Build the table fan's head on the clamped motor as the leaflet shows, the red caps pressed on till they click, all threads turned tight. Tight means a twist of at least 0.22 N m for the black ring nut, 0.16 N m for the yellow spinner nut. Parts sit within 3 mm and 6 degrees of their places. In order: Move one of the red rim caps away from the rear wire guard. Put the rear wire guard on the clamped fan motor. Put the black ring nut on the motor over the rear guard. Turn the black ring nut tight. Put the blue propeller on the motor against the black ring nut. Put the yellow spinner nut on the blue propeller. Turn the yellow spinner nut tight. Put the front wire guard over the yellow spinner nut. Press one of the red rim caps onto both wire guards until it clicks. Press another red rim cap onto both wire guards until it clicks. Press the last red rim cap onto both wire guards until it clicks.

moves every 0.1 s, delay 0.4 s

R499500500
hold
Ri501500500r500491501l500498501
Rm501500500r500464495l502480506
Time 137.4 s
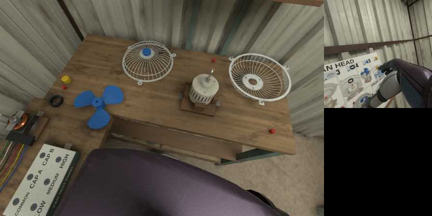C564 R547496338505545589594467511081t513490603i518589604m503590605r489590602l476588586e561476242 E520564

Ri502500500m502500500r502446473l505455497
Rr502455456l506448474
Rl504465460
hold
Rl500499486
Rr500500498l501500498
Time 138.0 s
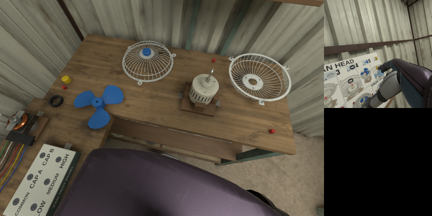C564 R547496338505545589594468511081t513490603i519589604m504590605r489555597l478568591e561476242 E520564

R498502500r500500498l500500498
R498508500e500508500
R498514500r500500498l500501498e500515500
R499515501e500517500
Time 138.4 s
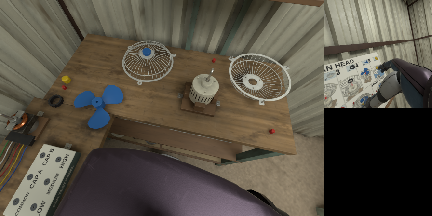C564 R547496338505545589594468511081t513489603i520589604m505590605r491533559l482532552e561476242 E520564

R499509501e500510500
R499503500r500500499
hold
hold
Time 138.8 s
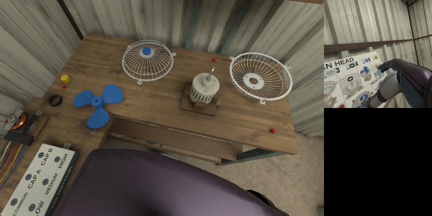C564 R546496337505545589594467511081t513489603i520589604m505590605r491533557l482532551e561476243 E520564

Rr500501499
hold
R499501501
R498505502499499503500
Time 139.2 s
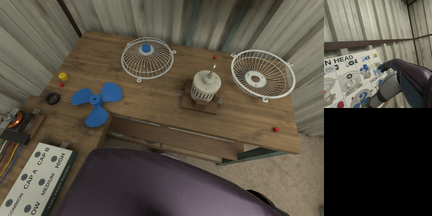C564 R546496338505545589594467511081t513489603i520589604m505590605r491533556l482533550e561476242 E520564

R496516504497498510500e503502503
R493529507495496519500e505503506
R489542509493496529500e508505509
R483553509492496539500e512508513
R477561506490499550500e515510515
R470565503487503559500e518513517
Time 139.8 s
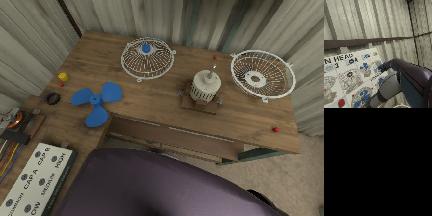C564 R546498338501547588595473513081t513489603i520589604m505590605r491534555l482533550e562477243 E520564

R464563498484508568500e520515519
R460557495482515574500e522518520
R460547494479524580500e524521520
R462537497474533584500e525525521
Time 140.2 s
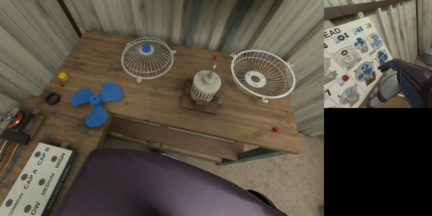C564 R539518341473549583596522518081t513489603i520589604m505590605r491534555l482533550e566479248 E520564

R469527502470540586500e526528521
R481519509467546585500e526530520
R496516515465551583500e526531519
R512519520464555580500
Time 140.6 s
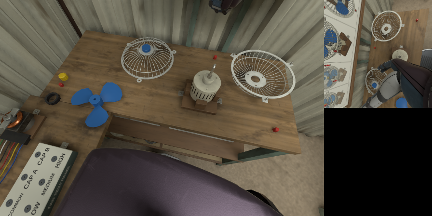C564 R524540340450528582536593490081t513489603i520589604m505590605r491534555l482533550e573486255 E520564

R527525523464557575500
R539534521465559569500
R547541516468559561500e517530509
R552548507471558553500e514527507
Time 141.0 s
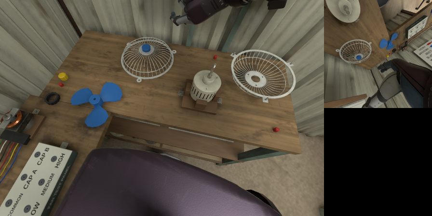C564 R517548343480524595421554470081t513489603i520589604m505590605r491534555l482533550e582496263 E520564

R552552498475555545500e513525506
R549552490478552537500e512523505
R543548485482546528500e509520504
R535541482485539521500e507517503
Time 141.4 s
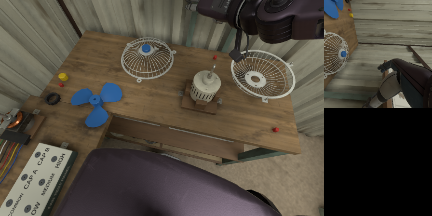C564 R532562351510564576415466540081t513489603i520589604m505590605r491534555l482533550e590509268 E520564

R526531482489530514500e506512501
R518521485492521509500e503508501
R510513491495512504500
hold
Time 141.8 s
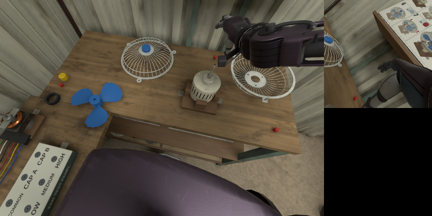C564 R551582347510590543485458590081t513489603i520589604m505590605r491534555l482533550e595518270 E520564

hold
hold
hold
R499499499500500500500
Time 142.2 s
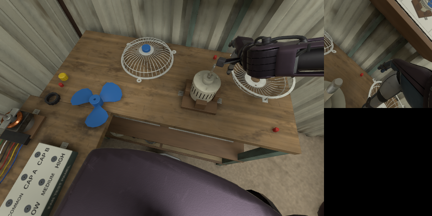C564 R560592341508595529520470593081t513489603i520589604m505590605r491534555l482533550e597522270 E520564

R498499499
hold
hold
R498499500
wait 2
R499490501499500500500t500508501i500490501m500492500e502498496
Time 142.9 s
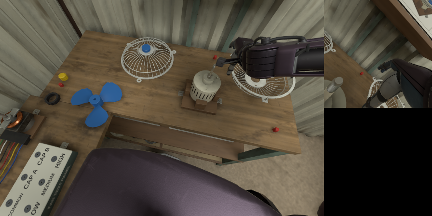C564 R560592341508595529521470593081t513489603i520589604m505590605r491534555l482533550e596522270 E520564

R500482505497499500500t500512501i500485501m500488500e504497493
R502484518495498501500t500513501m500488500e502501498
R504495532492498502500t500512500i500489500m500488500e495507510
R505514541490497503500t500512500i500490500m500488500e491519521
R505529542489497503500t500506500i500495500m500489500e487525527
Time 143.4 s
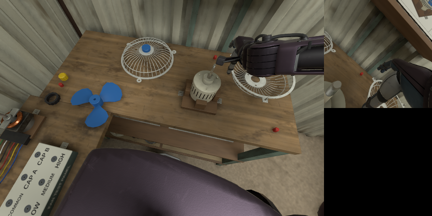C564 R559590341508596528521471594079t513493604i520583605m505586605r491534555l482533550e597521270 E520564

R505540541489496503500t500506500i500496500m500495500e481528532
R505542541490497502500i500498500e478534532
R506542541492497501500t501515498i500492499m500495498r500500498l500500498e476541531
R506542542494498501500t500503500i500498500m500497500r500499500l500500499
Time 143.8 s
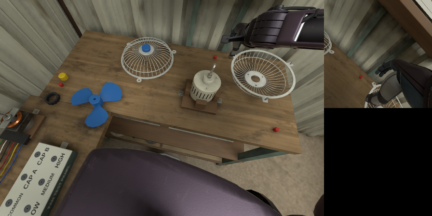C564 R561591353504598517518483597049t513508605i520568605m505570605r491534555l482533550e595523273 E520564

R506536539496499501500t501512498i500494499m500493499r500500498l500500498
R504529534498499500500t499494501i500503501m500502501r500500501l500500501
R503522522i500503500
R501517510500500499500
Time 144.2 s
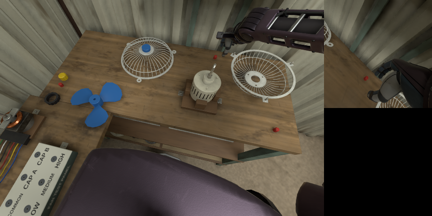C564 R563607369501600503514497599034t513517604i520563605m505565604r491534555l482533549e587536285 E520564

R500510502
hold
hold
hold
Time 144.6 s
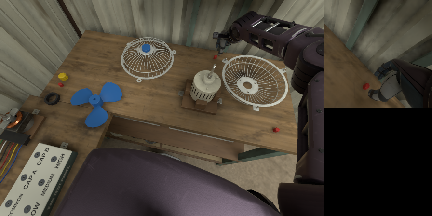C564 R565618380500600500513500599037t512515605i520565605m505565605r492534555l482533550e575552294 E520564

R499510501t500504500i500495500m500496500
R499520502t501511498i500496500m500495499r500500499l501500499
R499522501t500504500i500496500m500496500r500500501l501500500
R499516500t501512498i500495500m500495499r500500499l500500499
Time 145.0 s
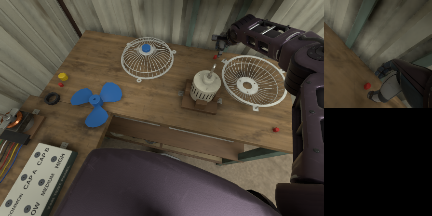C564 R565620380500600500513500599040t512513605i520566605m505566605r492534555l482533550e574554294 E520564

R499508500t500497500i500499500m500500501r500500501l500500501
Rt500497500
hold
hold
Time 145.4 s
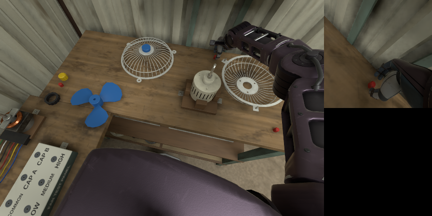C564 R565626381500600500513500599029t513520604i520562605m505561605r492534555l482533550e571559295 E520564

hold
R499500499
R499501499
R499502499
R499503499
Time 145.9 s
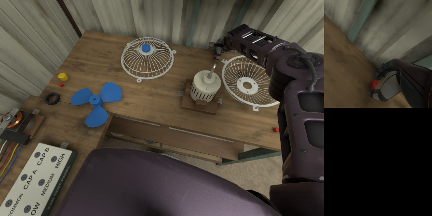C564 R565628381500600500513500599031t513518604i520561605m505561606r492534556l482533550e570561295 E520564

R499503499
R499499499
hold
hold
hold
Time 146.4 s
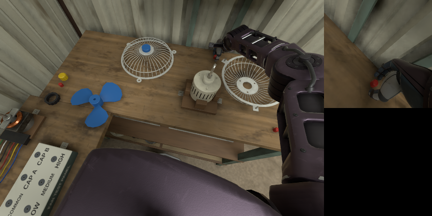C564 R565628381500600500513500599031t513518604i520561605m505561605r492534556l482533550e570561295 E520564

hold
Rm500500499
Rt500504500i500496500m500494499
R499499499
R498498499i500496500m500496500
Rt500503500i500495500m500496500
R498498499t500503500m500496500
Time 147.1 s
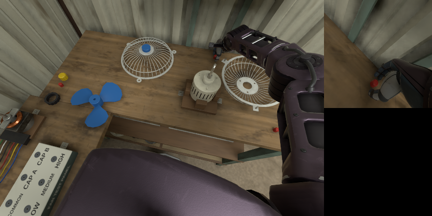C564 R565628381500600500513500599031t513518604i520561605m505561605r492534556l482533550e570561295 E520564

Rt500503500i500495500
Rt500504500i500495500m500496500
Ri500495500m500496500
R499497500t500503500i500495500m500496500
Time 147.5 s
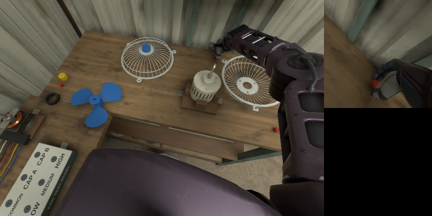C564 R565628381500600500513500599022t513522604i520556605m505556605r492534556l482533550e570561295 E520564

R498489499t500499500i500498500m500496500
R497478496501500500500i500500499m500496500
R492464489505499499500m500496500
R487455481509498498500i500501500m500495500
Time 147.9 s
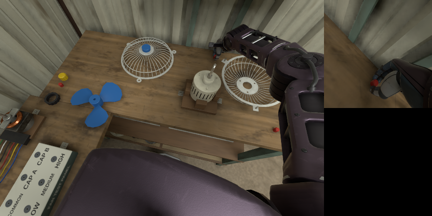C564 R565628381500600500513500599013t513525604i520550605m505551605r492534556l482533550e571561295 E520564

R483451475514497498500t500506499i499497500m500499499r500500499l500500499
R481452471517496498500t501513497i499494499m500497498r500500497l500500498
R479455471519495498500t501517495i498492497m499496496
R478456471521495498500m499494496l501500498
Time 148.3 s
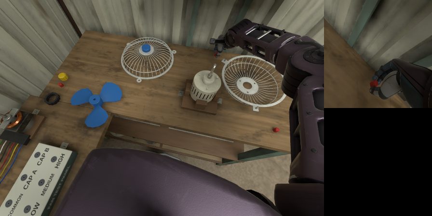C564 R564620380501600502513498599012t513523604i520549605m505547605r492534556l482533550e575554293 E520564

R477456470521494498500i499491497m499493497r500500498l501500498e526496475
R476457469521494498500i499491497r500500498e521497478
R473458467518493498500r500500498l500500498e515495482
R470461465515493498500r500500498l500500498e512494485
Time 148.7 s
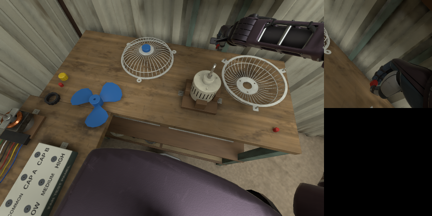C564 R558602370504597523508476597009t513526604i520549605m505546605r492534554l482533549e589540284 E520564

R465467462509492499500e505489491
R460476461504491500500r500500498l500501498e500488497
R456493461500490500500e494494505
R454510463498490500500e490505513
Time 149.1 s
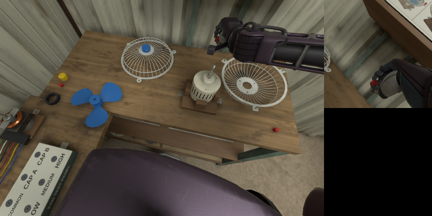C564 R549585359503587549500451587007t512527604i521548605m504545605r492534552l482533547e598539276 E520564

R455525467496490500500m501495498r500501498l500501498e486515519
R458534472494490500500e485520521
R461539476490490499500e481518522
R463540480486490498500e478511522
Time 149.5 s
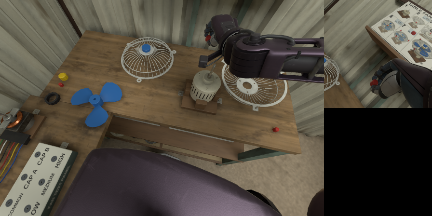C564 R535576345497583556490444582007t512527604i521548605m504545605r492533549l482534545e598535274 E520564

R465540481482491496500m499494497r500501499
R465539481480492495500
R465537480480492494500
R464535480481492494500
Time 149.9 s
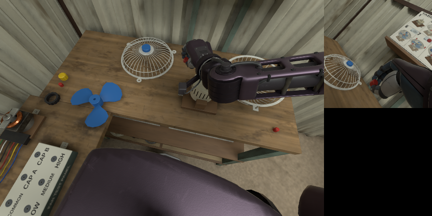C564 R518587333491587549479450584007t512527604i521548605m506545605r492534548l482535543e592541282 E520564

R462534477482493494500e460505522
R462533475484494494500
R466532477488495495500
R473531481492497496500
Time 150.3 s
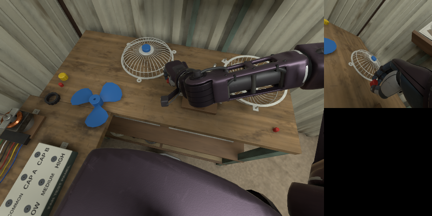C564 R505603325492596525466474590007t512527604i521548605m505545605r492535547l482535543e581544291 E520564

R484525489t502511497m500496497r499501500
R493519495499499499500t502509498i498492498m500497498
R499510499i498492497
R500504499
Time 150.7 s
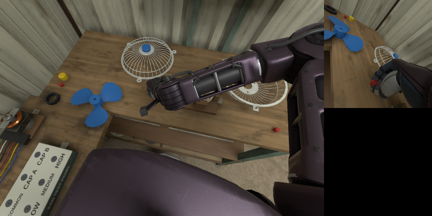C564 R492616315498600504457496590007t512527604i521548605m505545605r492535547l482535543e566548298 E520564

Ri498493497
hold
hold
R500501500
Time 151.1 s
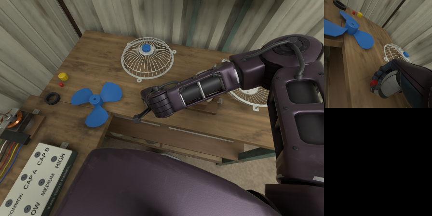C564 R488624312501600500456500590008t513526604i521548606m505545605r491536547l482535543e561555300 E520564

R500503500e498500500
R499504500e497499501
R499504500e499502500
R499505499e500504500
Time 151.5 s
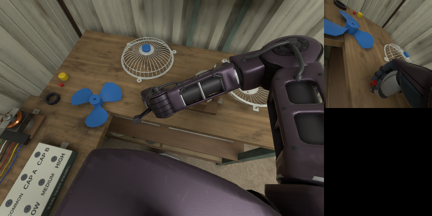C564 R488625312500600500456500590008t513526605i520548605m505545605r491536547l482535543e561555300 E520564

R500504500
R499505499
R499504500
R499504499
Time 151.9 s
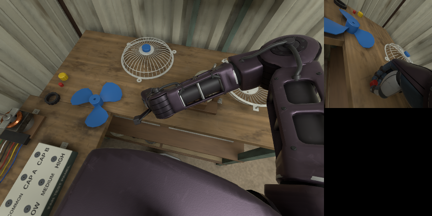C564 R488626312500600500456500590008t513526605i520548605m505545605r491536547l482535543e560555300 E520564

R499500500t502511497m500498499
R500499500t502513496m500497499
hold
hold
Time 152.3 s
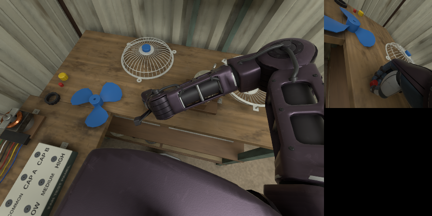C564 R488628312500600500456500590008t513526605i520548605m505545604r491536547l482535543e560557300 E520564

Rt502512496i498492497
hold
Rt502510497i498493498
Rt501505499i499497499m500499499
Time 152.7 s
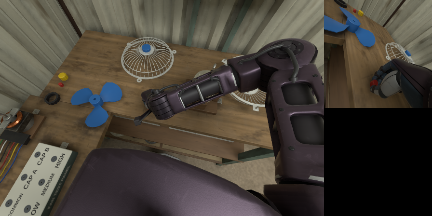C564 R488627312500600500456500590008t513526604i520548605m505545605r491536547l482535543e560557300 E520564

Rt500499500i501500500m500501500
Rt500497500i500502500m500503500
Rt500496500i500504500m500505500
Rt500488500i501514500m500516500r500500501l500500501
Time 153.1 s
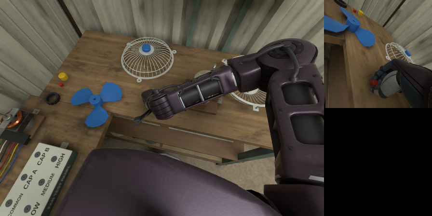C564 R488627312500600500456500590008t513526604i520548605m505545605r491536547l482535543e560557300 E520564

Rt500482500i500521499m500522500r500498505l500498504
Rt500487500m500520500r500499504l500499503
Ri499510500m500511500l501498505
Rr501498503
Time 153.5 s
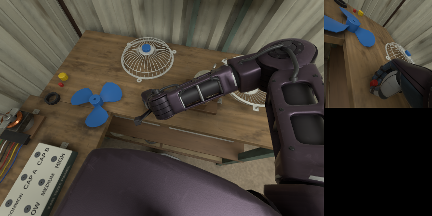C564 R488627312500600500456500590013t513523604i520551606m505548605r491536547l482535543e560557300 E520564

Rr501498503l501499503
hold
Rl500500501
Rr500501501l500500501
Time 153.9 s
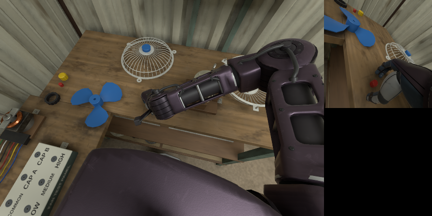C564 R488628312500600500456500590049t513509605i520570605m505570605r491535551l482533546e560557300 E520564

R499499499
R499487499502500501500
R500470499504500502500r499501501
R501461498506499504500
R501464497508498505500e510480498
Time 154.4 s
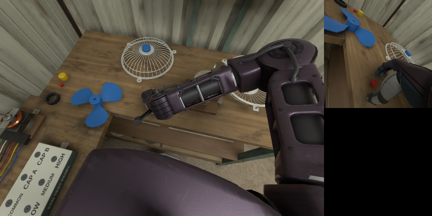C564 R488628312500600500456500590050t513508604i520571606m505570605r492533554l482532550e560557300 E520564

R501476497506499504500
hold
hold
R499500500
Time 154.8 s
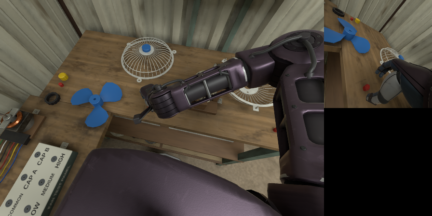C564 R488617312497600506455493589050t513508604i520571606m505570605r491534555l482532550e563552299 E520564

hold
B500499500
B499493501
B497482502
B494470503
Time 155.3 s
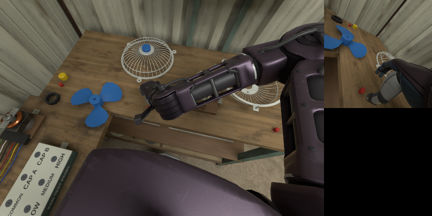C564 R488612311494599510455488589050t513508604i520571606m505570605r491534555l482532550e565549299 E520564

B492460504
B490452505
B489444506
B488437506
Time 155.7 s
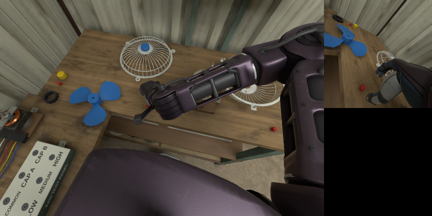C564 R488612311494599510455489589050t513508604i520571606m505570605r491534555l482532550e565548299 E520564

B488434506
B488432507
B488433507
B488436507
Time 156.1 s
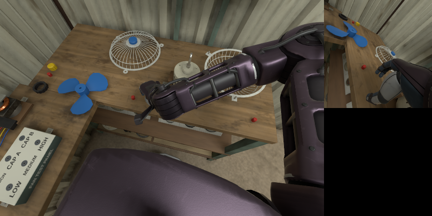C564 R488612311494599510455488589050t513508604i520571606m505570605r491534555l482532550e563548300 E520564

B489440506
B490447505
B491455505
B493464504
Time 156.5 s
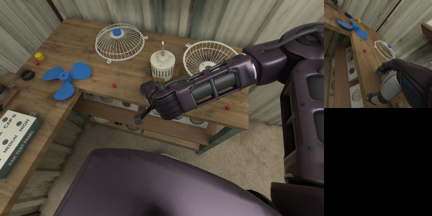C564 R488612311494599510455488589050t513508604i520571606m505570605r491534555l482532550e562548300 E520564

B496476502
B498487501
hold
hold
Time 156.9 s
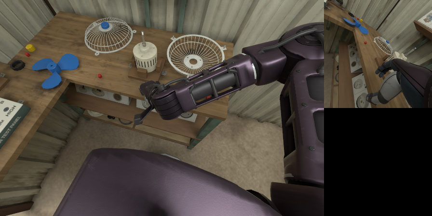C564 R488612312494599510455488589050t513508604i520571606m505570605r491534555l482532550e562549300 E520564

hold
hold
R501499500
R506496502503500501500
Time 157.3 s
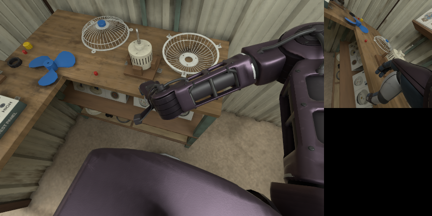C564 R488612312494599510455488589050t513508604i520571606m505570605r491534555l482532550e564549299 E520564

R513493505506500502500
R524493509512499504500
R533495512517499506500
R540498514520499505500e547516474
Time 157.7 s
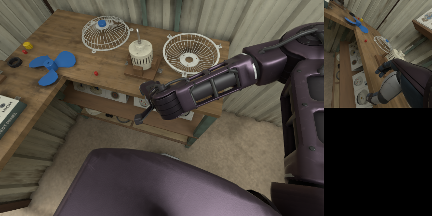C564 R488612312494599510455488589050t513508604i520571606m505570605r491534555l482532550e565548299 E520564

R544499515520499504500e547513469
R548499518518499501500e547506465
R551498521514499499500e543501462
R553497523512499498500e540497460
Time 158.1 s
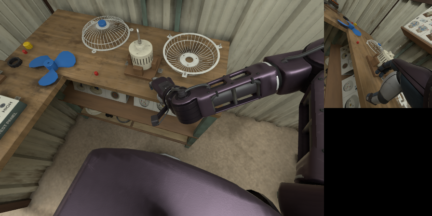C564 R498609316488595527456470585050t513508604i520571606m505570605r491534555l482532550e576550294 E520564

R553497523510499499500e538498457
R552497522511498504500e533508454
R550497522511497507500
R544502522510497507500
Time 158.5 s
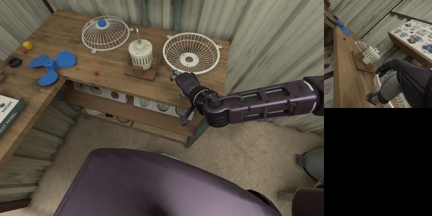C564 R517608324486587547455452575050t513508604i520571606m505570605r491534555l482532550e593553281 E520564

R533507522507498506500
R517511518
R504511513502500501500
R498506507
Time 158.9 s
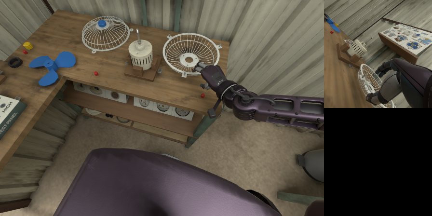C564 R537607334480578559456439566050t513508604i520571606m505570605r491534555l482532550e607556264 E520564

hold
hold
hold
Rt500499500i500501500
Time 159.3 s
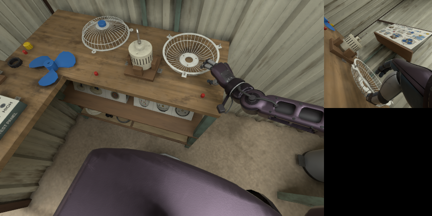C564 R543611340476575562457434562050t513508604i520571606m505570605r491534555l482532550e608564258 E520564

Rt500495501i499505501m500503501r500500503l500500501
Rt500489500i499510500m499510501r500501522l501498512
Rt500485499i498515499m498515501r498523543l499508532
Rt500486498m498516499r497549543l495535540
Ri499508498r497551526l493553526
Rr500532507l494543508
Rm500502500r501514498l498526494
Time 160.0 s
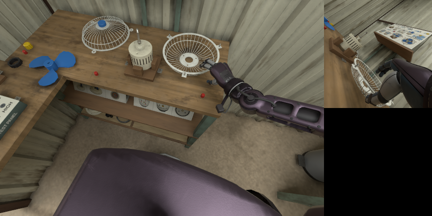C564 R543611341476574563457434562059t513503605i519576606m505574606r492533561l482532552e608565258 E520564

Ri500503499r501508498l500511495
hold
hold
Rr500501500
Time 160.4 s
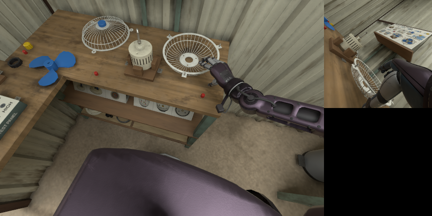C564 R543611341476574563457434562081t513490603i518586605m503589605r488582604l476577591e608565258 E520564

hold
R498501501t500517501i500488501m500488500r500487500l501491504
R497503503
R496505505i500488500m500488500r500488500l501492504
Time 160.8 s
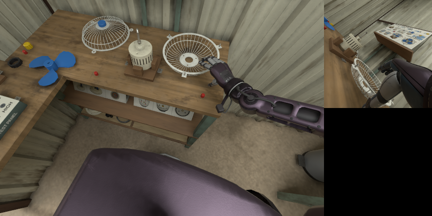C564 R543611341476574563457434562081t513489603i518588604m503590605r489590602l476588586e608565258 E520564

R495507506t500511500i500491500m500488500r500488500l500493503
R495508506t500506500i500489500m500488500r500487500l500490502
R495508507t500507500i500489500m500488500r500489500l500490501
R495508507t500505500i500496500m500495500r500495500l500496500e495505507
R495508507i500497500m500496500r500498500l500497500e494505508
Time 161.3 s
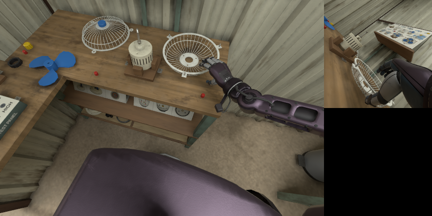C564 R543612342476574563457434562060t513505604i518576606m503578605r489577602l477579590e607566259 E520564

R495508507i500497500m500499500l500497500e495506506
R496508507t500507499i500494499m500497499e495507505
R496508507t500502500i500498500m500499500e495507505
R497508507t500499500i500501500e495507504
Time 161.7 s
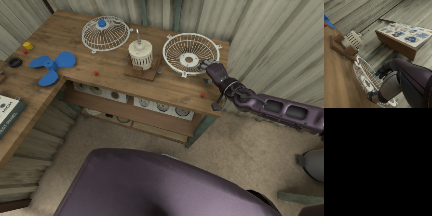C564 R541616345476574562457434562040t513513604i518565606m503565605r489565602l477569592e605569262 E520564

R496508506t500497500e495507504
R496507505t500498500e495506504
R497506504e496505503
R498503503e497504502
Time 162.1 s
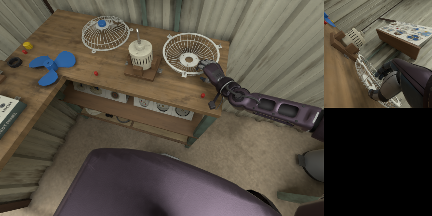C564 R540619347476574563457434562032t513518604i518561605m503563605r490564602l477566592e603571264 E520564

R499501502e499502501
Re500501500
hold
hold
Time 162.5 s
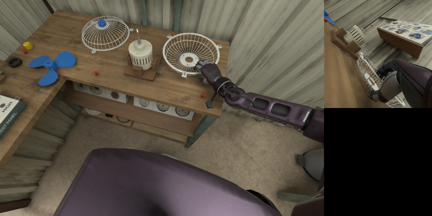C564 R539622350476574562457434562036t513515604i518563605m503563605r490564602l477566592e601573266 E520564

hold
Rt500505500i500495500m500495500r500495500l500496500
hold
Ri500494500m500495500r500495500l500495500
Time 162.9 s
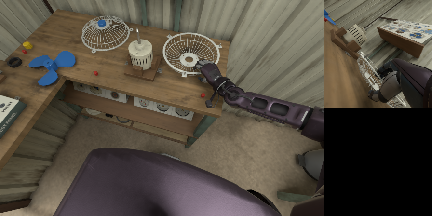C564 R539622350476574563457434562036t513515604i518563605m503563605r490564602l477566592e601574266 E520564

Rt500504500i500494500m500495500r500495500l500495500
Ri500494500m500495500r500495500l500495500
Rt500503500i500494500m500495500r500495500l500495500
Rt500503500i500494500m500495500r500495500l500495500
Rt500504500i500494500m500495500r500495500l500495500
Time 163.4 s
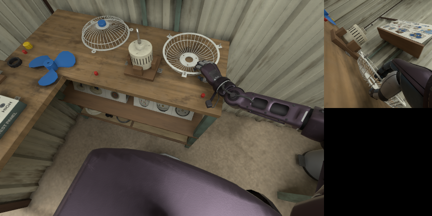C564 R539622350476574563457434562026t513520604i518558606m503558605r490559602l477561592e601574266 E520564

Rt500504500i500494500m500495500r500495500l500495500
Rt500504500i500494500m500494500r500495500l500495500
Rt500504500i500494499m500494499r500495500l500495500
Rt499500500m500494499r500495500l500494500
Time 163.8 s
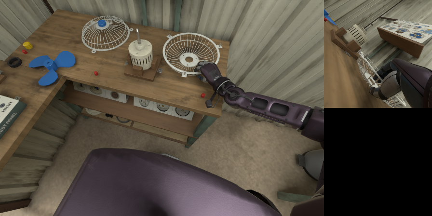C564 R539622350476574563457434562016t513523604i518551606m503552606r490553602l477555592e601574266 E520564

Rt500506498i499495498m500499499r500492500l500491500
Rt502521492i499489495m500497498r500493500
Rt504533484i498483492m500494496
Rt504534481i498482490m501493496
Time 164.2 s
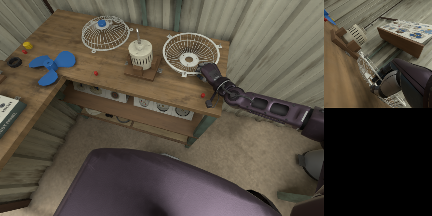C564 R539622350476574563457434562006t513526605i518545606m503545605r489547602l476549592e601574266 E520564

Ri497480490m501494497r500498500l501498499
Rt502525488i498484493m500497499r501495497l502496499
Rt501522491i498486494m499498500
Rt501522490i498485493r501496498
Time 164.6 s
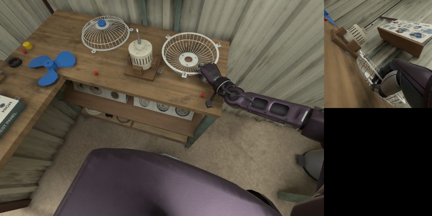C564 R539622350476575562457434562000t514531603i518542605m503541602r489540602l476542592e601574266 E520564

Rr501498499
hold
hold
hold
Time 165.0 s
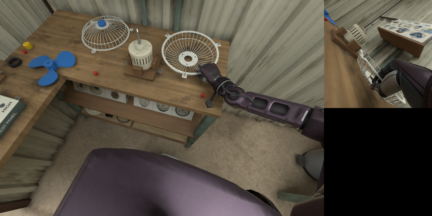C564 R539622350476575562457435563000t514530604i517542605m503540603r490538601l477540592e601573266 E520564

hold
Rt500524489i498487494m501499499r500499499l500499499
R498496499
R498490499
R499483499
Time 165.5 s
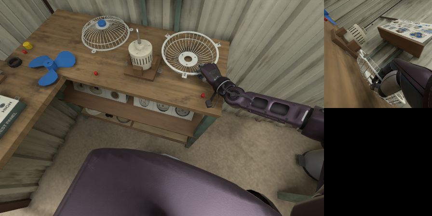C564 R539622350476575562457435563000t515530604i518542605m503540603r490538602l477540592e601573266 E520564

R499477499
R499477499t500527487i496485493m500497498l501498499
R498481499t500530484i496483492m500496498r501497499e503487501
R499488499501500501500t501533481i496481490m500495497e502492500
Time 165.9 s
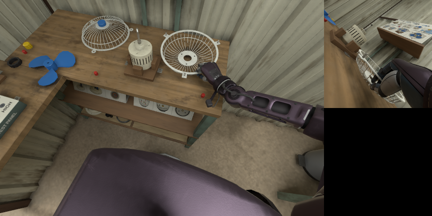C564 R539620350476575562457435563000t515530604i520542605m504540603r490539602l477541592e601572266 E520564

hold
Rt502532482
Rr500497498
R499499499502500500500
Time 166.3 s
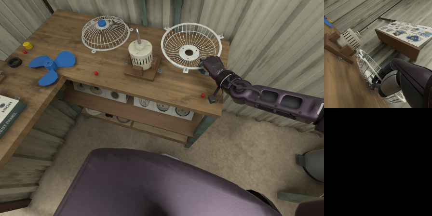C564 R539613350476575562457435563000t514530604i518542605m504539602r490539602l477540591e603567267 E520564

hold
hold
R498491499
R497482499
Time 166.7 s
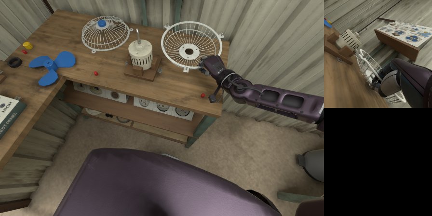C564 R539612350476575562458434562000t514530604i517541605m504539602r490538602l477540591e603566267 E520564

R495469499500500500500
R493461498e502463506
R490455498500500500500e500458507
R488454497500501500500
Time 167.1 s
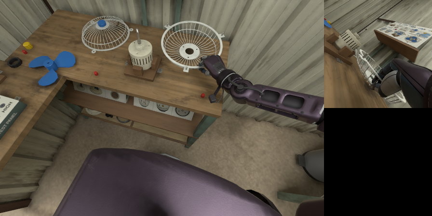C564 R539611350476574563458434562000t514530604i517541605m504539602r489538601l477540591e603566266 E520564

R485453497499501500500
R482455496499501500500
R476458495499501500500
R471461493t501532482i498482491l500499500e482457511
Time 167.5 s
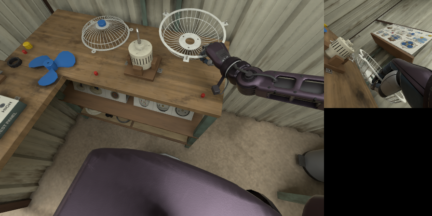C564 R536596349476575562458434563000t514530604i517541605m504539602r489538601l477540591e604553269 E520564

R465468492499501500500e477460514
R461473491499501500500e473466516
R457480490499501500500e472475518
R455485490499501500500
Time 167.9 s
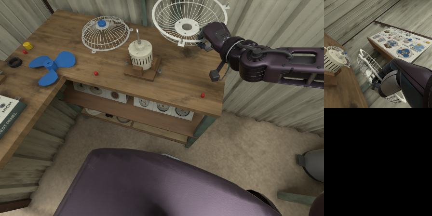C564 R529580348477576561459436565000t514530604i517541605m504539602r489538601l477540591e601537271 E520564

R454490490499501500500
R452493490
R452494490500501500500e458487521
R453495490500501500500
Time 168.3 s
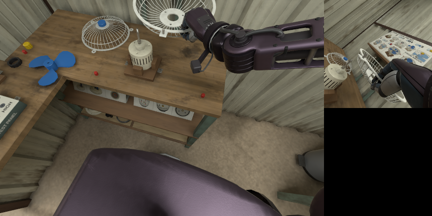C564 R515570345478578559460438567000t514530604i518541605m504539602r489539601l477540592e591523277 E520564

R459493491
R466494492500500500500
R479498495
R489504496
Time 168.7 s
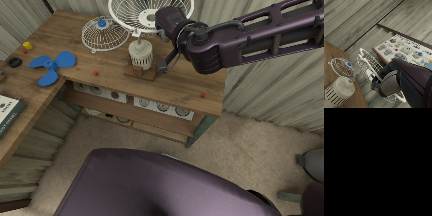C564 R497568341479579558461439569000t514530604i518541605m504539602r489539601l476540592e576517286 E520564

R496504498
Rt500532482i498483491m500495497l500498499e497499501
hold
hold
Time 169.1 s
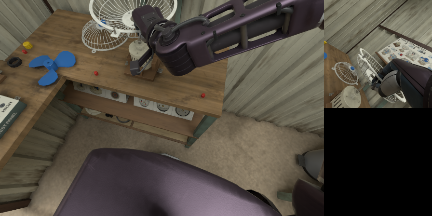C564 R486567338480580557461440570000t514530604i518541605m504539602r489539602l476540592e564515290 E520564

hold
hold
R499503499
R499509500
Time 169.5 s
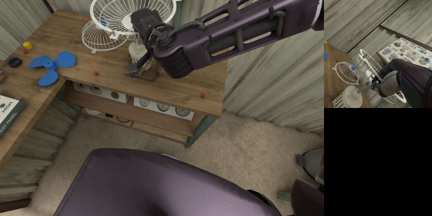C564 R485568338479580557461440570000t514530604i518541605m503539602r489539601l477540592e563515291 E520564

R499516500
R499521500
R499525499e498519509
R499526499500500500500e497518508
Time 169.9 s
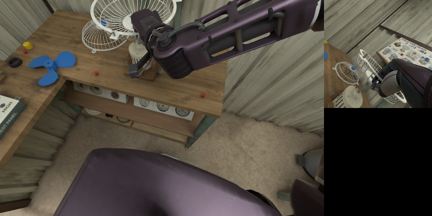C564 R485569338479580557461440570000t514530604i518541605m502539602r489539601l477540591e563515291 E520564

R499523499e499518507
R500520499e503524507
R500514499e505522505
R500509499t499532482m502495496r501497499l499499500e506518503
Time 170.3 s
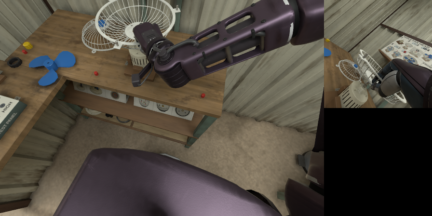C564 R485577338479580557461440570000t514530604i518541605m502539602r489538601l477540591e562522294 E520564

R499503499e504512502
Re502505501
R499499499
hold
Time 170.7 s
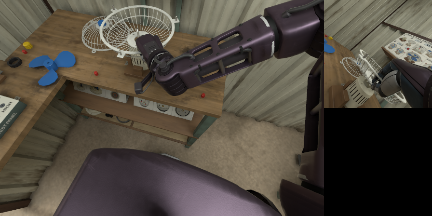C564 R485585338479580556461441570000t514530604i518541605m503539602r489538601l477540591e563530297 E520564

hold
Rm498495497l500497499
R499500499502501501500
R499501500
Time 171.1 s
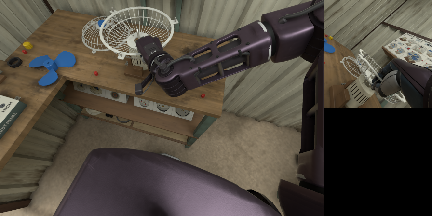C564 R485586338480580556461441570000t513530604i518541605m506539602r490539602l476541592e563533297 E520564

R499503499
R500504499
R500505499
R500505499
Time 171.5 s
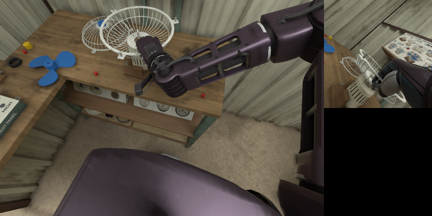C564 R485586338479580557462440570000t513530603i518541605m503539602r490539602l476540592e563533297 E520564

R499506500
R499506499e503512501
R499505499e503515501
R500505499e503513501
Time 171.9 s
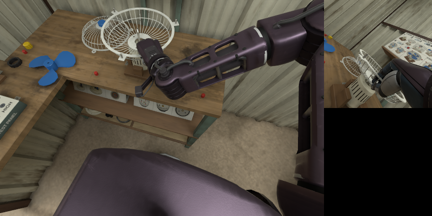C564 R485588338479579557462440570000t513530603i518541605m503539602r490539602l476540592e563535298 E520564

R500504500e503510500
R499506499e503511500
R499506499e504512500
R499504499e504513500
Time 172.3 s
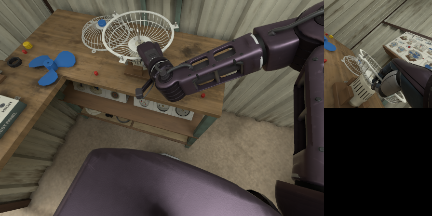C564 R485590338479579557462440570000t513530604i518541605m503539602r490539602l476540592e564539298 E520564

R499505499e503514500
R499505499e502511500
Re501506500
hold
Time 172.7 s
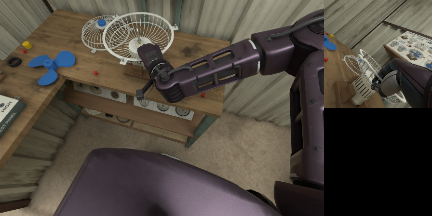C564 R485592339479579557462440570000t513530603i518541605m503539602r490539602l476540592e565543298 E520564

Rt499531483r501496498
hold
R500500500500500500500t499524489i499487494m501496498r501497499l500498499
Rt499509497i500496498m500499499r500499500l500499500
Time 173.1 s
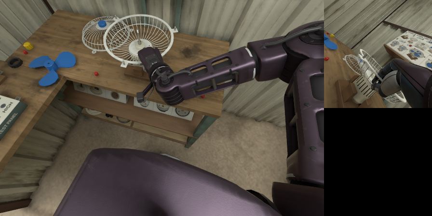C564 R485595339479579557462440570000t513530603i518541605m503539602r490539602l476540592e566547298 E520564

Rt500499500i500501500m500501500r500501500l500501500
Rt500497500i501504500m499503500r500503500l500503500
R499500500t500495499i500506500m499505500r500503499l502503499
Rt499484500i500522500m499517502r500527501l501528499
Rt499473500i500531499m499531502r499531501l503530500
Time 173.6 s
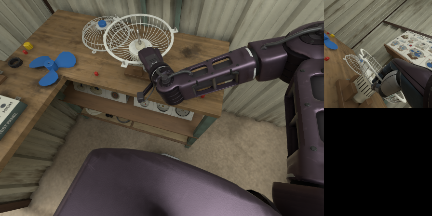C564 R485595339479579557462440570000t513530604i517542605m503540602r490539602l476540592e566548298 E520564

Rt500469501i500532501m499535503r499536500l500536497
Rt500479500i500522499m501525501r501521499
Ri500511500m502515500r501514499l499510497
Rr501506499l500504498
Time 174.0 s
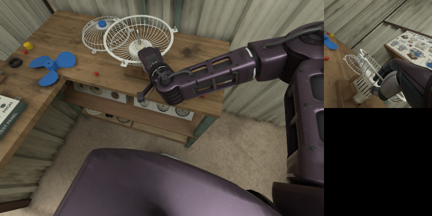C564 R485595339479579557462440570020t513520604i517555606m502550603r489553603l476554593e566548298 E520564

hold
hold
hold
hold
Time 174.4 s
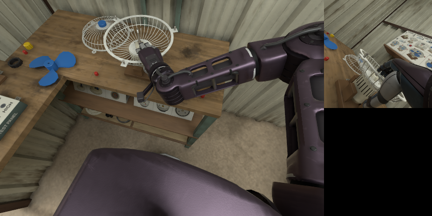C564 R485595339479579557462439570075t513495604i518583605m503582605r490582603l477581589e566548298 E520564

hold
R499499499
hold
R500497498
R503486489
R506474480
R508471475499501500500
R508477477
R505487486e505487496
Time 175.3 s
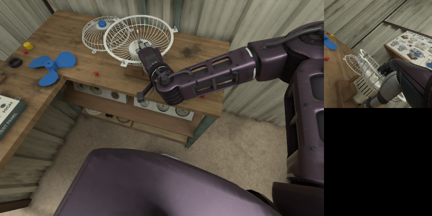C564 R485594338479579557462440570076t513495604i517583606m503583605r490584602l477582589e566547298 E520564

hold
hold
R499500500
hold
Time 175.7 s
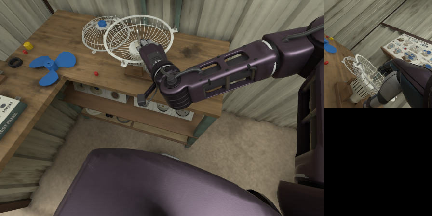C564 R488585331480580557463440571076t513495604i517583606m503584605r490584602l477582589e570541296 E520564

hold
hold
hold
hold
B501502502
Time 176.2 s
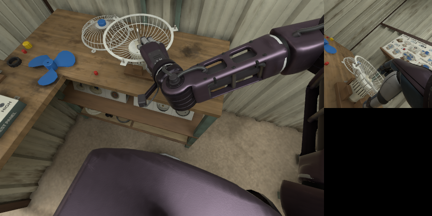C564 R489583329480580557462440571076t513495604i517583606m503584605r490584602l477582589e570538296 E520564

B503506509
B507513520
R498501501 B511521532
B515529542
B517535551
B520540560
B522545567
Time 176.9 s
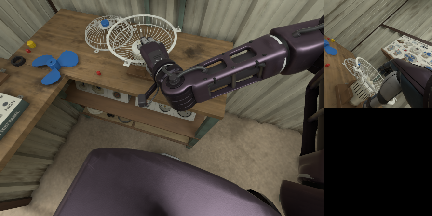C563 R488582329480580557463440571076t513495604i517583606m503584605r490584602l477582589e569538297 E520564

B523550573
B524555579
B525556582
B526557583
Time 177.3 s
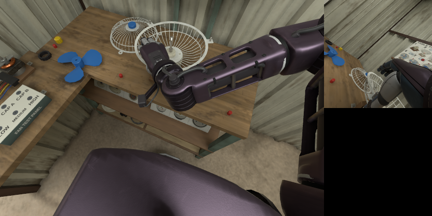C564 R488583329480580557462440571080t511491603i517583606m503584605r490584602l477582589e569538296 E520564

B526557583
B526557584
B526555581
B524551575
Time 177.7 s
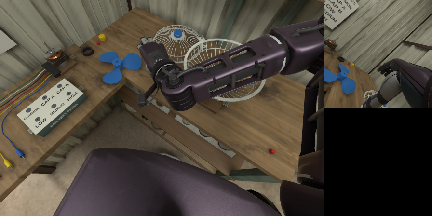C564 R488583329480580557462440571077t512494604i517583606m503584605r490584602l477582589e570538296 E520564

B523549571
B521544565
B518537555
B515531547
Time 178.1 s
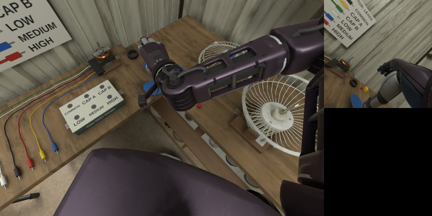C564 R489583329480580556462440571077t512494604i517583606m503584605r490584602l477582589e570538295 E520564

B512525537
B509518526
B506510515
hold
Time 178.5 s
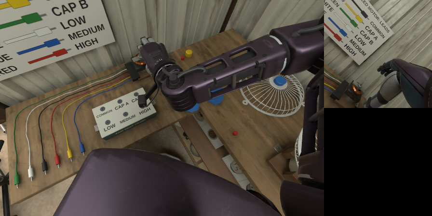C564 R489583329480580557462440571077t512494604i517583606m503584605r490584602l477582589e570538295 E520564

hold
hold
hold
hold
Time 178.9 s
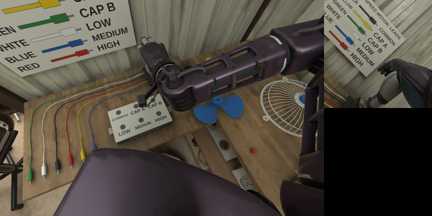C564 R489583329480580557462440571077t512494604i517583606m503584605r490584602l477582589e571538295 E520564

R507501506498501500500
R517502512496501499500
R531504522494503498500e525491486
R540506529493505498500e527489483
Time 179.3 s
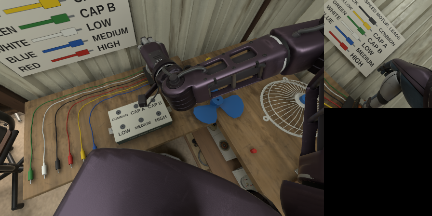C564 R489583329480580557462440571077t512494604i517583606m503584605r490584602l477582589e570538296 E520564

R547507534493507498500
R549509536494508497500
R549512536493509497500e519496486
R547516535491509496500e510494491
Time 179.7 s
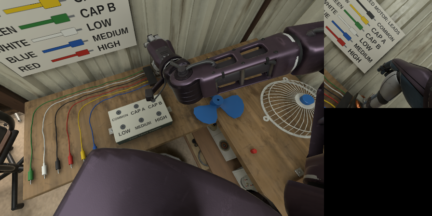C564 R495584333482583553463444574077t512494604i517583606m503584605r490584602l477582589e576537293 E520564

R541521531485508496500e499487497
R533525526480507496500e488483504
R524530520475506497500e477482511
R516532515475505497500e474491515
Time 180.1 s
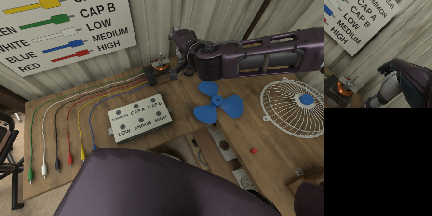C564 R514588347490588547469452582077t512494604i517583606m503584605r490584602l477582589e585535287 E520564

R508533510479504498500e479507515
R504533506483503499500e488520512
R501529502e497527508
R500521500496500499500e501522504
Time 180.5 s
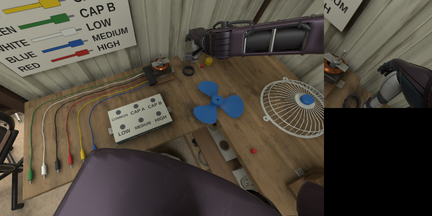C564 R528598357498597524476476594077t512494604i517583606m503584605r490584602l477582589e582529287 E520564

R499511499
hold
hold
hold
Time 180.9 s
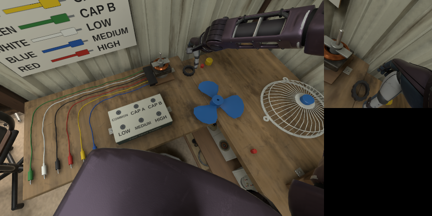C564 R531611360500600500480499598077t512494604i517583606m503584605r490584602l477582589e576535292 E520564

hold
hold
Ri500501499r500499500
Rt500498500i501503499m501502500r500485499l500495502
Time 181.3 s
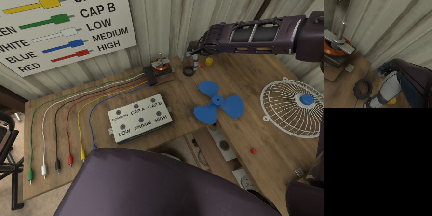C564 R531614360500600500479500598077t512494604i517583606m503584605r490584602l477582589e576538293 E520564

Rt500496500i502505499m501504500r501460486l502471502
Rt500495499i502505499m502505500r502453465l505452485
Rm501504500r501467458l505458465
Rr501487469l502478462
Rr501498485l500497475
Rl500501490
Rr500501497
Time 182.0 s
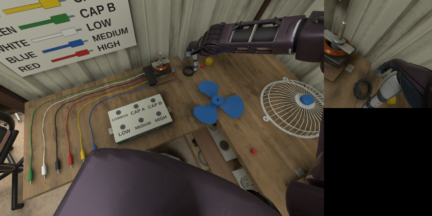C564 R531614360500600500479500598081t512491604i519588605m504587605r490546589l480554591e576538293 E520564

Rr500500498l501500498
hold
Rl500500499
hold
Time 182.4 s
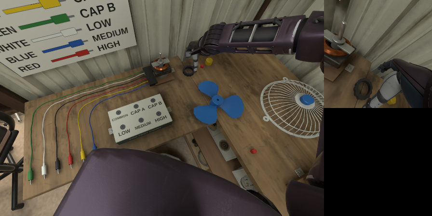C564 R531614360500600500479500598081t512489603i520589604m505589605r492534557l482533552e576538293 E520564

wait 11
R499506499t500510501i500491501m500495500e502508500
R499514498e504518500
R499521498t500508501m500495500e504523500
R499523498m500495500
R499522499t500504500i500498500m500498500
R499519499t500501500i501500500m500496500
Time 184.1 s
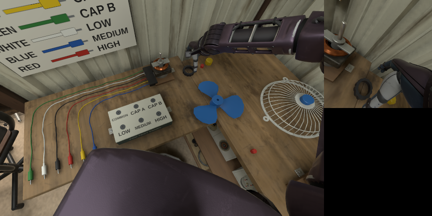C564 R531614360501600500479500598081t512491604i520587605m505588605r492534555l482533550e577539293 E520564

R499514500
R499509499t500498500
hold
R499501499
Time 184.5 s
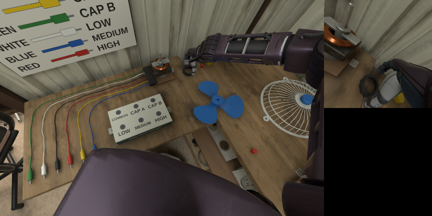C564 R531623359500600500479500598069t513499604i519580605m505582605r492534555l482533550e577547293 E520564

hold
hold
Rt500513500i500487500m500488500
R499499500
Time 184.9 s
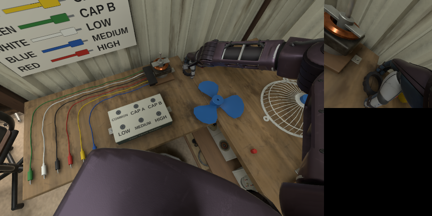C564 R531627359500600500479500598068t513499604i520580605m505580605r492534555l482533550e577550293 E520564

Rt500512500i499488500m500488500
Rt500504500i499499500m500499500
Rt501517499i499493500m500495499r500500498l501500498
Rt502529495i499488499m500489497
Rt502531493i499485498m500486496r500500497
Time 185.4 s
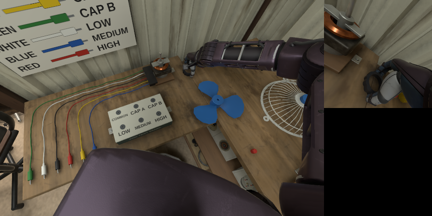C564 R531627359500600500479500598051t512507605i521571605m505570605r492534555l482533550e577550293 E520564

Rt502532492i498481497m500484496l501500498
Rm500483496r500500498
Rr500500498l500500498
Rt503532492r500500498l500500498
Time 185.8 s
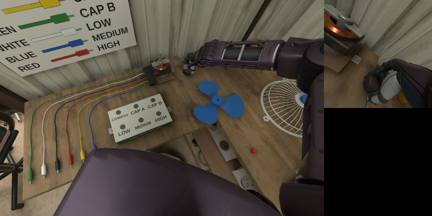C564 R531627359500600500479500598049t513509605i520571605m505570605r492534554l483533549e577550293 E520564

hold
Rm500484496r500500498l500500498
hold
R499495500t503531493i499482498r500501498l500501498
R499486499
R499472499502500500500
R499458497506500500500t502530493i498483498m500485497r499501499l500501499e512475492
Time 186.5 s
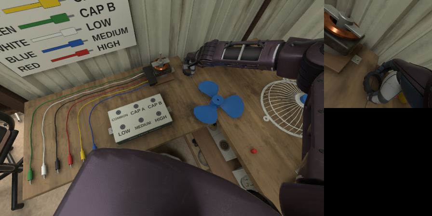C564 R531627359500600500479500598048t512509605i520570605m505569605r492533550l482533545e577550293 E520564

R499450496512500501500e518474487
R499448494517499501500
R499452493520499501500t503529493m500486496r500501499l500501500
R499453493521498501500
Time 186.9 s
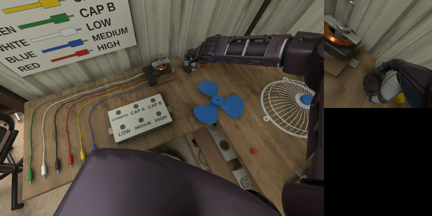C564 R531620359500600502479498598048t512509605i521570606m505569605r492534548l482534544e578547293 E520564

R499453492522499501500i498484498r500501499e520497483
R499453492521499501500m500486497
R499454491519499501500
R499458492516499500500
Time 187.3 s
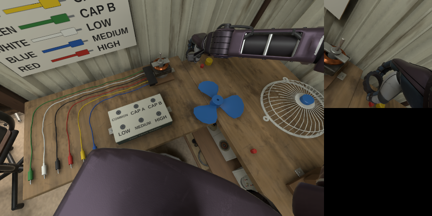C564 R531601358499597525478476595048t512509605i521570606m505569605r491535547l482535543e586540287 E520564

R500465494512499500500
R499476496507499500500
R498486497
R499493498501500500500
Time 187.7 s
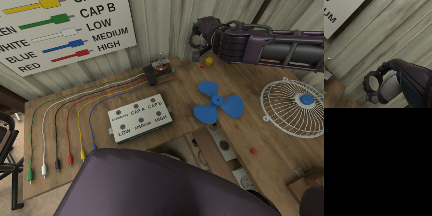C564 R531582356497587550478451584048t513509604i520570606m505569605r491536547l482535543e593539280 E520564

R499498499
hold
hold
Rt501529494m500487497 B500500498
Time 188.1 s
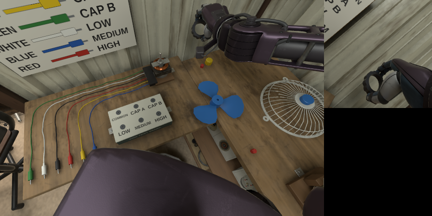C564 R531573354497582557477444579048t513509604i520570606m505569605r491536547l482535543e596537277 E520564

B499500490
B499499479
B498499467
B498499456
B497499446
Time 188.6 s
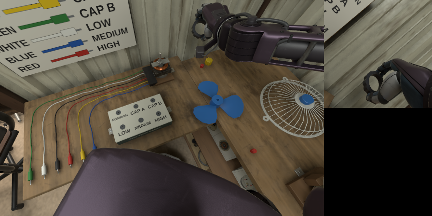C564 R531573354497582557477444579048t513509605i520570606m505569605r491536547l482535543e596537277 E520564

B497498439
B496498430
B496497425
B495497420
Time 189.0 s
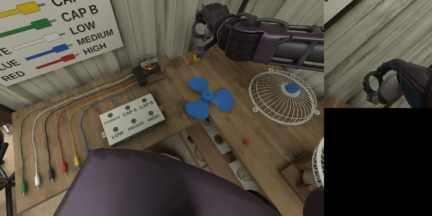C564 R531573354497582557477444579048t512509604i520570606m505569605r491536547l482535543e595537279 E520564

B495498418
B495498416
B495498418
B495498421
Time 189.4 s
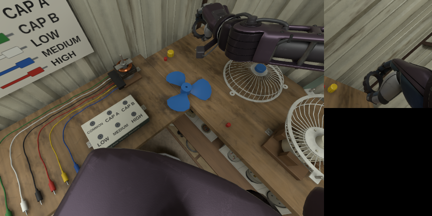C564 R531573354497582557477444579048t512509604i520570606m505569605r491536547l482535543e594537280 E520564

B496498424
B496498431
B497498438
B497498446
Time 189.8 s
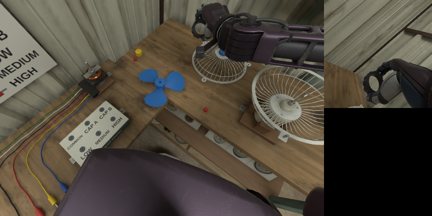C564 R531573354496582557477444579048t512509604i520570606m505569605r491536547l482535543e594537280 E520564

Rt503529494m500486497 B498499455
B498499467
B499499478
B499499489
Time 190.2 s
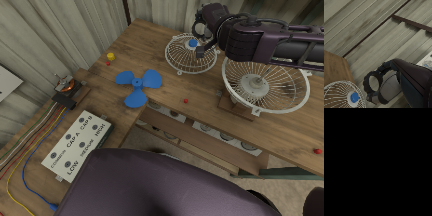C564 R531573354496582557477444579048t512509604i520570606m505569605r491536547l482535543e595537279 E520564

hold
hold
hold
hold
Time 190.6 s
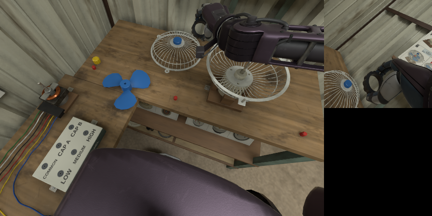C564 R531573354496582557477444579048t513509605i520570606m505569605r491536547l482535543e596537278 E520564

hold
R502490497499500500500
R506480494497499499500
R513466490496498498500
R521460485495497497500e511461469
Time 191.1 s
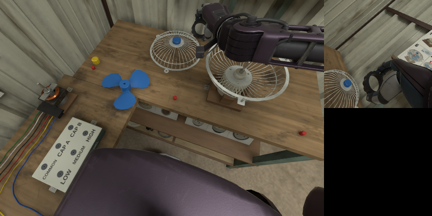C564 R531573354497582557477444579048t513509605i520570606m505569605r491536547l482535543e596537277 E520564

R532461478495496495500e515462458
R541471473495496493500e519472451
R546487471494496492500e520483449
R547500471492496491500e517489452
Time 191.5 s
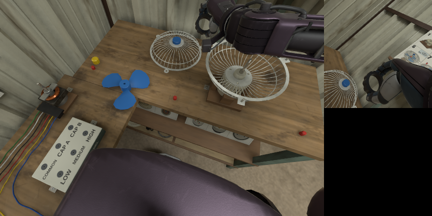C564 R534567352497584554476447581048t513509605i520570606m505569605r491536547l482535543e598531273 E520564

R544512474487495493500e511491460
R539519477482496496500e508497471
R530526484478496500500e505504488
R520533489475496502500
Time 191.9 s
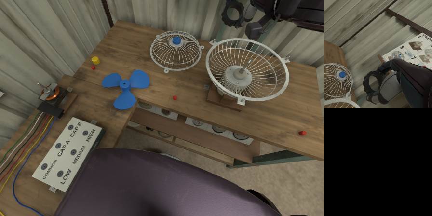C564 R549556343501587549467454583048t513509605i520570606m505569605r491536547l482535543e605520256 E520564

R510540494475496502500
R503545497477497502500
R500546499485498501500
R499543499
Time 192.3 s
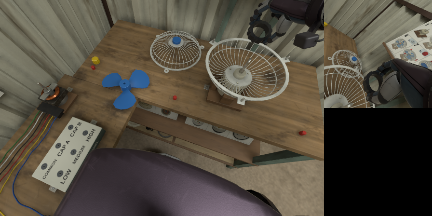C564 R565562334504595530460474588048t513509605i520570606m505569605r491536547l482535543e608519244 E520564

R499533499499500500500
R499522498e504514502
R499510500e503510501
hold
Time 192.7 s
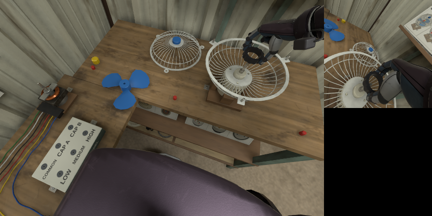C564 R568579331500600501457499590048t513509605i520570606m505569605r491536547l482535543e608523251 E520564

hold
hold
hold
hold
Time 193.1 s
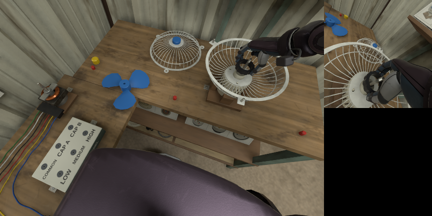C564 R568589331500600500457500590048t513509605i520570606m505569605r491536547l482535543e609529253 E520564

R499501499
R499503498
R499505498
R499506499
R498506500
R498506500
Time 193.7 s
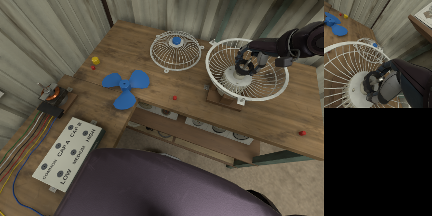C564 R568590331500600500457500590048t513509605i520570606m505569605r491536547l482535543e609529253 E520564

R499506500
R499506499
R499506499
R499506499
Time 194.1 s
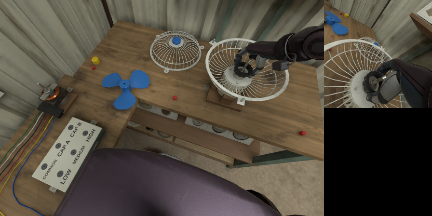C564 R568592330500600500457500590048t513509605i520570606m505569605r491536547l482535543e609530253 E520564

R499506500
R499506500500500500500
R499504500
R499502499
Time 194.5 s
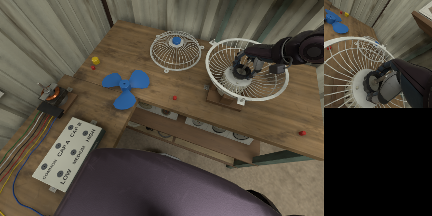C564 R568595330500600500457500590048t513509605i520570606m505569605r491536547l482535543e609531254 E520564

hold
hold
R499502499499503500500
R499502499500507500500
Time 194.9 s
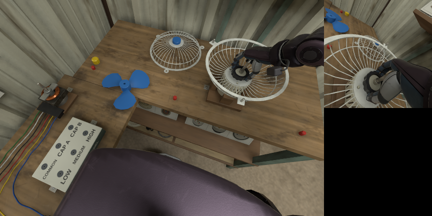C564 R568597331500600500457500590048t513509605i520570606m505569605r491536547l482535543e610532254 E520564

R499502499500513500500e501502499
R499502499499520500500e502507499
R499502499499533500500e501513504
R499502499499545500500
R498502499500553500500
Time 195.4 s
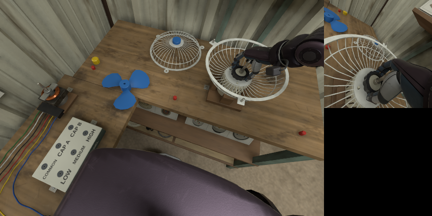C564 R568597330500600500460500592048t512509604i520570606m505569605r491536547l482535543e610532254 E520564

R498502499500555500500e482493532
R497502499500555500500e470475540
R497502499500554500500e459461543
R497502500500554499500e449456543
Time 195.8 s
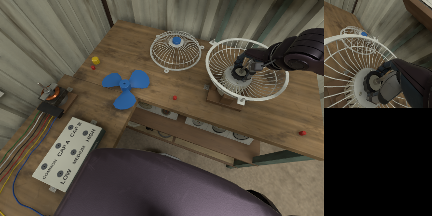C564 R568597330499600499499501600048t512509604i520570606m505569605r491536547l482535543e609535256 E520564

R498502500499552499500e444460539
R498502500499536499500
Rt506529494e481490511
hold
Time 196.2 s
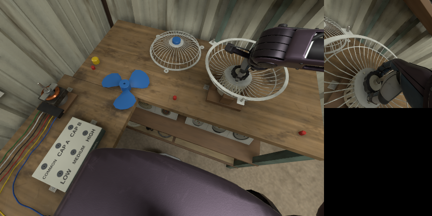C564 R568597330499600501565500576048t511509604i520570606m505569605r491536547l482535543e600527269 E520564

hold
hold
R499500501500500500500
hold
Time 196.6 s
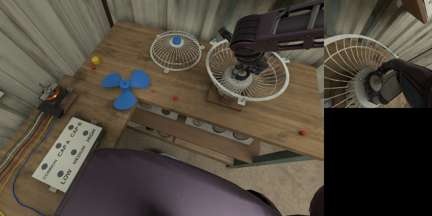C564 R568597330500600501593500536048t510509604i520570606m505569605r491536547l482535543e585517279 E520564

hold
hold
R499500500
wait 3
R499500500
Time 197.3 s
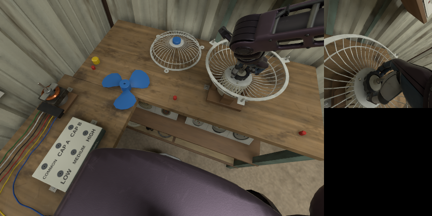C564 R568597330500600501593500536048t512509604i520570606m505569605r491536547l482535543e585516279 E520564

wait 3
R499501501500499500500t503524496i499487499m500489498
R499502501500497500500t501509500i500495500m500496500e497497501
R499502501500492500500t500499500i500501500m500501500e500495497
R499502501500484500500t500497500i500503500m500503500
R499501501500468500500t500496500i500505500m500505500
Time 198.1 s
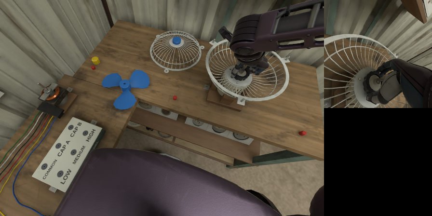C564 R568596330500600501593500536048t513509605i520570606m505569605r491536547l482535543e585516279 E520564

R499500500500455500500t500491500i500509500m500509500r500498502l500500502e539515470
R499499499500447500500t500494500i500506500m501510500r500498505l500498504e553535460
R500499499500446500500t500497500i500502500m501504500r500499504l500499503e552544457
R501498500500445500500t500501500m501499500r500500503l501498504
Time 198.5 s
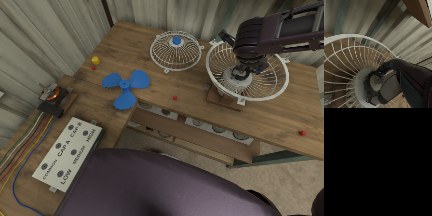C564 R568597330500600501587500550053t513506605i520572606m505571605r491536547l482535543e585515278 E520564

R500498501500446500500t500502500r500500502l501499503e526523466
R499498501501450500500
R499499501501454501500r500500502
R500498501501460501500r500500502l500500501
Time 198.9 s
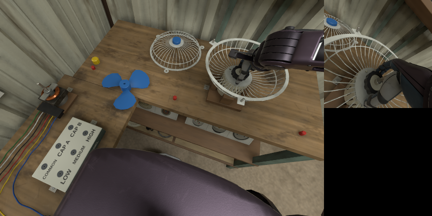C564 R568597330500600499535501594067t513499605i520578606m505579605r491534551l481534546e601525265 E520564

R499498502501466501500l500500501
R499498501501471500500r500500502
R499500500500472500500
R499500500500468500500
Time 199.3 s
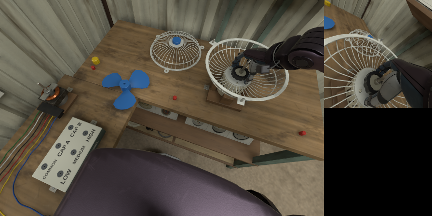C564 R568597330500600499470501595064t513501605i520578606m506577606r492534553l482533549e609530255 E520564

R498499500500458499500
R498499500500450499500
R498499500500446500500e485515531
R497499500500449501500
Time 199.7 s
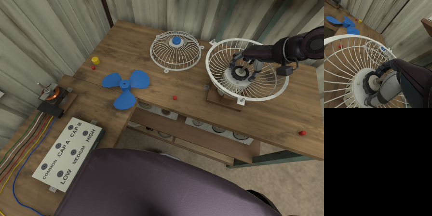C564 R568596331500600499435500576064t513501605i520578606m506577606r492534555l482533550e610534255 E520564

R497498500501457500500e480502532
R497499499500465500500e481498526
R498499499500470499500e477478526
R499499500500479499500e479473520
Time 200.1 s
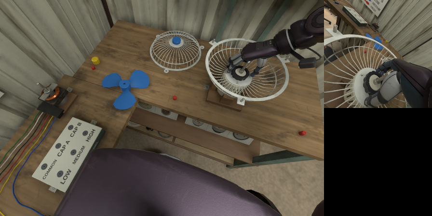C564 R568596331500600500402500521064t513501605i520578606m506577606r492534555l482533550e607543263 E520564

hold
hold
hold
hold
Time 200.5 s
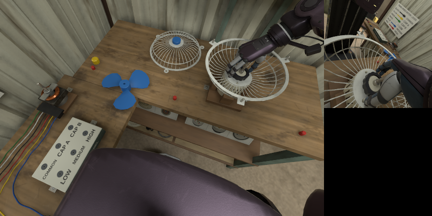C564 R567596330499600500403499475064t513501605i520578606m506577606r492534555l482533550e599541274 E520564

R498499499500501500500t500509500i500492500m500491500
R498499499500503500500t500511500i500490500m500488500
R499499499500509500500t500511500i500490500
R500500500500517500500t500499500i500502500m500500499
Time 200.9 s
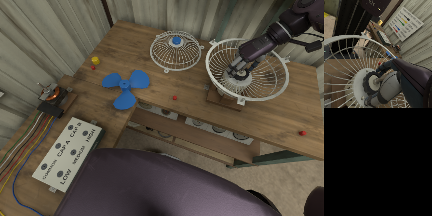C564 R567596331500600500404500471064t513501605i520578606m506577606r492534555l482533550e596536277 E520564

R500500500500532500500t501512499i499497499m499494498r500500499l500500499e519500476
R501500500500545499500t502525496i498490499m499488497r500500497l501500498e525502467
R500499500501552500500t503534493i498484498m499483496
R500499500501554500500t503531493l501500498
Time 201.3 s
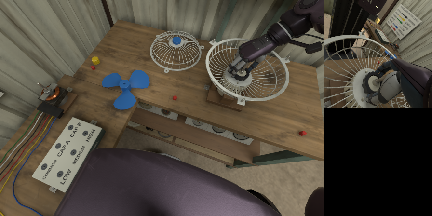C564 R567596330500600500402500478051t512507605i521571606m506570606r492534555l482533550e597536276 E520564

R500499499501553500500t503533491i498481497m500480495r500500498l501500498
R499499500500551500500r500500498
R498499500501542501500r500500498l500500498
R498499500501534501500m500482496r500500498l500500498e482459503
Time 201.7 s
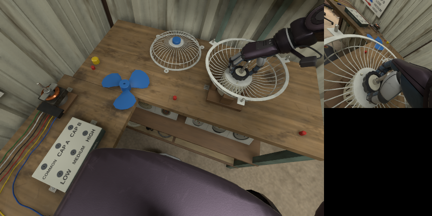C564 R568596331501600500407501536049t513509605i520571605m505570605r492534553l483533548e605536265 E520564

R499499499500528501500e483468504
R499499499499526501500t502533492i499484498m500484496r500500498l500501498e491483502
R498499499499530500500t502531493i499485498m500485496r500501498e504506498
R498499499500538500500t502530494i499486499e514526497
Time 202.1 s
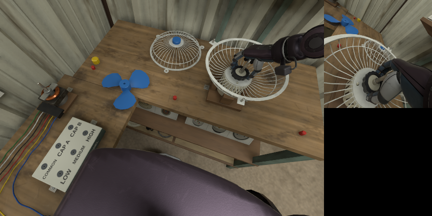C564 R568596331501600500446500584048t513508604i520570605m505568605r492534551l483533546e605524258 E520564

R499499500501545500500t504528495i498487499m500485497l500501499e514535502
R500499500501550500500t505527495r500501499
R500499500500553499500m500486497
R499499500500555499500l500501499e477496535
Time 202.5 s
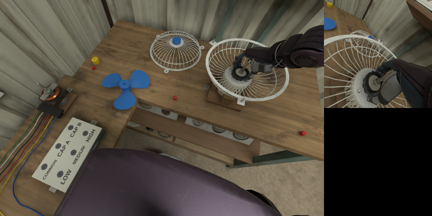C564 R568596330500600499481501598048t511508604i521570605m505569605r492534549l482534544e602517258 E520564

R498499500500555499500t503530494r499501499e465484539
R498499500500556500500t503531493i498486498m500486496e452470540
R499499500500549499500e448467534
R499498500500532499500
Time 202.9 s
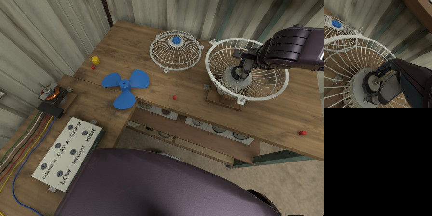C564 R568596330500600500545500589049t512508604i520569605m505568605r492535548l482535543e603525263 E520564

hold
hold
hold
R500499501499499500500t505529495i499488499m501487497
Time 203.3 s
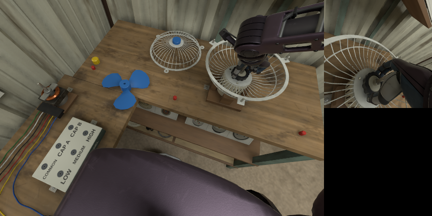C564 R568596330500600501591500541049t511508604i520569605m504568605r491536547l482535542e587516277 E520564

R500499501499497500500t502513499i499494500m500494499
R500498501500492500500t500499500i500501500m500501500e502497496
R499499501500484499500t499498500i500503500m500503500
R499499501500469499500t499497500i500505500m500505500
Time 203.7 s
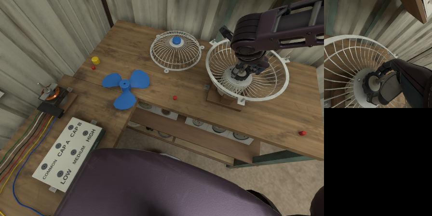C564 R568596330500600501593500536049t511507604i520569605m504568605r491536547l482535542e584515279 E520564

R499500500499455500500t500493500i500509500m500509500r500500501l500499501e539517471
R499499499499448501500t501494500i500505500m501507500r500498505l500498504e553536461
R500500499500446500500t501498500r500499504l500499503e551542458
R500499500501445500500t501502500l501499505e540539460
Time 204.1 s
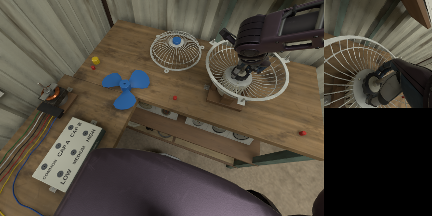C564 R568596330500600501586499550054t512504604i520571605m504570605r491536547l482535542e585514277 E520564

R499499501500445500500r501498503
R500499501500450500500r501498503l501499503
R500499501500454500500t500501500l500499502
R499499501501460501500l500500501
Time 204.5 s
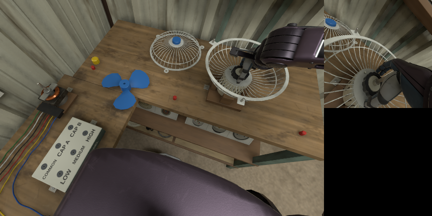C564 R568596330500600500535500594066t512499604i520577606m505577605r491534551l481534546e601523265 E520564

R499499501501466501500r500501501l500500501
R499500500501471501500
R499499500500473500500
R499499500500468500500r499501501
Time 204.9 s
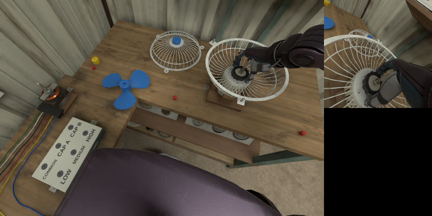C564 R568596330501600499470501595064t512501604i520577605m505577605r492533554l482533549e608529256 E520564

R498500500500458499500
R498500500500450500500e492523523
R498500500500446500500e485515531
R498499500500449500500
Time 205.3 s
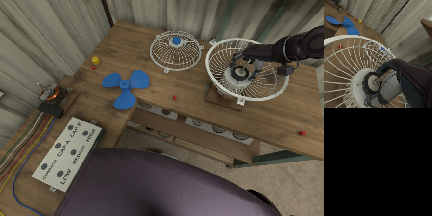C564 R568596331500600500436500576063t512501604i520577605m505577605r492533555l482533550e609534255 E520564

R497499499500458500500e481505530
R498500499500466500500e481498527
R498500499500470499500e477479526
R499499500500479499500e480476519
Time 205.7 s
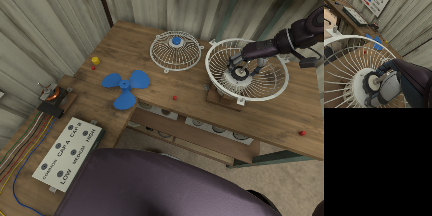C564 R568596331500600500402500521063t513501604i520577605m505577605r491534555l482533550e607542263 E520564

hold
R500500499
hold
hold
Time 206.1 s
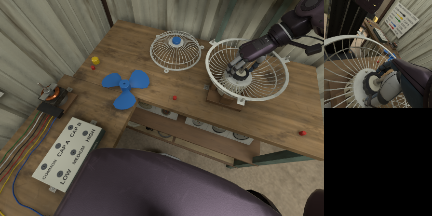C564 R567596331500600500403499475063t512501604i520577605m505577605r491534555l482533550e599541274 E520564

Rt500510500i500491500m500490500
R498499500500503500500t500512500i500489500m500488500
R499499499500509500500t500511500i500489500m500489500
R500499499501517500500i500499500m500499500e510494488
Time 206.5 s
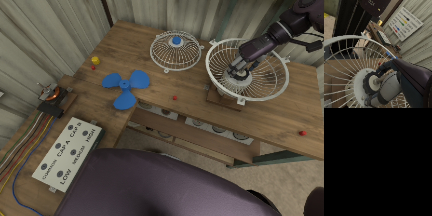C564 R568595331500600500404500471063t513501604i520577605m505577605r491534555l482533550e596537277 E520564

R500500500501532499500t502520498i499493500m500494498r500500498l500500498e519497476
R501500500500545499500t504532494i499487499m500488497l501500498e525501466
R500499500500553500500t504531493i498485498m499486496r500500498
R500499499501554501500t504533491i498480497m499482496r500500498l501501498
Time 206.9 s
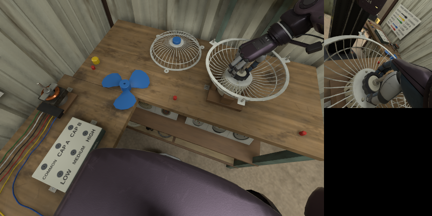C564 R568596330500600500402500478051t512507605i520571606m505570606r491534555l482533550e597537276 E520564

R499499500501552500500t503532491r500500498
R499499500501550500500m500483496r500500498l500500498
R498499500501543501500r500500498l500500498
R499499500501534501500e482458502
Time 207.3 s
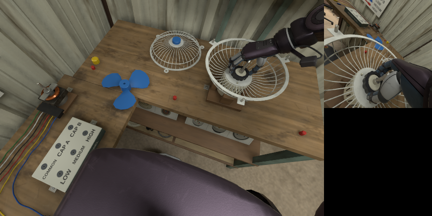C564 R568596331501600499407501537048t513510605i520572606m505570605r491534553l482533548e605536265 E520564

R499499500500528501500i498483498m500485497r500500498l500500498e483468505
R499499500499526500500t503532493m500486497r500501498l500501498e491484503
R498500499499530500500e504506498
R499500500500537500500t503530493i499484498r500501498e514526497
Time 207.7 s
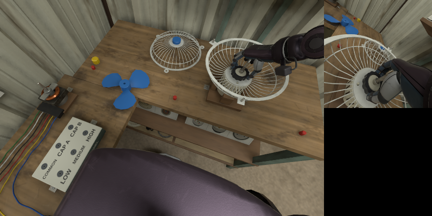C564 R568596331501600500446500584048t512509604i520570605m505569605r492534551l482533546e605524258 E520564

R500499500501545500500t504529494i499485498m500487497l500501499e514535502
R500499501501551500500t505528494r500501499
R500499501501554500500r500501499
R499499501500554499500t503528494i498486498e477495534
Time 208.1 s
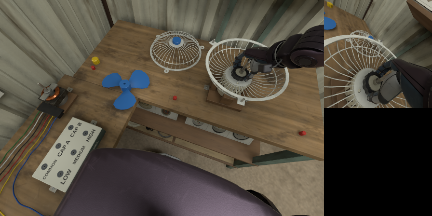C564 R568596330500600499481501598048t511509604i520571605m505569605r492535549l482534544e602517258 E520564

R499499500500555499500m500489497r500501499e465484539
R499499500500555499500e451469540
R499499500500549499500i499487499e448466534
R500498500500532499500
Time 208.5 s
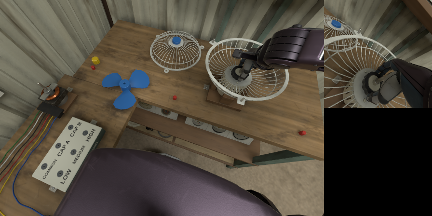C564 R568596330499600500546500589048t512508605i520570605m505569605r492536547l482535543e603525263 E520564

hold
Rt506530493i498486498m500487497
hold
R499500500500500500500
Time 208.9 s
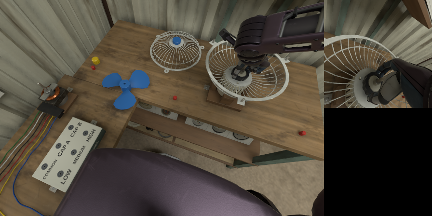C564 R568596330500600500591500541048t511508604i520570605m505569605r492536547l482535543e588516277 E520564

hold
hold
hold
hold
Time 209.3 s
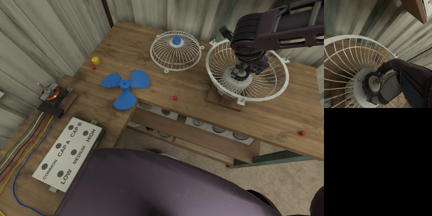C564 R568596330500600500593500536048t512508604i520569605m505568605r492536547l482535543e584515279 E520564

R499500500500500500500
hold
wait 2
R500499501499500499500t503519498i499491500m500493499
R500498501499498499500t500503500i500498500m500499500e496495500
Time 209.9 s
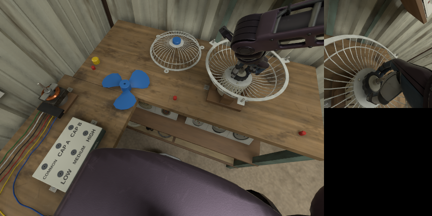C564 R568596330499600501593500537048t512508604i519570605m505568605r492536547l482535543e584515279 E520564

R500498501499492499500t500498500i500502500m500502500e499493497
R500499501500483500500t500497500i500504500m500504500
R500499501500469500500t500492500i500508500m500508500r500499501l500500501
R499500500500455500500i500508500m500508500e538516471
R498499500500447500500i500503500m500505500r500498505l501498504e551533462
R499500500500445500500t500501500r500499504l501498505e553546458
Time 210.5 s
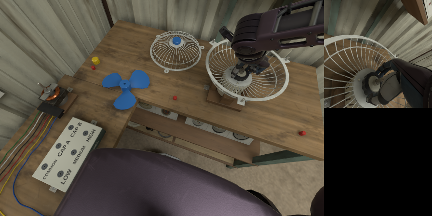C564 R568596330500600500591500540052t512506604i519570606m505569605r492536547l482535543e584514278 E520564

R500499500500446500500r500499503
R500500500500446500500r500500504e528527466
R498499500501450500500t500502500r500499504l500500501
R499499500501454501500l500500501
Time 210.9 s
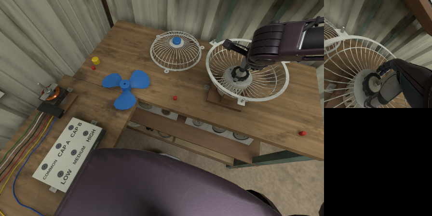C564 R568596330500600499558501581067t512498604i520578606m505577605r492535548l482535544e596519269 E520564

R499498501501460501500r500500502l500500501
R499498501501466501500l500500501
R498499501500471501500l500500501
R499500500500473500500
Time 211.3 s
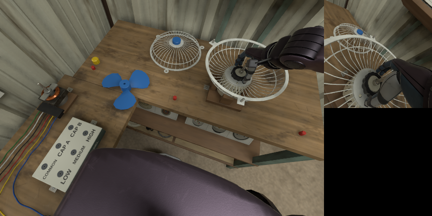C564 R568596330501600499492501600064t512500604i519577606m505577605r492534554l482533548e608529257 E520564

R499500500500468500500
R499500499500458499500
R498500500500450500500
R497500500500446500500e485515531
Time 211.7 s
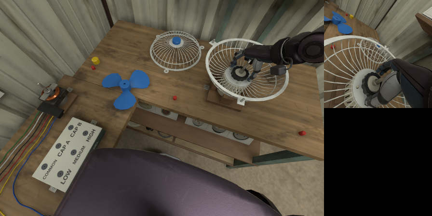C564 R568596331500600500447500585063t512501604i519577606m505577605r492534556l482533549e609532255 E520564

R497500500500449500500
R498499499500458500500e481502529
R498500499500465500500e481498526
R498500499500470499500e477479526
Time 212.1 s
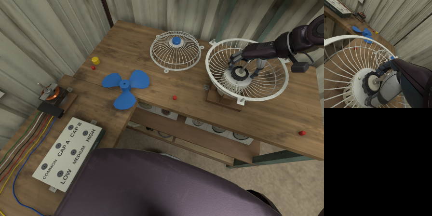C564 R568596331501600500412501547063t512501604i519577606m505577605r492534556l482533550e608541260 E520564

R498499500500478499500e479475520
hold
R500499499
hold
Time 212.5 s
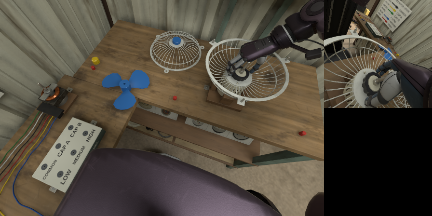C564 R568596330499600500401499490063t512501604i519577606m505577605r492534556l482533550e601543272 E520564

hold
R499500500500501500500t500510500i500492500m500490500
R498500500500503500500t500512500i500489500m500488500
R499499499500509500500t500511500i500490500m500489500
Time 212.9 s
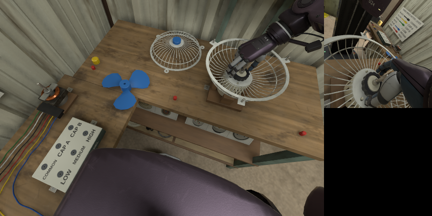C564 R567596330500600500404500470063t512501604i519577606m505577605r492534556l482533550e596537277 E520564

R499499499500517500500t501504500i500500499m500499500
R500500499500532499500t502518498i499495499m500494498r500500498l501500498
R500500500500545499500t503530494i499488499m500488497e526502464
R500499500501553500500t504532493i499486499m500486496r500500497
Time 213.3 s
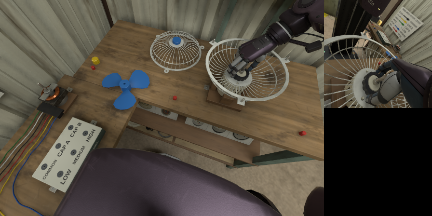C564 R567596331500600500404500472051t512507605i520572606m505571605r492534556l482533550e596537277 E520564

R500499499501554501500t504534491i499481498m500482496l500500498
R499499499501553500500r500500498
R498499500501550500500m499481495r500500498l500500498
R498499500501542500500r500500498l500500498
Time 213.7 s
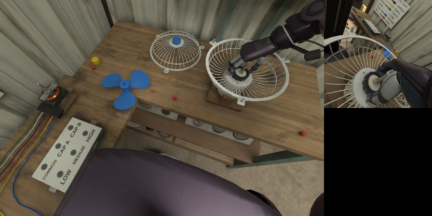C564 R568596331501600499400501510049t512509604i520571605m505570605r492534554l482533548e603536269 E520564

R498499500501533501500m499483496r500500498
R499499500500527500500t504533492i498484498m500485497r500500498l500501498e481464506
R499499499499525500500t504532492i498485498r500500498e488479504
R498499499499529500500t503530493i498486498m500486497r500500498e501502499
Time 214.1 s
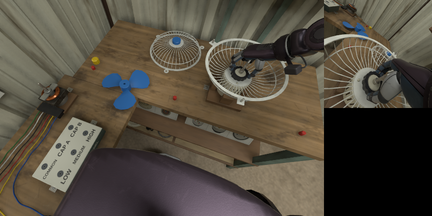C564 R568596331501600500431501572048t512510605i521570605m506569605r492534552l482533546e607529258 E520564

R498500499500537500500r500501498l500501499e513524497
R499499500501544500500t505529494e515535501
R500499500501550499500t505528494l500501499
R500499500501554499500t505528494i499486499m500486497r499501499
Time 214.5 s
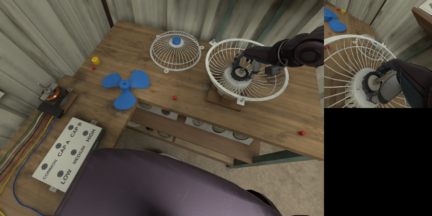C564 R568596330500600500464501593048t512509605i520570605m505569605r492534550l482534544e601516259 E520564

R499499501500555499500m500487497e477497535
R498499501500556500500e464481539
R498499501500555499500e449467541
R499499500500551499500e444463535
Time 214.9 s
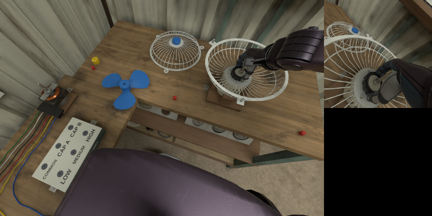C564 R568596330499600499518501598048t512509605i520570605m505569605r492534548l482535543e604525260 E520564

R499498501500534499500
hold
hold
R500499501
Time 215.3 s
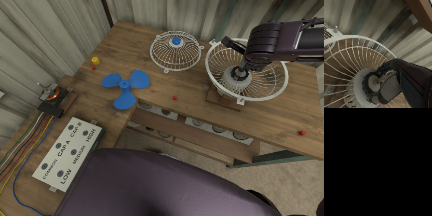C564 R568596330499600500579501562048t512509605i520570606m505569605r491535547l482535543e592519274 E520564

R499500500500500500500
hold
hold
hold
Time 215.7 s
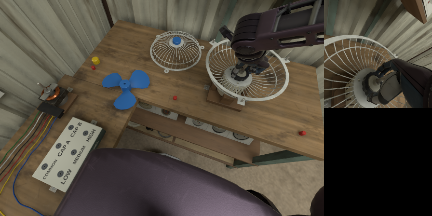C564 R568596330499600501593500536048t512508605i520570606m505569605r491535547l482535543e583514279 E520564

hold
R499500500500500500500
hold
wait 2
R499499501499500499500t503520497i499491499m500491498r500501500
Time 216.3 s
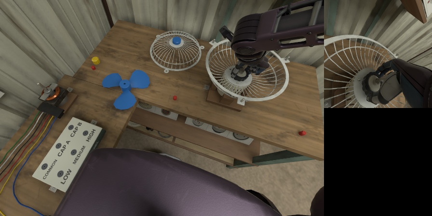C564 R568596330499600501593500536048t512508605i520570606m505569605r491535547l482535543e583514279 E520564

R500499502499498499500t501505500i500498500m500498500r500501500
R500499502499492499500t500498500i500502500m500502500r500499500
R500499501500483500500t500497500i500504500m500504500r500499500
R500499501500468500500t500493500i500507500m500507500r500499501l500500501
R499500500499455500500t500493500i500508500m500508500r500498502l500498502e538515471
R498500499500448500500i500503500m500505500r500499505l501497503e551532462
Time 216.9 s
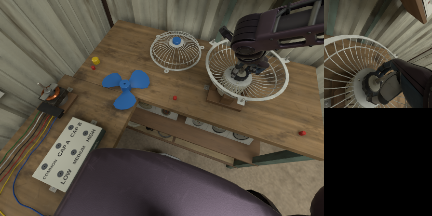C564 R568596330500600500593500537049t512508604i520570606m505569605r491536547l482535543e583514279 E520564

R499500499500446500500t501500500l500499503e553547458
R500499500501445500500r500500503l500500502e542538458
R500499501501446500500t500503500r500500502l500500502
R498499501501451500500r500500502
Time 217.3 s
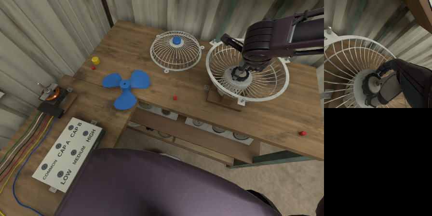C564 R568596330500600500572500569063t512501605i520576606m505575606r491534548l481535544e591515272 E520564

R498499500500456500500
R499499501500461501500r500500502l500500501
R500499501501466501500l500500501e506516496
R499499501501470501500
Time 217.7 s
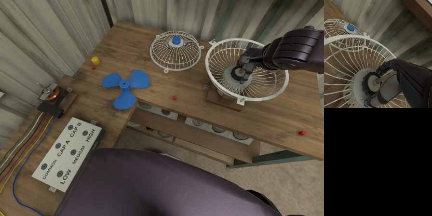C564 R568596330500600499508501600064t513500605i520577606m505577606r491533552l482533547e606528258 E520564

R499500499501472500500l501500501
R498500500500469500500l501500501
R498501500500460499500
R498500500500451499500l500500501
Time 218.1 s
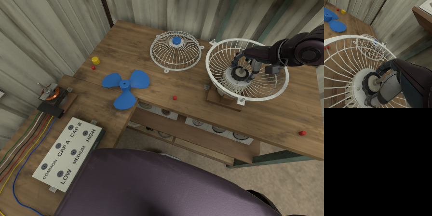C564 R568596331500600499456501590063t513501605i520577606m505577606r492533555l482533548e609530255 E520564

R498500500500445500500e485517532
R498500500500448501500
R497500500500457500500e480504532
R498500499500465499500e482500525
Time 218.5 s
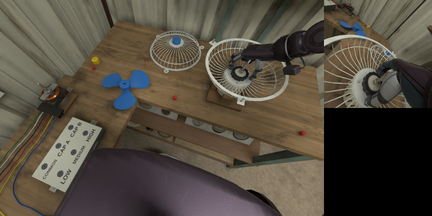C564 R568596331500600500423501563063t513501605i520577606m505577606r492533555l482533549e609539257 E520564

R498500498500469499500e478480526
R499500499500478499500e480475520
hold
hold
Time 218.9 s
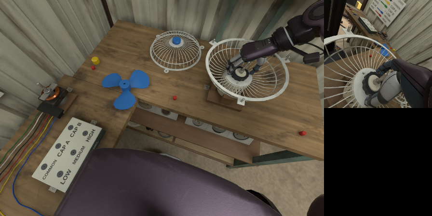C564 R568596331499600500400499502063t513501605i520577606m505577606r492533555l482533550e603544269 E520564

R500499499500500500500
hold
hold
hold
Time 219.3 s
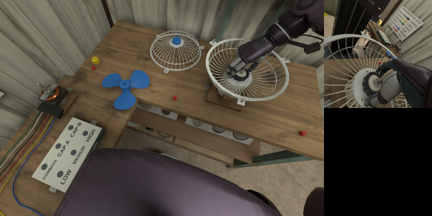C564 R567596330500600500404500471063t513501605i520577606m505577606r492533555l482533550e597538277 E520564

R498499500500501500500t500502500i500499500m500498500
R499499500500503500500t500512500i500490500m500488500
R499499499500509500500
R499499499500517500500t500510500i500490500m500493500e509494489
R500500499500531499500t501504500i500500499m500498499
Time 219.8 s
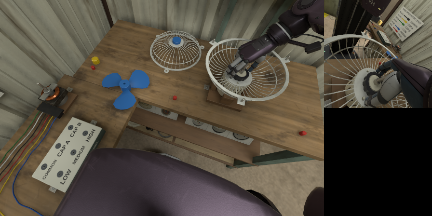C564 R568596330500600500404500471063t513501605i520577606m505577606r492533555l482533550e596538277 E520564

R500500500500545499500t502518498i499494499m500492497r500501498l500500498e525501466
R500499500501553500500t503530494i498488499m500486496r500500497l501500498
R500499500501554501500t503533493i498485499m500484496
R500499500501553500500t503534491i498482498m500482496r500500498l501501498
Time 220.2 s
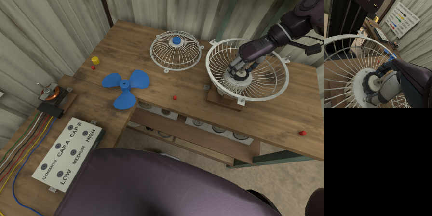C564 R567596330500600500402500482051t512507605i520571606m505570606r492533555l482533550e598537274 E520564

R499499500501551500500i498481497m500481495r500500498
R499499500501543500500r500500498l500500498
R498499501501535501500m500482496r500500498l500500498e483458502
R499499500500529501500e482466505
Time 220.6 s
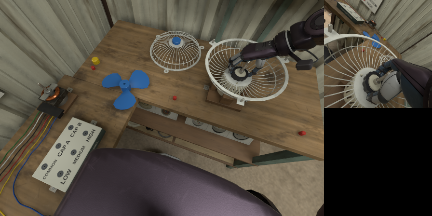C564 R568597331501600499410501544049t513509605i520571605m505570605r492533553l482533548e606535262 E520564

R499499500500527501500i498484498m500484496r500500498l500500498e490482503
R498500499499532500500t503533492i498485498r500501498e505508498
R499499500500540500500t503531493m500485496l500501498e515529497
R500499500501548500500t504530494i498486499e513537504
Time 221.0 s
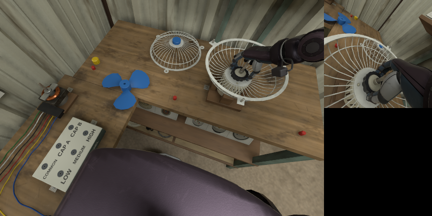C564 R568597331501600500450501586048t513508605i521570605m505569605r492533551l482533546e604521258 E520564

R500499500501552500500t505529494m500485497r500501499
R500499500501554500500m500486497
R499499501500555499500t503529494e473490536
R499499500500555499500e459474540
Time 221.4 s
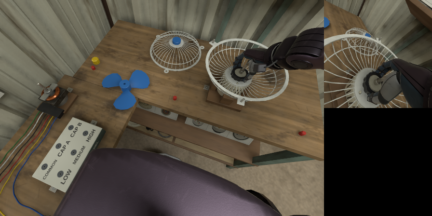C564 R568597330500600499490501600049t511509604i520570605m505569605r492534548l482534544e604521258 E520564

R499499500500555499500e446462540
R499499500500547499500t503532492i498486498m500485496r500501499e448466532
R500498500500527499500
hold
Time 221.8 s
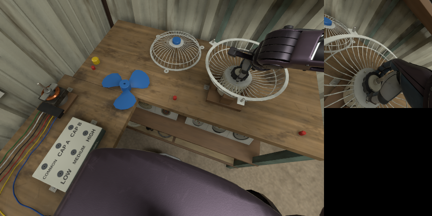C564 R568597330499600500556501583049t513508605i520570606m505569605r492535548l482535543e600526267 E520564

hold
hold
R499499500500500500500t504532493
hold
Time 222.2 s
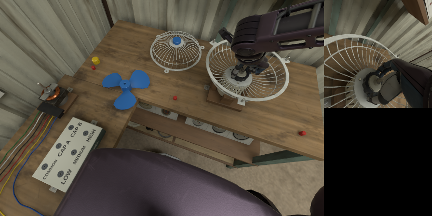C564 R568597330500600500593500537049t511508604i520570605m504569605r492536547l482535543e584514279 E520564

hold
hold
R499499500
hold
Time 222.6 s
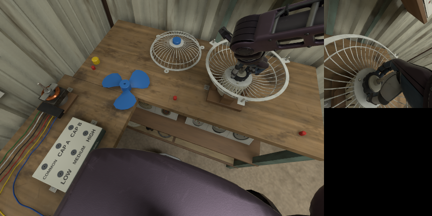C564 R568597330500600501593500537049t512508604i520569605m504568605r492536547l482535543e583514279 E520564

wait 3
R499499500500499500500t502516499i499493500m501493499
R500499501500498500500t499500500i500499500m500499500
R500498501500492500500t500498500i500502500m500502500
R500499501500484499500t500497500i500504500m500504500
R499499500499468499500t501493500i500510500m500510500r500500501l500500501
R499500499499455500500i500506500m501508500r500497503l501498502e538515471
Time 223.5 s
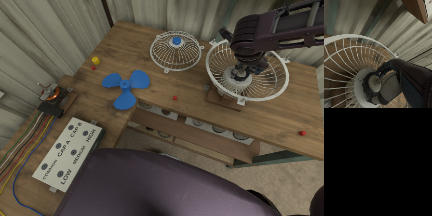C564 R568597330500600500593500537050t512507604i520570606m504569605r492536547l482535543e583514279 E520564

R498500499500447501500t500497500m501505500r500498505l500499504e553533460
R500500499500446501500t500501500r500499503l500499503e552543457
R500500500501446500500t500503500r500500502e540538460
R499499501501446500500r500501503l500500503
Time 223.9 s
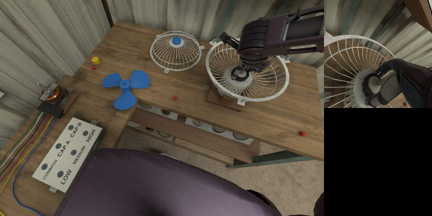C564 R569596330501600500578500562062t512501604i520576606m504575606r492536547l482535543e587514276 E520564

R498500500501450500500
R498499500500455501500r500501503
R498499501500461501500r500500502
R499498502501466501500l501500501e506515495
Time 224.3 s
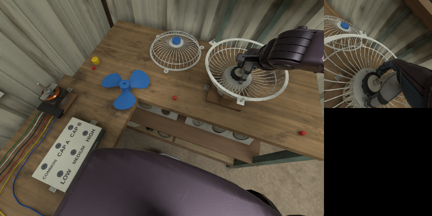C564 R568597330500600499518501598065t513500604i520577606m505578606r492534551l482533547e604527261 E520564

R499499501501470500500r500499501
R499500499501472500500
R499500500500469500500
R498500500500460500500
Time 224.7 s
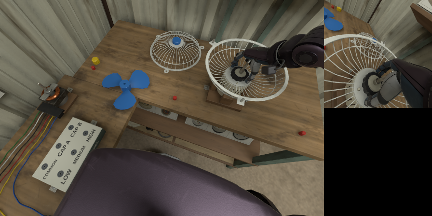C564 R568597331500600499461501592064t513501604i520577606m505578606r492535555l482533549e608529256 E520564

R498500500500451499500
R498500499500445500500e485517533
R497500500500447500500
R497499500500457500500e480505533
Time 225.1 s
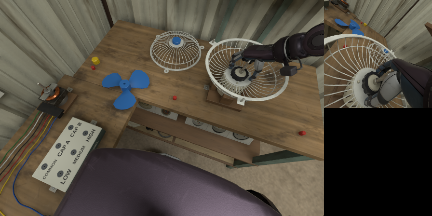C564 R568596331500600500428500569064t513501604i520577606m505578606r492534555l483533550e610537256 E520564

R498500499500465499500e481498527
R498500498500469499500e478481526
R499499499500478499500e480475520
R499498500500489499500
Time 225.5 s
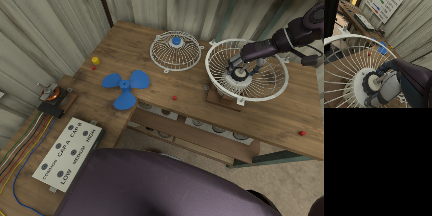C564 R568597331500600500400500507064t513501604i520577606m505578606r492534556l483533550e605544266 E520564

R500499500
hold
hold
R498500499500501500500t500509500i500493500m500492500
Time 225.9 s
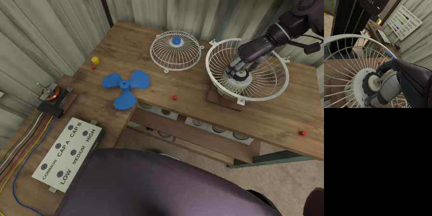C564 R567596330500600500404500472064t513501604i520577606m505578606r492534556l483533550e597539276 E520564

R498499499500503500500t500513500i500489500m500488500
R499499499500509500500i500489500m500488500
R500499500500517500500t500506500i500499500m500499499e509494488
R500500500501532500500t502519498i499493499m500494498r500500498l500500498
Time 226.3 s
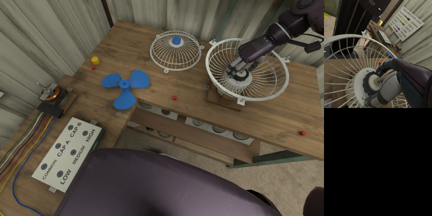C564 R568596331500600500404500471064t513501604i520577606m505578606r492534556l483533550e596538277 E520564

R500500500501545499500t503531494i498487499m500488497e525499466
R500499499501553500500t503532492i498484498m499486496r500500497
R500499500500555500500t503534491i498481497m499483496l500500498
R499499500500552501500i498480497r500500498
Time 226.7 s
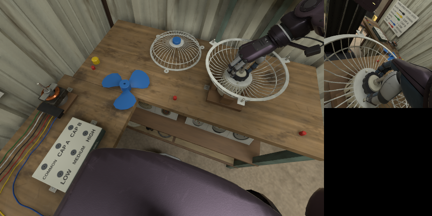C564 R568597331500600500401500486051t512508605i520572606m505571606r492534555l483533550e598537275 E520564

R499499500501550500500m500483496r500500498l500500498e501470482
R499499500501543501500r500500498l500500498
R498499501501534501500
R499499501500528501500t503532492i498483498m500485497r499500498l500501498e480463507
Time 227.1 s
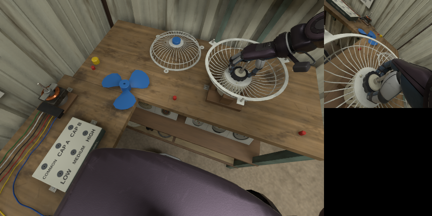C564 R568597331501600499415501553048t513510605i520571605m505570605r492534553l482533547e606535262 E520564

R499499500499526500500e487478505
R498500499499531500500t503531493i499484498m500487497r500500498l500501498e503505499
R499500500500539500500t503530493i499485498r500501498e515528497
R500499501501547500500t504529493l500501499e514537503
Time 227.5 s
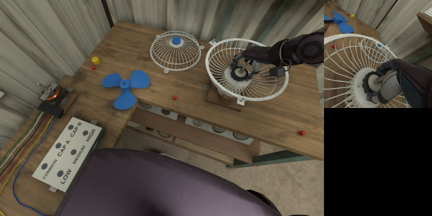C564 R568597331500600500454500589048t512509605i520570605m505569605r492534550l482533545e604522258 E520564

R500499501501552499500
R500499501501554499500
R499499501500555499500e475494536
R499499500500555500500t505529494m500488498r500501499e462477539
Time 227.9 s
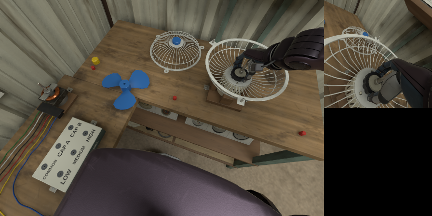C564 R568597330500600499496501600048t511509605i520570605m505569605r492534548l482534543e603520258 E520564

R499499500500556499500e447464541
R500499500500549499500i498487499e447466533
R500498500500530499500r500501500
R500498501500512499500
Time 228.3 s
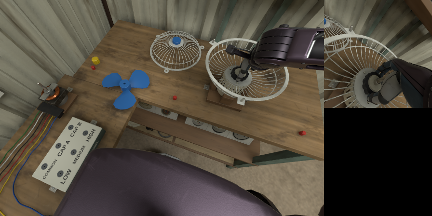C564 R568597330499600500562501579048t511508604i520570605m505569605r492535548l482535543e601526267 E520564

Ri499486498m500488497
R500499501
R499500500500500500500t505531493
hold
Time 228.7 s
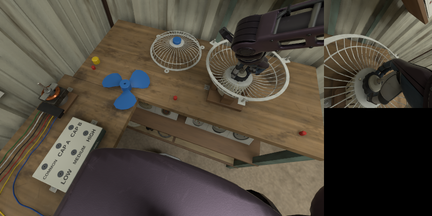C564 R568597330500600501593500537048t512508604i520570606m505569606r492536547l482535543e584514279 E520564

hold
hold
R499500500500500500500
hold
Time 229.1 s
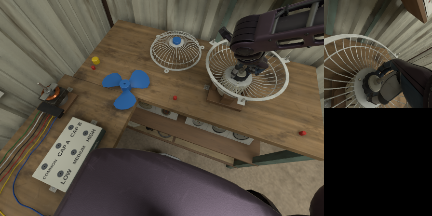C564 R568597330500600501593500536048t512508604i520570605m505568605r492536547l482535543e583514279 E520564

hold
hold
hold
R500499501499500499500t502518498i499492500m500493499
R500498502498498499500t500502500i500499500m500499500
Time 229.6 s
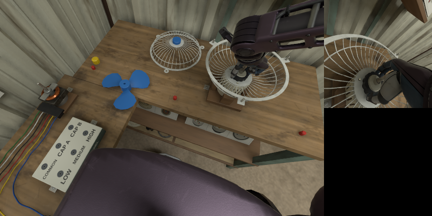C564 R568597330499600502593500537048t513509604i520570605m505569605r492536547l482535543e584514279 E520564

R500498502499492499500t500498500i500502500m500502500
R500499501499483500500t500497500i500504500m500504500
R500500500499469500500t501492500i500510500m500510500r500500501l500500501
R499500500499456500500i500507500r500498503l500498502e538515471
R498500499500448500500t500495500i500503500m501505500r500498505l501498505e551533462
R499500499500446500500t500501500m501500500r500499503l500499503e551542458
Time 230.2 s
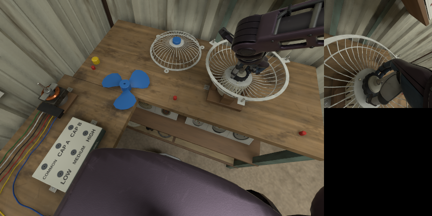C564 R568597330500600501590500543053t512505604i520571605m504570606r492536547l482535543e584514279 E520564

R500499500500446500500r500500502l500500502e541538459
R500499501501446500500t500503500r500500502l500500501
R499500500501450500500
R499500500500455500500l500500501
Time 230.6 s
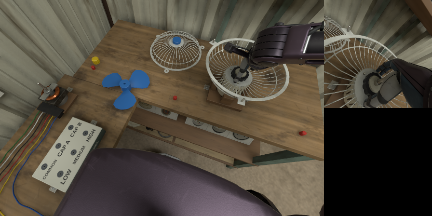C564 R568597330500600499551500586068t513498605i520578606m505578606r492534551l482533546e596519269 E520564

R499499501500461501500r500500502l500500501
R499498502501466501500l500500501e505514497
R499499501501470501500l500500501
R500500500500472500500r500500501l500500501
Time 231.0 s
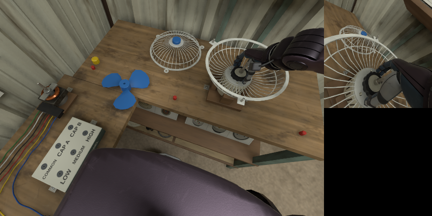C564 R568597330501600500484501599064t513501605i520578606m505577606r492534553l482533548e608529257 E520564

R499500500500469500500l501499501
R498500500500460499500
R498500499500451499500
R498500499500446500500e486517530
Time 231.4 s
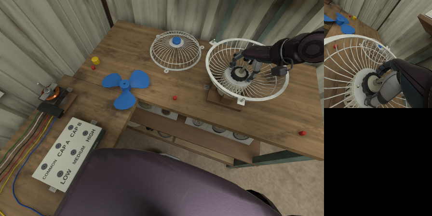C564 R568596331500600500443500582064t513501605i520578606m505577606r492534555l482533549e609533255 E520564

R497500500500449501500e481507533
R497499500500457500500
R498499499500464499500e481500527
R498500499500469499500e478484526
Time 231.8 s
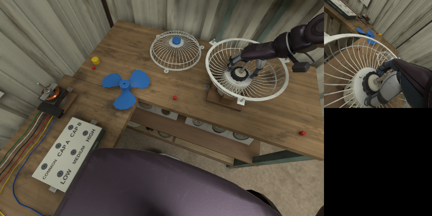C564 R568597331501600500408501540064t513501605i520578606m505577606r492534555l482532550e608542260 E520564

R499500499500478499500e480476521
hold
R500499499500497500500
hold
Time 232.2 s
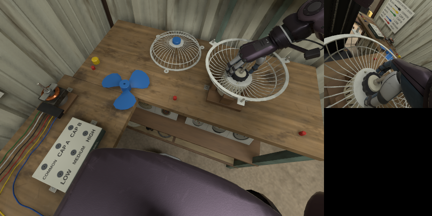C564 R567597330500600500401500485064t513501605i520578606m505577606r492534555l482532550e602544272 E520564

hold
R498499500500501499500t500508500i500493500m500492500
R498499500500504499500t500512500i500490500m500488500
R499499499500509500500i500490500
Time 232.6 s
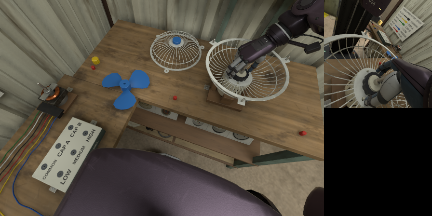C564 R568596330500600500404500471064t513501605i520578606m505577606r492534555l482532550e597538277 E520564

R500500499500518500500t500498500i500500499m500498500e510495487
R500500500500534500500t501511499i500497499m500494498r500500499
R500500500500549499500t502524496i499490499m499488496r500500497l500500498e526499463
R501499499501558500500t503535492i499485499m499484495
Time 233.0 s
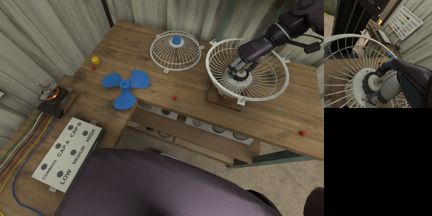C564 R567596330500600500404500474051t513507605i520571606m505570606r492534555l482532550e597538276 E520564

R500499499501560500500i498485499m499484496l501500498
R499499500501555500500t503534491i498482497m500481495r500500498l501501498e505467475
R498499500501550500500i498481497m500480495r500500498
R499499500501544501500m500481495r500500498l500500498
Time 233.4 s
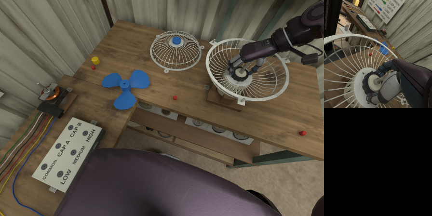C564 R568597331501600499402501522049t513509604i520571605m505569605r492534554l482532549e603536268 E520564

R499499499501535501500i499483498r500500498l500500498e482462503
R499498499500528501500t503534491i499484498m500483496r500500498e491482501
R499499499500525501500t503532492i499485498m500484496r500500498l500501498e502502498
R499499500500525500500t504530493e508512497
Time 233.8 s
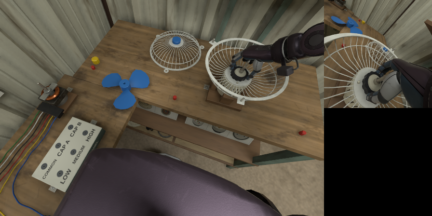C564 R568597331501600500441501581048t513509605i520570605m505569605r492534551l483533546e606526259 E520564

R498499500500531500500t503529494i498486499m500484496r499501498e513525498
R498499500500544500500t503528494m500485496l500501499e512535505
R499498500501549500500i499487499e504528513
R499498500501543499500t504527495r500501499
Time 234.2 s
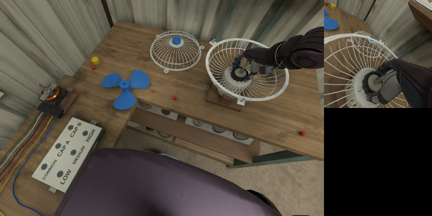C564 R568597330500600499475501597048t512509604i520570605m505569605r492534549l482534544e601516259 E520564

R499498500501534499500l500501500
R499499500500528499500e486495519
R499499500500527500500
R499498500500527500500t504530494r500501500e480487520
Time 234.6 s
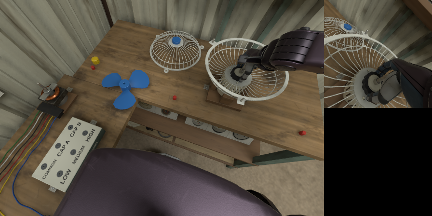C564 R568597330499600500530500596048t512508604i520570605m506569605r491535547l482535543e604526261 E520564

R499498500500528500500t505531493i498486498m499485496e476482521
R499498500499528499500t506532493m499484496e470477522
R499499500499528499500e469478520
R499499500500527499500e468479518
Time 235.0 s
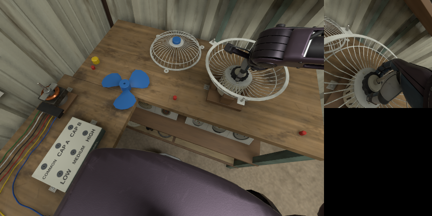C564 R568597330500600500563500578049t512508604i521569605m506569605r492536547l482535543e600526268 E520564

R500498500500523500500t509531493e473484514
R500498500500514500500
Rt513530494i497488498m499484496
Rt515529494m498485496
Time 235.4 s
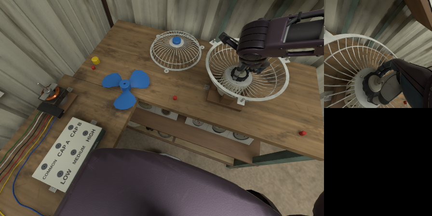C564 R568597330500600500586500551048t509508604i521569605m506569605r492536547l482535543e590518276 E520564

Rt516528495i497489499
Rt513522497i498492499m498489497
Rt505509500i499497500m500496499
Rt498499500i500501500m501501500
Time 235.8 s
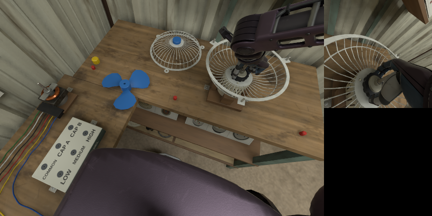C564 R568597330500600500593500538048t507508604i521568605m506569605r492536547l482535543e583514279 E520564

Rt498497500i500503500m501504501
Rt499496499i500505500m501506500
Rt503493500i500509500m501510500r500500502l500500502
Rt505494500i499505500m500505500r500498505l500498504
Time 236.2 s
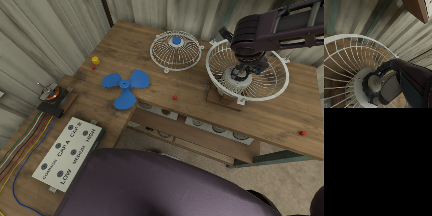C564 R568597330500600500593500537050t508507604i521569605m505569605r492536547l482535543e583514279 E520564

Rt505498501m499502500r500499503l501497504
Rt503502501r500498505l501498504
Rt502503500r500499504l500500502
R499498499r500499504l500500502
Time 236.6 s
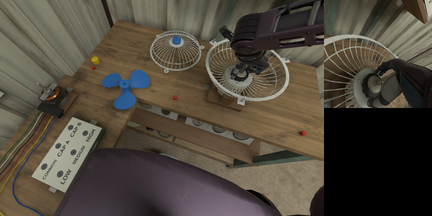C564 R568596330500600500593500536063t508501604i521576605m506576606r492536548l482535544e583514279 E520564

R498489499e495489497
R498476499l500500501e490478492
R495458500500499499500l500500501e490469485
R492444500501495499500e489463477
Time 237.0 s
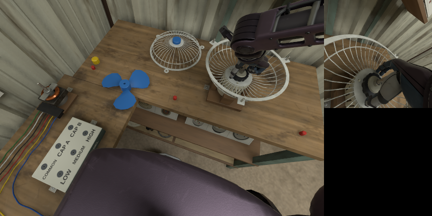C564 R568596330500600500593500536063t512502605i520577605m505577606r492534554l482533548e583514279 E520564

R489436499503489497500e488459470
R486437498505482495500e490463466
R483442498507478494500e497471466
R483446499509476493500
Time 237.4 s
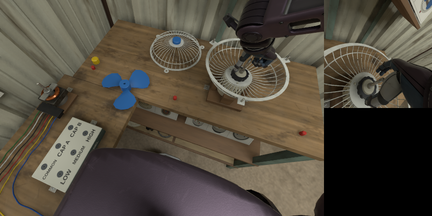C564 R568586330500600500593499537062t512502604i520577605m505577606r492534555l482533550e581507276 E520564

R483451499510475493500e510488469
R483453499511474492500
R482456498511475492500
R481457498511475492500e518503476
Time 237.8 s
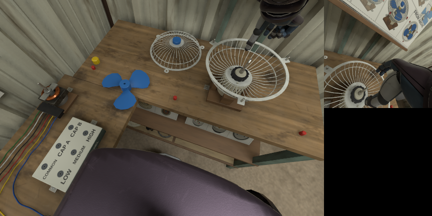C564 R563562330505599509581490558062t512502604i520577605m505577606r492534555l482533550e578493264 E520564

R480458499512474492500e522509480
R481460500512474492500e522511482
R479461500511474492500
R476462499510474492500
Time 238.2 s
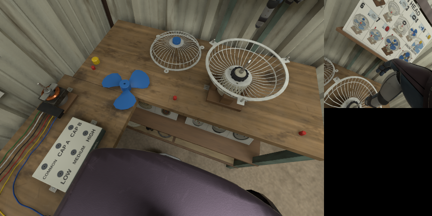C564 R556544330510596526555473579062t512502604i520577605m505577606r492534555l482533550e581489252 E520564

R471466500509474493500
R466471500508473494500
R462485501506473494500e502502503
R459500501504474494500e500503510
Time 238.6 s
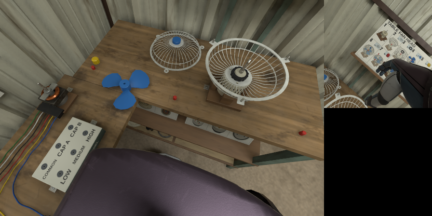C564 R549528330508590543522456587062t512502604i520577605m505577606r492534555l482533550e589492245 E520564

R459518502503474492500e500505517
R463529502502475491500e501510521
R467537502501475491500e502513524
R469541501501476491500
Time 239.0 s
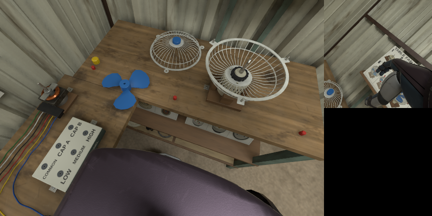C564 R536519331499585553486447584062t512502604i520577605m505577606r492534555l482533550e591493243 E520564

R471543501502476490500
R471545501502476490500
R471546501502477489500
R472546501501479489500
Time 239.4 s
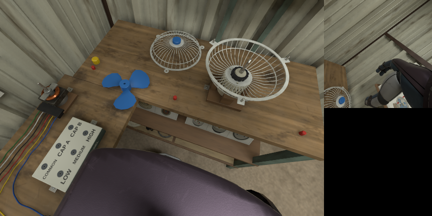C564 R522529331491584554453449572062t512502604i520577605m505577606r492534555l482533550e591496250 E520564

R472548501501480487500
R471548501501481487500e478509532
R469549501501482486500e473509534
R468549500502483485500e469510534
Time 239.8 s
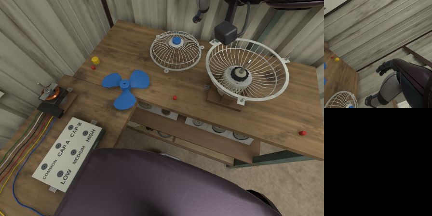C564 R511547331486584553427456552062t512502604i520577605m505577606r492534555l482533550e590503262 E520564

R465549500502484486500
R463549500503485486500
R458549501503486488500
R455548501504487488500
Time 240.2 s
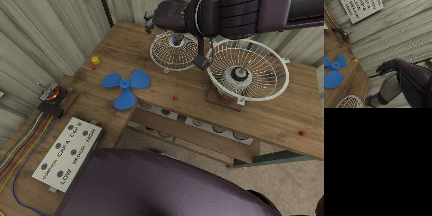C564 R500566332489585551409470530062t512502604i520577605m505577606r492534555l482533550e582508275 E520564

R451546501505489490500e451534531
R448544500505490492500e455544528
R452540501504492494500e464553523
R460536501503494496500e474552516
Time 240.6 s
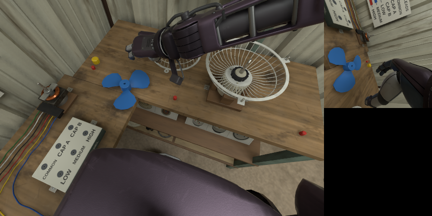C564 R485585332494585552401487510062t512502604i520577605m505577606r492534555l482533550e567514289 E520564

R475528502e485546510
R488521501e497537505
R497511501e502523502
R500505500
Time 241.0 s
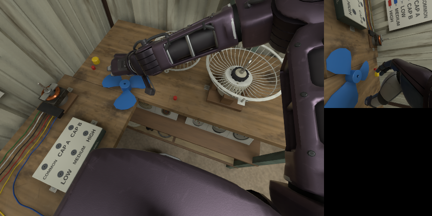C564 R467602333496583556400498497062t512502604i520577605m505577606r492534555l482533550e550530299 E520564

hold
hold
R500510501t500502500i500497500m500498500
R500520502t501507500
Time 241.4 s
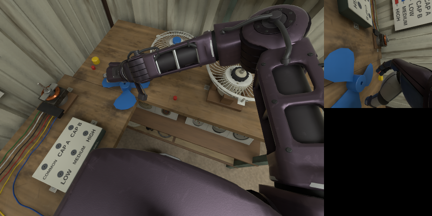C564 R462609333496582557400498495062t512502604i520577605m505577606r492534555l482533550e546544302 E520564

R499527503t500502500i500498500m500498500e503538499
R499527503e506541497
R500522503e503534497
R500514502e502521497
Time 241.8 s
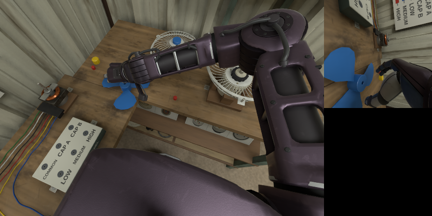C564 R462612334496582557400498495060t512503604i520575605m505576606r492534555l482533550e547546302 E520564

R499507500
hold
hold
R500500500
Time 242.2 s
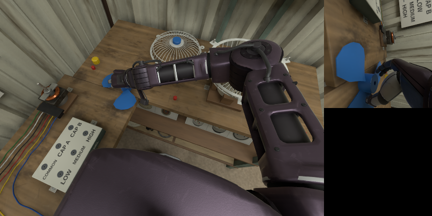C564 R462621335496582557400498495057t512505604i520574605m505575606r492534555l482533550e548559302 E520564

hold
hold
Rt500507500i500494500m500494500
Rt500513500i500488500m500488500
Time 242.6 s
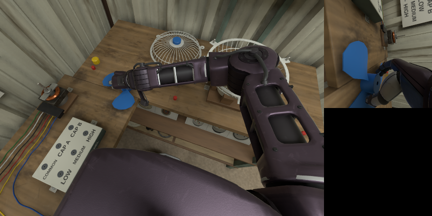C564 R462622335496582557400498495057t512505604i520574605m505575606r492534555l482533550e548562301 E520564

R499499499i500488500m500488500e502504499
Rt500511500i500488500m500487500e502505499
Rt500503500i499498500m500498499
Rt501516497i499494498m500494497r500500498l500500499
Rt503529492i498489497m500490495l501500498
Rt503527492r500500497
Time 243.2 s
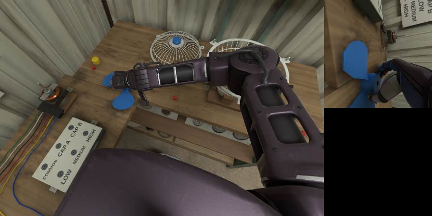C564 R462622335496582557400498495040t512513604i520565605m505565606r492534555l482533550e548562301 E520564

Rt502527492i499485497m500486496l501501498
Rr500500498l501500498
Rt502526493r500500498l500500498
Ri498485497r500500498l500500498
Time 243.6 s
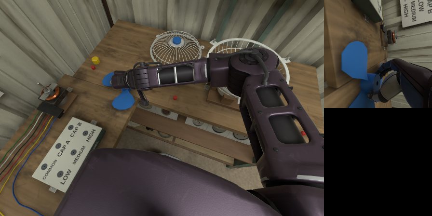C564 R462622335496582557400498495037t513515604i520564605m505564605r492534554l482533549e548563301 E520564

Rt502522495i498487498m499489497r500500498l500500498
Rr500500498
Rr500500498l500500498
Rr500501498
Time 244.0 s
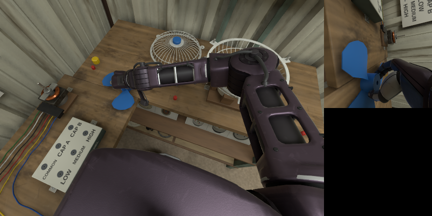C564 R462622335496582557400498495036t513515604i521564605m506564605r492534551l483533546e548563301 E520564

R500498500
R500491500e502498500
R500482499e507498499
R501468497500499500500t502523494r499501499l500501500e510497499
R503457495500497500500t502524493m500489497e513496499
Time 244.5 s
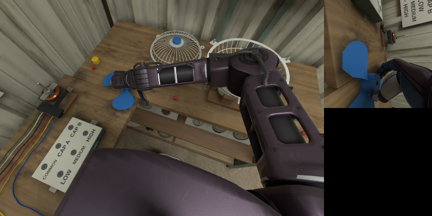C564 R462622335496582557400498495037t513515604i520564605m505563605r492534549l482533544e548563301 E520564

R504450493500496500500t502527492i498486497m500487496e514494499
R506448492500494500500t503530491i498484497m500486496r500501499l500501499e515489499
R507448490500493500500t503531490i498483496m500485495
R509448488501493500500
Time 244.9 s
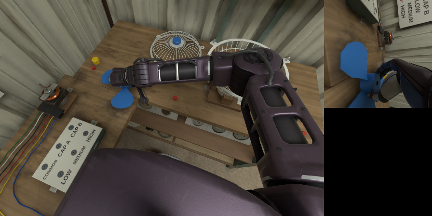C564 R462616335495582557400498495037t513515604i520564605m505563605r492535548l482534543e550563301 E520564

R510449485501493500500
R511452484500494500500e515459496
R511457484499495500500
R511463484500496500500
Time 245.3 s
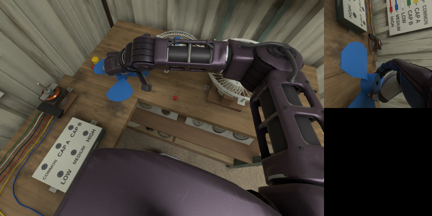C564 R464596332491582556401498487036t513515604i520564606m505563605r491536547l482535543e556558300 E520564

R509475487500497499500
R506484491
R502492495
hold
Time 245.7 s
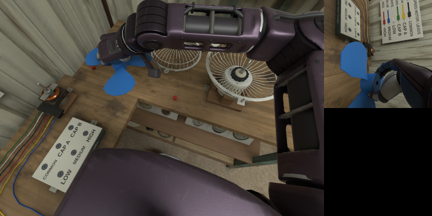C564 R468577326486582556402498479036t513515604i520564605m505563605r492536547l482535542e562543299 E520564

hold
hold
B499496504
B498485514
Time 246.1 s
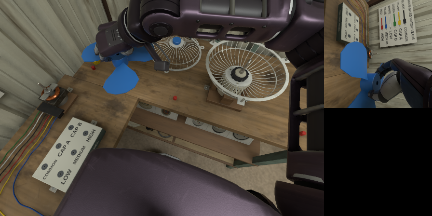C564 R471570322485582555403499476036t513515604i520564605m505563605r492536547l482535542e565538298 E520564

B496470528
B495456541
B494447549
B494444551
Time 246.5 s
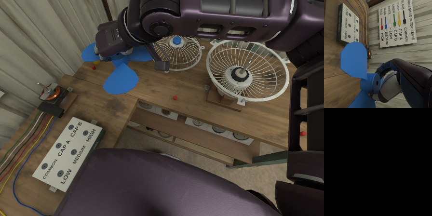C564 R471570322486582555403499477036t513515604i520564605m505563605r492536547l482535542e566538297 E520564

B495448548
B496458540
B497471528
B498487513
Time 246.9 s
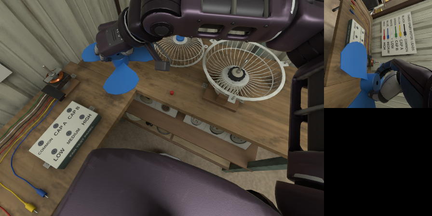C564 R471570322485582555403498477036t513515604i520564605m505563605r492536547l482535542e564538298 E520564

hold
hold
hold
hold
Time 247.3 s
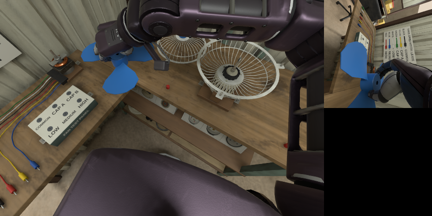C564 R470570323485582555403498477036t513515604i520564605m505563605r492536547l482535542e563538298 E520564

hold
hold
hold
R508499499
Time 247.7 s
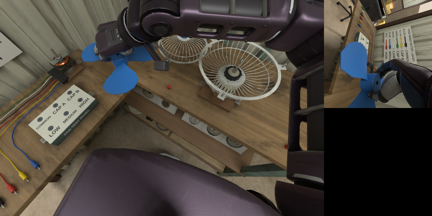C564 R471570322486582555403499477036t513515604i520564605m505563605r492536547l482535542e565538297 E520564

R520499498500499500500
R536499498500497500500
R547499498500495500500
R554498499500494500500
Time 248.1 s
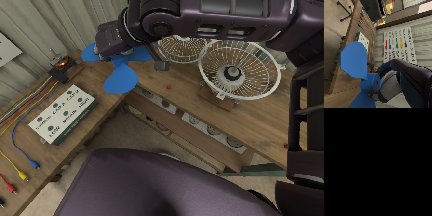C564 R471570322485582555403499477036t513515604i520564605m505563605r492536547l482535542e565538298 E520564

R556498500500494500500
R557499501500493500500
R557498502500492499500
R558498503500492499500
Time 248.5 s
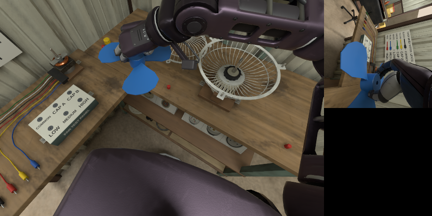C564 R486570322483582555404498472036t513515604i520564605m505563605r492536547l482535542e577540293 E520564

R558498504499493499500
R557499505499493500500e524510471
R558499505500493500500
R558498506500494500500
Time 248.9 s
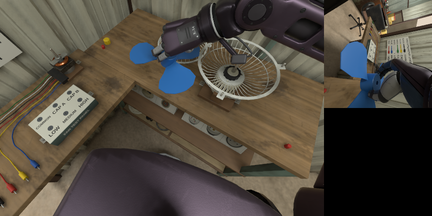C564 R508569322478582553407498463036t513515604i520564605m505563605r492536547l482535542e593546281 E520564

R558498507500495499500e513499480
R557498509499495499500
R555498510500496499500
R549499511500497499500
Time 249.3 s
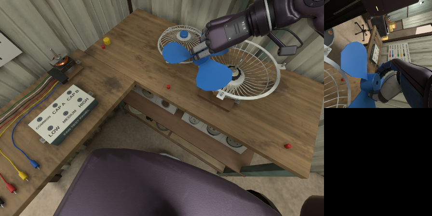C564 R531569324472582550411498455036t513515604i520564605m505563605r492536547l482535542e603550269 E520564

R541501512500498499500
R526505509
R512507505t502531490m499486496
R503507501
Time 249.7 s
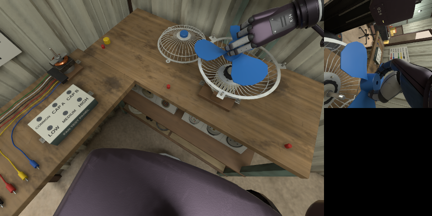C564 R552568328469582548414498449036t513515604i520564605m505563605r492536547l482535542e607551263 E520564

hold
hold
hold
hold
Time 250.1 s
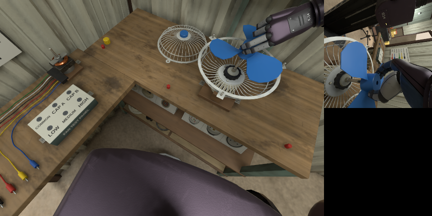C564 R562570331469582548415498448036t512515604i520564605m505563605r492536547l482535542e608548262 E520564

hold
R498498499
hold
hold
R498499500
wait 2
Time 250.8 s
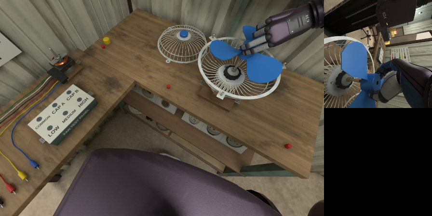C564 R562571331469582548414498448036t512515604i520564605m504563605r492536547l482535542e608548262 E520564

Re500492498
R499500500498500499500
R499500500497499498500e498484502
R498500500496499498500
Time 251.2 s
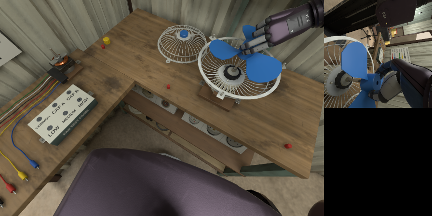C564 R562570331469582548414498448036t512515604i520564605m504563605r492536547l482535542e608548262 E520564

R498500500497499498500e497487504
hold
R499499500
hold
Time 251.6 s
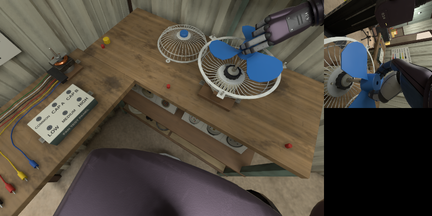C564 R562570331470584545415498447036t512515604i520564605m504563605r492536547l482535542e607545263 E520564

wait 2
R498501499
R498503499499500499500
R499505499
R499505499
R499505499
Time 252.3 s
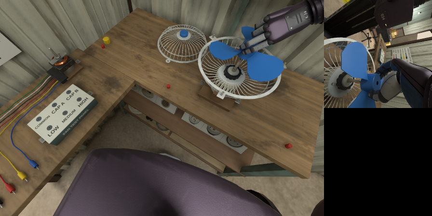C564 R562570331471585543415498447036t512515604i520564605m504563605r492536547l482535542e606541264 E520564

R499505499
R499506500
R498506500
R498505500
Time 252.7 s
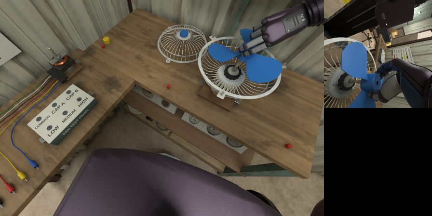C564 R562572331471586542415498447036t512515604i520564605m504563605r492536547l482535542e606542264 E520564

R499505499
R499505499
R499506499
R499506499
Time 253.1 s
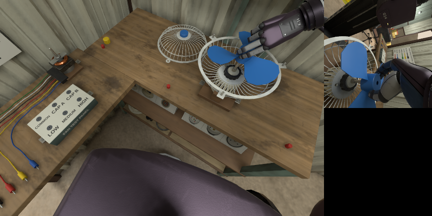C564 R562575331471586542415498447036t512515604i520564605m504563605r492536547l482535542e607543264 E520564

R499505499e501499498
R499505499
R499505500
R499506500
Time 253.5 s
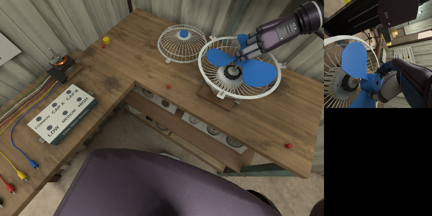C564 R562577331471586542415498447036t512515604i520564605m504563605r492536547l482535542e607545264 E520564

R499505500
R499505499
R499506499
R499506499
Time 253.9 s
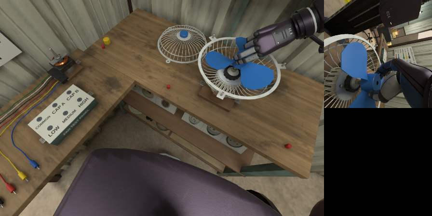C564 R562580331471586542415498447036t512515604i520564605m504563605r492536547l482535542e607545263 E520564

R499506499
R499505500
R499505500
R499504500
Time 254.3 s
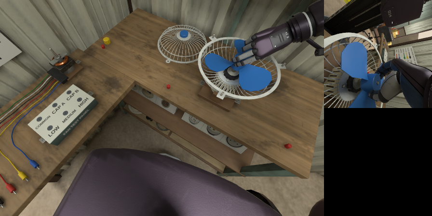C564 R562582331471586542415498447036t512515604i520564605m504563605r492536547l482535542e607547263 E520564

hold
hold
Rt502524494i499486497m501489498
Rt501508499i500495500m500496500
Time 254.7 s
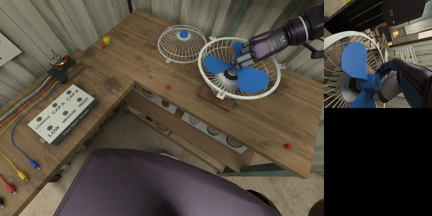C564 R562585331471586542415498447036t512515604i520564605m504563605r492536547l482535542e607548264 E520564

Rt500499500i500501500m500501500
Rt500497500i500503500m499503500
Rt500495500i500505500m500505500
Rt501492499i500508499m500508499r500499503l500499503
Rt501494500i500505500m501505500
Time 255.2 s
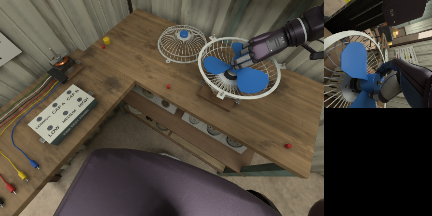C564 R562585331471586542415498447037t511515604i520564606m505564606r492536547l482535542e607548264 E520564

Rt501497500i500501500m501502500r500498506l501498505
Rt501500500m501499500r500499503l500499502
Rl501498503
R499497499r500500502
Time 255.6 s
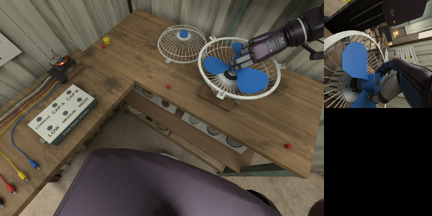C564 R562586331471586542415498447047t512510604i520569606m504569606r492536547l482535543e607548263 E520564

R499485498500504500500r500499502l501499502
R499473497500508499500r500500502
R499471496501511499500r500500502
R499478496501511500500t500501501l500501501e506486486
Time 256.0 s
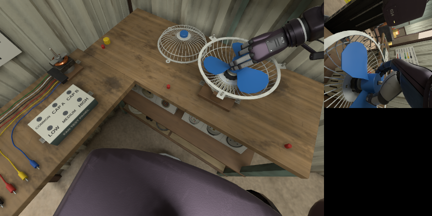C564 R562586331471586542415498447051t513507604i520571606m505571605r492534552l482532547e607548263 E520564

R499488498500508500500e504491490
hold
hold
hold
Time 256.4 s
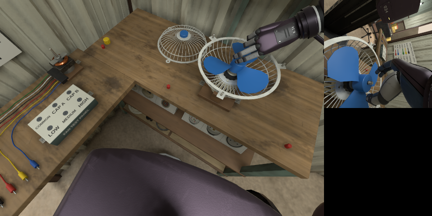C564 R562577330477586546410499456051t513507604i520571606m505571605r492534554l482532549e608545261 E520564

hold
R499499499 B501502503
B504506513
B508512528
R497500502500500500500 B511518543
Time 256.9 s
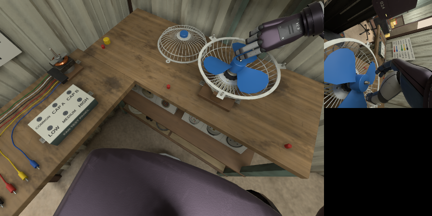C564 R562575330479586547408499461050t513508605i520571606m505571605r492534555l482533550e609542258 E520564

B514525556
B517529565
B519533572
B519534576
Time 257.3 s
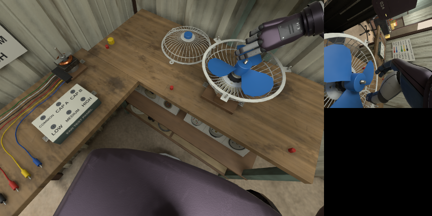C563 R562575330479586547408499461050t513508605i520571606m505571605r492534555l482533550e609543260 E520564

B519535578
B519533574
B518530568
B515526559
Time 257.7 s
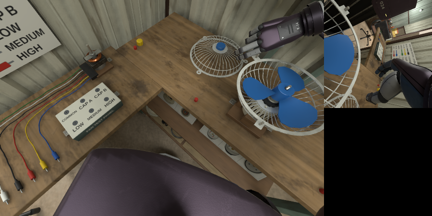C564 R562575330479586547408499461050t513508605i520571606m505571605r492534555l482533550e609542259 E520564

B512521547
B509515533
B505508518
hold
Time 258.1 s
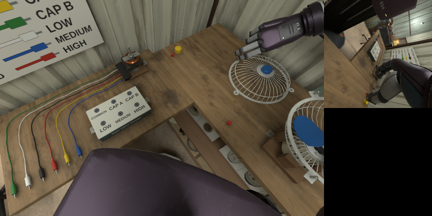C564 R562575330479586547408499461050t513508605i520571606m505571605r492534555l482533550e610542258 E520564

hold
hold
hold
hold
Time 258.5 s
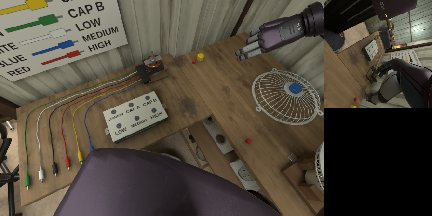C564 R563575330479586546408499461050t513508605i520571606m505571605r492534555l482533550e610542257 E520564

R495505508500502498500
R492510517501504496500
R486519531503508493500
R482525540504513492500
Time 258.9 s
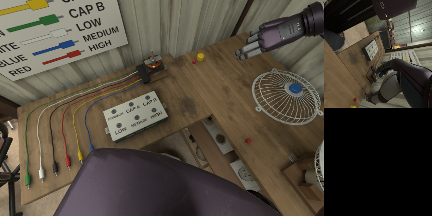C564 R562575330479586547408498461050t513508605i520571606m505571605r492534555l482533550e609543259 E520564

R480530546504517495500
R481530547504518499500e481509528
R482531547504519503500e479514529
R482531547504519506500e478516527
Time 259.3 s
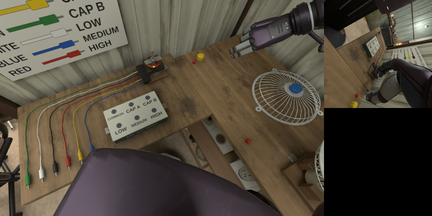C564 R560579336485586549406503466050t513508605i520571606m505571605r492534555l482533550e607543263 E520564

R482532546502519508500
R482534545501518507500
R484536538500515504500
R488535530500512501500
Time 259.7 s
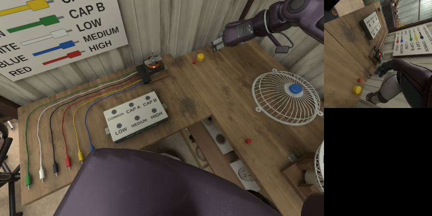C564 R554591355500584554401507489050t513508605i520571606m505571605r492534555l482533550e599547275 E520564

R493529518
R497521508501503500500
R499511502501501500500
hold
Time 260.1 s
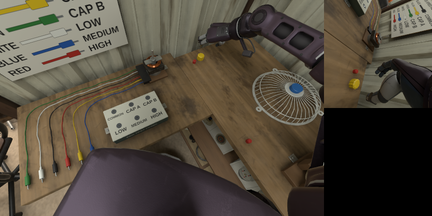C564 R547603372505584554401498511050t513508605i520571606m505571605r492534555l482533550e588555285 E520564

hold
R499500499
hold
R499505500t500501500i500499500m500498500
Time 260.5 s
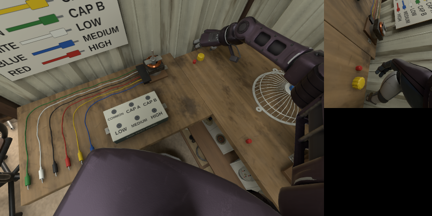C564 R546612376508584554402498517050t513508605i520571606m505571605r492534555l482533550e582561289 E520564

R499515501t500512499i499494500m500493499r500500499l500500499
R499524502t500503500i500498500m500498500r500501500l500500501e490514504
R499527503t501515497i499491499m500492498r500500499l500500499
R499524502t500496500i500501500m500502501r500500501l500500501
R499518501m500502500
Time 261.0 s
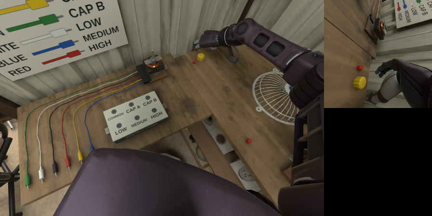C564 R546614377508584554402498518049t513509605i520570606m505570605r492534555l482533550e582561289 E520564

R499510501t499491501
hold
hold
hold
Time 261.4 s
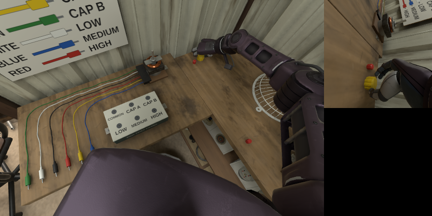C564 R546624378508584554402498518035t513517604i519565605m505565605r492534555l482533550e578568290 E520564

hold
Rt500513500i500488500m500488501
R499498500
Rt500512500i500487500m500488500
Rt500502499i500495499m500493499
R499499499t501509498i499494499m500495498r500500499l500500499
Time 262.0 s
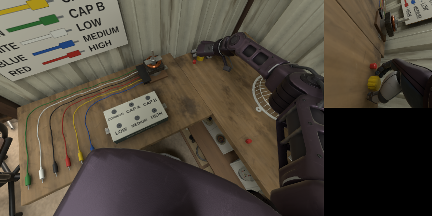C564 R546626378508584554402498518045t513510605i520568606m505568605r492534556l482533550e576570290 E520564

Rt502520494i499492497m499492496r500500497l501500498
Rt503528490i499489496m499490495
Rt502527491l501500498
Ri498487497m500488496r500500498l501500498
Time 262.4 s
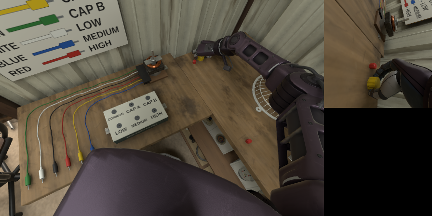C564 R546626378508584554402498518027t512518605i520557606m506558606r492534556l482533550e576569290 E520564

R499498499t502524492i498486496r500500498
R499490499r500500498l500500498
R499478498
R499463495r500500498l500500498
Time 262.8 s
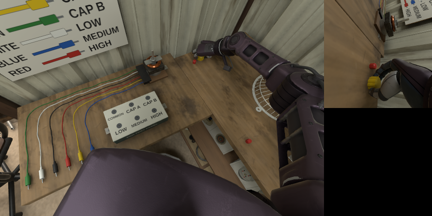C564 R546626378508584554402498518025t513520604i521557605m505558605r492534553l483533548e577569290 E520564

R499451490500500501500e523465492
R498443484501501502500e527460489
R498441480501501503500r500501498l500501499e527458484
R497442476501501503500e524459482
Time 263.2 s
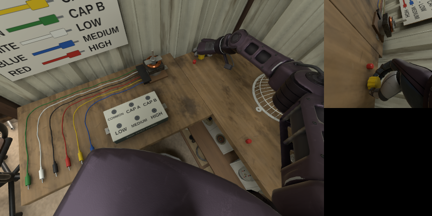C564 R546622378508584554402498518025t512520604i521557606m506558606r492534551l483533546e578567290 E520564

R497443473501500503500e523460478
R497446469501500503500
R497449466501501503500t503525492r499501499l500501499
R497456465
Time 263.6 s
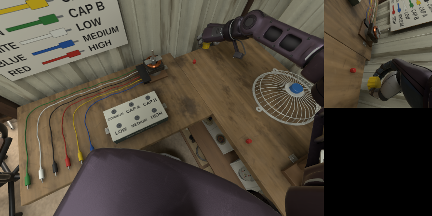C564 R546602373507583555402496519025t512520604i521557606m506558606r492534549l482533545e588552285 E520564

R497464468500500502500
R497475475
R498484483
R498492491
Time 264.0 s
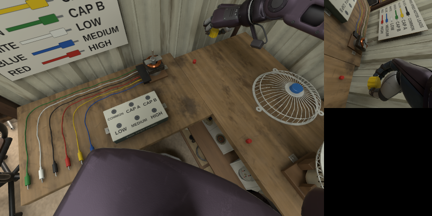C564 R545580362505582556402492520025t512520604i521557606m506558606r492535548l482534544e597537276 E520564

hold
hold
hold
hold
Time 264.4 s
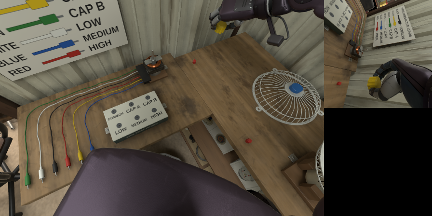C564 R545570352503582557402490520024t512520604i521557606m506557606r491535547l482535543e601531269 E520564

hold
B500500494
B501499484
B503499472
B504498461
B504497451
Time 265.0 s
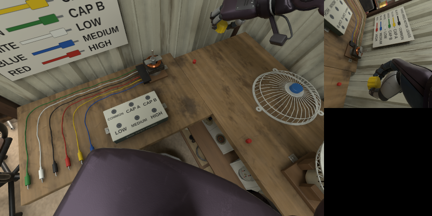C564 R545569351503583556402490520025t512520604i521557606m506557606r491535547l482535543e602531268 E520564

B505497442
Rt504525492m499488495r500501499 B505497434
B506496427
B506495421
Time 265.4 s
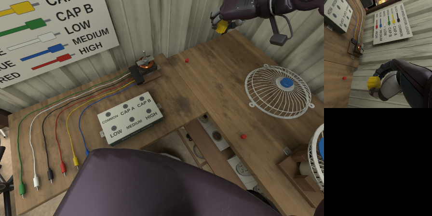C564 R545569351503583556402490520025t512520604i521557606m506557606r491535547l482535543e602531268 E520564

B507495419
B507495417
B507496418
B506496420
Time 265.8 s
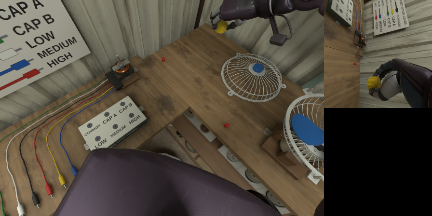C564 R545569351503583556402490520024t513520604i521557606m505557605r491536547l482535543e602531268 E520564

B506496425
B506496429
B505497437
B504497444
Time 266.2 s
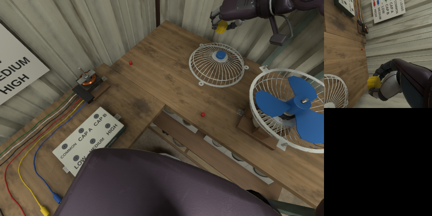C564 R545569351503583556402490520024t513520604i521557606m505557605r491536547l482535543e602531268 E520564

B504497455
B503498464
B502499476
B501500488
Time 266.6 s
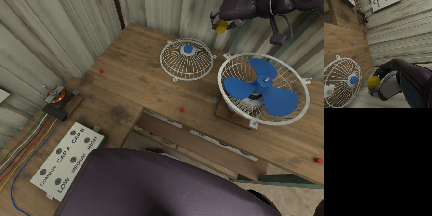C564 R545569351503583556402490520024t513520604i521557606m505557605r491536547l482535543e602531268 E520564

Ri497486496
hold
hold
hold
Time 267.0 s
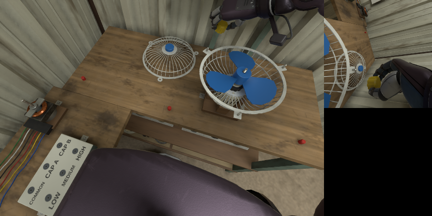C564 R545569351503583556402490520024t513520604i521557606m505557605r491536547l482535543e601531268 E520564

R503500491
R508500482500501499500
R516501469499503498500
R523501460498504497500t501525492i497485495m501489496
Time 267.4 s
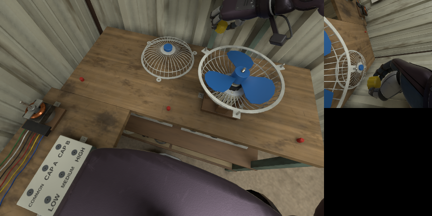C564 R545569351503583556402490520024t514520604i521557606m505557605r491536547l482535543e602530268 E520564

R527502453498504496500e520497454
R527502451498505496500e519500450
R520503453498504496500e515502454
R512506460498503497500e511506462
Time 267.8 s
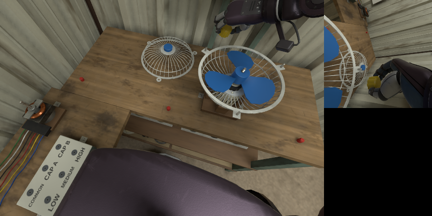C564 R548569345505583556403491521024t514520605i520557606m505557605r491536547l482535543e605530262 E520564

R505510475e506506477
R502512488
R500509497
R499504499499500500500
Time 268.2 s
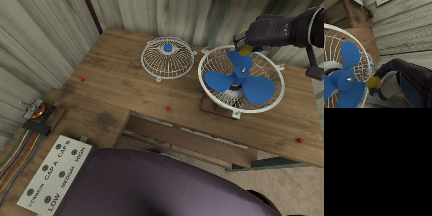C564 R558570327512583554404496527025t512520605i519557605m506557605r491536547l482535543e612530244 E520564

hold
hold
hold
hold
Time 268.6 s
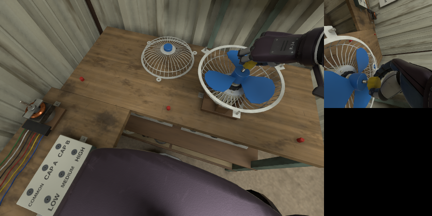C564 R560574320514584553404498529025t512520605i519557605m506557605r491536547l482535543e614532238 E520564

hold
R500500501
hold
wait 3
R498502500
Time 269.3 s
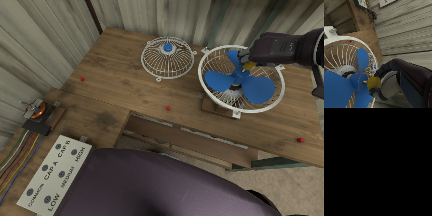C564 R560574320514584552404498528025t512520605i519557605m506557605r491536547l482535543e614532238 E520564

R498505500t503525492i499487496m499489496
R498506500
R499506499
R499506499499500499500
R499506499
R499500500500500500500
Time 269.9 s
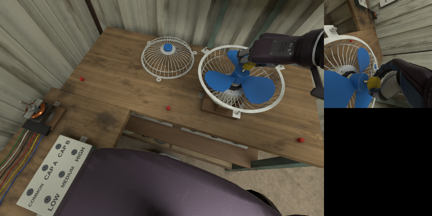C564 R560575320514584552404498529025t512520605i520557605m506557605r491536547l482535543e614532238 E520564

hold
R499499500500500500500
R499500500
Rt505525492i497487496
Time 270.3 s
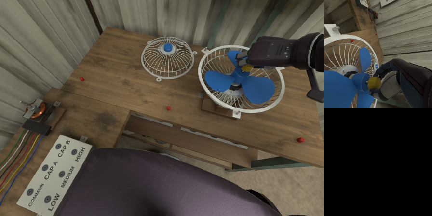C564 R560577320514584552404499529025t511520604i520556605m505557605r491536547l482535543e614533239 E520564

hold
hold
R499499500
R499496500
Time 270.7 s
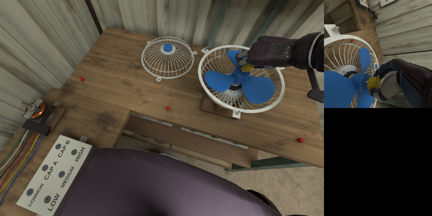C564 R560576320514584552404498529025t512520605i520556605m505557606r491536547l482535543e614533238 E520564

R499495500
R499494500t501526491m500490496
hold
hold
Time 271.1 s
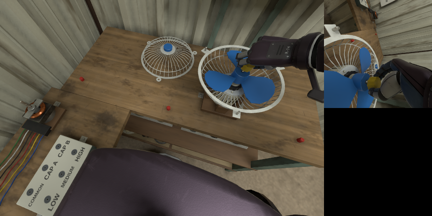C564 R560576320514584552404498529025t514520605i519557605m505557605r491536547l482535543e614533238 E520564

hold
R498500500
R498502500499500499500
R497504500498500499500
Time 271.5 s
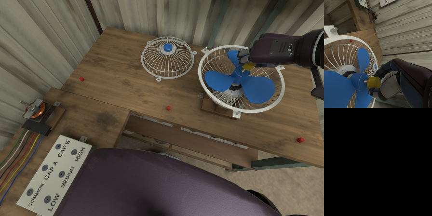C564 R561575320514584552404498529025t513520605i519557605m506557605r491536547l482535543e614532238 E520564

R498506500
R499506500
R499506500
R499505500
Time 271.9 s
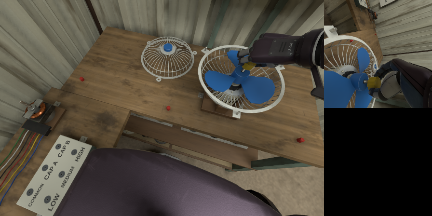C564 R560575320514584552404499529025t513520605i519557605m506557605r491536547l482535543e614532238 E520564

R499506500
R499505500
hold
R500502500t501525492i499486496
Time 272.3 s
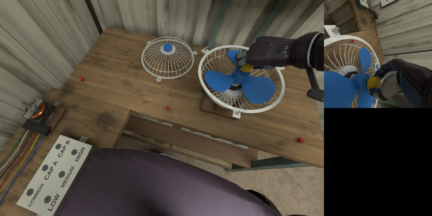C564 R560577320515585551404500529025t513520605i519557605m506557605r491536547l482535543e614533239 E520564

hold
hold
R499500500
hold
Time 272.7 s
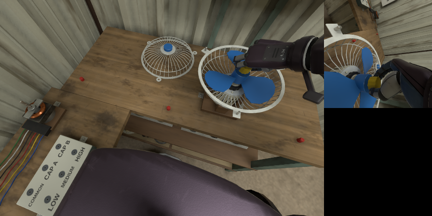C564 R560579320515585551404499529025t513520604i519557605m506558606r491536547l482535543e614533240 E520564

hold
hold
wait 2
R499500500500506500500
R499500501500512500500
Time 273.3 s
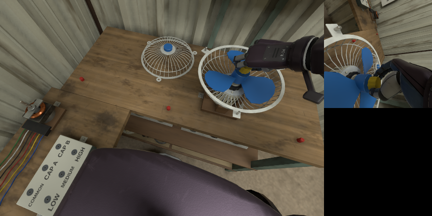C564 R560579320515585551404499529025t512520604i520557605m506558606r491536547l482535543e614533239 E520564

R498501501500517499500
R498501501500519499500t504525492m499488496
R498501501500521500500
R498500502500522500500
R498500502500522500500
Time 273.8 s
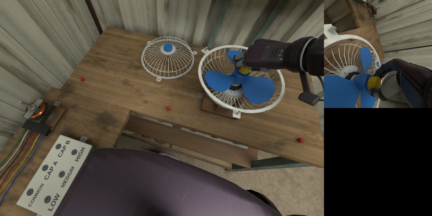C564 R560579320519585549408499538025t512520604i520557605m506558606r491536547l482535543e614533240 E520564

R498500502500522500500
R498500502500522500500
R498501502500522500500
R498501502500521499500e490492523
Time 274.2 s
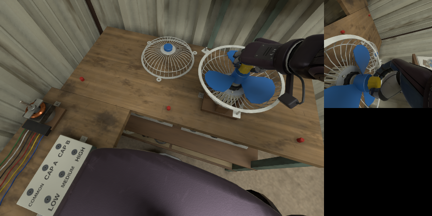C564 R560579320533585542422500562025t512520605i520557605m505558606r491536547l482535543e613531243 E520564

R498501502500521499500
R498500503500521500500e483482524
R498500503500522500500e479475524
R499500503500522500500e475469522
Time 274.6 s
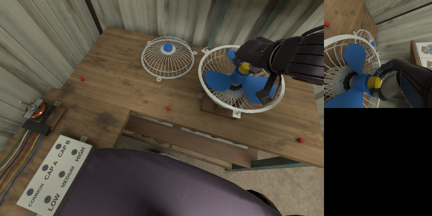C564 R560579320543585531443499582025t513520605i520557605m505557606r491536547l482535543e611530251 E520564

R499501503500521499500e473470521
R499501503500518500500e475473517
R499500502500514500500e479479512
R500500502500508500500
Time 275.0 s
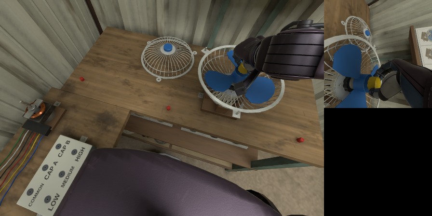C564 R560579321550585517469499595025t512520605i520557605m505557606r491536547l482535543e604524260 E520564

hold
hold
R499500500
hold
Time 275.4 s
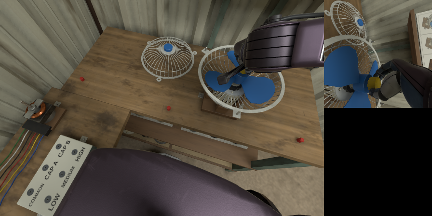C564 R560579321553585506490499600025t512519605i520556605m505557606r491536547l482535543e595513267 E520564

hold
hold
R500500501500499500500t502522493i498489496m500491496
R500501501499497501500t501509498i499495499m500496499e501496495
R500500500499491502500t500499500i500501500m500501500e508498488
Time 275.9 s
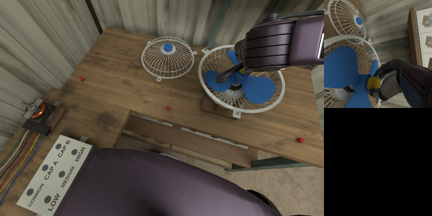C564 R560579321553585505492499600025t512519605i520556605m505557606r491536547l482535543e594512267 E520564

R500500499499483505500t500498500i500503500m500503500
R502501498497470509500t500496500i500505500m500505500
R503501497494460512500t500494500i500508500m500508500r500499503l500500501
R503500497493458511500t500496500i500506500m500506500l500498505e527514454
R501498498494462510500t500499500r500498506
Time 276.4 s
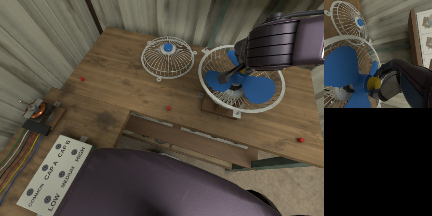C564 R560579321552585507487499599027t513518605i520556605m505557606r491536547l482535543e595511265 E520564

R500498501494466508500r500500504l500499502e511512482
R501498502493466508500t500502500r500500502l501500501e513528494
R502500502491465507500r500500502l501500501e513539505
R502500501490463506500l501499502
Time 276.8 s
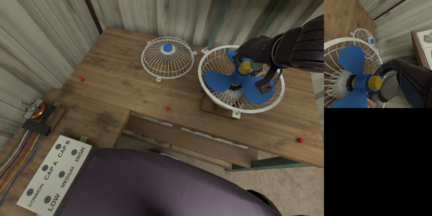C564 R560580320533592520444502583039t513512605i520564605m505564606r491535549l482534544e606518250 E520564

R501500501488457504500l500500501
R499500502487455503500r500500502l500500501
R498500502488461502500l500500501e484505539
R498500501491470500500
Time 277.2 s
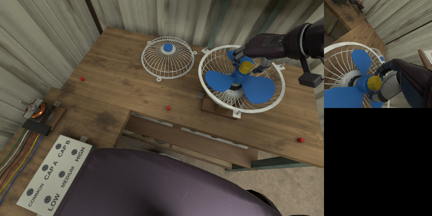C564 R561579321514597522413501550039t513514605i520565605m505565606r492534553l482533548e611526247 E520564

R498500500492474498500e482494529
R498500500493477498500e478482526
R499500500496486498500e483479516
R499499500
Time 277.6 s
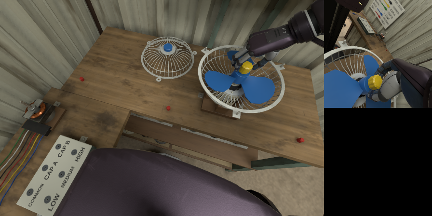C564 R561579321500600509400500497039t513514605i520565605m505565606r492534555l482533549e607533259 E520564

hold
hold
hold
hold
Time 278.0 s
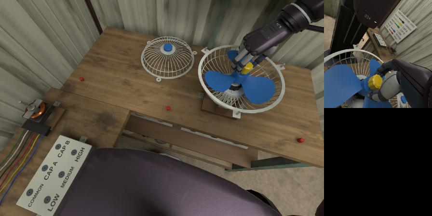C564 R560579321500600500405500468039t513514605i520565605m505565606r492534555l482532550e600528268 E520564

hold
R498499499
hold
hold
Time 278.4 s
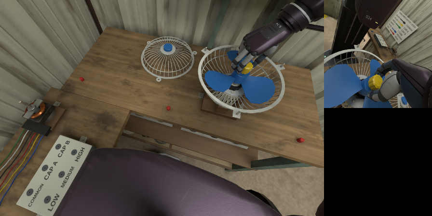C564 R561579321500600501405501467039t513514605i520565605m505565606r492534555l482532550e600527269 E520564

R499500499t500502500i500499500m500498500
R499500499500501500500t500513500i500488500m500487500
R499500499500503500500
R499499499500509500500t500506499i500493500m500494499
R499499500500517500500t501510497i499497498m500497497r500500499
R499500500500532500500t503523492i498492497m500492495r500500497l501501498
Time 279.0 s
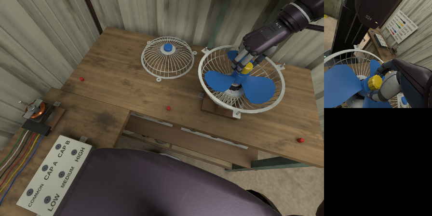C564 R560579321500600501405501467037t513515605i520564605m505564606r492534555l482532550e600527269 E520564

R499500500500545500500t505533486i498486495m499486493
R499499499500553500500t504531487e518497463
R498499500501554500500t504531487i498483495m499484494r500500498l500500498
R498498500501553501500r500500498e508488469
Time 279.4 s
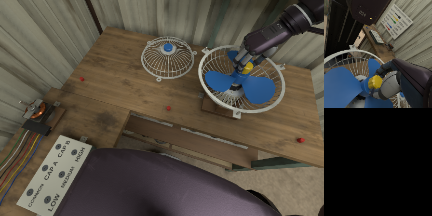C564 R560580321500600500402500483026t512520605i520559605m505558605r492534555l482532550e602527266 E520564

R498498500501552501500r500500498l500500498
R498499501500548501500
R498499501500544500500r500500498l500501498e487468494
R498499500500542500500e493485499
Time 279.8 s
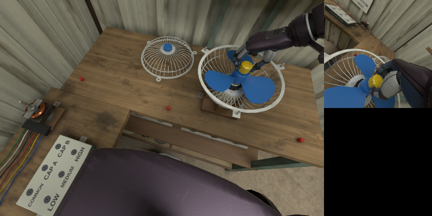C564 R560580321501600500413501549024t512522604i520559605m505557605r492534552l482533547e607525254 E520564

R498499501500544500500e501505505
R499499501501548500500r500501498l500501498e501511514
R500499501501553500500
R499499502501555500500e478486532
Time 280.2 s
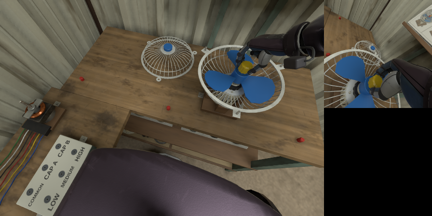C564 R560580321501600500459501591024t512521604i520558605m505557605r492534550l482534545e605514248 E520564

R499499502500555500500e467477536
R499499501499555499500t506532486r500501499e454467537
R500499501499555499500e439458534
R500499501500552499500e436461529
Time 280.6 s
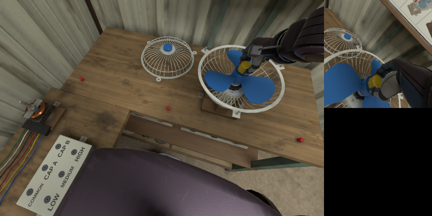C564 R560580321500600500522500598024t512521604i520558605m505557605r492535548l482535543e604515252 E520564

R500498501500536499500
hold
hold
R500499501500501499500
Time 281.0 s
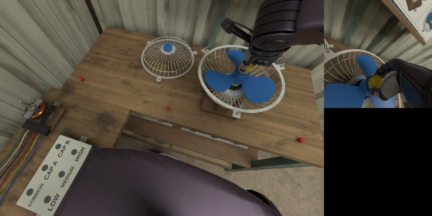C564 R560580320499600500581501559024t512521604i520558605m505557605r492536547l482535543e588503265 E520564

hold
hold
hold
R499500500500500500500
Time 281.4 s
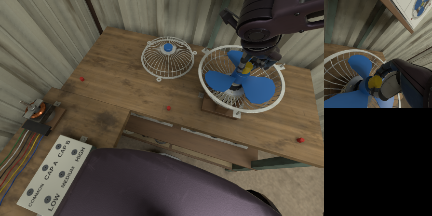C564 R561580320499600500592500540024t512521605i520557605m504556605r492536547l482535543e577498270 E520564

hold
hold
hold
R499500500500500500500
hold
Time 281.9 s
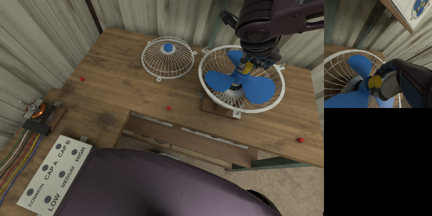C564 R561580320500600501592500540024t512521604i520557605m504556605r492536547l482535543e577498270 E520564

hold
hold
R500499501499499499500t504524492i499489497m500490497
R500498502499498499500t501507498i500497499m500497499
R500498502499492499500t500499500i500501500m500501500
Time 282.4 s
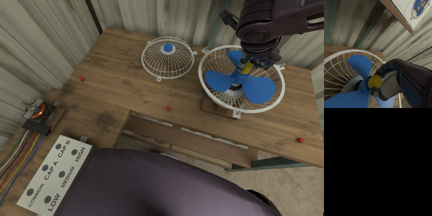C564 R561580320499600501592500540024t512521604i520558605m504556605r492536547l482535543e577498270 E520564

R500499501500484500500t500497500i500504500m500504500
R500499501500468500500t500495500i500506500m500506500
R499500500500455500500t500494499i500507500m500508500r500498502l500499501e542517474
R498500499500448500500i500504500m501505500r500498505l500498505e558537469
R498500499500446500500t500498500r500499504l500499504e562553466
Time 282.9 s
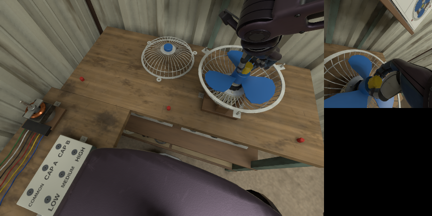C564 R561580321500600500590500544026t512519605i520558605m504557605r492536547l482535543e578498269 E520564

R499500500500445500500t500501500r500500503
R500499500500446500500r500500502l501500503
R498499500500447500500l501499503
R498499500501450501500r500500502
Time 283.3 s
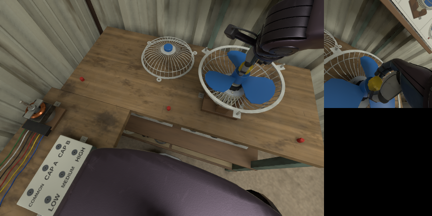C564 R561580321500600500556500583040t513513604i520565605m505564605r492534549l482534544e592504261 E520564

R498499501501451501500r500500502e516532492
R499499501500452501500l500500501e514539501
R500500500500450500500r500500502
R499500499500447500500
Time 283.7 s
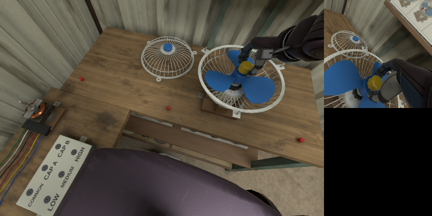C564 R560580321501600499488501599039t513513604i520565605m505565605r492534552l482533548e606518249 E520564

R498500499500445500500
R497500499500445500500e488510534
R498500500500449501500
R498499500500455500500e483498531
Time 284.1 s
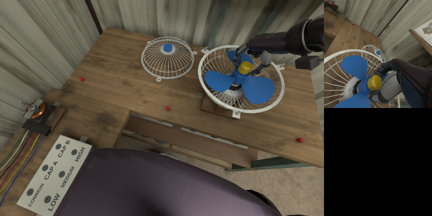C564 R560580321501600499430501572039t513513604i520565605m505565605r492534554l482533550e611530249 E520564

R498500499500461500500e479482528
R499500499500470499500e478470522
R499499500
R500499500500495499500
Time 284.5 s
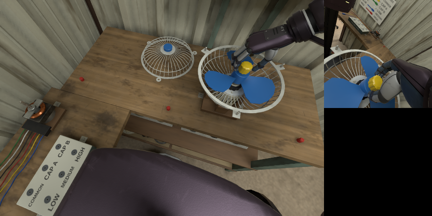C564 R560580320500600500400500508039t513513604i520565605m505565605r492534555l482533550e607535260 E520564

hold
hold
R498500499500502500500t500506500i500494500m500494500
R498500499500504500500t500512500i500488500m500488500
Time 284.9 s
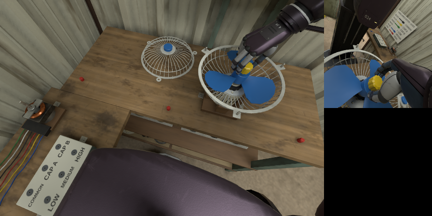C564 R560580320500600500405500468039t513513604i520565605m505565605r492534555l482533550e601528268 E520564

R498499499500509500500i500488500m500488500
R499499500500517499500t500507501i500495500m500494500e506495488
R499500500500531499500t501506499i499498499m500497498
R500500500501545500500t502519494i498492497m499491495r500500498l500500498
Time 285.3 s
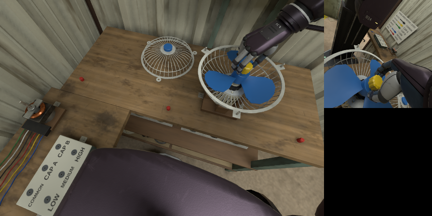C564 R560580320500600500405500468037t513514604i520564605m505564605r492534555l482533550e600528269 E520564

R500500500501552500500t504530488i498486495m499485493
R500500500501554500500t504531487i498484495m499484493r500500497l501500498e514493464
R499499501501553500500t504531487i498482494m499481492l501501498
R499499501501552501500i497482494r500500498
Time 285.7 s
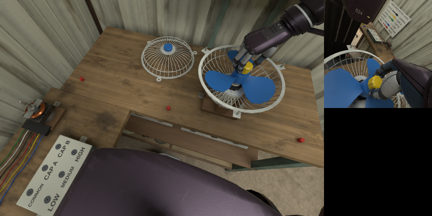C564 R560579321501600500401501490027t512518605i521557606m506558606r492534555l482533550e603526264 E520564

R499499501501547501500r500500498l500500498
R499499501500541501500r500500498l500500498
R499499500500538501500e478462500
R499500500499538500500t503532487m500483493r500500498l500500498e488482504
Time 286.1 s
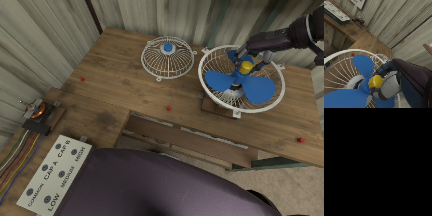C564 R560580321501600500418501557024t513521604i521557605m506558605r492534553l483533548e608523251 E520564

R499499500500540500500e501505508
R500499501500544500500r500500498l500501498e507519514
R500499501501549500500e503522524
R500499500501553500500
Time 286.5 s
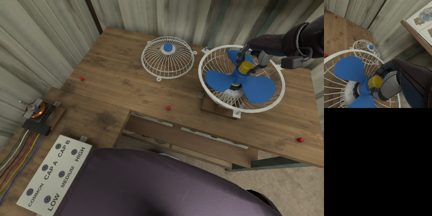C564 R560580321500600500462500593024t513520604i521556605m505557605r492534551l482533546e601508248 E520564

R500499500500555500500r499501499l500501499e468483537
R500500500500554500500e449462535
R500499500500555499500e438458532
R500499500500548499500e443468525
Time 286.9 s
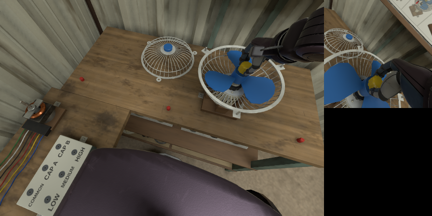C564 R560580321500600499518501598024t512520604i521556605m507557606r492534548l482534544e602512253 E520564

R500499500500529500500t505532487i497484495r500501499
R500499500500511500500
Rt506531488i498485495m498483493
Ri498485495r500501500
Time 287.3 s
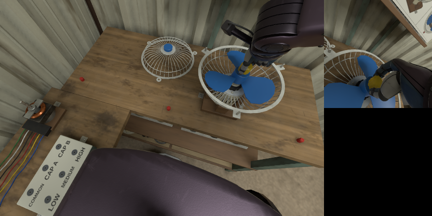C564 R561580321500600500579500561024t512520604i521556605m507557606r491535548l482535543e586502267 E520564

Rt504528490i498487496m498486494
R500499500500499500500t501512497i498494499m500494498
R500499500500497500500t500499500i499501500m501501500r500499500
R500499500500492500500t500497500i500503500m501503500
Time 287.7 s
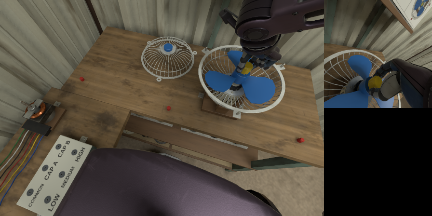C564 R561580321500600500592500539024t513520605i520556605m506557606r492535547l482535543e577498270 E520564

R499499500500485500500t500496500i500505500m501505500
R499500500500471500500t500494500i500509500m500509500r500499503l500499503
R498500500500457500500i500507500m500506500e538514475
R498500499500449500500t500499500i500504500r500501504l500499505e555533469
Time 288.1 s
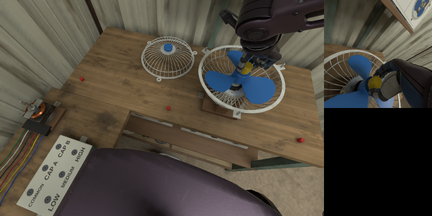C564 R561580321500600500592500540026t513518605i520556606m506557606r492536547l482535543e577498270 E520564

R498500499500446500500r500500505l500499504e562550466
R500500500500446500500t500502500m499500500l500500503
R500500500500446500500r500498503
R498499500501447501500r500500502l500500501e526531473
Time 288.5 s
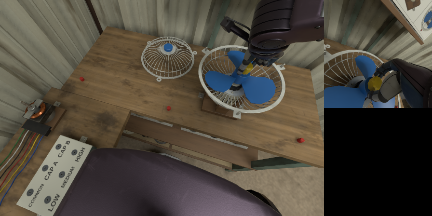C564 R561580321500600500572500569040t513512605i520564606m506565606r492534549l482534545e586500264 E520564

R498499500501449501500r500500501
R499499501500450501500r500500501l501499501e517534491
R499499501500450500500e513540501
R498500500500450501500
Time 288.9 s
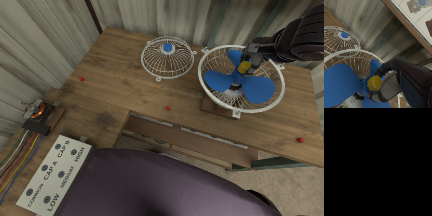C564 R560580321501600499508501600039t513513605i520565606m505565606r492534554l482534549e604515252 E520564

R499500500500448501500
R498500500500446501500
R498500500500445500500e488509533
R498500499500447500500
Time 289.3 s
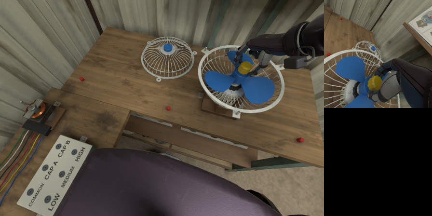C564 R560580321501600499444501583039t513513605i520565606m505565606r492534555l482533550e611528248 E520564

R498499499501455500500e483495531
R498500499500461500500e479481529
R499500499500469499500e478468522
R499499500500483499500
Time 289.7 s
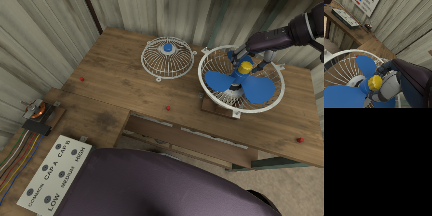C564 R560580321500600499404500526039t513513605i520565606m505565606r492533555l482533550e609536257 E520564

hold
hold
hold
hold
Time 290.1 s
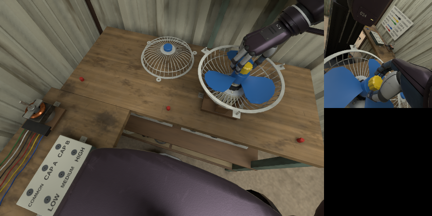C564 R560580320500600500404500472039t513513605i520565606m505565606r492533555l482533550e602530268 E520564

Rt500511500i500488500m500488500
R499499499500503500500t500513500i500487500m500487500
R499499499500509500500i500490499m500488499e503496493
R499500499500517500500t501509497i499496498m500497497r500500499
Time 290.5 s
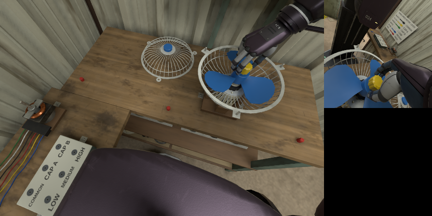C564 R560580320500600500405500468039t513513605i520565606m505565606r492533555l482533550e600529269 E520564

R500500500501532499500t502522492i498491496m500492495r500500498l500500498
R500500500501545500500t504532487i497486495m499487493r500500497
R499499500501553500500t504531487i497485495
R499499500500554500500t504531487i497482494m499484493r500500498l501500498e514492464
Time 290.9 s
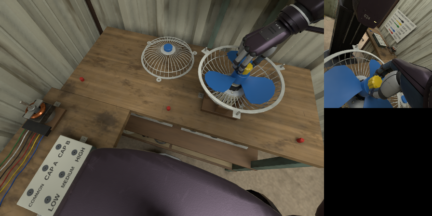C564 R560580320500600500404500472026t512519606i521557606m505557607r492533555l482533550e601528268 E520564

R498498501500553500500r500500498
R498498501501552501500r500500498l501501498
R498498501501547501500
R499498501501542501500m501485494r500500498l500500498
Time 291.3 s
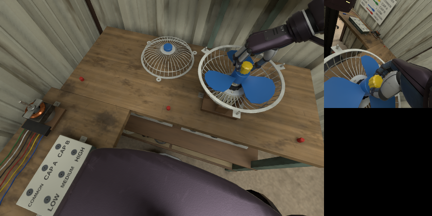C564 R560580321501600500403501524024t512522604i520558605m504558605r492533553l482533548e606525257 E520564

R499499501500539500500e484472500
R499499501500541500500e495494504
R499499501500544500500r500501498l500501499e505514510
R500499501501548500500e505521519
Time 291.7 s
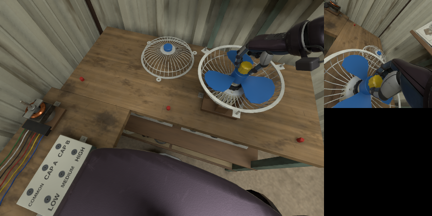C564 R560580321501600500441500580023t512521604i520557605m504557605r492533551l483534546e606516248 E520564

R500499501501551500500e496514528
R500499501501554500500e480495534
R499499501500555500500t505532487r499501499l500501499e460472537
R499499501499555500500e442456535
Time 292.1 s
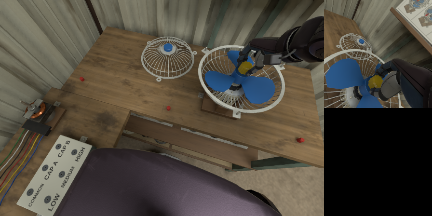C564 R560580320500600499491501600023t511521604i521557605m505557605r492533549l482533544e603511249 E520564

R500499501499555500500e434456531
R500499500500544499500e446469522
R500498500501524499500t507532487r500501499
hold
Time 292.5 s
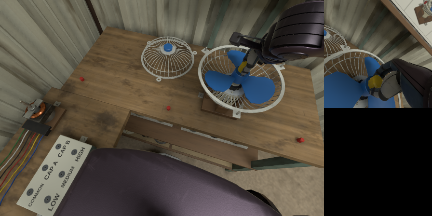C564 R560580321500600500556500583023t512521604i521557605m505557605r492534548l482534544e596510261 E520564

hold
hold
R499500500500500500500
hold
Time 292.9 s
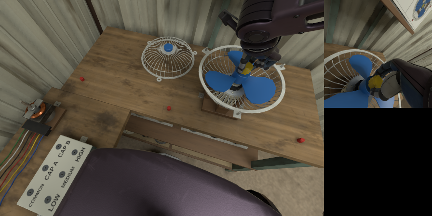C564 R561580320500600500592500540023t511521604i521556605m505557605r491535547l482535543e578498270 E520564

hold
hold
hold
hold
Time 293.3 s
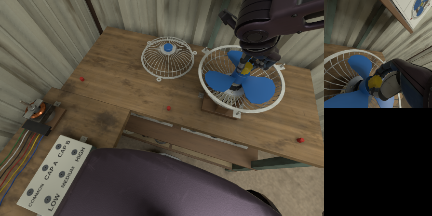C564 R561580320500600501592499539023t513521605i521557605m505557605r491536547l482535543e577498270 E520564

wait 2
R499499501500499500500t505529488i497485495m500487494
R500499501499497500500t502514496i499493498m500494498
R500499501499491500500t500499500i500501500m500501500
R500499501500483499500t500498500i500503500m500503500
R499499501500469500500t500497500i500505500m500505500
R499499500500456500500t500493500i500508500m500509500r500499502l500499501e543518474
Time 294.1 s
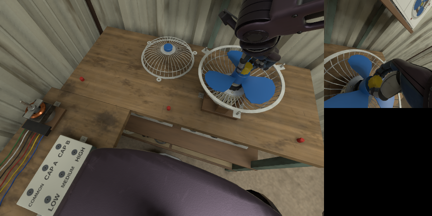C564 R561580320500600501592500540024t513521605i520557605m505557605r491536547l482535543e577498270 E520564

R498500499500448500500i500505500m500506500r500498505l500499503e560538468
R499500499500445500500t499497500r500499504e563553465
R500500500500445500500t500501500l500499505
R499499500500446500500r500500502l500500503
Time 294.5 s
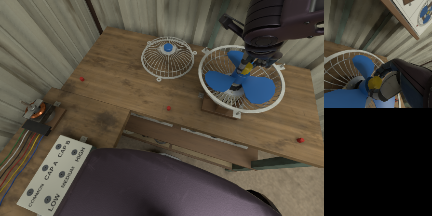C564 R561580321500600500581500559030t513517605i520559605m505559605r491536547l482535543e582498267 E520564

R497499500501447501500e524529474
R498499500501449501500r500500502l500500501
R499499501501450501500r500500502e516535492
R499499501500451500500e512538502
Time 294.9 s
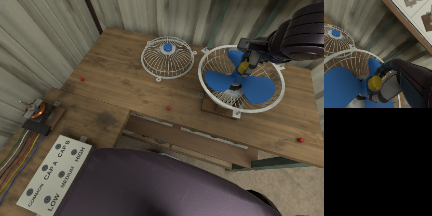C564 R560580321501600499523501597040t513512605i520564605m505565605r492534551l482534546e602514254 E520564

R499500500500449500500r500500502l501500501
R499500499500447501500
R498500499500445501500e493516527
R498500500500445500500r500500501l500499501
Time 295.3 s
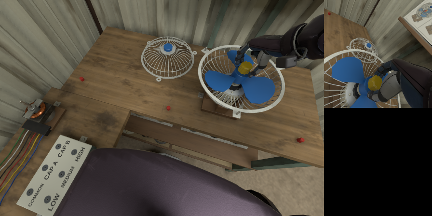C564 R560580321501600500456501590039t513514605i520564605m505565605r492534553l481534549e610524248 E520564

R498500500500449500500e484503535
R498500499500456500500e482493532
R498500499500461500500e478476528
R499499499500471499500e479471520
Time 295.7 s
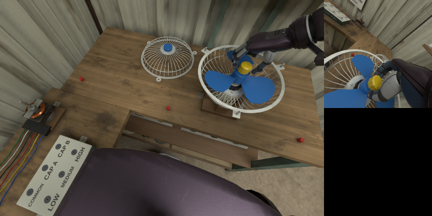C564 R560580321500600500409500541039t513514605i520564605m505565605r492534555l482534549e610535254 E520564

hold
R500499499500496499500
hold
hold
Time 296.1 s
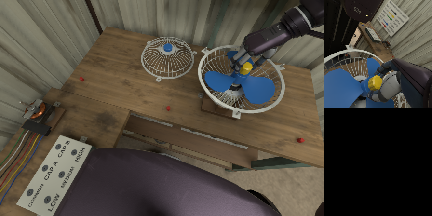C564 R560580320500600500402499480039t513514605i520564605m505565605r492534556l482533550e603533266 E520564

R498500500500501500500t500508500i499493500m500493500
R498500500500503500500t500512500i499488500m500488500
R498499500500509500500t500512500i500488500m500488500
R499499499500517500500t500506498i500498499m500499499e507495487
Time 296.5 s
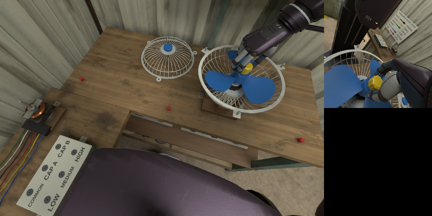C564 R560580320500600500405500467039t513514605i520564605m505565605r492534556l482533550e600528269 E520564

R499500499501532500500t502518494i499494497m500496497r500500498l501500498
R500500500501545500500t504530488i497488495m500490494
R499499500501553500500t505531487i498486495m500488494r500500497
R498499500500554500500t505531487i498483495m500486494l501500498e513491465
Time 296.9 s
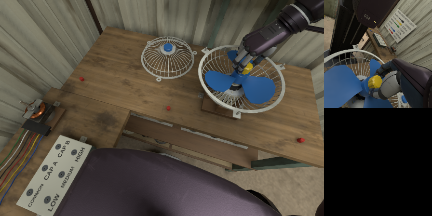C564 R560580320500600500404500472026t513519605i520558606m505557606r492534556l482533550e601528268 E520564

R498498500500553500500r500500498
R498498500500551501500i497483495m499486495r500500498l500500498
R498498500501546501500r500500498l500500498
R498498500501542500500e481460494
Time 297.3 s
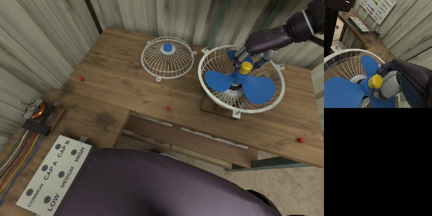C564 R560580321501600500403501525024t512522604i520559605m505558604r492534554l483533549e606525257 E520564

R498499500500539500500t506531487r500500498l500500498e485473500
R498499501500541500500e496495504
R498499501500544500500e504513510
R499499501500548500500t507531487r500501498l500501499e504520519
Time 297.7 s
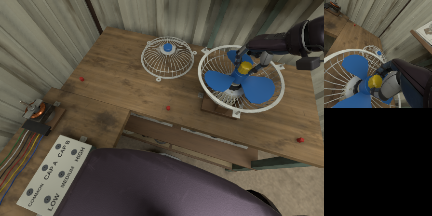C564 R560580321500600500440500580024t512522604i520558605m505557604r492534551l482533546e606516248 E520564

R499499501500552499500
R499499501500554499500
R498499501500555499500e463476537
R499499501500555499500e446461535
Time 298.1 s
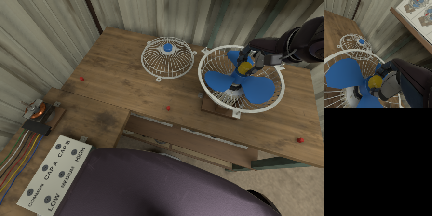C564 R560580320500600499490501600024t511522604i520558605m504557605r492534549l482533545e603511249 E520564

R499499501500556499500r500501499l500501499e432454532
R499498501500543498500e445468523
R500498501500524499500
hold
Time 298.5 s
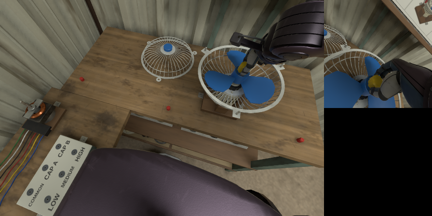C564 R560580320499600500556501583024t513521604i520558605m504557604r492535548l482534544e596510261 E520564

hold
hold
R499500500500500500500
hold
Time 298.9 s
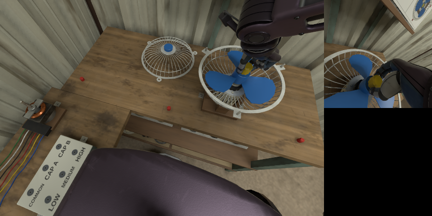C564 R561580320500600500591500540024t512521604i520558605m504557605r492535547l482535543e578498270 E520564

hold
hold
R499500500500500500500
hold
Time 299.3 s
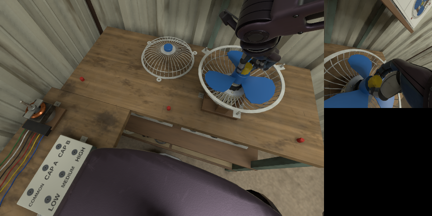C564 R561580320499600501592500539024t513521604i520558605m504556605r492535547l482535543e578498270 E520564

hold
Rt504532486m500488495r499501500
Rt503529489i498484495m500490496
R499499501t501514496i499493498m500495498
R500499502499499499500t500499500i500501500m500501500r501499500
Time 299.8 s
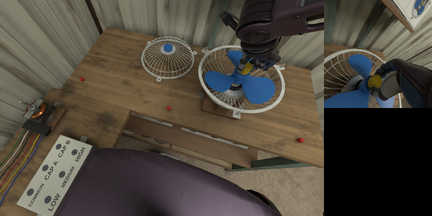C564 R561580320499600501592501540024t513521604i520558605m504556605r492535547l482535543e578498270 E520564

R500499502499493498500t500497500i500503500m500502500
R499499501500486499500t501496500i500505500m500505500
R499499500500473500500t501494499i500508500m500508500r500500501l500499502
R499499500500459500500i500504500m501506500r499499503l500498505e535511476
R498500500500449500500t499497500r499499506l500499504e554531470
R498500500500446500500t499500500l500500502e564550466
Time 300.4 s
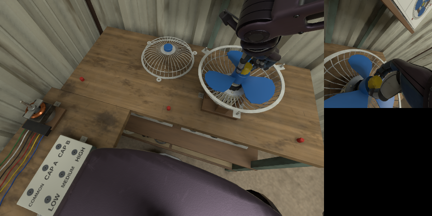C564 R561580321500600500591500542028t513518605i520559605m504557605r492535547l482535543e578498270 E520564

R500500500500446500500l501500501e555550464
R500500500500446500500r500500502l501500501
R498499500500447500500r500500502e526530472
R497499500501448501500l500500501
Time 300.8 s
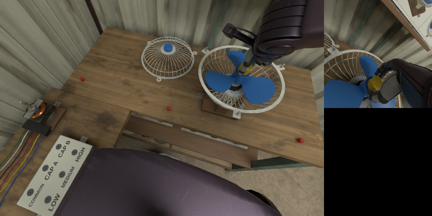C564 R561580321500600500560500580040t514513604i520565605m505564605r492534550l482533547e591503262 E520564

R499499500501450501500l500500501e516531488
R499499500500450501500r500500501l500500501e513536498
R499500500500450501500l500500501
R498500500500448501500l500500501
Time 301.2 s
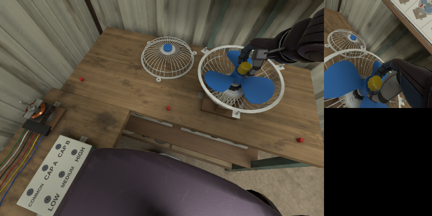C564 R560580321501600499493501600039t513513604i520565605m505565605r491534554l482533548e606518250 E520564

R498499500500446500500
R498499500500445500500e489512533
R498500500500448500500
R498500500500454500500e483497532
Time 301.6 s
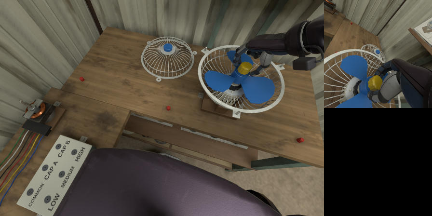C564 R560580321501600499433501574039t513513604i520565605m505565605r492534555l482533549e611531249 E520564

R498501499500459500500e480484529
R499500499500468499500e478470523
R499499499500482499500
Re493487504
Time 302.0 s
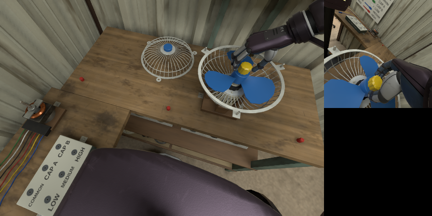C564 R560580321500600500401500512039t513513604i520565605m505565605r492534556l482533550e608537260 E520564

R500499499500499500500
hold
hold
R498500500500501500500t500503500i500497500m500497500
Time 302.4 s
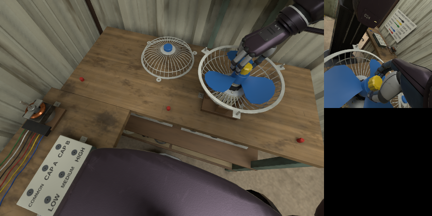C564 R560580320500600500405500468039t513513604i520565605m505565605r492534556l482533550e601529268 E520564

R498500500500503500500t500512500i500489500m500489500
R499500499500509500500i500488500
R499499499500517499500t500511500i500490500m500490500
R499499499501532499500t501506498i500499499m500500499r500500499
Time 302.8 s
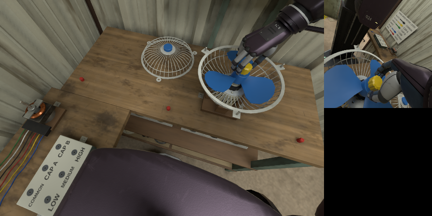C564 R560580320500600500405500468039t513513604i520565605m505565605r492534556l482533550e600528269 E520564

R499500500501545500500t503519494i499494497m500494496r500500497l501500498
R500500500501553500500t505530488i498488495m499489494
R499499500500554501500
R498499500500553500500t505530488i498483495m499484494r500500498l501500498e506483470
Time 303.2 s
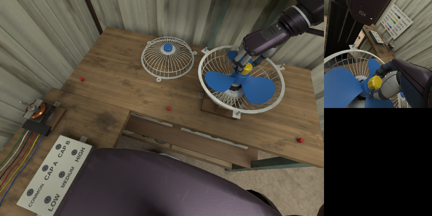C564 R560580320500600500402500483026t511519605i520557606m505557606r492534555l482533550e602528266 E520564

R498499500501552501500r500500498
R498499500501547501500r500500498l500500498
R498499500500541501500i497484495m500486495r500500498l500500498e482460494
R498499500500539500500e486474500
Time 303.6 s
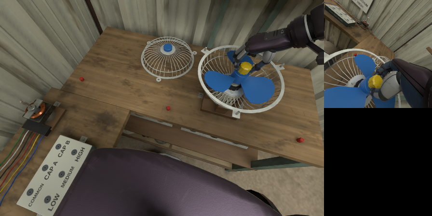C564 R560580321501600500413501550024t512521604i520558605m505558604r492534553l482533548e607525254 E520564

R498499500500541500500r500500498l500500498e496495504
R499499500500544500500e504513510
R499499500500548500500e501516520
R499499501500552499500t507530488m499485494r500501499l500501499
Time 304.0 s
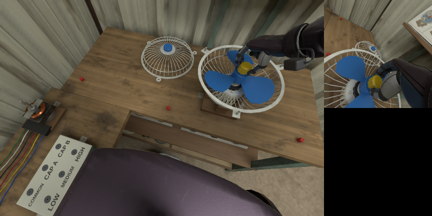C564 R560580321500600500457500590024t511521604i521557605m505557605r492534550l482533545e604513248 E520564

R499499501500554499500e475488535
R499499501500556499500e460474538
R499500501500555499500e445461535
R499499501500555499500t506531487r500501499l500501499e434458532
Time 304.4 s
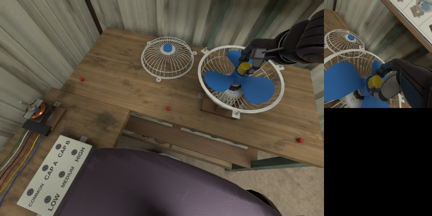C564 R560581320499600500515500599024t511521604i520557605m506557605r492534549l482533544e603514251 E520564

R499499501500543499500e446469523
R499499501500524499500
hold
hold
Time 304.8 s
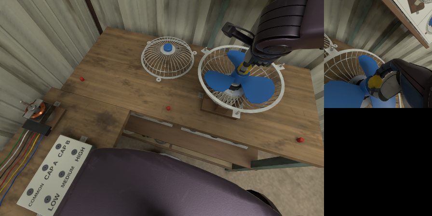C564 R560580321499600500576500565024t512520604i520557605m505556605r492535548l482534543e590505265 E520564

R499500500500500500500
hold
hold
hold
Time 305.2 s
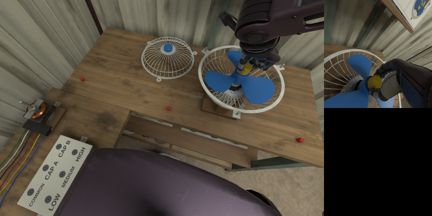C564 R561581320500600501592500539024t513520604i520557605m505556605r492535547l482535542e577498270 E520564

hold
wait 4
R499499501500499500500t503521493i498489497m500491496
R499499502499497499500t501505499i500497499m500498499
R499499502499492499500t500499500i500502500m500501500
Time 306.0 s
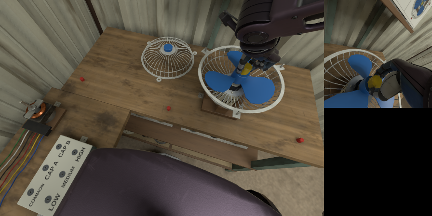C564 R561581320500600501592500540024t513521604i520557605m505556605r492535547l482535542e577498270 E520564

R499499501500484499500t500497500i500504500m500504500
R499499501500468500500t500494500i500507500m500507500r500500501l500500501
R499500500500455500500t500494500i500507500m500508500r500499504l500499503e547522474
R499500499500447501500t500496500i500503500m500505500r500499503l501497503e562542468
R499500499500446501500t500499500i500501500r500499506l500499503e562551465
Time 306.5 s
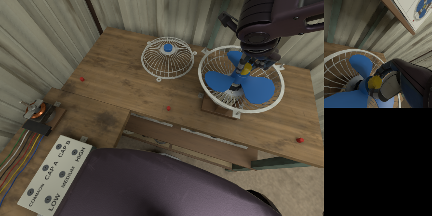C564 R561581321500600500589500546028t513518605i520559605m505557605r492535547l482535542e577498270 E520564

R500500499500446500500t500501500e548544464
R498500500501446500500l500500502e536539467
R498500500501448500500r500500502
R499499500500451500500
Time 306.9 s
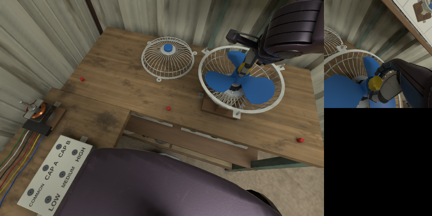C564 R560581321500600499548501588040t513513604i520565605m505565605r492534550l482533545e593505261 E520564

R499499500500452500500l500500501e513527491
R499499500500452501500l500500501e512537500
R499500500500449501500l500500501
R499500500500447501500l501500502
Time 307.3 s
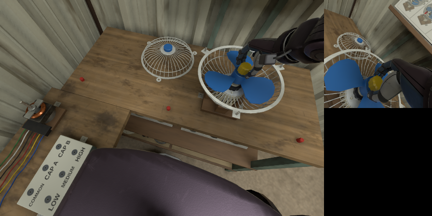C564 R560581321501600500479500598039t513513604i520565605m505565605r492534555l482533547e607520250 E520564

R498500500500446500500
R498500499500445500500e489512532
R498500499500449500500
R498500500500455500500e483497531
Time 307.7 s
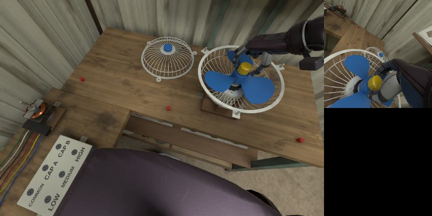C564 R560580321500600500424501565039t513514604i520565605m505565605r492534555l482533548e611531249 E520564

R498500500500461500500e479480528
R499499499500470499500e479470521
hold
R500499499500495499500
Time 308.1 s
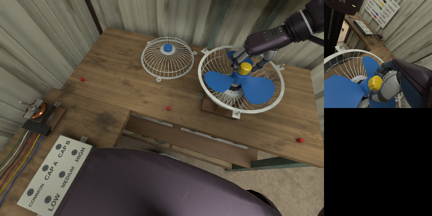C564 R560580320500600500400500501039t513514604i520565605m505565605r492534555l482533550e608537260 E520564

hold
R499500500
Rt500506500i500494500m500495500
R498500500500501500500t500512500i500488500m500489500
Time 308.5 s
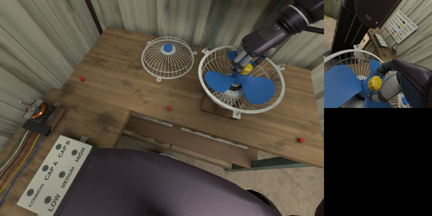C564 R560580320500600500405500468039t513514604i520565605m505565605r492534555l482533550e601529268 E520564

R499500499500504500500i500488500m500489500
R499499499500509500500t500502500i499500500m500501500e504496492
R499499499500517500500t501513496i499497498m500498498r500500499l500500499
R499500500501531500500t503526490i498491496m500492495r500500497l500500498
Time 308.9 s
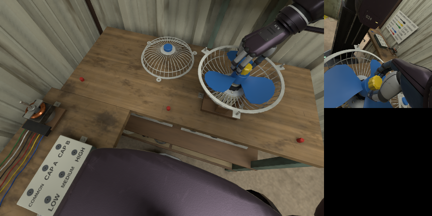C564 R560580320500600500406500467034t513516605i520562605m505563605r492534555l482533550e601529269 E520564

R499500500501545500500t504531488i498487496m500487495
R498499500501552500500t504528489i498486496l500500498
R498499500500554500500t504529488i498483495m500485495r500500498l500500498
R498499500500553500500r500500498e507484470
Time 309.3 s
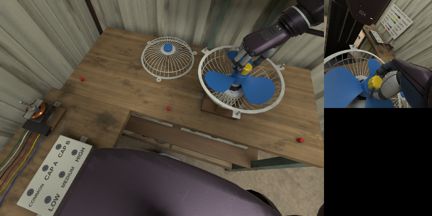C564 R560580320500600500401500483026t512520604i520558605m505559605r492534555l482533549e602528266 E520564

R498499500500552501500r500500498l501500498
R498499500501547501500
R498499500501542501500t505530488m499486495r500500498l500501498
R498499500500540500500e488477499
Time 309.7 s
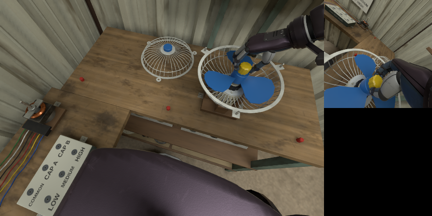C564 R560581321501600500413501549024t512522604i521558605m505558604r492534552l482533547e607525254 E520564

R498499500499542500500e498500504
R499499501500545500500t506530487i497485495r499501498l500501499e505517512
R500499501500550500500e501516521
R500499501501553500500
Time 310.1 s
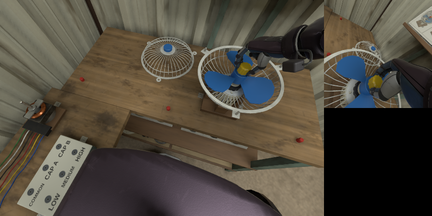C564 R560581321500600500457500590024t512521604i521557605m505558605r492534550l482534545e605514248 E520564

R499499501500555499500e473485536
R499499501500555499500e456466538
R499499501499555499500e440455536
R500499500500555499500e434456531
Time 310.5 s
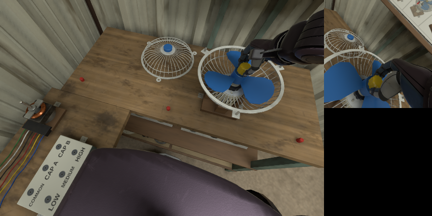C564 R560581320500600500516501599024t512521604i520557605m505558605r491535548l482535544e604516252 E520564

R500499500500542499500e447471521
R500499500500523499500t506530487r500501499l500500499
hold
hold
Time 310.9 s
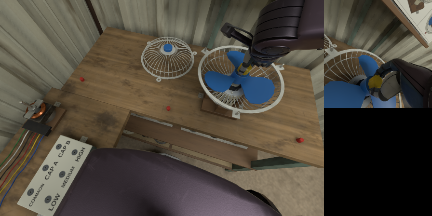C564 R560581321499600500577501564024t512521604i520557605m505557605r491535548l482535543e590505265 E520564

hold
R500499501499499500500t503521493i498490497m500492497
R500499501499497500500t500505499i500498499m500498499
R500499501500491500500t500499500i500502500m500502500
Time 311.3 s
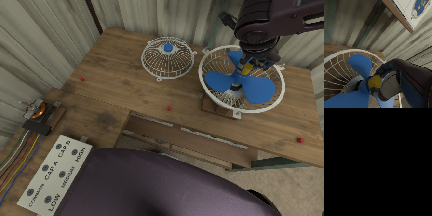C564 R561581320500600501592500539024t513521604i520557605m505557605r491535547l482535543e577498270 E520564

R499499500500483500500t500497500i500504500m500504500
R499499500500468500500t500494499i500507500m500507500r500500501l500500501
R498500500499455500500m500506500l501498502e545521475
R499500500500447500500t499496500r500499505l501498504e561540469
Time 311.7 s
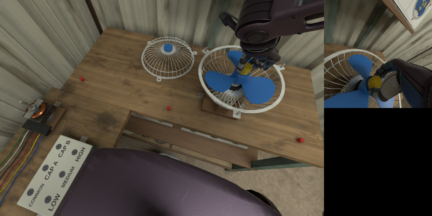C564 R561581320500600500591500542026t513519604i520557605m505557605r491535547l482535543e577498270 E520564

R500500499500446500500t499499501r500499504l500499503e561551466
R500500500500446500500i500500501r500498504l500500502e548546465
R498500500500446500500r500499504l500500503e535539468
R498500500501448500500t500501500r500500504
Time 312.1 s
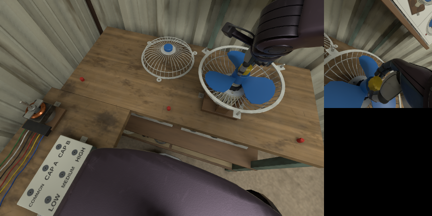C564 R560580321500600500563501578038t513513604i520564605m505564605r492535548l482534544e587500264 E520564

R499499500501450500500m501500501l500500502
R499499501500452500500l500500501e513527492
R499499501500452501500l500500501e511536502
R499501500499450501500
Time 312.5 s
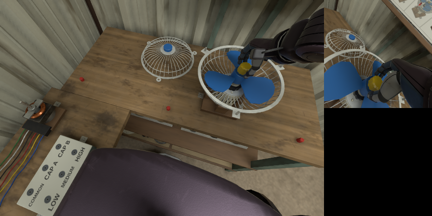C564 R560581321501600499496501600039t512513605i520565606m505565605r492533553l482533548e605517252 E520564

R499500499500447500500
R498500500500446500500
R498500500500445500500e488512534
R498500500500449501500
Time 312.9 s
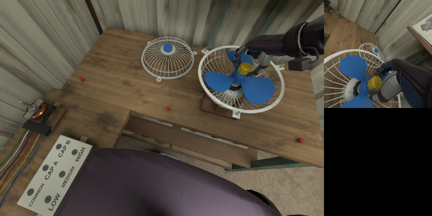C564 R560581321501600500436501577038t513514605i520564606m506565606r492534555l482533549e611528248 E520564

R498499499500455500500e484498529
R498500499500460500500e479482529
R499500499500470499500e479470521
R499499500500485499500
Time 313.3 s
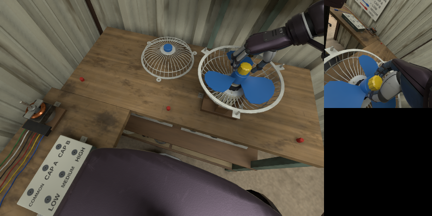C564 R560581321500600500401500516038t513514605i520564606m506565606r492534555l482533550e609536257 E520564

hold
hold
hold
R499500499500501500500t500506500i500493500m500493500
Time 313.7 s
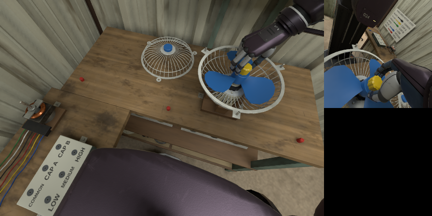C564 R560581320500600500405500469038t513514605i520564606m506565606r492534555l482533550e602531268 E520564

R498499499500503500500t500512500i500487500m500487500
R499499499500509500500t500512500
R499499500500517500500t500504500m500496499e507495487
R499500500501532500500t501512497i498494498m499494497r500500499l501500500
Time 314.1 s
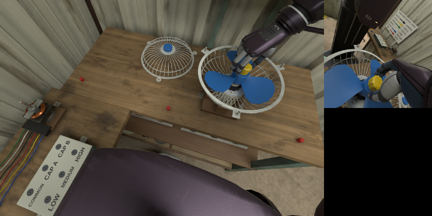C564 R560581320500600500405500468038t513514605i520564606m506565606r492534555l482533550e600529269 E520564

R500500500501545499500t504524492i497488495m499488494r500500497l501500498
R500500500501552500500t505533486i497483493m499484492
R499499500500554500500
R499499500500554500500t504531487r500500498l500500498e507485470
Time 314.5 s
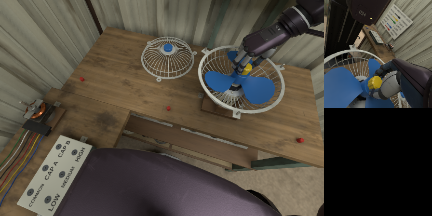C564 R560580320500600500401500483026t512518605i521556607m506557607r492534555l482533550e602529267 E520564

R499499500501552500500r500500498
R499499500501547501500r500500498l501500498
R499499500501541501500e485464493
R499499500500539501500r500500498l500501498e489479499
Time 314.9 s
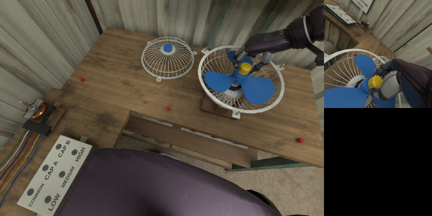C564 R560581321501600499413501550023t512521604i521556606m505557605r492534553l482533548e607525254 E520564

R499499500500542500500e498499504
R499499500500546500500e504516512
R500499500500550500500t506530488r500501498l500501498e499516522
R499499500500553500500
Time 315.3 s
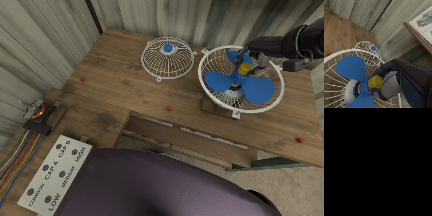C564 R560581321500600500457500590023t512521604i521556606m505557605r492534551l483533546e605514248 E520564

R499499500500555500500e473484536
R499499500500554500500e458467536
R499499500500554499500t505531487r499501499e442455534
R499499500500554499500e432455531
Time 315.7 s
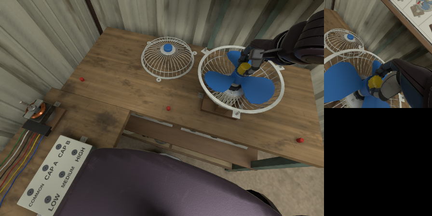C564 R560581321500600500517500599023t512521604i522556606m506557605r492534548l482535544e604516252 E520564

R499499500500542499500e448470521
R500499500500521500500
hold
R500499500500501500500
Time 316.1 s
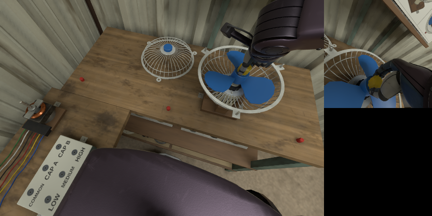C564 R560581321500600500578500563023t512521604i521556606m506557605r492535547l482535543e590506265 E520564

hold
hold
R499499500500499500500t504521493i497488496m499490496
R499499500500497500500t501505499i499497499m500498499
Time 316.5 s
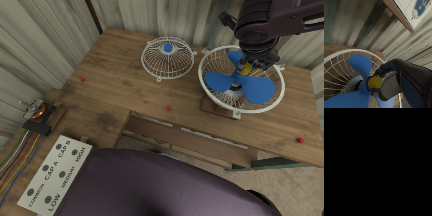C564 R561581320500600500592500539023t512520604i521556606m505556605r491536547l482535543e577498271 E520564

R499499500500491500500t500498500i500502500m500501500
R499499500500483500500t500497500i501504500m501504500
R499499500499468500500t500495500i500507500m500507500r500500501l500500501
R499500500499455500500t500494500i499508500m500509500r500500503l500499503e543517473
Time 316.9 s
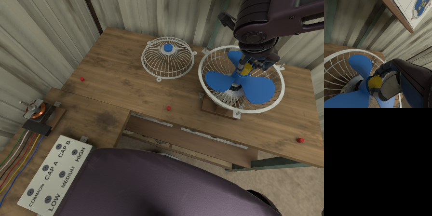C564 R561581321500600500592499540024t512520604i521556606m505557605r491536547l482535543e577498271 E520564

R498500499500448501500t500496500i499505500m500505500r500499503e559537468
R499500499500446501500t500499500r500499505l501498505e563552465
R500500499500445500500m500499500l500500503
R499500500501446500500t500501500i499500500r500500503e536540467
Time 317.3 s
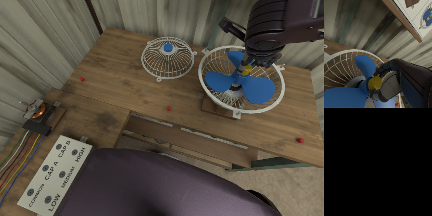C564 R561581321501600500576500565034t512515604i521561606m505562605r491535547l482535543e582499267 E520564

R497499500501448500500l500500501
R498499500500451501500r500500502l501499502
R499499501500452501500e513527491
R499500501500452501500e512537500
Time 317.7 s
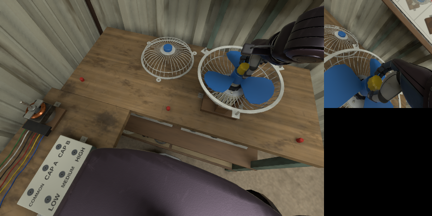C564 R560581321501600499513501599039t512513604i521565606m505565605r491534553l482533548e602514255 E520564

R500500500500450500500
R499500500500447500500r500499501
R498499500500445501500
R497500500500445501500e489512532
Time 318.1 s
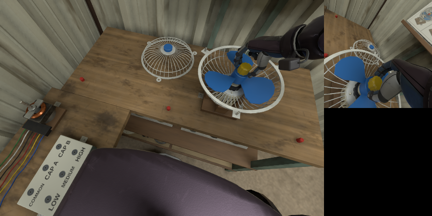C564 R560581321501600500450501586039t513514604i520565606m505565605r491534555l482533550e610524248 E520564

R498500500500449500500
R498500499500455500500e483498532
R498500499500460500500e479481529
R499500499500470499500e479470521
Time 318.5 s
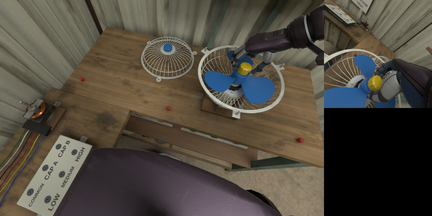C564 R560581321500600500406500533039t513514604i520565606m505565605r491534556l482533550e610535254 E520564

hold
hold
R500499499500500500500
hold
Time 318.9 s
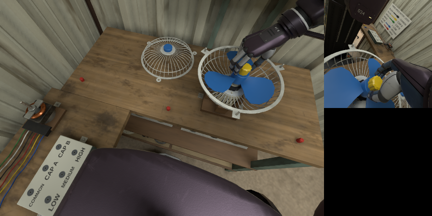C564 R560581320499600500403499475039t513514604i520565606m505565605r491533556l482533550e604535266 E520564

hold
R498500500500501500500t500507500i500492500m500493500
R498500500500503500500t500512500i500488500m500488500
R499500499500509500500t500512500i500488500m500488500
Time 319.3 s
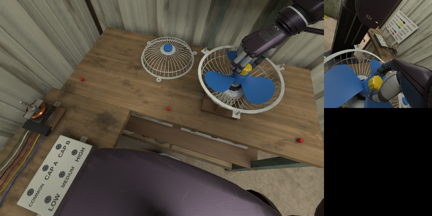C564 R560581320500600500405500467039t513514604i520565606m505565605r491533556l482533550e601529269 E520564

R499499499500517499500t500501500i500496500m500494500
R499500499501532499500t501507498i499495498m500497498e513493476
R499500500501544500500t504520493i498490496m499492495r500500498l500500498
R500500500501552500500t505532487i498485494m499487493e517493462
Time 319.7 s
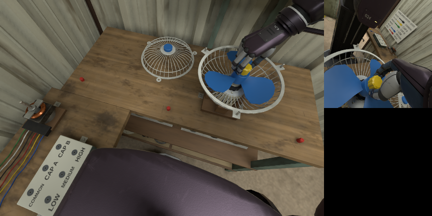C564 R560581320500600500405500470027t512519605i520558606m505558606r491533556l482533550e601529269 E520564

R500499500500554500500t505533486i498483494m499485493r500500497l501500498
R499499500500554500500t505532487i498482494l501501498e507484469
R499498500501552501500t505531488r500500498
R498498500501547501500r500500498l500500498
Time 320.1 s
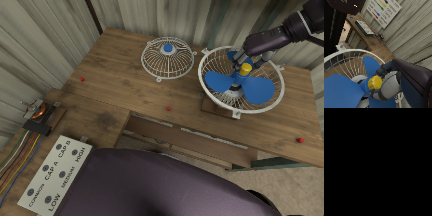C564 R560581321501600500401501515025t511519604i520557605m505556605r491533555l482533549e605527261 E520564

R498498499501542500500r500500498l500500498e485464493
R498499499500541500500e490479498
R498499499500542500500t506531487r500500498l500501498e500501504
R499499500500545500500e505516512
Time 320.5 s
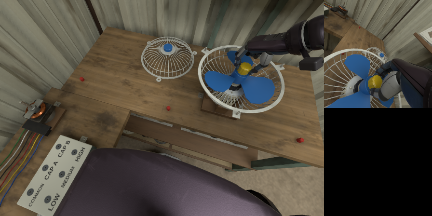C564 R560581321500600500434501575024t512521604i521557605m505556605r491533552l482534547e608521250 E520564

R499499500501550500500e499515522
R499498500501552500500r500501498l500501499
R498498500501546499500e478487530
R498498500500538499500
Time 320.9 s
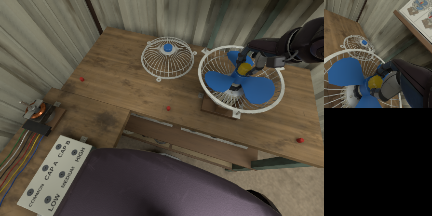C564 R560581320500600499484501599024t511521604i520557605m505557605r492533550l482534545e604513248 E520564

R499498500500531499500e475480521
R499499500500529500500e470475519
R499499500500528500500t507531487r500501499e465471517
R499498500499528500500e463472515
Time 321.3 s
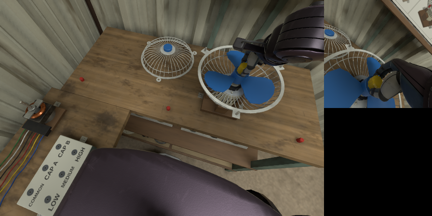C564 R560581321500600500545500589024t511520604i520557605m505556605r492534548l482535543e601515258 E520564

R499498500499528499500e461475515
R499498500499528499500e464481514
R499498500500521499500
Rt511532487r500501500
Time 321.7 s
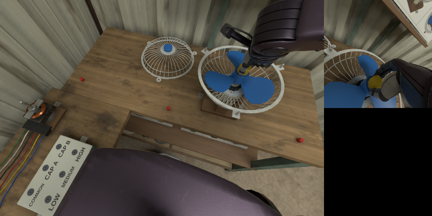C564 R560581321500600501575500566024t511520604i521556605m505556605r492535547l482535543e590506265 E520564

hold
Rt514532487
hold
R499499499500502500500
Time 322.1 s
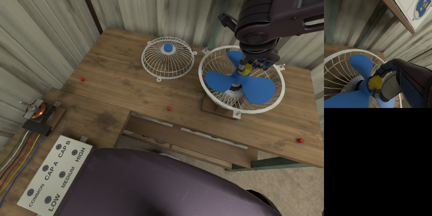C564 R561581320500600500592500540023t507521604i521555605m505557605r492535547l482535543e578499270 E520564

R499499500500506500500e493496502
R499499500500509500500t514532486i496483493e486493503
R499498500500512500500e483492504
R499498500500513500500
R499498500500513500500
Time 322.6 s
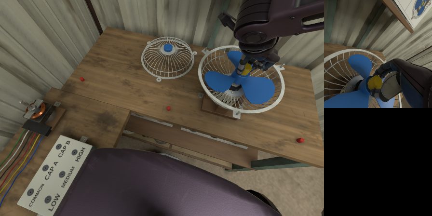C564 R561581320500600500592500538023t509520604i521555605m505556605r492536547l482535543e577499271 E520564

R499499500500513500500t515533486m500486494
R499500500500500500500
hold
R499499500
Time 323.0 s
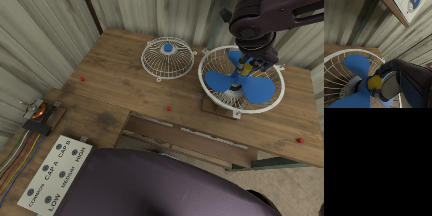C564 R561581320500600500597500525023t509520604i521556605m505556605r492536547l482535543e572497272 E520564

hold
hold
Rt513532487i497482494m499487495
Rt508516496i498491498m500494498
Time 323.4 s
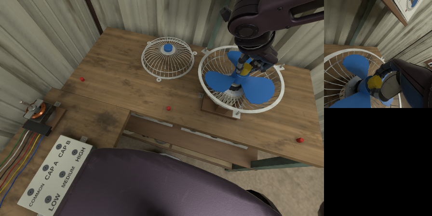C564 R561581320500600500597500523023t511520604i521556605m505556605r492536547l482535543e572497273 E520564

Rt500499500i500501500m501500500
Rt500498500i500502500m501502500
Rt500496500i500504500m500504500
Rt502490500i500512500m500512500r500500501l500500501
Rt503482499i499517500m499520500r500497503l501498503
Rt502487500i499514500m500514500r500498505l501498505
Rt501494500i499507500r500499503l500499502
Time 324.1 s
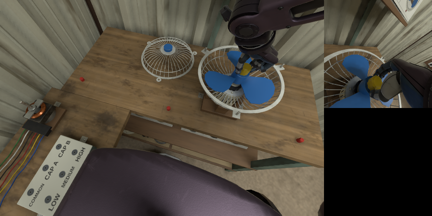C564 R561581320500600500597500523028t509517604i521558605m506558605r492536547l482535543e572497273 E520564

Rr500500502l500500501
Rr500500502l500500501
hold
hold
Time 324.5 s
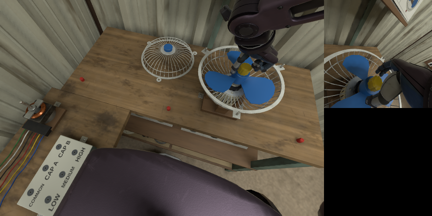C564 R561581320500600500597500523060t512502604i520574606m505575605r492534551l482533547e572497273 E520564

R498493500r500500502l500500501
R497483501l500500501e495489491
R490475509504500499500t501501500r500500502l500500501e486485492
R479474520510499498500l500500501e477487499
R471482529517498497500e473492506
R468493532523497497500
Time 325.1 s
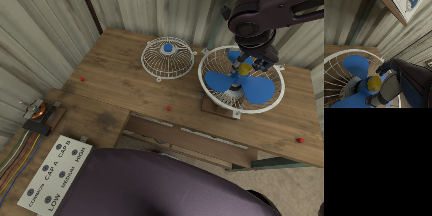C564 R561580320500600500597500523059t512503604i520574606m505575605r492534554l482533548e572497272 E520564

R469502531526495498500
R469507530527493498500e477509519
R468511532524490498500e485519525
R466514535520487497500e491528530
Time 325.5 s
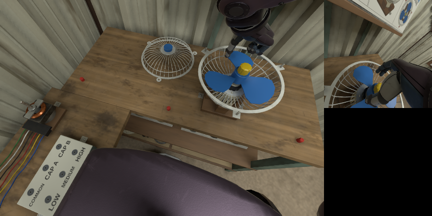C564 R553571329502599515597494524058t513504604i520574606m505575605r492534555l482533549e565492272 E520564

R465516537513483496500e499536531
R467517536508480493500e505540529
R470516534503478491500e509540525
R473515531499477489500e509537520
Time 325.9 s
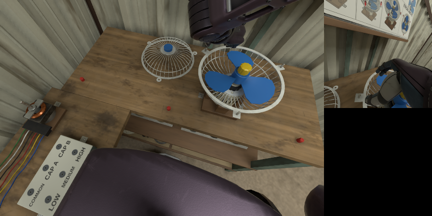C564 R541574343502588547594482530058t513504604i520574606m505575605r492534555l482533549e556495279 E520564

R476513528494477489500e506529514
R479512525490478489500e503524511
R480511523487478489500e505523509
R481510523485478490500e506525509
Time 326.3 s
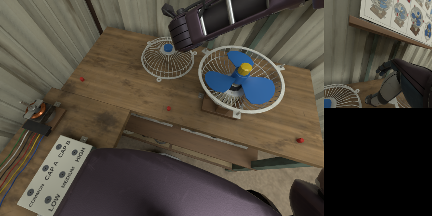C564 R528580356496584554581471551058t513504604i520574606m505575605r492534555l482533549e556509290 E520564

R483510522484477490500e504527509
R483511523483477491500e499530510
R482512523482477492500e492533511
R481513524482476493500e484536512
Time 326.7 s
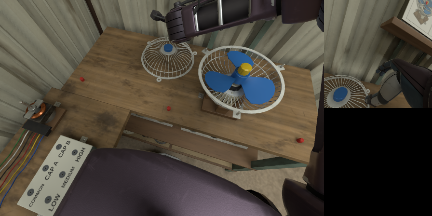C564 R520585366495592540557470576058t513504604i520574606m505575605r492534555l482533549e557520295 E520564

R481516522484478495500e478539511
R483520520488481496500e473540509
R488522513492488498500e477537506
R494521506496494499500e487529503
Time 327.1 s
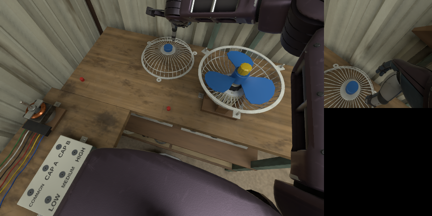C564 R513590374498599516529485595058t513504604i520574606m505575605r492534555l482533549e556531299 E520564

R499515501e495518501
Re500508500
hold
hold
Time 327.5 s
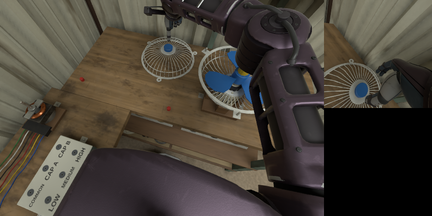C564 R507597380500600500507500600058t513504604i520574606m505575605r492534555l482533549e547545302 E520564

hold
hold
hold
R501500499
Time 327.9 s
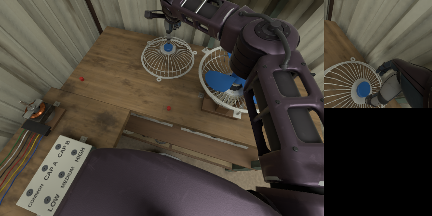C564 R507599381500600500507500600058t513504604i520574606m505575605r492534555l482533549e546549302 E520564

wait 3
R499500499t500501500m500499500
R499506498t500504500m500498500
R498513498t500515499i500494500m500493499r500500498l501500499e500514499
R498520497t500505500i500499500m500498500r499500500l501500500e500519499
R498523497t501515498i500492499m500492499r500500498l500500499e500520498
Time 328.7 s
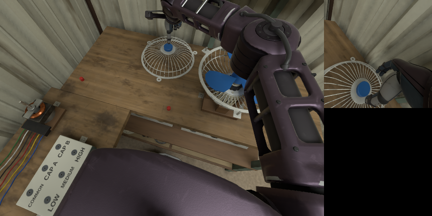C564 R508599381500600500507500600058t513504604i520574606m505575605r492534555l482533549e546549302 E520564

R499522498t500494501i500501500m500501501r500500501l500500501e499519498
R499518499t500493500e497518498
R499513499i500503500e497510499
R499510499m500502500e498506499
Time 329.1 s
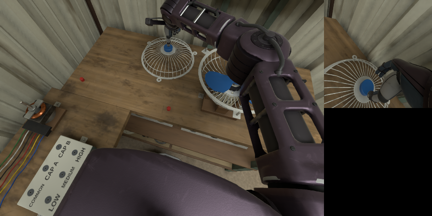C564 R507606380500600500507500600045t513513604i520571606m505571605r491534555l482533549e546554302 E520564

hold
hold
hold
hold
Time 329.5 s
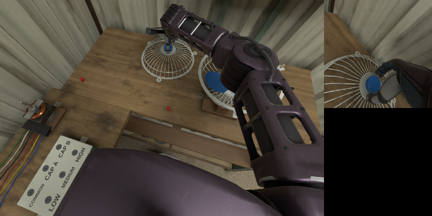C564 R507613380500600500507500600051t513508604i520572605m505571606r492534555l482533550e545560301 E520564

Rt500513500i500488500m500488500
hold
Rt500512500i500488500m500488500
R499499498t500499500i500496500m500497500
Rt501511498i499495499m500495498r500500499l500500499
Rt502523494i499490497m499490496r500500497l500500498
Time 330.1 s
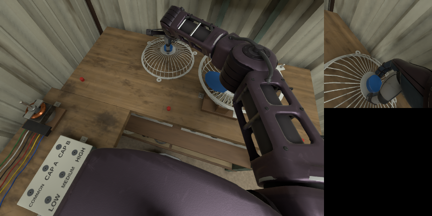C564 R507613380500600500507500600042t513512604i520566606m505566606r492534555l482533550e545561301 E520564

Rt503532489i498487496m499487494l501500498
Rt503530490i499486496l501500498
Rt503531490i498484496m500485495r500500498l501501498
Rt502523494i499487497m500488496r500500498
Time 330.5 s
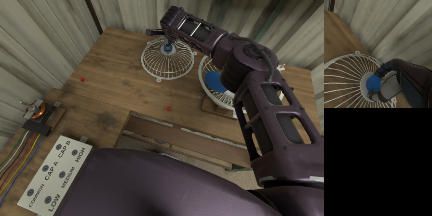C564 R507613380500600500507500600035t513514605i520562606m505562606r492534555l482533549e545561301 E520564

Rt502521495m500489497r500500498l500500498
Rr500500498l500500498
Rt502522494r500500498
hold
Rr500501498l500501498
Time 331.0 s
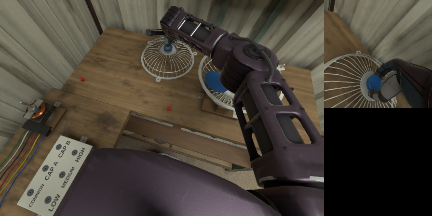C564 R507613380500600500507500600033t513516604i520562605m505562605r492534551l482534546e545561301 E520564

hold
R499495499
R499486498
R495474495r499501499
R490462488
R484455481t502525493i498486497m500488496
R480453476t502528491i498485496m500486495r500501499e507471501
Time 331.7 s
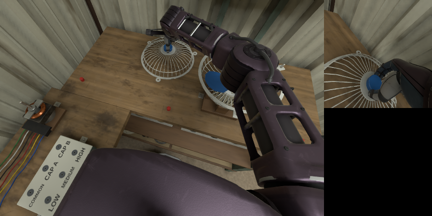C564 R507613379500600500507500600033t513516604i520562605m505561605r492535548l482535543e545561301 E520564

R478454473t503531490i498483496m500485495
R479455471e502456498
R481456469t503531489e501452496
R485457466e503448492
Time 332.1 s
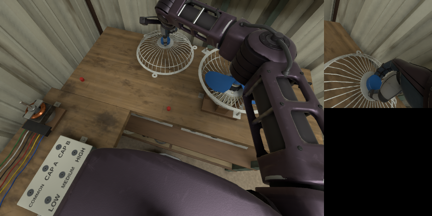C564 R503598375500600500507500600033t513516604i520562605m505561605r491535547l482535543e548554302 E520564

R489458462e506450488
R496460459e510452485
R504464458e515455481
R512467456e520452475
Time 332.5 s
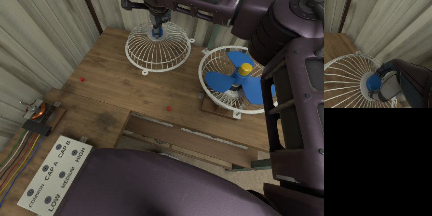C564 R495582364500600501507499600032t513516604i520562605m505561605r491536547l482535543e550539301 E520564

R521473456e523449468
R528477456e528454464
R534482458e534467464
R539485462e536473462
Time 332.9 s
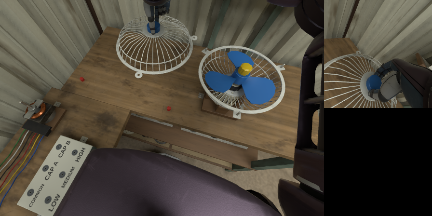C564 R495567348500600501507499600032t513517604i520562605m505561605r491536547l482535543e554521296 E520564

R544489467e539481462
R547491472e543491463
R550493477e546502465
R552495483e546509465
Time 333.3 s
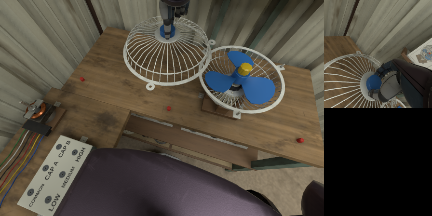C564 R506559332500600501506499600032t513517604i520562605m505561605r491536547l482535543e564504283 E520564

R554498488e544514465
R555500492e541518466
R554501497e537521468
R554503500e532523470
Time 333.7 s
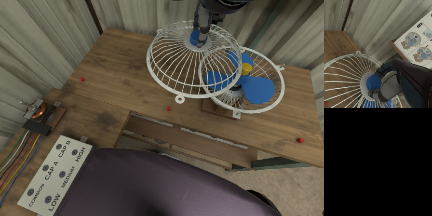C564 R524556322500600501507499600032t513517604i520562605m505561605r491536547l482535543e581500269 E520564

R548508502e526523475
R540513502e521522480
R526516502e514517488
R512515501
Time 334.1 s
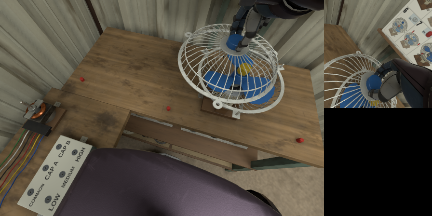C564 R546557320500600500506500600032t513517604i520562605m505561605r491536547l482535543e597507256 E520564

R503510500
R499505500
hold
hold
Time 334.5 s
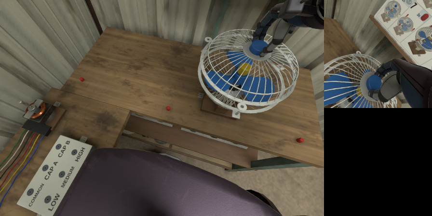C564 R560562321500600500506500600032t513517604i520562605m505561605r491536547l482535543e605515248 E520564

hold
hold
hold
R498498500
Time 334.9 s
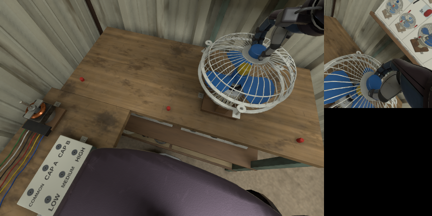C564 R561564321500600500507500600032t513517604i520562605m505561605r491536547l482535543e606516248 E520564

hold
hold
R498499500
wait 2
R499499499500499500500
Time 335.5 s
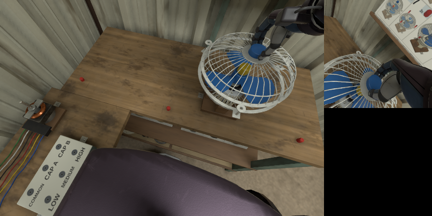C564 R561564321500600500507500600032t513517604i520562605m505561605r491536547l482535543e606516248 E520564

R500499499500497501500
R500500499
R500502500
R499504500
R498505500
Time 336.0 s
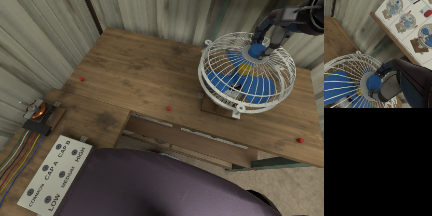C564 R561564321500600500506500600032t513517604i520562605m505561605r491536547l482535543e606516248 E520564

R498505499
R499505499
R499505500
R499505500
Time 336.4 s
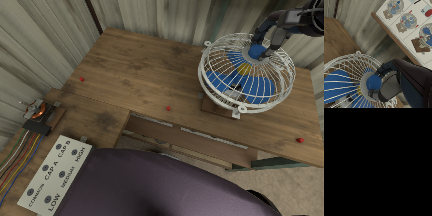C564 R561565321499600500504500600032t513517604i520562605m505561605r491536547l482535543e607517248 E520564

R498504500
R499505499
R499506500
R499506501
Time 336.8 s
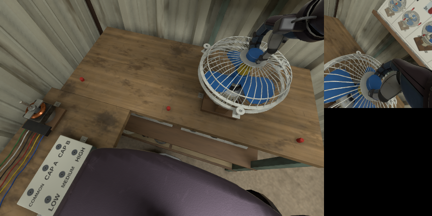C564 R561567321499600500504500600032t513517604i520562605m505561605r491536547l482535543e607519248 E520564

R499504500
R498504500
R499503500
R499502500
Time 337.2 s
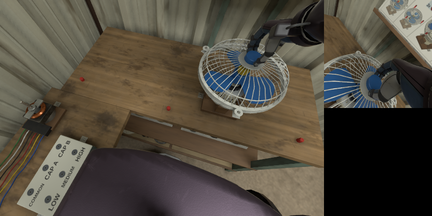C564 R561570321499600500504500600032t513517604i520562605m505561605r491536547l482535543e607520249 E520564

R499501500
hold
hold
E491496
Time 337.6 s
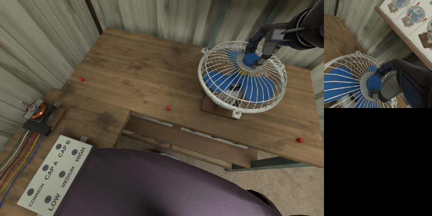C564 R561572321499600500504500600032t513517604i520562605m505561605r491536547l482535543e608520249 E520564

E467485
E435471
E406458
E395452
E404456
E433469
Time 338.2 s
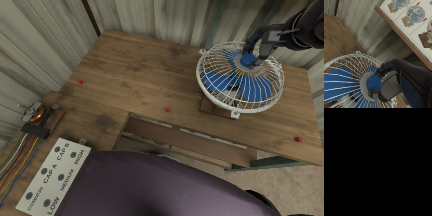C563 R558572323499600500501500600032t513517604i520562605m505561605r491536547l482535543e607521253 E518563

hold
hold
hold
hold
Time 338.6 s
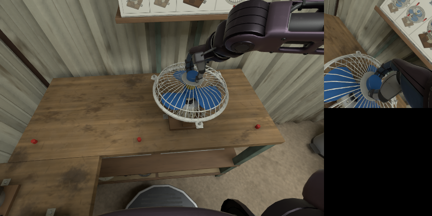C552 R520575335499600500462500593032t513517604i520562605m505561605r491536547l482535543e592524290 E496553

hold
hold
R499499500
hold
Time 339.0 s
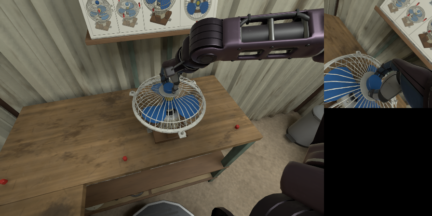C549 R506576336499600500451500587032t513517604i520562605m505561605r491536547l482535543e584525300 E489550

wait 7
R499500499t501518496i499490498m500492498
R499501500t500502500i500499500m500499500
Rt500498500i500502500m500502500
Rt500496500i500504500m500504500
Rt500493500i500508500m500508500r500500501l500500501
R499501499r500499503l500499503
Rt500497500i500503500m500503500
Rt500501500r500498505l500499505
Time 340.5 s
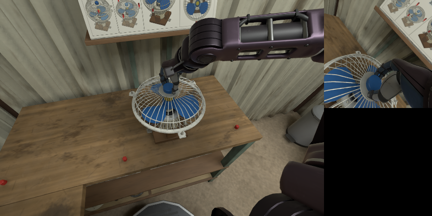C549 R506576336499600500451500587037t513514605i520563606m505563606r491536547l482535543e584525300 E488550

Rr500500504l500500503
Rr500500503
R500495500r500500503l500500501
R501485500r500500502
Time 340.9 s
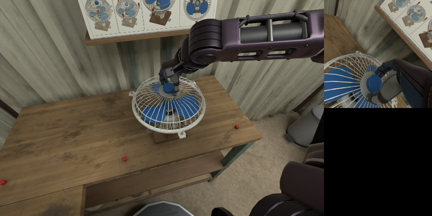C549 R506576336499600500451500587048t513508605i520570606m505569606r492535550l482534545e584525300 E488550

R510478505503500501500
R526479513510500502500r500500501l501500501
R541488519517500502500
R547497518523501502500
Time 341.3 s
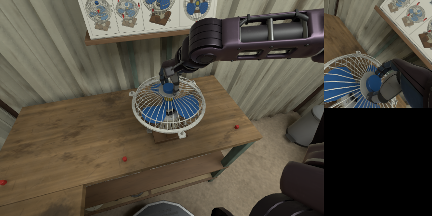C549 R507575336499600499451500587046t513510605i520569606m505568606r492534554l481534548e584525300 E488550

R547505515526501500500
R546509511527502499500l500499501
R549514507525503496500
R553517502520504494500
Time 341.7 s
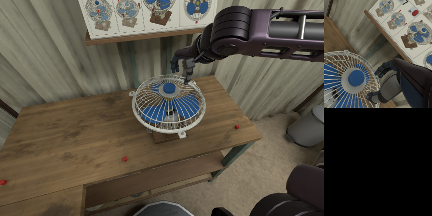C549 R518569342497599514451486586046t513510605i520569606m505568606r492534555l482533549e592528294 E488550

R557523498513505493500
R558528494506507493500
R556533490498507495500
R549536488489507497500e507524462
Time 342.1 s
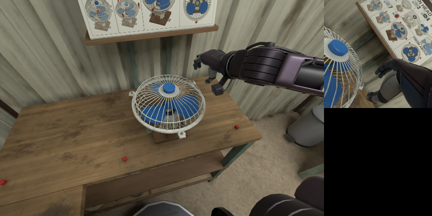C549 R537573347500588547453459578046t513510605i520569606m505568606r492534555l482533550e606543280 E488550

R542538487482507501500
R536537488477507504500
R532538488475506507500
R528538488475505508500
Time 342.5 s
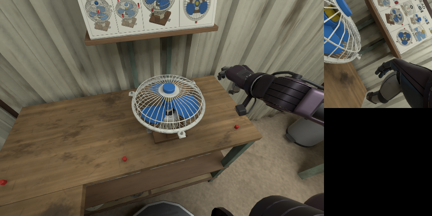C549 R559584345511585551456458579046t513510605i520569606m505568606r492534555l482532550e614556261 E488550

R526539488478505508500
R523539488482504507500
R516534491488503504500
R509527495494502502500
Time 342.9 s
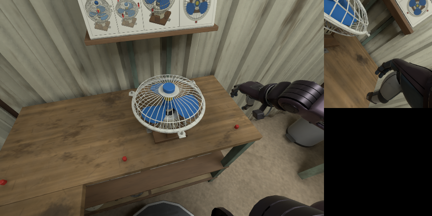C549 R574599339508597523465482592046t513510605i520569606m505568606r492534555l482532550e615560252 E488550

R503518498e499503502
hold
hold
hold
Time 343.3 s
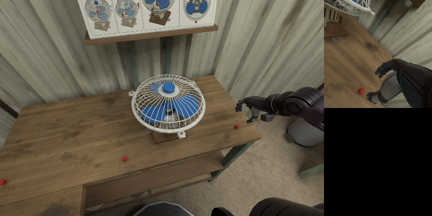C549 R581614335500600501470499595046t513510605i520569606m505568606r492534555l482532550e615560251 E488550

R498507499t500505500i500495500m500495500
R498514499
R499521500i500495500m500494500e500493508
R499524500t500504500i500496500e499492512
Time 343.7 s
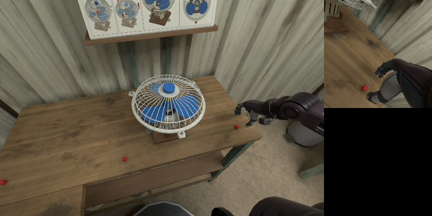C549 R582617334500600500471500596046t513510605i520569606m505568606r492534555l482532550e615561252 E488550

R499524500t500507499i500495499m500496499l500500499e499493511
R499520500t500503500i500498500m500499500l500501500e499496510
R499514500t500508498i499495499m500495498r500500499l500500499
R499509500t500499500i500501500m500501500r500499500l501500500
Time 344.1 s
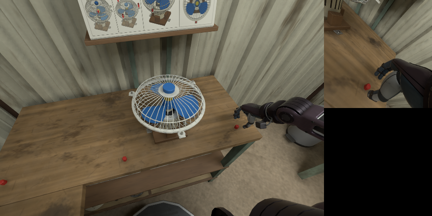C549 R582623334500600500471500596036t513515605i520564606m505563606r492534555l482532550e615560253 E488550

R499504500i500501500m500501500
Rr500500501
hold
hold
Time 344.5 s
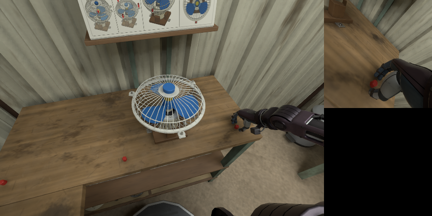C549 R582630334500600500471500596026t513521604i520559605m505559605r492534555l482533550e615558257 E488550

hold
hold
R499500500
R499500501
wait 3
R499499499t500505500i500495500m500496500
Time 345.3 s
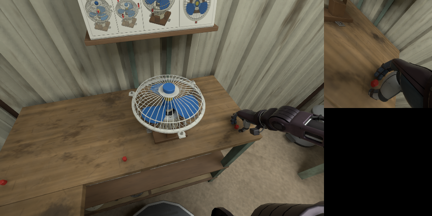C549 R582631334500600500471500596031t513518604i520561605m505561605r492534556l483533550e614558258 E488550

hold
Ri500495500m500495500
Rt500504500i500495500m500495500
Rt500503500i500495500m500495500
Rt500503500i500495500m500495500
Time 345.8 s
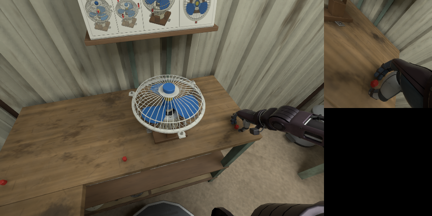C549 R582631334500600500471500596027t513520604i520559605m505559605r492534556l483533550e614558258 E488550

Rt499503500i500495500m500495500
R498498499t499504500i500495500m500495500
R498490500i500495500m500495500
R497480501501499499500t500501500i500499500m500499500
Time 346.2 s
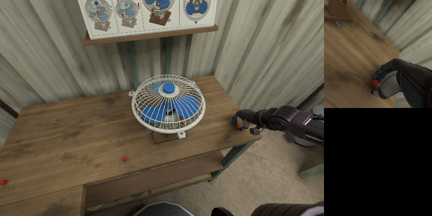C549 R582631334500600500471500596016t513525604i520553605m505553605r492534556l483533550e615558258 E488550

R491469504505497497500t501506498i499497499m500498499r500500499
R484463508510495495500t502513496i499495498m500496498r500500497l500500498
R477462511516493493500t502516495i498493497m500494497
R475466512519492492500
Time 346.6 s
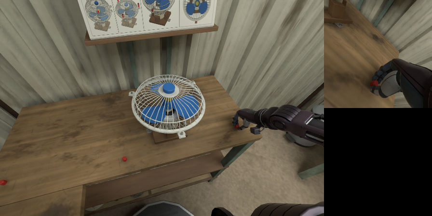C549 R582629334500600500471500596011t512526605i520549606m505549606r492534556l483533550e615558257 E488550

R472469513521491492500i498491496m499492496r500500498l501500498
R470471515520491493500i499491497r500500498
R464470517515491496500r500500498l501500498
R460469520510491499500t501515495m500494497r500500498l500500498
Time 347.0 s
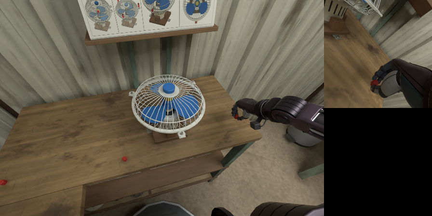C549 R576615338507599516463488592009t513528604i520549606m505549605r492534553l482533548e615558254 E488550

R457468522503491501500
R457468523497493503500r500500498l500500498
R459469522489495504500
R463471520483496504500
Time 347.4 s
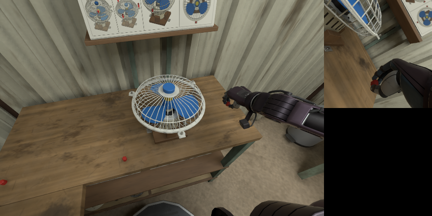C549 R564603345511591539451470582008t513528604i521549605m505548605r492534551l483533546e614557258 E488550

R466471518479497504500t502514495r500501498l500501499e475472544
R467471517478498503500e471468542
R468473515480499502500
R470478512484500501500
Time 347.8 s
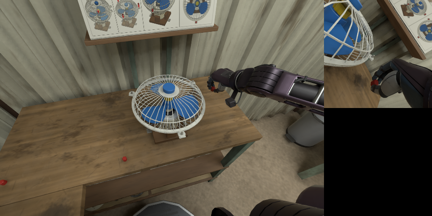C549 R548591353504594533446474580008t512528604i521548605m505548605r492534549l483533544e610552273 E488550

R478488508491500500500
R486498504496500500500t503514495r499501499l500501500
R494503501
hold
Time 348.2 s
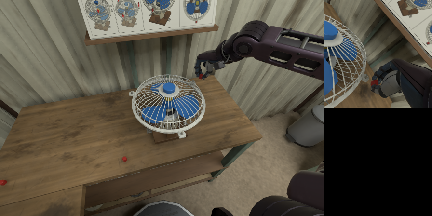C549 R536581359500600506444495583008t512528604i521548605m505548605r492534548l482534543e599540290 E488550

hold
hold
hold
hold
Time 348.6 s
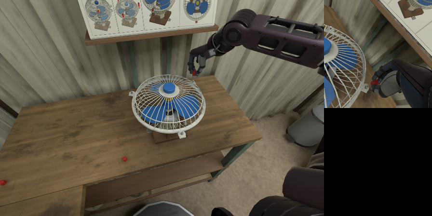C549 R531580361500600500444500583008t513528604i521549606m505548605r491535547l482535543e593537296 E488550

Ri497491496r500501500
R500499499
hold
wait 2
R499501499
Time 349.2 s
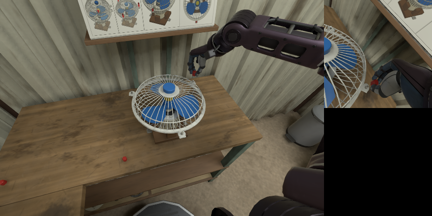C549 R531580361500600500444500583008t513528604i520549605m505548605r491536547l482535543e593537296 E488550

R498503499
R498505499
R498506499
R499506499
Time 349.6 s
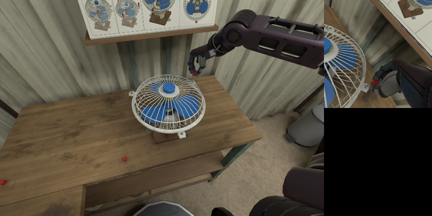C549 R531580361500600500444500583008t513528604i519549605m505548605r491536547l482535543e594537296 E488550

R499506499
R500506499
R499506499t501514495m500494498
R499505499
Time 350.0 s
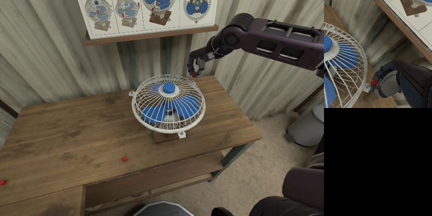C549 R531582360500600500444500583008t513528604i519549605m505548605r491536547l482535543e593538296 E488550

R499504499
R499503499
R499503499
R499503499
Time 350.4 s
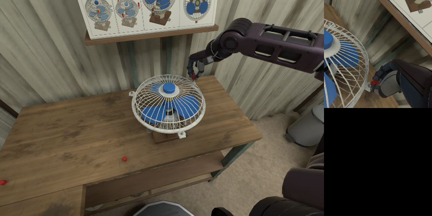C549 R531584360500600500444500583008t513528604i519549605m505548605r491536547l482535543e594539296 E488550

R499503499
R500503499
R500504500
R499504500
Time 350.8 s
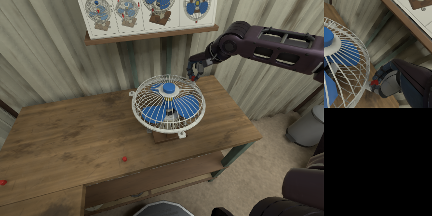C549 R531586360500600500444500583008t513528604i519549605m505548605r491536547l482535543e594539296 E488550

hold
hold
hold
Rt501517494i499490497m500493497
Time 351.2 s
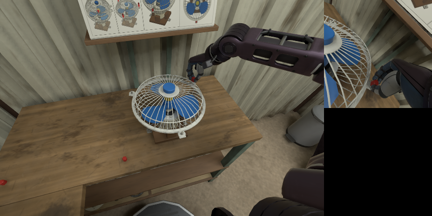C549 R531587360500600500444500583008t512528604i519549605m505548605r491536547l482535543e594540296 E488550

R499502500t502521492i498488496m500491495
R499504500t502522492
R499506500
R499506499
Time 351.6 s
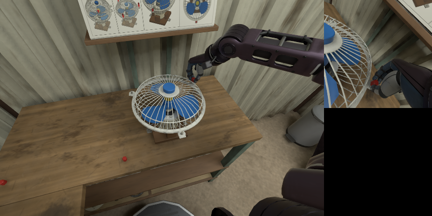C549 R531587360500600500444500583008t512528604i519549605m505548605r491536547l482535543e594540296 E488550

R500507499
R500508500
R500508500500500499500
hold
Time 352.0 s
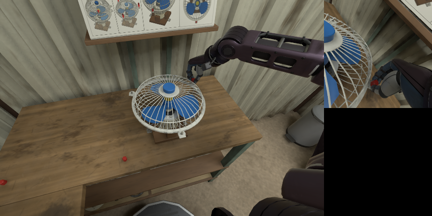C549 R531588361500600501444499583008t512527604i520548605m506548605r491536547l482535543e594541297 E488550

R499501501500500500500
R499500501499500500500
hold
R500502500
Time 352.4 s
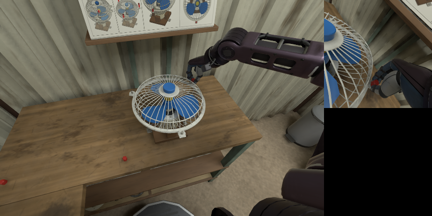C549 R531589361500600502444499583008t511527604i520548605m506548604r491536547l482535543e594541297 E488550

Rt504523491
hold
R499500500
hold
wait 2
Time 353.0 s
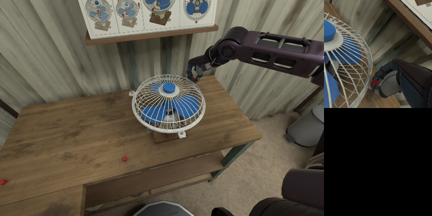C549 R531588361500600501444499583008t512527604i519548605m506548604r491536547l482535543e594541297 E488550

hold
R499500500
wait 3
Rt503514496i499494498m499494498
R499501500t500503500i500499500m500499500
R500502500t500498500i500502500m500502500
Rt500497500i500504500m501504500
Rt500493500i500509500m500509500r500499501l500500501
Rt501484499i500518499m500518500r500499504l500499503
Rt501488499i500515499m499514500r500499503
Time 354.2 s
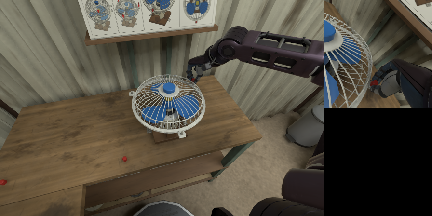C549 R531588361500600501444499583010t512526605i520548606m506548605r491536547l482535543e594541297 E488550

Rt501493499i500509499r500498503l501498503
Rt500499500i500502500r500499504l501499503
Rr500499504
Rr500501503
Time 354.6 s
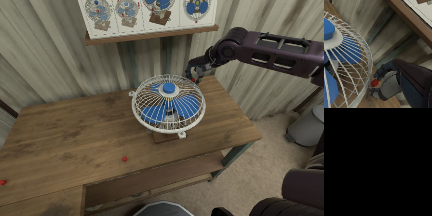C549 R531589361500600501444499583032t512516605i520561605m506561605r491535550l482534545e594541296 E488550

Rt500501500r500500502l500500502
R499496499
R499487499
R499477498503500500500
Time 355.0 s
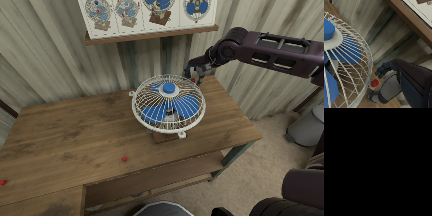C549 R531589361500600501444499583041t513512604i520566605m506566605r492534554l482533548e594541296 E488550

R499467495510499500500
R499464491516498500500
R500467488519498500500
R500474488517498501500
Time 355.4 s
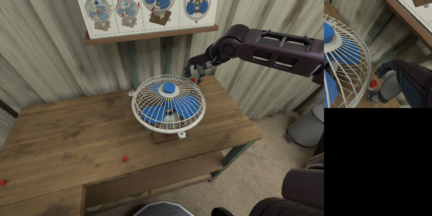C549 R531586360500600501444499583040t513513604i520566605m506566605r492534555l482533550e594540296 E488550

R499482489512498501500
R499488492507499500500
R499494495503499500500
hold
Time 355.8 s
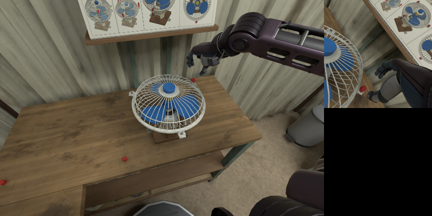C549 R531573358500598521442482580040t513513604i520566605m506566605r492534555l482533550e598539291 E488550

hold
hold
hold
hold
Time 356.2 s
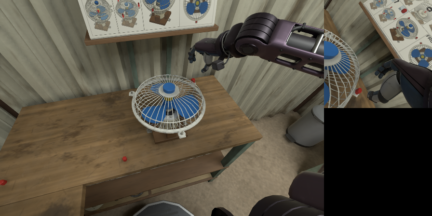C549 R531569356498595530441475577040t513513604i520566605m506566605r492534555l482533550e601540288 E488550

B500500504
B499500512
B497501523
B496501534
B495502543
B494502552
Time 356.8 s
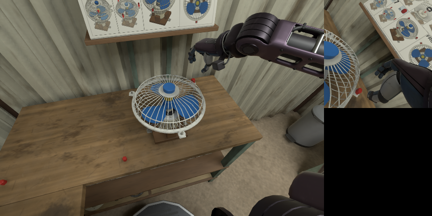C549 R531569356498595530441475577040t513513604i520566605m506566605r492534555l482533550e601540287 E488550

B492502561
B492502568
B491502573
B491502579
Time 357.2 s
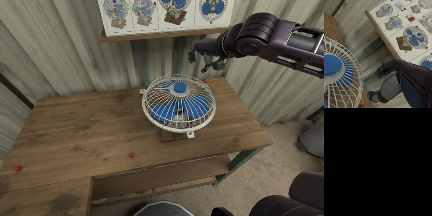C549 R531569356498595530441475577040t513513604i520566605m506566605r492534555l482533550e601540287 E488550

B490502582
B490502583
B490503585
B490503583
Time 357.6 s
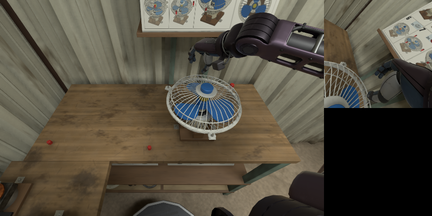C549 R531569356498595530441475577040t513513604i520566605m506566605r492534555l482533550e601540287 E488550

B490502581
B491502577
B492502573
B492502565
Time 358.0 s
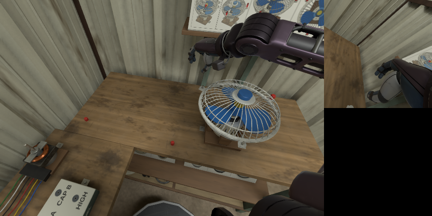C549 R531569356498595530441475577040t513513604i520566605m506566605r492534555l482533550e601540287 E488550

B493502559
B494502551
B495501541
B496501531
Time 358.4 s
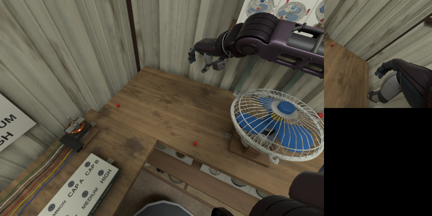C549 R531569356498595530441475577040t513513604i520566605m506566605r492534555l482533550e601540287 E488550

B498500520
B499500510
hold
hold
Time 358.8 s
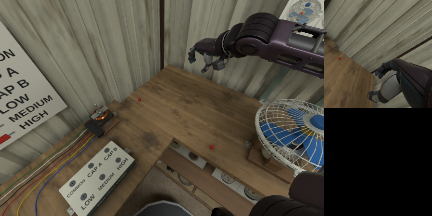C549 R531569356498595530441475577040t513513604i520566605m506566605r492534555l482533550e601540287 E488550

hold
hold
R489503503501500500500
R479507508503500501500
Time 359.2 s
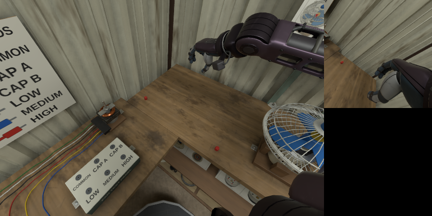C549 R531569356498595530441475577040t513513604i520566605m506566605r492534555l482533550e601540287 E488550

R465517514507499502500
R457527517510498504500
R452537517512497505500
R451542518511497506500
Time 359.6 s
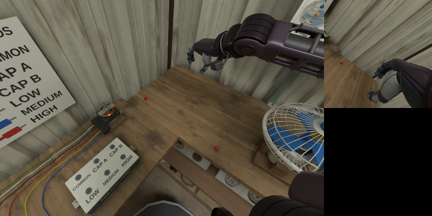C549 R529570357498595531441474576040t513513604i520566605m506566605r492534555l482533550e600540288 E488550

R451545519506497506500
R452545520499497504500e461525531
R454542520489498500500
R458537519481498496500
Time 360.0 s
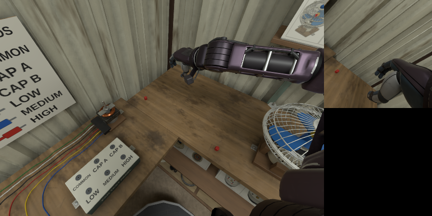C549 R513581364493590542441462571040t513513604i520566605m506566605r492534555l482533550e593543298 E488550

R461533518476499493500
R465529517475499492500
R469527515479500492500
R474527512484500494500
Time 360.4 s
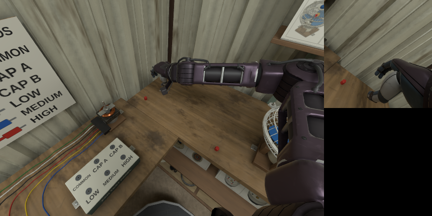C549 R495598371489593536439465571040t513513604i520566605m506566605r492534555l482533550e577552311 E488550

R484524506491500497500e468513505
R493519502
R498511499500500500500
hold
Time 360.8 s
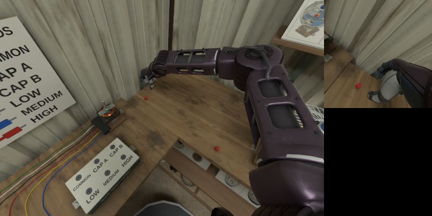C549 R483611377498600506436495577040t513513604i520566605m506566605r492534555l482533550e554549319 E488550

R499500499
hold
hold
R499510499t500502500i500499500
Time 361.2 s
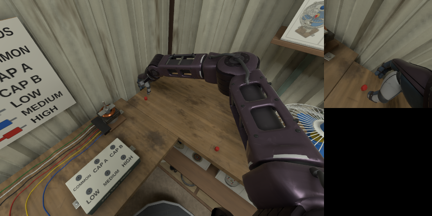C549 R480618378500600500436500577040t513513604i520566605m506566605r492534555l482533550e545554321 E488550

R499520499t500509499i500496500m500496500r500500499l500500499
R499528499t500502500i500499500m500499500r500501500l501500500
R499527499t500510499i500495500m500495500r500500499l500500499
R499522499t500499500i500498500m500498500r500500501l500500501
R499514499t500506499i500496499m500496499r500500499l500500499
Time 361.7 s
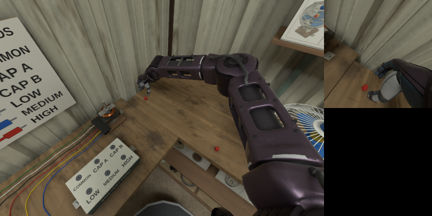C549 R480620378500600500436500577039t513514604i520565605m506566605r492534555l482533550e545554321 E488550

R500507499t500497500i500501500m499500500r500500501l500500501
Rt500497501i500500501m500500501
Rt500496501i500501501
hold
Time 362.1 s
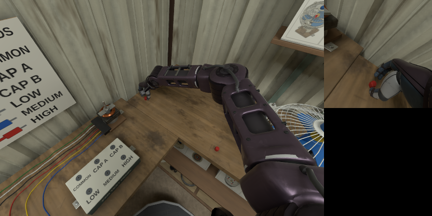C549 R479630378500600500436500577029t513520604i520561605m506562605r492534555l482533550e543561320 E488550

hold
Rt500505500i500494500m500494500
R499499498
Rt500505500i500494500m500494500
Rt500504500i500494500m500494500
R499500499t500504500i500494500m500494500
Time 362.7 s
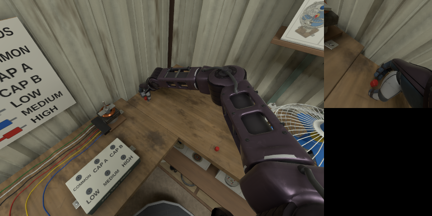C549 R480631378500600500436500577031t513517604i520561606m506561606r492534556l482533550e543562320 E488550

Rt500504500i500494500m500494500
Rt500504500i500494499m500494499
Rt500504500i500494499m500494499
Rt500503499i500498499m500498499
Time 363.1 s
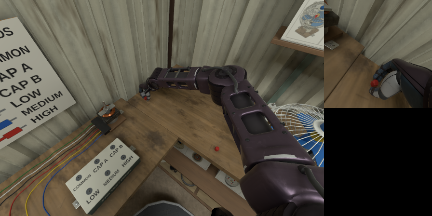C549 R480631378500600500436500577019t513523604i520554606m506555606r492534556l482533550e543562320 E488550

Rt501509497i499497499m499497498r500500498l500500499
Rt501515495i498495498m499495497l501500498
Rt501516495i498493498m499493497r500500497
Ri498492497m500493497l501500498
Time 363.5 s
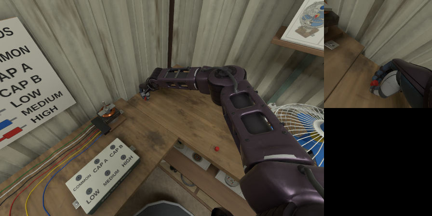C549 R479631378500600500436500577011t513525605i520548605m506548606r492534556l482533550e543562320 E488550

Ri499491497r500500498l501500498
Rr500500498
Rr500500498l500500498
hold
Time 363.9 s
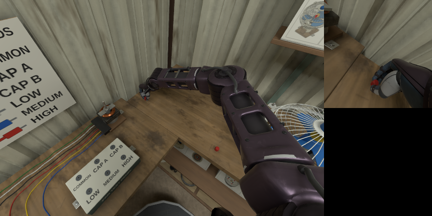C549 R479631378500600500436500577009t513527604i520549606m505548605r492534554l482533549e543562320 E488550

Rr500500498l500500498
R499495499500501500500
R499487499500503500500
R500482499501509501500r500501498l500501499e502484502
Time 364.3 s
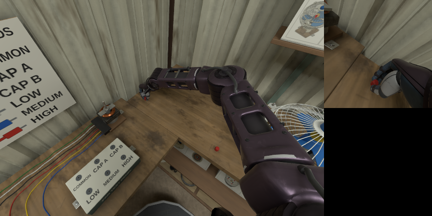C549 R479631378500600500436500577008t513527604i521548606m505548605r492534552l483533547e543562320 E488550

R500482498502518501500e501480501
R500486497503523502500
R500488496504524502500
R501492494503520502500i497492497r500501499l500501499
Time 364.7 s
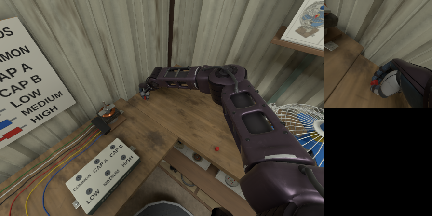C549 R479630377500600500437500578008t513527604i521548605m505548605r492534550l482533545e543561320 E488550

R502496493502514501500
R501498494501508501500
hold
R499499498500501500500
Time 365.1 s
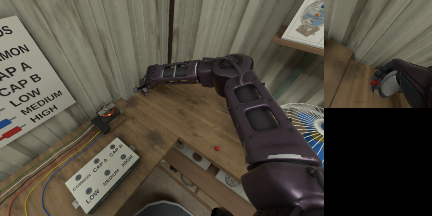C549 R480623377498600504460496592008t513527604i521548605m505548605r492534548l482534544e544555321 E488550

hold
hold
B499501497
B497502488
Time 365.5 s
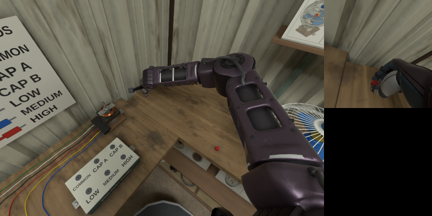C549 R480622375497600506473493596008t513527604i520548606m505548605r492535548l482535543e544555321 E488550

B493505473
B490507459
B487510446
B484512436
B482514428
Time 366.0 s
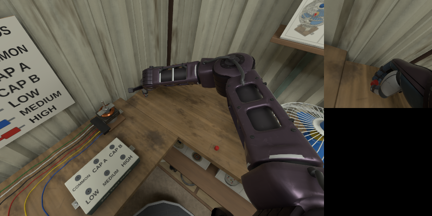C549 R480622375497600506473494596008t513527604i520548606m505548605r492535548l482535543e544554320 E488550

B482514424
B481515422
B482514424
B483513428
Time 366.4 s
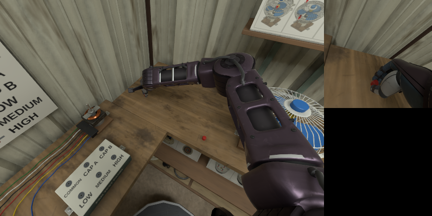C549 R480622375497600506473494596008t513527604i520548606m505548605r492535548l482535543e544554320 E488550

B484512435
B486510444
B489508457
B493506470
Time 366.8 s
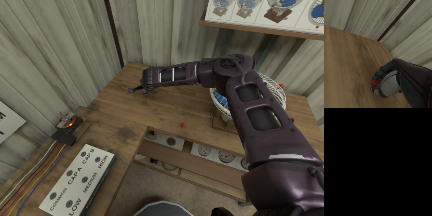C549 R480622375497600506473494596008t513527604i520548606m505548605r492535548l482535543e544555321 E488550

B496503485
R499500500
hold
hold
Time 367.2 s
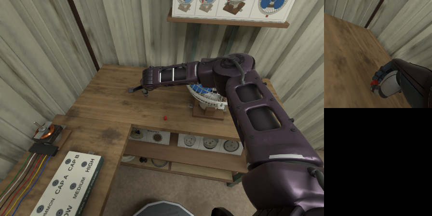C549 R480622376497600506473493596008t513527604i520548606m505548605r492535548l482535543e544555321 E488550

hold
R503491499502501501500
R507483500505503502500
R515475502510507504500
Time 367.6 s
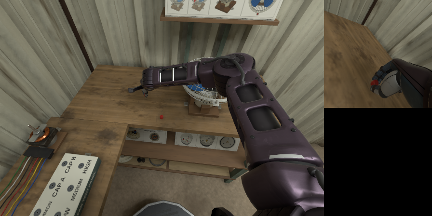C549 R480622375497600506473494596008t513527604i520548606m505548605r492535548l482535543e544555321 E488550

R521471503513510506500
R526469504516512508500
R527469504516513508500m500494497r499501499
R529469505513516507500e523493494
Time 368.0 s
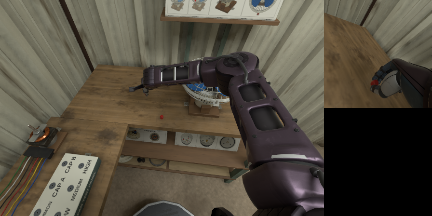C549 R482619376496600509475491596008t513527604i520548606m505548605r492535548l482535543e546553321 E488550

R531467507508518507500e519487494
R532466508502518505500
R532466509497518504500
R531467510491517501500
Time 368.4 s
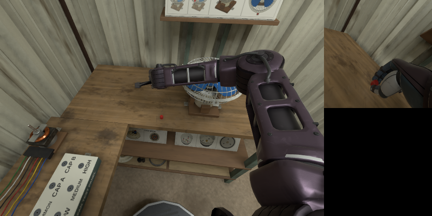C549 R491608378490595529491470595008t513527604i520548606m505548605r492535547l482535543e557552319 E488550

R530469510485516498500e499472496
R528470510480513497500e491466497
R526471509479511497500e486463496
R525473508481509498500e486469496
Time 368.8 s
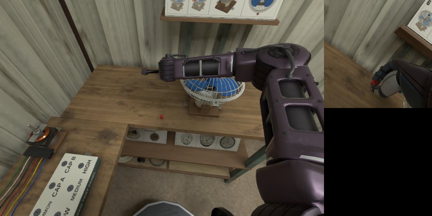C549 R503595382490593536516466593008t513527604i520548606m506548605r491536547l482535543e564546316 E488550

R524477507485507498500e488478497
R518489505491504498500
R511499503
R504503501
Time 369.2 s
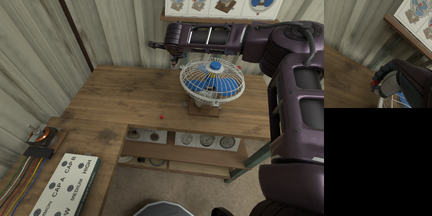C549 R515584385498599514533487593008t513527604i520548606m506548605r491536547l482535543e562534315 E488550

hold
hold
hold
R499501499
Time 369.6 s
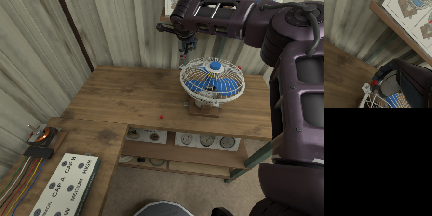C549 R523579387500600500539500592009t513527604i520548606m506548605r491536547l482535543e559529314 E488550

R499503499
R499504499t502514495m499494498
R499504498
R499505498
R500505499
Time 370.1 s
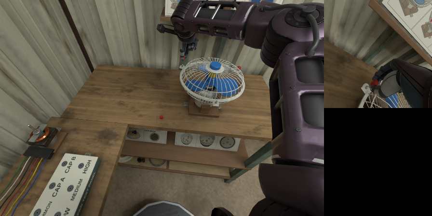C549 R523579388500600500539500592009t513527604i520548606m506548605r491536547l482535543e559530314 E488550

R500505499
R500504499
R499504499
R499504499
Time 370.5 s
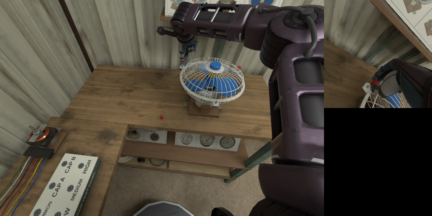C549 R523581387500600500539500592008t513527604i520548606m505548606r491536547l482535543e559530315 E488550

R499504499
R499504499
R499503499
R499503499
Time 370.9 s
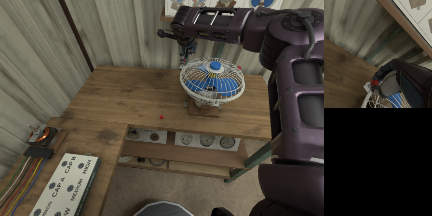C549 R523583387500600500539500592008t513527604i520548606m505548606r491536547l482535543e560532315 E488550

R499502499
R499502498
R500503498
R500503499
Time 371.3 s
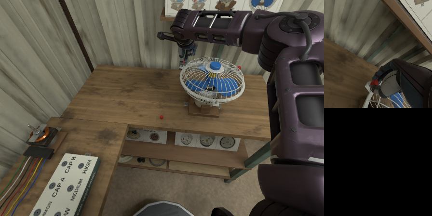C549 R523585388501600500539500592008t513527604i520548606m505548606r491536547l482535543e559532315 E488550

R499502499
hold
hold
hold
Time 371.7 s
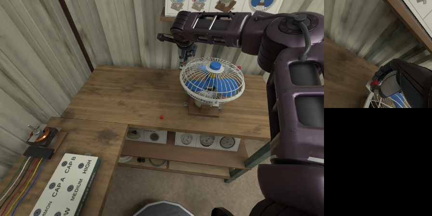C549 R523586387500600500539500592008t513527604i520548606m505548606r491536547l482535543e560533315 E488550

R499500499t501519493i498488495m500492496
R499503499t501520493i498487495
R499505499t501520492m499491496
R499505499
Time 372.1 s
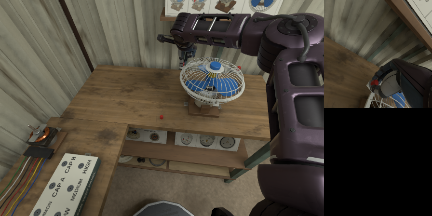C549 R523587387500600500539500592008t513527604i520548606m505548606r491536547l482535543e560533315 E488550

R500506499
R500507499t504520492
R500508499
hold
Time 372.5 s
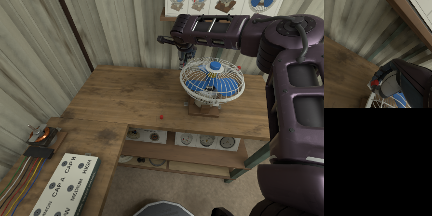C549 R523588388500600501539499592007t511528604i520547605m505548606r491536547l482535543e560534316 E488550

hold
hold
R499500500500500500500
hold
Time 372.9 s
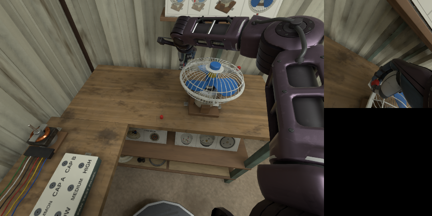C549 R523589388500600501539499592006t511528604i521547605m504547605r491536547l482535543e560535316 E488550

hold
hold
hold
Rt505520492i497488494
R499500500
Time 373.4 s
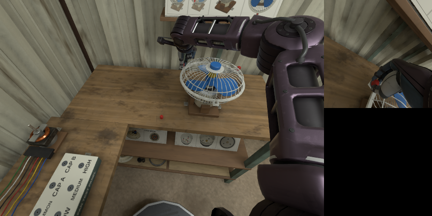C549 R523589388500600501539499592007t511528604i521547605m504547606r491536547l482535543e560534316 E488550

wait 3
Rt505518494i497490496m501493496
Rt502507498i499496499m500497499
R499501499t500499500i500501500m500501500
R499502499499501500500t500497500i500502500m499503500
Rt500496500i500504500m499505500
Rt500486500i501514500m500516500r500499503l500500501
Rt501485500i500518500m501520500l500498505
Rt501490500i499514500m501519499r500498506
Rt501497500i499506500m501506499l500499502
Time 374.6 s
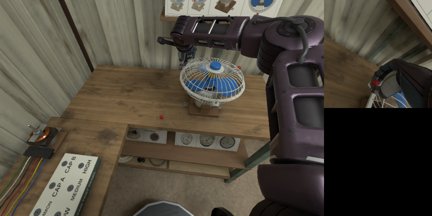C549 R523589388500600501539499592010t512526604i521549605m504549606r491536547l482535543e560534316 E488550

Ri499501500m501499500r500500503l501500501
Rr500500502l501500501
hold
R499498499r500500502l500500501
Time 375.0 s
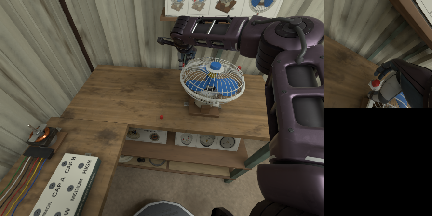C549 R523589387500600500540500592041t512512604i521565605m504567605r491535550l482533547e560535316 E488550

R498491499l500500502
R496483499501500500500r500500501
R484485495506497501500
R469495490512494502500
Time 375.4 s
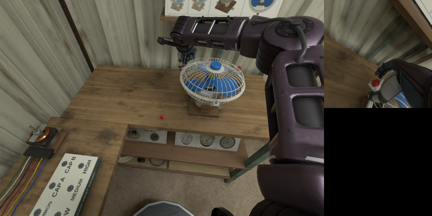C549 R523589387500600500540500592041t513513604i520566605m505566605r491534554l482533548e560535316 E488550

R461507485517492502500
R461515482520490503500e501504501
R464520476519487504500e504507501
R467522469516485503500
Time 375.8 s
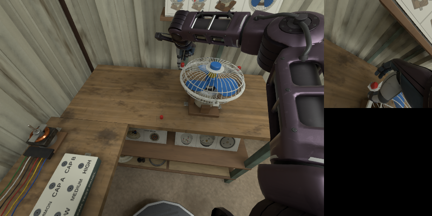C549 R520585387500600505538496593041t513513604i520566605m505566605r491534555l482533550e559533315 E488550

R473524462510483500500
R479526457504482497500
R487525457495482495500e508504498
R494525459488484493500e507497497
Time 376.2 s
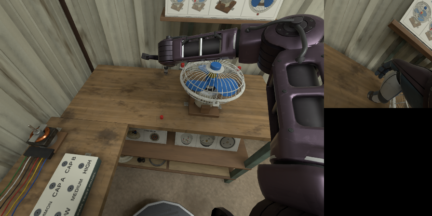C549 R505591380493596529525474593041t513513604i520566605m505566605r491534555l482533550e560534315 E488550

R499523463482486492500
R502524465480488491500
R503525469482490492500
R504527474486493494500
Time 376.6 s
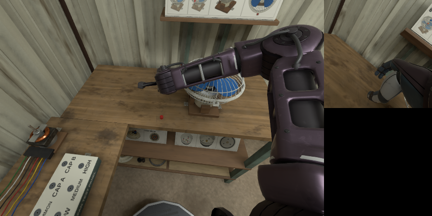C549 R498600364490595529501471596041t513513604i520566605m505566605r491534555l482533550e562538316 E488550

R503525482491496497500
R502519491
R500512496e497505502
hold
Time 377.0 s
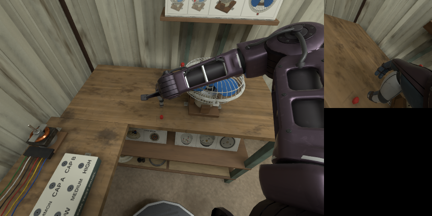C549 R499610351498600505484495599040t513513604i520566605m505566605r491534555l482533550e564537315 E488550

hold
hold
R500510499t500503500i500496500m500497500e503512501
R501520499t500504500i500498500m500498500e503524502
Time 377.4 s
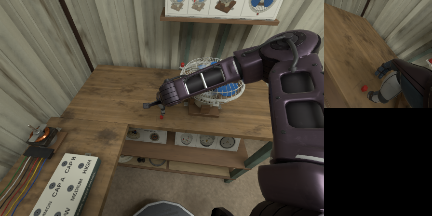C549 R500617347499600499482501598040t513513604i520566605m505566605r491534555l482533550e563540316 E488550

R501528499t501511499i499495499m500495499r500500498l500500498e501527503
R500527499t500503500i500498500m500499500r500499500l501500500e497522503
R499522498t500510498i500494499m500495499r500500499l500500499e497517502
R499515498t500502500i500499500m500499500r500500501l500500501
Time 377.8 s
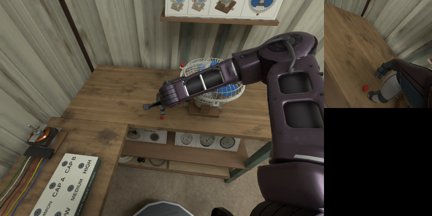C549 R500620347500600499482501598038t513514604i520564605m505565605r491534555l482533550e563541316 E488550

R499507499t500509498i500496499m500495499r500501499l500500499
Rt500494501i500502501m500501501r500500501l500500501
hold
hold
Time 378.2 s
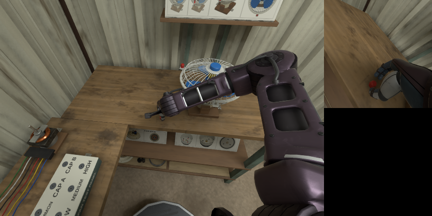C549 R500630347500600499482501598026t513522603i520559605m505561604r491534555l482533549e563550317 E488550

Rt500503501i500495500m500496500
Rt500504501
Rt500505500i500494500m500495500
Rt500505500i500495500m500495500
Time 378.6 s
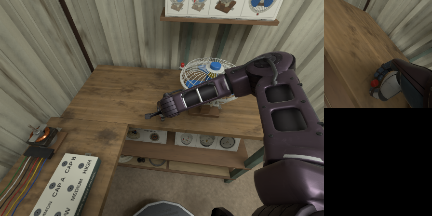C549 R500631347500600499482501598028t513520604i520560605m505560605r492534555l482533550e563552317 E488550

Rt500505500i500495500m500495500
Ri500494500m500495500
Rt500505500i500494500m500495500
Rt500505500i500494500m500495500
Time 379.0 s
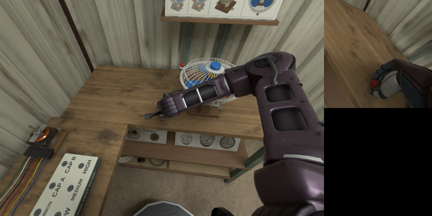C549 R500631347500600499482501598020t513523605i520555605m505556605r492534555l482533550e563552317 E488550

Rt500501499i500500499m500495500
Rt500506498i499496498m500499499
Rt501512496i499494498m500497498r500500498l501500498
Rt501516495i499492498m499496497
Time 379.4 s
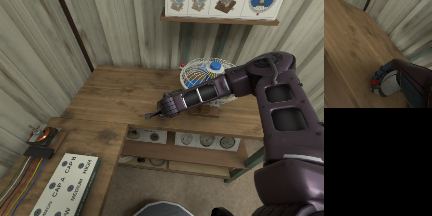C549 R500631347500600499482501598011t513527605i520550606m505550605r492534555l482533550e563552317 E488550

Rt501513496i499494498r500500497
Ri498493498l501500498
Rr500500498
Rr500500498l501500498
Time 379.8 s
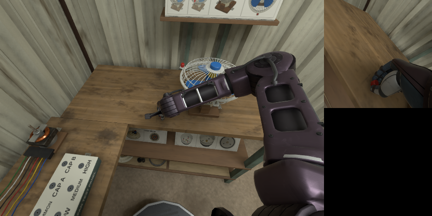C549 R500631347500600499482501598009t513528605i520549606m506550605r492534555l482533549e563552317 E488550

Rt502512496i498493497r500500498l500500498
Rm500494497r500500498
R499494499r500500498l500500498
R499484499i499492497r500500498
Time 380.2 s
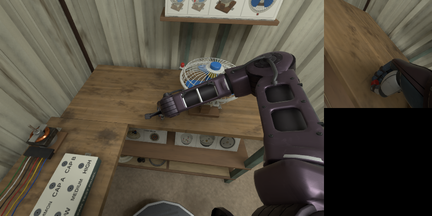C549 R500631347500600499482501598008t512528604i520549606m505550605r492534552l483533547e563552317 E488550

R500469499502499500500t501513496r500501498l500501498
R501455498506499502500e513475493
R501446497512498504500e518473490
R501443495516497505500t501514495r500501499l500501499e520477488
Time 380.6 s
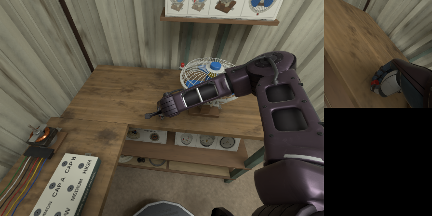C549 R500629347500600499482501598008t513528604i520549606m504549605r492533550l482533545e563551317 E488550

R502443495519495506500t501515495i497492497m500493497e522481486
R502446495520494506500e523484485
R502446495520493505500r500501499l500501500e523486484
R502447495520493504500e522487484
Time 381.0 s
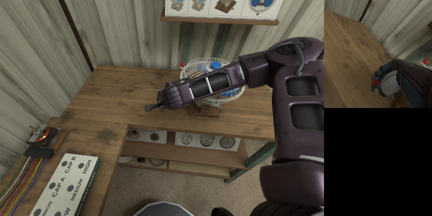C549 R500612347496599510480490597008t513528604i521548605m504549605r492534548l482534543e567543315 E488550

R503445495519492502500e522486482
R504444496516490500500e523482478
R505444496512488496500e524479474
R505444496508486493500e524475470
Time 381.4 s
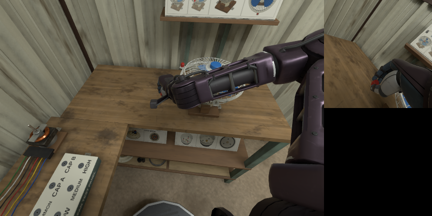C549 R501590346487593534474463589008t513529604i520548605m504549605r492535547l482535543e576536309 E488550

R507445495505485491500e522476468
R510447495504485489500e521478466
R516455493503484488500
R523466491501484486500e524498469
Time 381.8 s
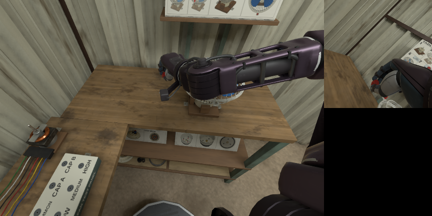C549 R503569345482585550462447576008t513529604i520548605m504549605r492536547l482535543e584529301 E488550

R529484490499484486500e525510474
R531504490496483485500e522521482
R529520492492483485500e518524488
R525527493490482485500e512521494
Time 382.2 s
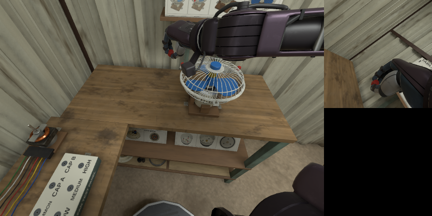C549 R508550343484585551440451563008t513529604i520548605m504549605r492536547l482535543e593521289 E488550

R523529494488481486500
R522531494487480487500
R522532494485480489500
R522533494485480491500
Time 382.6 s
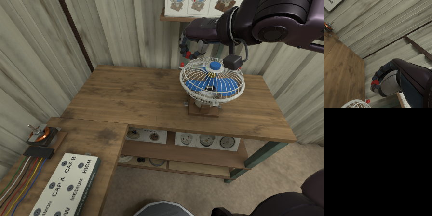C549 R520552340491590542419469550008t513529604i520548605m504549605r492536547l482535543e601527281 E488550

R523533494485480493500
R526535494485479494500
R529529494487481496500
R531519493489484498500
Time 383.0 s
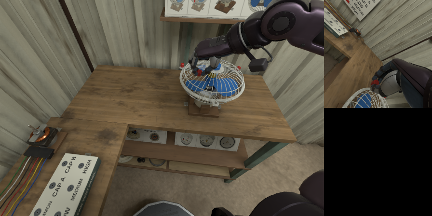C549 R529565337497597523405490530008t513529604i520548605m504549605r492536547l482535543e604533280 E488550

R527511494493489499500
R518508496496494499500
R508506498
hold
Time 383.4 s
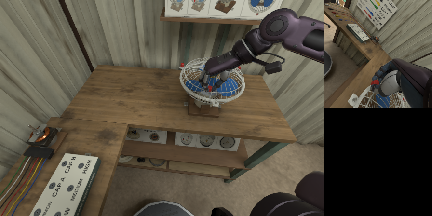C549 R540577334499600504400499505008t513529604i520548605m504549605r492536547l482535543e604538282 E488550

hold
hold
R499500499
R500502499
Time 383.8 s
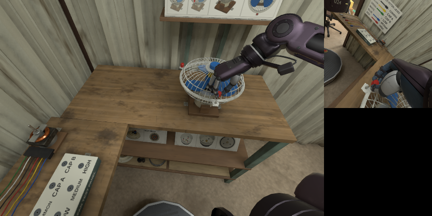C549 R547580333500600499400500498008t513529604i520548605m504549605r492536547l482535543e605541281 E488550

R500504498t500514495i499491497
R500505498
R500506498
R499506499
R499506499
R499506499
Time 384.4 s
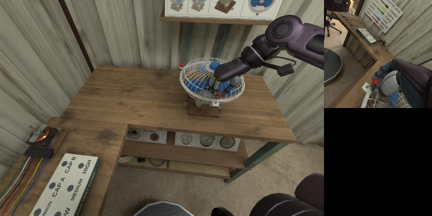C549 R547581332500600499400500498008t513529604i520548605m504549605r492536547l482535543e605541281 E488550

R499505499
R499504499
R499503500
R499503500
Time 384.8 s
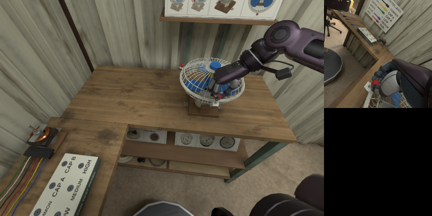C549 R547583332500600499400500498007t512529604i521547605m504549605r492536547l482535543e606542281 E488550

R499503500
R499504499
R499503499
R499503499t502515495i497492497
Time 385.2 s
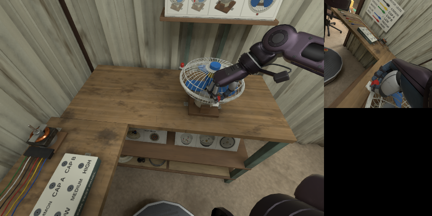C549 R547585332500600499400500498007t512529604i521547605m504549605r492536547l482535543e606543280 E488550

R500503499
hold
hold
hold
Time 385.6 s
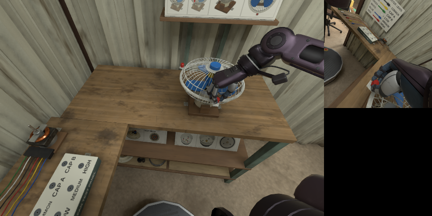C549 R547586332500600499400500498007t512529604i521547605m504549605r492536547l482535543e606543280 E488550

R499501500t503520492i498488495m500490495
R499503500t503521492m500489495
R499505500e500497499
R499505499i497488495
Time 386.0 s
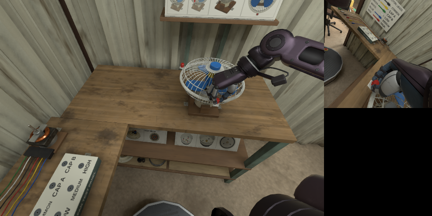C549 R547587332500600499400500498008t512529604i520548606m504550605r492536547l482535543e606544280 E488550

R499506499
R500508499
R500508500
R499500500500500500500
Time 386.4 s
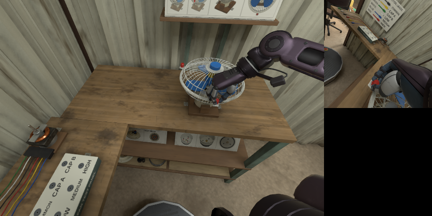C549 R547588332500600499400500498007t512529604i520547605m504549605r492536547l482535543e606543280 E488550

R500500500t504522491
hold
hold
hold
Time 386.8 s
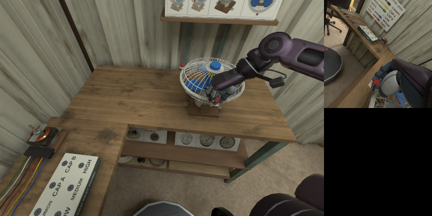C549 R547589332500600500400500498007t512529604i519547605m504549605r492536547l482535543e606543281 E488550

hold
R499500500
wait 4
Rt502511497i499494498m500494498
R500501500t500501500i500499500m500499500
Rt500498500i500502500m500502500
Rt500496500i500504500m500505500
Rt500490500i500512500m500511500r500500501l500500501
Rt501482499i500520499m500520499r500497503l500500503
Rt501486500i500519499m501515500r500498505l500499503
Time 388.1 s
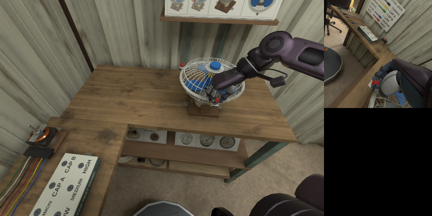C549 R547588332500600500400500498008t512528605i519548606m504550605r492536547l482535543e606543280 E488550

Ri500510500m501508500r500499503l501498505
Ri500502500r500500502l500499503
Rr500501503
Rl500500501
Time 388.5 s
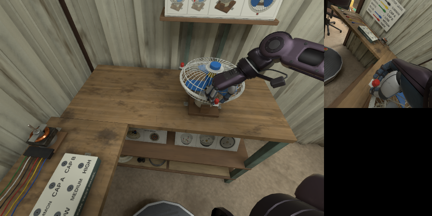C549 R547589332500600500400500498028t512519605i520559606m504560605r492535548l481535544e606543280 E488550

Rr500500504
R499495499l501499502
R499487499
R498474499502500499500
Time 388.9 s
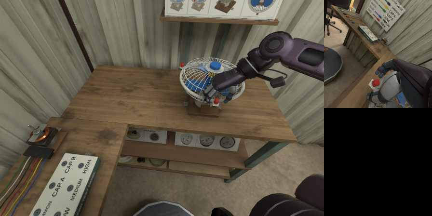C549 R547589332500600500400500498046t513510605i520569605m505569605r492534552l482534548e606543280 E488550

R498463497506500499500
R496457492511501499500
R494459486516502499500
R493465481518502499500
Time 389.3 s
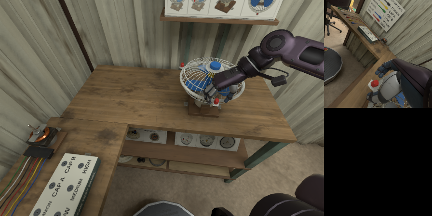C549 R547587332500600500400500498046t513510605i520568605m505569605r492534556l482533550e606543280 E488550

R492471479516501499500
R492477481512501500500
R493484486507500500500
R495490491504500500500
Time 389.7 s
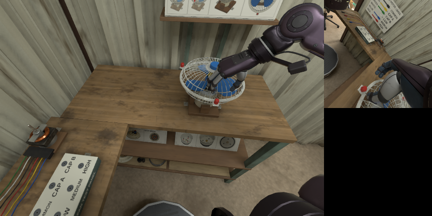C549 R546572330501599513400501499046t513510605i520568605m505569605r492534556l482533550e608541276 E488550

hold
hold
hold
hold
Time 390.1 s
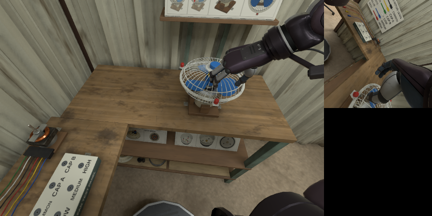C549 R544562324502595531400502501046t513510605i520568605m505569605r492534556l482533550e610543271 E488550

hold
hold
R498500500
hold
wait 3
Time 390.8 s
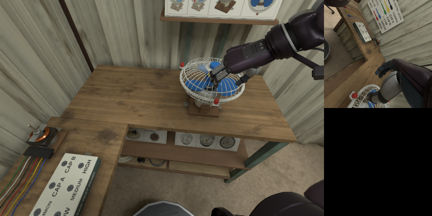C549 R543561322502595532400502501046t513510605i520568605m505569605r492534556l482533550e611543270 E488550

R499499500
hold
hold
hold
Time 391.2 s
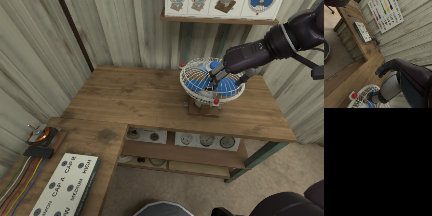C549 R543561323502595532400502501046t513510605i520568605m505569605r492534556l482533550e610543271 E488550

hold
hold
hold
hold
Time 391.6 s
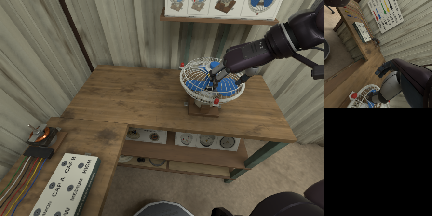C549 R543561323502595532400502501046t513510605i520568605m505569605r492534556l482533550e610543271 E488550

done
